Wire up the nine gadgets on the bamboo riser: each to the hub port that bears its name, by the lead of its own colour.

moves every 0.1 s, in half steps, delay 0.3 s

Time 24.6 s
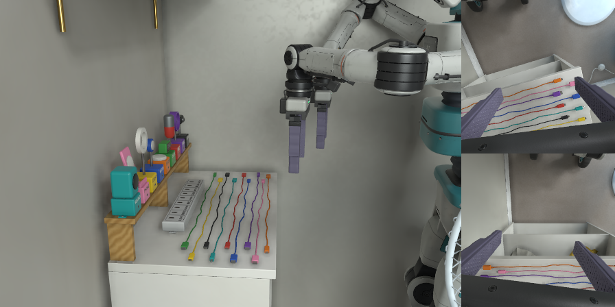C516 R574596603500600500476500403128e616485648 L542588521500600500476500403128e578522455

hold
B501500505
B503500517
B505500532
R497500497 B508500546
L500500497 B510501557
L500500497 B511501565
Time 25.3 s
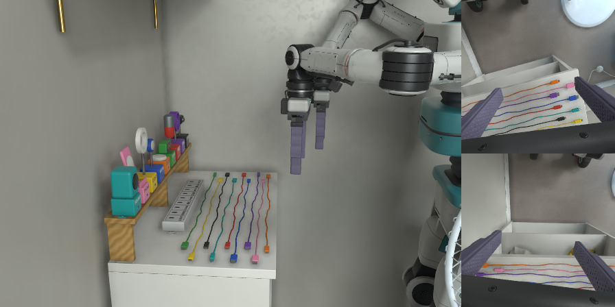C516 R571596600500600500479500402128e613485647 L542588517500600500479500402128e579522453

B511501568
L501500499 B510500566
B510500560
B508500550
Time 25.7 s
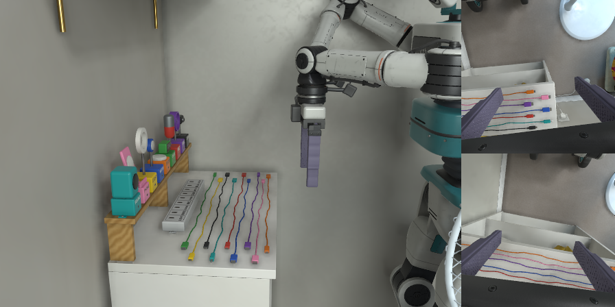C516 R559596582500600500497500400128e594485636 L546588494500600500498500400128e593522440

L499500501 B506501537
B504501523
R501500501 B503500509
R500500503 L498500504 B509500505
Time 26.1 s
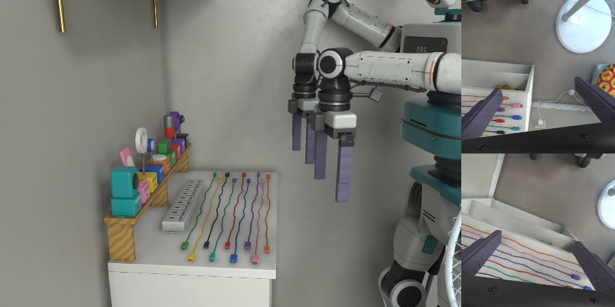C516 R552596563500600500515500401128e575485621 L554588474500600500515500401128e611522428

B522500511
B536500520
L496504496 B547501526
B555502530
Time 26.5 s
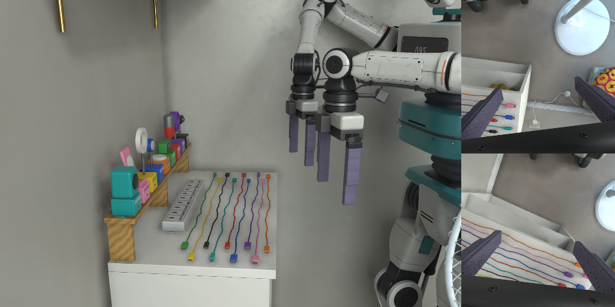C516 R549595558500600500518500402128e569485617 L554587470500600500518500402128e614522426

L500500497 B559502533
B560502533
B557501532
B550501528
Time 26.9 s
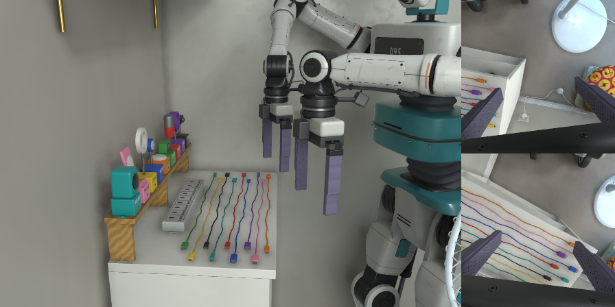C516 R527596544500600500526500404128e546485606 L540588457500600500527500404128e605522418

B541501523
B529501517
L500498503 B516500509
L501498504 B504500500
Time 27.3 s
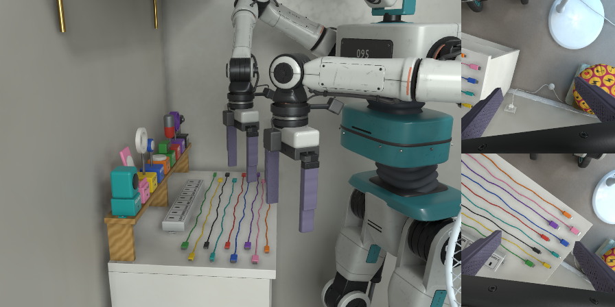C516 R504596526500600500535500406128e516485589 L525588440500600500536500407128e594522408

B499500490
B500500478
R499500501 B502500466
R497502503 B503500456
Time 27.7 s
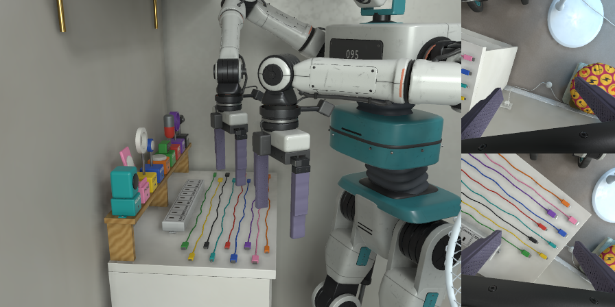C516 R499596522500600500537500407128e506485582 L521588437500600500537500407128e589522404

L499500501 B503500446
B503500438
L499500501 B504500432
L499500501 B504500428
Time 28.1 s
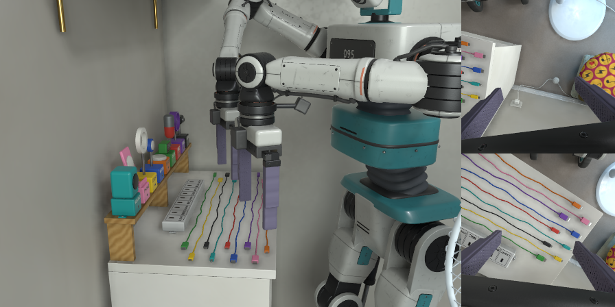C516 R498596535500600500526500403128e511485592 L510588447500600500526500404128e576522407

B504500426
R501500501 B504500425
B503499426
B503499429
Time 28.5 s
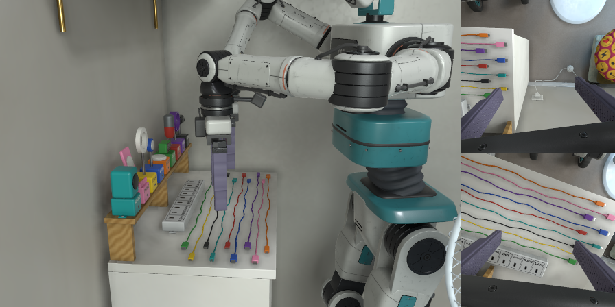C516 R498596558500600500505500400128e523485611 L491588470500600500505500400128e548522416

B503500435
B503500442
B502500451
B502500461
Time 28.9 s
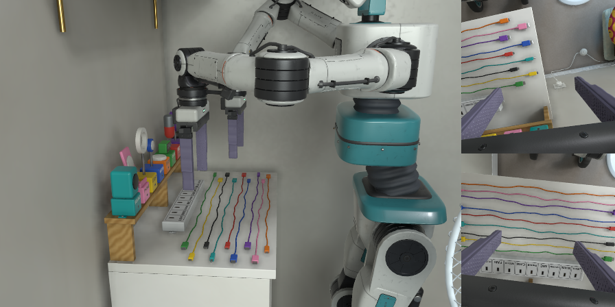C516 R504596582500600500482500402128e541485628 L478588498500600500483500402128e521522433

R499500499 L501500499 B502500472
B501500483
L500500497
R500498497
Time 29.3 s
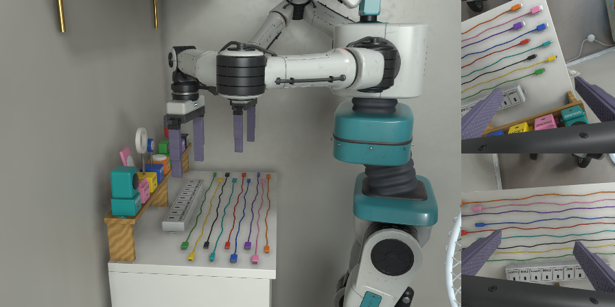C516 R511596596500600500468500405128e555485637 L472588517500600500469500405128e504522447

hold
hold
hold
hold
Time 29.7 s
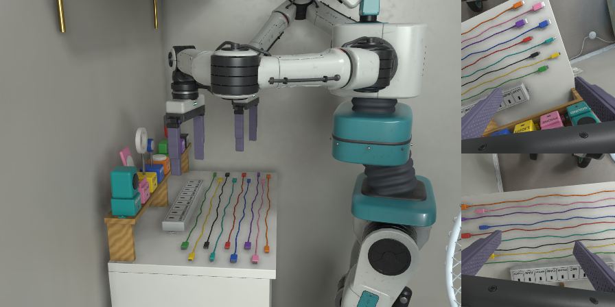C516 R512596597500600500467500406128e558485638 L472588519500600500467500406128e502522450

hold
R501502489494504497460 L510498499503492494460
R502506479489508494460e496526517 L524496500505484487460
R504510469482514492460e497542530 L536496497505478482460
R503510462478518491500e496554534 L543494496505472476500
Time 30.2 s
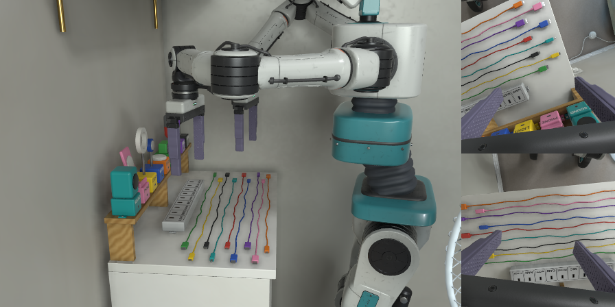C516 R512596597500600500466500406128e558485638 L472588519501600500468500405128e502522450

R501510453475518488460e494558532 L545490496507466472500
R502512449472520487460 L545488499507462469460
R501514445472522487460 L544488503504460469460
R500512443471522486460 L541490506501460469460
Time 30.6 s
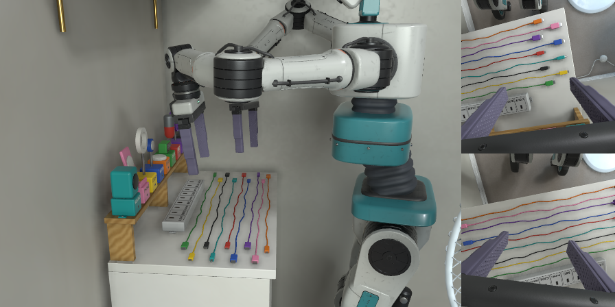C516 R512598590506599485456489411094e557493643 L481586518515599506487508401100e503523447

R498510445471522486500 L538488509501462469475
R498510445474522486500 L534488510501462469500
R497510446474520486500 L531488513501460469500
R497510446472520485500 L529488517501462469500
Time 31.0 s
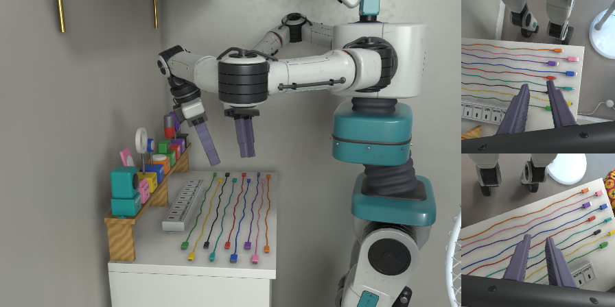C516 R512600577512592463440477423026e555504647 L490584519534592517520510403025e505525444

R495508447472522485500 L526488520500462467500
R494506449472522485500 L523488522499462469500
R494506452472522485500e499544501 L520488525499462469500
R494504454474522483500e501546501 L517488528500462467500e509504489
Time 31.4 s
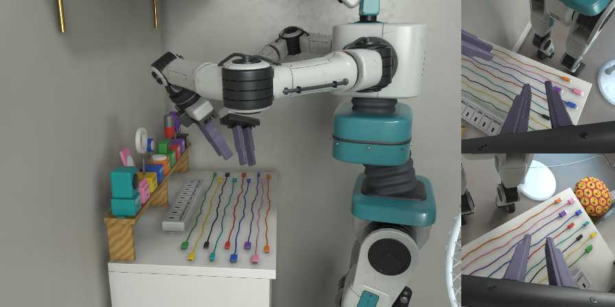C516 R512603565515581443425471440026e553516648 L497581522548582530550503413025e507527441

R494504454474522483500e504552502 L514490530500462467500
R491504457474522483500e511554503 L511490533499462469500
R492504461474522483500e514558503 L510490532497462467500
R490502463475524485500e511554501 L504490531497462467500
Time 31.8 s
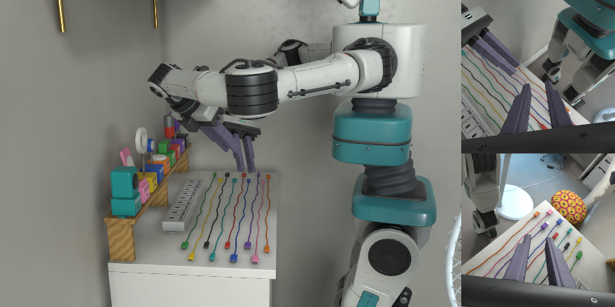C516 R510604554513565425413471460026e553526649 L501578528556570545572486432025e509529439

R492502464474522483500 L501492531496464469500
R490500466474522483500 L499492531494464467500
R489502470477524483500 L496494531494462467500
R490500471475524482500 L492494529493464469500
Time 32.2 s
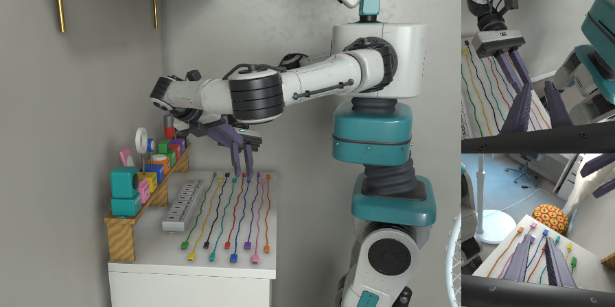C516 R508604545507548412404478481026e555538649 L503576535556557560583465455025e511530436

R491500473475524482500 L489496526492464467500
R490500474477524483500 L486496526492464467500
R491498476477524483500 L486498523490464468500
R493498477475524482500 L486500521489466467500
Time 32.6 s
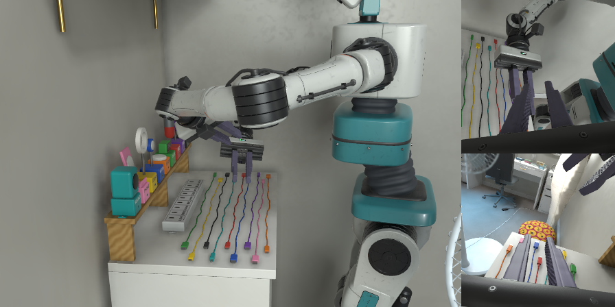C516 R506605539496530405401490501026e559551648 L501575542551547572580443481025e512532435

R494498481477524481500 L482500519487466465500
R494498484480524481500 L479500516487466465500
R494498487480524481500 L480500513489466467500e505488493
R494498487480524481500 L480502510487466468500
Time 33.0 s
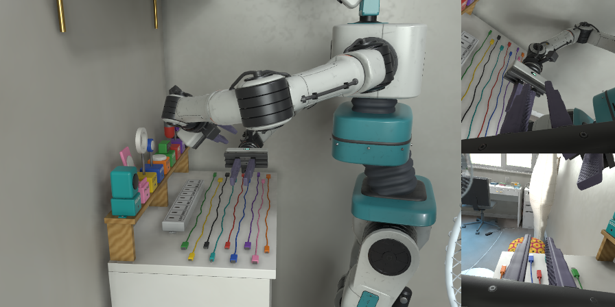C516 R504604533481514403402506520026e566563646 L498575547541541581564423507025e514532433

R492498491481526479500 L481500509487466468500
R495498494483526478500 L478500506489464467500
R496500498483524475500 L479502500490464466500
R496502498483522475500 L479502498492464464500
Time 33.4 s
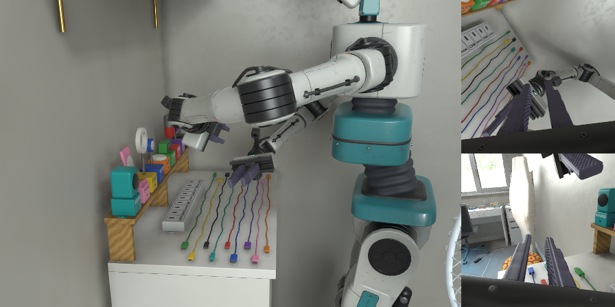C516 R503604530464504407410525536026e575573644 L493575550529540587537412529025e515530432

R496502498484522474500 L480500493495464464500
R497502500486522472500 L481500488496464466500
R499502501486520472500 L479502484497464467500
R499502501487520471500 L481504479500464467500
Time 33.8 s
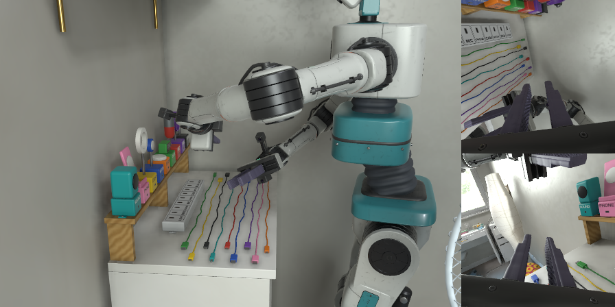C516 R502604530448501414424546546026e585582641 L489575550515540590503409541025e517529429

R497502500489518470500 L483506475503464468500
R497500500487516468500 L483506470506464468500
R499500501487514468500 L484506468506462468500
R500500503487514468500 L486506467506462468500
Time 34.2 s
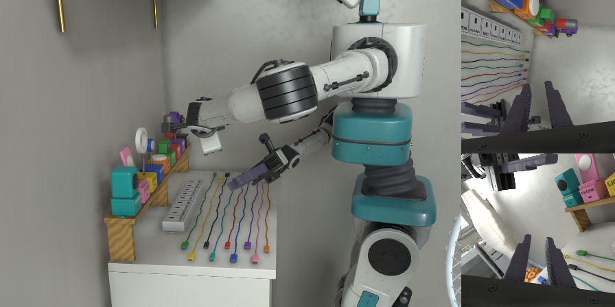C516 R501604530436506423445566551026e594588637 L484576546500539592468413537025e522527424

R498498504486514467500e521514478 L486506464507464469500
R498498504486512467500 L485508463508462471500
R500498506487510468500 L486508464508462471500
R500498508487510468500 L486510464510462469500
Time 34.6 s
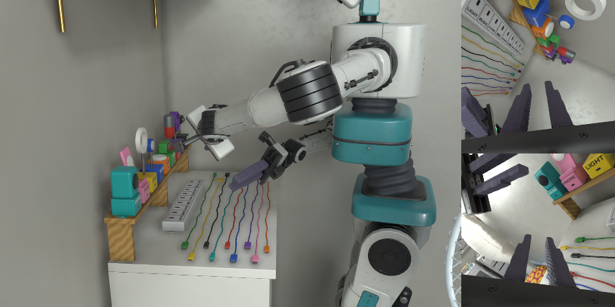C516 R501604531430515430469582548026e599591633 L481577539483537591439423519025e530527418

R501496510486510467500e503506489 L485510465511462471500
R502496509486508464500e500506492 L486512464511462471500
R505496512487508465500e494500497 L485512465510462472500
R506496513486506467500e493496504 L486514467510462472500
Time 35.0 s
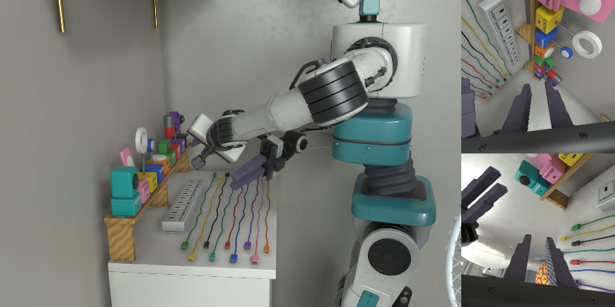C516 R501604532430526433495591540026e601593630 L478579531464536586421440493025e538526414

R509496516486506467500 L486514470511462471500
R512496516487504465500 L484518471511460471500
R516494515486502464500 L486520472511460474500
R519494515486502464500 L484522474508460473500
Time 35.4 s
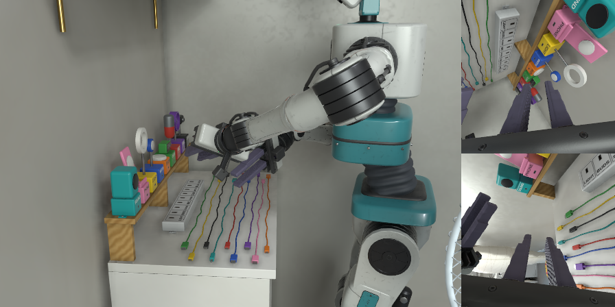C516 R502603535435537434522593530026e600593629 L475582523448539576416460464025e543525412

R521494516486500467500 L481526474508460473500
R522494518487498468500 L483526478507462475500
R515496511492500480500 L488516487503476486500
hold
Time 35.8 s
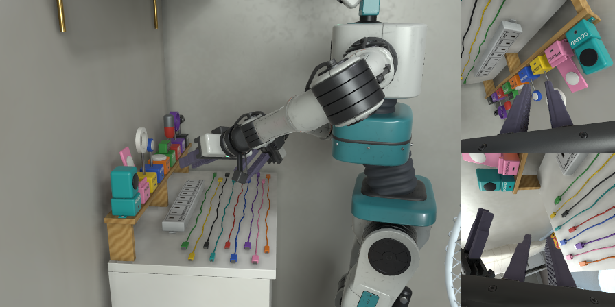C516 R506602538445546430548586520026e597591633 L471586517436546561425481436025e543525412

R501500499 L501500499500500500500
hold
R501500501499498499500 L497502500500498497500
R512496510492498485500 L488514492501482489500
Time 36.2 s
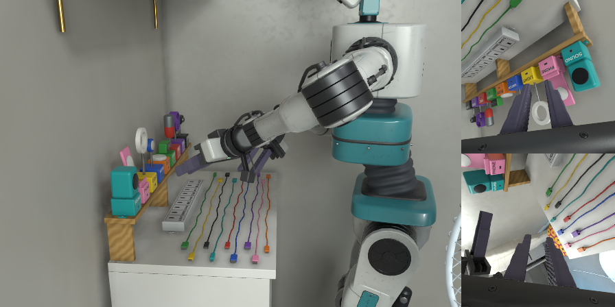C516 R509601540451549428558580516026e596589636 L469589514432551553434490425025e539526413

R523490519487498474500 L478526485502466482500
R527488521486496472500e503486521 L475530485502460479500e446504530
R526488520486496475500 L474526486499462482500e440500536
R521490516487498480500 L478520491498470486500
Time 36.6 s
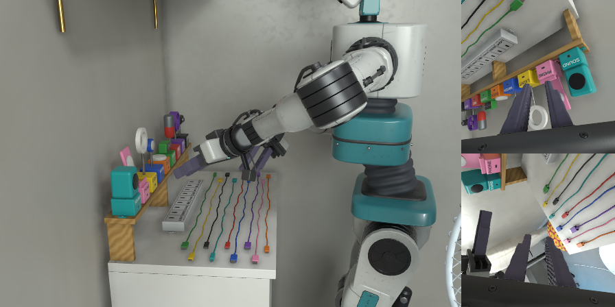C516 R511600542456550426564576513026e596588638 L467591513430554547441494419025e538527414

R514490512491498487500 L485514495498478491500
R508494506496498493500 L492506497499488496500
hold
hold
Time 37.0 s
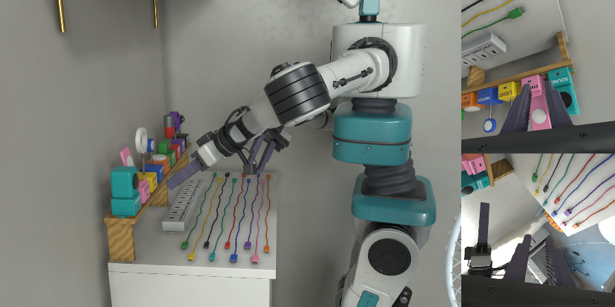C516 R516598546466549420576565507026e597585642 L462596510428563528463500407025e526528421

hold
R500500500500500500496 L503506494502488496500
L509514486505474493500
L514520482506464492500
L515524478506456489500
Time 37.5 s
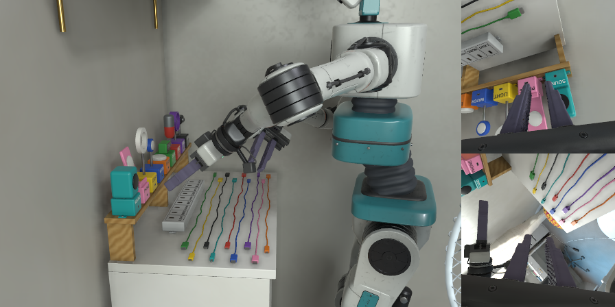C516 R516597546467549419577564507026e597585643 L461597510428564526466500406025e524528423

L517528474508452488500
L518526472508452488500
L520526474508452488500e469510537
L521526475508452488500
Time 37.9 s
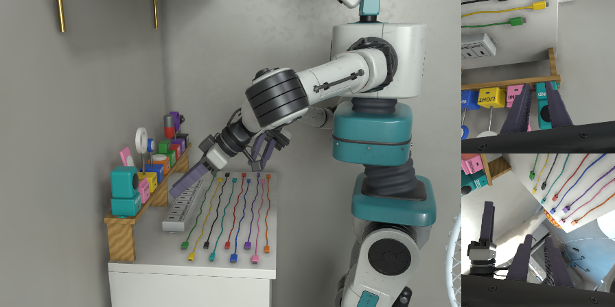C516 R516597546467549419577564507022e597585643 L464601506428569510492506400025e518531429

L521526475508452488500
L522528477508452488500
L522528477508452488500
L521526478508452488500
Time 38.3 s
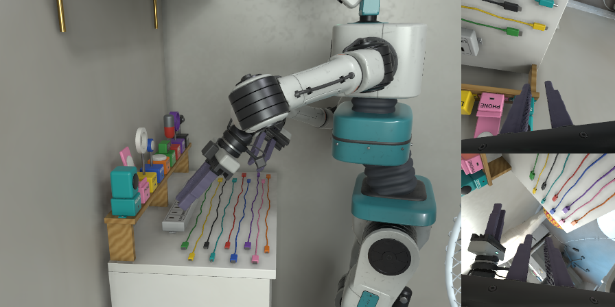C516 R516597546467549419577564507022e597585643 L468607500435575488530511405025e511534436

L521526484509454486500
L516528494509454486500e488512525
L505534512508452488500e478514542
L494536532508452488500
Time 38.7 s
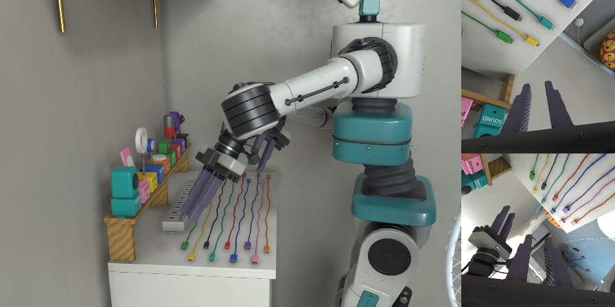C516 R516597546467549419577564507022e597585643 L473613495450582471564512424025e508538442

L483540553508454488500
L477542567509454489500
L474542572509454489500
L476542565509456489500
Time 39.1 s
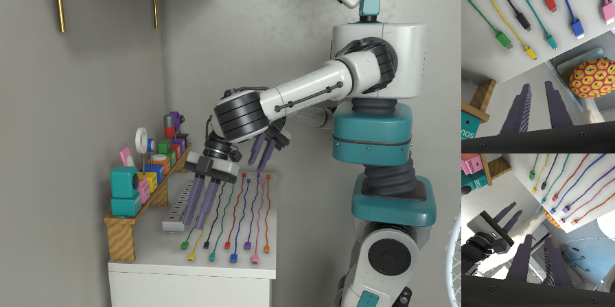C516 R516597546467549419577564507022e597585643 L475620498472588462588508453025e504542451

L480542532506470495500
L487538495503486497500
L492522485
hold
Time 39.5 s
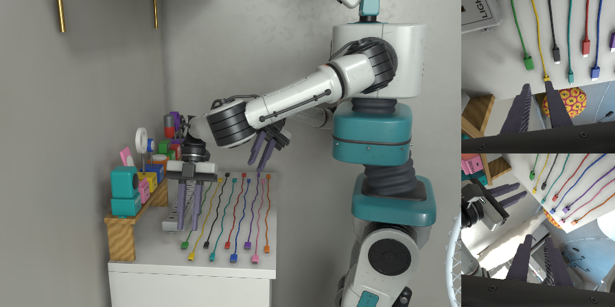C516 R516597546467549419577564507022e597585643 L470630513494592462599501487025e500550470

hold
hold
L496514501500506503500
L493530501500510503500
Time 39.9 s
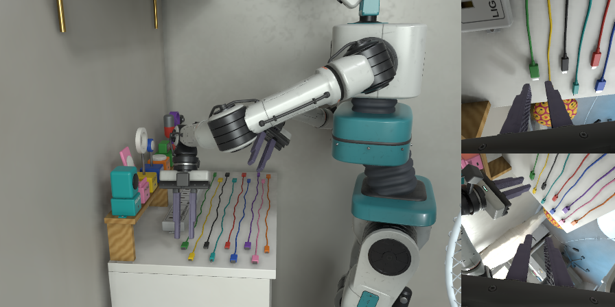C516 R516597546467549419577564507022e597585643 L468635512498593462600500494025e501552472

L494532500501508501500e501508507
L497526500e501504504
L500516500
hold
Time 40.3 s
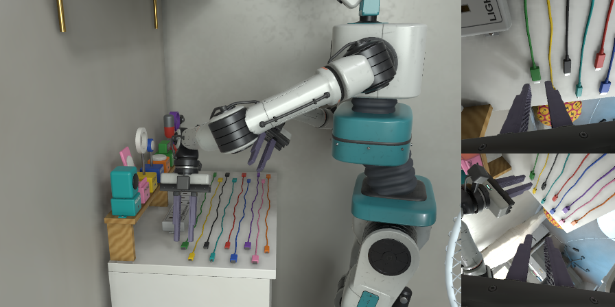C516 R516597546467549419577564507022e597585643 L467638512495593463599501490025e501554472

hold
hold
L500500500500500500475
hold
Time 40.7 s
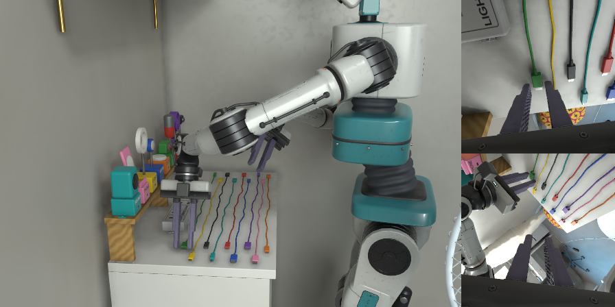C516 R516597546467549419577564507022e597585643 L467642512495593463599501488025e501554473

hold
hold
hold
hold
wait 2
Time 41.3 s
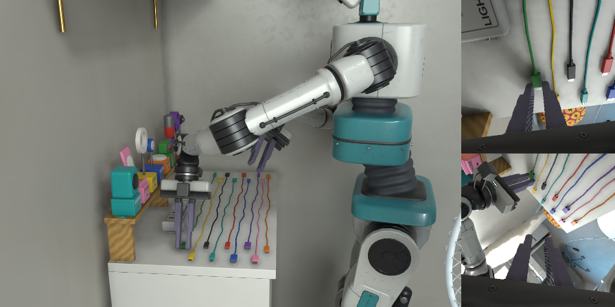C516 R516597546467549419577564507022e597585643 L467642512495593463599501488016e501554473

R500506503 L503476506503504497500
R501510507500502500500 L508452515505512493500
L517440530512524486500
L529442544516534479500
L536458545518538475500
L540474544520538474500
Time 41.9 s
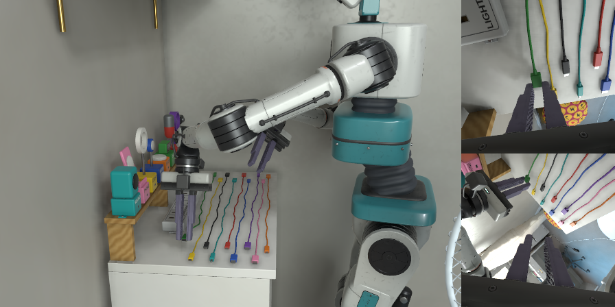C516 R517599547467549419577564507022e598585643 L468635514495594467598498482016e501552471

L545484543521538475500e499492493
R500500500 L546488542521540475500
L546486539521540475500
L549482536519538477500
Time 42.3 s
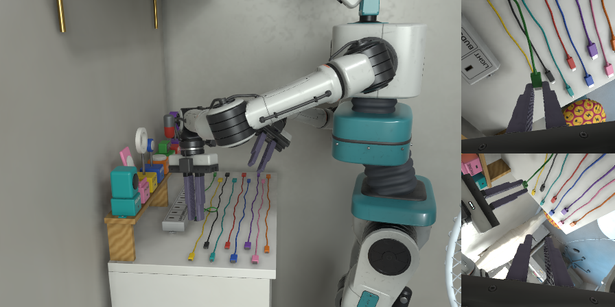C516 R516599547467549419577564507022e599585643 L477627524505598481587486453016e500549468

L552476531519538477500
L554470526521538475500
L554464521520538474500
L556460517518540475500
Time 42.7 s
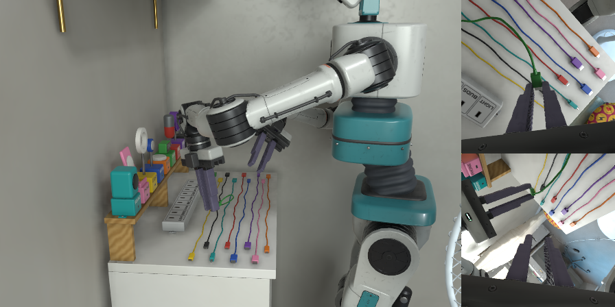C516 R516599547467549419577564507022e599585643 L487623533519598493565482427016e500548468

L559460517519540477500
L556462517519538477500
L545468513516530479500
L532476509511522485500
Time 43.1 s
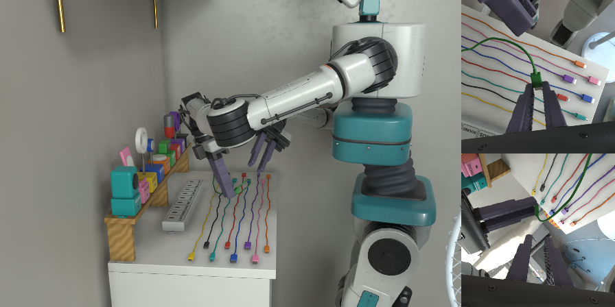C516 R516599547467549419577564507022e599585643 L500615538535594499537485408016e500549467

L517488504506512492500
hold
hold
L500500500
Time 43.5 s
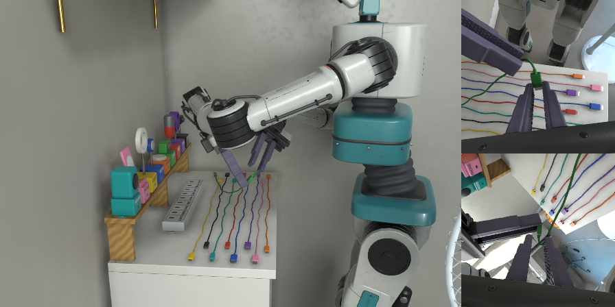C516 R516599547467549419577564507022e599585643 L509608540547588500515492401016e500549468

hold
R497504494
R490514477499498501500
R485522463
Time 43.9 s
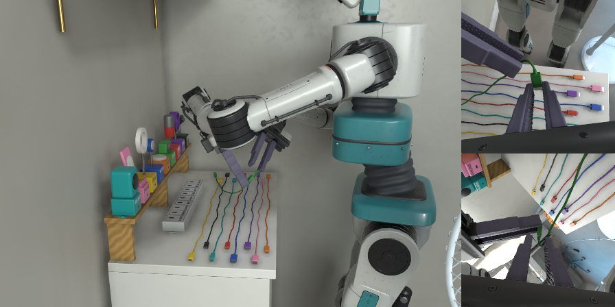C516 R516599547467549419577564507022e599584643 L509608540548588501515493401016e500550468

R485522460
R486516470
R492510485
R496502496
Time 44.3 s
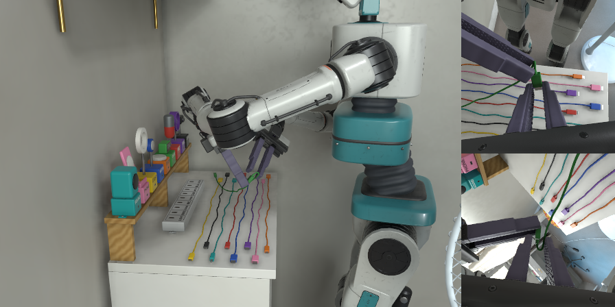C516 R515602542468548419577564508022e597586640 L508608540547588500515492401016e500549468

hold
hold
R500500500500502500478
hold
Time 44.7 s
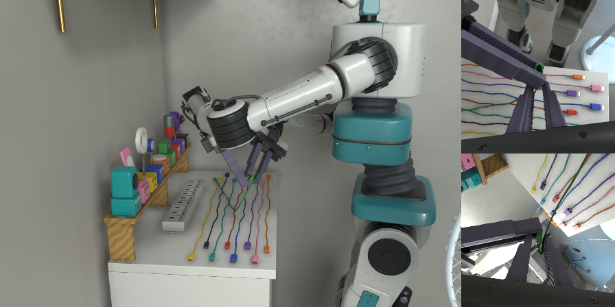C516 R513604539467548419576564507022e595588637 L509608540547588500515493401016e500550468

hold
hold
hold
hold
hold
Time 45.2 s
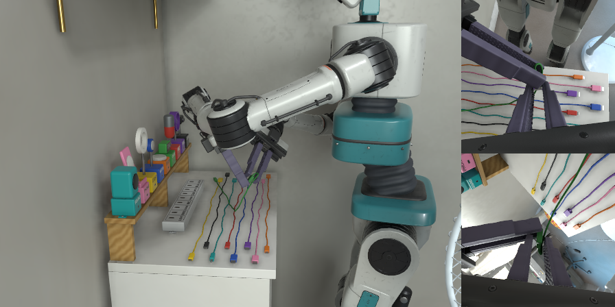C516 R513604539467548419577564507009e595588637 L509608540548588501515493401016e500550468

hold
L500500500500500500510
L500500500500500500509
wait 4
R506496500 L497502500
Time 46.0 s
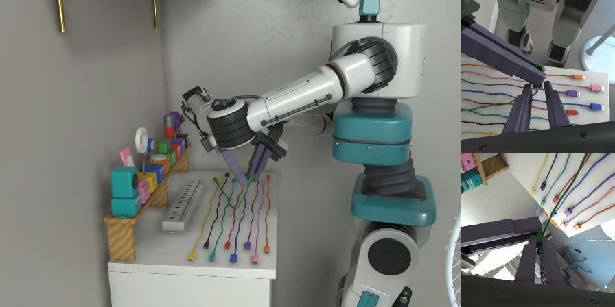C516 R513604539466548419576564506008e595588637 L509608540548588500515493401025e500549468

R520478507 L489506497
R526462522500502500500 L482508495
R513460550497508497500 L479508495
R490470569493518493500 L482508498
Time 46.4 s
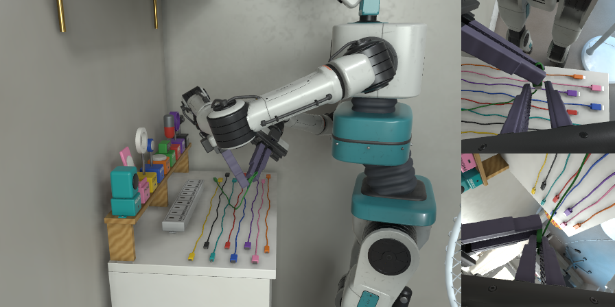C516 R514603539466548419577564506008e595588637 L508608540548588501515493401025e500550468

R456486570488532487500
R429500565487544482500e515510492
R421506564488548484500e507516480 Le497492500
R419506566488548484500e500516479
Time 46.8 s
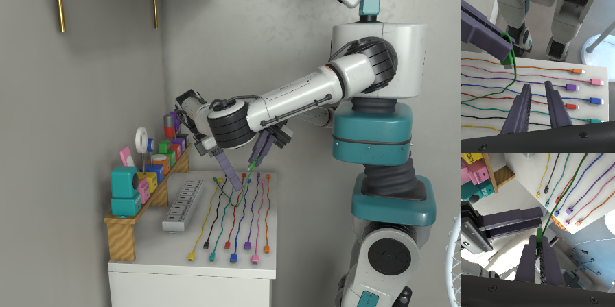C516 R514595551460547421579561496008e600584644 L504610539548588500515493401025e500550469

R421506567488546484500e493516474
R422508566487546482500
R423510567487548482500
R426510567488548484500
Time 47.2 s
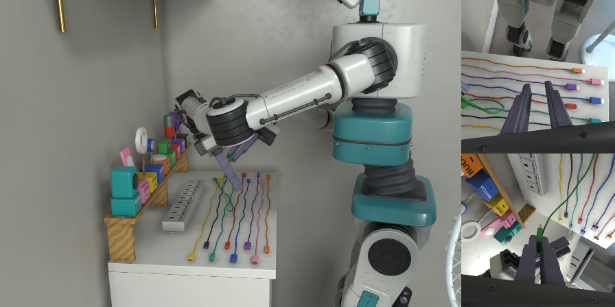C516 R497596565440546435579548462008e602587641 L504610539548588500515493401025e500549469

R432510571488548484500
R440514574488548481500
R451520577488546481500
R461524579488546484500
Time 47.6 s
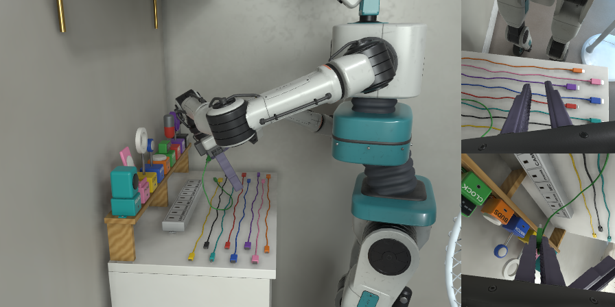C516 R480598580426549454565533431008e598590634 L504610539548588500515493401025e500549469

R467526582488548484500e479512459
R469528582487548482500
R472528582487546482500
R472530582487546482500
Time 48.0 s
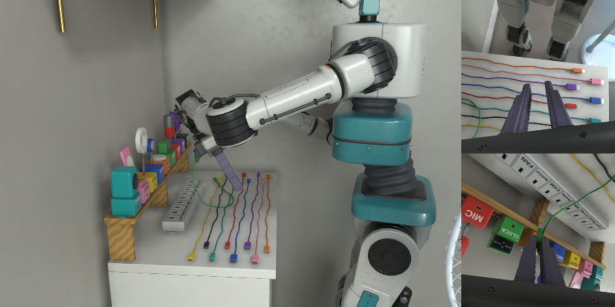C516 R469603598421557476540517410008e592592627 L504610539548588500515493401025e500549469

R474534581489546483500
R477540570491540484500
R487558545493526490500
R496570520497512497500
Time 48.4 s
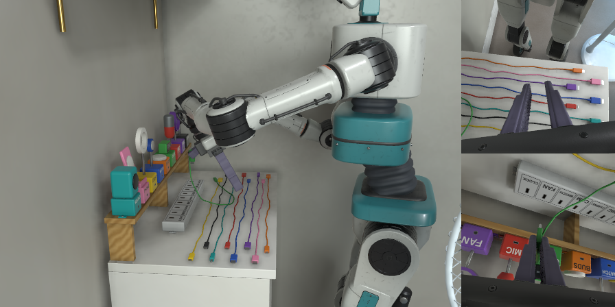C516 R463610616425566497507503400008e585593620 L504610539548588500515493401025e500549469

R506560503 L500500500
R509540498
R506518500
hold
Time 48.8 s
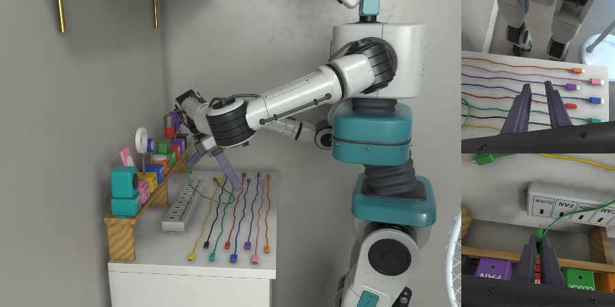C516 R461623625430571507490499401008e581592616 L504610539548588500515493401025e500549469

hold
R500506500
R500512500501500499500
R500512500
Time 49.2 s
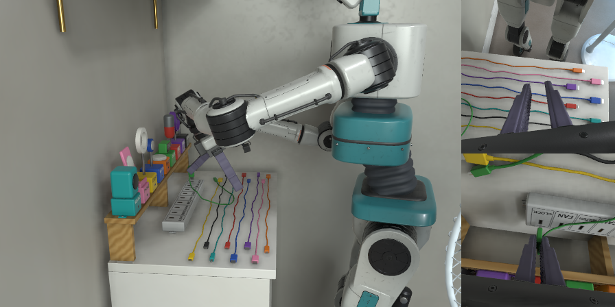C516 R462626625430571507490499401008e583593616 L504610539548588500515493401025e500549469

R500510500
R500514500
R500518500
R503520500499500499500
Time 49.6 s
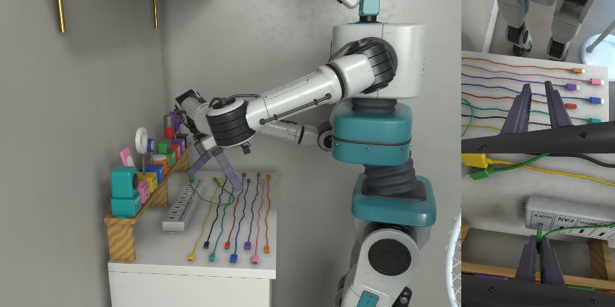C516 R462629625430571507490500401008e583593616 L504610539548588500515493401025e500549469

hold
hold
R503526500
R503536500
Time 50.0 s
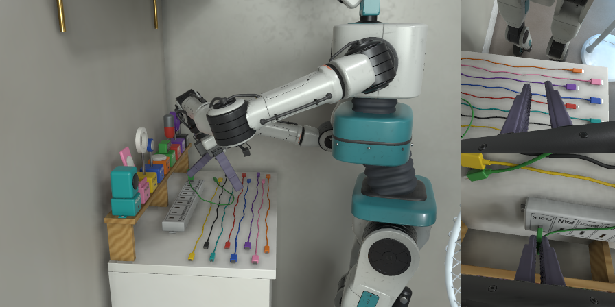C516 R461629625429570507490500400008e583593615 L504610539547588501515493401025e500549469

R504534499
hold
R503534500
hold
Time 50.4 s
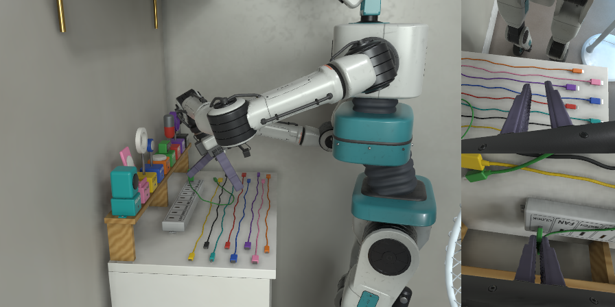C516 R461630625428569507490500400008e583593615 L505610539547588501515493401025e500549469

hold
R503516500
R503502500
R504498499
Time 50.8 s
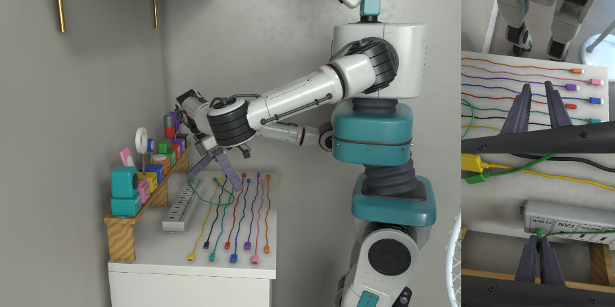C516 R461631625428569507490500400008e584593615 L505610539547588501515493401025e500549469

R504496499
hold
hold
R504496499500500497517
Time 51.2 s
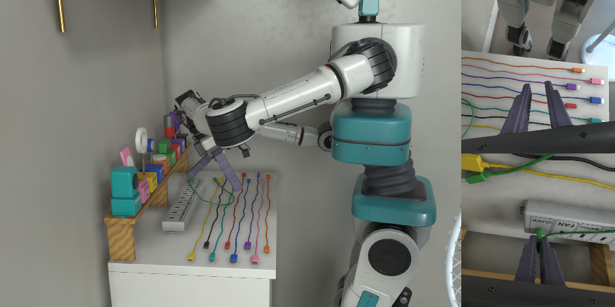C516 R461631625429570507490500401008e583593615 L504610539548588500515493401025e500549469

hold
hold
hold
hold
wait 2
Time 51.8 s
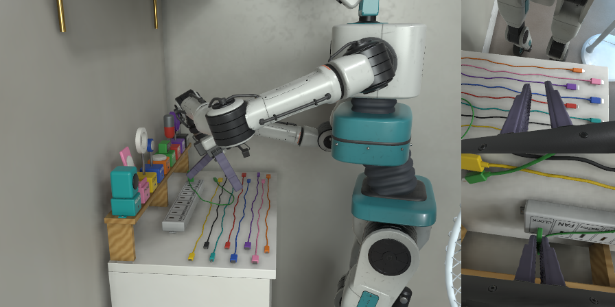C516 R461631624430571507490500401016e583593615 L504610539548588500515493401025e500549469

R511490501
R527474497
R543456496
R554442494
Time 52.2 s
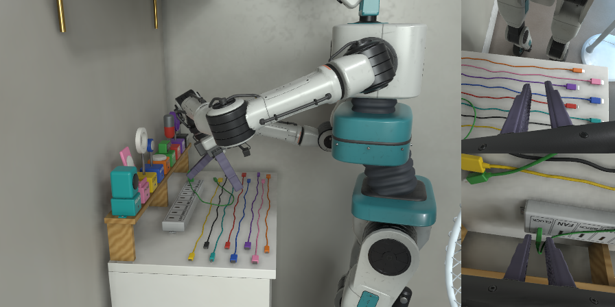C516 R462631624430571507490500401025e583593615 L504610539548588500515493401025e500549469

R561438493
R564436493
R558438490499500493500
R549444488498500483500
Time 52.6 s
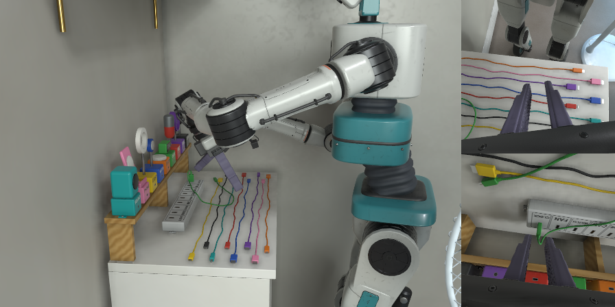C516 R470621624430571507490500401025e589595617 L504610539548588501515493401025e500549469

R522464485496500471500
R494490484495500462500
R479502486496500463500
R482504489497500470500
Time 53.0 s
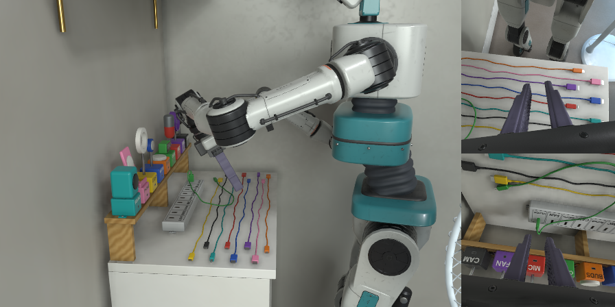C516 R483608622434575507490500401025e592595619 L504610539548588501515493401025e500549469

R492502494498500483500
R497500497500500494500
hold
hold
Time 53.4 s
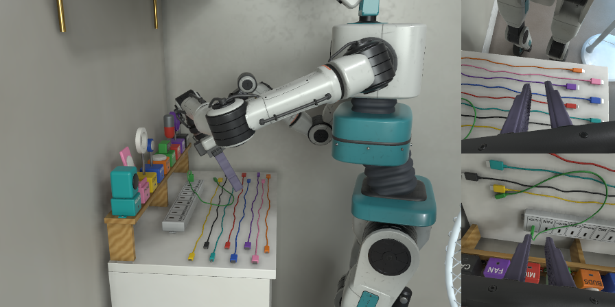C516 R481607619456590504490500401025e574588619 L504610539548588500515493401025e500549469

hold
Re502494520
Re506482551
Re505472568
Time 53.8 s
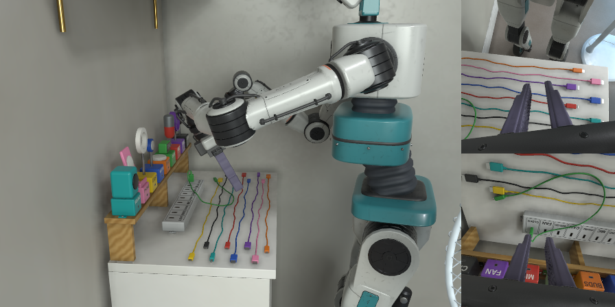C516 R481607618458591505490500401025e572587619 L504610539548588500515493401025e500549469

R500500500e505468571
Re503462568
Re503456565
Re502452561
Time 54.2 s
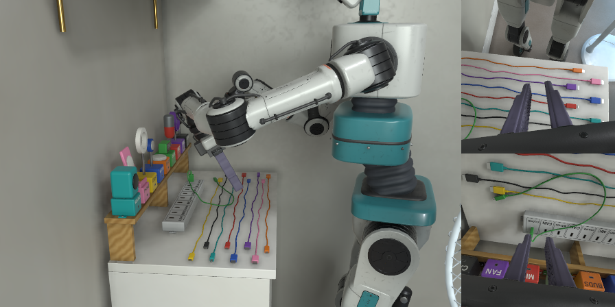C516 R481607619458591505489501401025e573583628 L504610539548588500515493401025e500549469

Re499450555
Re498448551
Re498462534
hold
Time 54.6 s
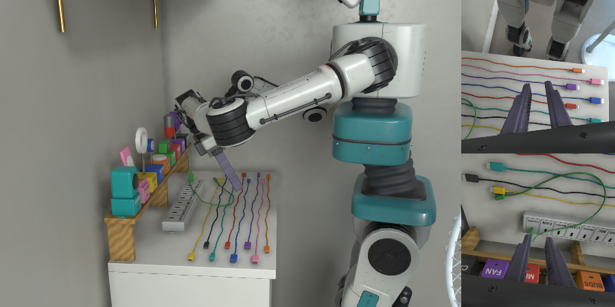C516 R481607619458591505489501401025e573574642 L504610539548588501515493401025e500549469

hold
hold
R502496511499514499500 L500500500500500500497
R505492526499528499500
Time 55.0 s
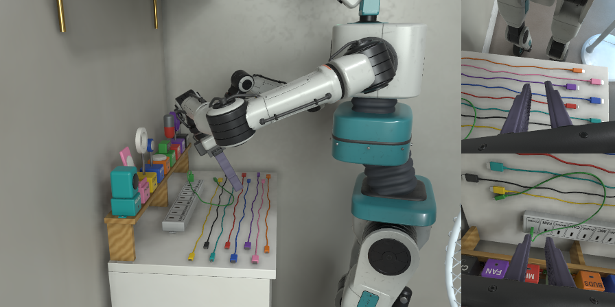C516 R481607619458591505490500401025e573566649 L504610539548588500515493401025e500549469

R505486536500540500500
R508484541499548499500
R508482544499550499500
R509484546499552499500
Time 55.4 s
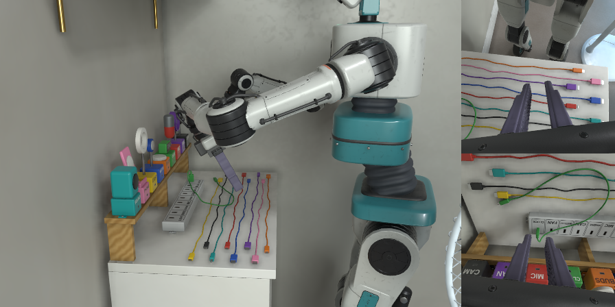C516 R481606622460591510475500403025e572566649 L504610539548588500515493401025e500549469

R509488543499552499500
R510496540499552499500
R508512536500552500500
R510534532500550500500
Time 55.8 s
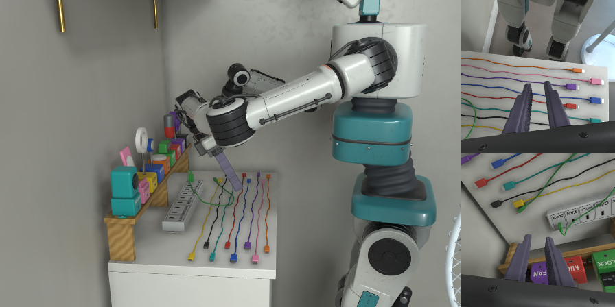C516 R483602632467592523440499420025e570566647 L504610539548588500515493401022e500549469

R512554527499550499500e491514478
R510566526499552499500e491514476
R509572522499552499500e489516470
R509574519499550499500
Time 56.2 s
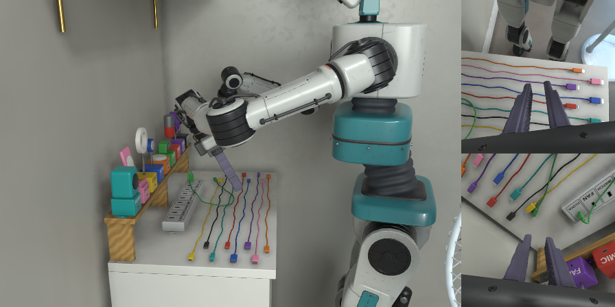C516 R485607640479592533414499450025e567567643 L504610539548588500515493401022e500549469

R509574522500550500500
R509570522500546500500
R507558526500530500500
R506542530500514500500
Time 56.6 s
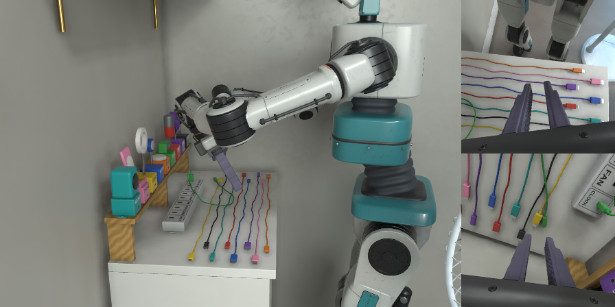C516 R488623645496593537401500488025e564570636 L504610539547588500515493401022e500549469

R502522520
hold
hold
hold
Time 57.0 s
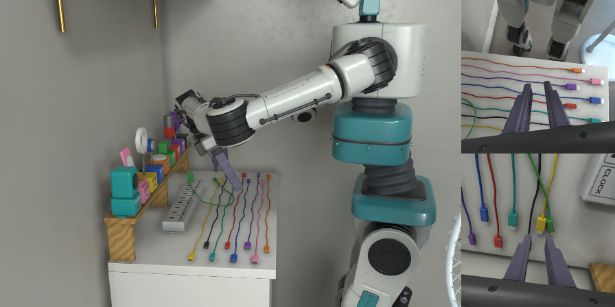C516 R489635651504593537400501508025e561572632 L504610539548588500515493401022e500549469

R501516516501502501497
R503530527
R502532517
R499526499499500501500
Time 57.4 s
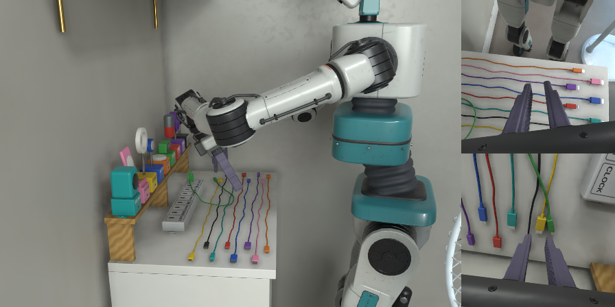C516 R489635651503593537400500508025e562572632 L504610539548588501515493401022e500549469

R498516483
R498506480
R498500486
hold
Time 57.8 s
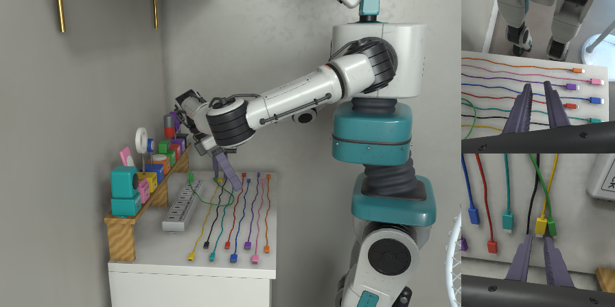C516 R489642653503593537400500509022e562572631 L504610539548588500515493401022e500549469

hold
hold
R500502500500500500478
hold
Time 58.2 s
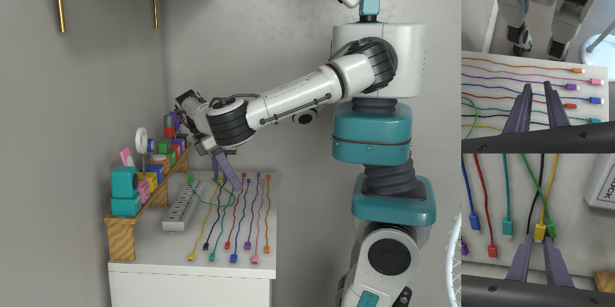C516 R489642651503593537400499509022e562573630 L504610539548588500515493401022e500549469

hold
hold
hold
hold
hold
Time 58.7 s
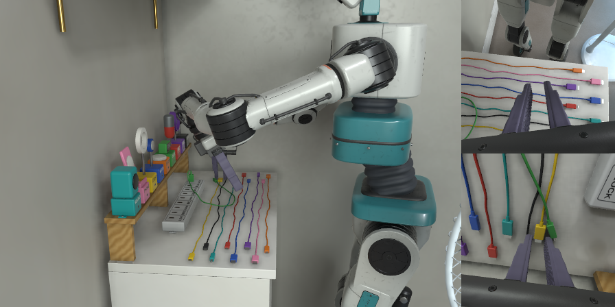C516 R489642651503593537400500509016e562573630 L504610539548588501515493401022e500549469

hold
R499478496500496497500 L484502506501508510500
R499452490499488493500 L470506514505516523500
R498434480498476486500 L459506521506524533500
R497432470498464480500e478472509 L451506523507530540500
R494450467498458477500 L445506523508532541500
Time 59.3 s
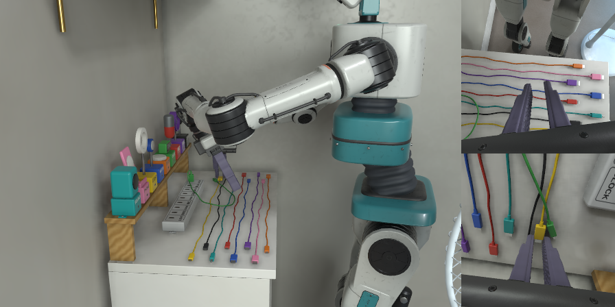C516 R489638650503593538400501506016e561573630 L502611540543590499511494401022e500548470

R497472470497458476500 L445506526508530541500
R497482470497458476500 L446506527508530541500
R496486469497458476500 L446504527509532543500
R496488471497458476500 L445502526509532543500
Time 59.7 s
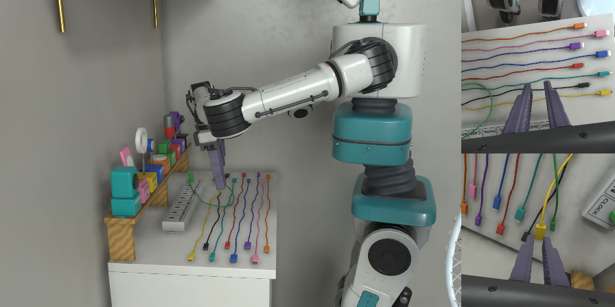C516 R488626644507592537404516478016e558568632 L491612545514599498489500401022e498545473

R496486471497458476500 L445502526508530541500
R493482474498458477500 L446502530508530541500
R491480473498458477500 L448502532508530541500e500498492
R493478474497458476500 L450500532508530541500e502500487
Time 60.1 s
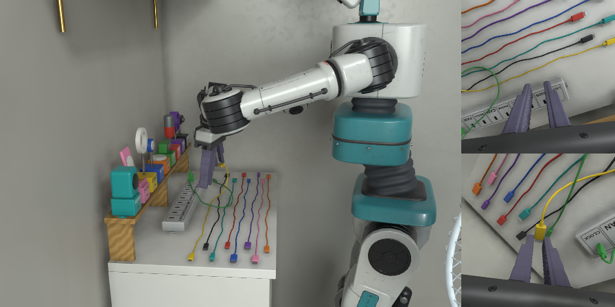C516 R487623637512592538420532448016e553564628 L479613551482598505466498406022e498544473

R491478476497456476500 L455498533508530541500e503506489
R490478477498456477500 L471498540508532541500
R491478478498460477500 L491498549509532543500
R494482481497468481500 L509498560511530542500
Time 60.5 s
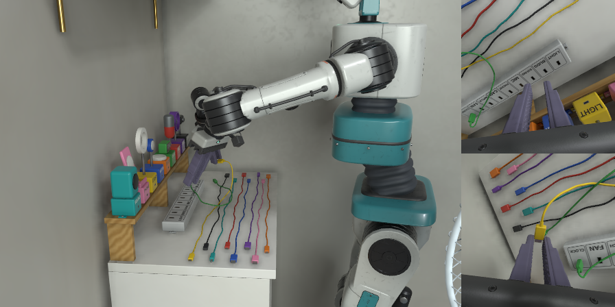C516 R485618632515590541448543426016e548559624 L467613558455587518446489416022e498544472

R495486486498476489500 L524498568510530540500
R497494494500488494500 L531498572508532541500e510534529
R499498499500496497500 L534496572509532543500e511534530
L535496571509530543500e513536532
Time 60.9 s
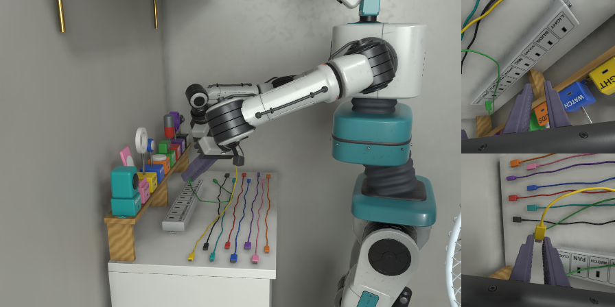C516 R484614627517588544478547415016e544555620 L466613570436568537433475430022e499549472

L538498571509530543500e515536535
L541496571509532543500
L541494571508532541500
L542496570508532541500e517528539
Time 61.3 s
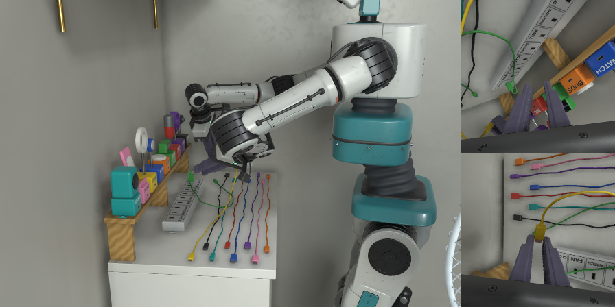C516 R483614627517588545482548414016e544554619 L474613586429543556429457444022e502557479

L544496571508532541500e516524545
L545496570508532541500e518520549
L545498567510530540500e520518549
L539498554508526533500e518512543
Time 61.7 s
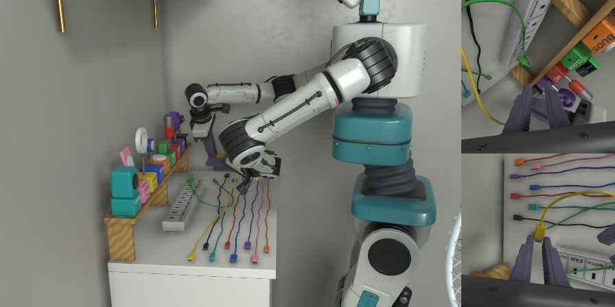C516 R483614627517588545482548414016e544554619 L484612602436517575435437458022e506564488

L529498538503520524500
L515500519501510513500
hold
L500500500
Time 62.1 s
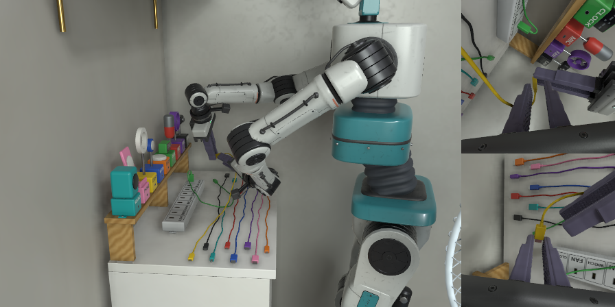C516 R483613627517588545482547414016e544554619 L492612615451496587446423467022e510568498

hold
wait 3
L497498500
hold
hold
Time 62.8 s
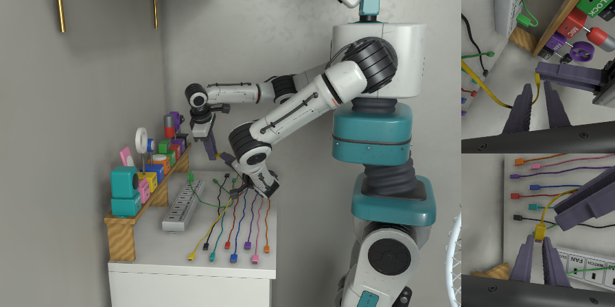C516 R483614627517588545482547414016e544554619 L494612617454495588448421468022e511568500

hold
L492500521
L484498542501500501500
L484498545
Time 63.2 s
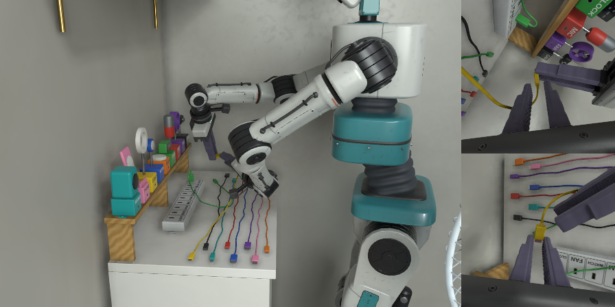C516 R483614627517588545482547414016e544554619 L493611617453495588448421468022e510568500

L484498533
L489500518
hold
L500500500
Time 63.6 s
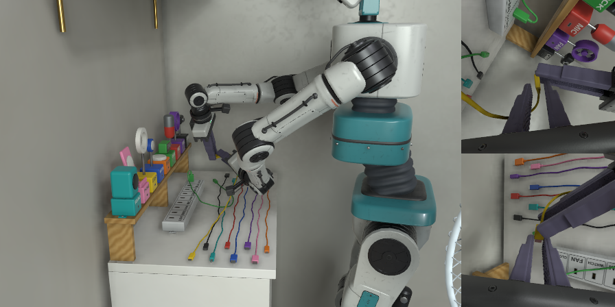C516 R483614627517588545482547414016e544554619 L490611625454493588449421467022e513569506

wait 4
L503500500
hold
hold
hold
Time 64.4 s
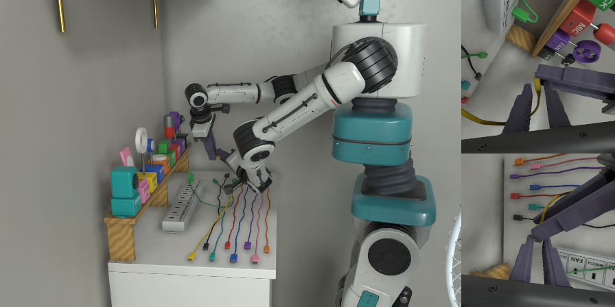C516 R483614627517588545482547414016e544554619 L489611626454494588448421467022e513569508

L500500500500500500478
hold
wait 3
L500502500
hold
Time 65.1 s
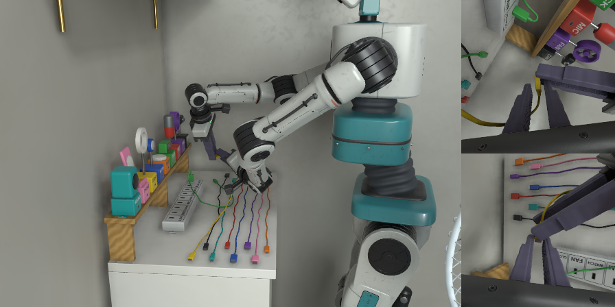C516 R483614627517588545482547414016e544554619 L489611626454494588448421467013e513569508

hold
R500500500500500500510
R500500500500500500509
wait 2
R494498500500502500500 L504496496501498499500
R478500506500506503500 L522486483502496496500
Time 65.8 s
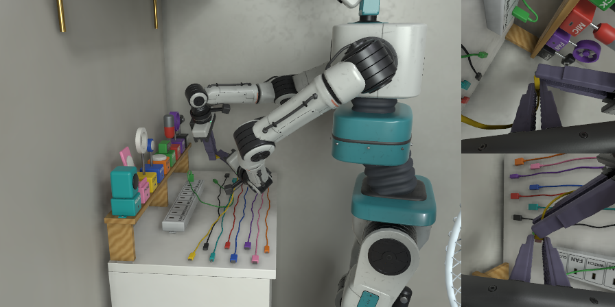C516 R483614627517588545482547414024e544554619 L489611626454494588449421467008e514569508

R471500513500514508500 L526480463503492492500e486498467
R485500516502528517500 L496484439505480479500e486502456
R502500520503540521500 L464490422509468468500e491508446
R510502520503544524500 L453494416510464464500e495510447
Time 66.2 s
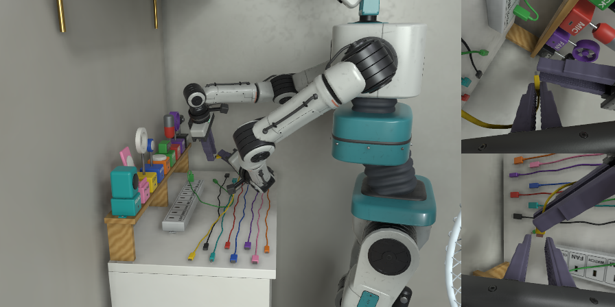C516 R481614627517588544480547414025e542552617 L492610624452494588448422466008e513569506

R510504520502544526500 L451496417510462464500e498510450
R512504522502544526500 L453496416510462464500e499508452
R513506526503544524500 L453496416510462464500e499504455
R517514533503544524500 L454498414510462464500e499500457
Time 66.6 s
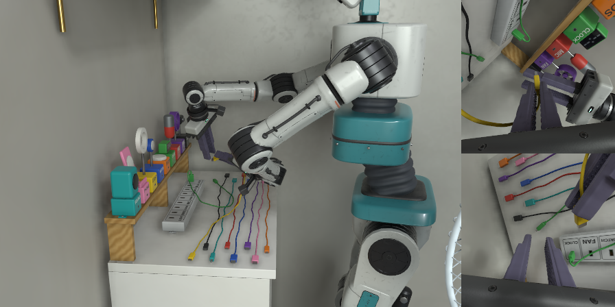C516 R480614631515590542451543425025e543553619 L487607608435502576441436451008e510570495

R521524543503544524500 L456502416510464464500e499498460
R526534555503544524500 L455504419510464464500e497496462
R528540561502544526500 L454506420509462462500e499494466
R528542564502544526500 L453510421509462462500e499492469
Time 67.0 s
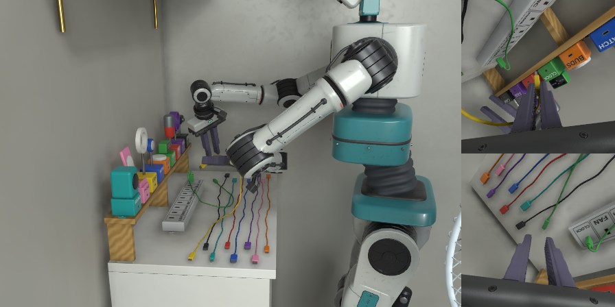C516 R483615637511592539421532448025e549559627 L476607589419519555443458429008e510571484

R530542565503544524500 L453514421509464462500e497490470
R531542566502544523500 L453516421509464462500e496490471
R527540562502538520500 L454516423510462464500e495488474
R518538552502522514500 L455516424509462465500e495486477
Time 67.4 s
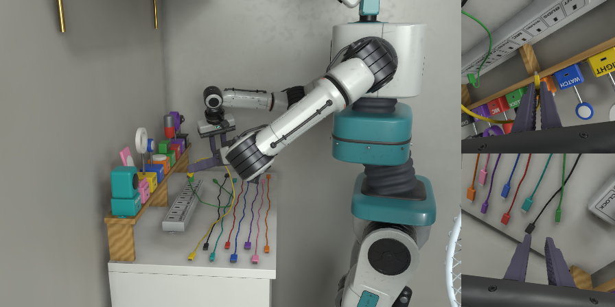C516 R489624650506593537403515479025e559566635 L466608571415540533456479413008e510569476

R510532537501508507500 L461526430507468466500e498490480
R503516519 L474552454505478476500e505504487
L490570477502488490500e511516498
L502562493500496497500
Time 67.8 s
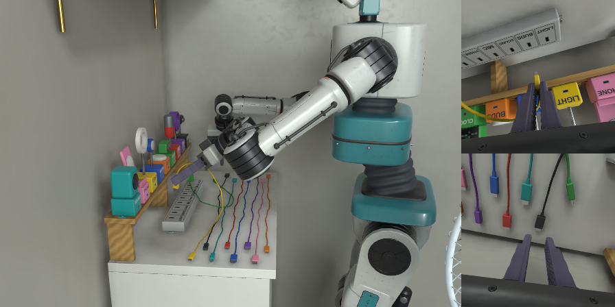C516 R495633664502593537400500505025e568571640 L456612554423562513479496402008e509566470

L508542500
R500500500 L506520500
hold
hold
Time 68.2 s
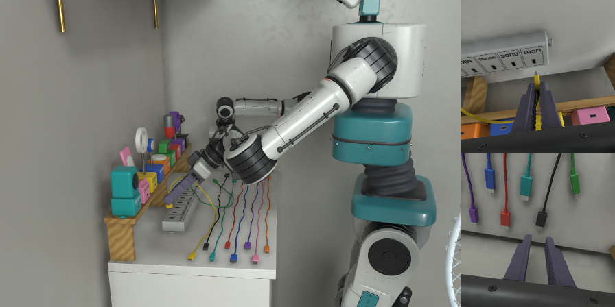C516 R495635666502593537400499506025e569572641 L453624547429571507490500400008e511569468

hold
L501504501
L501510501
L501512501
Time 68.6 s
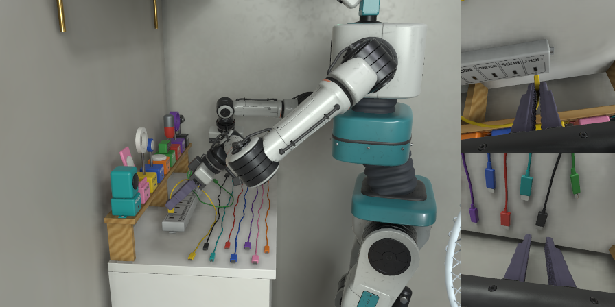C516 R495635666502593537400500506025e569572641 L453627547430571507490500401008e511570468

L500510500
L500514500
L500520500
hold
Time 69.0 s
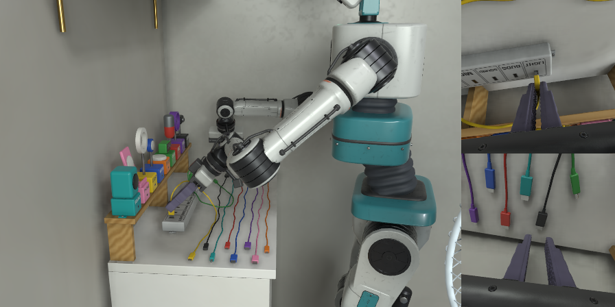C516 R495635666502593537400500506025e569572641 L454629547430571507490500401008e512570469

hold
L500516500
hold
L500516500
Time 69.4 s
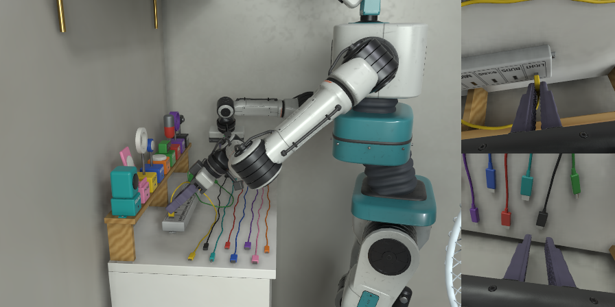C516 R495635666502593537400499506025e569572641 L454630547429570507490500400008e512571469

L500526500
L500534500
L500534500
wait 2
L500514500
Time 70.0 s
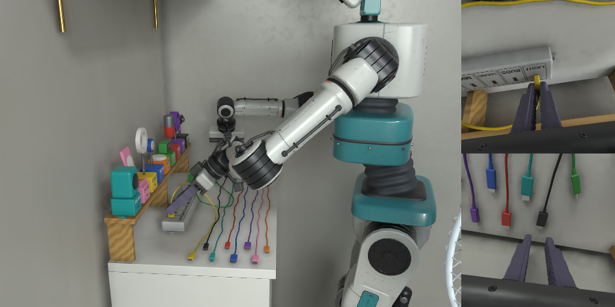C516 R496635666502593537400499506025e569572641 L454631547428569507490500400008e513572469

L500502500
L500498500
hold
hold
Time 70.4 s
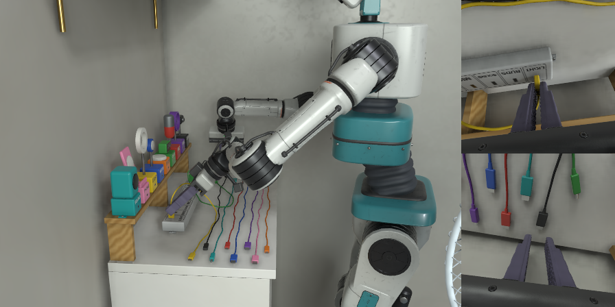C516 R495635666502593537400499506025e569572641 L454631547429570507490500400008e513572469

hold
L500498500500500500514
hold
hold
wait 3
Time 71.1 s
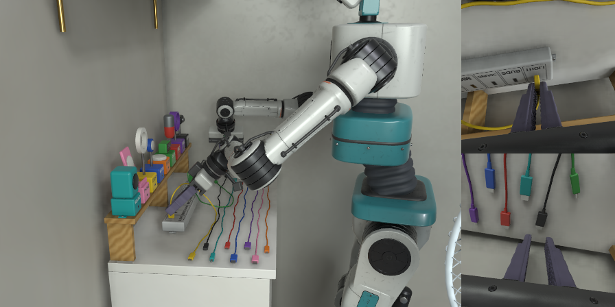C516 R495635666502593537400500506025e569572641 L453631547430571507490500401008e513572469

R500500497500502500500 L504498499
R498490483500506500500 L520482498
R496482471500510500500 L540462496e496490487
R496496484501508499500 L557444494e495488486
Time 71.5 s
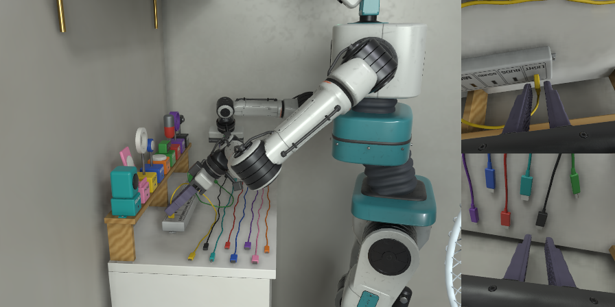C516 R495635666502593537400500506025e569572641 L453631547430571507490500401022e513571469

R501514507 L567432493e496492487
R502514511500502500500 L571428492e497494494
L568430492e496496501
L557442494e494498508
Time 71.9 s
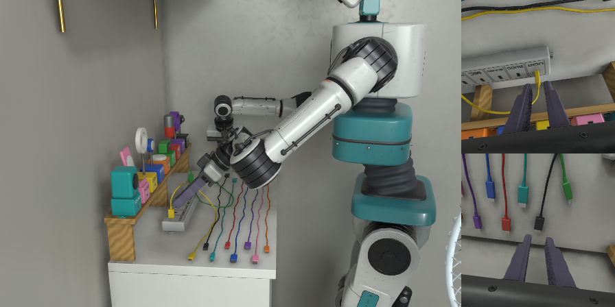C516 R495633662504593538401500512025e567571639 L462623546430571507490500401022e512570467

L543458496
L521478500
L506494500
hold
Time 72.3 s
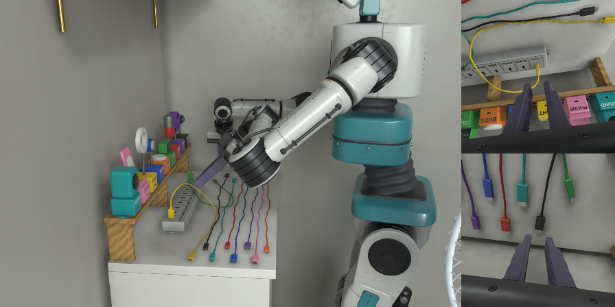C516 R495635664505593538401500513025e567572639 L476608545430571508489500401022e511569466

hold
R500516500
R500530500499500499500
R500532500
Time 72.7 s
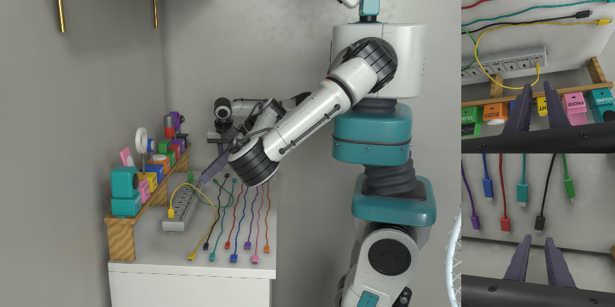C516 R495635664505593538401500512025e567572639 L479605545430571507490500401022e511569467

R500526500e500500500
R501516499e503498503
Re504500502
R500500500
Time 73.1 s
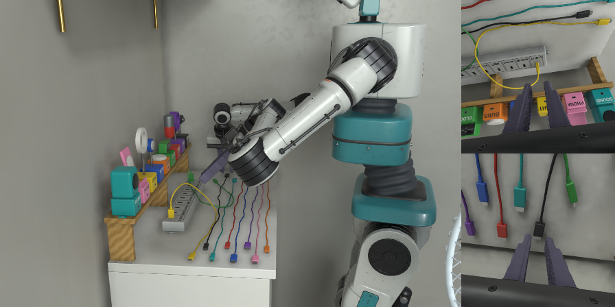C516 R495641664505593537401501512025e566572637 L479605545430571507490500401022e511569467

hold
R500500500499500501475
hold
hold
hold
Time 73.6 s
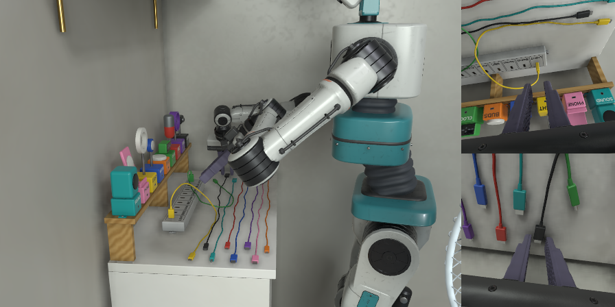C516 R495642664505593537401500512025e566572637 L479605545430571507490500401022e511569467

hold
hold
hold
hold
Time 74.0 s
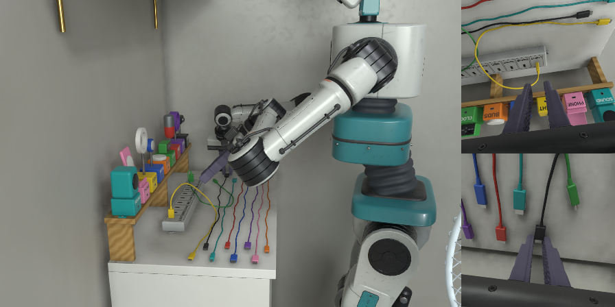C516 R495642664505593537401500512016e567572638 L479605545430571507490500401022e511569467

R499476496500494497500 L506494522498510510500
R496450487499488493500 L515490546495518518500
R493434474498476486500 L521488565493526525500
R490434466500462479500 L521490576491532532500e492502545
R488450460498456477500 L515498579491534535500e492498542
R489472458497458476500 L511504577491534535500e497498535
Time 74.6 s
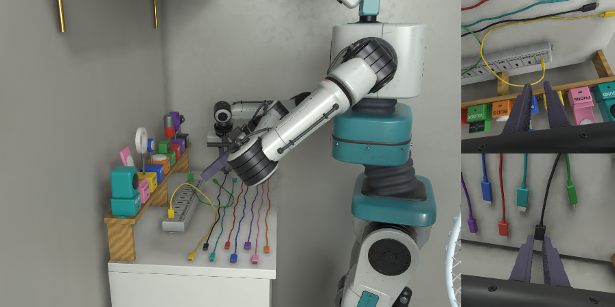C516 R495636662505593537400502508016e566571639 L481604550425566511483497401022e511570471

R489484461497458476500 L508506577493534534500e497498530
R488488463497456476500 L509508575493534534500e496496531
R489488464497456476500 L509510575493534534500
R488486463495458477500 L509510575493536534500
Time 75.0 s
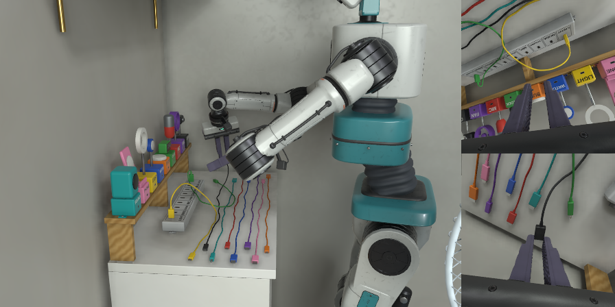C516 R492626654509592538405519477016e561566637 L484603567415546527462483409022e510570480

R486482464497458476500 L512510576490536534500
R486480464497456476500 L512510576490534534500e494490535
R485478465495456477500 L512510576491534532500e494486538
R484478468495456477500 L514510574491534532500e497488535
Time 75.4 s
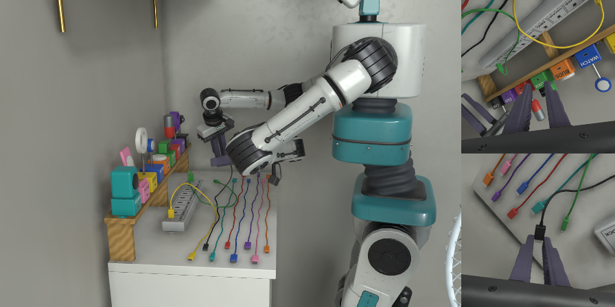C516 R490623646513591539423534447016e555562633 L486605584416526547446465423022e509570487

R484478468498458477500 L517510574493534534500e500488538
R483478470498460477500 L517512574491536532500
R486482475497466481500 L515512573490534534500
R491488481498474489500 L517512569491532532500
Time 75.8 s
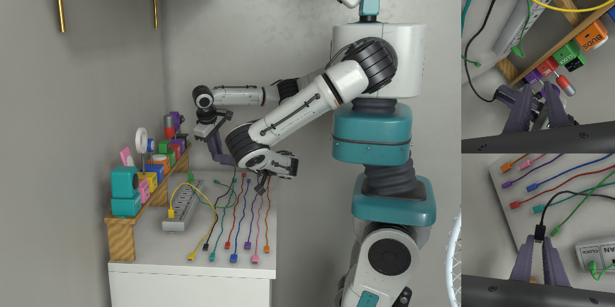C516 R486618638516590541452544424016e549558627 L489608601426508567441445441022e509568496

R496494490499486493500 L514510557493526525500
L510508540495520518500
L505504520495510510500
hold
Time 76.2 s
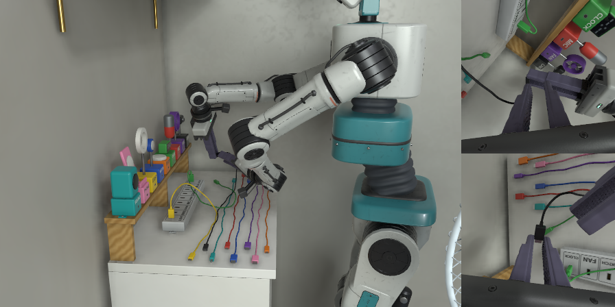C516 R483614633517588545480547414016e545554622 L492610617445496584445427460022e510566505

L500500500
hold
hold
hold
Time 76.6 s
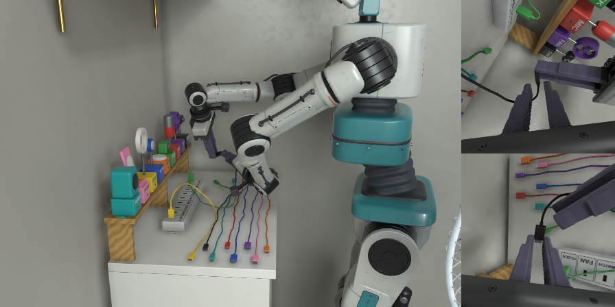C516 R483614632517588545482547414016e544553621 L494611623453494588449421468022e511566508

L489498521501500499500
L478498542
L478498544
L483498532
L491500517
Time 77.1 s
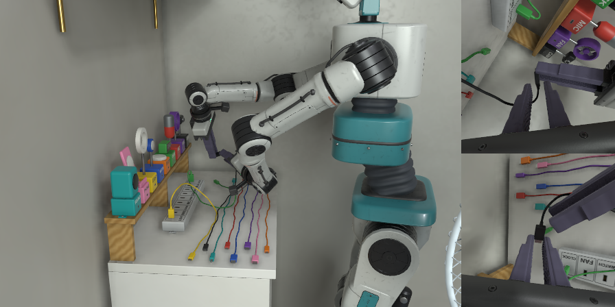C516 R483614632517588545482548414016e544553622 L492611626453494588448421467022e512566510

L497500506
hold
hold
L500500500500500500478
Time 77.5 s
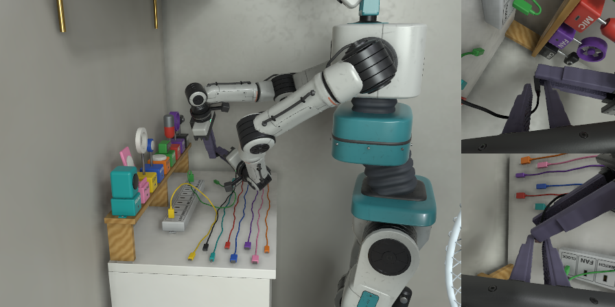C516 R483614632517588545482547414016e544553622 L489611632453494588448421467022e515566515

hold
hold
hold
hold
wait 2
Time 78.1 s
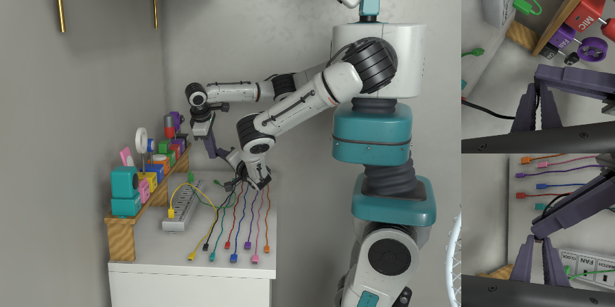C516 R483614632517588545482547414016e544553622 L489611632453494588448421467008e515566515

hold
R500500500500500500510
R500500500500500500509
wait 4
R490498504500502503500 L510494493501498499500
R473496512500504506500 L528484480502496496500
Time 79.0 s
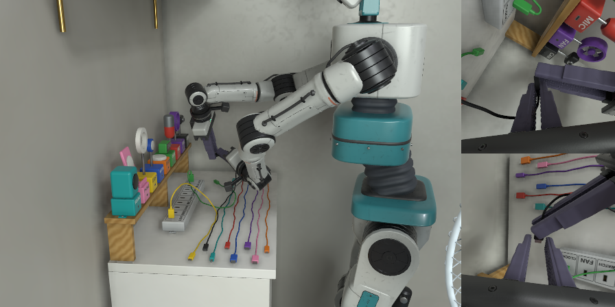C516 R483614632517588545482547414025e544553622 L489611632453494588448421467008e515566515

R472488520497510514500 L520482468503488489500
R490480525493520528500 L489486464507474475500
R506476533493528536500 L465492464509466465500e501510486
R513474535491530538500 L458496463510464464500e502508490
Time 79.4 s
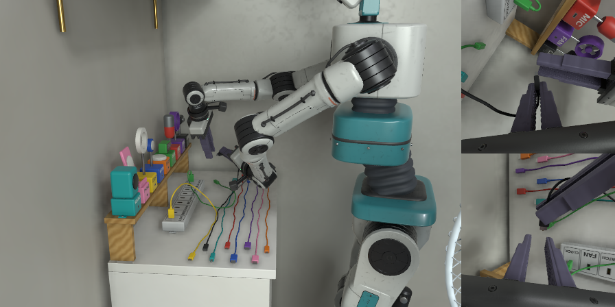C516 R480613634516588544479546414025e543551620 L493609629451495587447423465008e514566513

R511472533491528538500 L458496460510462464500e505510493
R510470534491528538500 L461498460509462462500e505510493
R510470534491530538500 L461498460509464462500e504508496
R508470533493530536500 L459498461510464464500e504506499
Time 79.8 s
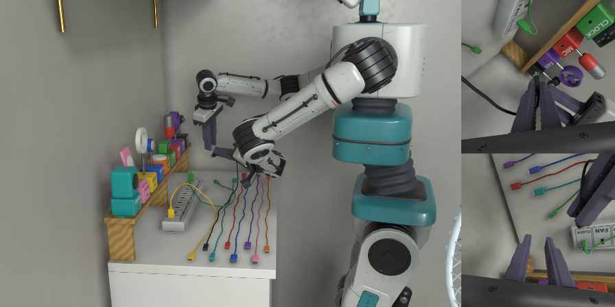C516 R481607641499593537450531419025e551556634 L485607620430505571440441446008e513568509

R507474529493524531500 L459500461510462464500e506504503
R506480524495518524500 L461504463510462464500e507502507
R504488516497512514500 L460508466509464462500
R503496506498506507500 L456512467509464462500
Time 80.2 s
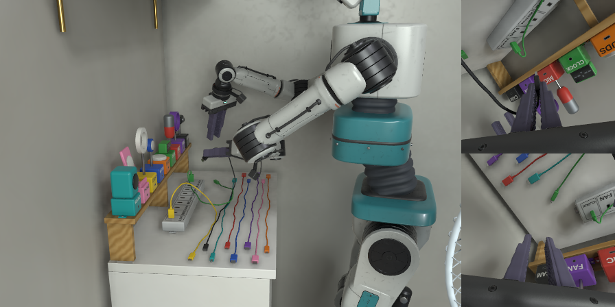C516 R483600648480592533428509431025e564561645 L476607611417523550445463426008e514569508

L458514468510464464500
R500500500 L459516470510464464500
L460516469510464464500
L462516470510464464500
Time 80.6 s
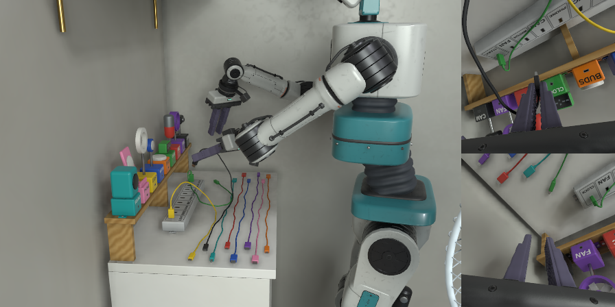C516 R484598651473590533422499437025e569563649 L467609604416545529460483410008e515570510

L469532475507470469500
L482560486505482482500e508500515
L495570494503492492500
L506556497
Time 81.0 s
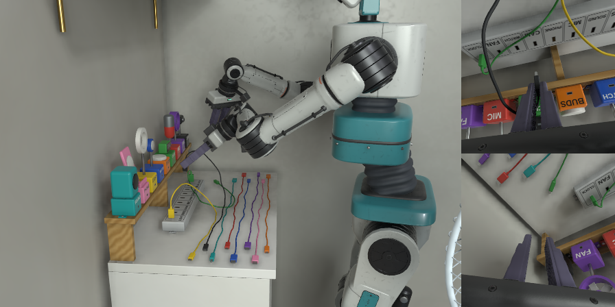C516 R483598651473590533422500437025e569563649 L458613597426566511484499401008e516568514

L509534498
hold
L500502500
hold
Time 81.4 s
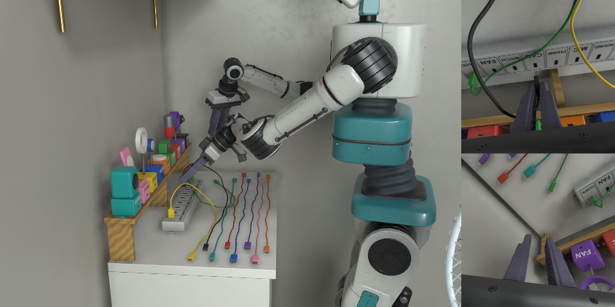C516 R483598651473591533422500437025e569564649 L458626596430571508490501400008e519570517

L500500500
L500504500
L501510501
L501512501
L501512501
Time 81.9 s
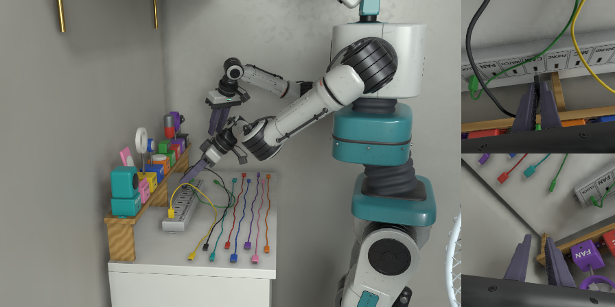C516 R483598651473591533422500437025e569564649 L458627596430571508490501401008e519570517

L500514500
L501518501
L500520500
hold
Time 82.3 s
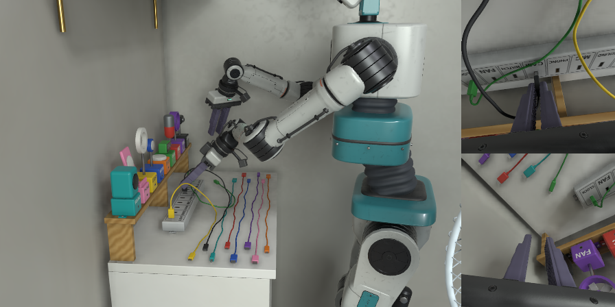C516 R484598651473591533422500437025e569564649 L458629596430571508490501401008e520571517

L500516500500500497500
hold
hold
L500526500
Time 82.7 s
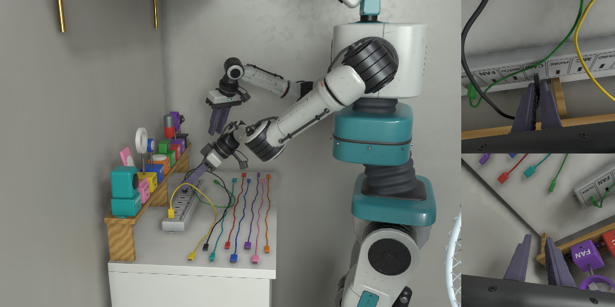C516 R484598651473590533422500437025e569563649 L458630596429570508490501401008e521571518

L500534500
L500536500
L500526500
L500514500
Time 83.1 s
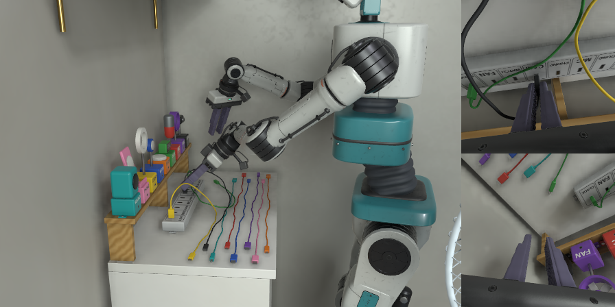C516 R484598651473590533422500437025e569564649 L458631596428569507490500400008e521571518

L500502500
L500500500
hold
hold
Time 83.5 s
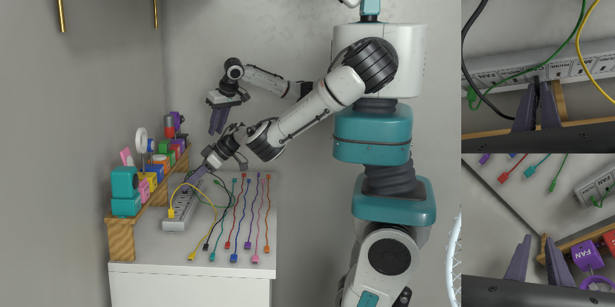C516 R484598651473590533422500437025e569564649 L458631596429570507490501400008e521572518

hold
L500498500500500500514
hold
hold
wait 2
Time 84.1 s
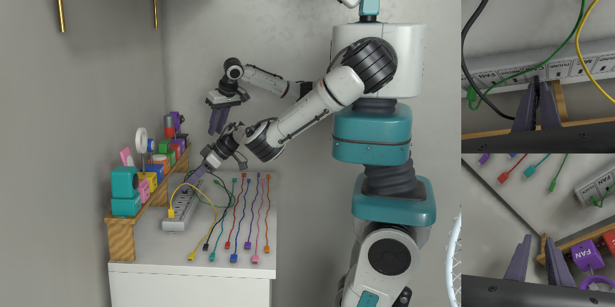C516 R483598651473591533422500437025e569563649 L458631596430571508490501401008e521572518

L500500500
L503498500
L518482499
L537464496e491500484
L556444493
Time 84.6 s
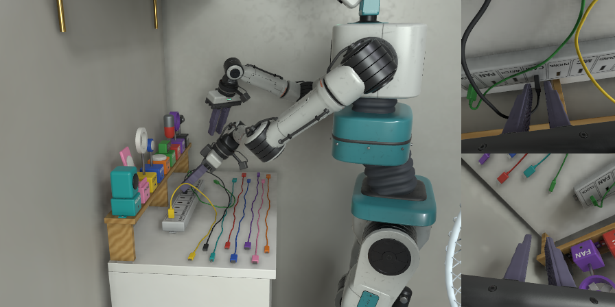C516 R483598651473591533422500437025e569563649 L458631596430571508490501401022e521571518

R501502501500502500500 L565432492
R511508501499514499500e497500500 L571430492
R521518500499528499500 L567432490499502501500
R530538497499542499500 L547444487501516507500
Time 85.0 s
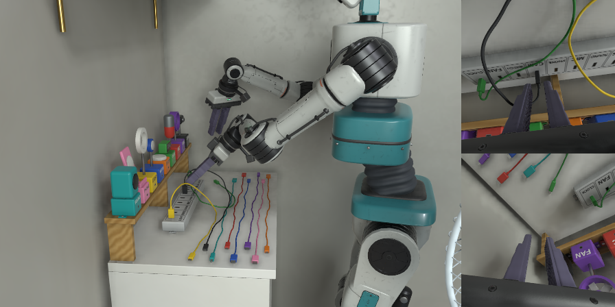C516 R483598651473591533422500437025e569563649 L466623595430570508490501401022e520572515

R537560493497550500500 L523460484504532513500e472500436
R542580486496554498500 L498484483504542516500e464496411
R542594483496554498500 L484500485505544517500e468494402
R543600482496554498500 L481506488504538516500
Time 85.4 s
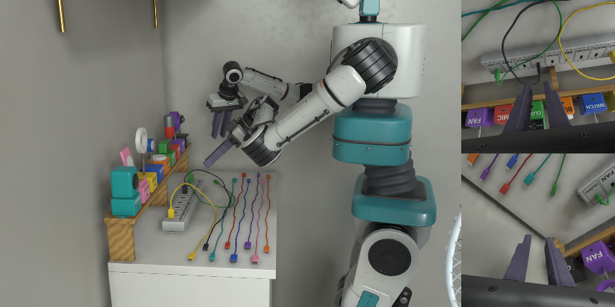C516 R488603651481591536411500454025e569566647 L480608593428569513484502401022e518573511

R540596485497550500500 L486504491502528511500
R528576501499534499500 L493500495501514504500
R516552518500516500500 L499500499500504500500
R506526516
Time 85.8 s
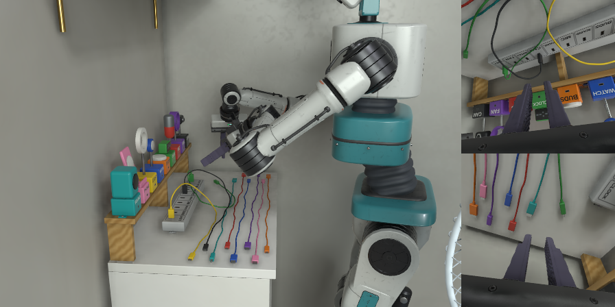C516 R497623648498592538400500494025e571575639 L478607589428559537454501411022e511572491

R502508509
hold
hold
hold
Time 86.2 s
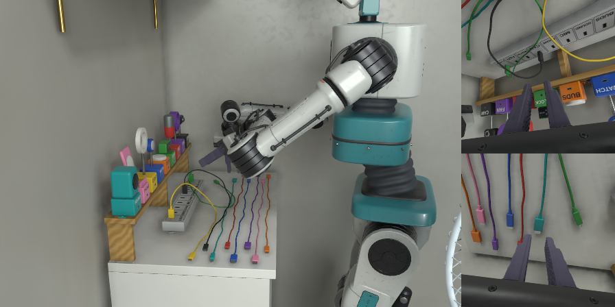C516 R502635649504593538401500511025e573579636 L477607589430558542449500414022e511571487

hold
R501514499500498500500
R503530500499494499500
R503532500
R501526499
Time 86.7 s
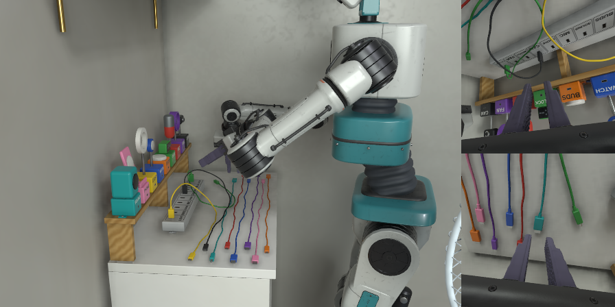C516 R501635650504593538401500510025e573579636 L477607589430558542449500414022e511571487

R499516499
R500504500
hold
hold
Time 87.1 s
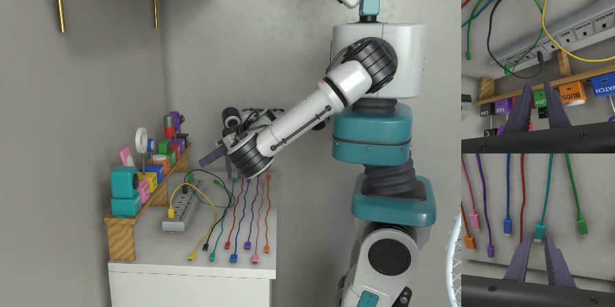C516 R502642649504593537400501508025e574580635 L477607589430558542449500414022e511571487

R500500500499500501475
hold
hold
hold
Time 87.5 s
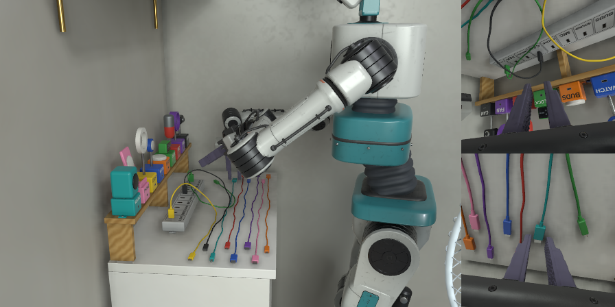C516 R502642649503593537400501508025e574580635 L477607589430558542449500414022e511571487

hold
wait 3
R497476497500494497500e494490508 L494514508499506511500
R495452491500488494500e487482512 L489528518496514522500
R488436481499476487500 L495532524496522531500
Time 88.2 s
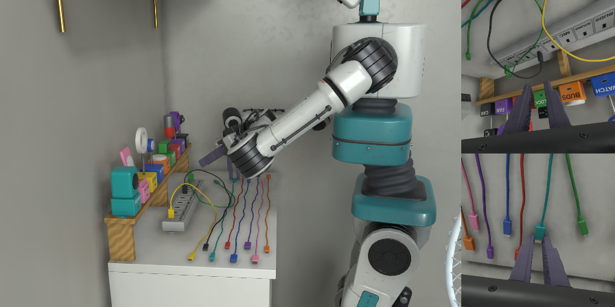C516 R502642650503593537400500508016e574580635 L477607589430558542449500414022e511571487

R483434472500464479500 L503524530496526537500
R480450469498458474500 L513512535494528538500
R481472471497458476500 L521500538494528541500
R480484472497458476500 L527496538494528541500e501502513
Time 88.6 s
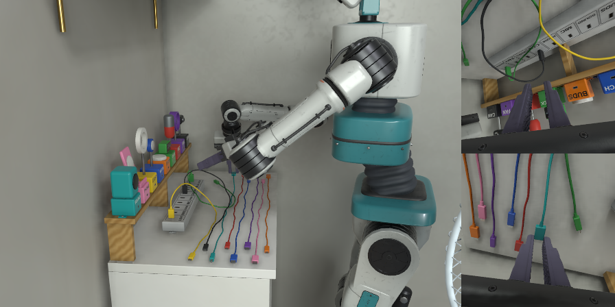C516 R501633647503593537400505497016e572577637 L476612592426548548441490420022e512573486

R479486471497458476500 L528494537495528539500e499498514
R479486471498458477500 L525494537495526539500e501498513
R479486474497458479500 L528496537494526541500e501500516
R477484475495458477500 L531496537494528541500e499498517
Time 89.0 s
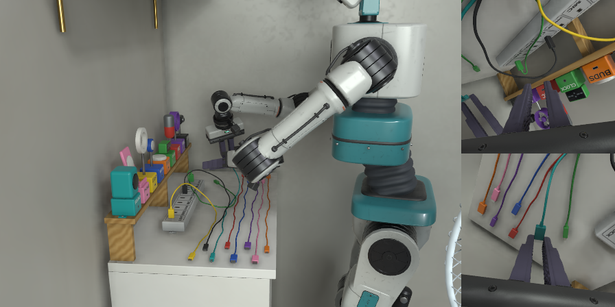C516 R496625641509592538409523465016e562571634 L480613600426527562432466434022e513574488

R477480475497458476500 L528496537494528538500
R476478476498458477500 L528496537494526538500
R476478476498458477500 L528496534494526538500
R475476479497458479500 L524498527496522531500
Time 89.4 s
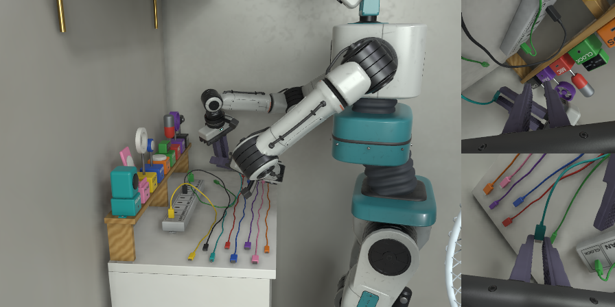C516 R491622635513591539431537438016e554565630 L486612608435508576435443450022e513574492

R475478479497460479500 L518500519496516522500
R480482481498468483500
R485486487499476487500 L503498503500502503500
R492492494499486493500
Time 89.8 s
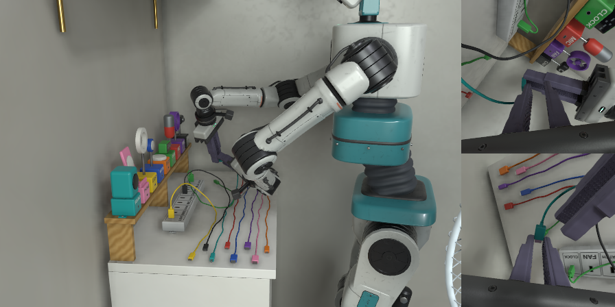C516 R486616630516589542462545420016e547558623 L492611616450496587445424465022e513573496

hold
hold
hold
hold
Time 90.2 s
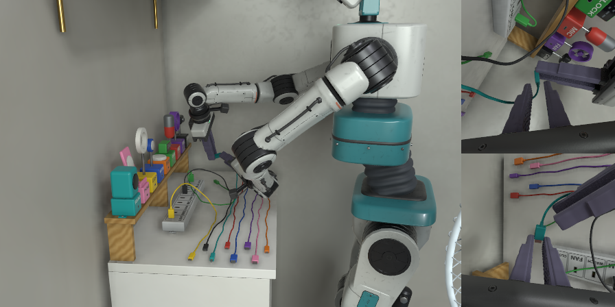C516 R483613627517588545482547414016e543553618 L493611617454494588448421467022e513572497

hold
L488498522
L476498541501500501500
L477496543e508492544
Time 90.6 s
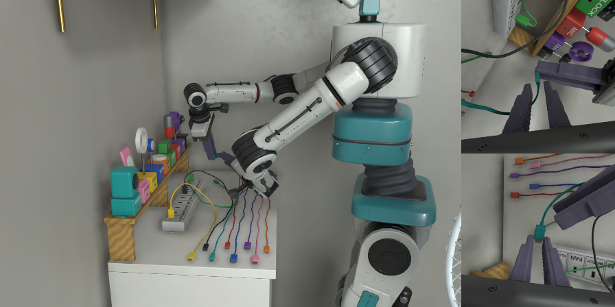C516 R483613627517588544482547414016e543553618 L493611617454494588448421467022e513572497

L483498535
L491498519
hold
L499500499
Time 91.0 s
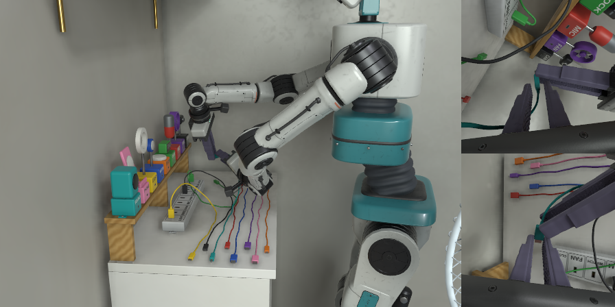C516 R483613627517588544482547414016e543553618 L489611624454493588449421467022e514572504

hold
L500500500499500501478
hold
hold
hold
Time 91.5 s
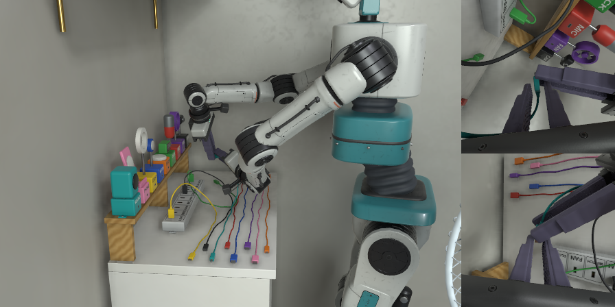C516 R483613627517588544482547414016e543553618 L488611626454493588449421467022e515571506

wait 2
R501502501500500500510
R501502501500500500509
hold
R500500500
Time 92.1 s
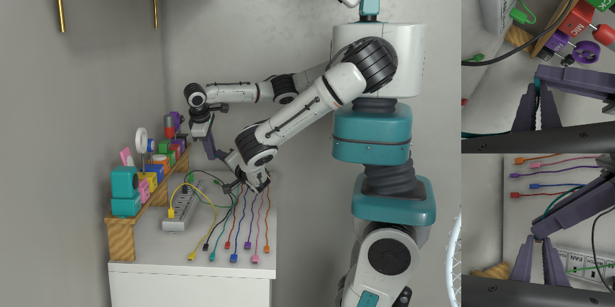C516 R483613627517588544482547414016e543553618 L488611626454494588449420467008e515571506

R496500501500502500500 L504498496
R480500505500506503500 L521490484502498496500
R473500512501514507500 L528482469503492492500
R489498515504526516500 L502484452505478479500
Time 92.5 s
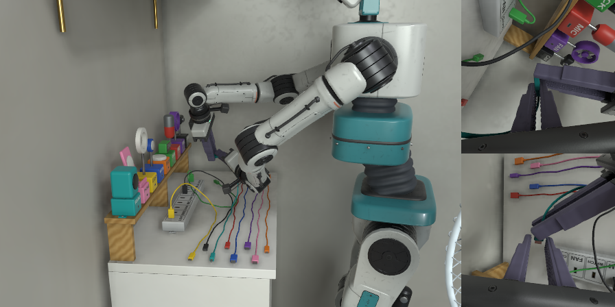C516 R483614627517588544482547414025e543553618 L488611626454493588449420467008e515571506

R512500516503538524500 L470490441509468468500e500514462
R522502521502544526500 L457494439510464464500e502512466
R525502521503546524500 L456496437510464464500e506514471
R525504521503544524500 L456496434510462464500e505512473
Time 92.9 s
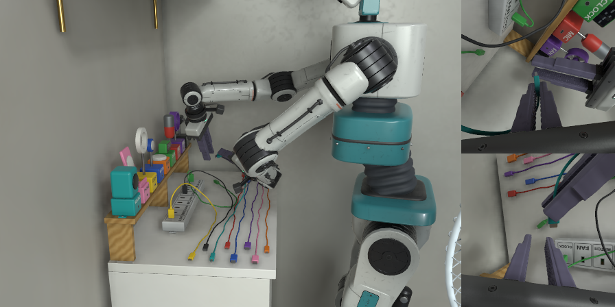C516 R480613629516589543465546418025e541551615 L490607618443497582444428459008e514573499

R527508524503544524500 L458496436510462464500e505510479
R533514533503546524500e540530544 L459498437510462464500e505508482
R541522541503546524500 L459500437509464462500e504504483
R550532552502544523500 L458504436509464462500e503504486
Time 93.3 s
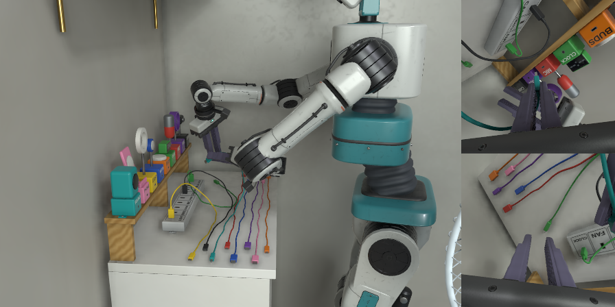C516 R485614634513591540431537437025e548558625 L480606603423511563441449438008e514575492

R554540559502544523500 L457506439509462462500e502502493
R558542563503544524500 L454512441509462462500e500500497
R558542563502544526500 L456514443510464464500e499498499
R557542565503544524500 L456516443510464464500
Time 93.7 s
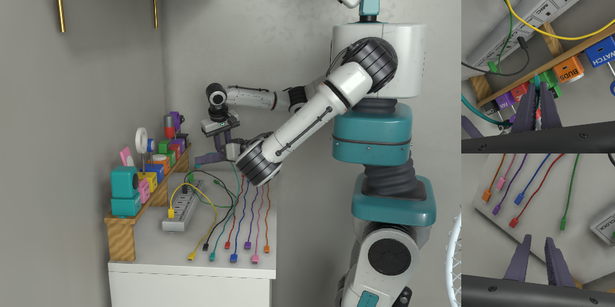C516 R495620644509592538409523466025e559566636 L471607589415531542449471419008e515576488

R552542563503540521500 L456516443509464462500
R534538552501526513500 L457518444509462462500
R517532539500512506500 L461524449509466465500
R506518519 L476548465505478476500
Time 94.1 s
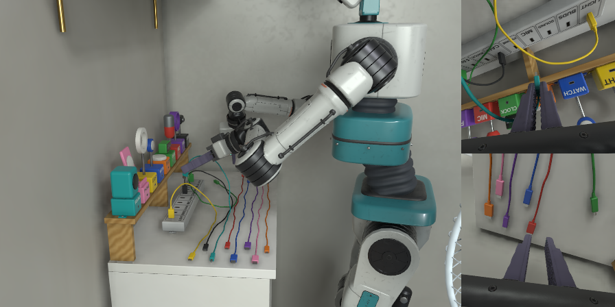C516 R508629659504593537400504499025e577574644 L461610576418554521469490406008e515576487

R501506504 L488568481503488489500e508510500
L502564493
L507546499500500500500
L506522500
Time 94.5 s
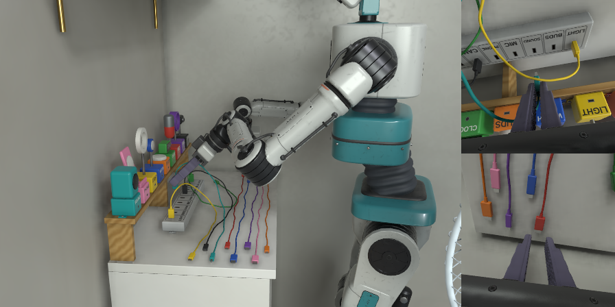C516 R511635665503593537400500508025e584577647 L454619567429570508488500401008e515576488

L503504500
hold
hold
L500500500
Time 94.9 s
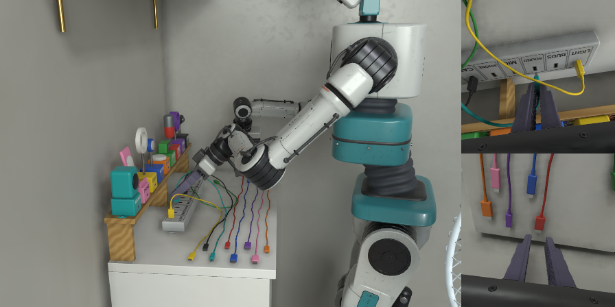C516 R511635666503593537400500508025e584577647 L455627566430571507489500401008e517579488

L500504500
L501512501500498497500
L503514503
L501512501
L500512500
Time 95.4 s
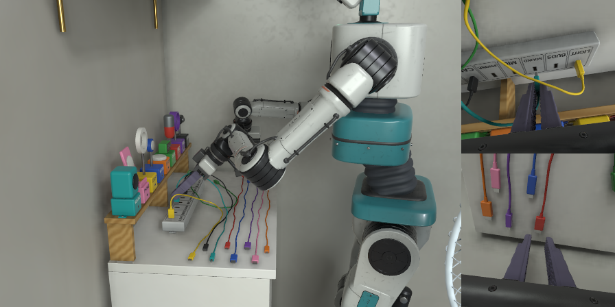C516 R511635666503593537400500508025e584577647 L455627566430571507489500401008e517579487

L500516500
L500518500
hold
hold
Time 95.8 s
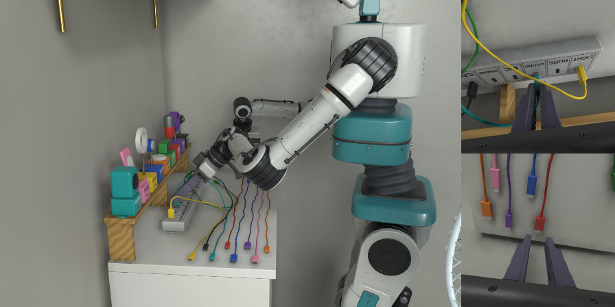C516 R511635665503593537400500508025e584577647 L455630567430571507490500400008e518579489

hold
L500524500
L500532500
L500530500
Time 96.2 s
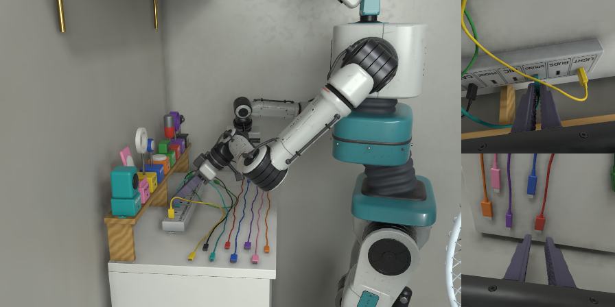C516 R511635665503593537400500508025e584577647 L455631567430571507490500400008e519580489

L500526500
L500514500
L500500500
L500498500
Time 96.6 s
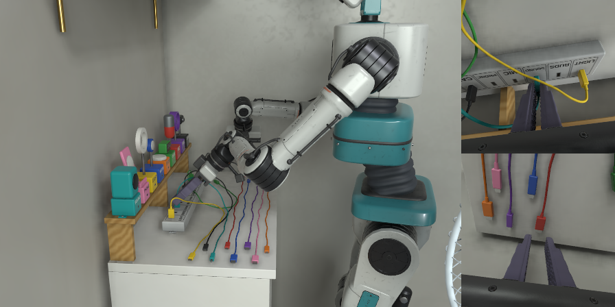C516 R512635665503593537400500508025e584576647 L455632567429570507490500400008e519580489

hold
hold
hold
L501498501500500500514
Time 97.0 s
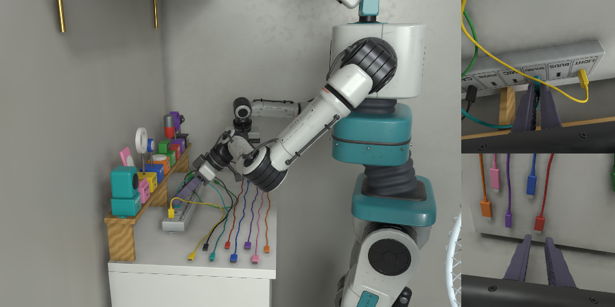C516 R511635665503593537400500508025e584577647 L455632567430572507490500400008e519580489

hold
hold
R500500500
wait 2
R500502500 L503498497
R500514500 L519480497e495496491
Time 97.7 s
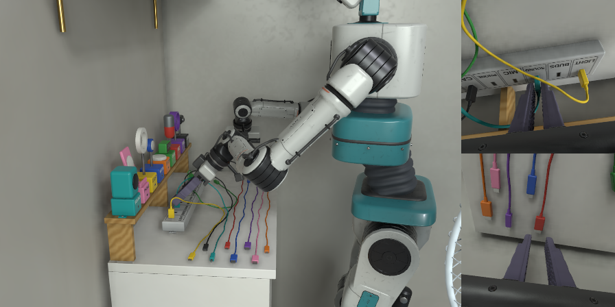C516 R511635666503593537400500508025e584577647 L455631567430571507490500400021e519580489

R501528499 L538462495
R501532499 L554444494
R500528500 L565432492
R500516500 L571426492
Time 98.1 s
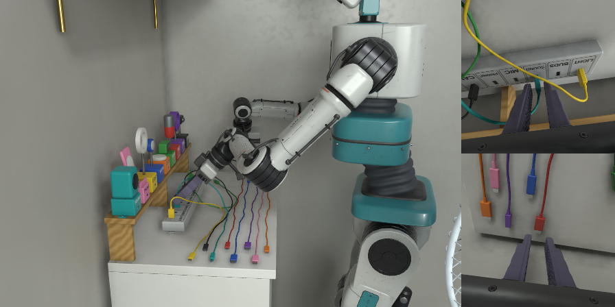C516 R511636666503593537400500508025e584577647 L457629567431572507490500401022e518580488

L568430492e497496508
L557442494
L541458495
L521478497
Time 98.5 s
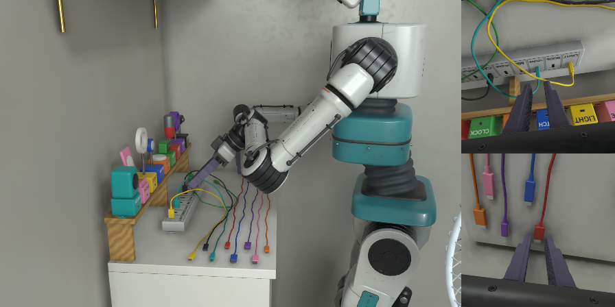C516 R511642665503593537400500508025e584578645 L471615565430571508490500401022e519580486

L506492500
hold
hold
R501500501501500499475
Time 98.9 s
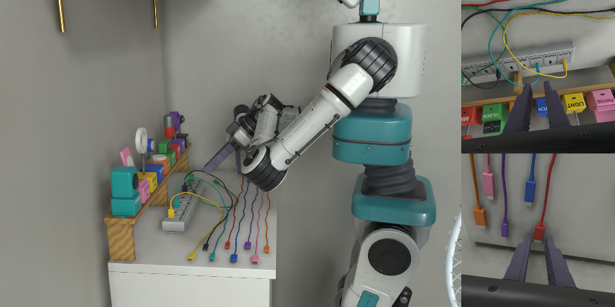C516 R511642665503593537400500508025e584578645 L480605564430571507490500401022e518580488

hold
hold
hold
hold
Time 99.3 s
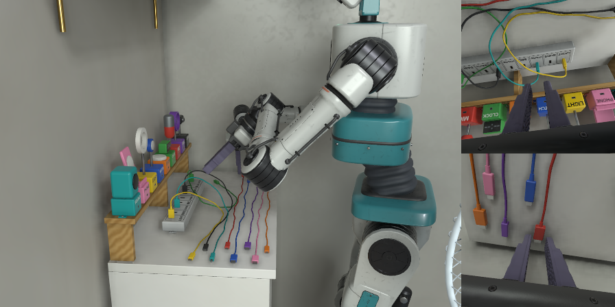C516 R511642666503593537400500508025e584578645 L480605564430572507490500400022e518580488

hold
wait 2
R496476496499494499500 L488516514497510508500
R491452487499488496500 L475530529495518518500
R483438475499476487500 L470536541495526527500
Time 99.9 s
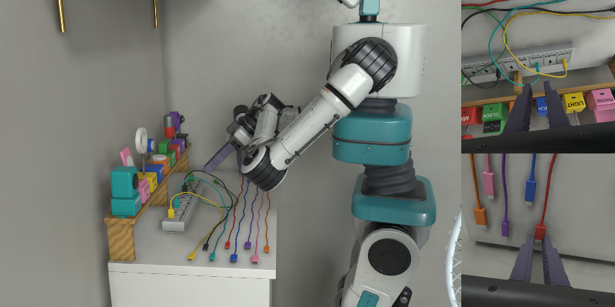C516 R511642666504593538400500508016e584578645 L480605564430572507490500400022e518580488

R475436463500464479500 L475534553494532532500
R469450458497460476500 L492520556493534534500
R469470458497458476500 L507506558491536535500e494494505
R471482459497458476500 L517498560491536535500e491492508
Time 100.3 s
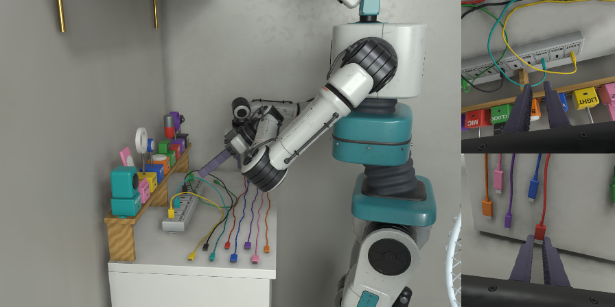C516 R509633663504593537400505497016e581576646 L476610570423563514478495403022e518580487

R471486459497458476500 L520496560493536534500e495494510
R468486459497458476500 L520496560493534534500e495494510
R469486460498458477500 L521496559491534535500
R468484462497458479500 L523496558491534535500
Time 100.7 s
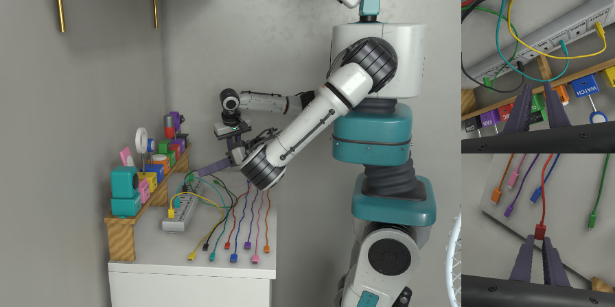C516 R503625653509592538409523466016e570571643 L476613582415542532457479412022e517579488

R466480463497458479500 L524496559493536534500
R465478464498456477500 L526496558493536534500e491486517
R465478464497456476500 L526496558493534534500e489484521
R463478466497458476500 L527498559491534535500e490486525
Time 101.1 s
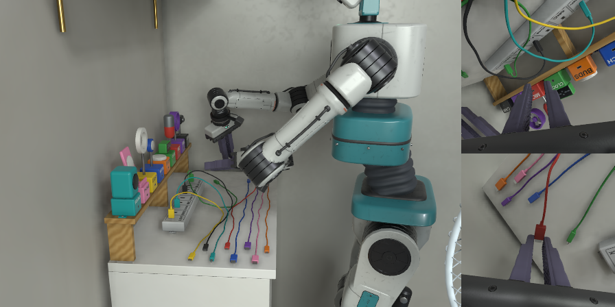C516 R496622644513591540430537439016e559565637 L481612596417522552444460427022e517578491

R465478467497460479500 L529500558490534534500
R472482472498466483500 L527498556491534532500
R480486481499476487500 L527498554491532532500
R489492491500488494500 L522500545493526528500
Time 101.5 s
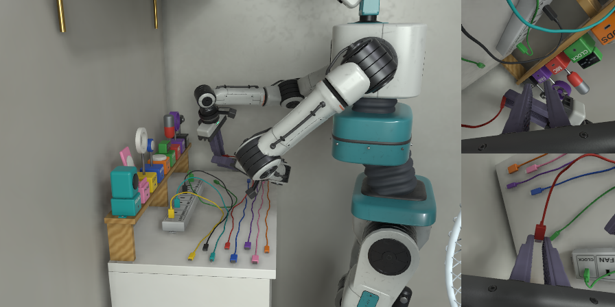C516 R488617637516589543462546420016e549558628 L487612609430505571440440446022e515575496

L516500532495520518500
L509500516497512508500
hold
hold
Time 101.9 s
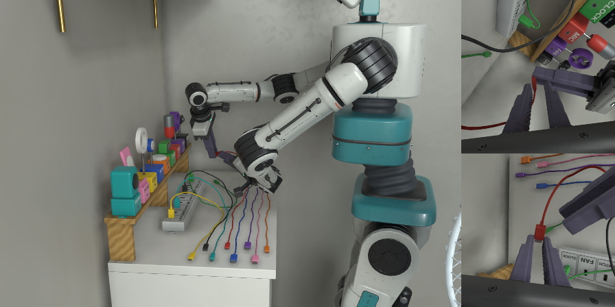C516 R483614632517588545482548414016e544553622 L492611621449495586447424464022e514572502

L488498519503500500500
L477498540e512494543
L480498543501502501500
L483496532
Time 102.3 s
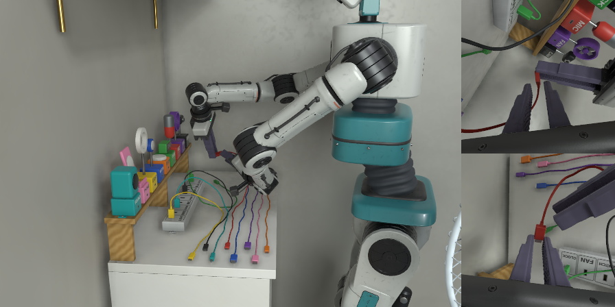C516 R483614632517588545482548414016e544553622 L494611623454494588448421468022e514571503

L491498517
L497500506
hold
hold
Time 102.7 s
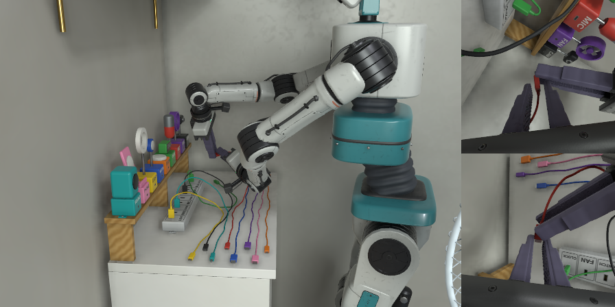C516 R483614632517588545482548414016e544553622 L489611631455492589448421467022e516570511

L500500500500498500478
hold
hold
hold
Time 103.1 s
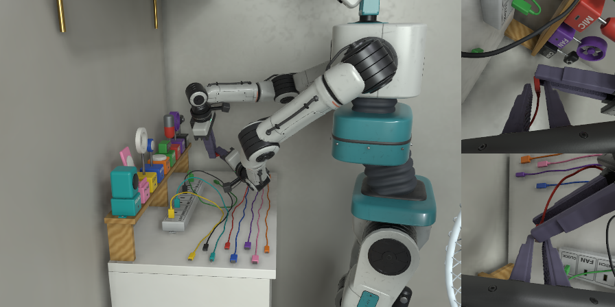C516 R483614632517588545482548414016e544553622 L489611632454493589448421467022e516570512

hold
hold
R500500500499500499500
hold
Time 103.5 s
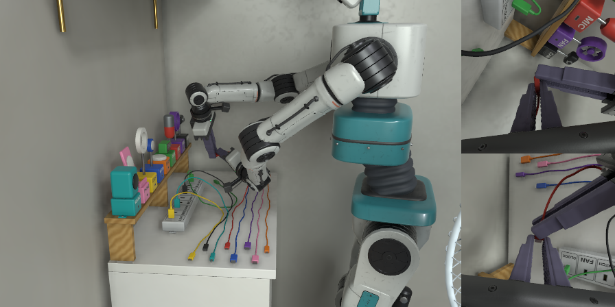C516 R483614632516588545482548414016e544553622 L489611632454493588448421467008e517570512

R500500500
hold
hold
R500500500500500500510
R500500500500500500509
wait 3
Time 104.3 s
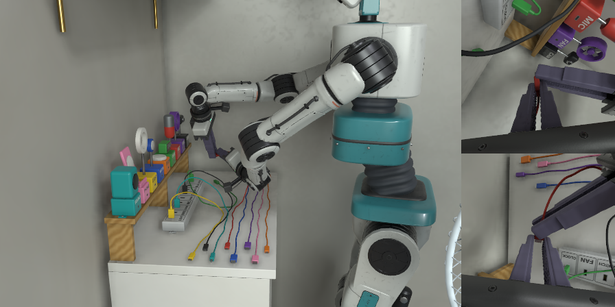C516 R483614632517588545482548414016e544553622 L489611632454493588448421467008e517570512

hold
R494500500 L510494491500500497500
R484500504 L528484477502498496500
R477500505 L519480464505488487500
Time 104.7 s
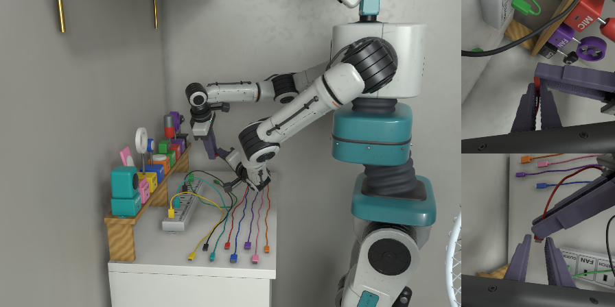C516 R483614632517588545482548414025e544553622 L489611632454492588449421466008e517570512

R479498503 L487488450507474475500
R484500504 L461494443509466465500e499512466
L456496443509464462500e500510473
L457496441509462462500e502512476
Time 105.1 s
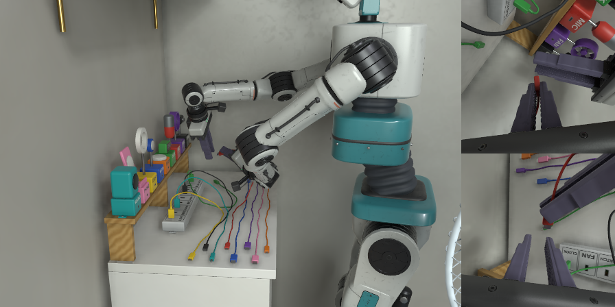C516 R480614633517588545482548414025e542551618 L492608625447495585445426461008e515571507

L459496440509462462500e505512479
L456496440510462464500e504510483
L457498441510462464500e503508486
R500500500 L457502441509462462500e503506489
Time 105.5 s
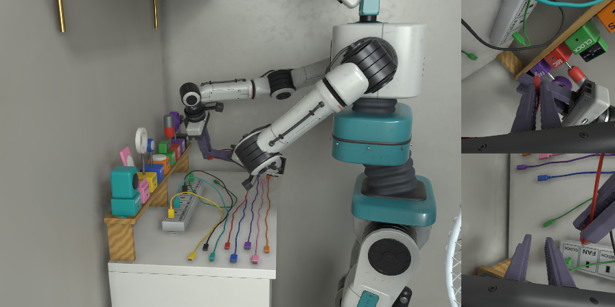C516 R478614633517588545482548414025e541549616 L482607612426509567440447441008e515574500

L457504441509462462500e502502493
L457508444509464462500
L457512447509464462500
L457516447509462462500
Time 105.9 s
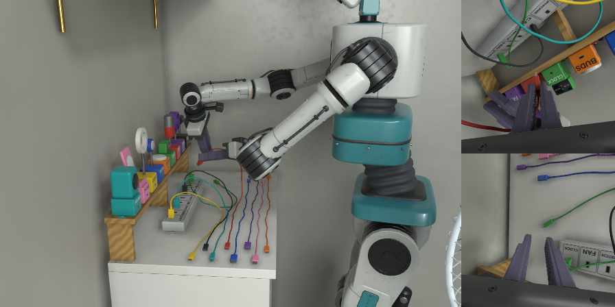C516 R478614633517588545482548414025e541549616 L473607599415528545448469421008e515576496

L457516450509462462500
L457516450509464462500e492490510
L460516450509464462500e488486508
L468532459507470469500
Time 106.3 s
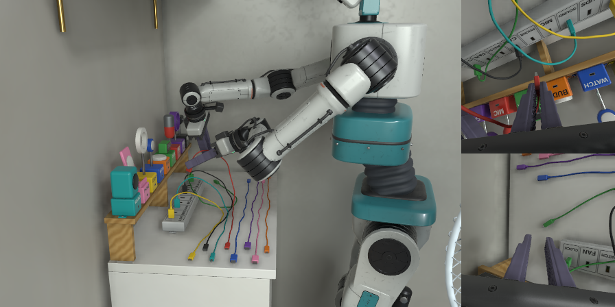C516 R478614633517588545482548414025e541549616 L463610587417551524466488407008e516576496

L481560474504482480500
L494570487500492492500
L504558496
L510536499
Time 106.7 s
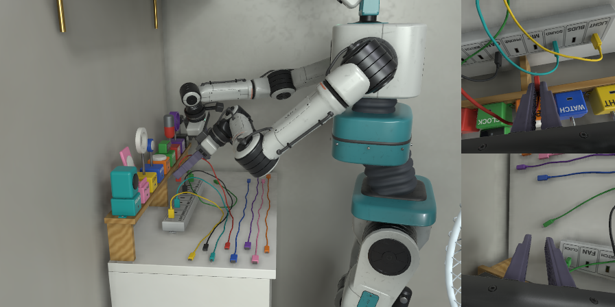C516 R478614633517588545482548414025e541549616 L455616577429570508488500401008e515574497

L504514499
hold
hold
hold
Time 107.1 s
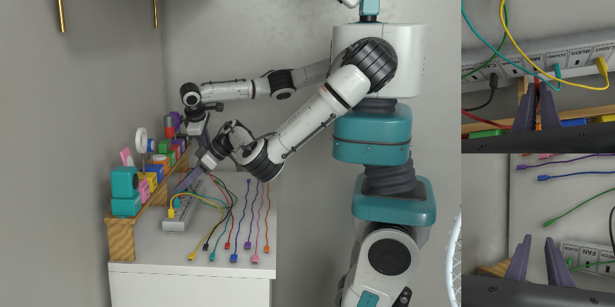C516 R478614633517588545482548414025e541549616 L456627576430572507490500401008e518578498

L501506501
L503512503
L503514503500498500500
L501512501
L500514500
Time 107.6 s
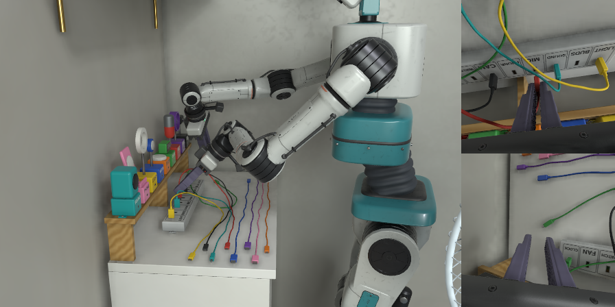C516 R478614633517588545482548414025e541549616 L456627576430572507490500401008e518578498

L500520500
L500518500
hold
hold
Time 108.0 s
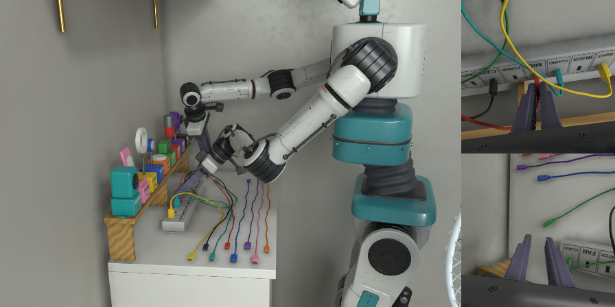C516 R478614633517588545482548414025e541549616 L456630576430571506491499400008e519579499

L500524500
L500534500
L500532500
L500526500
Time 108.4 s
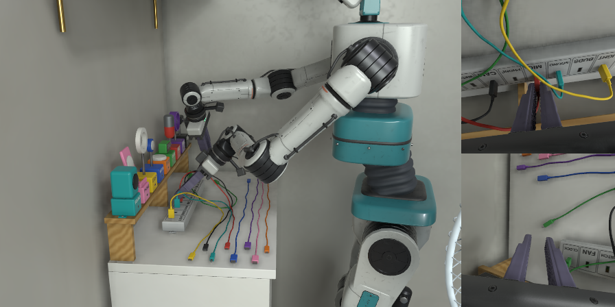C516 R478613633517588545482548414025e541549616 L456630576430571506491499400008e520579499

L500514500e495498494
L500500500e492494494
L500498500
hold
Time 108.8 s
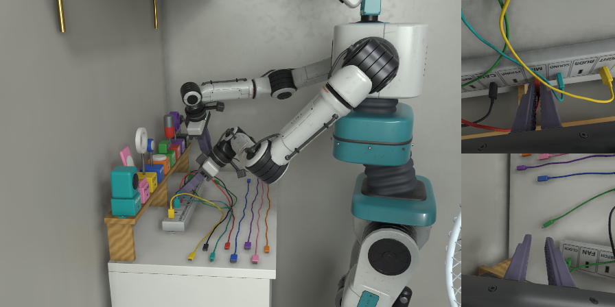C516 R479613633517588545482548414025e541549616 L456631576429570506491500400008e520579499

hold
hold
hold
hold
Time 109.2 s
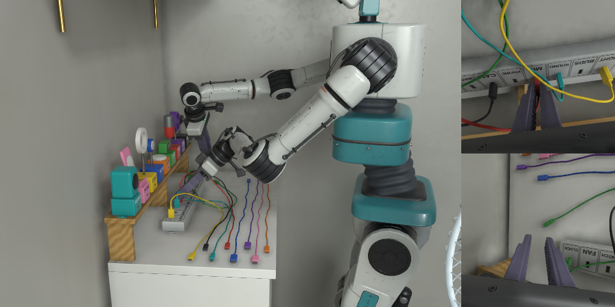C516 R478614633517588545482548414025e541549616 L456631576430571506491500400008e519579499

R500500500500500500497 L500498500500500500517
hold
hold
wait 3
L500500500e489490497
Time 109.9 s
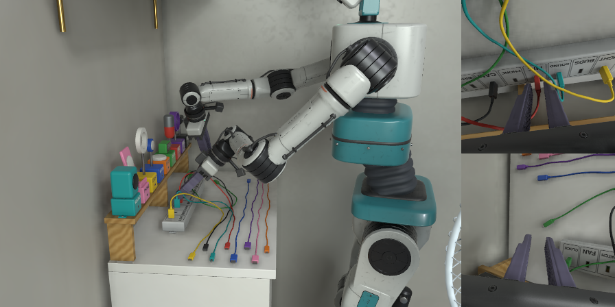C516 R478614633517588545482548414025e541549616 L456631576430571506491500400025e519578499

L501500501e472472496
Le461458495
Le459452500
Le449434503
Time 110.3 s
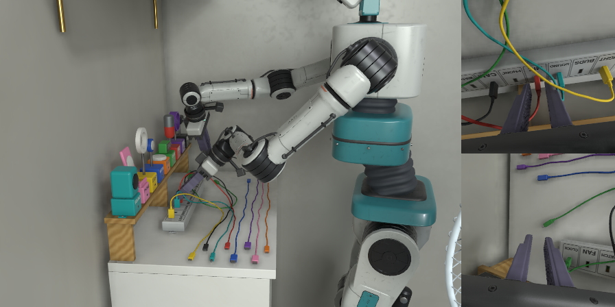C516 R478614633517588545482548414022e541549616 L456631576430572506491500400025e518578499

R500500500 L497500497500500500500e459440505
Le468446510
Le472444514
Le477444519
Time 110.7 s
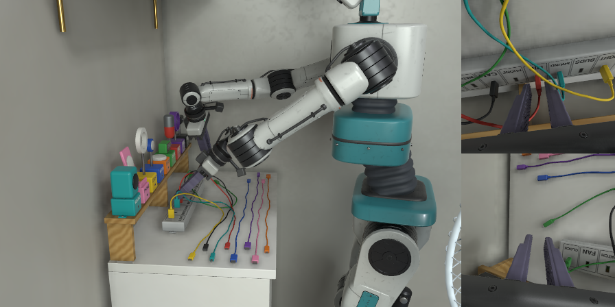C516 R478614633517588545482548414022e541549616 L456631577430571506491500400025e510568499

Le479444522
Le483444526
L511488501e488452519
L530468497e489462502
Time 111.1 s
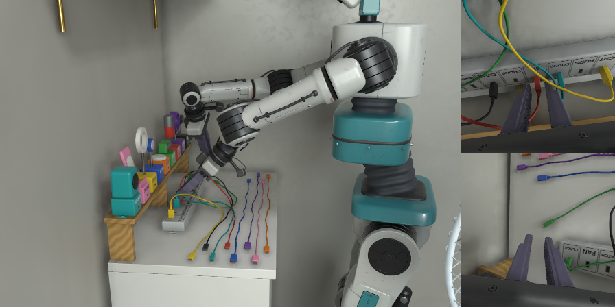C516 R478614633517588545482548414022e541549616 L456631576430571507491500400025e503556502

L550450495e488468490
L564436493e488466490
L571426492e490466495
L573424490e492466497
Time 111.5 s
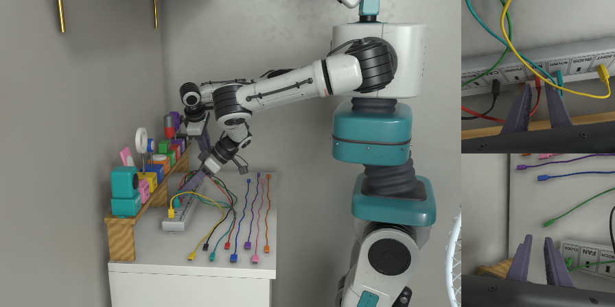C516 R478614633517588545482548414022e541549616 L459628576430571507491500400025e500545505

L555434471500494500500e491472487
L525454436502486496500e488480460
L497478411503480494500e485484433
L476494400504478496500e488490422
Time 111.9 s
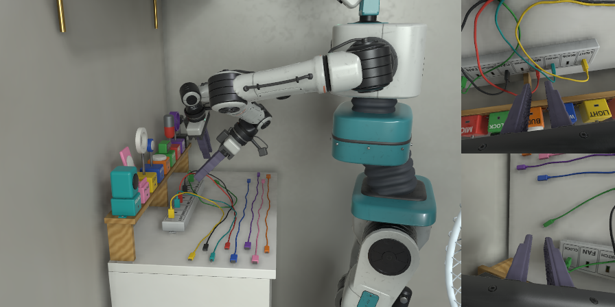C516 R478614633517588545482548414022e541549616 L475612574430571507490500400025e498537504

L472508395503474494500
L481516393505466493500
L499522401506458492500e504518442
L518528416508452490500e506520465
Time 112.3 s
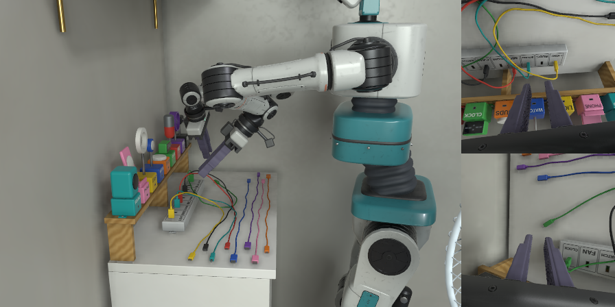C516 R478614633517588545482548414022e541549616 L476606557432573500503503400025e495534490

L530532429508450488500e508528476
L535534435508448488500e508528479
L538534438509448489500
L540532439509450489500
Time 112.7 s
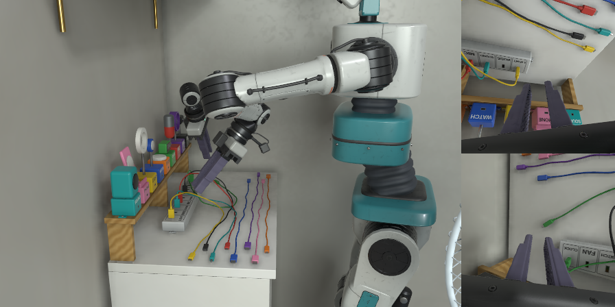C516 R478614633517588545482548414022e541549616 L476611535439578484533507406025e495537477

L540534439509450489500
L540534439509448489500
L540534439508448488500
L541534441508450488500e519514453
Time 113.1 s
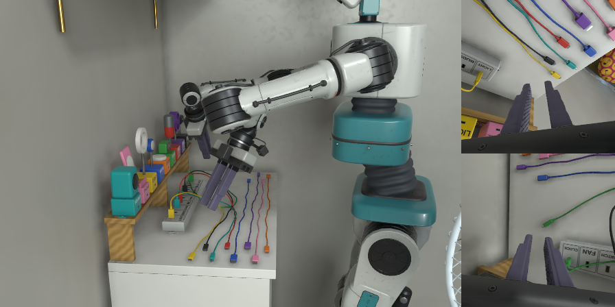C516 R478614633517588545482548414022e541549616 L484618521456585469568508427025e498544470

L541532444509450489500e521508449
L542532445509448489500e529516443
L532534446508458490500e538528444
L516536453503478494500e535524452
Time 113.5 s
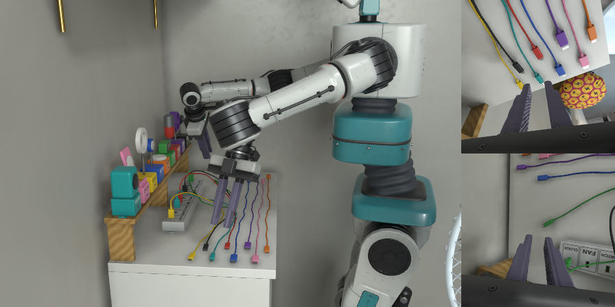C516 R478614633517588545482548414022e541549616 L493626508478590462591505459025e502548460

L504526466501492499500
L501512486
L500502500500500500500
hold
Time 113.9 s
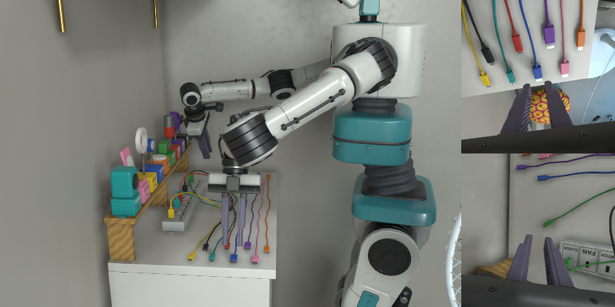C516 R478614633517588545482548414022e541549616 L500634496496593463599500489025e509553448

hold
L500500500
L500502500
L500516500
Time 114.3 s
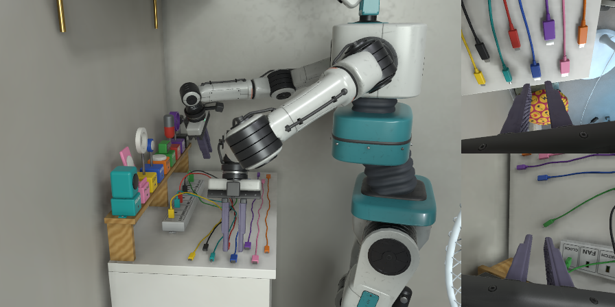C516 R478614633517588545482548414022e541549616 L500635494496593463599500490025e510553447

L500530500501502499500
L500532500
L499526501
L500514500
hold
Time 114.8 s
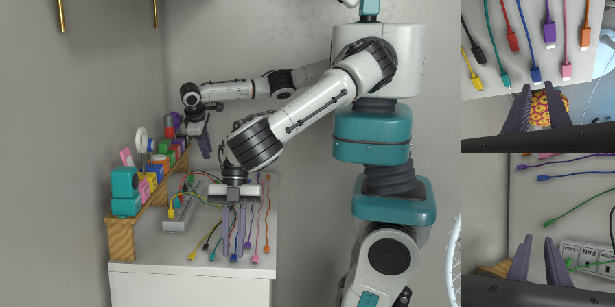C516 R478614633517588545482548414022e541549616 L500639494496593463599500489025e511554447

hold
L500500500500500500475
hold
hold
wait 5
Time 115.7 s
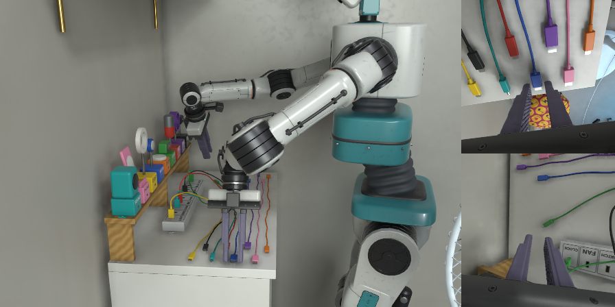C516 R478614633517588545482548414022e541549616 L500642494496593463599500489025e511556448

hold
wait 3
R498496483498488504500 L497476506503506497500
R496492466495474510500 L497452514505512493500
R495490453491464514500 L496440531512522486500
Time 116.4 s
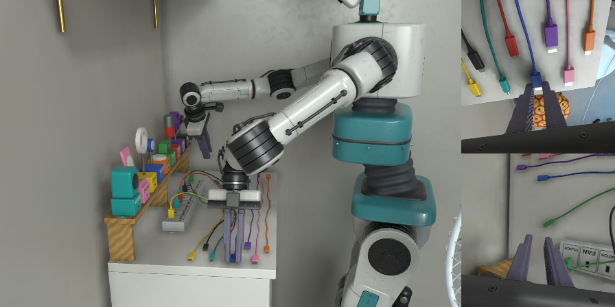C516 R478614633517588545482548414022e541549616 L500642494496593463599500489016e511556448

R496486442489458515500e533528551 L494442544516534479500
R494484435489456518500e532522547 L497458547519538477500
R493484433489456518500 L501476545519538477500
R495484432489454518500 L502484544519538477500
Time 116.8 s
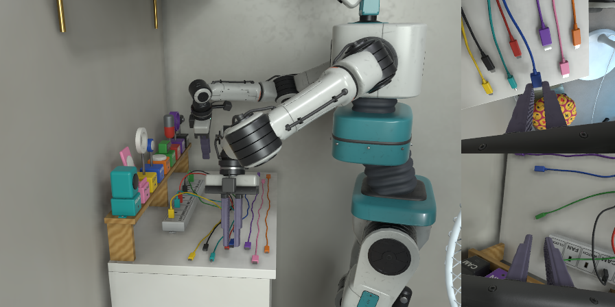C516 R477612625500591543498543410022e546554624 L499632499499595470597494475016e510552447

R495484429489454518500 L504486543522540477500
R493482430489454518500 L507486540522540477500e493488504
R496482430489454518500 L508482536519538477500
R497482432489456518500 L511476530519538477500
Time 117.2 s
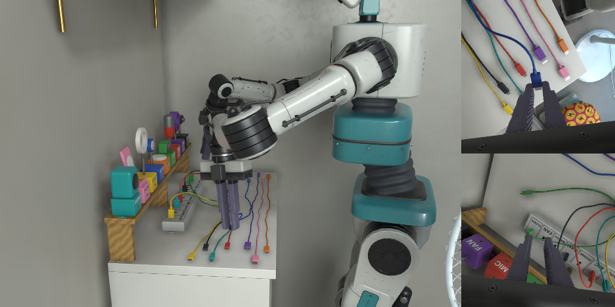C516 R476608610473591531524537410022e552559633 L499626509509598484582483446016e508549447

R497482429488456516500 L513470526522538477500
R496480428489454518500 L515464522522538477500
R497480429489454518500 L518460519519540477500
R500482429489454518500 L518460519519540477500
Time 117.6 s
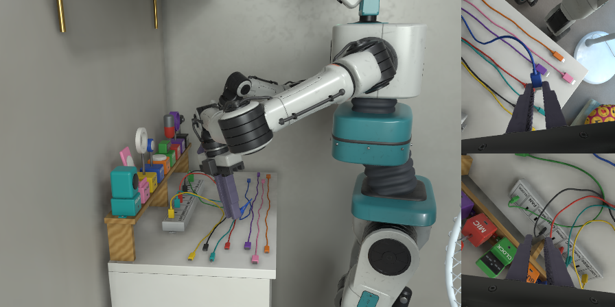C516 R475604594453588511549536420022e558562638 L501621517524597495559481422016e507547449

R500480429489454518500 L515462516519538477500
R506482427489454518500e515500516 L514468512515530481500
R512484427489454518500 L511476509512522486500
R529486425489454518500 L504488504
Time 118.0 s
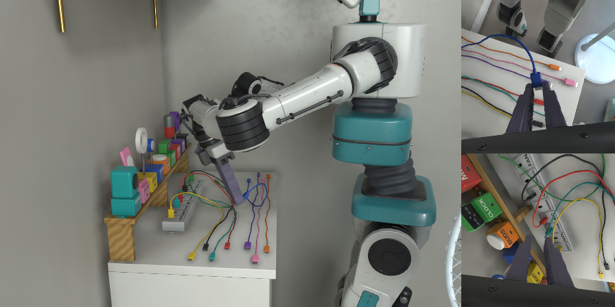C516 R475599578442580485569538439022e562564642 L505612521540592501530487405016e505546451

R547494424489456518500 L501498501501504499500
R563500424489456518500
R574506427489456518500
R580506427489458515500
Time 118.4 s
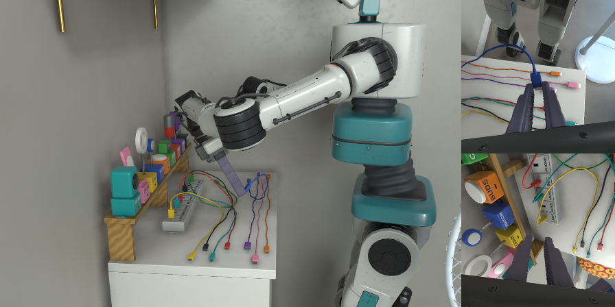C516 R480596561442570459581545463022e566565645 L506608523548588501516493402016e504546453

R581506429489460515500
R580508430491458517500
R577508433492460515500
R563506445492468512500
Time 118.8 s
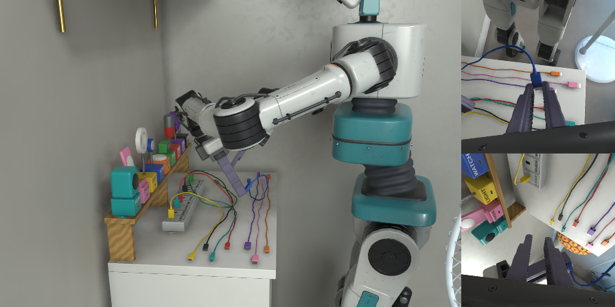C516 R497597545451559436583554486022e573568648 L506608523548588501515493401016e504546453

R547504460494476508500
R525502480496486504500
hold
R501500501
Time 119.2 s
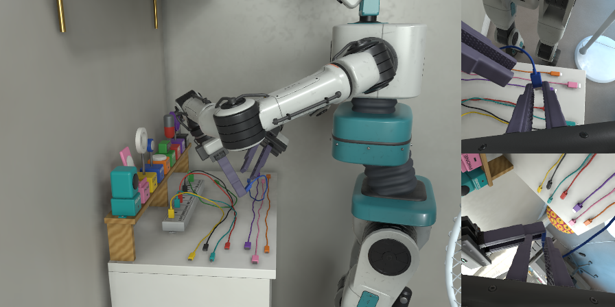C516 R512599532464550421578563504022e576570648 L506608523548588501515493401016e504546453

hold
R500500500
hold
R494510484501500501500
R486522467
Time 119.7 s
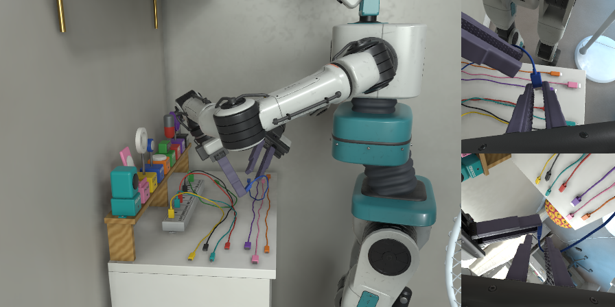C516 R514599530467548419577564507022e576570649 L506608523548588501515493401016e504546453

R485524460
R486520464
R491514478
hold
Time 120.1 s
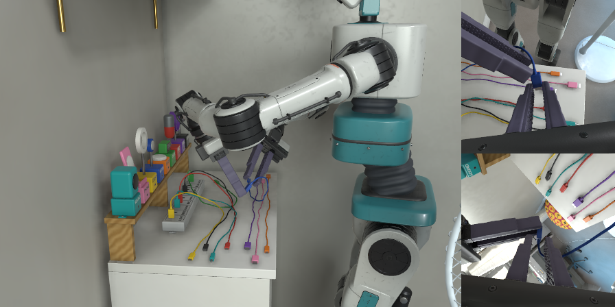C516 R512602525467549419577564507022e574572645 L506608523548588501515493401016e504546453

hold
hold
R500500500500498500478
hold
hold
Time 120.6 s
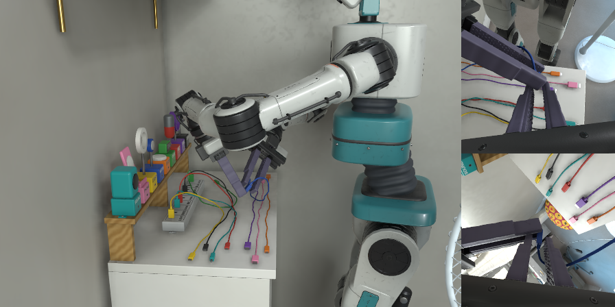C516 R511604522467549419577564507022e572574641 L506608523548588501515493401016e504546453

hold
hold
hold
hold
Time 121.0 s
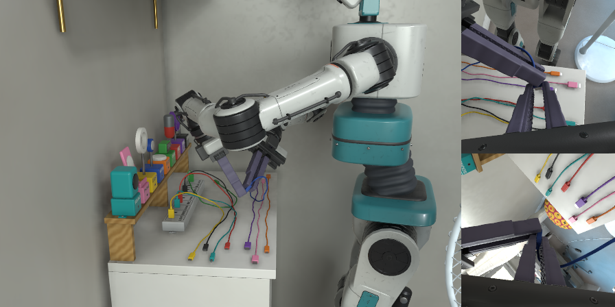C516 R511604521468549419576564508008e571574641 L506608523548588501515493401016e504546453

hold
L500500500500500500510
L500500500500500500509
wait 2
R508492503 L496502498
R524472508 L486506497
R526460525499504499500 L480508496
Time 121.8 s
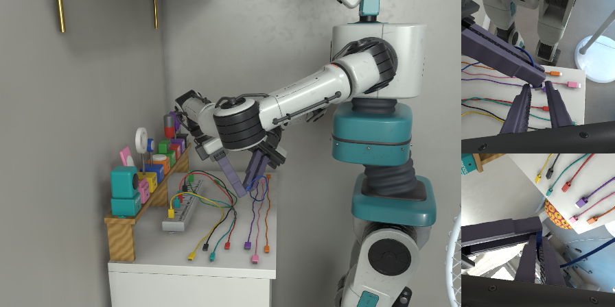C516 R511604522467549419576564508008e571574641 L506608523548588501515492401025e504546453

R510462553496512496500 L480508496
R483472570493524493500 L485508498
R449490569491536487500
R425502563488542484500
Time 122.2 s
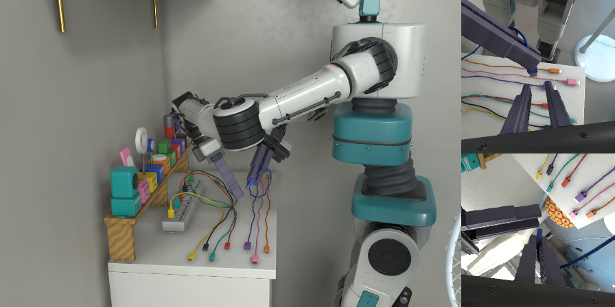C516 R514599524466549419577564506008e574573644 L504609522548588501515493401025e504546454

R418506561485546484500 L499500499
R421508564487548482500
R422508563488548484500
R422508563488548484500
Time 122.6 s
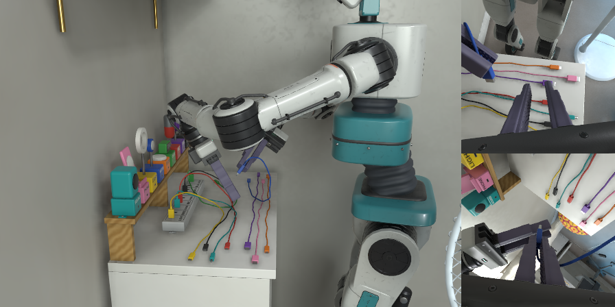C516 R505595539452547426581556483008e582573649 L502610522548588501515493401025e504547455

R422508566488548484500
R426508567488546484500
R433512569487546482500
R443516571487548482500
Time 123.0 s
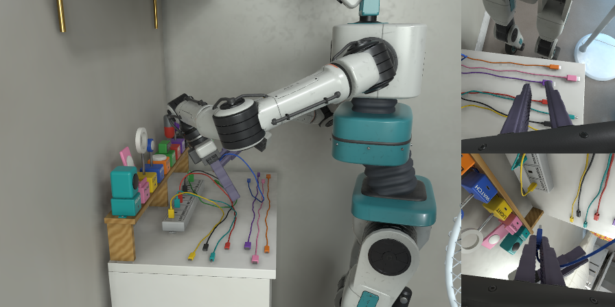C516 R487597553434548442575542449008e585580644 L502610522548588501515493401025e504547454

R454520574488548484500
R463524578488546484500
R465528581487546482500
R471530581487546482500
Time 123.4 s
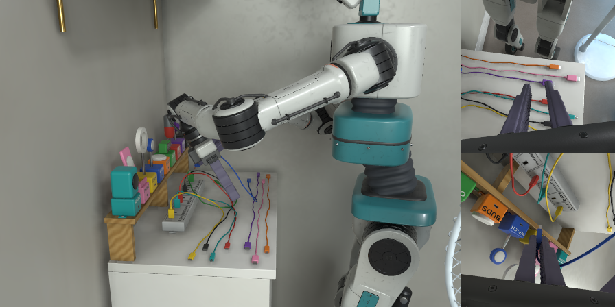C516 R472600569423553463556526421008e583585635 L502610522548588501515493401025e504547454

R472528579487546482500
R472528579487546482500
R472532579489546483500
R479546566492538485500
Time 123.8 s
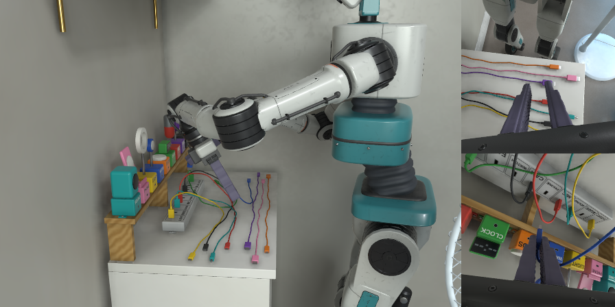C516 R464606587422560485527511404008e581588629 L502610522548588501515493401025e504547454

R488564538495522491500
R498568515497510497500
R506556503
R509534498
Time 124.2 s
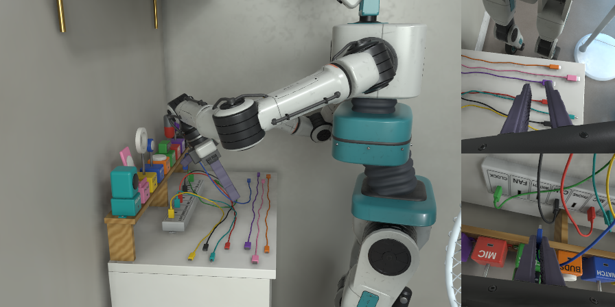C516 R458614603429570504495501400008e575587622 L502610522548588501515493401025e504547454

hold
R500502500
hold
R500500500
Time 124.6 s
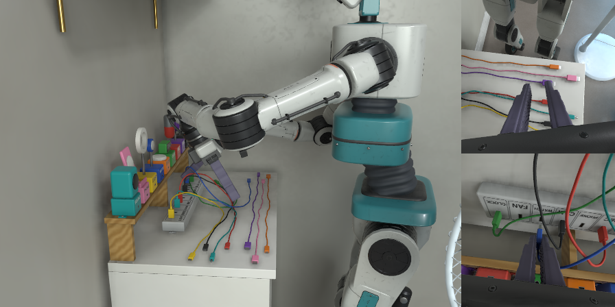C516 R459626605430571506490499400008e578589620 L502610522548588501515493401025e504547454

hold
R496502504
R487506509499498501500
R487508506
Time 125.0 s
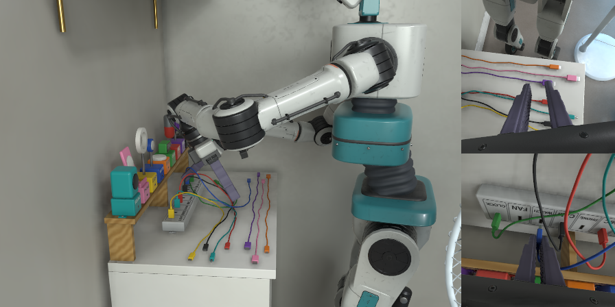C516 R459626605430571506491500400008e578589620 L502610522548588501515493401025e504547454

R496510504
R506508495
R515504489
R519500488
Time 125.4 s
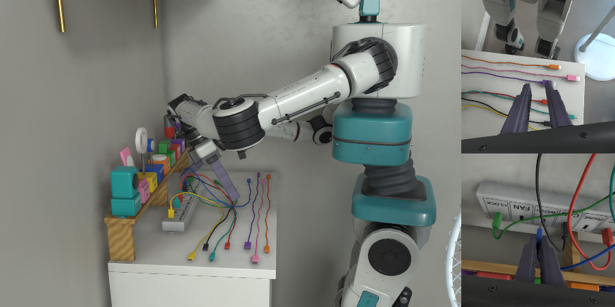C516 R457628607429571505491499400008e577589621 L502610522548588501515493401025e504547454

R519500488
R519502488
R519500488
R513500491
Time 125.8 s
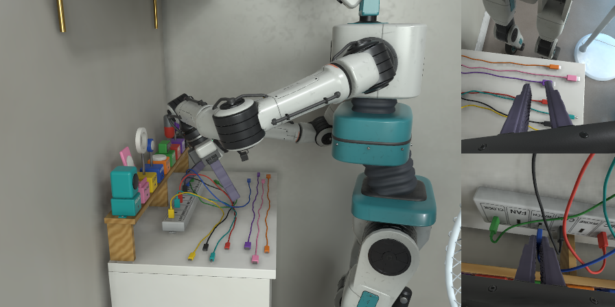C516 R459628605429570505491499400008e579590620 L502610522548588501515493401025e504547454

hold
R493500504
R484500509
R481498512
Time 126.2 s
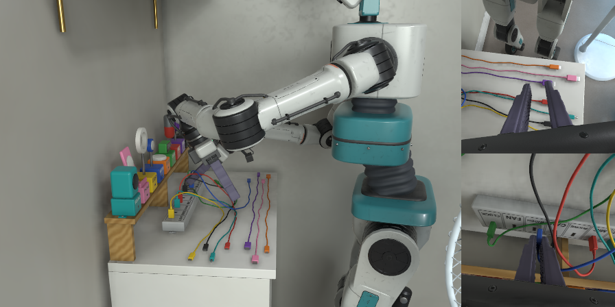C516 R463629602429571505491499400008e582592620 L502610522548588501515493401025e504547454

R482498513
R488498508
hold
R500500500
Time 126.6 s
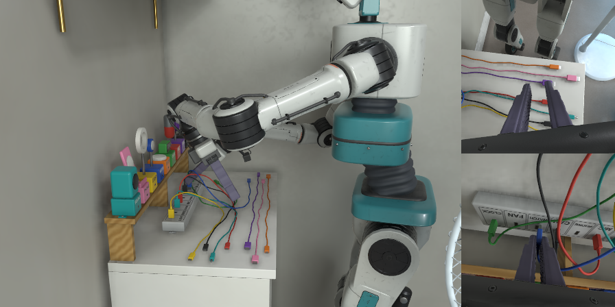C516 R461629604429571505491499400008e580591620 L502610522548588501515493401025e504547454

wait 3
R500502500
R500506500
R500508500
R500514500
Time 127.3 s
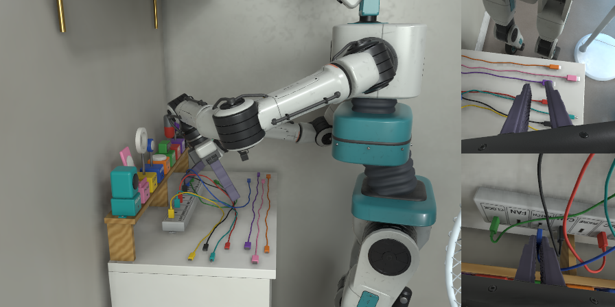C516 R459628605429571505491499400008e579590620 L502610522548588501515493401025e504547454

R500520500
R500522500501502499500
hold
hold
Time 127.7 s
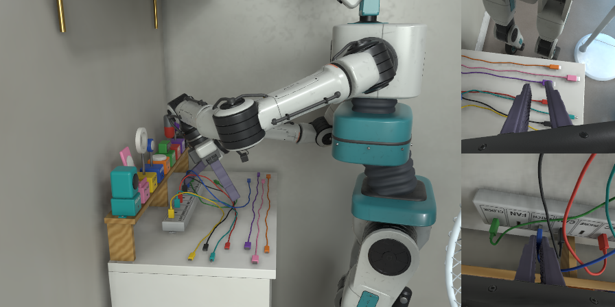C516 R459629605429570505491499400008e579590620 L502610522548588501515493401025e504547455

hold
R500526500
R500530500
hold
hold
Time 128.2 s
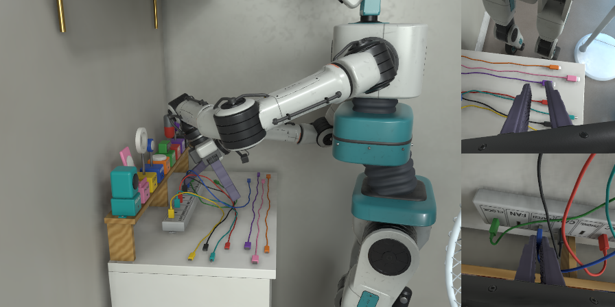C516 R459629605428569507491500400008e579590619 L502610522547588501515493401025e504547455

R500514500
R500500500
R500492500
hold
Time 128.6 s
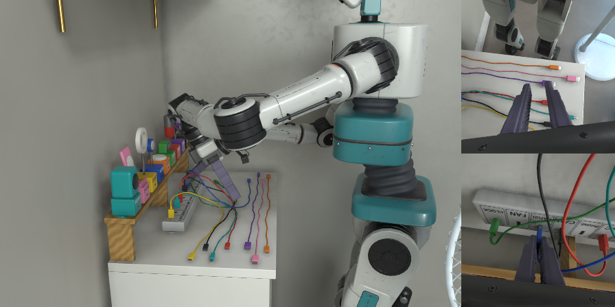C516 R459629605428569507491500400008e580591619 L502610522547588501515493401025e504547455

R501496499
R501502499
R503516500
R503524500
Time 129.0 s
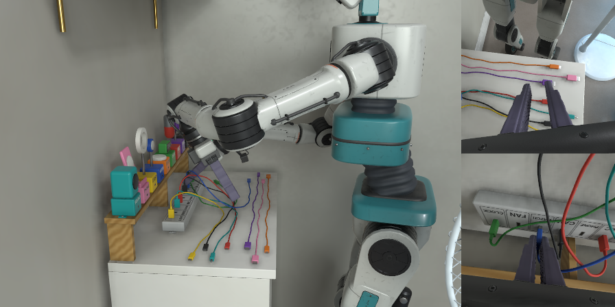C516 R459630605430571506491500400008e579590619 L502610522548588501515492401025e504547454

R503524500
hold
hold
hold
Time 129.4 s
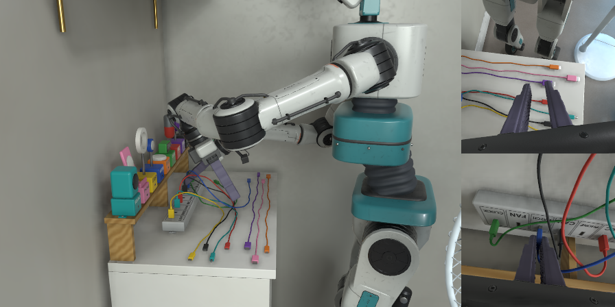C516 R459630605428569506491500400008e580591619 L502610522547588501515493401025e504547455

R503530500
R503538500
R501538501
R501536501
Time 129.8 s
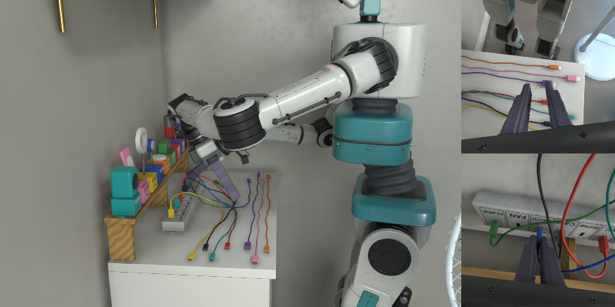C516 R459630605428569507491500400008e580591619 L502610522547588501515493401025e504547454

R503516500
R503502500
R503500500
hold
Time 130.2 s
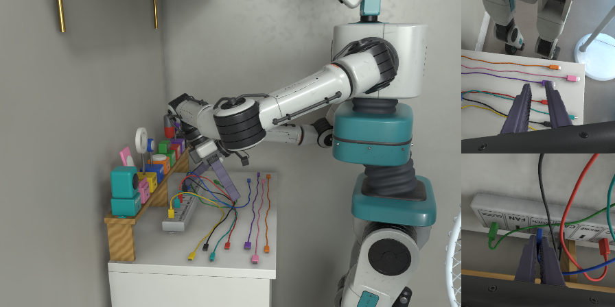C516 R459631605428569507491500400008e580591619 L502610522547588501515493401025e504547455

hold
hold
R503500500499500499514
hold
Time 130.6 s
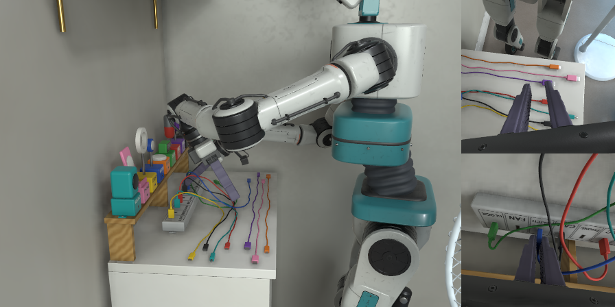C516 R459631605429570506491500400008e580591619 L502610522548588501515493401025e504547454

hold
hold
R504496499
R520480498
R538462497
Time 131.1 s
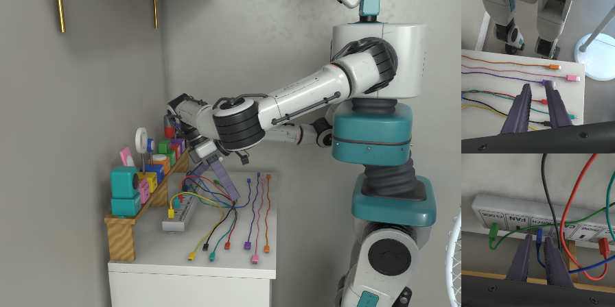C516 R459631605429570506491499400022e580591619 L502610522548588501515493401025e504547454

R555446495
R567434493e538504527
R571428495e537502529
R571430495
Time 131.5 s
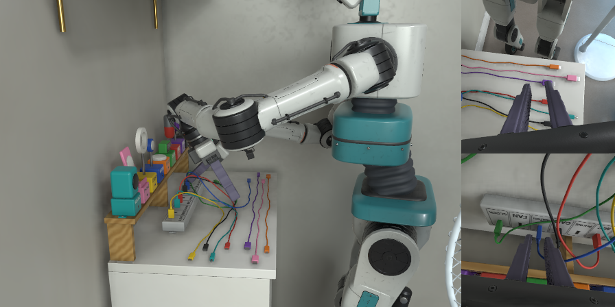C516 R465625605429571506491499400022e583592621 L502610522548588501515493401025e504547454

R558442496
R541460498
R521480500 L500500500
hold
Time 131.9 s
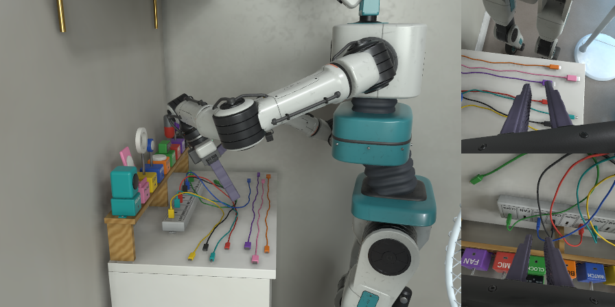C516 R481610603429570506491499400022e591593626 L502610522548588501515493401025e504547454

R500500500
hold
hold
R499500499e501510477
Re506518454
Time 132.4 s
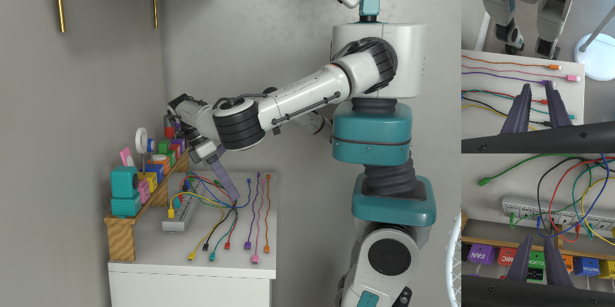C516 R485606603430571506491499400022e593593627 L502610522548588501515493401025e504547454

Re508520444
Re506514454
hold
hold
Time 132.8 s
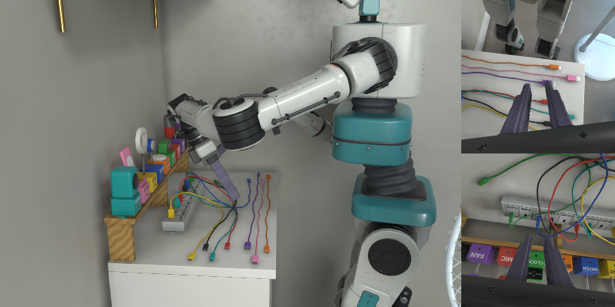C516 R485606603430571506491499400022e594595622 L502610522548588501515493401025e504547454

hold
hold
B494500500
B481500500
B465500499
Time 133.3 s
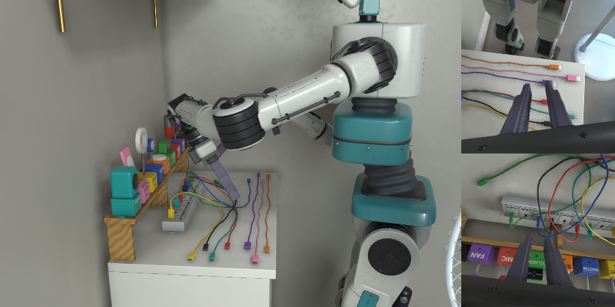C516 R485606603430571506491499400022e595597616 L502610522548588501515493401025e504546454

B453500498
B449500498
B452500499
B461500499
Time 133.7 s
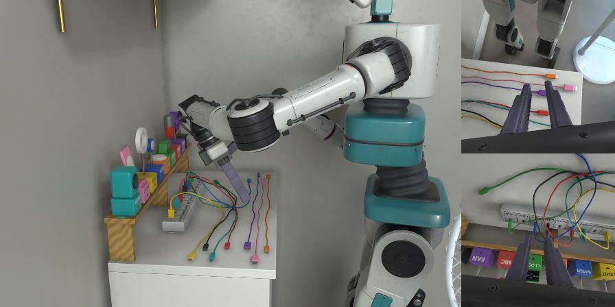C516 R495606600430571506490499400022e602596614 L512610519548588501515492401025e511547452

B476500499
hold
hold
hold
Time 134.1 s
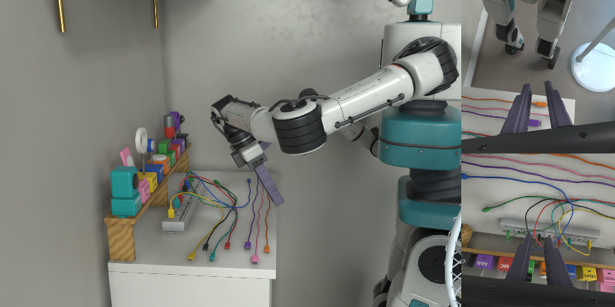C516 R514605593429570506490499401022e622597607 L531610512547588501515493401025e530546445

hold
hold
hold
L489506499494488505500
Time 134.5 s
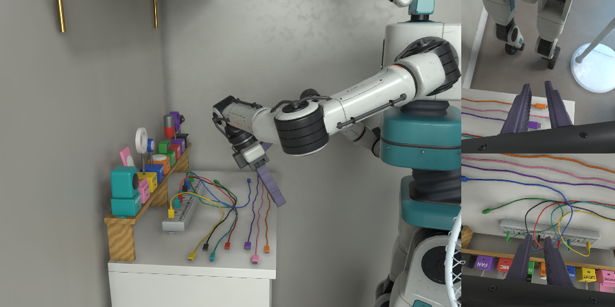C516 R514606594430571506490499401022e624597606 L530610512548588500515493401025e532547445

L479512498487476512500
L471516494484466518500
L464520493481460520500
L461520493478458523500
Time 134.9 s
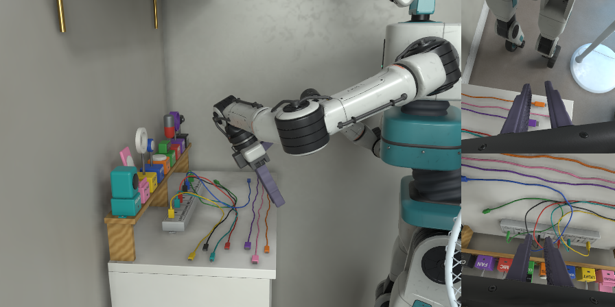C516 R514606594430571506490499401022e624597606 L529611512545589500521490403025e532546445

L462520494478458523500
L464518493478456523500
L462518491478456523500
L461518490478458523500
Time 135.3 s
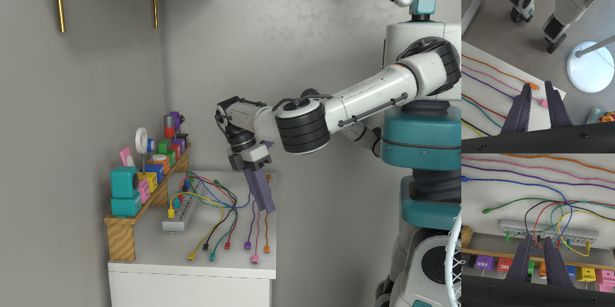C516 R514606593430571506490499401022e624597606 L521615511531595497551481416025e532546444

L464520490478458523500
L469522496478456523500
L476524503479456522500e490504534
L488528511479458522500
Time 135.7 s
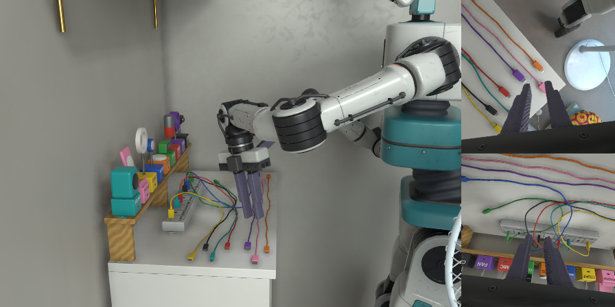C516 R514606593430571506490499401022e624597606 L513620508516598488579480442025e531546447

L495528518478458523500
L503532524478458523500
L507534523479460522500
L506536503487472515500
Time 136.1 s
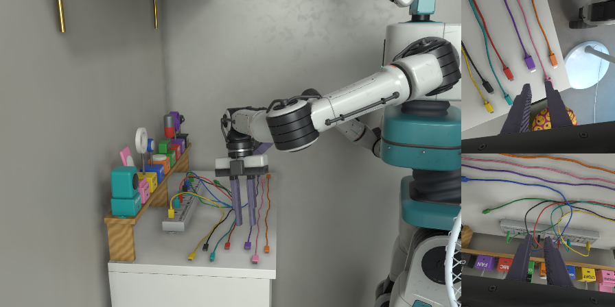C516 R514606593430571506490499401022e624597606 L508625510506597475596488474025e529548455

L501534483494484508500
L499522484497494503500
hold
hold
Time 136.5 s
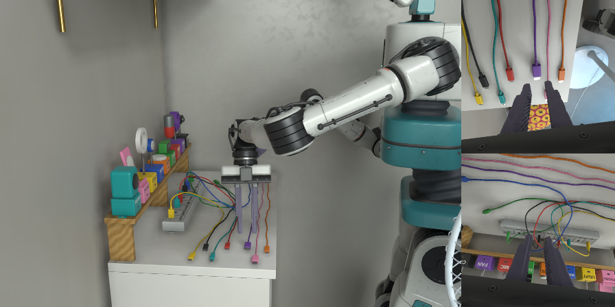C516 R514606594430571506490499401022e624597606 L509633512501593463600499500025e529553466

L500500500
L500502500
L497512500501510501500
L497524500501518501500
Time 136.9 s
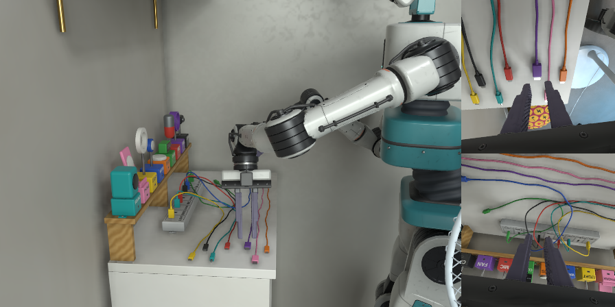C516 R514606594430571506490499401022e624597606 L509635511501593462600500502025e529554466

L499532499500516500500
L499532501
L499518501500504500500
L500506500
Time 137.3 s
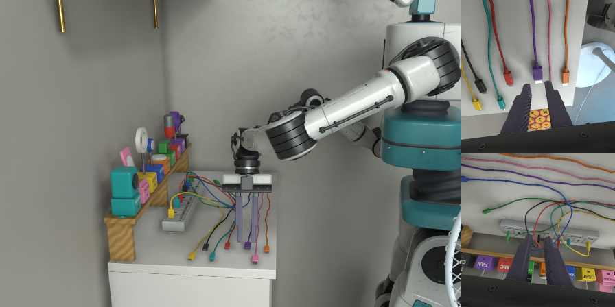C516 R514606593430571506490499401022e624597606 L509638511497593463600500493025e530555466

hold
L500500500
hold
hold
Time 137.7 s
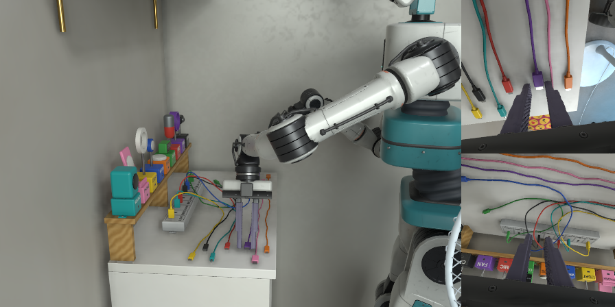C516 R514606593430571506490499401022e624597606 L509642511496593463600500490025e531557467

hold
L499500501
hold
hold
hold
L500500500500500500475
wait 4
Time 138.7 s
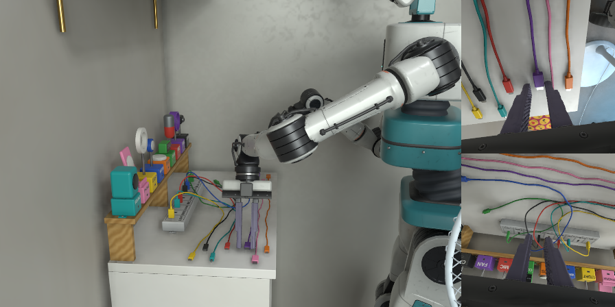C516 R514606593430571506490499401022e624597606 L508642511496593463600500490025e531557467

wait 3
R494486484504488504500 L498476507503504497500e493482495
R489470467508474509500 L495450515507510493500
R482458454511462515500 L490440528512524486500
R480452445513454518500 L488442541516536479500
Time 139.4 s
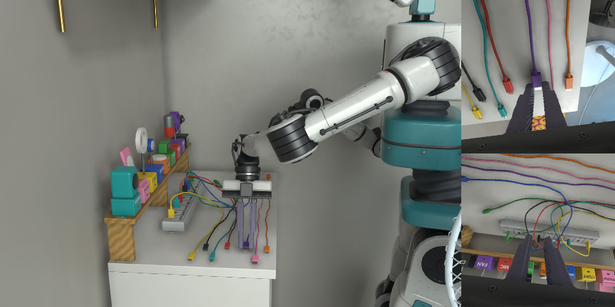C516 R514606593430571506490499401022e624597606 L508642511496593463600500490016e531557467

R480450440513452518500 L489456548519538477500
R480448440513452518500 L491474546519538477500
R481448441513450518500 L495486545519540477500
R484452441512450519500 L497488544522540477500
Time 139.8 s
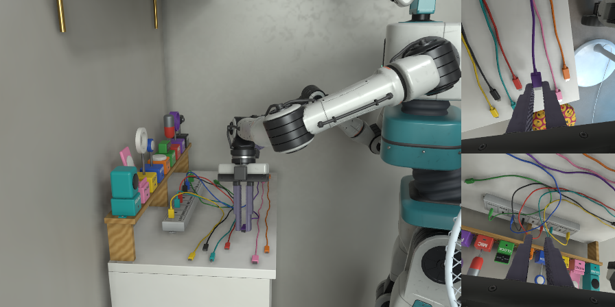C516 R511597584423563492517508402022e622594612 L507630517500596472596492473016e528551465

R488460443512452519500 L498484540522540477500
R491470446513452518500 L500480535521540478500
R501492450513450518500 L501476531521540478500
R509512459513450518500 L505470526521540478500
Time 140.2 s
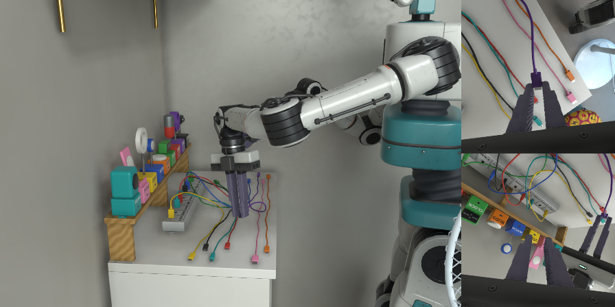C516 R507586570422555468550522416022e616589620 L505626527511598486581482444016e527549468

R516524464512452519500 L506464522522540477500
R520532465512452519500 L508460520521540475500e495482527
R523536468515452519500e495490513 L509460519519540477500
R523538471515452519500 L509462516518538478500
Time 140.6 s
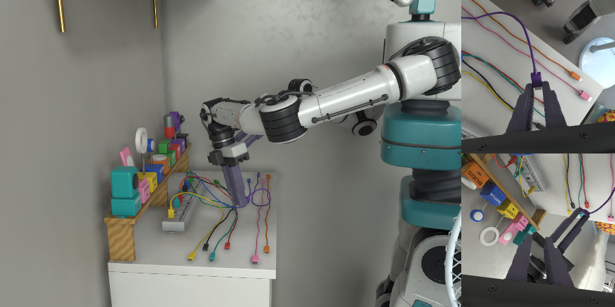C516 R507584559432549446572538443022e613583628 L506620534525597496556482419016e527548472

R523538468513452518500 L508468512516530482500
R521534470513452518500 L504476510512522486500
R520530474511460515500 L501488504505512493500
R514522482508470512500 L500496500501504499500
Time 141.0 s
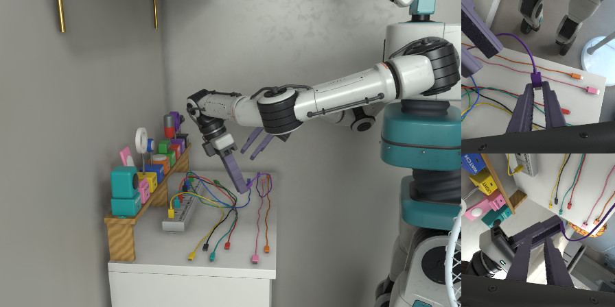C516 R511592552448547429581554476022e612580632 L507611538542591501526488404016e526545479

R508512490505484506500
L500502500
hold
hold
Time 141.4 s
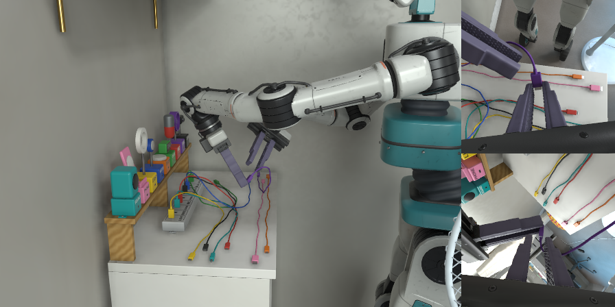C516 R515598547466548419577563505022e607579629 L508608539548588501515493401016e526543483

hold
R494512481501500501500
R486524461
R485524460
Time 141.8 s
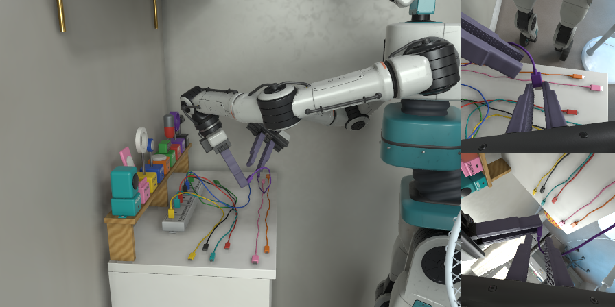C516 R516599547467549419577564507022e606579629 L508608539548588501516493401016e526544483

R486518470
R492510483
hold
R500500500
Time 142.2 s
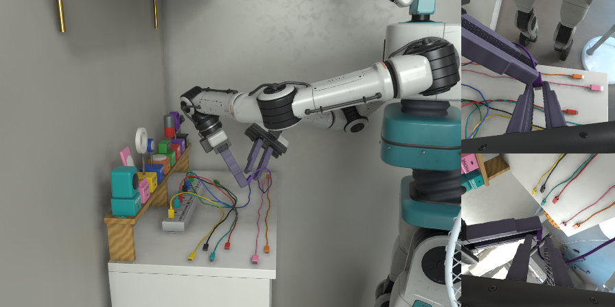C516 R513602540467549419576564507022e604580625 L508608539548588501516493401016e526544483

hold
R500500500501500499478
hold
R500500500
hold
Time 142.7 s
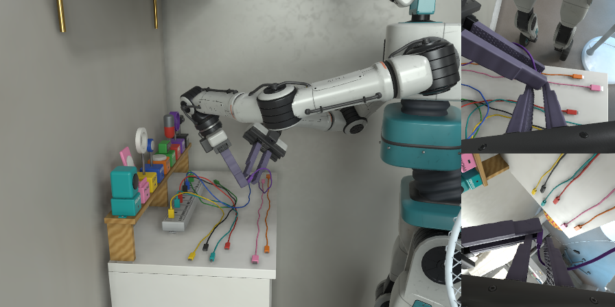C516 R512604538467549419576564507022e603580623 L508608539548588501516493401016e526544483

hold
hold
hold
hold
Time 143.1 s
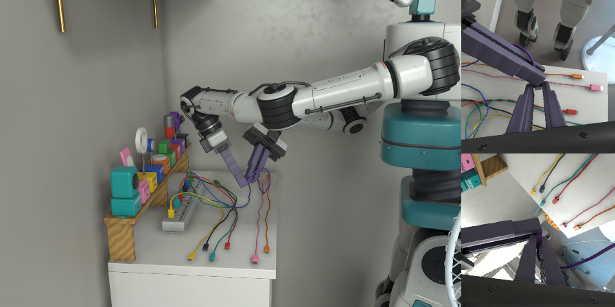C516 R512604538467550420577564508008e602580623 L508608539548588501516493401016e526543483

hold
hold
R499498501
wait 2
R497500500499502501500 L501500499500500500510
L501500499500500500509
hold
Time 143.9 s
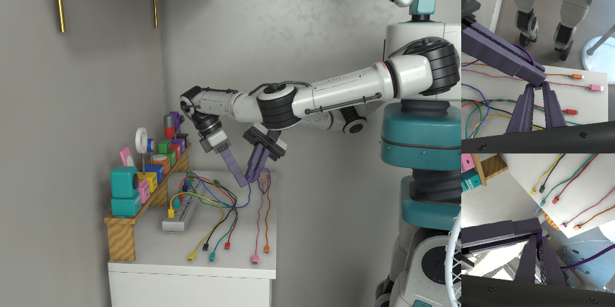C516 R512604538467550420577563508008e602580623 L508608540548588501516493402016e526543483

R501502501500500500500
R511490503 L489508497499498501500
R525470507 L472520490496494504500
R524460527499504499500 L472530482491482511500
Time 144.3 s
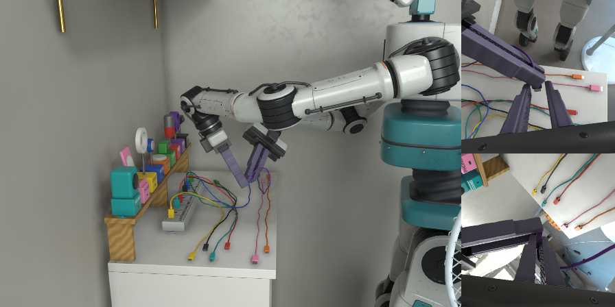C516 R512604538466549420577564507008e603580623 L508608539548588501516493401026e526544483

R507462556496512496500 L488538475485468519500
R479474566493524490500 L501542469481462523500
R446490563489536485500 L506540465479460525500
R424502559487544485500 L506534459479458525500
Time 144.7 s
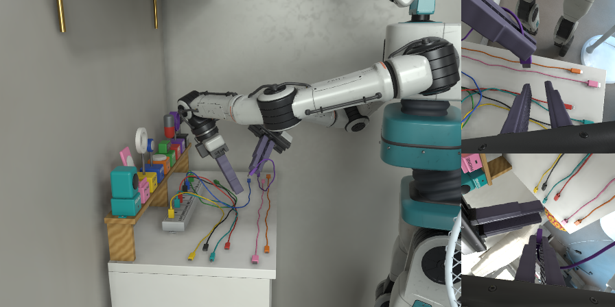C516 R516597543464549420577563504008e606580627 L504613536542591501526488404025e526544483

R418508556485546484500 L511530452478458523500e505500444
R420508557487548482500 L514524447478458523500
R422506557488548484500 L514520444478458523500
R422506557488548484500 L517520441478458523500
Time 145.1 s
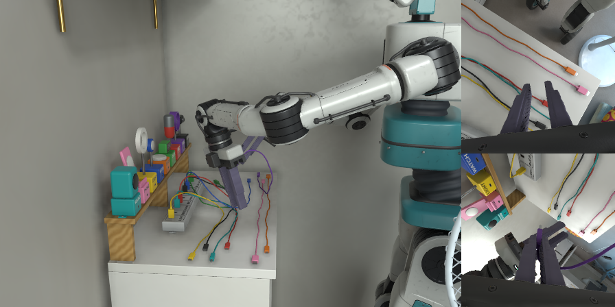C516 R503596557448547429581554477008e608579630 L505621528525597496557482420025e527548468

R422508560488548484500 L515518440479458525500
R428510560488546484500 L517516438478458523500
R433512564488546484500 L517516438478458523500
R442518567487548482500 L518518440478458523500
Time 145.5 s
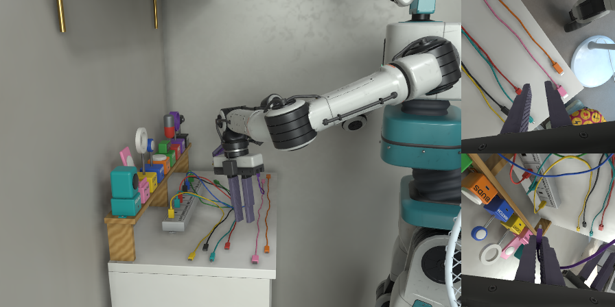C516 R486597570432549446573539444008e604578627 L509626515509598485582484445025e529548458

R453522570487548482500 L518518440478458523500
R461526573488548484500 L515520443482466519500
R467528574488548484500 L506526451490480512500e508504479
R470530574487546482500 L502524466
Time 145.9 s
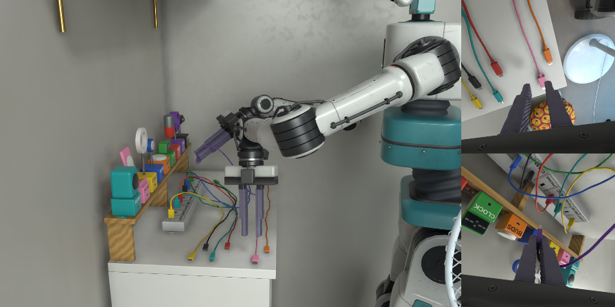C516 R472600584423554466552523418008e597577621 L513630502499595470597494477025e531550451

R470530577487546482500 L499510484
R471530575487546482500 L500502497
R473534574487546482500
R480546559491538487500
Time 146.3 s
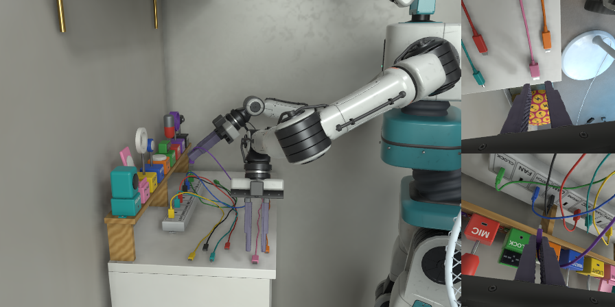C516 R464607601422562488522509403008e592576615 L514635492496593463599500490025e533551447

R490566531496522493500
R499568511
R507554502500502500500
R508534500
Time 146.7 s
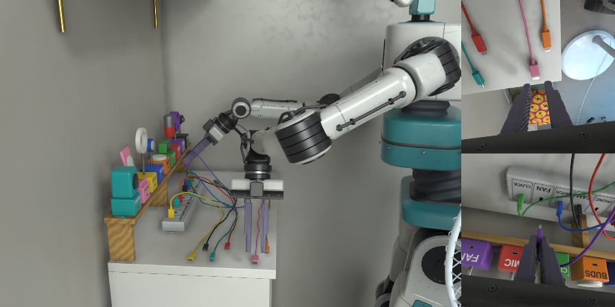C516 R459616614429570505492500400008e583569609 L514635492496593463599500490025e533551447

R504514499
hold
hold
hold
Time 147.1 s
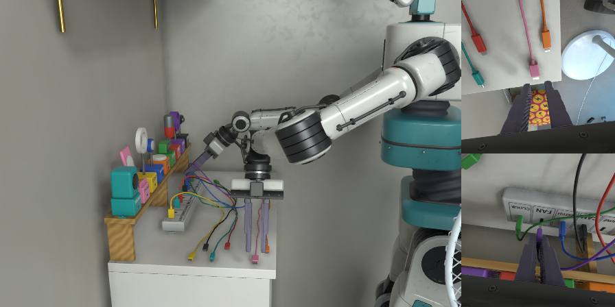C516 R460626615429570507490500401008e582570607 L514635492496593463599500490025e533551447

R510502499
R518506499499498499500
R515512502
R504512502
R490508498
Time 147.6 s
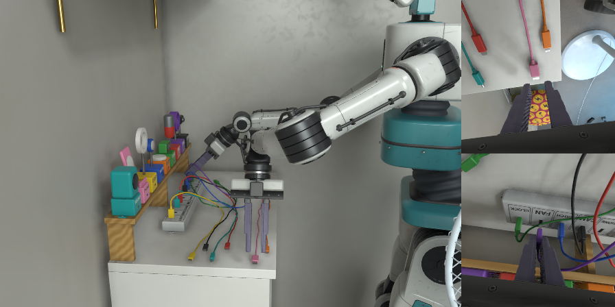C516 R461627615429571506490499400008e583571607 L514635492496593463599500490025e533551447

R482502495
R478502496
R476502498
R476498498
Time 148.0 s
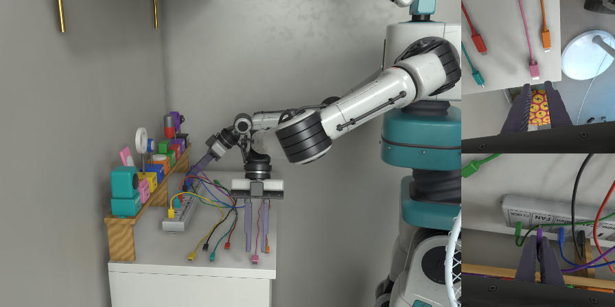C516 R461628615430571506491499400008e584571607 L514635492496593463599500490025e533551447

R480498496
R487500498
R497500500
R508498503
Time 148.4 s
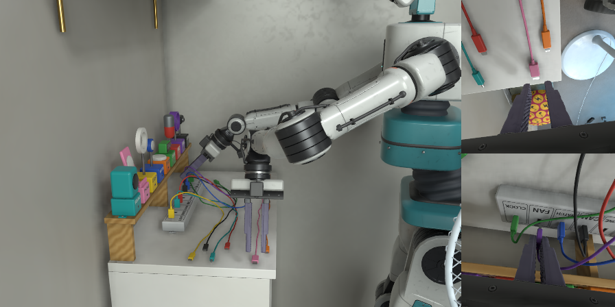C516 R456629614430571506491499400008e577563603 L514635492496593463599500490025e533551447

R520498504
R522500504
R521500502
R513500499
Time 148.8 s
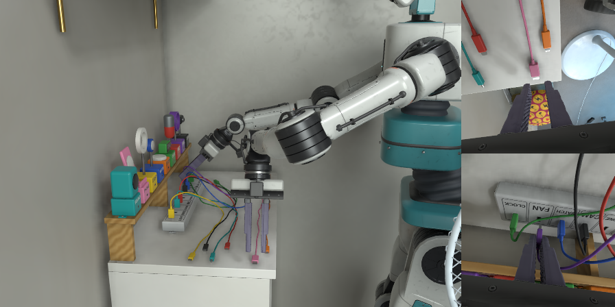C516 R456628614430571506491499400008e575562603 L514635492496593463599500490025e533551447

hold
R500500500
hold
hold
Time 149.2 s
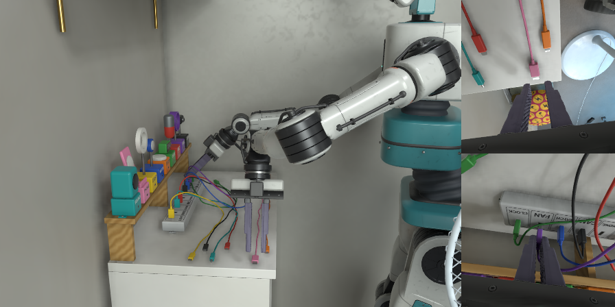C516 R460628615430571506491499400008e582569606 L514635492496593463599500490025e533551447

R499500501503502500500
hold
R500504500
R501508501
R500516500
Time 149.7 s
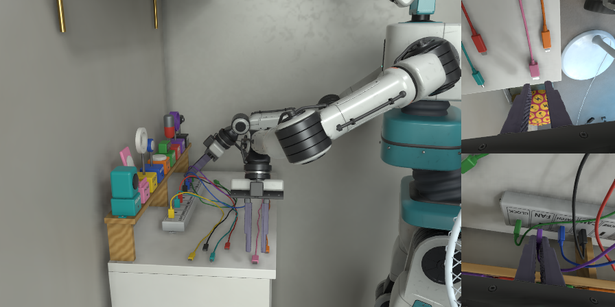C516 R460629615430571507490500400008e581569606 L514635492496593463599500490025e533551447

R501520501
R503520500
hold
hold
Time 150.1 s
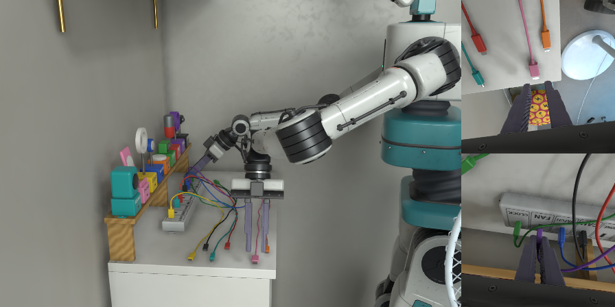C516 R460629615429570507490500400008e581569605 L514634492496593463599500490025e533551447

hold
R501524501
R501528501
hold
hold
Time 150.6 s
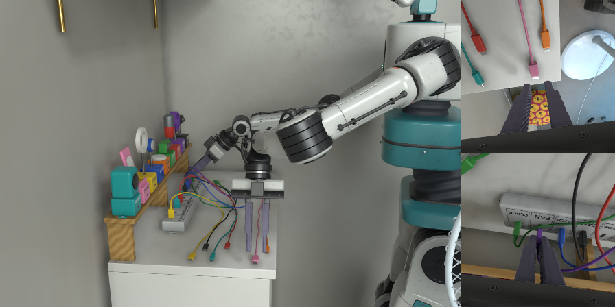C516 R460629615429570507490500400008e581569605 L514634492496593463599500490025e533551447

R501512501
R501498501
R501492501
R503492500
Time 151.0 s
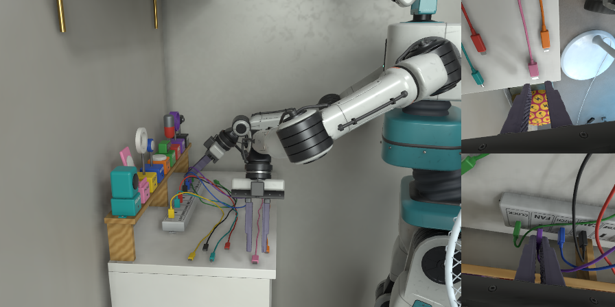C516 R460629615429570507490500400008e581569605 L514634492496593463599500490025e533551447

R501496499
R501508499
R500518500
R500522500
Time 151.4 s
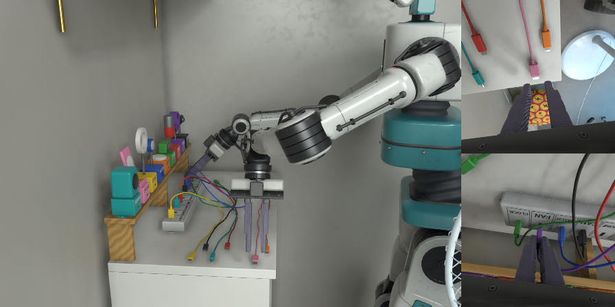C516 R460629615430571507490500400008e582570606 L514635492496593463599500490025e533551447

R503518500
hold
hold
hold
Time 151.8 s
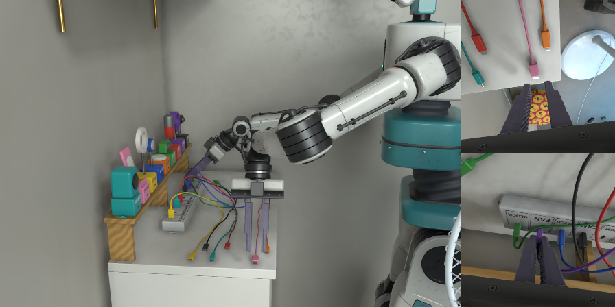C516 R460630615429570507490500400008e581569605 L514634492496593463599500490025e533551447

R503528500
R503536500
R504534502
R504530502
R504518502
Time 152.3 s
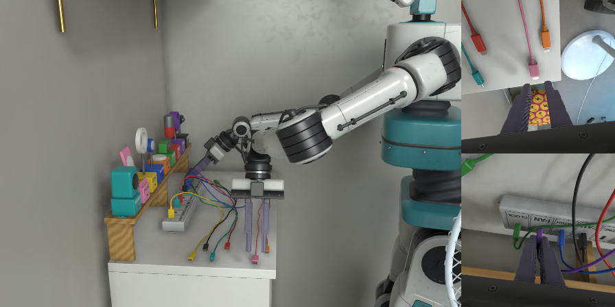C516 R460631615429570507490500400008e581569605 L514634492496593463599500490025e533551447

R503504500
R503502500
hold
hold
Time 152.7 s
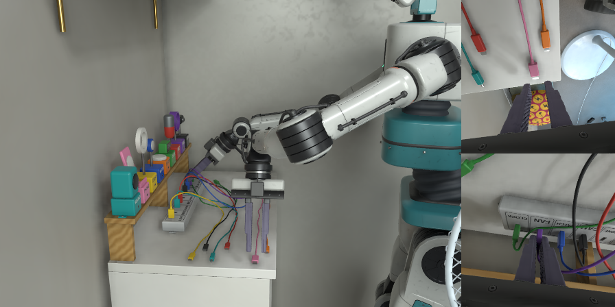C516 R460631615429570507490501400008e581569605 L514635492496593463599500490025e533551447

hold
R503508500
R503516500
R503524500
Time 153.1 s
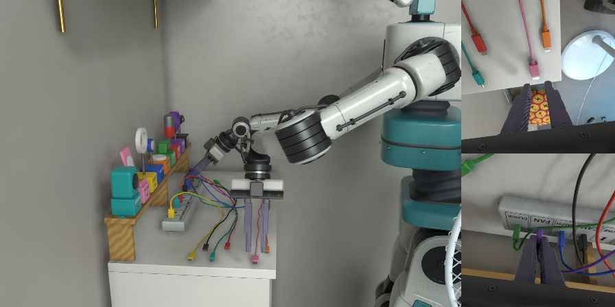C516 R460631615429571507490500400008e581569605 L514635492496593463599500490025e533551447

R503530500
hold
R504532502
hold
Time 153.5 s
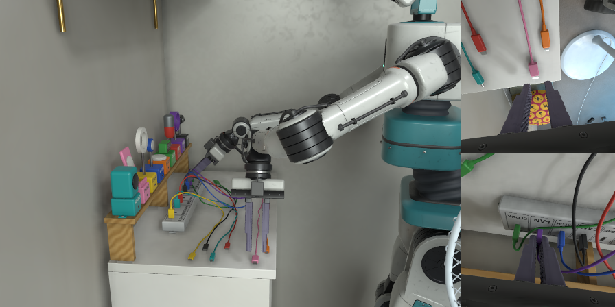C516 R460631615429570507490501400008e581569605 L514634492496593463599500490025e533551447

hold
R503534500
R503538500
hold
hold
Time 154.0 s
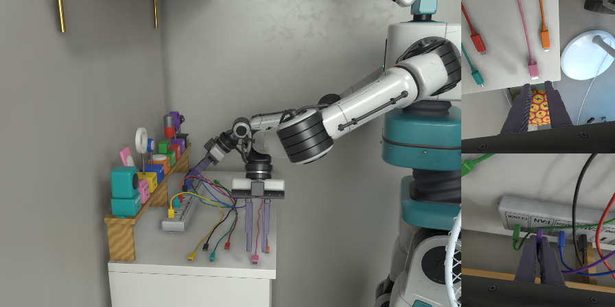C516 R460631615429570507490501400008e581569605 L514634492496593463599500490025e533551447

R506538500
R506540500
hold
hold
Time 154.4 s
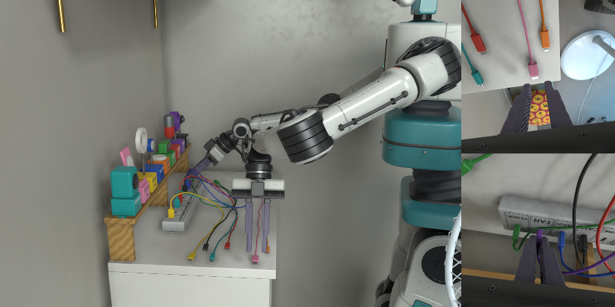C516 R460631615429570507490501400008e580568604 L514634492496593463599500490025e533551447

R506528500
R506518500
R507508499
R507498499
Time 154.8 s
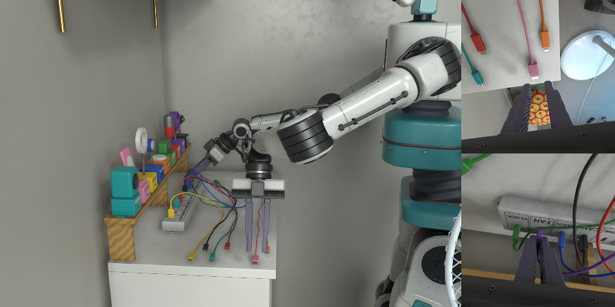C516 R460631615428569508490501400008e580568604 L514634492496593463599500490025e533551447

R507496499
hold
hold
hold
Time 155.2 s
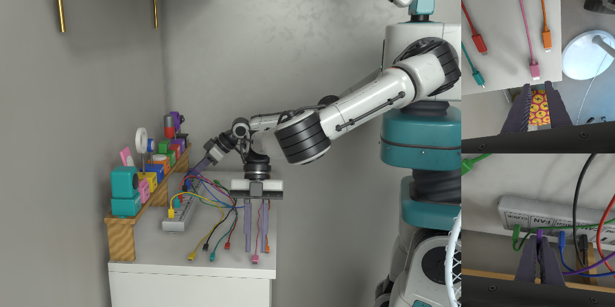C516 R459631615429570507490501400008e581570605 L514635492496593463599500490025e533551447

R507488499
R507480499
R507474499
R506468500
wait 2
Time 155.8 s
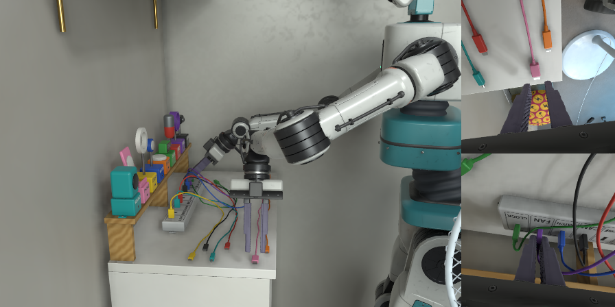C516 R460631615429570507490500400008e582570605 L513635493496593463599500490025e533551447

hold
hold
R500500500
hold
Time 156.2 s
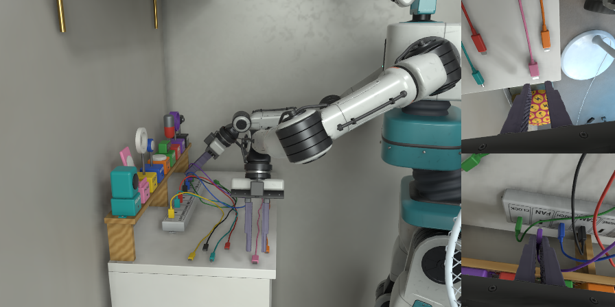C516 R461626615430571507490500400008e582570606 L514634492496593463599500490025e533551447

R494500500
R487502501
R487504501
R496510501
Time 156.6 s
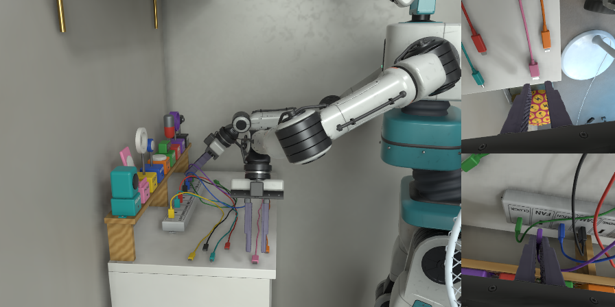C516 R460627615430571507490500400008e582570606 L514635492496593463599500490025e533551447

R504510499
R516506496
R526502498
R528500498
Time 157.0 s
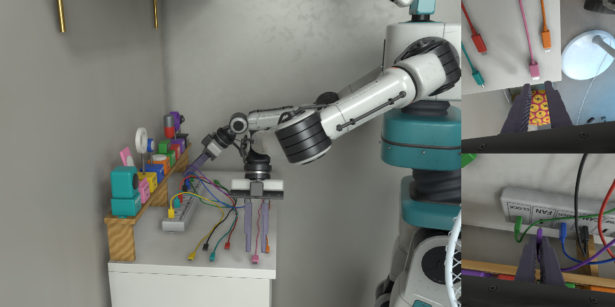C516 R458628615430571507490500400008e579567605 L514635492496593463599500490025e533551447

R527500497
R526500498
R520500498e521514514
hold
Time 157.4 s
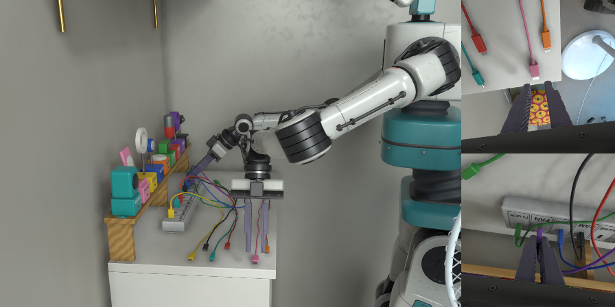C516 R463629615430571507490500401008e585573607 L514635493496593463599500490025e533551447

R494502500
R480500502
R472498502
R469498501
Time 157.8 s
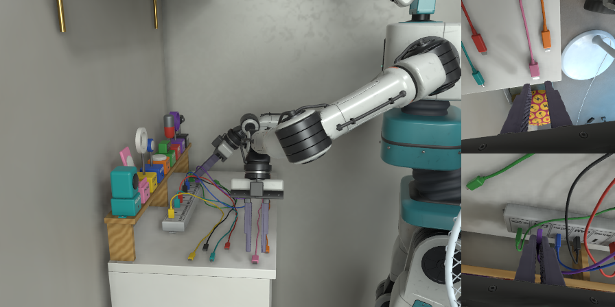C516 R467629614430571507490500401008e590577609 L514635492496593463599500490025e533551447

R477498502
R490498501
hold
hold
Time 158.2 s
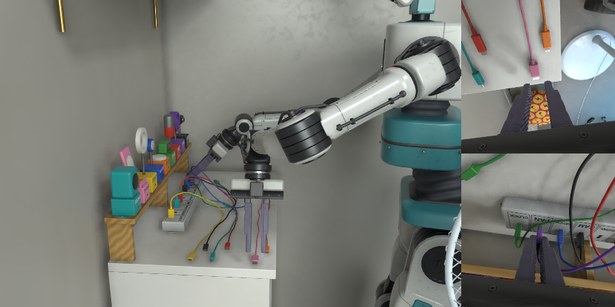C516 R462629615430571507490500400008e583571607 L514635492496593463599500490025e533551447

hold
R499502501
R499504501
R499508499
R501514499
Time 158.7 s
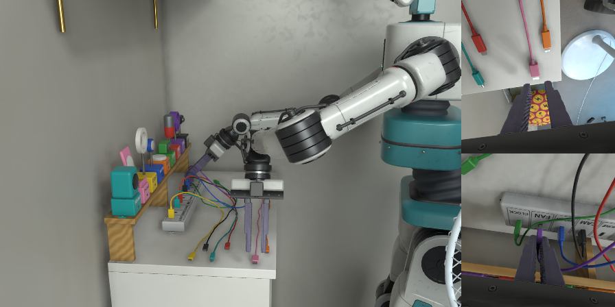C516 R460628615430571507490500400008e582570606 L514635492496593463599500490025e533551447

R501518499
R503520500499500499500
hold
hold
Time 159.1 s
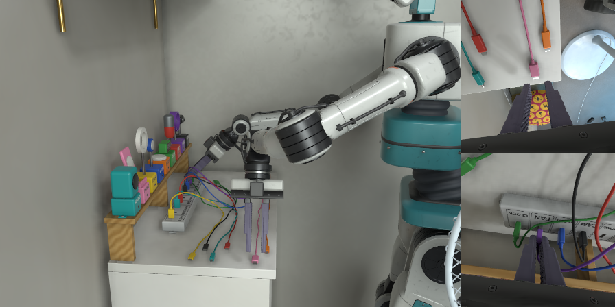C516 R460630615429571507490500400008e581569606 L514635492496593463599500490025e533551447

R503526500
R503534500
R503534500
R503526500
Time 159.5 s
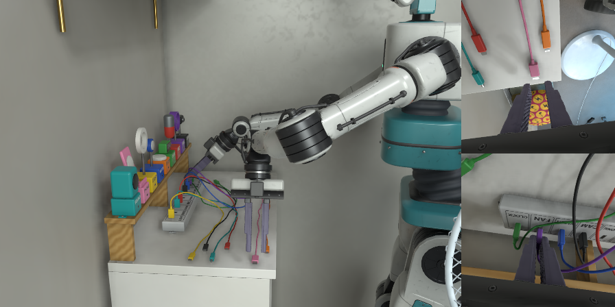C516 R460630615429570507490500400008e581569605 L514635492496593463599500490025e533551447

R504512502
R504500502
R503498500
hold
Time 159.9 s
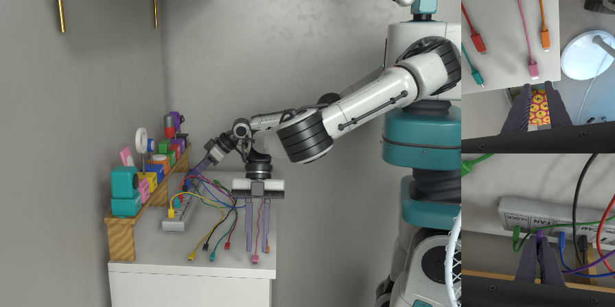C516 R460632615429570507490500400008e580568605 L514634492496593463599500490025e533551447

hold
hold
R503498500500500500514
hold
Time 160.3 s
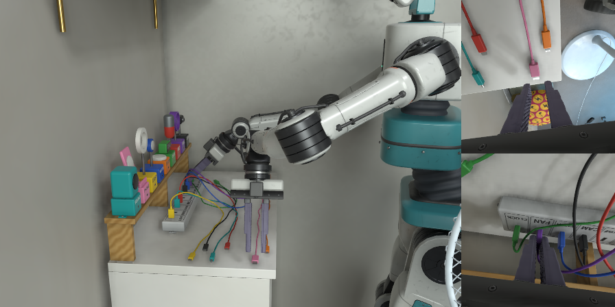C516 R460632615429571507490500400008e581569605 L514635492496593463599500490025e533551447

hold
hold
R503498500
hold
R510490499 L499510501500496500500
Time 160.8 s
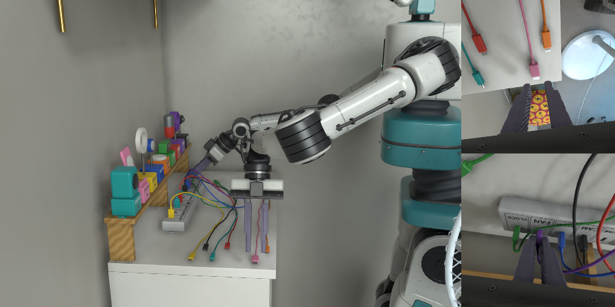C516 R460631615429570507490500400020e581569605 L514635492496593463599500490025e533551447

R528470498 L497524503500494500500
R547452495 L498532504500494500500
R563438494 L500532503
R571430492 L500522500
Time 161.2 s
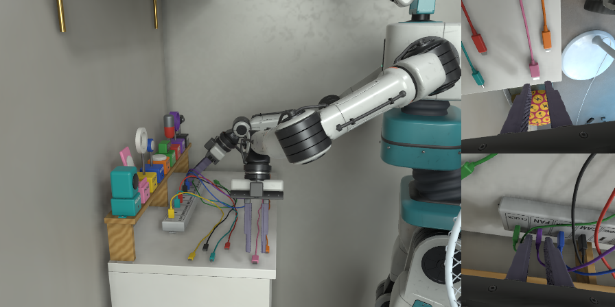C516 R461630615430571507490500400022e583571606 L514635493497593463600500491025e533552447

R572428493 L500508500500500500500
R565436494 L500502500
R550450495
R530468497
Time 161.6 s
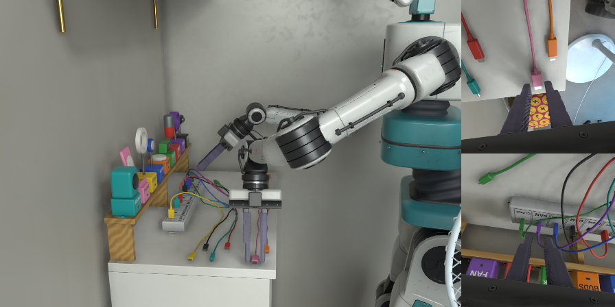C516 R474617614429570507490500401022e596581613 L513642493498593463600500494025e534555450

R513486499
hold
hold
L500500500500500500475
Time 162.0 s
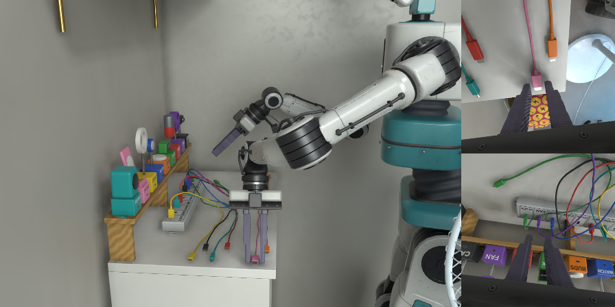C516 R486606613429570507490500401022e603584617 L513642493498593463600500494025e534555450

hold
hold
hold
hold
hold
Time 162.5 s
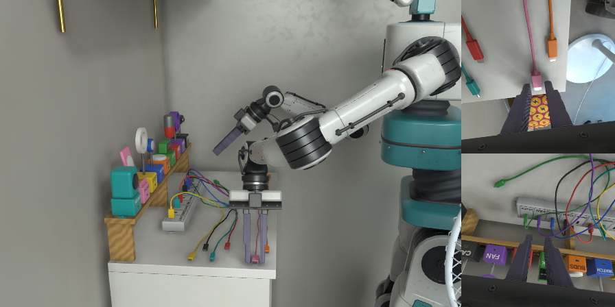C516 R486605613430571507490500400022e603584617 L513642493498593463600500494017e534555450

R508498473501492501500 L495476507503506497500
R518496443504484504500 L491450517506512495500
R528496421507478507500 L484440530512524486500
R531496407508474512500 L480442543516534479500
R533494400509466513500e534516504 L479458549519538477500
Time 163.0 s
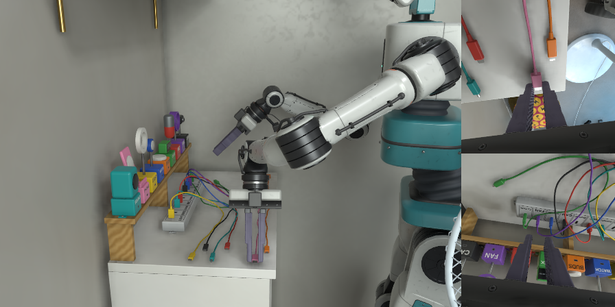C516 R486605610429570505493500400022e604584617 L513640494498593464600499492016e533554449

R531492401511460515500 L484476547522540477500e490480509
R525492412512456516500 L487484545522540477500
R519492426512452516500 L490486545522540477500
R517494433512452516500 L492486542521542478500
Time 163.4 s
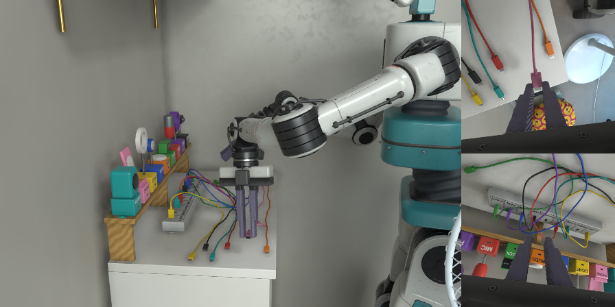C516 R493604590424564494513507401022e611589616 L509628502503597475594488468016e531548450

R518492437512452519500 L491482538521542478500
R520492436512452519500 L494476532522540477500
R518492437513452518500 L497468527522540477500
R520494436512452516500 L500464524521540478500
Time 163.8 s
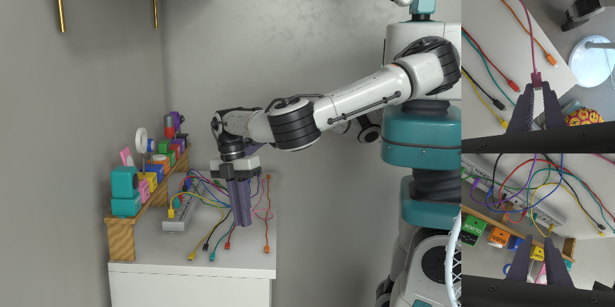C516 R498602573422556473544520413022e615588622 L507625512515598488576481438016e529547453

R521494437512452516500 L500462521521540478500
R523494439513452518500 L503460519519540477500
R523494439513452518500 L502460517519540477500
R524494440513452518500 L502470514516532482500
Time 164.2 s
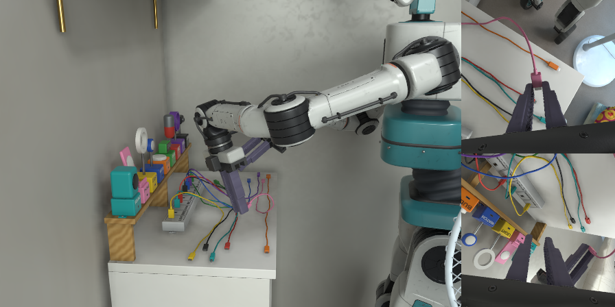C516 R503601558429549450569535436022e614582630 L506618518530595498550482415016e528545458

R524494440513452518500 L501478510513522488500
R525494439513452518500 L500488506506512495500
R527496440512454516500 L500496500501504499500
R522498453509462513500
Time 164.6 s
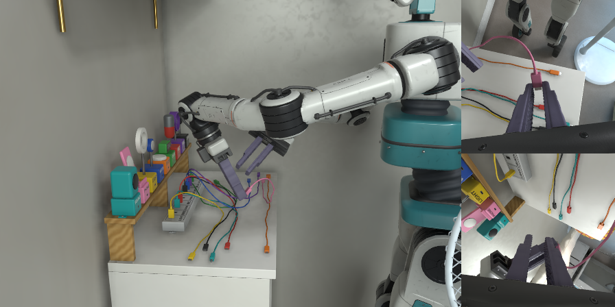C516 R508600545444547432580551469022e607575634 L506610522545589501522490403016e526544466

R517498465507472510500
R509498481504486507500
R503500494501496501500
hold
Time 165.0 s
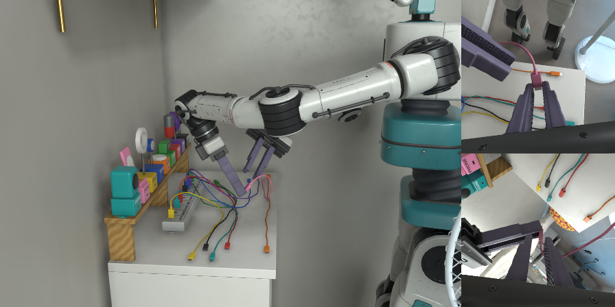C516 R513599532463548420579562501022e599571630 L506608523547588501516492402016e526543468

R499498501500500500500
hold
R500500500
R492510485
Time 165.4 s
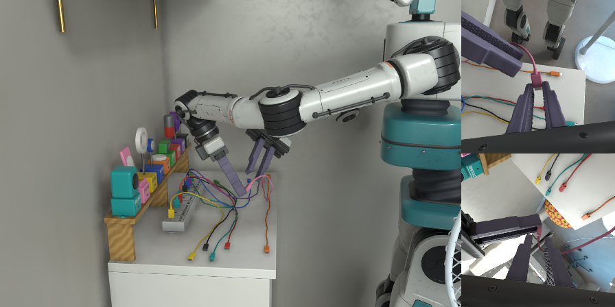C516 R514598530467548419577564507022e597571629 L506608523547588501516492402016e526544468

R485522465503500500500
R482526460
R485522465501500501500
R492514480
hold
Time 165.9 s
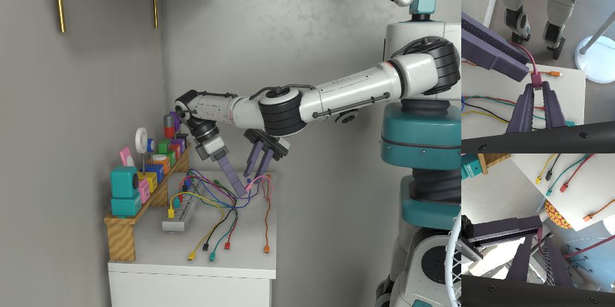C516 R512601526467549419577564507022e595572626 L506608523547588501516492402016e526544467

R500500500
hold
R500500500500500500478
hold
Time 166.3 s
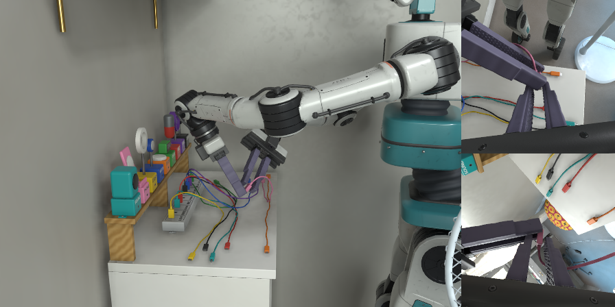C516 R510604521467549419576564508022e593573621 L506608523547588501516492402016e526544467

hold
hold
hold
hold
hold
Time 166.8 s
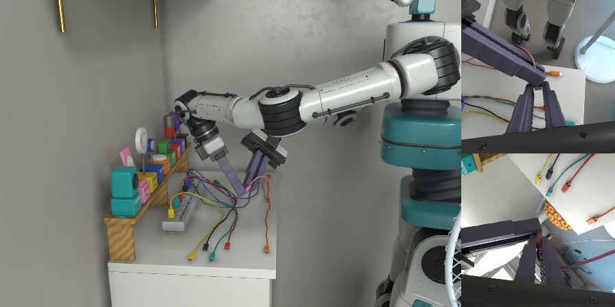C516 R511604521467549419576564508008e593573621 L506608523547588501516492402016e526543467

hold
L501502501500500500510
L501502501500500500509
hold
L500500500
R506494500 L496500498
R520476507 L487504498
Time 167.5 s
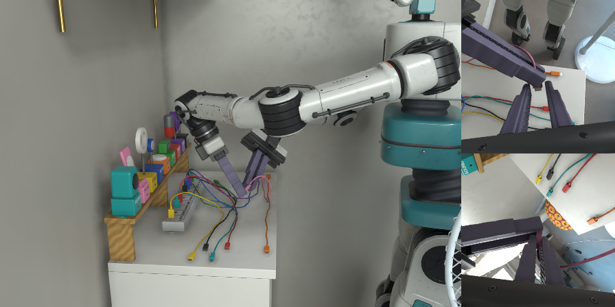C516 R510604522467549419576564508008e593573621 L506608523548588501516492402025e526543468

R525462521499504499500 L480508496
R512460546496510496500 L480508496
R487470560493520493500 L483508496
R454486556491532487500
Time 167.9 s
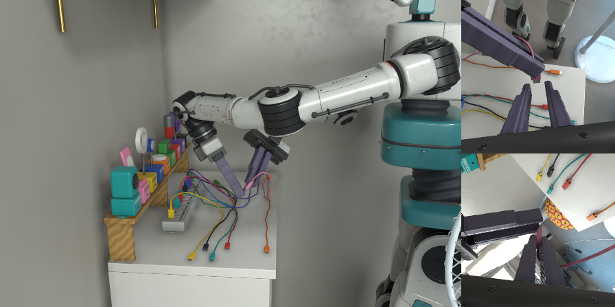C516 R513600523466549420576564507008e593572623 L505609523548588501516492402025e526543469

R429500546488542484500
R420506543488546484500 L499500499
R420508546488548484500
R420506546487548482500
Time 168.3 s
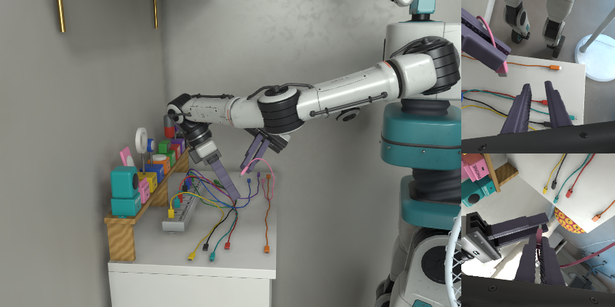C516 R507595535455548425581558488008e598571630 L502610522548588501516492402025e525543471

R421508547487548482500
R421508547488548484500
R424510548488548484500
R430512551488548484500
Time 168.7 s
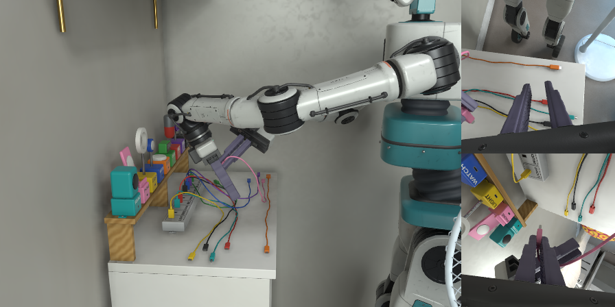C516 R489596544437548439577544454008e596572626 L502610522547588501516492402025e525543471

R438516554487548482500
R449520557485546484500
R458524560488546484500
R465528562488548484500
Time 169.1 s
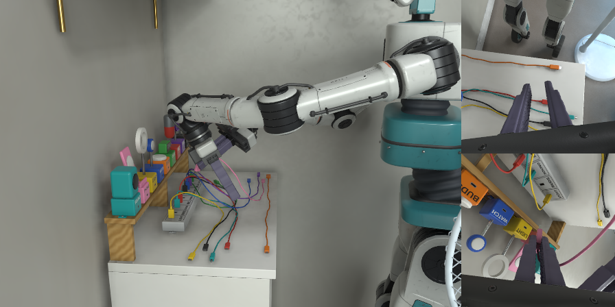C516 R473599555425552460560529426008e591574617 L502610522547588501516492402025e525543471

R469528564487548482500
R469530564487546482500
R469530564487546482500
R472532561488546484500
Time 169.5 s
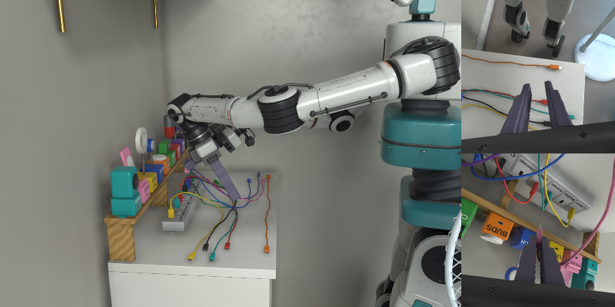C516 R464605569421559482532514406008e587575608 L502610522547588501516492402025e525543471

R476540554489542485500
R487560533493526490500
R495570513497510497500
R503560503500504500500
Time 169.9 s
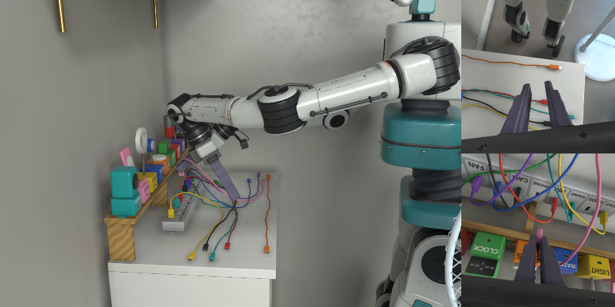C516 R457612583427568502499502400008e581570599 L502610522547588501516492402025e525543471

R510540499
R506518497
hold
R500500500
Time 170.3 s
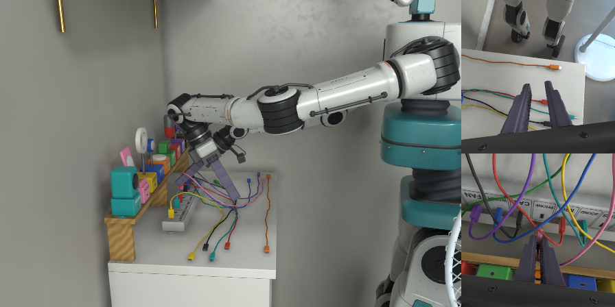C516 R456625586430571507490500400008e577567593 L502610522547588501516492402025e525543471

hold
R501502501
R503510500
R504514499500498500500
R503514497
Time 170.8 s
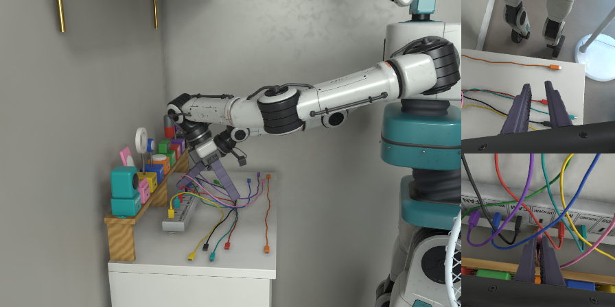C516 R457626586430571507490500400008e578567593 L502610522547588501516492402025e525543471

R501512499
R500516500
R500518500
R503518500
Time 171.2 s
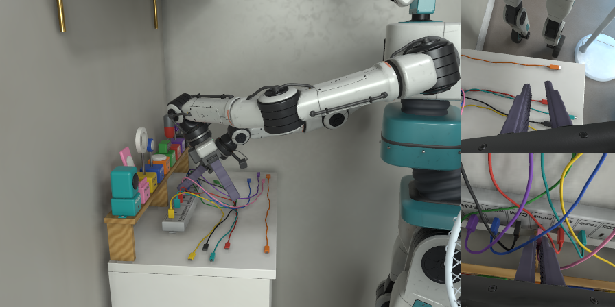C516 R458629586429571506491500400008e578568593 L502610522547588501516492402025e525543471

R503516500
hold
hold
R503526500
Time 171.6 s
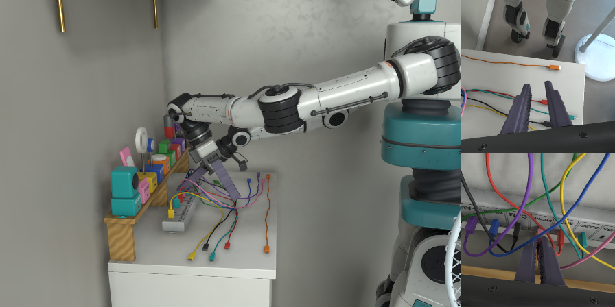C516 R457630586429570506491500400008e578568592 L502610522547588501516492402025e525543471

R503536500
R503538500
R503534500
R504518502
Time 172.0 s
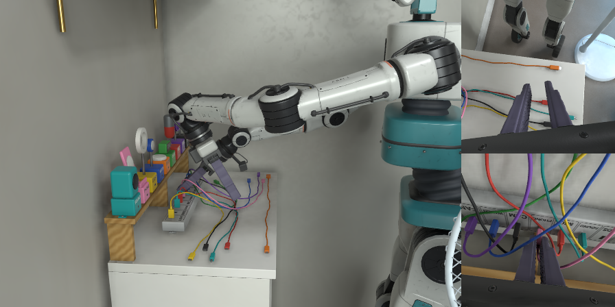C516 R457630586428570507491500400008e578567592 L502610522547588501516492402025e525543471

R506502500
R504498499
hold
hold
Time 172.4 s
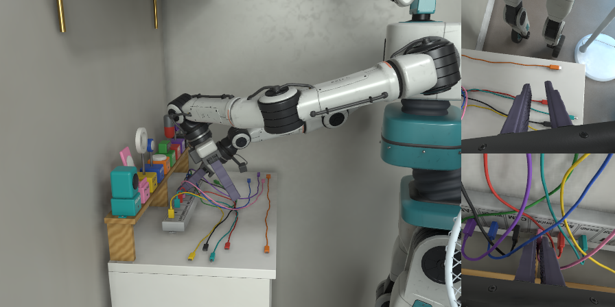C516 R457631586429570506491500400008e578567592 L502610522547588501516492402025e525543471

hold
R504498499499500499517
hold
hold
hold
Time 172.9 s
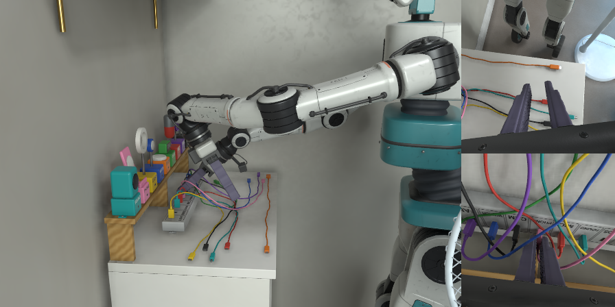C516 R457631586429570506491500400008e578568592 L502610522547588501516492402025e525543471

hold
hold
R503496500 L501502499499502501500
R517480498 L515510489499504511500
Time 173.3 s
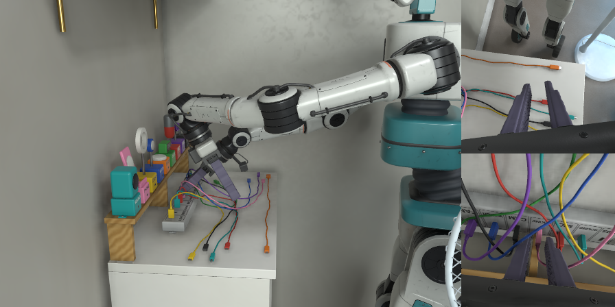C516 R458631586429570506491499400025e578568592 L502610522547588501516492402025e525543471

R536464497 L531518480502506523500e509502415
R550450495 L544522474503510530500
R555446495e544538536 L549524471501510534500
R558442496e540530534 L554526470503512538500
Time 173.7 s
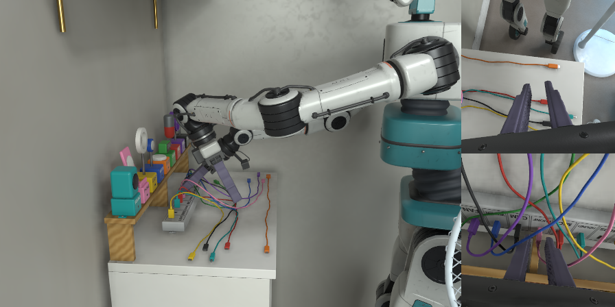C516 R460628586429571506491499400025e580571594 L504612520542591499514493401025e526544468

R565434494 L561528466502514541500
R573440506499506499500 L564528463502514544500
R578460532496518496500 L567528463504514545500
R575484556493530493500 L567528466504516545500
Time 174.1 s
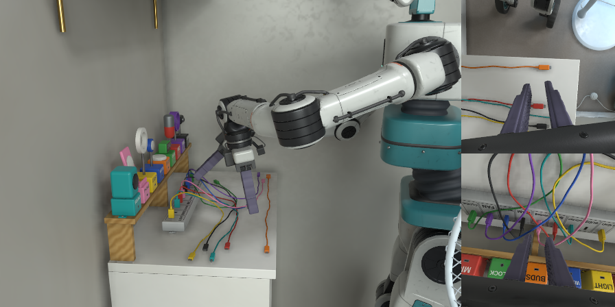C516 R473615585429570506491499400025e590580602 L515618514514599498507497400025e531544447

R569508575492538491500 L564526466501516545500
R563524586490542492500 L557522470502514541500
R563528589490544492500 L545514478503510533500
R559526579492540491500 L528508486500506521500
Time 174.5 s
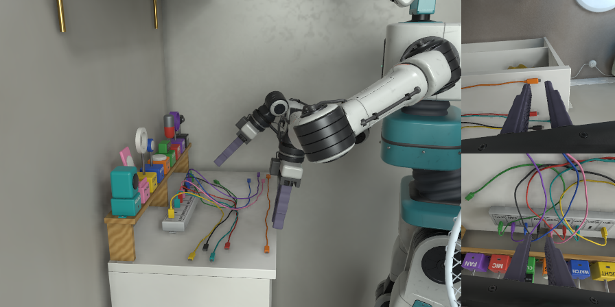C516 R490608593433573514475496403025e600586606 L530624505478598501497500400025e539546432

R545520561493532493500e518506508 L512504495501504510500
R529514541496522496500e511502509
R513506520
R503502503
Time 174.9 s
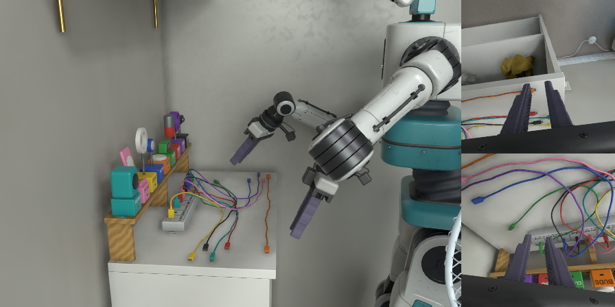C516 R503614611444578528447492416025e608590608 L539627501459591504490500401025e545552427

hold
hold
hold
B501500500
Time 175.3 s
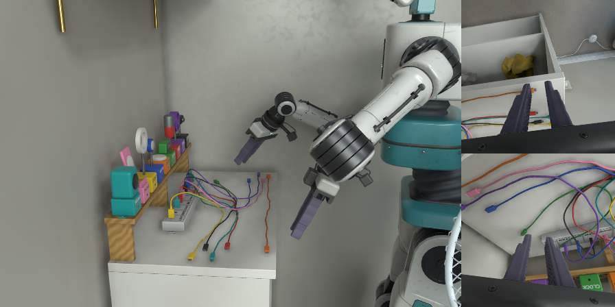C516 R506615615447579530441492420025e610590609 L538627501458591505490500401025e546552427

B509500500
B523500500
B538500500
B548500500
B551500500
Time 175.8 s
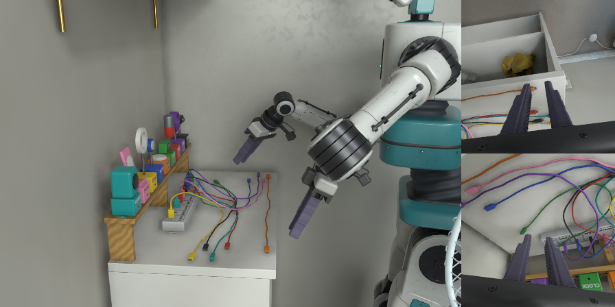C516 R504614615447579531441492419025e608590610 L536627502458591505490500401025e544552427

B547500500
B536500500
B520500500
hold
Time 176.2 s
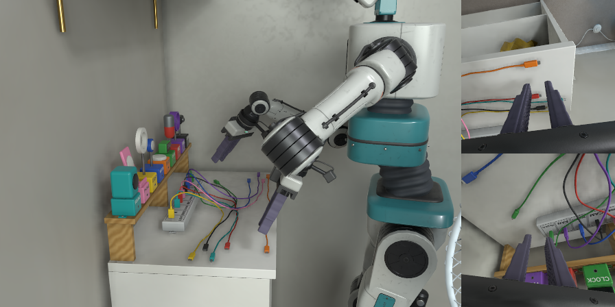C516 R484615623447579531441492419025e590590616 L516627509458591504490500401025e526552434

hold
hold
hold
hold
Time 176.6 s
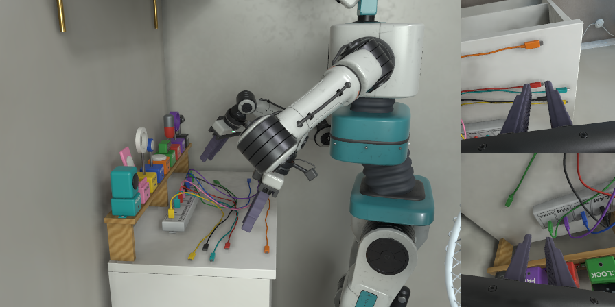C516 R477615625447579530441492419025e580590620 L509627511458591504490500401025e516552438

hold
hold
Re498490524
Re495480548
Re492472556
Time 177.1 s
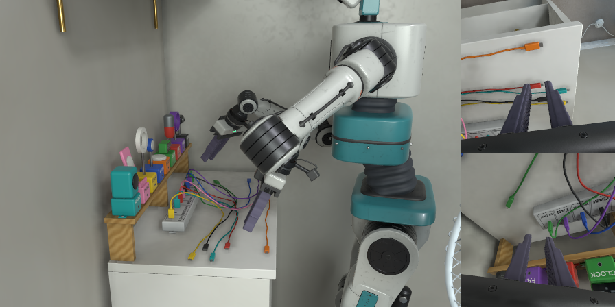C516 R477615625447579531441492419025e580590620 L509627511458591504490500401025e517552437

R500500500e492470556
Re492470548
hold
hold
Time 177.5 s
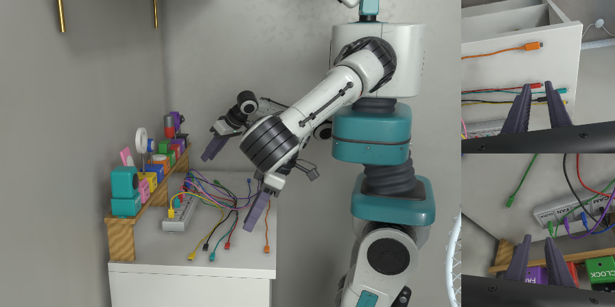C516 R477615625447579531441492419025e579587628 L509627511458591504490500401025e517552437

R521508516497510497500 L500500500500500500497
R544514536494522497500
R563520551492532494500
R575524559492540491500e533508513
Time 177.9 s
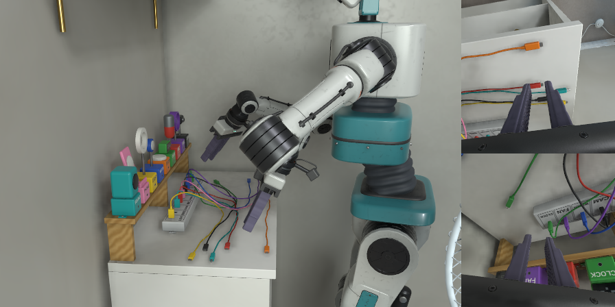C516 R477615625448579531440492420025e578583634 L509627511458591504490500401025e517552437

R585526558492544491500
R590528554491546490500
R591526547489546491500
R593526542489546491500
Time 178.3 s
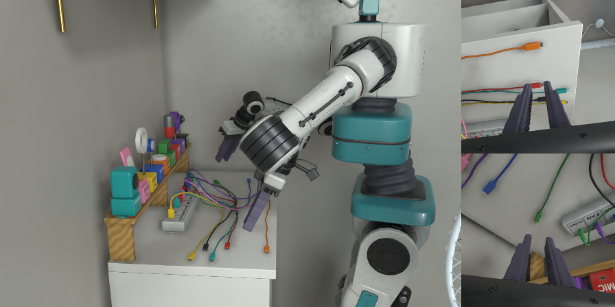C516 R492620637461584538421491439025e585585636 L509627511458591504490500401022e517552437

R596526542491546490500
R594526541491546490500
R593526540491546490500
R587526539492544491500e535504503
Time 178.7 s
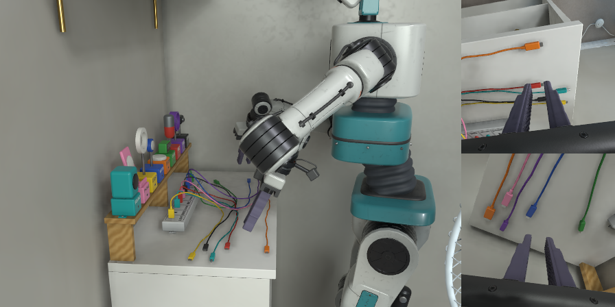C516 R513626648481589541405493471025e594588636 L509627511458591505490500401022e517552437

R559528538495528494500
R525528534497512497500
R508518520
hold
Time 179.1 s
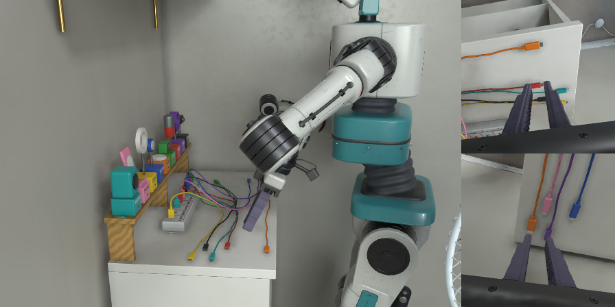C516 R533632657500593538400499504025e603590636 L509627511458591505490500401022e517552437

R500500500
hold
hold
hold
L501500499
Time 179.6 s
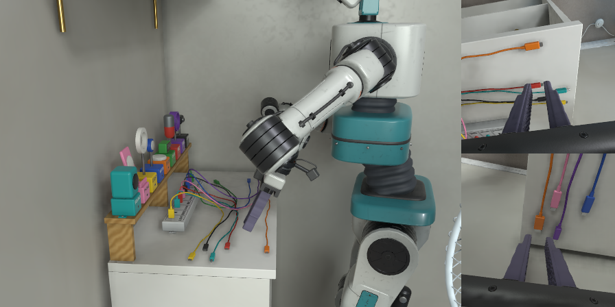C516 R534635660502593537400499507025e606590637 L509627511458591504490500401022e517552437

hold
R501500499 L501502499
hold
R500500500
hold
R500508500
R500524500500498497500
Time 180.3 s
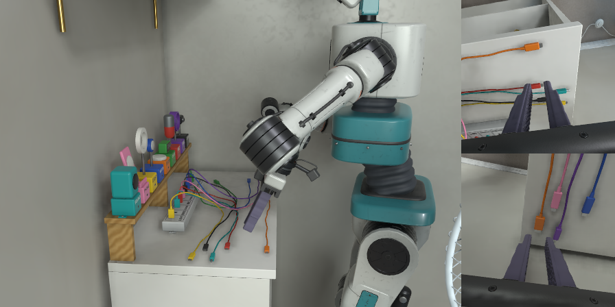C516 R535635660502593537400499507025e606590637 L510627511458591504490500401022e517552437

R501534501500496497500
R500530500
R501522499
hold
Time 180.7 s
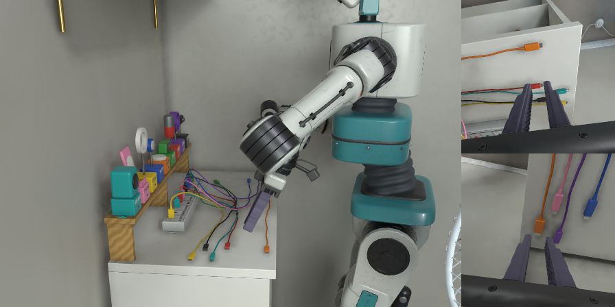C516 R535638660503593537400501506025e606590637 L510627511458591504490500401022e517552437

hold
hold
R500500500500500500475
hold
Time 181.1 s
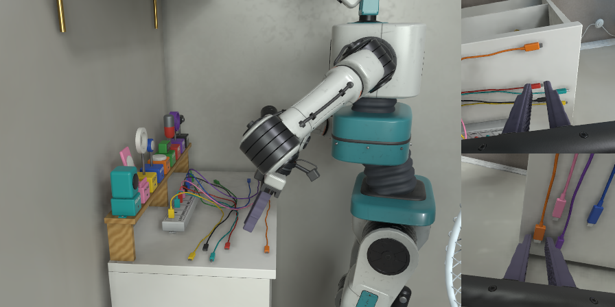C516 R535642660502593537400501505025e607591636 L509627511458591504490500401022e517552437

hold
hold
hold
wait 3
R494478497500496497500 L485494525500508508500
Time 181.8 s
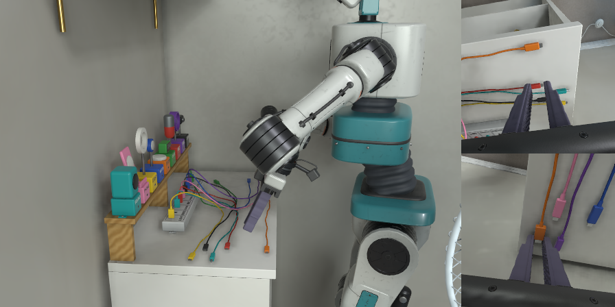C516 R535642660502593537400501505016e607591636 L509627511458591504490500401022e517552437

R486452491500490494500 L469488552499518520500
R470440479498478489500 L456482573497526530500
R453438470497466481500 L448478585500530535500e470522565
R442450463498460477500e418460532 L444476592500532538500e470516565
R442468463498460477500e419440547 L445476594498532537500e476512563
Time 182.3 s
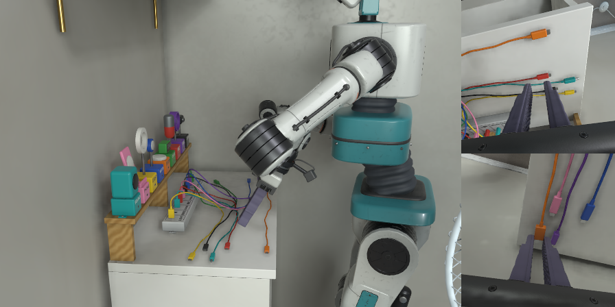C516 R532635658503593538400504499016e605590637 L505625519450586508480498402022e515555442

R445480466497460476500e423442535 L446474595498532537500e479506557
R443486468495458477500e425454509 L449474595500532538500e481500553
R442488466495458477500e427462491 L451474594500534538500e482496549
R441486468497458476500 L455476596498534537500e484494547
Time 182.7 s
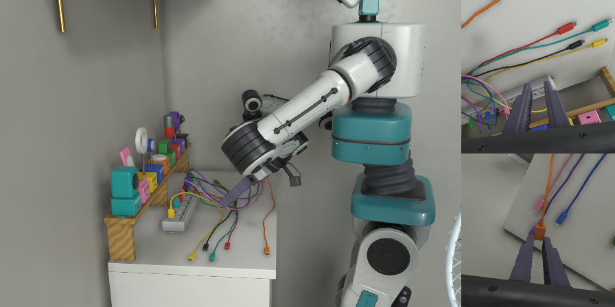C516 R520625651508592538407521469016e588581643 L492620539431569522459488409022e508559456

R439482469498458477500 L467480598498534537500e488500549
R436480469497458479500 L481482601500534538500e492504553
R436478469497458479500 L501488602500534538500e497510559
R438476470498458477500 L515492603500534538500e501512564
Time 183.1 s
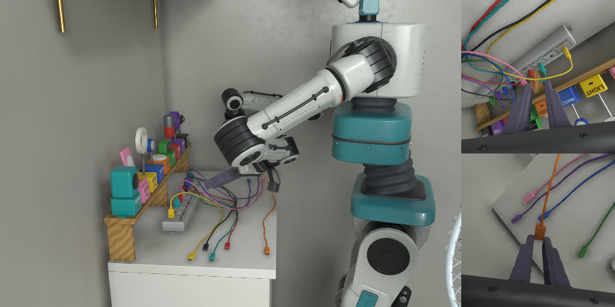C516 R507622643513591539427536441016e571572642 L482615561422548540444472422022e504559468

R437478473498458477500 L524496600498534537500e504512564
R437478473497458479500 L528496602498534537500e507510564
R450482478498466483500 L528498602498534537500e511508566
R465486486498476489500 L530498600497534538500e514506566
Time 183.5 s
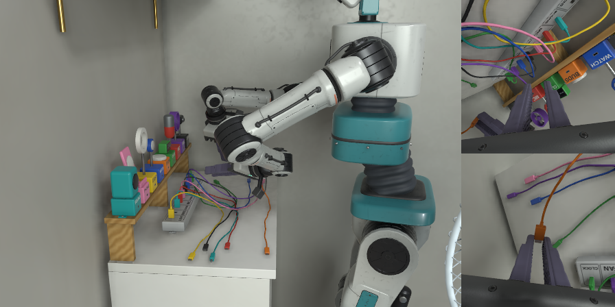C516 R493617637516589542457545422016e555563633 L482612584424524560437453439022e503561482

R483494494499488496500 L532498601497534538500e517504566
R496498498500496500500 L531500596498534537500e520510558
L526500579499528528500e522516539
L520502555499520520500
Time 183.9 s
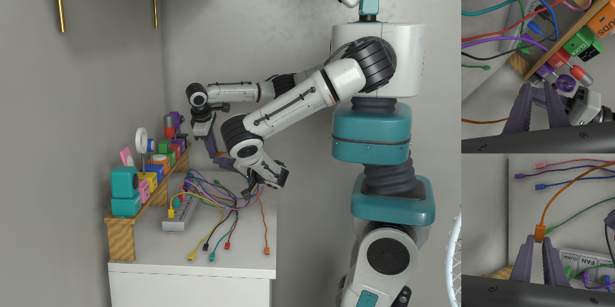C516 R483614632517588545482547414016e545553622 L489611607437505578440433456022e506563497

L510502526498510510500
L501502507
hold
hold
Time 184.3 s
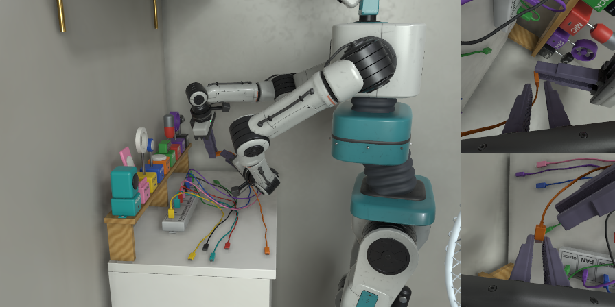C516 R483614632517588545482547414016e545553622 L494611622453494588448421467022e511566508

hold
hold
L489498521501502501500
L477498540503502503500
L477498543504500502500
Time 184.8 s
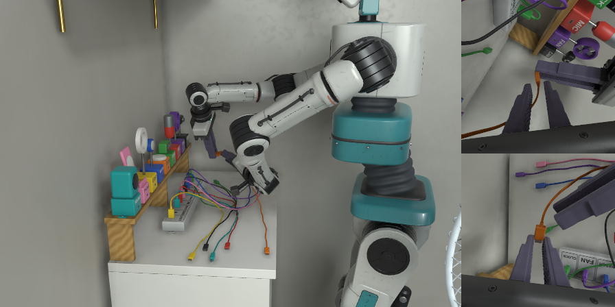C516 R483614632517588545482547414016e545553622 L494611623453495588448421468022e511565508

L484498533
L491500517
hold
hold
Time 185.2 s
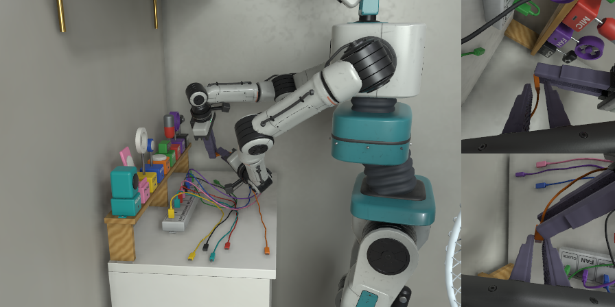C516 R483614632517588545482547414016e545553622 L490611630454492588449421466022e514566514

L500500500
L500500500500500500478
hold
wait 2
L500500500
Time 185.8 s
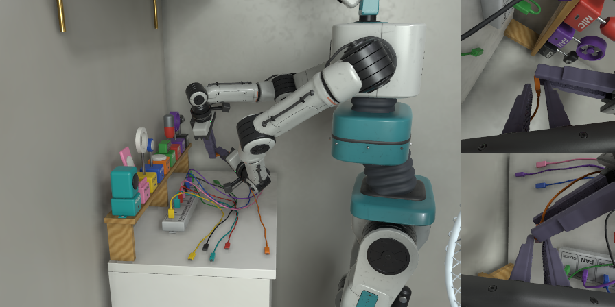C516 R483614632517588545482547414016e545553622 L489611632454492588449421466022e515566516

hold
R500500500499500499500
hold
hold
R499500499500500500510
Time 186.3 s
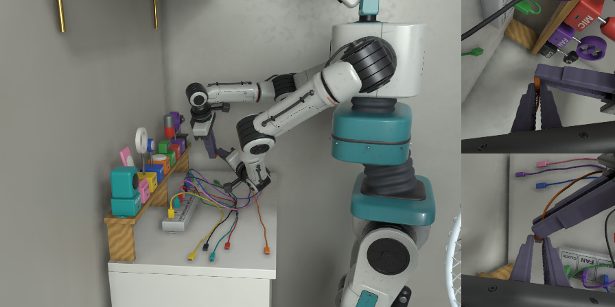C516 R483614632516588545482548414016e545553622 L489611632454492589449421466008e515566516

R500500500500500500509
R500500500
hold
hold
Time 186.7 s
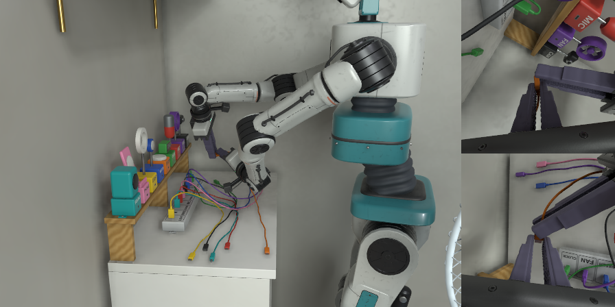C516 R483614632517588545482548414016e544553621 L489611632454492589449421466008e515566516

hold
hold
hold
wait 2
R499500499 L503498497
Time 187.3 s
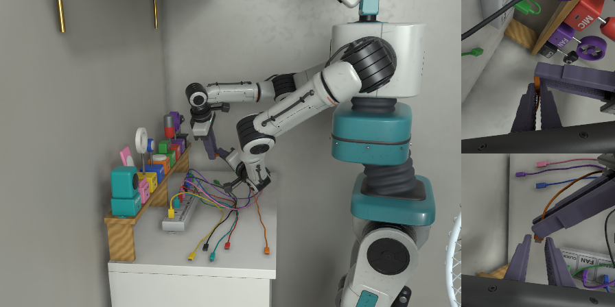C516 R483614632517588545483548414025e544553621 L489611632454492589449421466008e515566516

R490500501 L518490484500498497500
R479500503 L527480467502494493500
R476498503 L504482445505482482500e481498461
R480498505 L471490429507470469500e482502454
L454494423510464464500e488508451
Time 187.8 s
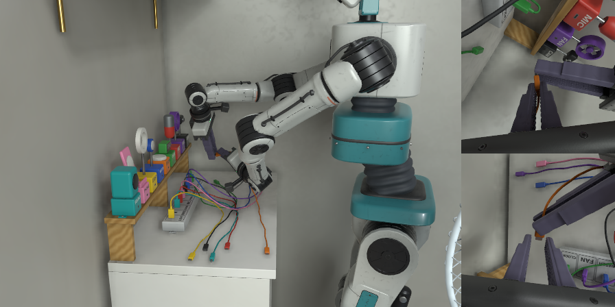C516 R482614632517588545482547414025e544552620 L491610630453493588448421466008e514566514

R497500500 L453496421510462461500e491508451
L454496420509462462500e491506454
L455496419510462464500e492504456
L455498419510462464500e495502459
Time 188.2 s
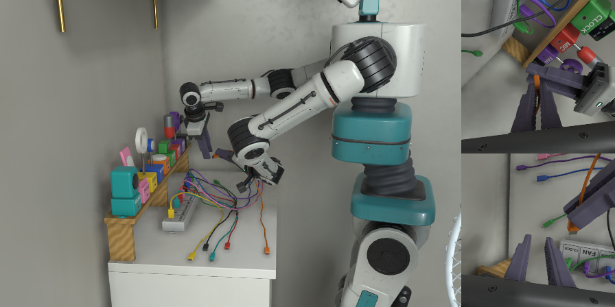C516 R478614633517588545483547414025e541548615 L487607616436500577441435451008e510566504

L455500422509464462500e496500460
R500502500 L455504422509464462500e496500463
L454506423510462464500e496498466
L454510426510462464500e497498470
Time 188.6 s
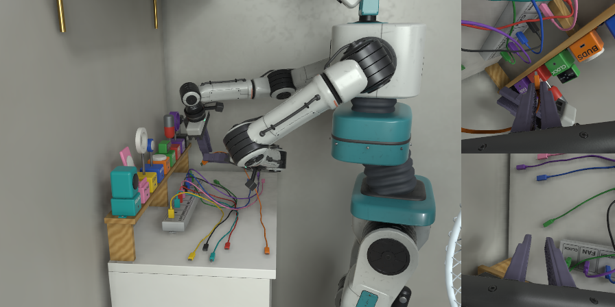C516 R478614633517588545483547414025e541548615 L477606597419517556442457430008e508567494

L452514427509462462500e496496471
L452516427509462462500e494492473
L455516427509464462500e494490473
L456516429509464462500e495490474
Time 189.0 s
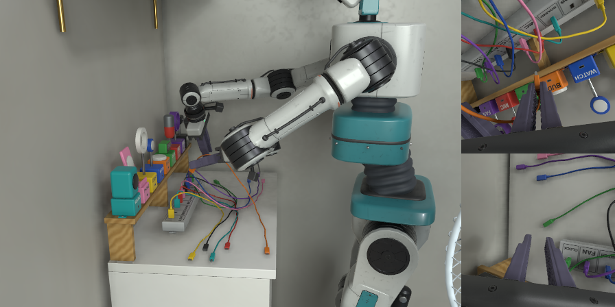C516 R478614633517588545483547414025e541548615 L467608580414538535455478413008e507567485

L461522433509464465500e497492479
L474548454507474475500
L486570475503486486500
L499564490
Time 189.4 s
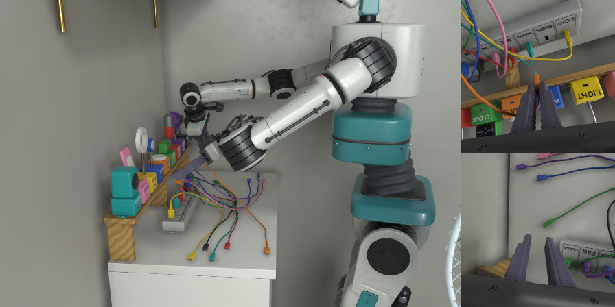C516 R478614633517588545483547414025e541549615 L457611564422561515478495403008e506565479

L509546498
L507524499
L503508500
hold
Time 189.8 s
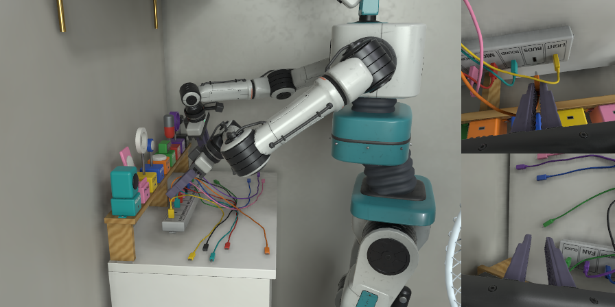C516 R478614633517588545483547414025e541549615 L453624557430571507491501400008e508568478

hold
L500506500499500499500
L501512499
L503512500
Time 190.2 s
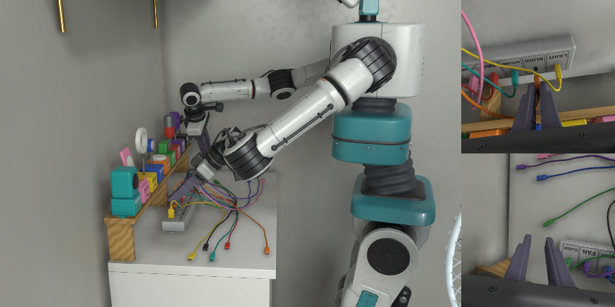C516 R478614633517588545482547414025e541549615 L454627557429571507490501400008e509569478

L501510501
L500514500
L500520500e500500503
L500520500
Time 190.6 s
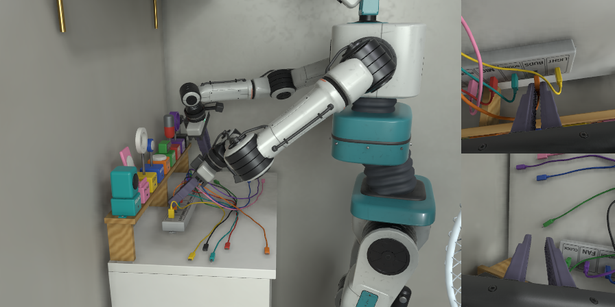C516 R478614633517588545483547414025e541549615 L454629557430571507490500400008e509570478

hold
hold
L499526499
L499536499
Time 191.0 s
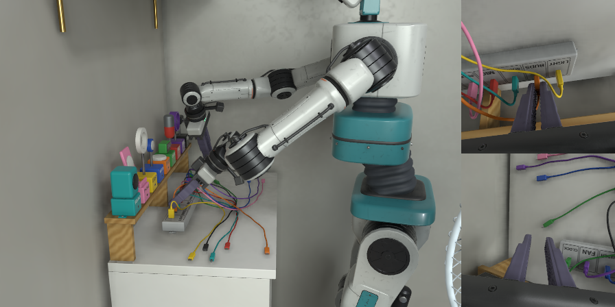C516 R478614633517588545482547414025e541548615 L454630557429570507491500400008e509570479

hold
hold
L500514500
L500502500
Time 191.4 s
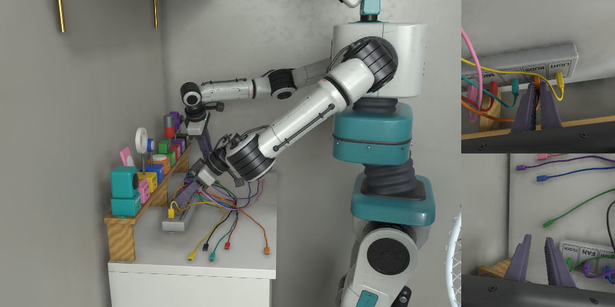C516 R479613633517588545482547414025e541549615 L454631557429570507491500400008e510570479

L500498500
hold
hold
hold
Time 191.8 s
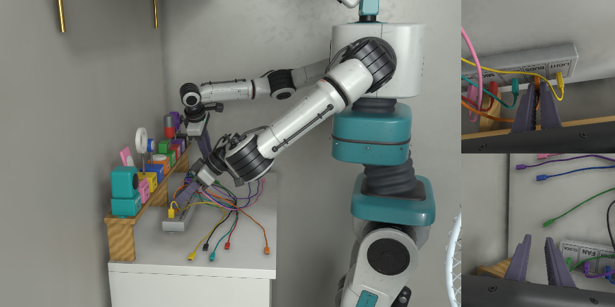C516 R478614633517588545483547414025e541549615 L454631557430571507490500400008e510570479

R500500500500500500496 L500498500500500500513
hold
hold
R500500500
R500502500500502500500 L504498499
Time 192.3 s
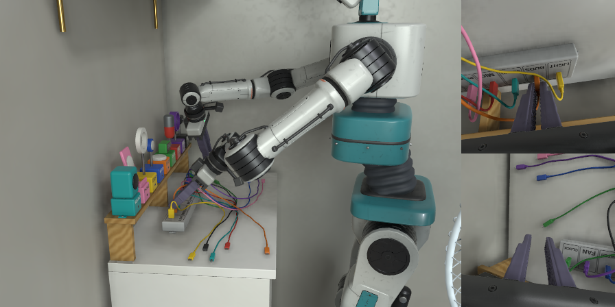C516 R478614633517588545483547414025e541549615 L454631557430571507490500400008e510570479

R503506503500510508500 L519482497
R505510506498518518500 L537462496
R511516509496526525500 L555444495e495490491
R511518509496532531500 L567432493e493490493
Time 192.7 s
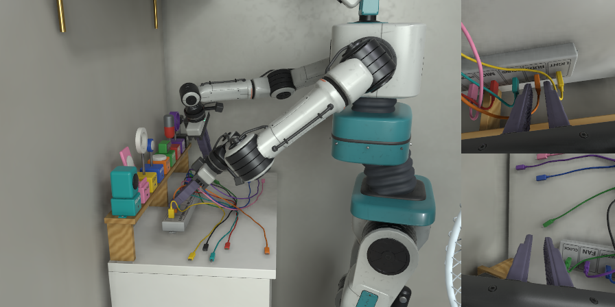C516 R478614633517588544481547414021e541548615 L455630557430571507490500400021e510570478

R512520510496534534500 L571428492e494492500
R512520510496534534500 L570430493e494494508
R512520510496534534500 L557442494
R509520510496534534500 L540458496
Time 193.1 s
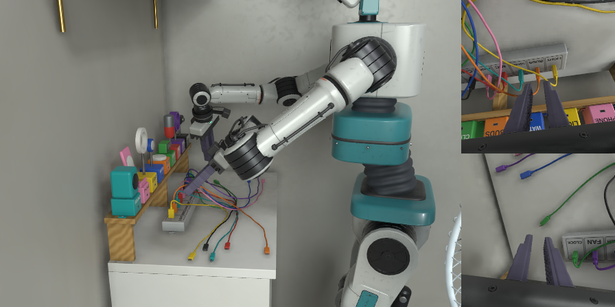C516 R480617635506592540454538420021e547556625 L468617555430571507490500400021e509569476

R509520510496534534500 L521476500
R511522512494534532500
R511536512496532528500 L500500500
R508550509498526524500
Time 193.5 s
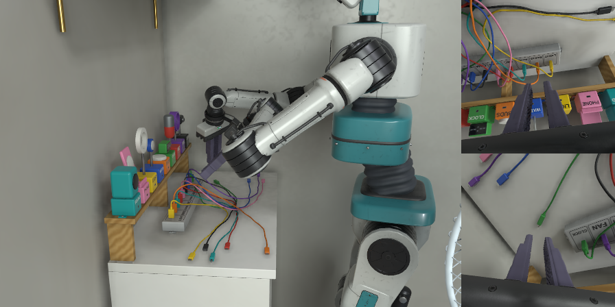C516 R483622637492593537427519435021e558566634 L479605554430571507490500401021e508568477

R504554504499514514500
R501548501
R500528500
R500508500
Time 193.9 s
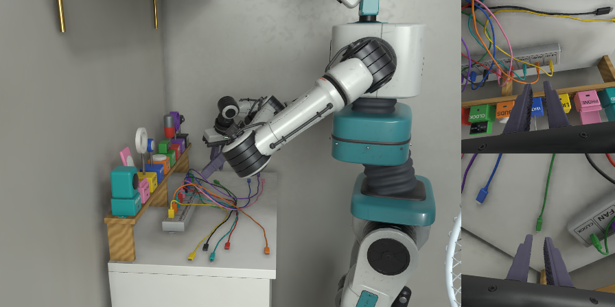C516 R485631639481591537412501452021e568575636 L480605554430571507490500400021e508568478

hold
hold
R501516499499496501500
R501532499500494503500
R503534500
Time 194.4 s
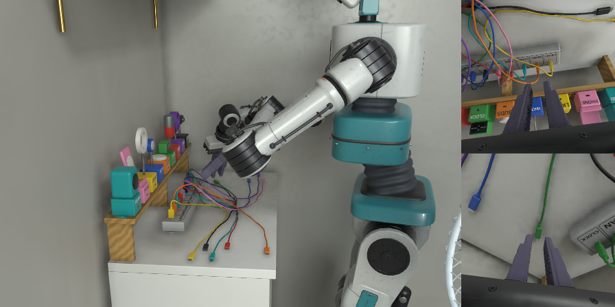C516 R485636640481591537412501453021e570577635 L480605554430571507490500400021e508568478

R500526500e503500500
R500516500
hold
hold
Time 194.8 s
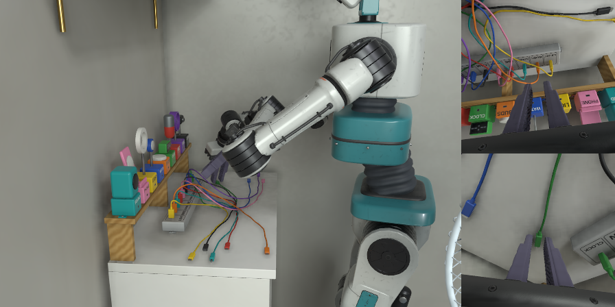C516 R485641639479591537413500450021e572578635 L480605554430571507490500400021e508568478

R501504501500500500479
hold
hold
hold
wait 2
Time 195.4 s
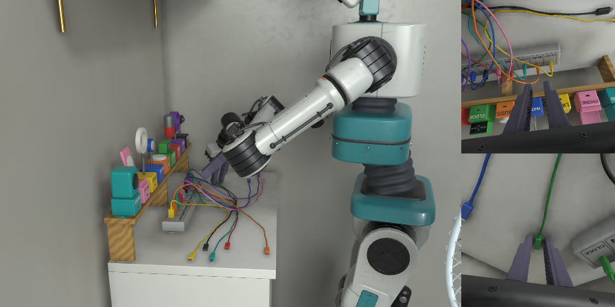C516 R485642639478590537413500450021e572578635 L480605554430571507490500400021e508568478

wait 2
R496476496500496500500
R493446490499492499500
R492420483499486499500
R490408471500480500500
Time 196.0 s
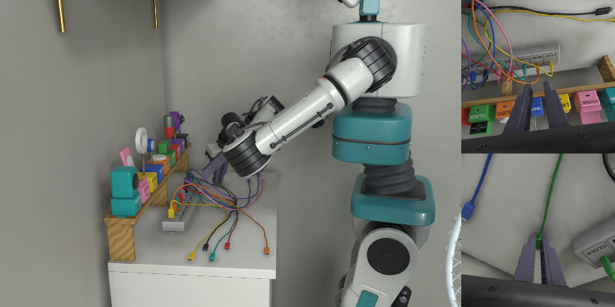C516 R485642640479590537413500451010e572578635 L480605554430571507490500400021e508568478

R496406457500470500500
R500412446501462499500
R501420436501456499500e491476519
R496428430500450500500
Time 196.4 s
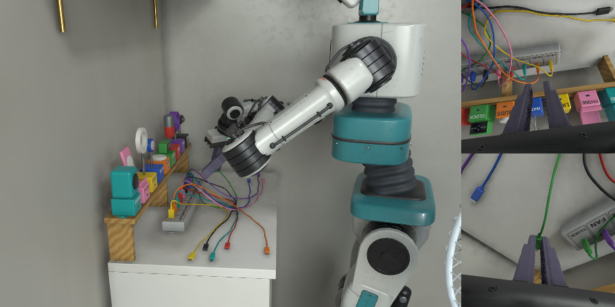C516 R484627635475591534419499441010e571575638 L480605554430571507490500400021e508568478

R483448431499448499500
R466468428499448499500
R449488430500448500500
R438504435500452500500
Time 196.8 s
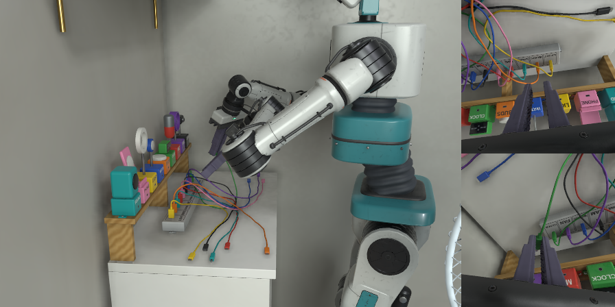C516 R483608622465590525443500418010e569570642 L480605554430571507490500400021e508568478

R430520456499464501500
R427530477500476503500
R438524494500488503500
R455514504
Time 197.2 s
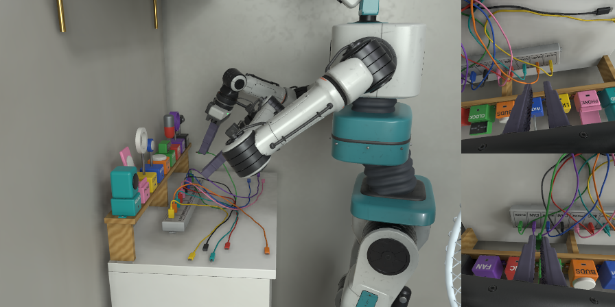C516 R473605606459591509479501402010e561566638 L480605554430571507490500400021e508568478

R474506505
hold
hold
hold
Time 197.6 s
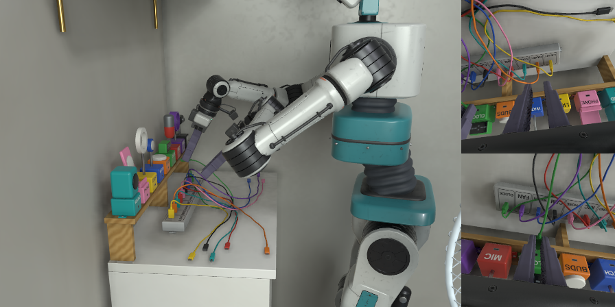C516 R460609604458591504490500400010e555563632 L480605554430571507490500400021e508568478

hold
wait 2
R501500501
hold
hold
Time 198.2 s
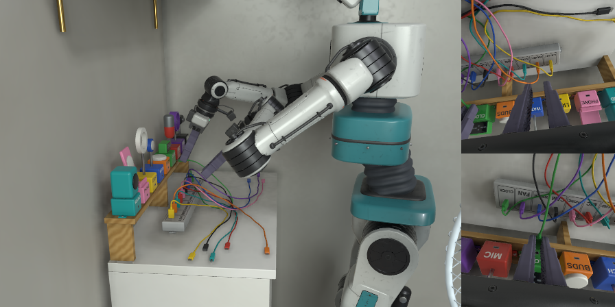C516 R459610604457590504490500401010e555563632 L480605554430571507490500400021e508568478

hold
R497500497
R495502494
R490502495
R489500499
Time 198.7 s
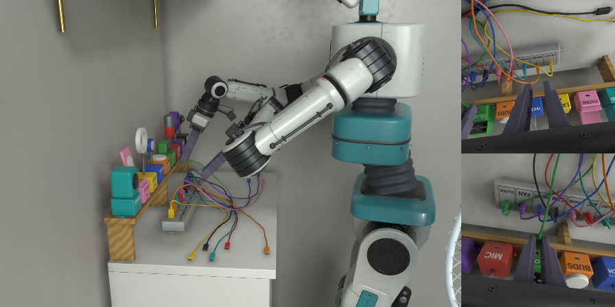C516 R459610604458590504490500401010e555563632 L480605554430571507490500400021e508568478

R486498502500500503500
R483502502
R484500501500500503500
hold
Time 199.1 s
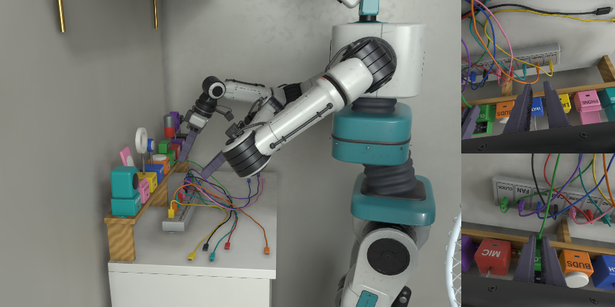C516 R457610604457590504490500401010e554563630 L480605554430571507490500400021e508568478

hold
R482502501
R474502502500500506500
R477502502
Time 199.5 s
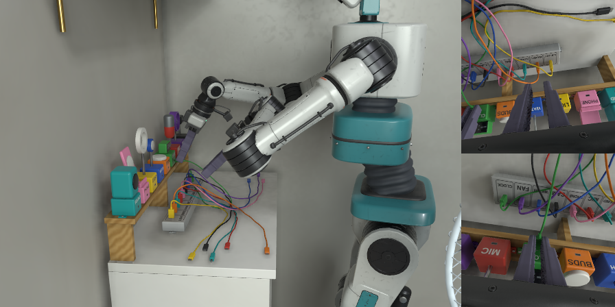C516 R456610604457590504490500401010e553562629 L480605554430571507490500400021e508568478

hold
hold
R490502501500500503500
R500500500499500501500
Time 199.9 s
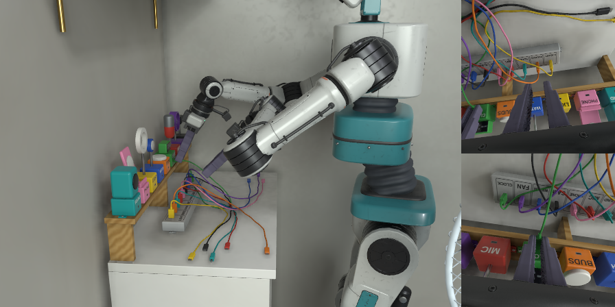C516 R455610604457590504490500401010e552561628 L480605554430571507490500400021e508568478

R501500499
R501500499
R501500499500500500500
hold
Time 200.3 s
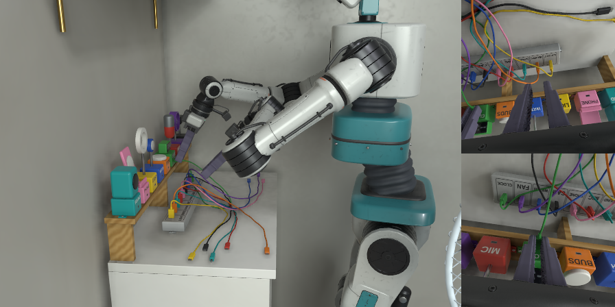C516 R455610604458590504490500401010e552562629 L480605554430571507490500400021e508568478

R501500499500500500511
hold
hold
hold
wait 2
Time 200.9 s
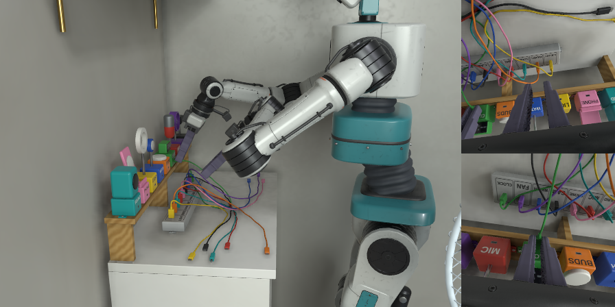C516 R455610604457590504490500401010e553562629 L480605554430571507490500400021e508568478

R501496501
R511478501
R524456500
R544446506500508500500e511490530
R557450518500518500500
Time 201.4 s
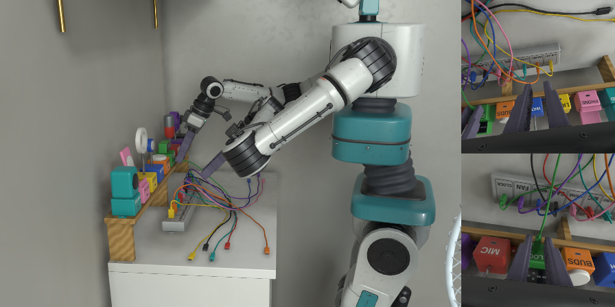C516 R456610604457590504490500401021e553562629 L480605554430571507490500400021e508568478

R563482540499532499500
R567518558500544497500
R568534565500548497500
R568534565499550499500
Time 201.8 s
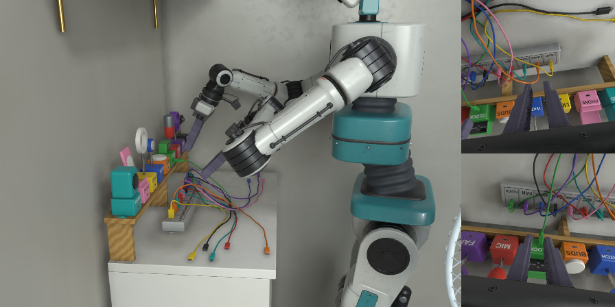C516 R464599605457590507483500401021e556561636 L480605554430571507490500400021e508568478

R568532565500550500500
R569534564501550499500
R569534564500550497500
R569534564500550497500
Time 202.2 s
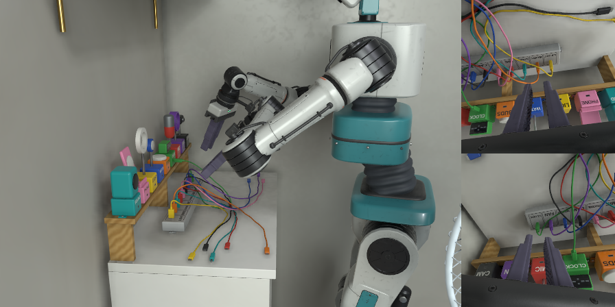C516 R479604619463590521450499413021e566568641 L480605554430571507490500400021e508568478

R571532563500550500500e542516516
R571532563500550500500
R571532563501550499500
R569532561501550499500
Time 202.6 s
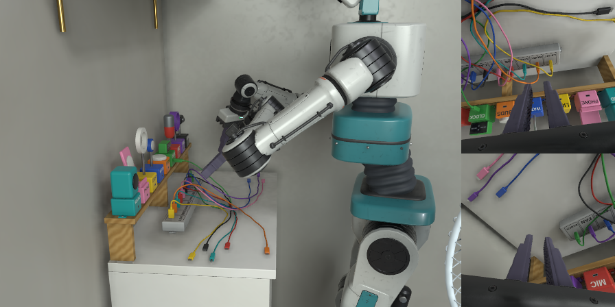C516 R495611633474591533421499439021e576573644 L480605554430571507490500400021e508568478

R571534560499550499500
R571536560499548499500
R561546552501542499500
R548558540501534499500e531510501
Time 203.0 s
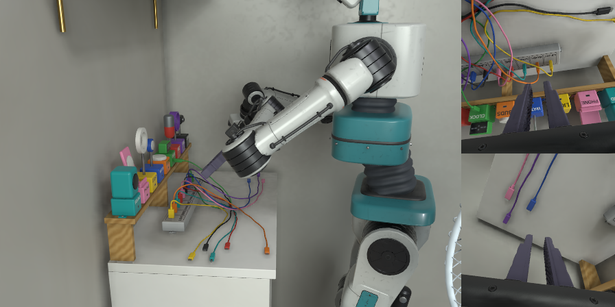C516 R510619647488591541404499473021e586577647 L480605554430571507490500400021e508568478

R526558522500520500500
R508550506
R501528499
hold
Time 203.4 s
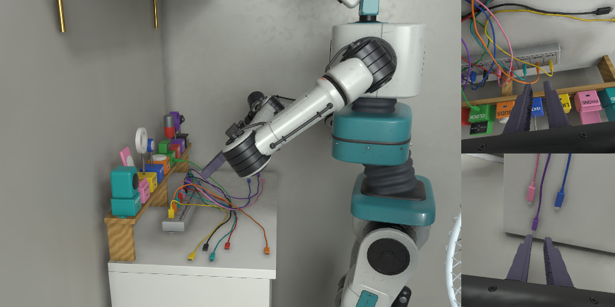C516 R524629659502591542400500506021e594580648 L480605554430571507490500400021e508568478

R499500499
hold
hold
hold
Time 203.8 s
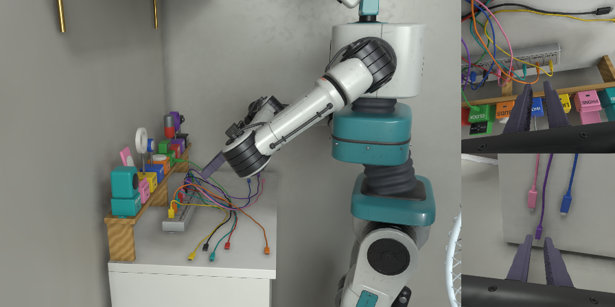C516 R525636660503591542400500509021e596581647 L480605554430571507490500400021e508568478

hold
R497498500
hold
R500500500
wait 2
R503516500500498500500
R504530502
R504532502501498499500
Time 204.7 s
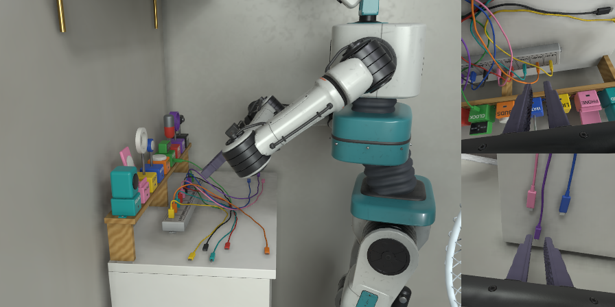C516 R525636660503591542400500508021e596581647 L480605554430571507490500400021e508568478

R500526500
R500516500
R500506500
hold
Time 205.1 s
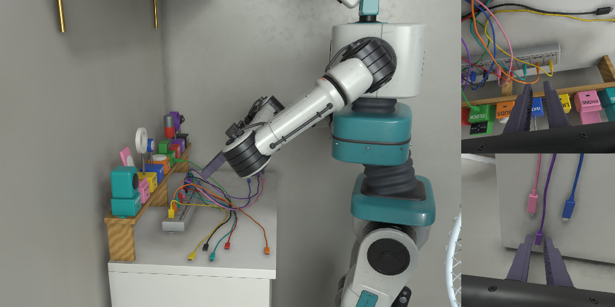C516 R525641660503591542400500507021e597582646 L480605554430571507490500400021e508568478

hold
R500504500500500500479
hold
hold
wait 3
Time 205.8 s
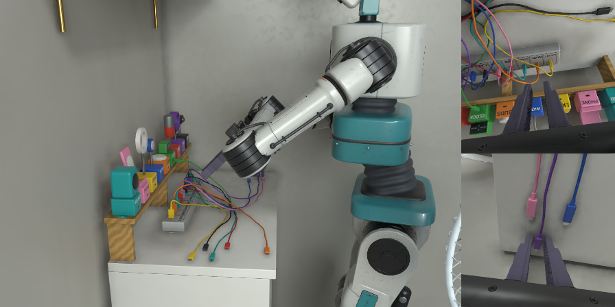C516 R525642660503590543400500507020e597582646 L480605554430571507490500400021e508568478

hold
hold
R497480500500498500500
R492456497500492500500
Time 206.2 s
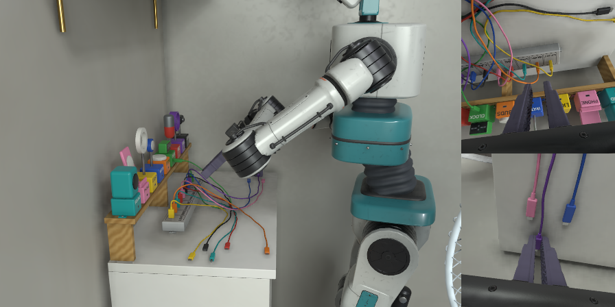C516 R525642660503590543400500507010e597582646 L480605554430571507490500400021e508568478

R479432495500484500500
R468420489499474499500e479474522
R457422477499466499500e472472520
R451430464500460500500
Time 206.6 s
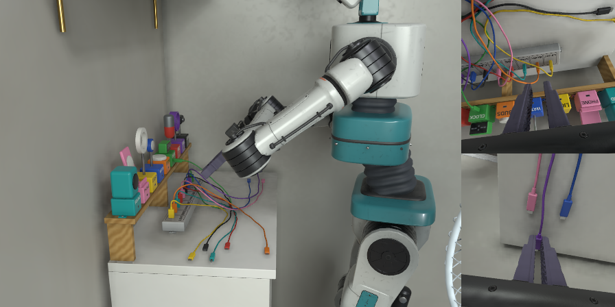C516 R524636659501590543400500502010e597582647 L480605554430571507490500400021e508568478

R447442451500456500500
R445450442500454500500
R445456439500454500500
R447458442500456500500
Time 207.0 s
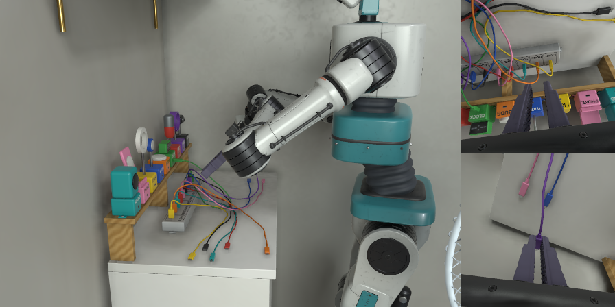C516 R514619653489590541403500475010e591576650 L480605554430571507490500400021e508568478

R457466453499464501500
R470476465499474501500
R485488481500486500500
hold
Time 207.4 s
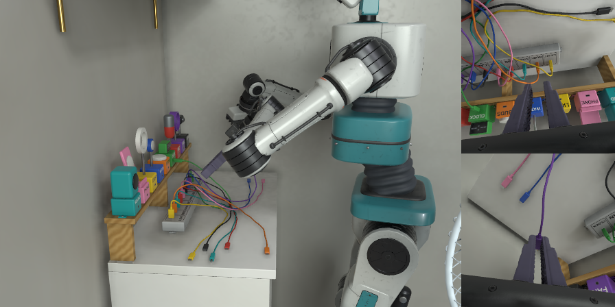C516 R502609640476590536417501444010e582573649 L480605554430571507490500400021e508568478

hold
hold
hold
hold
R501500501
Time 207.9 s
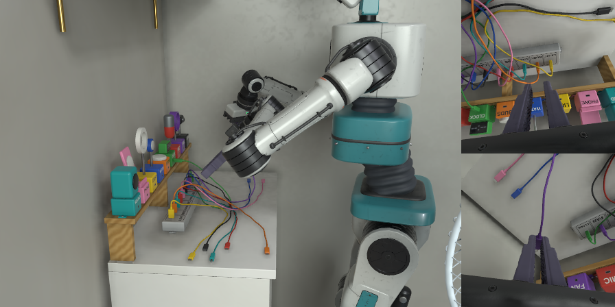C516 R499607637473590533423500437010e579572648 L480605554430571507490500400021e508568478

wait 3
Re500508492
R499500501e503530470
Re501544450
Re501548442
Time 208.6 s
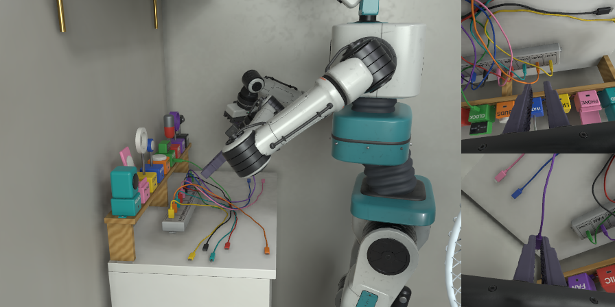C516 R500607637473590533423500437010e579572648 L480605554430571507490500400021e508568478

Re500544438
Re497540435
Re496536430
Re496528436
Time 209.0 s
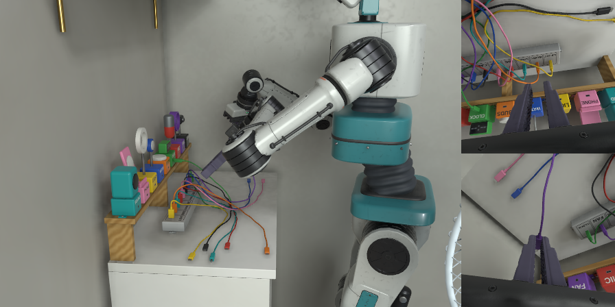C516 R499607637473591532423500437010e580580639 L480605554430571507490500400021e508568478

hold
R500500500
hold
hold
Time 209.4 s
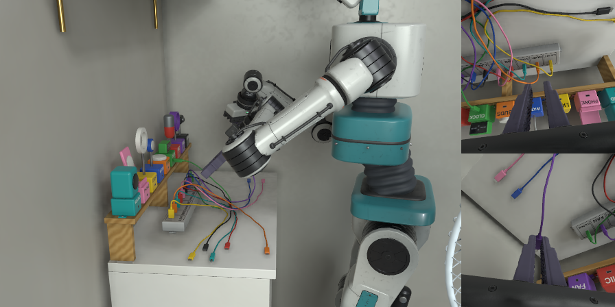C516 R500607637473591533423500437010e579588625 L480605554430571507490500400021e508568478

hold
B498500507
B496500521
L500500497 B495500537
R499500496 B493500550
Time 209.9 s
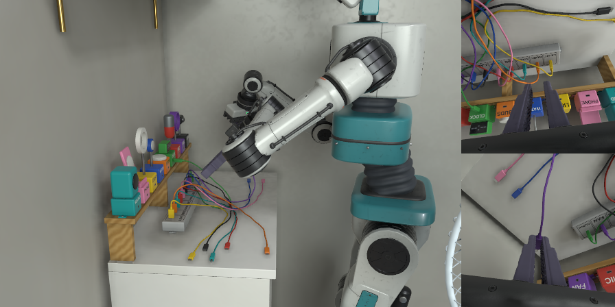C516 R500607637473590533423500437010e579588624 L480605554430571507490500400021e508568478

L500500497 B491499560
B491499566
L501500499500498500500 B491499568
R499500499 B491500566
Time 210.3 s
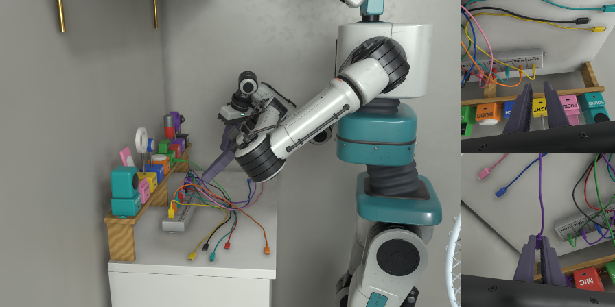C516 R492607625470591530430500429010e572588620 L481605541430571499501500400021e517568467

B491500560
B493500550
R501500501 B495500538
R500500503 L497500503 B497500523
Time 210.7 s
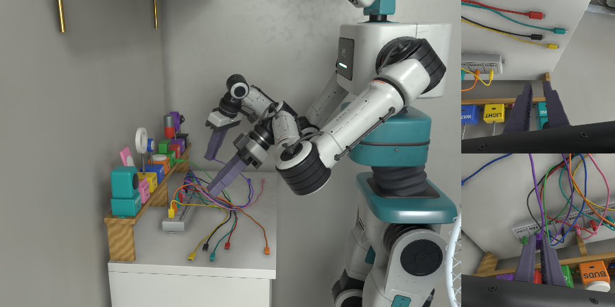C516 R480607599465591524446501416010e560588611 L487605514431571485522500402021e537568450

R500500503
R500500503 L500498503
L500500503
L500500500500502500500
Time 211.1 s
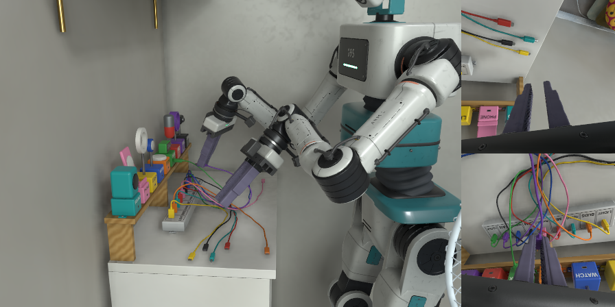C516 R476607582462590519456501410010e553588604 L493605499434571476534500406021e551568442

hold
L500500500
hold
hold
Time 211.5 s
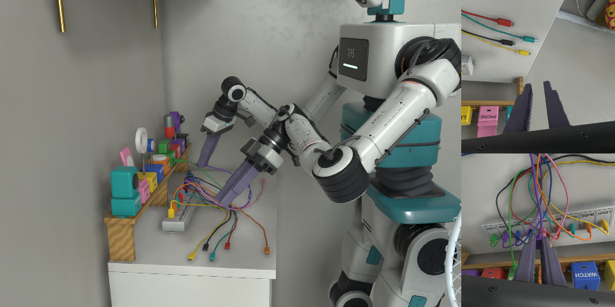C516 R476607583462590519456500410010e554588604 L493605500434571477533500406021e550568442

R499498528500496500500
R497498559500490500500
R496498585500486500500
R497496598500484500500
R498494605500482500500
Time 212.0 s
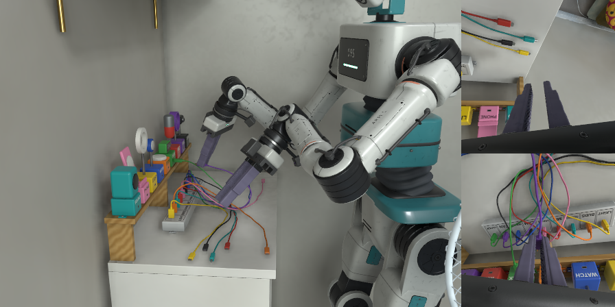C516 R476607585462590519457501409010e554588606 L493605499434571477533500406021e550568442

R497494606500482500500
R495496605500482500500
R495496605500482500500
R495494605501484501500
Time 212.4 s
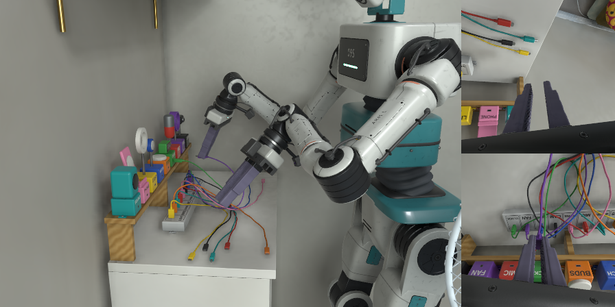C516 R475606606460591513469500405010e560587621 L493605500434571477533500406021e550568442

R494498600503484500500
R475512582501488499500
R453524559500492500500
R450522532501496501500
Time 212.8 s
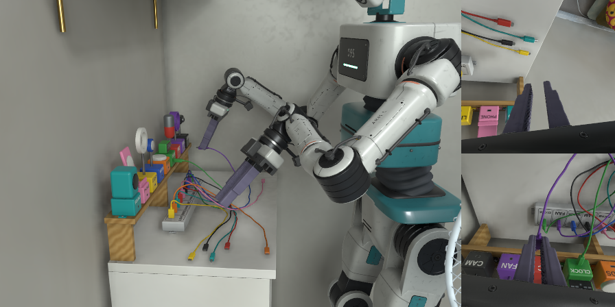C516 R474605629458590507483500402010e566583635 L493605500434571477533500406021e550568442

R457514512
R474506502
hold
hold
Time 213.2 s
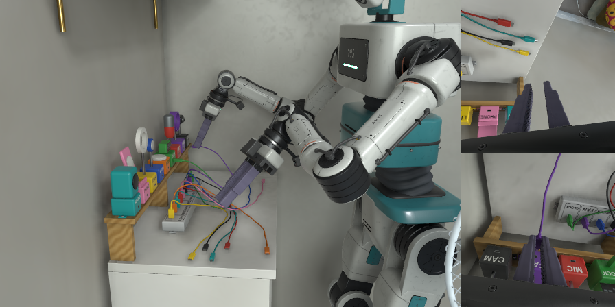C516 R466609643458591504490500400010e563578639 L492605500434571477533500406021e550568442

R500500500
hold
R497500497
R493500495497500500500
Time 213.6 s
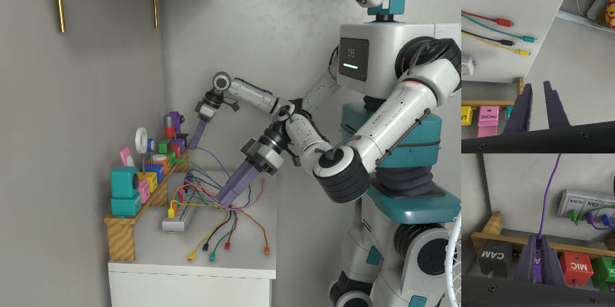C516 R463610643458590505490501401010e561578638 L493605500434571477533500406021e550568442

R492500497
R492500500
R487502501501500501500
R482502501501500504500
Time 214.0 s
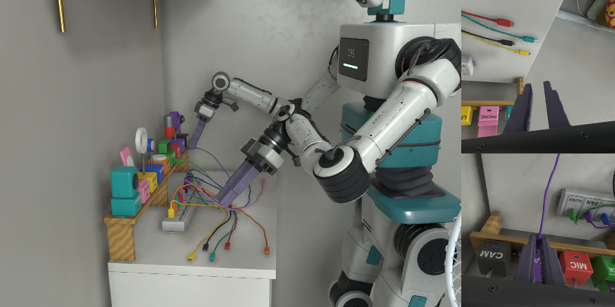C516 R462610643458591504490499401010e560577638 L493605500434571477533500406021e550568442

R484502501
hold
hold
hold
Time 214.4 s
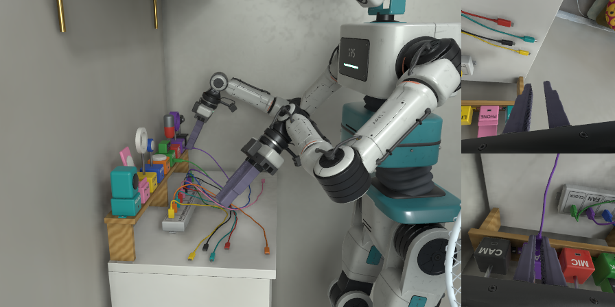C516 R460610643457590504490500401010e559577638 L493605500433571477533500406021e550568442

R483502502
R474502502501500504500
R477502502
hold
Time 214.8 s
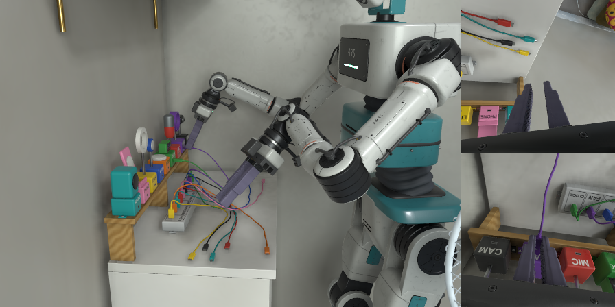C516 R459610643457590504490500401010e558577637 L493605500433571477533500406021e550568442

R477502502
hold
R480502502500500506500
R490500501498500504500
R500500500499500501500
R501500499
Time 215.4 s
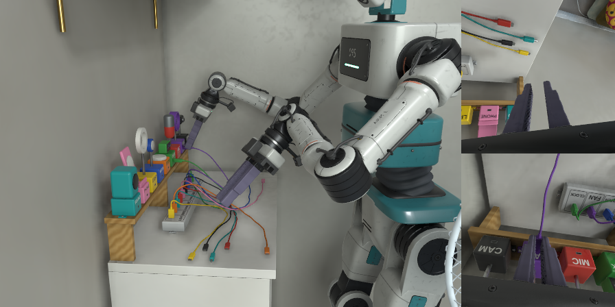C516 R459610643458591504490500401010e557576637 L493605500433571477533500406021e550568442

hold
hold
R501500499500500500511
hold
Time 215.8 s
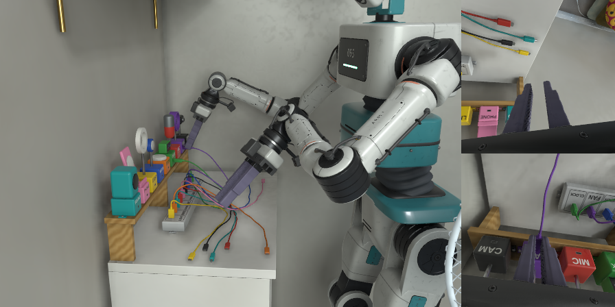C516 R459610643458590504490500401010e558576637 L492605500434571477533500406021e550568442

R501500499
hold
hold
hold
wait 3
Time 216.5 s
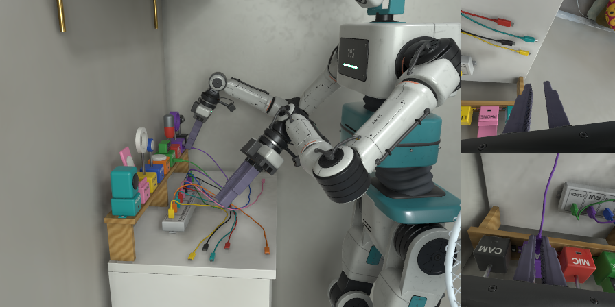C516 R459610643457590504490500401010e558576637 L493605500434571477533500406021e550568442

hold
R506486500 L490500498500504500500
R518462499 L473502492500514503500
R532446487500496500500 L453504484500524503500
R547444468500490500500 L434506479500532503500
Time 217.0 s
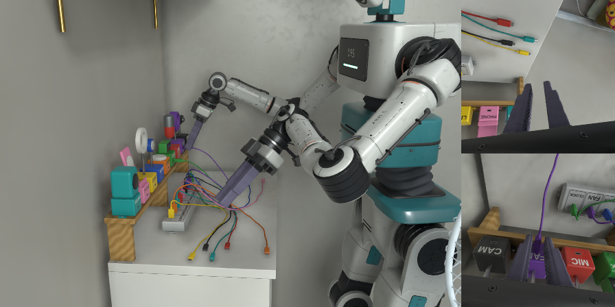C516 R459610643457590504490500401021e558577637 L493605500434571477533500406021e550568442

R549462444499482499500 L426506478500536506500
R542496418499472499500 L426504478500538506500e519460444
R538516403500468500500 L436502480501534504500
R538522400501466499500 L451502485501526504500
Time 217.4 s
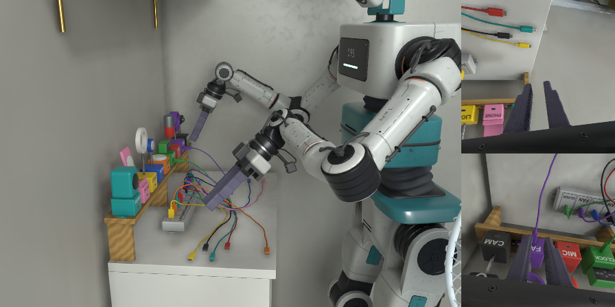C516 R466599640457590503493500400021e560576640 L483606496429570488517500401021e553563433

R538522400500464497500 L471502492500516503500
R538522400499466499500 L489500497
R540524401497466500500
R540522401499466499500 L500500500
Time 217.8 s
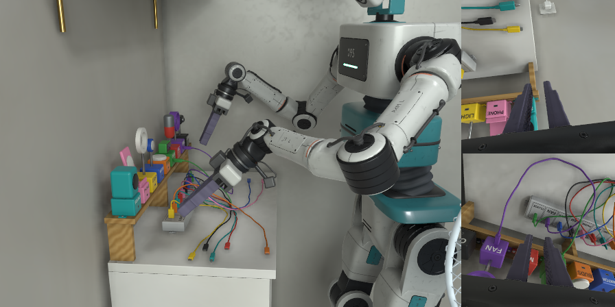C516 R475601620458590494516501401021e566580638 L469607492426567506492500400021e557557424

R538522400500466500500
R538520400500466500500
R540520401499466499500e501518472
R540520404499466499500
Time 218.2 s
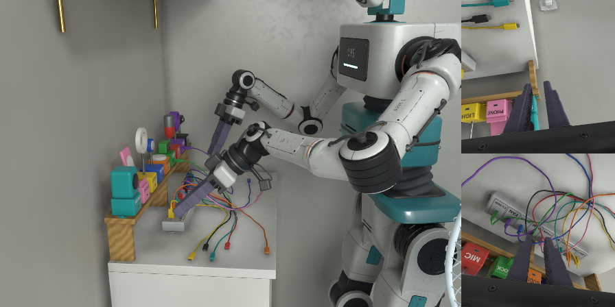C516 R484606598461591482541500409021e569584635 L467607492426567508490500401021e557556423

R540522401499466499500
R540520401499466501500
R541520403499466501500
R541522403500466500500
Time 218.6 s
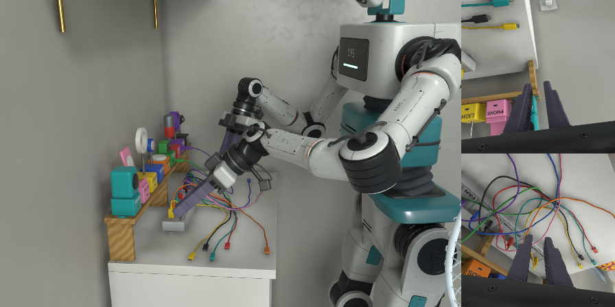C516 R493610576467591473564500423021e569588629 L467607492426567508490500401021e557556423

R541522403499466499500
R541520403499466499500
R540520404500466500500e487510450
R541520406500466500500e487510447
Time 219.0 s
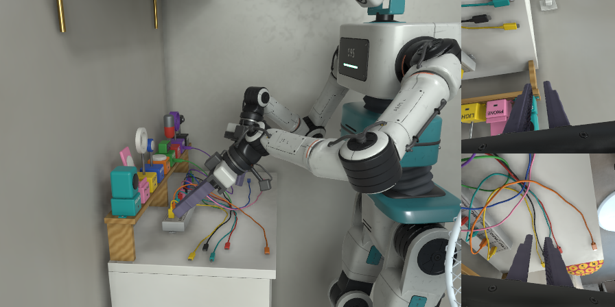C516 R502615554475591466582501442021e567590622 L467607492426567508490500401021e557556423

R542520404500466500500
R541520403500466500500
R539528410497468500500
R536542421497472500500
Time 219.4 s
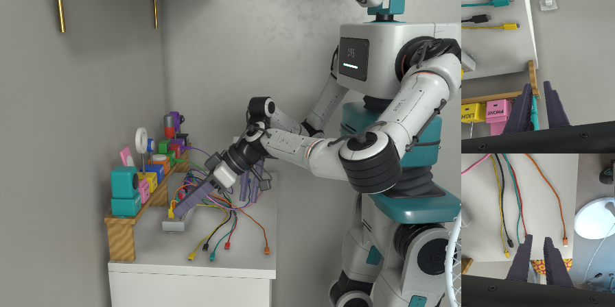C516 R512620532485591461594500465021e564592611 L467607492426567507490500401021e557556423

R525552444500480500500
R510554475500492500500
R502542496
R500520503
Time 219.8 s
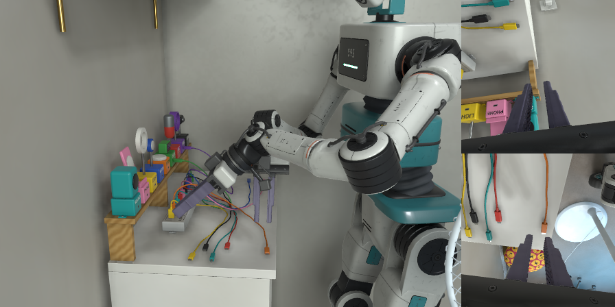C516 R521627512495591458599500489021e561593600 L467607492426567507490500401021e557556423

hold
hold
hold
hold
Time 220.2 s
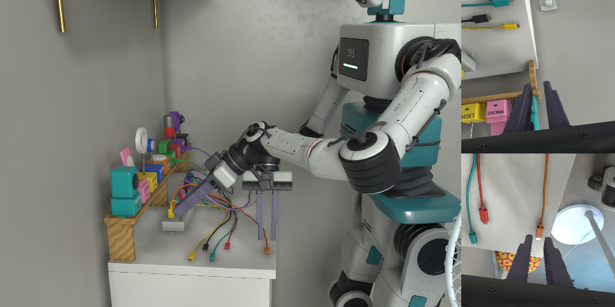C516 R522635509497591458600500493021e562594599 L467607492426567508490500401021e557556423

hold
R499498499
hold
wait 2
R501518499500498500500
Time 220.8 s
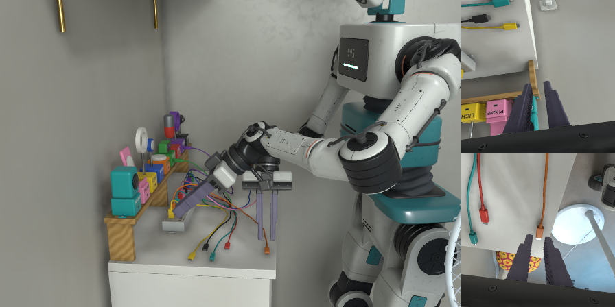C516 R522635509497591458600500493021e562594599 L467607492426567508490500401021e557556423

R504534499500494500500
R503536500
R500528500
R500516500
hold
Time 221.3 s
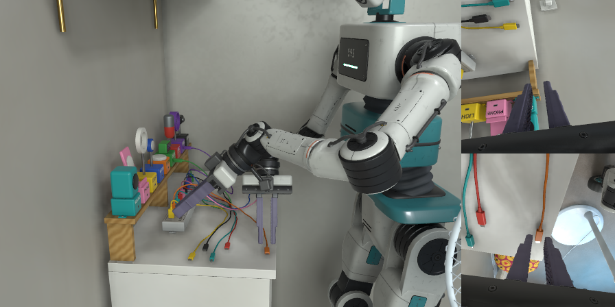C516 R522639509498591458600500495021e563594599 L467607492426567508490500401021e557556423

hold
R500504500500500500479
hold
hold
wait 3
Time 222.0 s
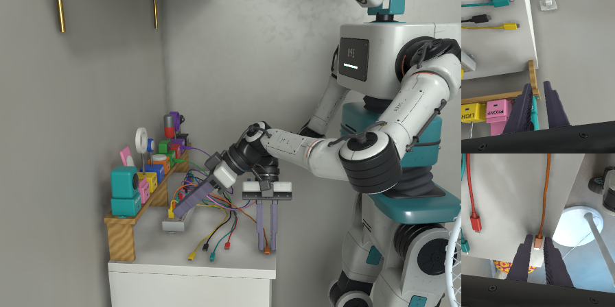C516 R522642509498590457600500496021e564594599 L467607492426567508490500401021e557556423

hold
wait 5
R496480504500504500500
R490454512500508500500
R478432526500516500500
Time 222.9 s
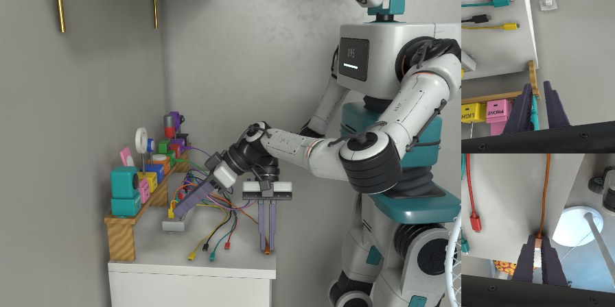C516 R522642509498590457600500496012e564594599 L467607492426567508490500401021e557556423

R469422540500526500500
R460424551500532500500e492496510
R454430556501536499500
R451438562501540499500
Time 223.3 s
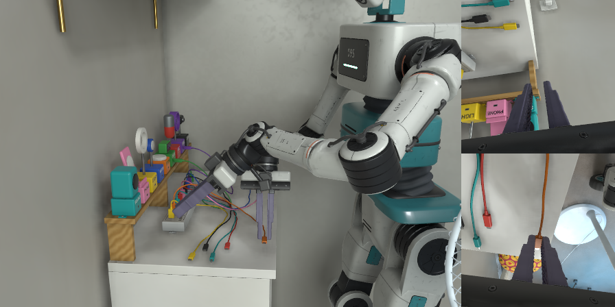C516 R520633512495590458599500488012e562593601 L467607492426567508490500401021e557556423

R447444567500544500500
R446446568500544500500
R446448571500544500500
R446450571500546500500
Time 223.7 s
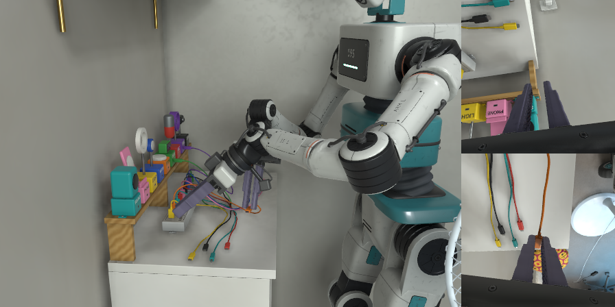C516 R510617524484591461592500462012e560592603 L467607492426567508490500401021e557556423

R444452573503546500500
R441464575503548500500
R441478578500548500500
R443494580500550500500
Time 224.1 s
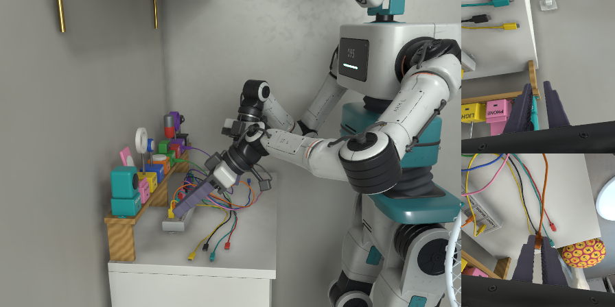C516 R498606540471590468574499432012e557590606 L467607492426567508490500401021e557556423

R444506581501550501500
R444512581501550501500
R444512581500550500500
R443512580500548500500
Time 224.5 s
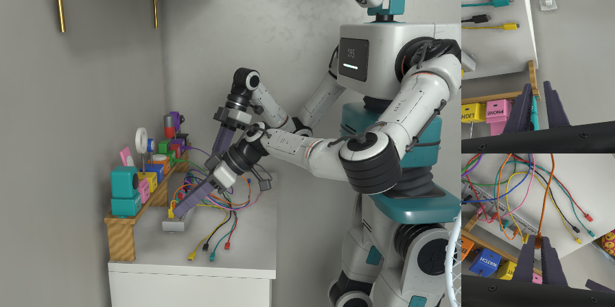C516 R485600557462591481543499410012e553588607 L467607492426567508490500401021e557556423

R441516575501546501500
R438526557501532501500
R435532535501516501500
R444524516501506501500
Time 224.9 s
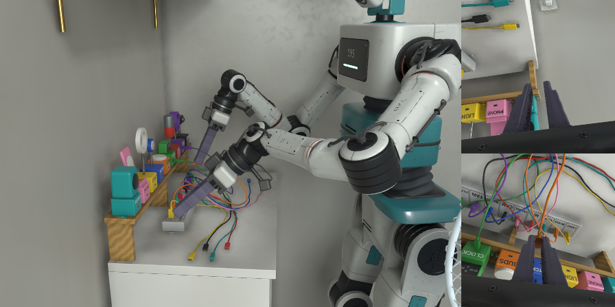C516 R472603575458591496507499400012e552586609 L467607492426567508490500401021e557556423

R459512505
R479504500
R493500498
hold
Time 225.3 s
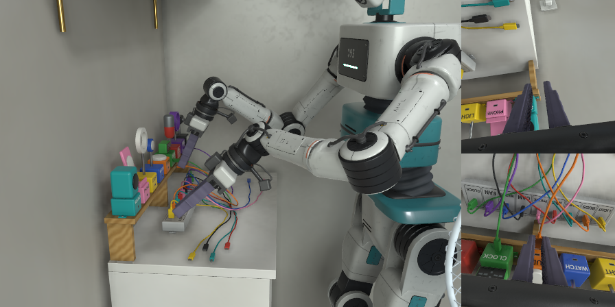C516 R458609584458591504490500401012e547583608 L467607492426567508490500401021e557556423

hold
hold
hold
R499502499
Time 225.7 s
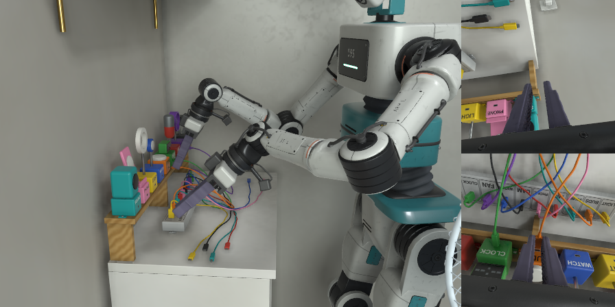C516 R456609584458590504490500400012e546582607 L467607492426567508490500401021e557556423

R496502498
R493502498
R492500500
R484502501500500503500
R479502503
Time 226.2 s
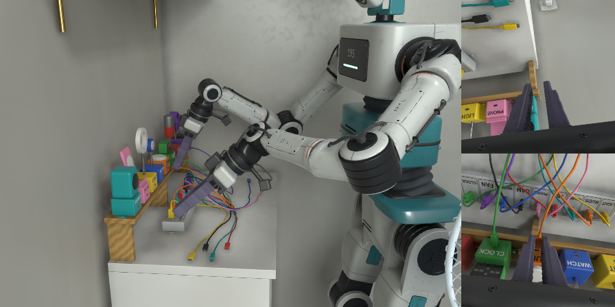C516 R455610584458591504490500400012e546582607 L467607492426567508490500401021e557556423

R481502503
R483502502
hold
hold
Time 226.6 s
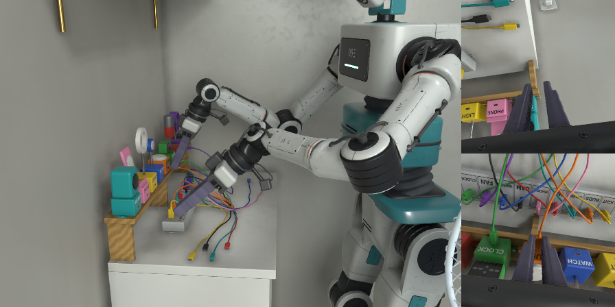C516 R454609584458591504490500400012e545581607 L468607492426567508490500401021e557556423

R481502503500500506500
R476502503
R476502503501500507500
hold
R476502503500500508500
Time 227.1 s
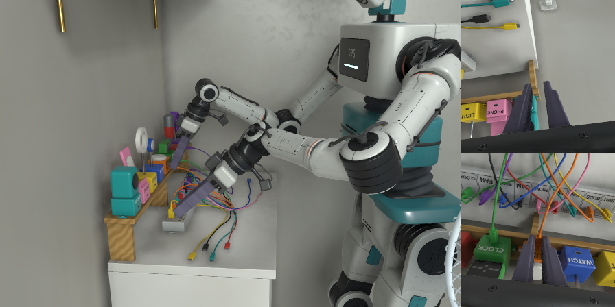C516 R453609584458591504490500400012e544581607 L467607492426567508490500401021e557556423

hold
R479502503
R489502502498500504500
R500502500499500501500
R503502500
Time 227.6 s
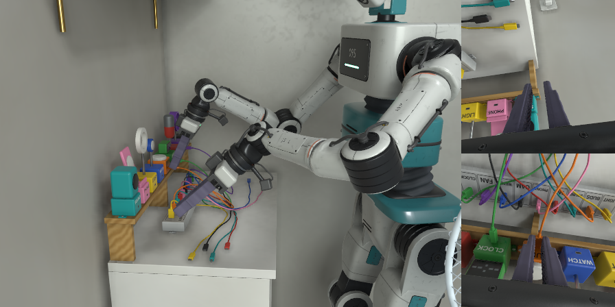C516 R453609584458591504490500400012e544581606 L468607492426567508490500401021e557556423

hold
hold
R503500500501500499510
hold
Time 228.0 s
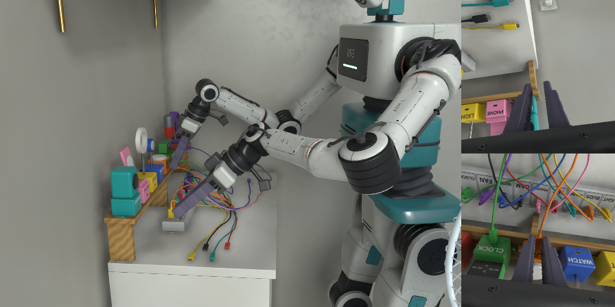C516 R453609584457590504490500400012e544581607 L467607492426567508490500401021e557556423

hold
R500500500
R504488499
R517464498
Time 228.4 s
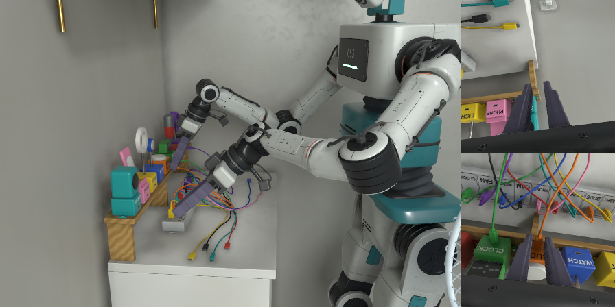C516 R453610584457590504490500400022e545582607 L467607492426567508490500401021e557556423

R532448490499496501500
R544442476500488500500
R547462457501474499500
R544494435500460500500
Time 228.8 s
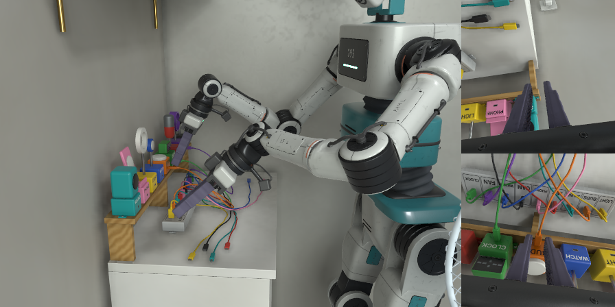C516 R456604584457590504491500400022e544581607 L467607492426567508490500401021e557556423

R539518424499452499500
R536524421499450499500
R538524420500448500500
R539522421500448500500
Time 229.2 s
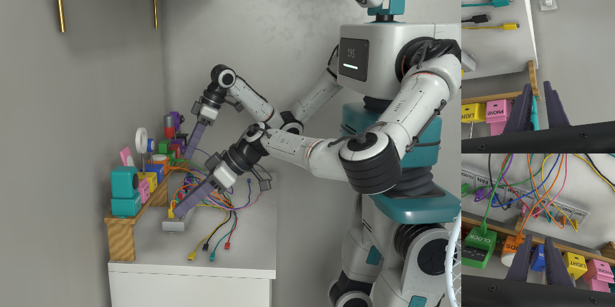C516 R466599573457590494514500401022e546583607 L467607492426567508490500401021e557556423

R540524423501450499500
R539524421499450499500
R540524423499450499500
R540522423500450500500
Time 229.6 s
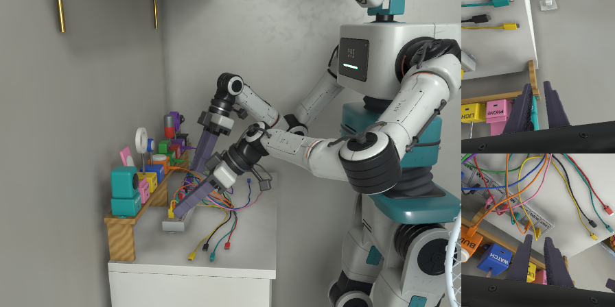C516 R475604555463590479551501414022e549585607 L467607492426567508490500401021e557556423

R540522423500448500500
R540526425500448500500
R541536427499450499500
R540550428499452499500
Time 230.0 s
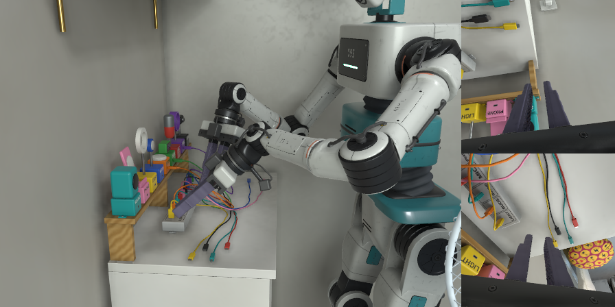C516 R484609538474591466580501440022e550586604 L467607492426567508490500401021e557556423

R535566438499458501500
R528578450499468501500
R518578470500478500500
R508564488
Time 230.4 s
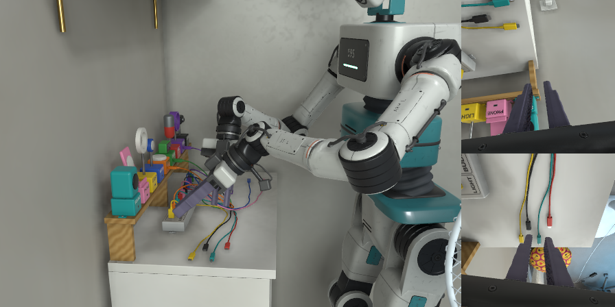C516 R493619521489591459597500474022e548585600 L467607492426567508490500401021e557556423

R500542497
R500518500
hold
hold
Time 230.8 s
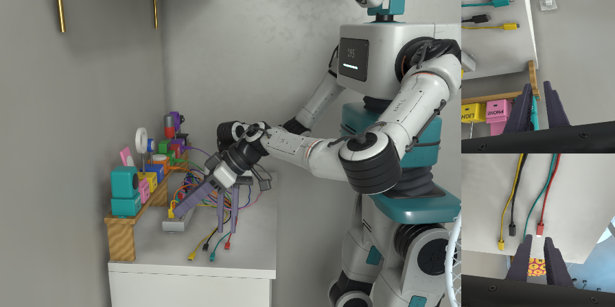C516 R496634516495591458599500488022e551587597 L467607492426567508490500401021e557556423

R501514501500498500500
R503530500499494499500
R503532500
R500526500
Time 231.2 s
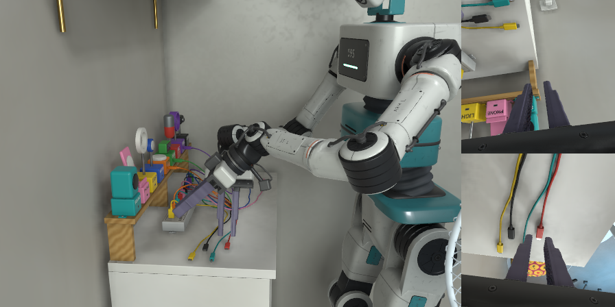C516 R496636516494591458599500488022e551588597 L467607492426567508490500401021e557556423

R500516500
hold
hold
R500502500501500499478
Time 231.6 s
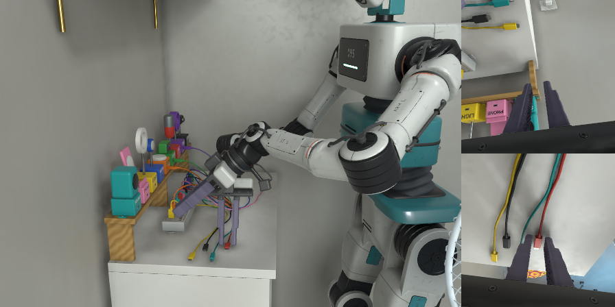C516 R496642516496590457600499490022e552588597 L467607492426567508490500401021e557556423

hold
R500502500500500500500
hold
hold
hold
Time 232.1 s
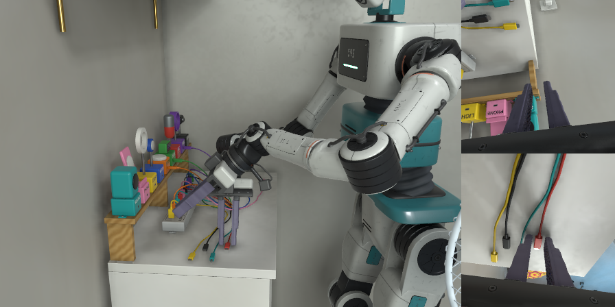C516 R496642516496591458600499490018e552588597 L467607492426567508490500401021e557556423

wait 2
R498478507500504500500e503500500
R495452518500508500500e502500509
R490434536500516500500
R485426555500524500500
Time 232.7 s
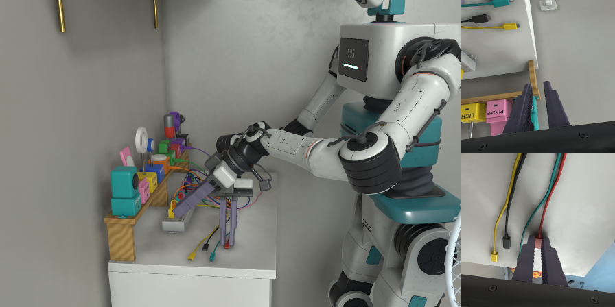C516 R497642516496591458599499490012e552588597 L467607492426567508490500401021e557556423

R481428569500528500500
R481434574501532499500
R480442578501534499500
R478446585500536500500
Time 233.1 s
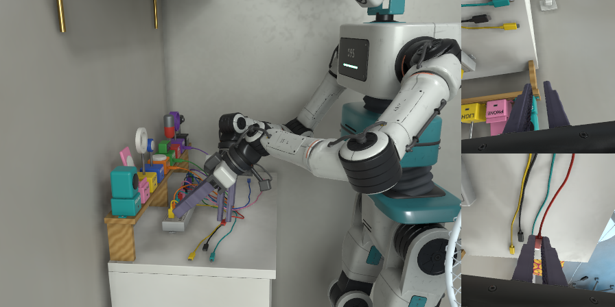C516 R494627526489590458597500475012e553588602 L467607492426567508490500401021e557556423

R478450588500538500500
R478452588501538499500
R478452588501536499500
R478452588500538500500
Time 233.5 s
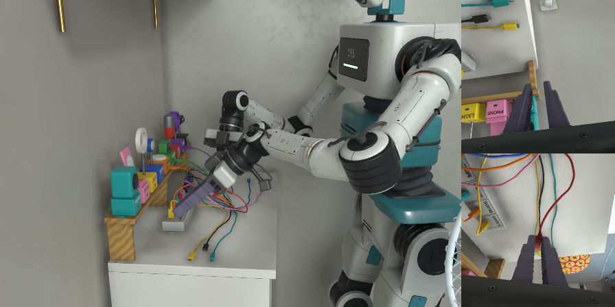C516 R489614544478590463587500450012e554587611 L467607492426567508490500401021e557556423

R478456591500538500500e498484537
R477464594501540499500e496470561
R476478598500542500500e504466570
R476492601500542500500
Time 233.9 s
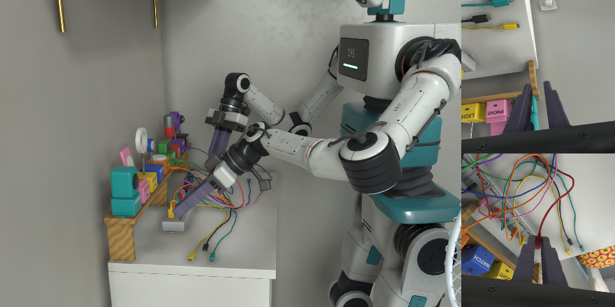C516 R484603564469590471568500427012e555586618 L467607492426567508490500401021e557556423

R477504602500542500500
R477514602501544499500
R477516602500544500500
R480516602501542501500
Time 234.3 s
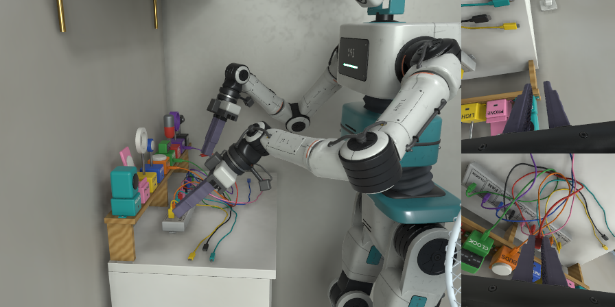C516 R479599586461590482542499409012e556580631 L467607492426567508490500401021e557556423

R480516602503542500500
R474516599501542499500
R460526575500530500500
R447534546501516501500
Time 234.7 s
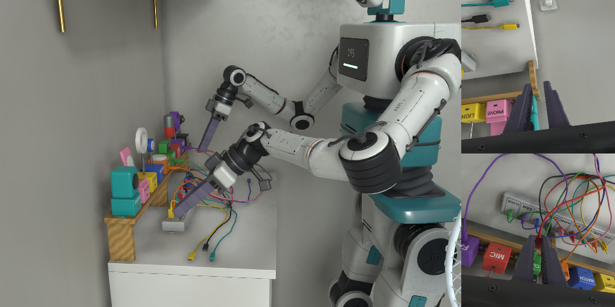C516 R474603609458591495510499400012e562580636 L467607492426567508490500401021e557556423

R448526523
R459512508501502501500
R476504500
hold
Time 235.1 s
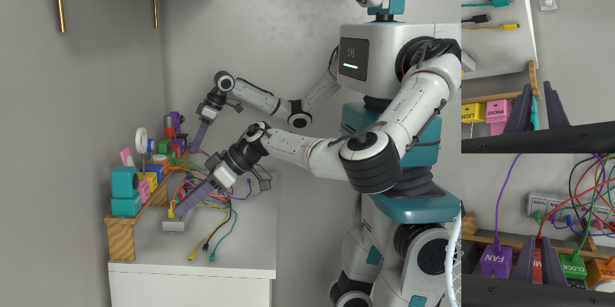C516 R464609624459591504490500400012e560578637 L467607492426567508490500401021e557556423

R499500499
hold
hold
R497500497
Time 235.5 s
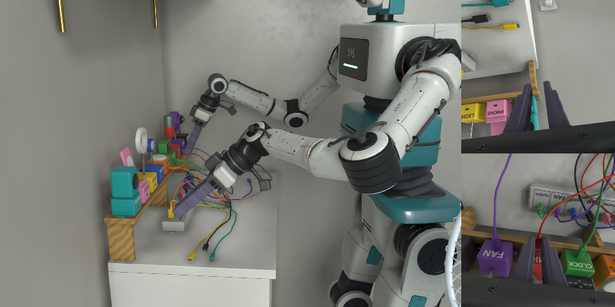C516 R460610624458591504489500401012e556577635 L467607492426567508490500401021e557556423

R495500494500498500500
R493500495
R492498500
R484500501500500503500
R477500502
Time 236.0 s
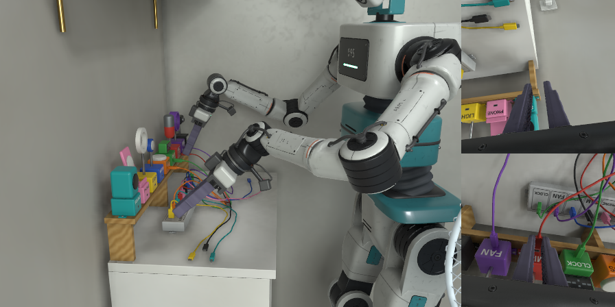C516 R459610623458591504490500400012e556577635 L467607492426567508490500401021e557556423

hold
R481500503500500506500
hold
hold
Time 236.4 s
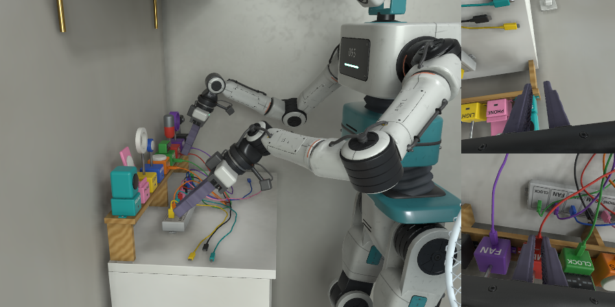C516 R458609623459591504490500400012e554576634 L468607492426567508490500401021e557556423

R476502503501500507500
R470502503
R474502502501500507500
hold
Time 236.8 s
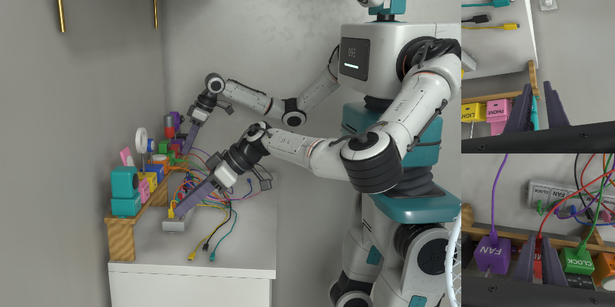C516 R458609623458591504491500400012e554576634 L467607492426567508490500401021e557556423

hold
R489500502500500506500
R500500500500500503500
R501500499
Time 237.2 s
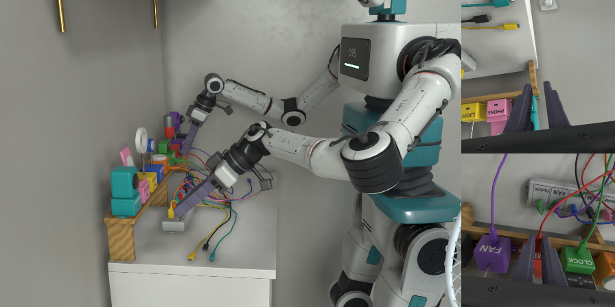C516 R457609623458591504490500400012e553576633 L468607492426567508490500401021e557556423

R501500499
hold
hold
R501500499500500500510
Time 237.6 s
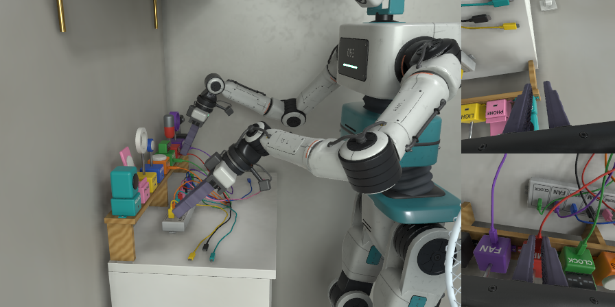C516 R457609623457590504490500400012e554577634 L467607492426567508490500401021e557556423

hold
hold
hold
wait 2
R504492502 L501498501501494499500
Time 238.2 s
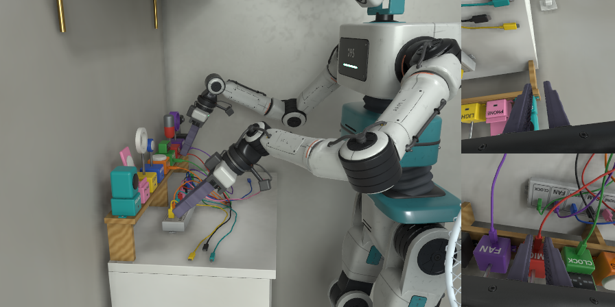C516 R457610623457590504490500400022e555577634 L467607492426567508490500401021e557556423

R511476501 L507496502504482496500
R520462498 L511494503506468492500
R527450497 L514492506508458490500
R527450497 L517494506508454490500e464514555
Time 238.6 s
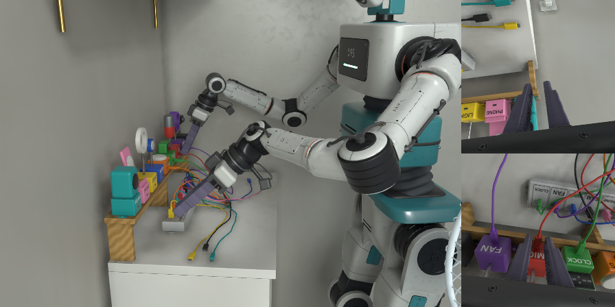C516 R458608623457590504490500400022e555577634 L467607492426567505494501400021e557556424

R523460498 L520496507508452490500
R513476499 L520498507508452488500
R506492500 L521502508508452488500
L521506508509452489500
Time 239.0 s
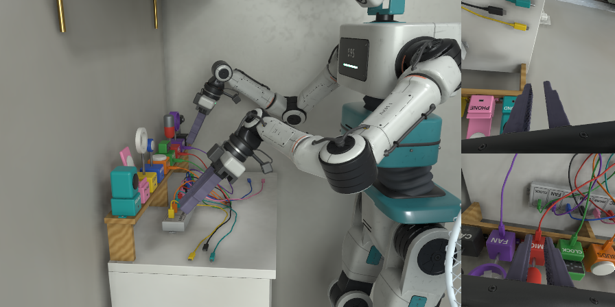C516 R464598623457590505490500400022e555575637 L471605493433573487526506404021e551560433

L522510509509452489500
L522512509509452489500
L522514509508452490500e485506560
L522522509506452489500e488504557
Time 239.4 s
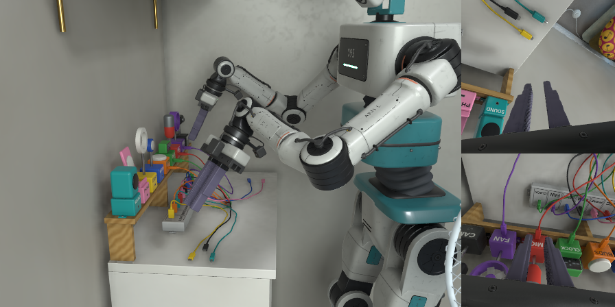C516 R465596623457590504490500400022e555575637 L475606495448580470560509420021e545564447

L524534511509452489500e495510556
L525546512509452489500
L523554514509452489500
L521564514508456490500
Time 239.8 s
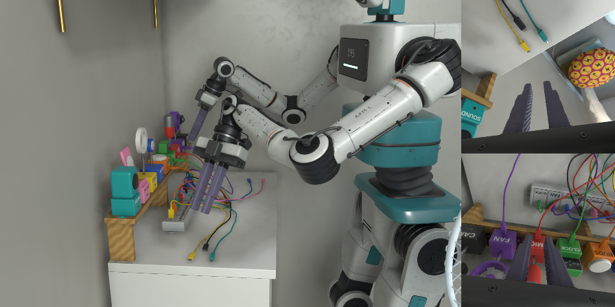C516 R465596623457590504490500400022e555575637 L480610497469586459586507449021e541566461

L519576512506464492500
L514576509504474496500
L506564503
L500542500
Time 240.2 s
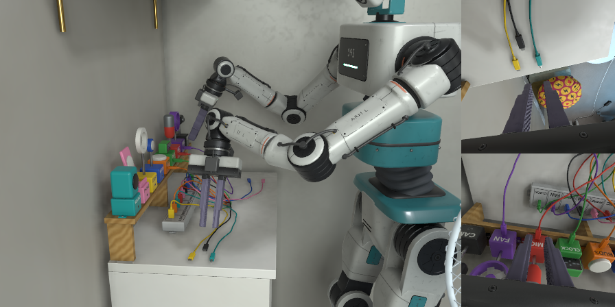C516 R465596623457590504490500400022e555575637 L486624500491590457598501482021e542569473

hold
L499502501
hold
hold
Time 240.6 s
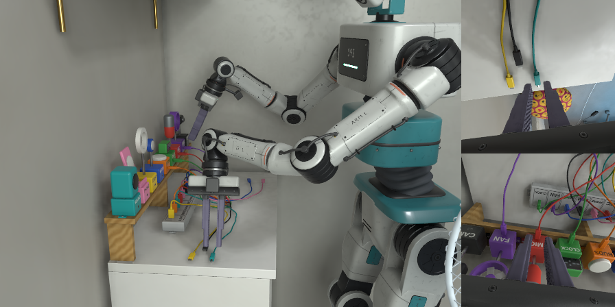C516 R465596623457590504490500400022e555575637 L487636501496590458600500491021e545572478

hold
hold
L499500499
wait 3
L500514500501502499500
L501530501
L501534501501502499500
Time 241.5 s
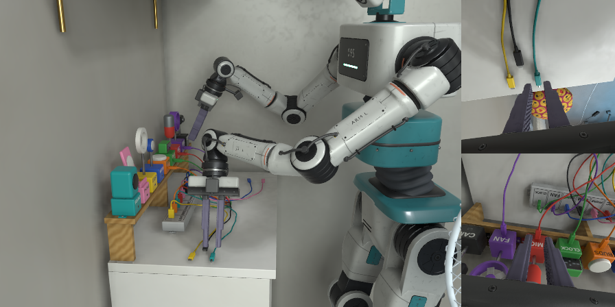C516 R465596623457590504490500400022e555575637 L487636501496591458600500490021e545572478

L501526501
L500514500
L500506500
hold
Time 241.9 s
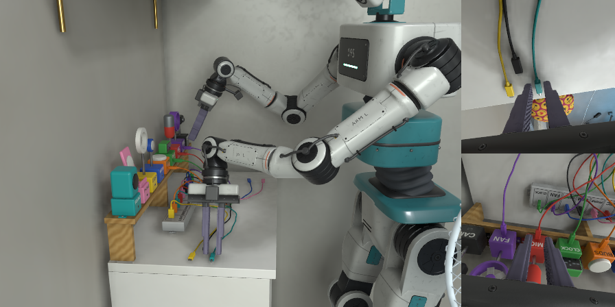C516 R465596623457590504490500400022e555575637 L487641501496591459599499489021e545573479

hold
L500502500500500500480
hold
hold
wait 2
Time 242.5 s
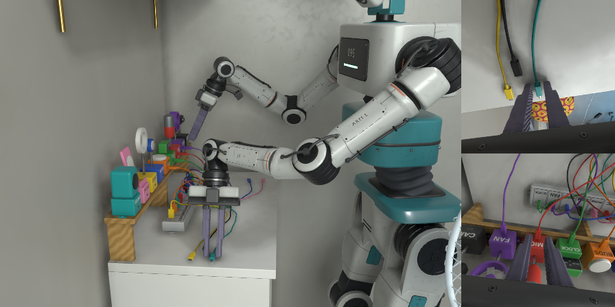C516 R465596623457590504490500400022e555575637 L487642501496591459599499489021e546573479

L501502499
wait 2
L499474499500504500500e492492485
L493442498500512500500
L482416501500524500500
L475406499500536500500
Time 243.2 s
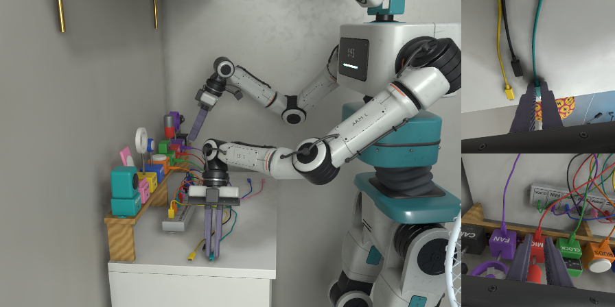C516 R465596623457590504490500400022e555575637 L487642501495591459599500488010e546573479

L470412500500546500500
L472430502499552499500
L472440502497554500500e483470458
L470446503500554500500
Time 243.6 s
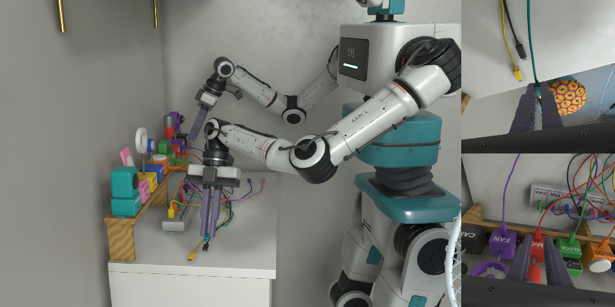C516 R465596623457590504490500400022e555575637 L483626501487591460596500470010e543569472

L470452503500552500500
L470458503500552500500
L469470504500554500500
L467482506500554500500
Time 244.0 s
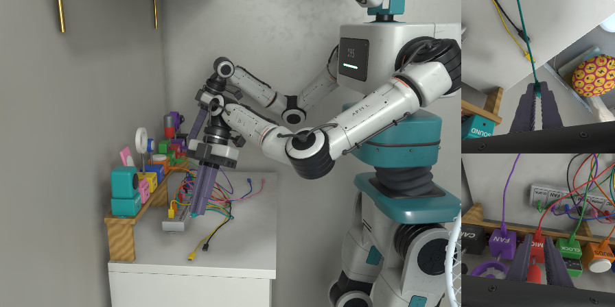C516 R465596623457590504490500400022e555575637 L477611501472591468575500434010e539563463

L464492505500552500500
L463500507501554501500
L463502507501554501500
L463504507500552500500
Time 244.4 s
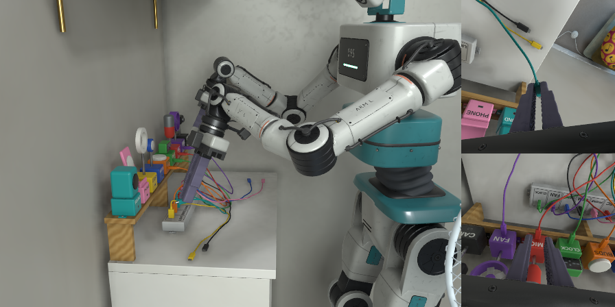C516 R465596623457590504490500400022e555575637 L470604502462591482543500410010e539559455

L452516506500542500500e493484495
L439528504500528500500
L442524504500514500500
L455516504
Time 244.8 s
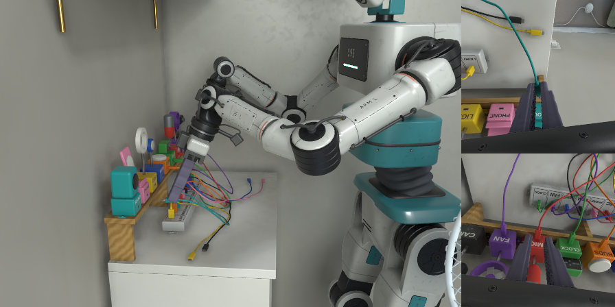C516 R465596623457590504490500400022e555575637 L462605504458591499503500400010e539557450

L477506502
hold
L500500500
L500502500
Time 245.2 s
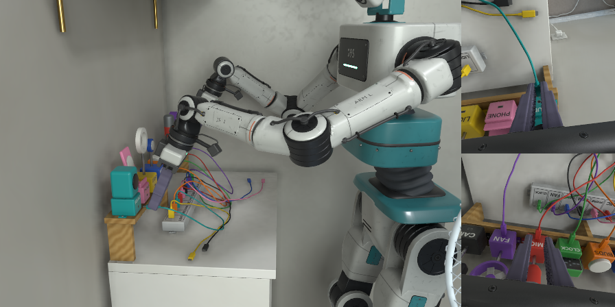C516 R465596623457590504490500400022e555575637 L450609505459591504490500401010e536554455

hold
hold
hold
L498500504
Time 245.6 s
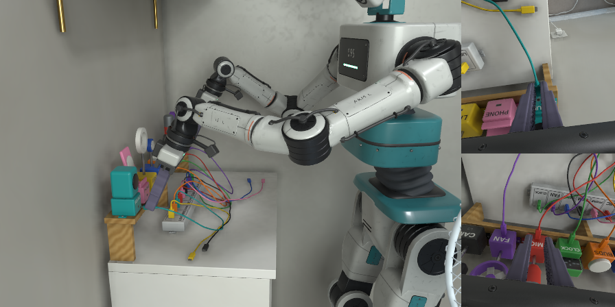C516 R465596623457590504490500400022e555575637 L449610505458591504490500400010e536554456

L495500507
L491500505
L491500502
L486500502
L480502502500502503500
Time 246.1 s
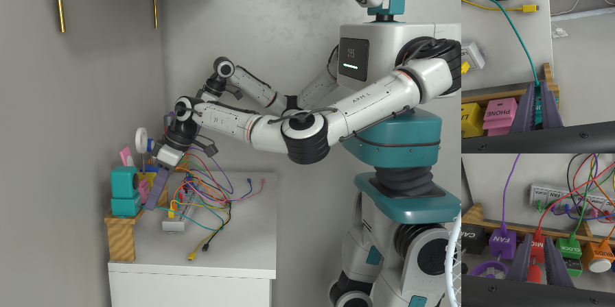C516 R465596623457590504490500400022e555575637 L448610505458591504490500400010e536554457

L483502502
L487502501501500504500
R497502500
hold
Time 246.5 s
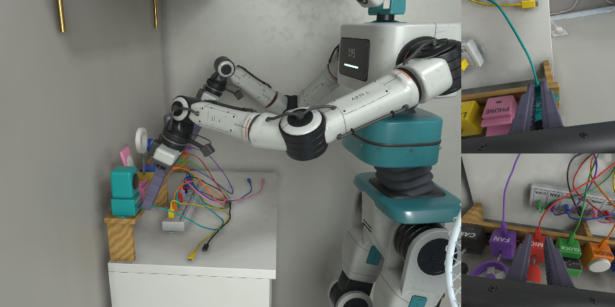C516 R465596623457590504490500400022e555575637 L446610506459591504490500401010e535553459

L486502502
L477502502501500504500
L470502503
L471502504501500507500
L477502502501500507500
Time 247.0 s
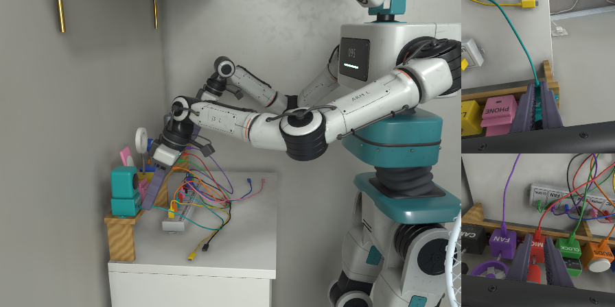C516 R465595623457590504490500400022e555575637 L446610506458591504490500401010e535553459

hold
hold
L490502501501500504500
L500500500501500501500
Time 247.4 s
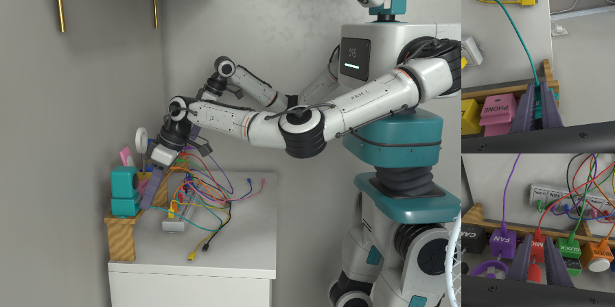C516 R465595623457590504490500400022e555575637 L445610506459591504490500401010e534552461

L501500501
L501500501
hold
hold
L501500501500500500511
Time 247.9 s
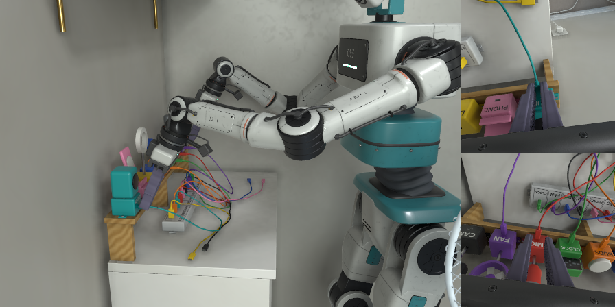C516 R465596623457590504490500400022e555575637 L445610506459591504490500401010e534553460

hold
hold
hold
R500502492500496500500 L503496497
R503504468500488500500 L509482498
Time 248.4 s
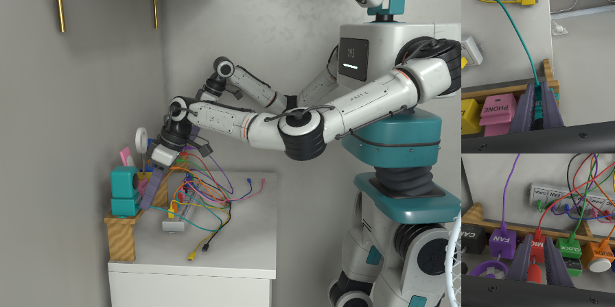C516 R465596623457590504490500400022e555575637 L445610506458591504490500401020e535553460

R507506439500480500500 L516466496
R511508414500472500500 L524452497
R513510399499466499500 L530448497
R515510394499464499500 L524456497
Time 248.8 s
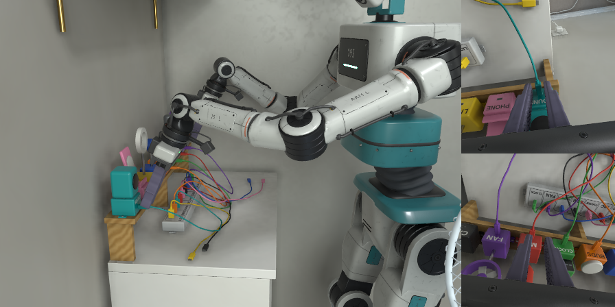C516 R465596618457590502496500400022e555575637 L447607506458591504490500401021e535553458

R516510396500462500500 L514472498e498484486
R516510396500462500500 L507488499e499488490
R515510394499464501500 Le499496499
R515510394499464501500 L500500500
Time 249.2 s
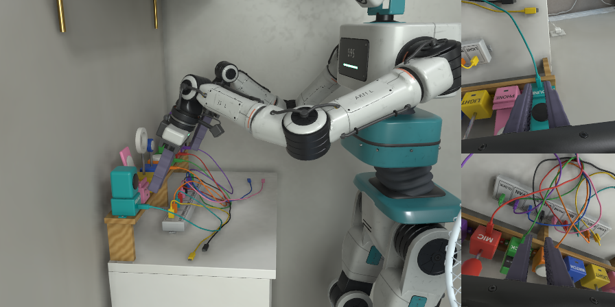C516 R469598596459591491522500402022e553577632 L452597505458591504490500400021e535551453

R516510396499464499500
R516510396499464499500
R516510396500464500500
R516510399500464500500
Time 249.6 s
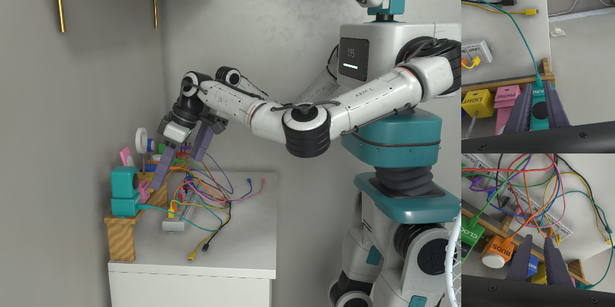C516 R472601572462590479549500413022e550579624 L453596505458591504490500401021e535549452

R516510399500464500500
R517512397499464499500
R517514397497464500500
R517528403499466501500
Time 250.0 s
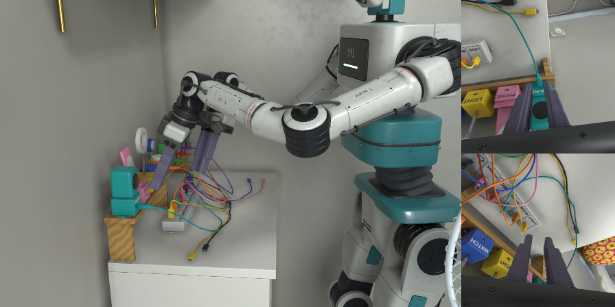C516 R476603549470591470571500430022e545579615 L453596505458591504490500401021e535549452

R515544413499470501500
R513562426500474500500
R510578440500478500500
R508588455499484501500
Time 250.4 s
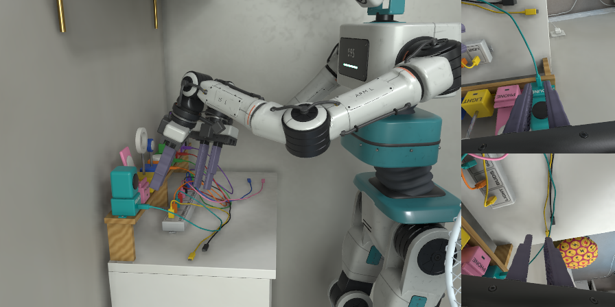C516 R480608527479591463587500451022e540578603 L453596505458591504490500400021e535549452

R506588471499490501500
R503574486
R500552497
R500526500
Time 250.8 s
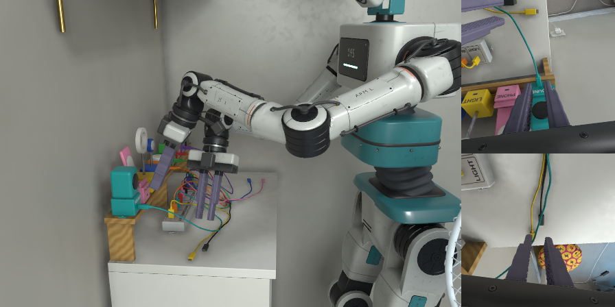C516 R482626514485591460594500465022e542580595 L453596505458591504490500401021e535549452

hold
hold
hold
R501510501500486500500
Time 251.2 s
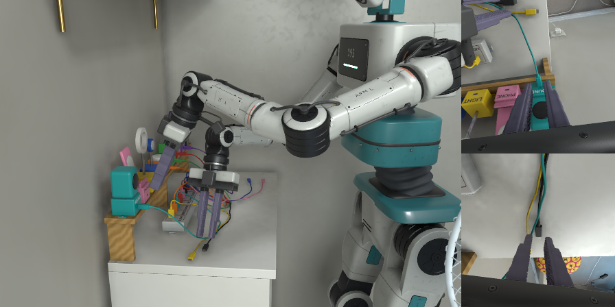C516 R482635513486590460594500466022e544582594 L453596505458591504490500401021e535549452

R501524501500474500500
R501534501501480499500
R503534500501488499500
R501522499500494500500
hold
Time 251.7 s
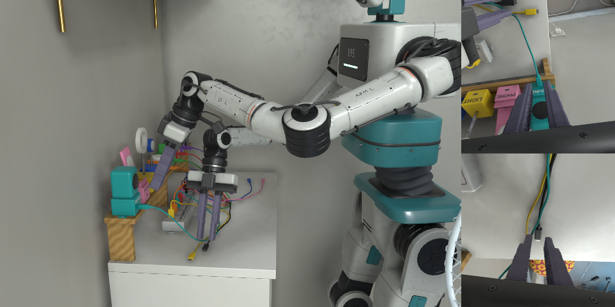C516 R482638514489591459597500475022e543581594 L453596505458591504490500401021e535549452

hold
hold
R501508501501500499478
hold
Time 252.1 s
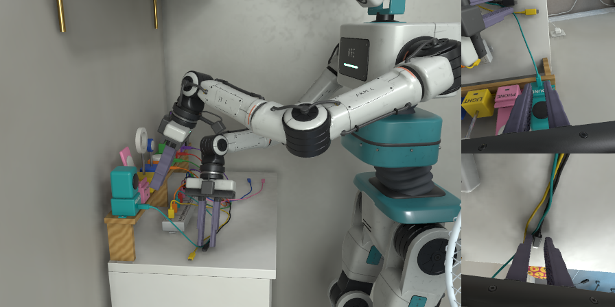C516 R482642513492591458598500481022e543581593 L453596505458591504490500401021e535549452

hold
hold
hold
hold
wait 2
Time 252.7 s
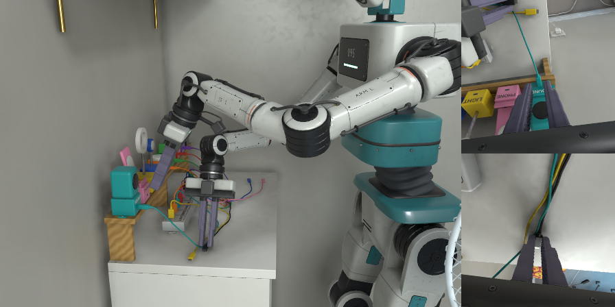C516 R482642513492591459598500481012e543581592 L453596505458591504490500401021e535549452

R504486510500504497500 L517504504
R502462523500506497500 L536506507
R495442542500512500500 L553508508
R493434561500518500500 L562510511
R493432569500520500500 L553510511
R490430566500520500500 L538506506
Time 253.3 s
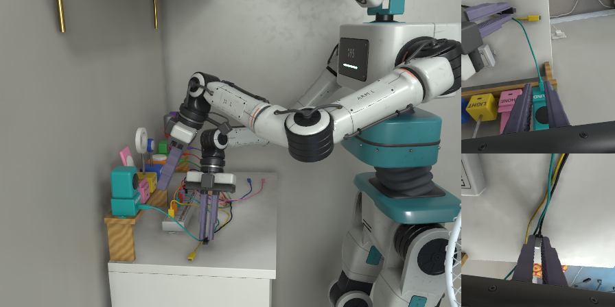C516 R482636517491591459598500478012e543581595 L458596506458591504490500401021e536551450

R487428560500520500500 L520504504
R483426553499520499500
R485438540500516497500
R489454526501512499500
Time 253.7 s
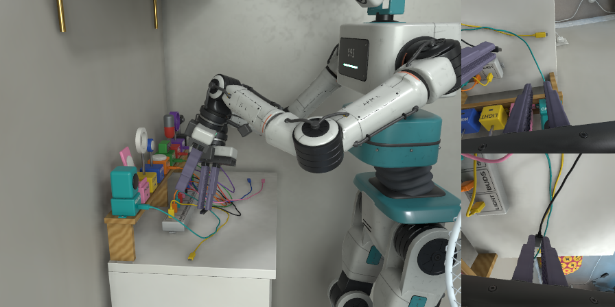C516 R480621532484591461593500463012e544581607 L468598508458591504490500400021e540555446

R492476512
R498494504
R500500500
hold
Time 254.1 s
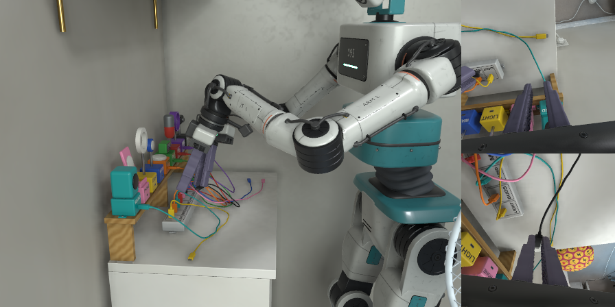C516 R477608539480591463588500453012e541577611 L469598508458591504490500400021e540555446

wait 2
B500500495
B500500482
B500500465
R500500503 L500500503 B500500450
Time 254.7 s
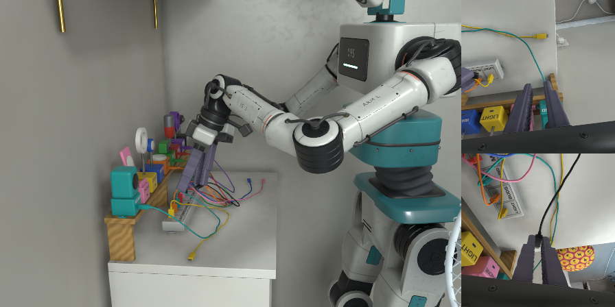C516 R477608540480591463588500453012e541577611 L469598508458591504490500401021e540555446

R501500504 L501500504 B500500442
B500500440
B500500446
B500500458
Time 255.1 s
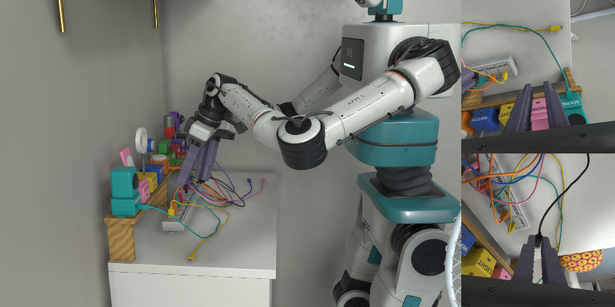C516 R478608553477591465583500444012e549577618 L467598522459591509480500402021e532555454

R499500499 L499500499 B500500475
hold
R499500496 L499500496
hold
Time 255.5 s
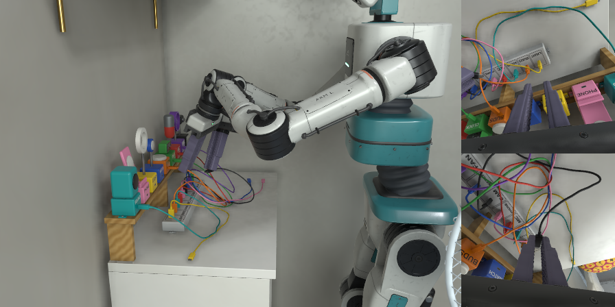C516 R483608575471591469573500431012e564577628 L467598547461591515464500407021e519555468

hold
hold
R496492528500508500500 L501502486500486500500
R493484558500518500500 L501506472500470500500
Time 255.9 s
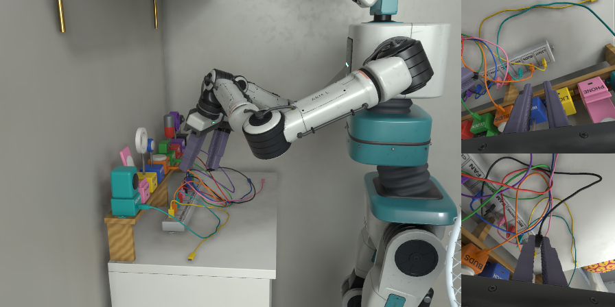C516 R484608576471591470572500430012e565577628 L466598548461591516463500407021e518555469

R492482586500526500500 L502508460500458500500
R490486601500530500500 L503508453500452500500
R488494608500532500500 L504510451500448500500
R488500608500534500500 L505510449499446501500
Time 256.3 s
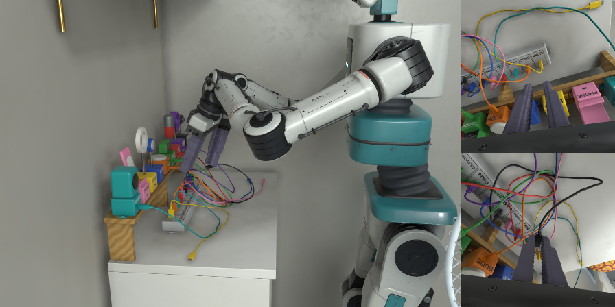C516 R483606582469591472567500426012e566576630 L467599545460591511474500404021e519556469

R488500608501534499500 L505510449497448500500
R489498610503534500500 L506508451499448499500
R488498611501534501500 L506508451500448500500e503506506
R489500610500534500500 L508510449500448500500e503506503
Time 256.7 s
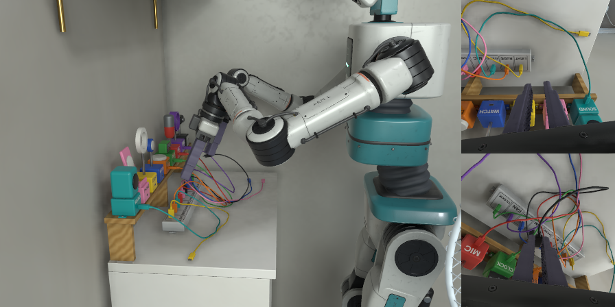C516 R480605606463591479547499412012e571575639 L468601534458591495513500401021e520559469

R489500610500532500500 L508512449500446500500e504508504
R489500610501532501500 L509516451500448500500e501502501
R489498610503534500500 L509528451497448500500e497494494
R487500607503534500500 L509544451499448499500e496492490
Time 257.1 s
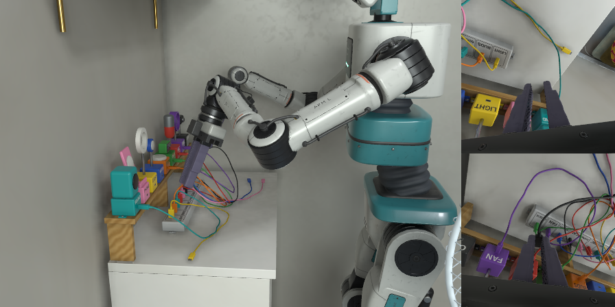C516 R478604630459591490522499403012e574572645 L469603523464591479551500414021e521561470

R468514584501524501500 L509560454500448500500e499494487
R449524557501516501500 L510574455500448500500e506508492
R446520530 L509586459500454500500e514526501
R454512512 L509590468500464500500e518532505
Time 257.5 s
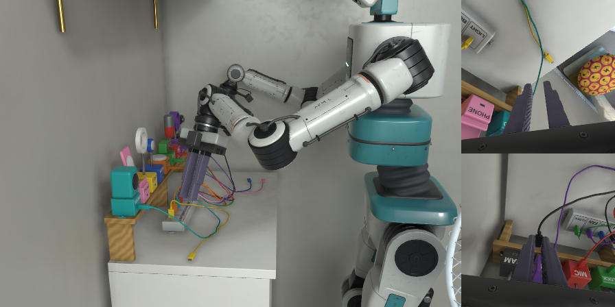C516 R475604655458591501497500400012e574568648 L471609512476591466581499441021e521561469

R474504502 L504576483501480501500
L502558496
L501530501
hold
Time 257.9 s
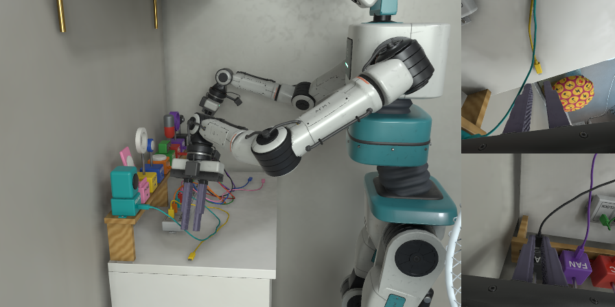C516 R464609663458591504490500400012e565563645 L473628503489591459596499473021e524565469

L499500501
hold
hold
R496502498499500499500
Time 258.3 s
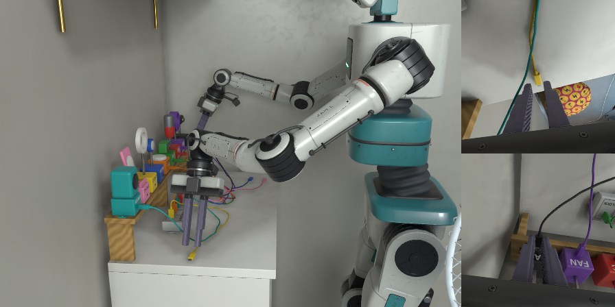C516 R464609663458590504490500400012e564563644 L474636503490591459597500475021e525567470

R494502497
R492502497
R492502500
R484502501
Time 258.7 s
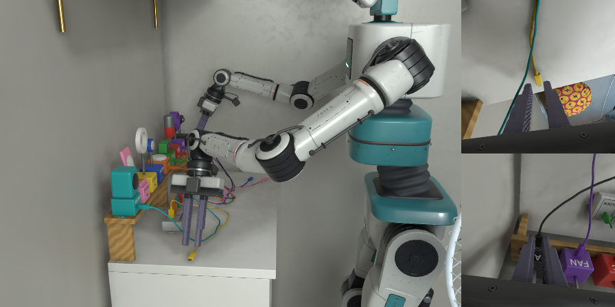C516 R463609663458591504490500400012e563563644 L473636503489591459597500475021e525567470

R479502500500500503500
R480502502
hold
hold
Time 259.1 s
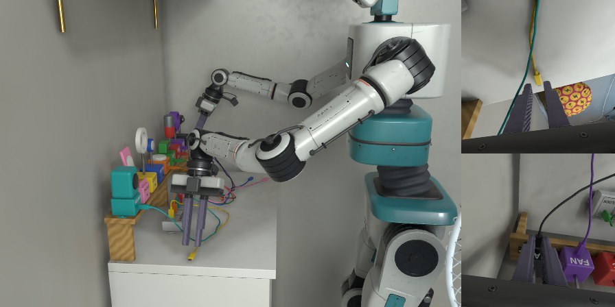C516 R462609663459591504490500400012e561561643 L474635503489591459597500475021e525567470

R481502503501502507500
R476502503
hold
R476502503
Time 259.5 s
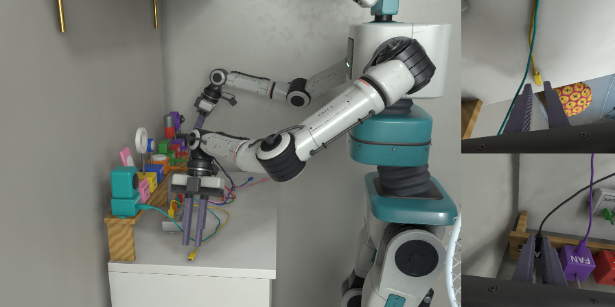C516 R461609663459591504490499400012e560560642 L474635503489591459597500475021e525567470

R476502503502500509500
hold
hold
R489502502501500507500
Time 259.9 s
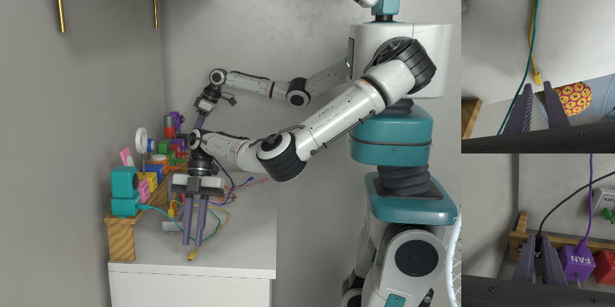C516 R461609663459591504490499401012e560560642 L474635503489591459597500475021e525567470

R499500501500500503500
R500500500
R500500500
hold
hold
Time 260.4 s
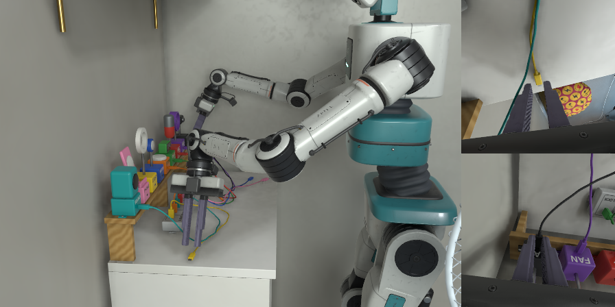C516 R461609663459591504490499401012e560561643 L473636503490591459597500475021e525567470

R500500500500500500510
hold
hold
hold
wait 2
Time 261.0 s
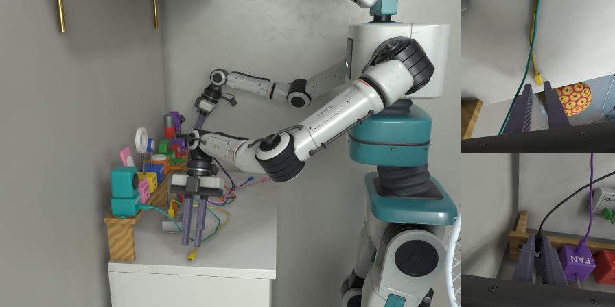C516 R461609663458591504490499401012e561561643 L473636503489591459597500475021e525567470

R504492499
R511478498
R520462498
R527450497
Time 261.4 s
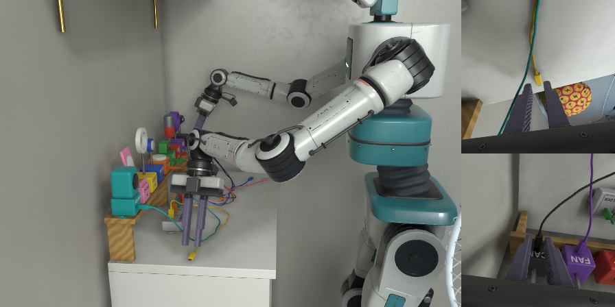C516 R461609663458591504490499401022e561561643 L473636503489591459597500475021e525567470

R527450497
R521460497
R514476501
R506492500
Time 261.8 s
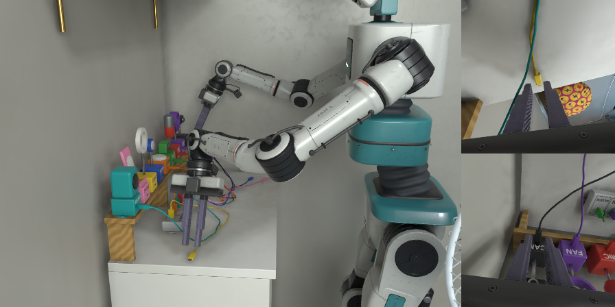C516 R466599662458591504490500401022e564561646 L473636503490591459597500475021e525567470

hold
hold
hold
hold
R500500497
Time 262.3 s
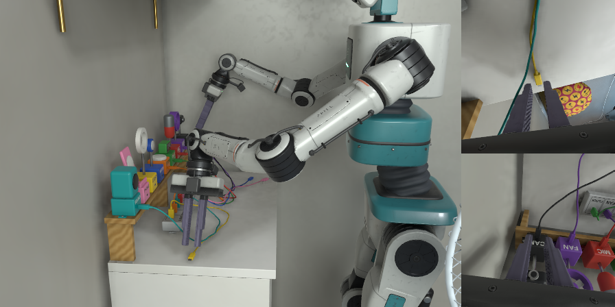C516 R469595662458591504490499401022e566561648 L473636503490591459597500475021e525567470

hold
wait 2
L504516499500494500500
L506530497499490499500
L504532499
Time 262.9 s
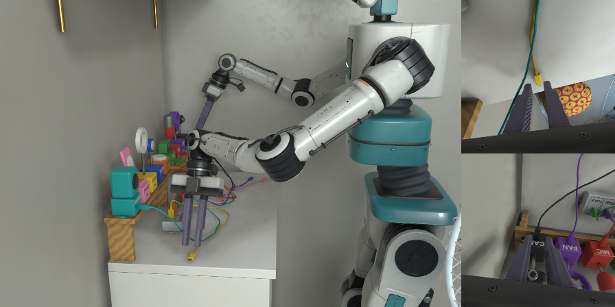C516 R469595662458591504490499401022e566561647 L473636503489591459597500475021e525567470

L501526499500498500500
L501516499
L500506500
hold
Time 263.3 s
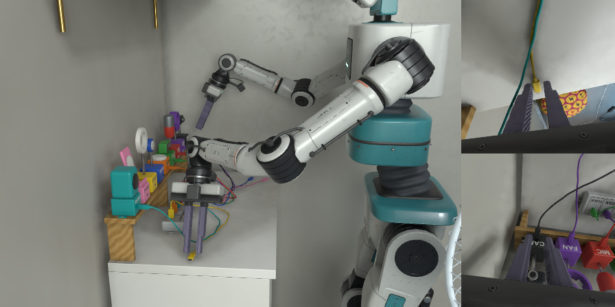C516 R469595662458591504490499401022e566561647 L474641502492591458598499479021e526569472

hold
L499504501500500500479
hold
hold
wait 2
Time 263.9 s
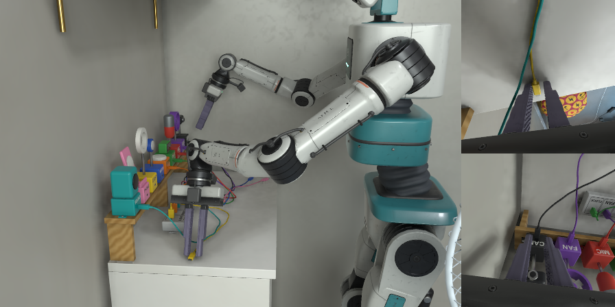C516 R469595662458591504490499401022e566561647 L474642502492590458598499480020e526570473

hold
L503504500
hold
hold
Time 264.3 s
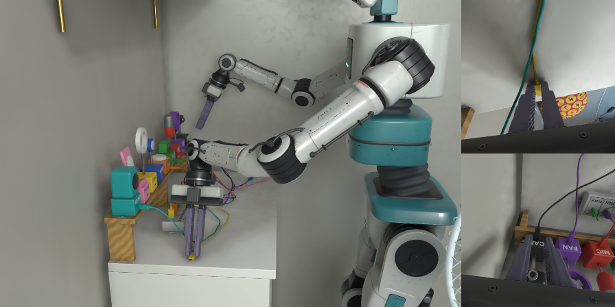C516 R469595662458591504490499401022e566561647 L474642502492590458598499480012e526569473

R510506499500514500500 L500476503501504499500
R523514495500528500500 L498446510501510499500
R534518493500540500500 L491420519500520500500e482470486
R540522493500548500500 L489408529500532500500e478464491
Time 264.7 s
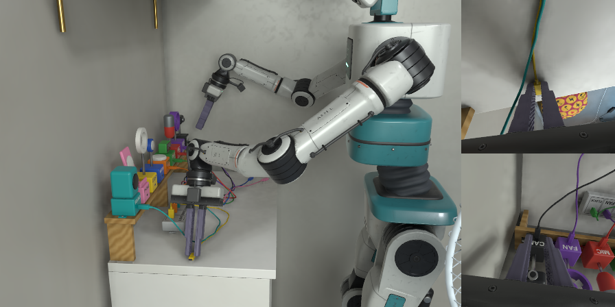C516 R469595662458591504488499401022e566561647 L474642502492590458598499480012e526570473

R543524491500552500500 L495412539500542500500e481468491
R544524489500552500500 L502426544500548500500e485472492
R544524489500552500500 L506436546499552499500
R546524491501552499500 L508440547499552499500
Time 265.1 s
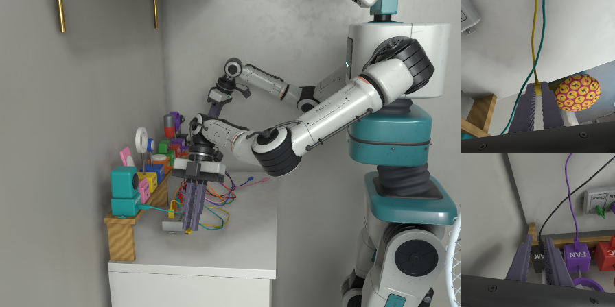C516 R477600660462591518457499410022e571567646 L472624508483591462592500461012e523564470

R544524489500552497500 L506448548500552500500
R546524488499552499500 L502456550500552500500
R546524488500550500500 L492468551500552500500
R546524488500550500500 L481480553500552500500
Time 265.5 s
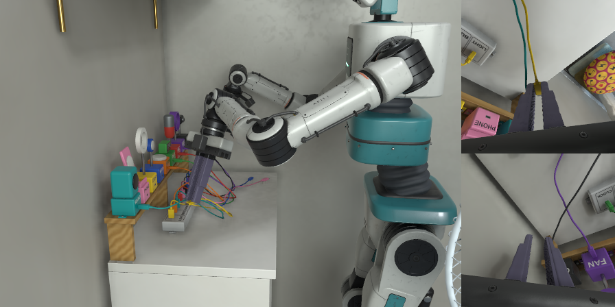C516 R487605658472591532425500434022e574574642 L474609518470591471569500428012e520559468

R547524487500552500500 L474494554500552500500e490480504
R547526487500552500500 L468502554501550499500
R539524486500544500500e499506490 L468502548501544499500
R532522487499538499500e503468551 L474504543500540500500
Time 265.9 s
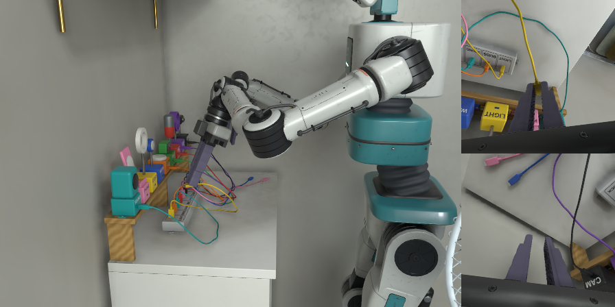C516 R497610655486591540405499468022e575580636 L471603530460590485535499406012e518554468

R534528490499540499500e505444582 L471508537501536501500
R546538491499546499500e504452564 L452520530501528501500
R547546487499548499500e504474531 L438528521501520501500
R544558486499546499500e507502502 L444522513
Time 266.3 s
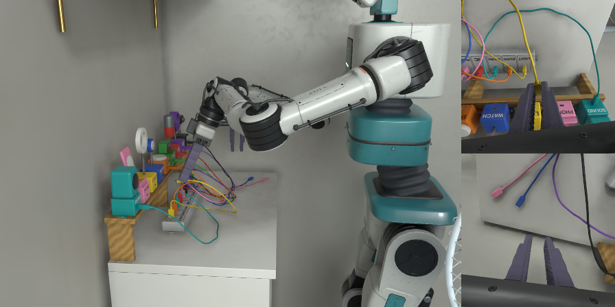C516 R506615652500590543400499501022e575579637 L465604540458591498502499400012e517551470

R533566489499536501500e511520485 L460512507
R517564492499520501500e509522483 L480504502
R506550497
R501526499
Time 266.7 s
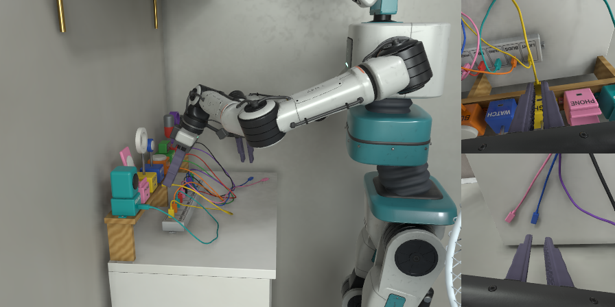C516 R515627650515590540406500535022e576574644 L453609544458591504490500401012e516550474

hold
hold
hold
L501502501
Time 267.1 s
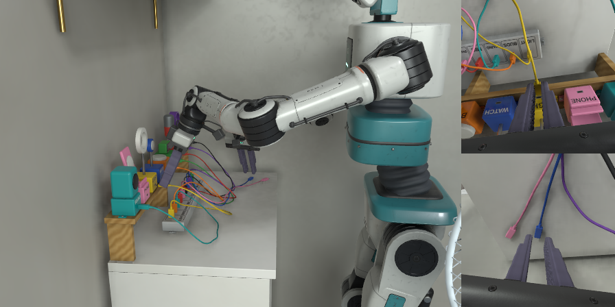C516 R517636649517591539409500540022e578577642 L451609544457590504490500400012e516550475

L500502503500502500500
L498502504
L494502503
L487500501500500503500
L482500501
L484500501500500503500
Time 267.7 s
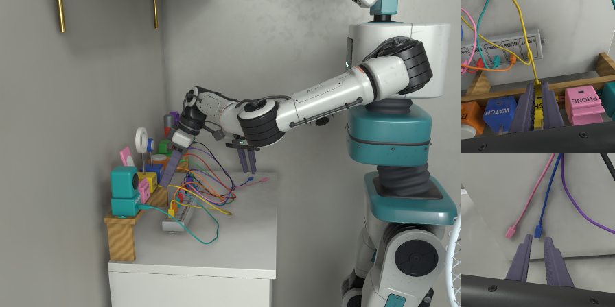C516 R517636649517591539408500540022e578577642 L451610545458590505489500401012e516551476

hold
hold
L477500502503500506500
L472502502502500509500
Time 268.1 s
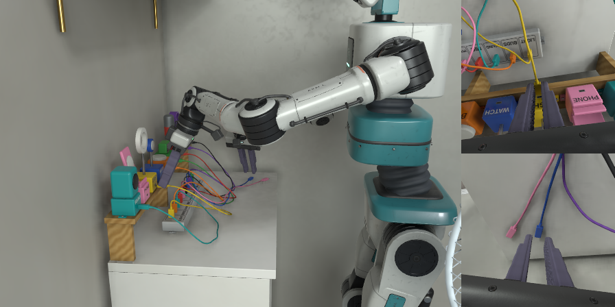C516 R517635649517591539408500540022e578577642 L450610545458591504489499401012e516550477

hold
R496504501
hold
hold
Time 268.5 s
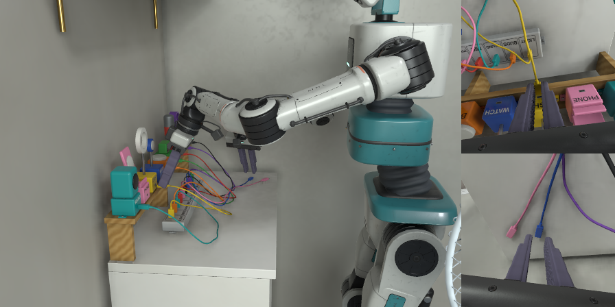C516 R517635649516591539408499540022e578577642 L450610545458591504489499401012e516550477

L487502501501500504500
L499500499501500501500
L501500499
hold
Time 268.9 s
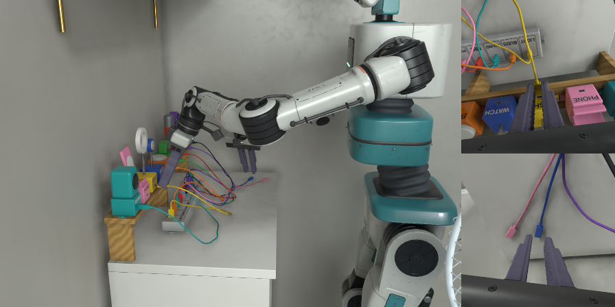C516 R517635649517591539408499540022e578577642 L450610545458590504489499401012e516550477

L501500499
hold
hold
L503498500
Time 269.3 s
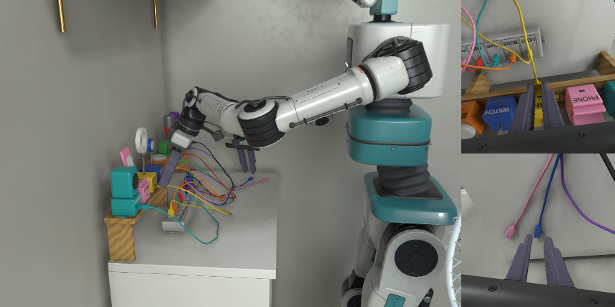C516 R517636649517591539408500540022e578577642 L451610545457590504489500401012e516551476

L503496500500498497500
L499498501
L491500502500500500500
L486500502500500503500
L480498502
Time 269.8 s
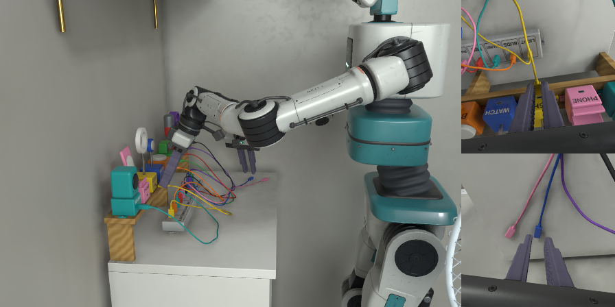C516 R517636649517591539408500540022e578577642 L451610545458590504490500400012e516551476

L479498500501500504500
hold
hold
L474500502
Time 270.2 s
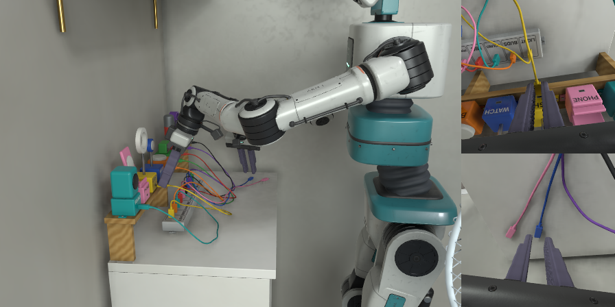C516 R517635649517591539408500540022e578577642 L450610545459591504490499400012e516550478

L472500502502500509500
L470500503
hold
hold
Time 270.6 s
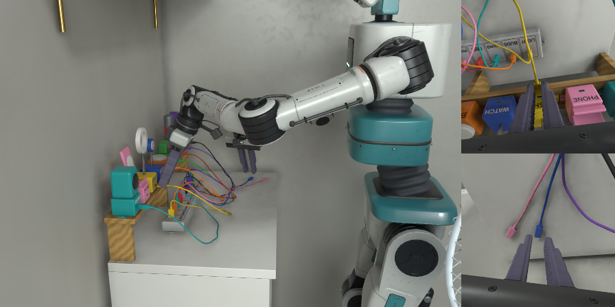C516 R517635649516591539408499540022e578577642 L450610545459591504490500401012e516550478

L489498499501500507500
L504498499501500504500
L507496499
hold
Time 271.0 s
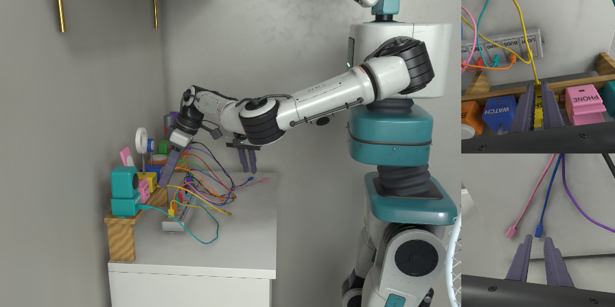C516 R517635649516591539408499540022e578577642 L450610545459591504490500401012e516550478

L497498500
L491500502
L484500504
L479500500500500503500
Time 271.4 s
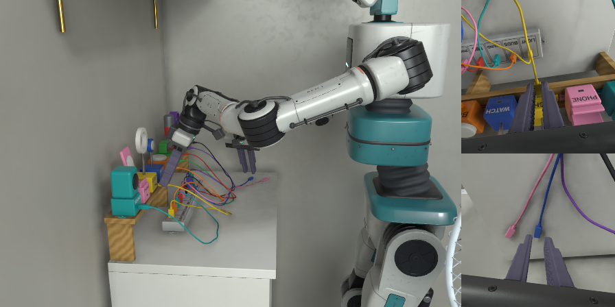C516 R517636649517591539408500540022e578577642 L451609545457590504490500401012e516551476

L479500500
hold
hold
L479502500501500507500
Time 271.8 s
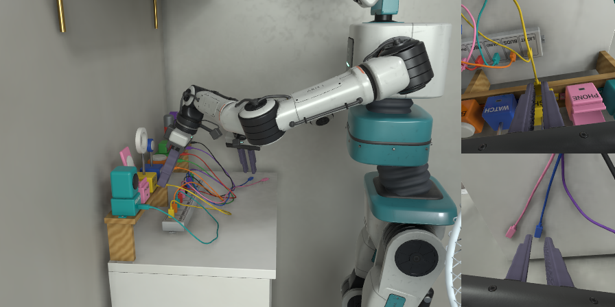C516 R517635649517591539408500540022e578577642 L450609545458591504490500401012e516550478

L477502502e499494501
L477502502
hold
hold
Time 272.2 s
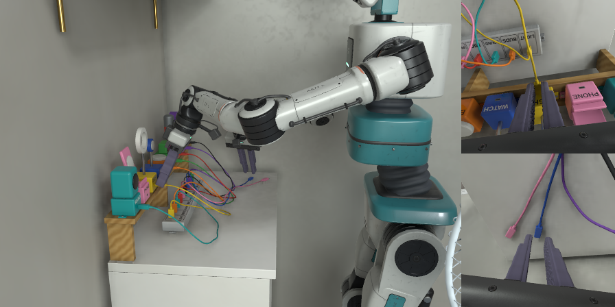C516 R517635649517591539408500540022e578577642 L449609545458590504490500401012e516550478

L492502500501500504500
L501502499501500501500
L504502499
hold
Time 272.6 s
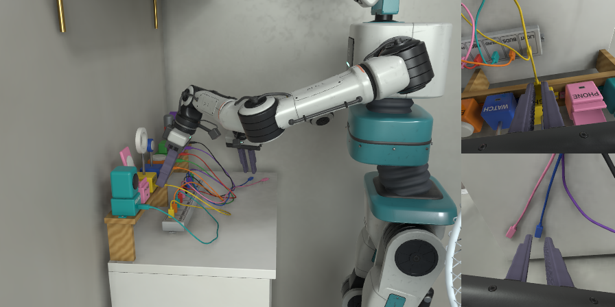C516 R517635649517591539408500540022e578577642 L449609545458591504490499401012e515549479

hold
L503502500499500499510
hold
hold
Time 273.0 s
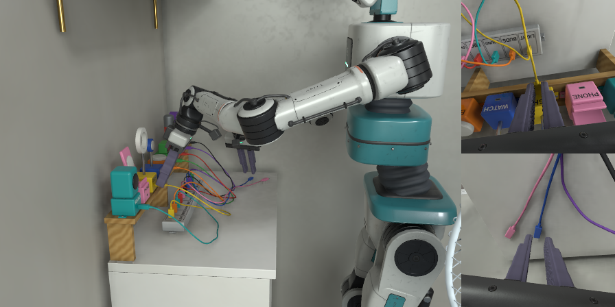C516 R517636649517591539408500540022e578577642 L449609545457590504490500401012e515550477

hold
L503496500
L507482499
L514468498
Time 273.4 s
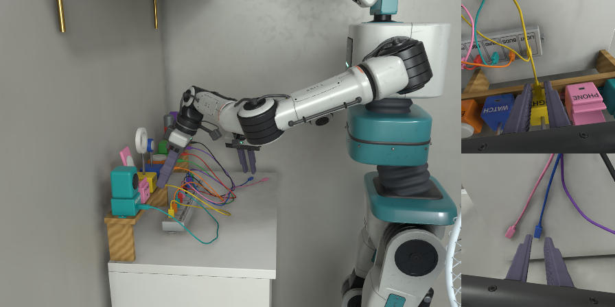C516 R517636649517591539408500540022e578577642 L449610545458590504490499401022e516550477

L524456497
L529448496
L526454498
L519468497
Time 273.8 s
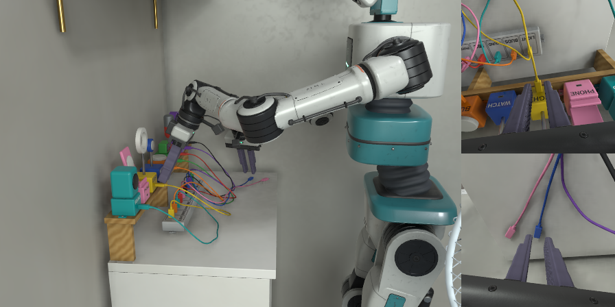C516 R517636649517591539408500540022e578577642 L452605545458590504490499401022e515549476

L509486498
L503496500
hold
hold
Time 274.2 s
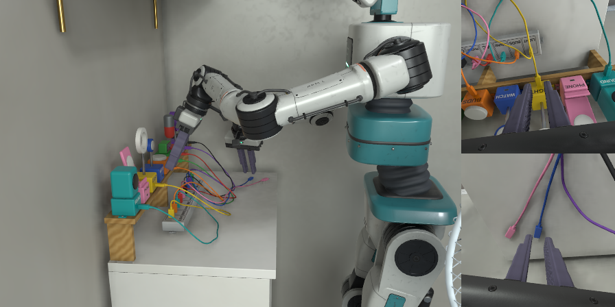C516 R517636649517591539408500540022e578577642 L457596544457590504490499401022e515546473

R501516499
R501530499
R503532500
R501526501
R500516500
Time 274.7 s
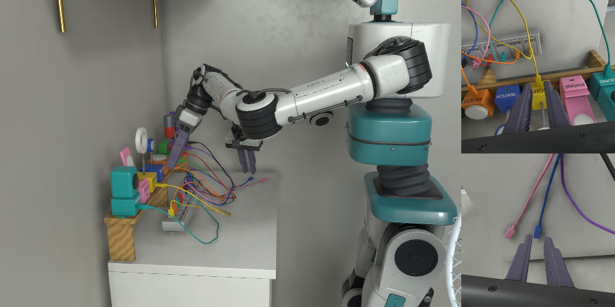C516 R517637649517591539408500540022e578577642 L457595544458591504490499401022e514546473

hold
R499502499500500500500
hold
R500502500500500500478
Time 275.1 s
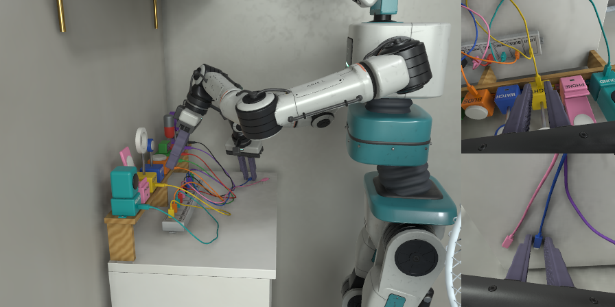C516 R517642649517591539408500540022e579579640 L457595544458591504490499401022e514546473

hold
hold
hold
hold
hold
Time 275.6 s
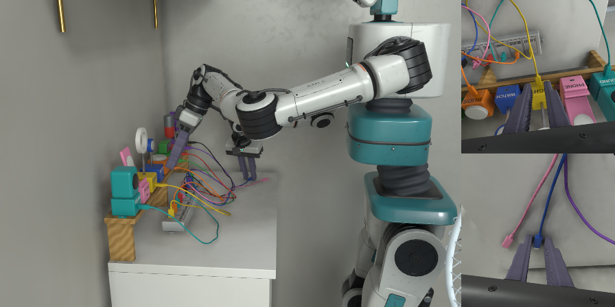C516 R517642649517590539408500540022e578579640 L457596544458591504490499401022e514546473

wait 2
R496476493500496500500 L517508501504506507500e504506475
R489448483499488499500 L535516503506514516500
R477426466499478499500 L555520504509520524500
R467418452500468500500e471478504 L568524506511524530500
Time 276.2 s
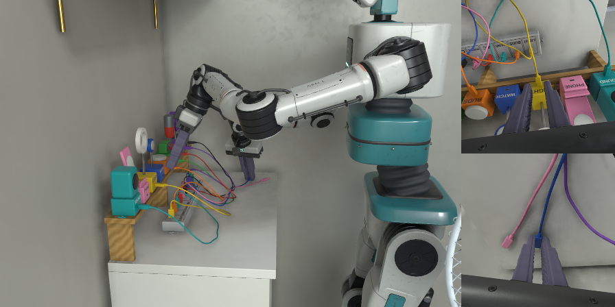C516 R517642649517590539408500540012e578579640 L457596544458591504490499401022e514546473

R457422439500460500500e460464510 L573526506510528532500
R455430433500456500500e453450513 L575526508510528532500
R452438427499452499500e452452504 L573526509511528530500
R451444423499450499500e452460492 L572524507511526530500
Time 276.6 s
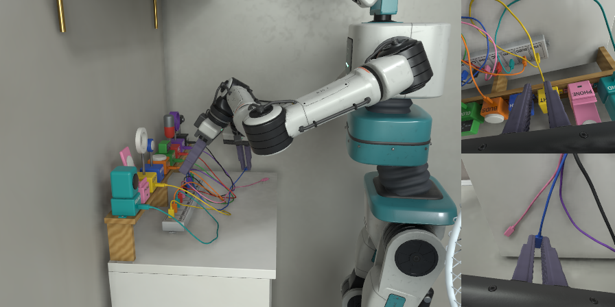C516 R512628642510591541403500524012e575576641 L468600545444581516476503403022e519553460

R447444418499448501500e449454492 L559518505509520524500
R447446418499448501500e446438495 L541512506506514516500
R448448417499448499500e447428492 L520506504502508509500
R448454417499448499500e450430486
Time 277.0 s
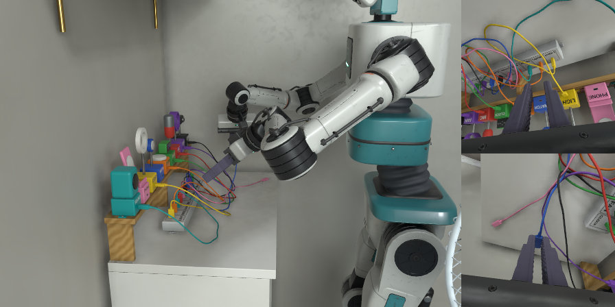C516 R502613626495590542401500488012e564566642 L485606547432564535455502411022e528561448

R448466417497448500500e460448480
R450482416497448500500
R449498414499446501500
R447508413499446501500
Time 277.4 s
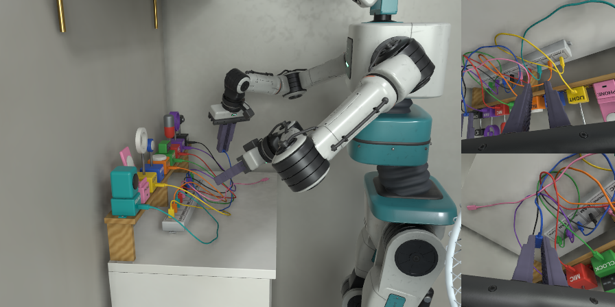C516 R490602607479590537414501449012e552551639 L491607547430557542449500414022e532564444

R449512411499446501500
R450512413499446501500
R450514413500446503500
R450516416500450503500
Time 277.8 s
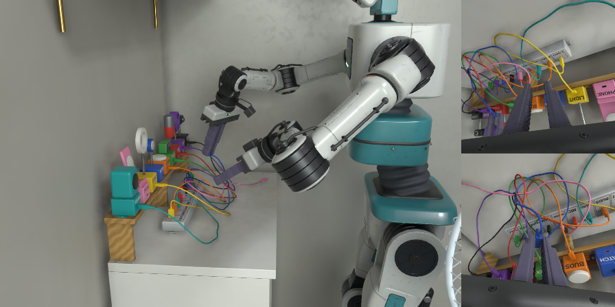C516 R479601588467591525441500419012e546547631 L490607547430557542449500414022e532563444

R442524439499460501500
R434532466499474501500
R440528487499488501500 L500500500
R455516501
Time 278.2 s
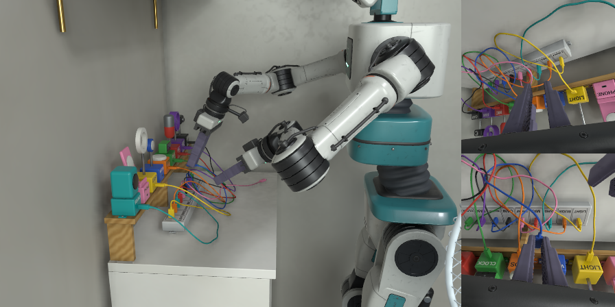C516 R468604569459591510478500402012e542547621 L490607547430557542449500414022e532563445

R476506506
R493502504
hold
hold
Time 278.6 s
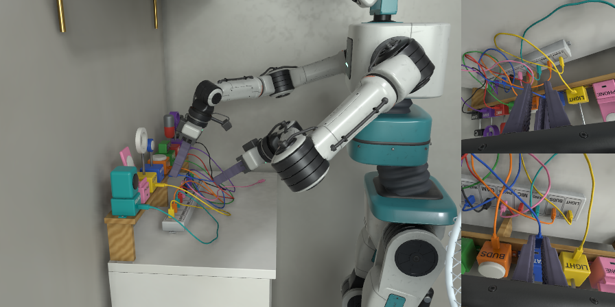C516 R455609564458591504490500400012e539547612 L490607547430557542449500414022e532563445

R496500498
R493502498
R490500498501500501500
R489500499
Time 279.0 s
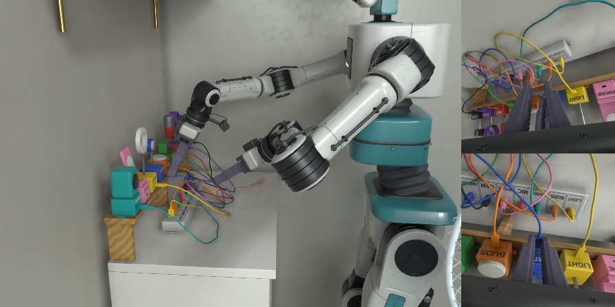C516 R454609565458591504490500400012e539547612 L490607547430557542449500414022e532563444

R486502502
R479500503500500503500
hold
hold
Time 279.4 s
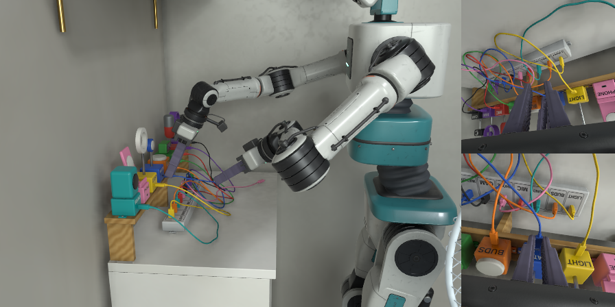C516 R452609564458590505490500400012e538547610 L490607547430557542449500414022e532563444

R484502504
hold
R484502504
R479502503500500506500
R474502505501500507500
R474502505
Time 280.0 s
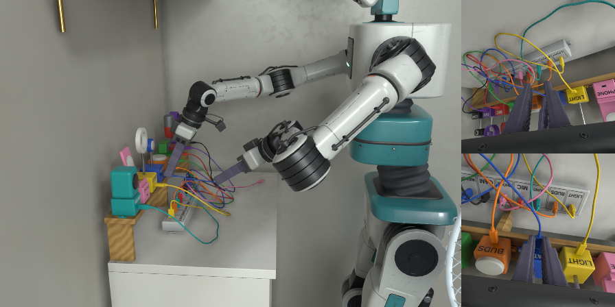C516 R451609564458591505490500401012e538547608 L491607547429557542449500414022e532563444

hold
hold
R489502502498500504500
R500500503
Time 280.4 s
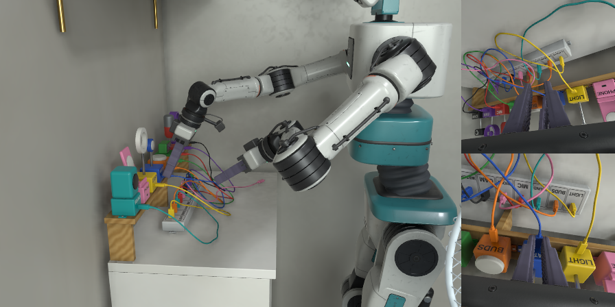C516 R451609564458591505490501400012e538546607 L491607547429557542449500414022e532563444

R501500501499500501500
hold
hold
hold
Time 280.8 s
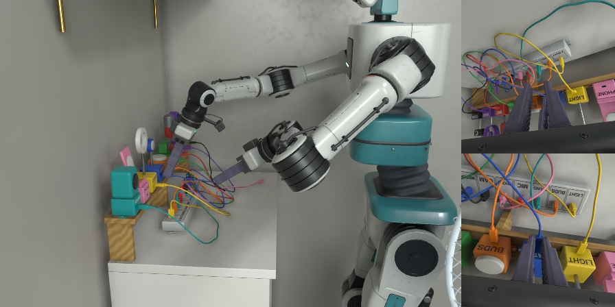C516 R451609565457590504490500400012e538547609 L490607547430557542449500414022e532563444

hold
hold
R503500500
hold
hold
R504500502500500500510
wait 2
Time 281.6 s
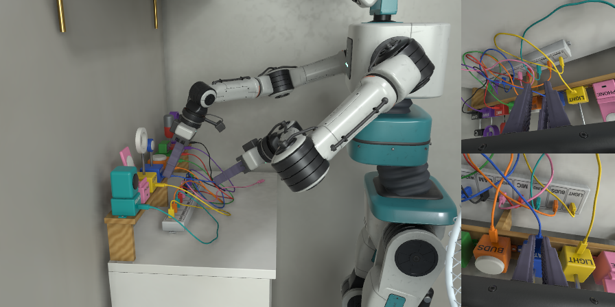C516 R451609565457590504490500400012e538547609 L490607547430557542449500414022e532563444

R504500502501502499500
hold
hold
R501492499 L500490500
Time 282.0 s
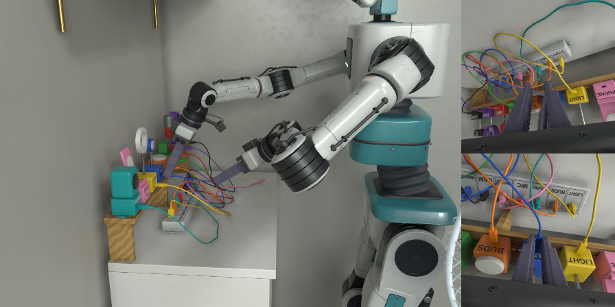C516 R451609565457590504490500400012e538547610 L490607547430557542449500414022e532563444

R510478499 L500472500
R520460498 L499462499
R527448497 L500462500
R529450496e500476527 L500472500
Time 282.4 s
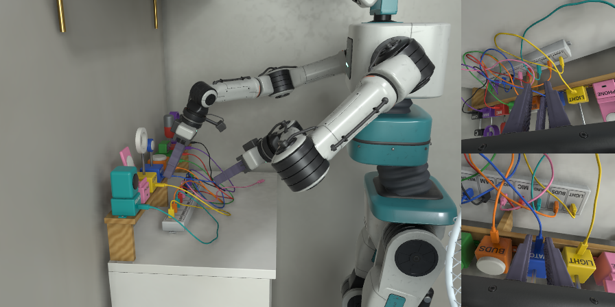C516 R452609565457590505490500401022e538547609 L490606547430557542449500414022e532563444

R523462498e499480520 L501488499
R514478498
R506492500
L499500501
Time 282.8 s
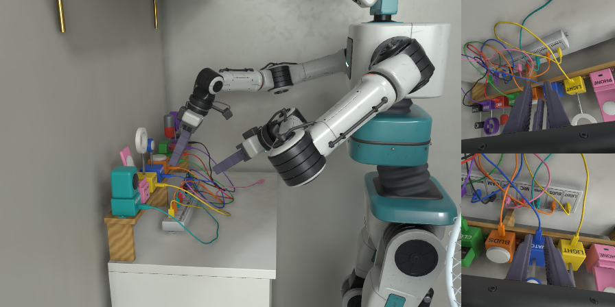C516 R457599564457590505490500401022e538543615 L490599547430557542449500414022e530561444

hold
hold
R500500497
hold
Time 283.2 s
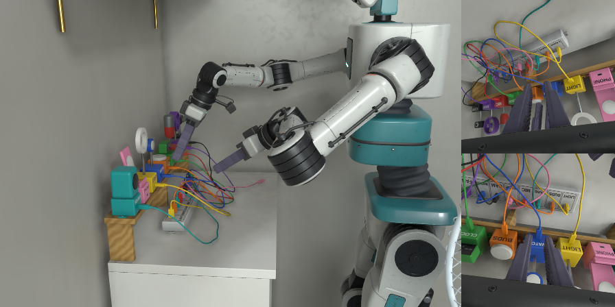C516 R459596564457590505490500401022e538542616 L490598547430557542449500414022e530560444

R500500497
hold
R499500499
hold
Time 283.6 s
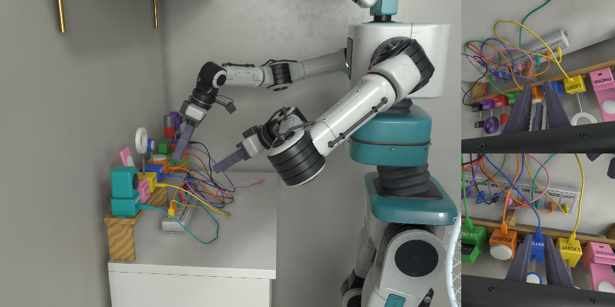C516 R459596564457590505490500401022e538542616 L490598547430557542449500414022e530560444

hold
B500500499
B501500492
B502500478
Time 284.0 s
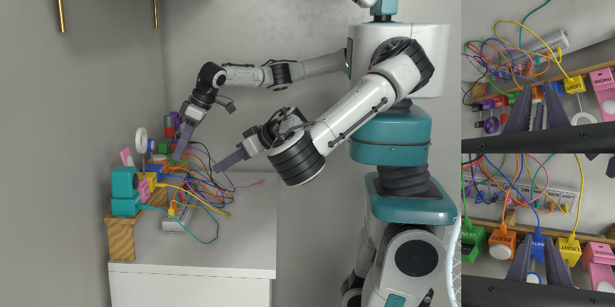C516 R459596563457590505490500401022e538542615 L490598547430557542449500414022e530560444

R500500503 L500500503500502500500 B504500462
R500500506 B505500449
B506500439
B507499433
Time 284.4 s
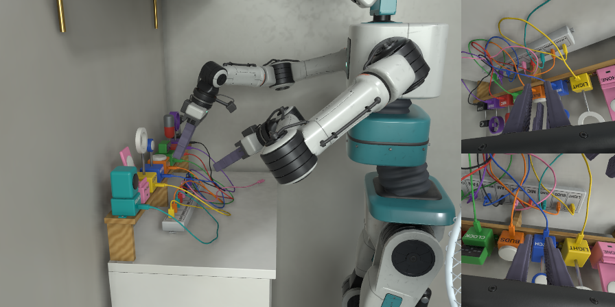C516 R459596570458590507485500401022e540542618 L490598553432557545445500417022e527560447

L501500501 B507499432
R501502501 B506500435
B505500441
B505500451
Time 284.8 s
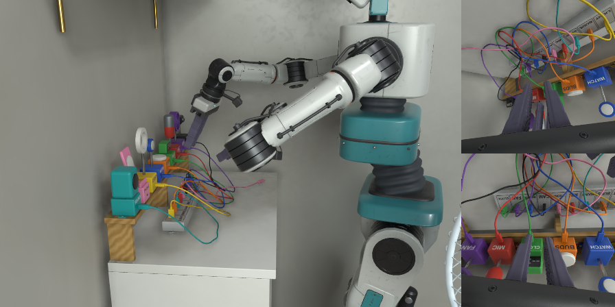C516 R466596601460590515466500406022e554542630 L493598577442557558430500429022e509560464

R500500497 B504500464
R497500497 L499500499 B502500480
hold
R499498496 L499498496
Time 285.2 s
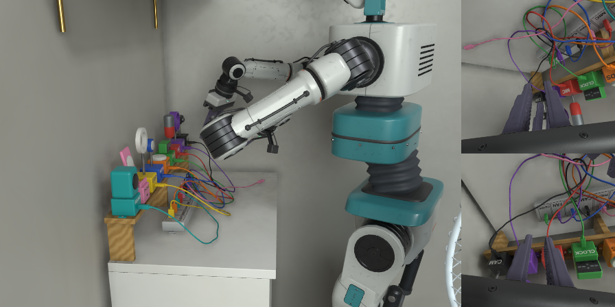C516 R477596625463590521451500413022e570542640 L500598597453557567419500442022e496560485

hold
hold
hold
hold
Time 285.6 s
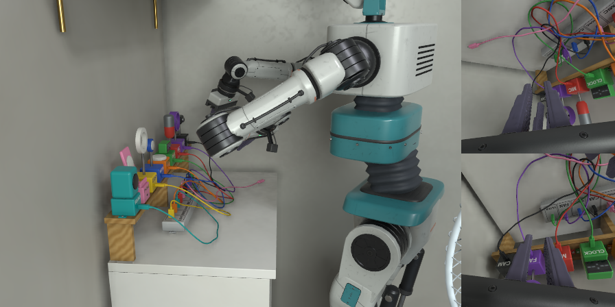C516 R479596627463590522449500414022e573542641 L501598599454557568417500444022e493560489

R528502486496512498500
R558502471490526495500
R581504461486538494500
R594506455483544491500
R600506449482546489500e518524508
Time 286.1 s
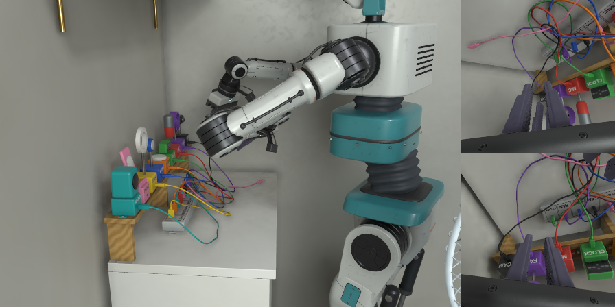C516 R481596626464591522446499416022e573543642 L501598599454557568417500444022e493560489

R601504448482548489500e516512512
R603504447482548489500e518498519
R603506447482548489500e517482525
R603504447482548489500e517474528
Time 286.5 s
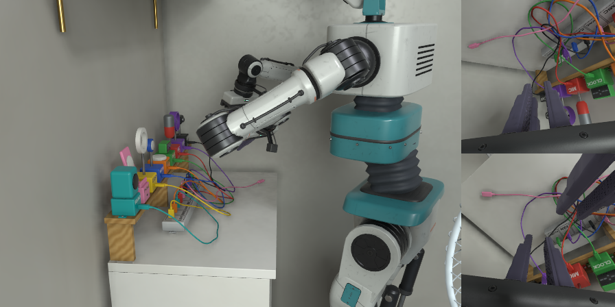C516 R501597616476595520423494437022e577548644 L501598599454557568417500444022e493560489

R603504447481548488500e517470528
R602504445479548489500e517464528
R597504446482546489500e519478523 L501502501500502500500
R581504455485538489500e518502514 L508508515496512501500
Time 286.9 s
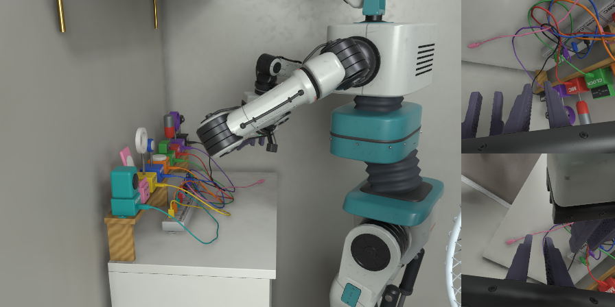C516 R523598605488598514405493470022e581545649 L501598599454557568417500444022e493560489

R561502466488528492500 L516516529490524501500
R532502482493516495500 L525526545484536501500
R512500495 L532532552480544502500
R503500500499500499500 L533532554480548502500
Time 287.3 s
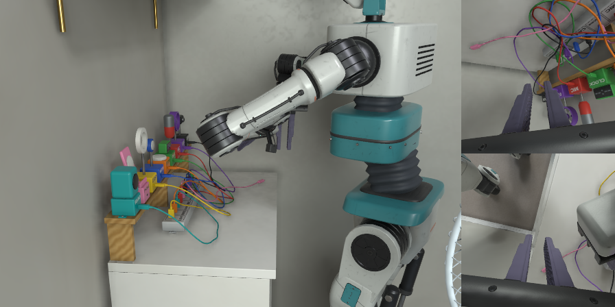C516 R543598594498600504400498503022e585541654 L501599601457558569415499447022e493559489

L534532552480548502500
L534532552480546502500
L533532551479548500500e490448572
L532532550479548500500e495446578
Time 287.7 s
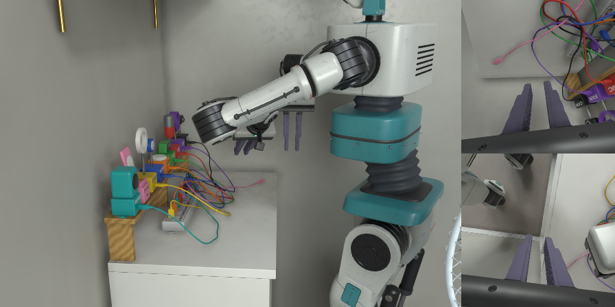C516 R548598592500600501401500510022e587543654 L508606612478567571403493477022e490554497

L530532548480546502500e506454584
L532532547480546502500
L532530547480548502500
L531532545480548502500
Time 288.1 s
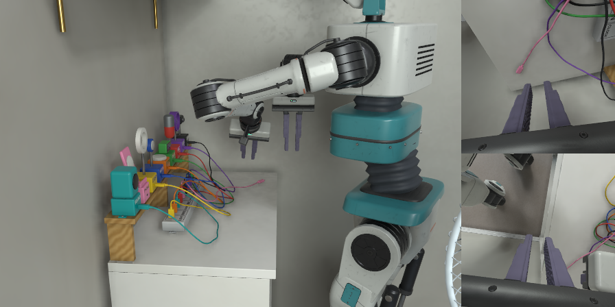C516 R548598592500600500401500510022e587543655 L515613623502578563401491514022e488544512

L529534544482546501500
L528544539484542501500
L523556534486536502500
L512558519491520502500
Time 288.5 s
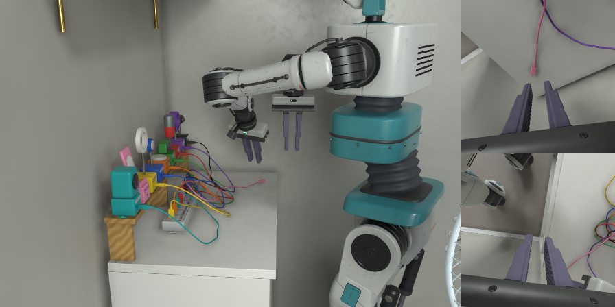C516 R548598592500600500401500510022e587543655 L521620634520586546413494549022e494540532

L501552507499506501500
L493534498
L496512498
hold
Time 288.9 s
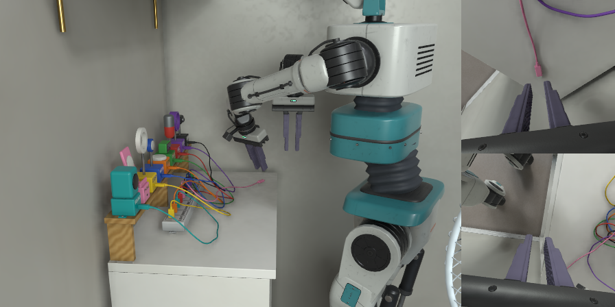C516 R548598592500600500401500510022e587543655 L527631641531590530429501570022e510548549

hold
hold
hold
hold
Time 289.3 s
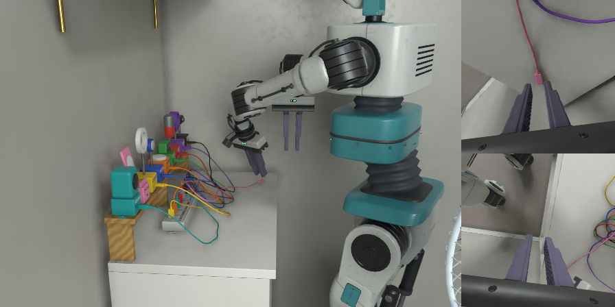C516 R548598592500600500401500510022e587543655 L527635641530590530429500570022e512551549

R501500501
hold
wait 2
L500516503499496501500
L500532506499492501500
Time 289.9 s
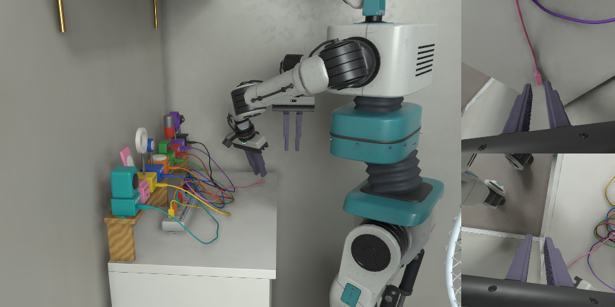C516 R548598592500600500401500510022e587543655 L526635641530590531429500570022e512551549

L501534504500492500500
L497528500
L500516500
L500504500
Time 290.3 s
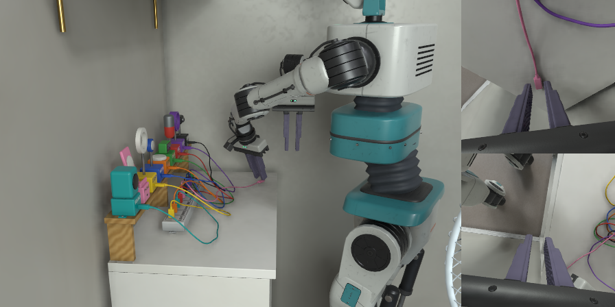C516 R548598592500600500401500510022e587543655 L526640642528591531426500568022e514553550

hold
hold
L500504500499500501478
hold
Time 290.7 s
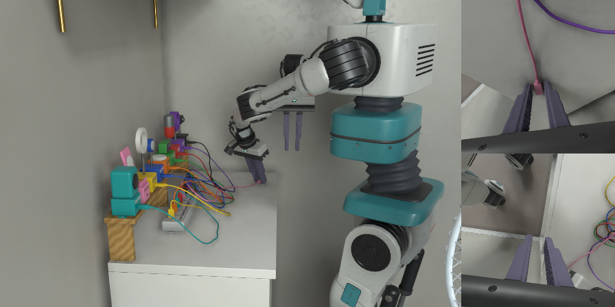C516 R548598592500600500401500510022e587543655 L526642642528591532426500567022e516555551

hold
hold
hold
hold
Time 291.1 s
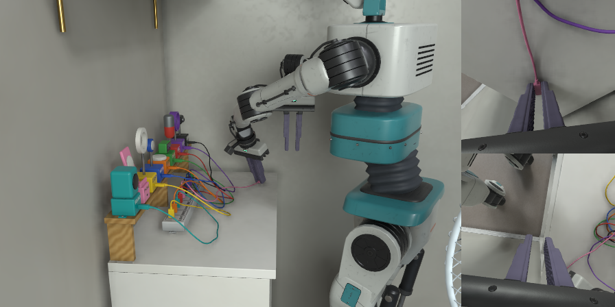C516 R548598592500600500401500510022e587543655 L526642642528591531425500567012e516554551

L495480494500496500500e474482486
L489454483500490500500e445466466
L476436462500480500500e422452444
L466430445501470499500e414442427
L461432433500466497500
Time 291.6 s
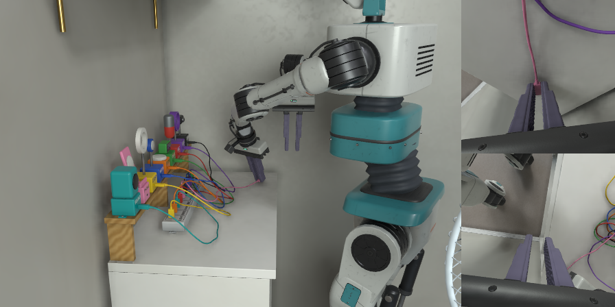C516 R548598592500600500401500510022e587543655 L525639641526591532424499565012e513553550

L461436430500462497500
L458444427499460499500
L454448423499458499500
L451452420499456499500
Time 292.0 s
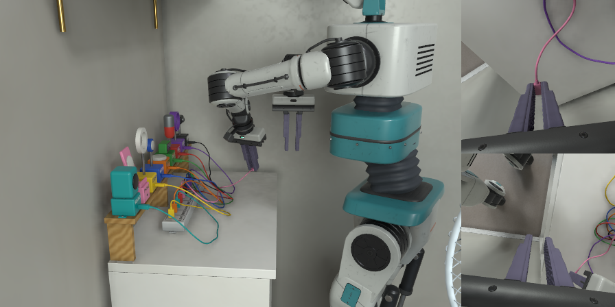C516 R548598592500600500401500510022e587543655 L518624628518591538411499545012e496541535

L451454420499456499500e475458420
L451456420497456500500e482462421
L451456420497456500500e488466422
L450454418499454499500e495472421
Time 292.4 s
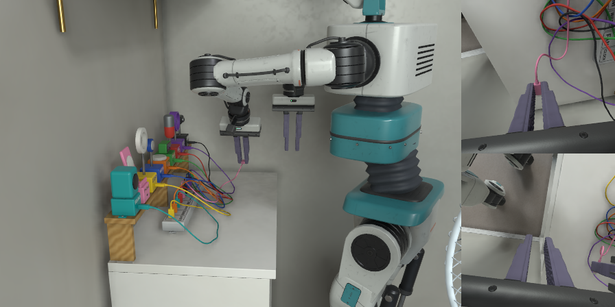C516 R548598592500600500401500510022e587543655 L508613611506590543401500514012e486530516

L450454418500454500500e499474419
L450458416499454501500e504476421
L449466414497454500500e508482422
L446480411497452500500e512494427
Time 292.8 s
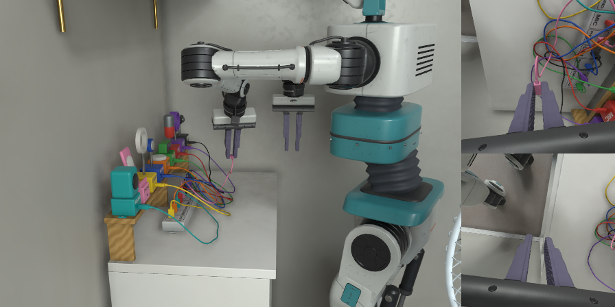C516 R548598592500600500401500510022e587543655 L498603593492590542402500479012e484523497

L446494408497450500500e515502427
L448506407500450500500e519504429
L449514406499450501500
L449518406499450501500
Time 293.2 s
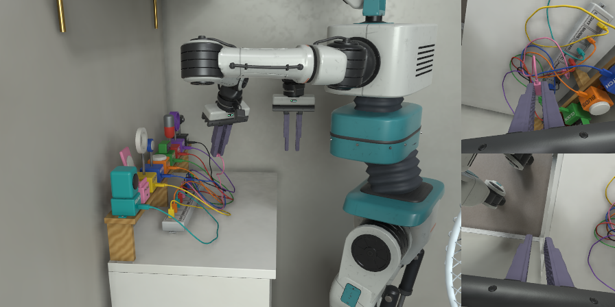C516 R548598592500600500401500510022e587543655 L486596573477591536416500446012e485519480

L449518406500452500500
L449516406499452499500
L450514407497450500500
L452516406499450501500
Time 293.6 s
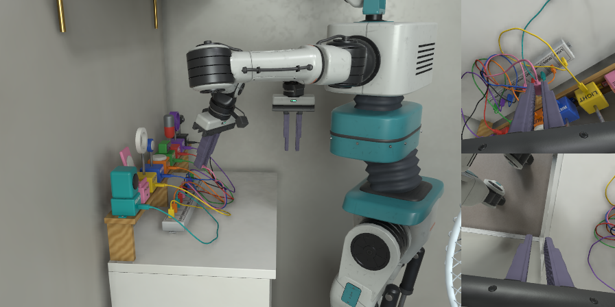C516 R548598592500600500401500510022e587543655 L475599553465590525442500418012e490521465

L450518410499454501500
L441526435500468500500
L435534465499482499500e496500504
L443528488499492499500
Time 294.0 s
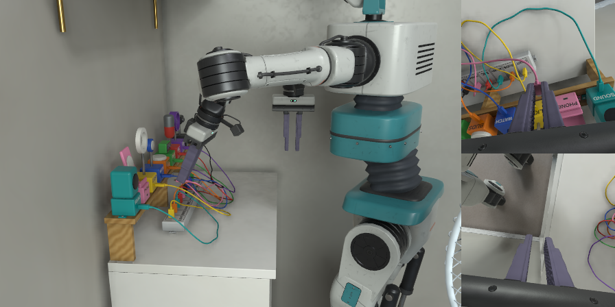C516 R548598592500600500401500510022e587543655 L464603531459591510477500403012e497524453

L456512502
R500500500 L479504503
L494500500
hold
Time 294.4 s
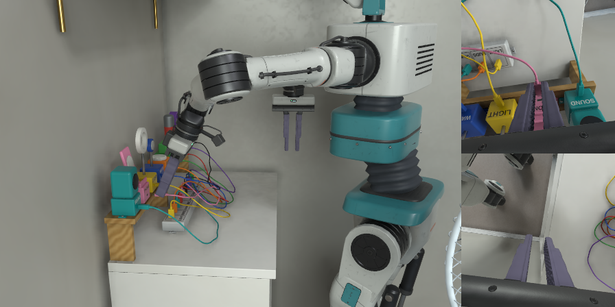C516 R548598592500600500401500510022e587543655 L451609525459591504489500401012e497524452

hold
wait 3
L501502499
hold
hold
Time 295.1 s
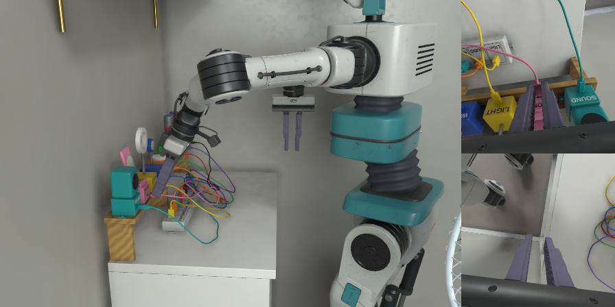C516 R548598592500600500401500510022e587543655 L450609525459591504489500401012e497524453

hold
L497500503500498500500
L494500505
L494500505
L491500502
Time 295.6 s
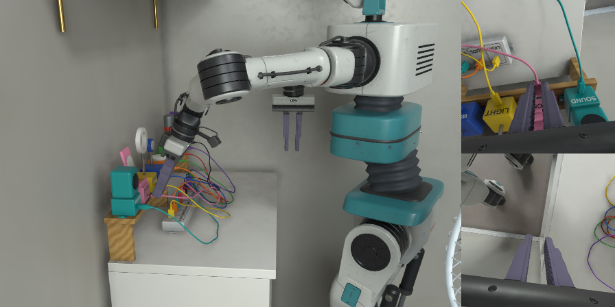C516 R548598592500600500401500510022e587543655 L450609525459591504489500401012e497524453

L486500502
L480500502500500503500
L480500502
hold
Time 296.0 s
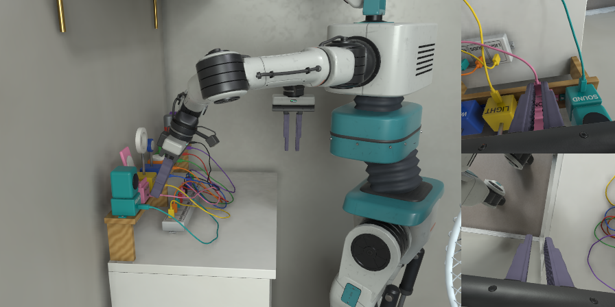C516 R548598592500600500401500510022e587543655 L448609525459591504490500401012e496524454

hold
L476502503501500507500
L470502503
hold
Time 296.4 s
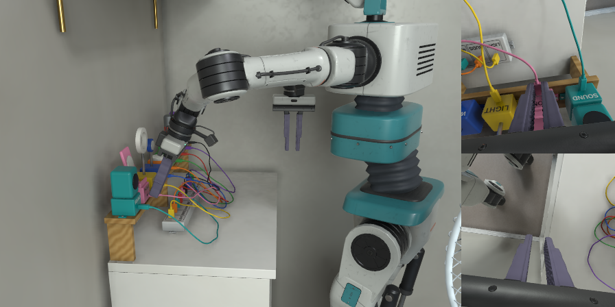C516 R548598592500600500401500510022e587543655 L448609525459591504490499400012e496524455

hold
L490500501501500504500
L500500500501500501500
L503500500
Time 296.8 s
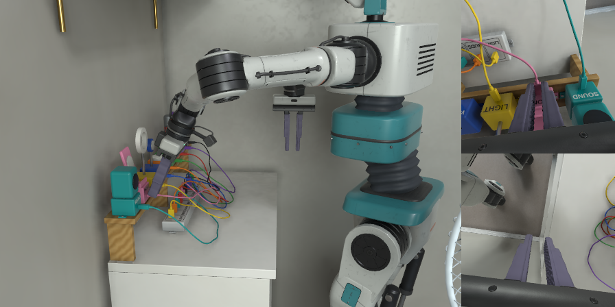C516 R548598592500600500401499510022e587543655 L447609525459591503490499401012e495524455

hold
hold
L501500501500500497510
hold
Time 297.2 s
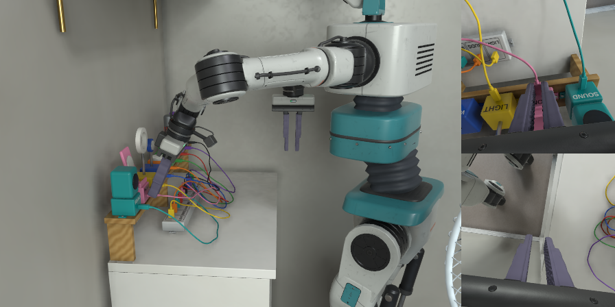C516 R548598592500600500401500510022e587543655 L447609525458591504490500401012e496525454

L503500500500500500500
hold
hold
hold
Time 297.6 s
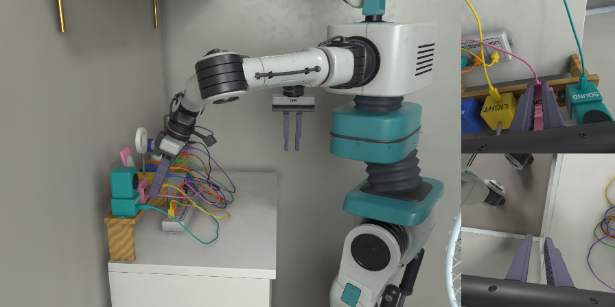C516 R548598592500600500401500510022e587543655 L447609525459591504490500400012e496525455

L500492500
L510472499
L526454498500498500500
L545442496500494500500
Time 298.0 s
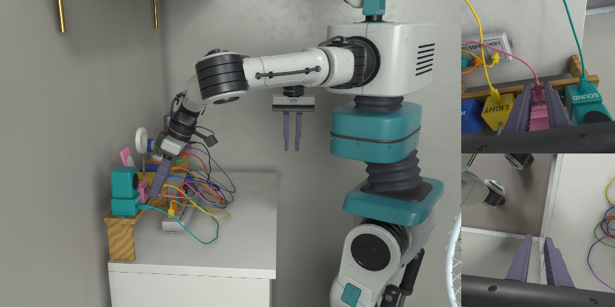C516 R548598592500600500401500510022e587543655 L447609525459591504490500400022e496525454

L562444497500486500500
Re500502500 L579470498500474500500e494488508
L592494500500462500500
L596504501499458499500
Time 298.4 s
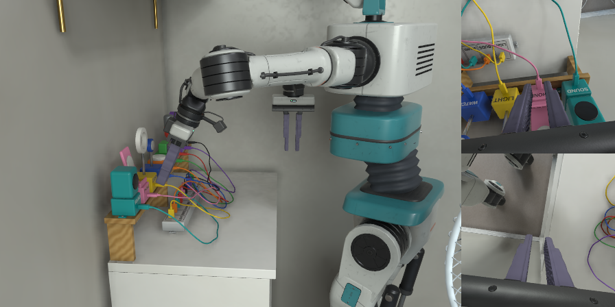C516 R548598592500600500401500510022e587543655 L455598525458591503494500400022e498523451

L596506501499456499500
L598506500500456500500
L599506502500456500500e467500576
L598508503499456499500
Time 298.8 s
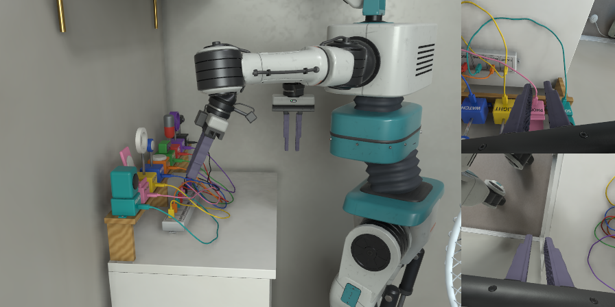C516 R548598592500600500401500510022e587543655 L475596525459591491522500402022e495522456

L589506503499460499500
L572504502500468500500
L550504501500478500500
L524502500
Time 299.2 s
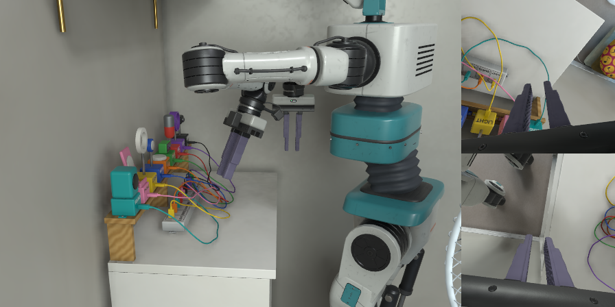C516 R548598592500600500401500510022e587543655 L497598526464591478552500415022e487522473

L506500500500496497500
hold
L500502500500500500500
hold
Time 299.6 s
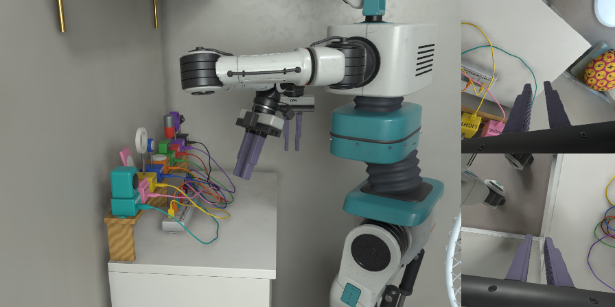C516 R548598592500600500401500510022e587543655 L506598526467590473563500422022e485525484

hold
hold
hold
hold
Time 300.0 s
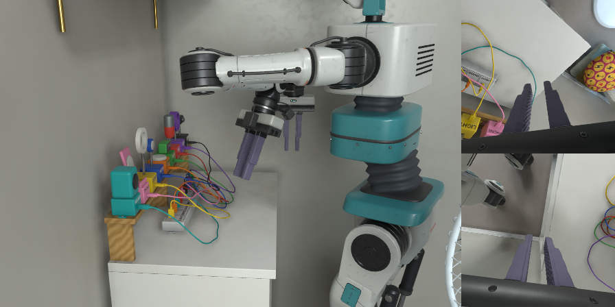C516 R548598592500600500401500510022e587543655 L506598526467591473563500423022e485525484

hold
hold
hold
hold
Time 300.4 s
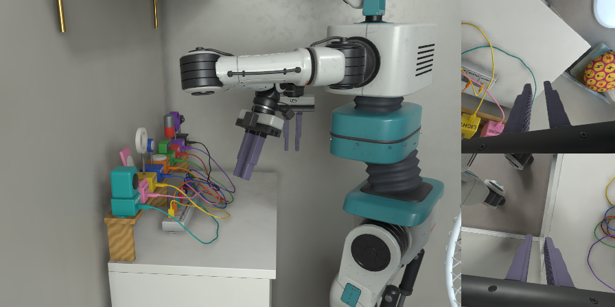C516 R548598592500600500401500510022e587543655 L506598526467591473563500422022e485525484

hold
hold
hold
hold
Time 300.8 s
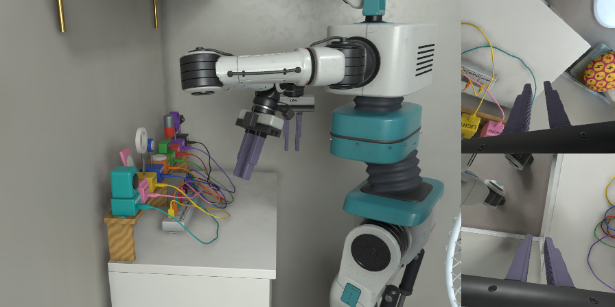C516 R548598592500600500401500510022e587543655 L506598526467591473563500423022e485525484

done
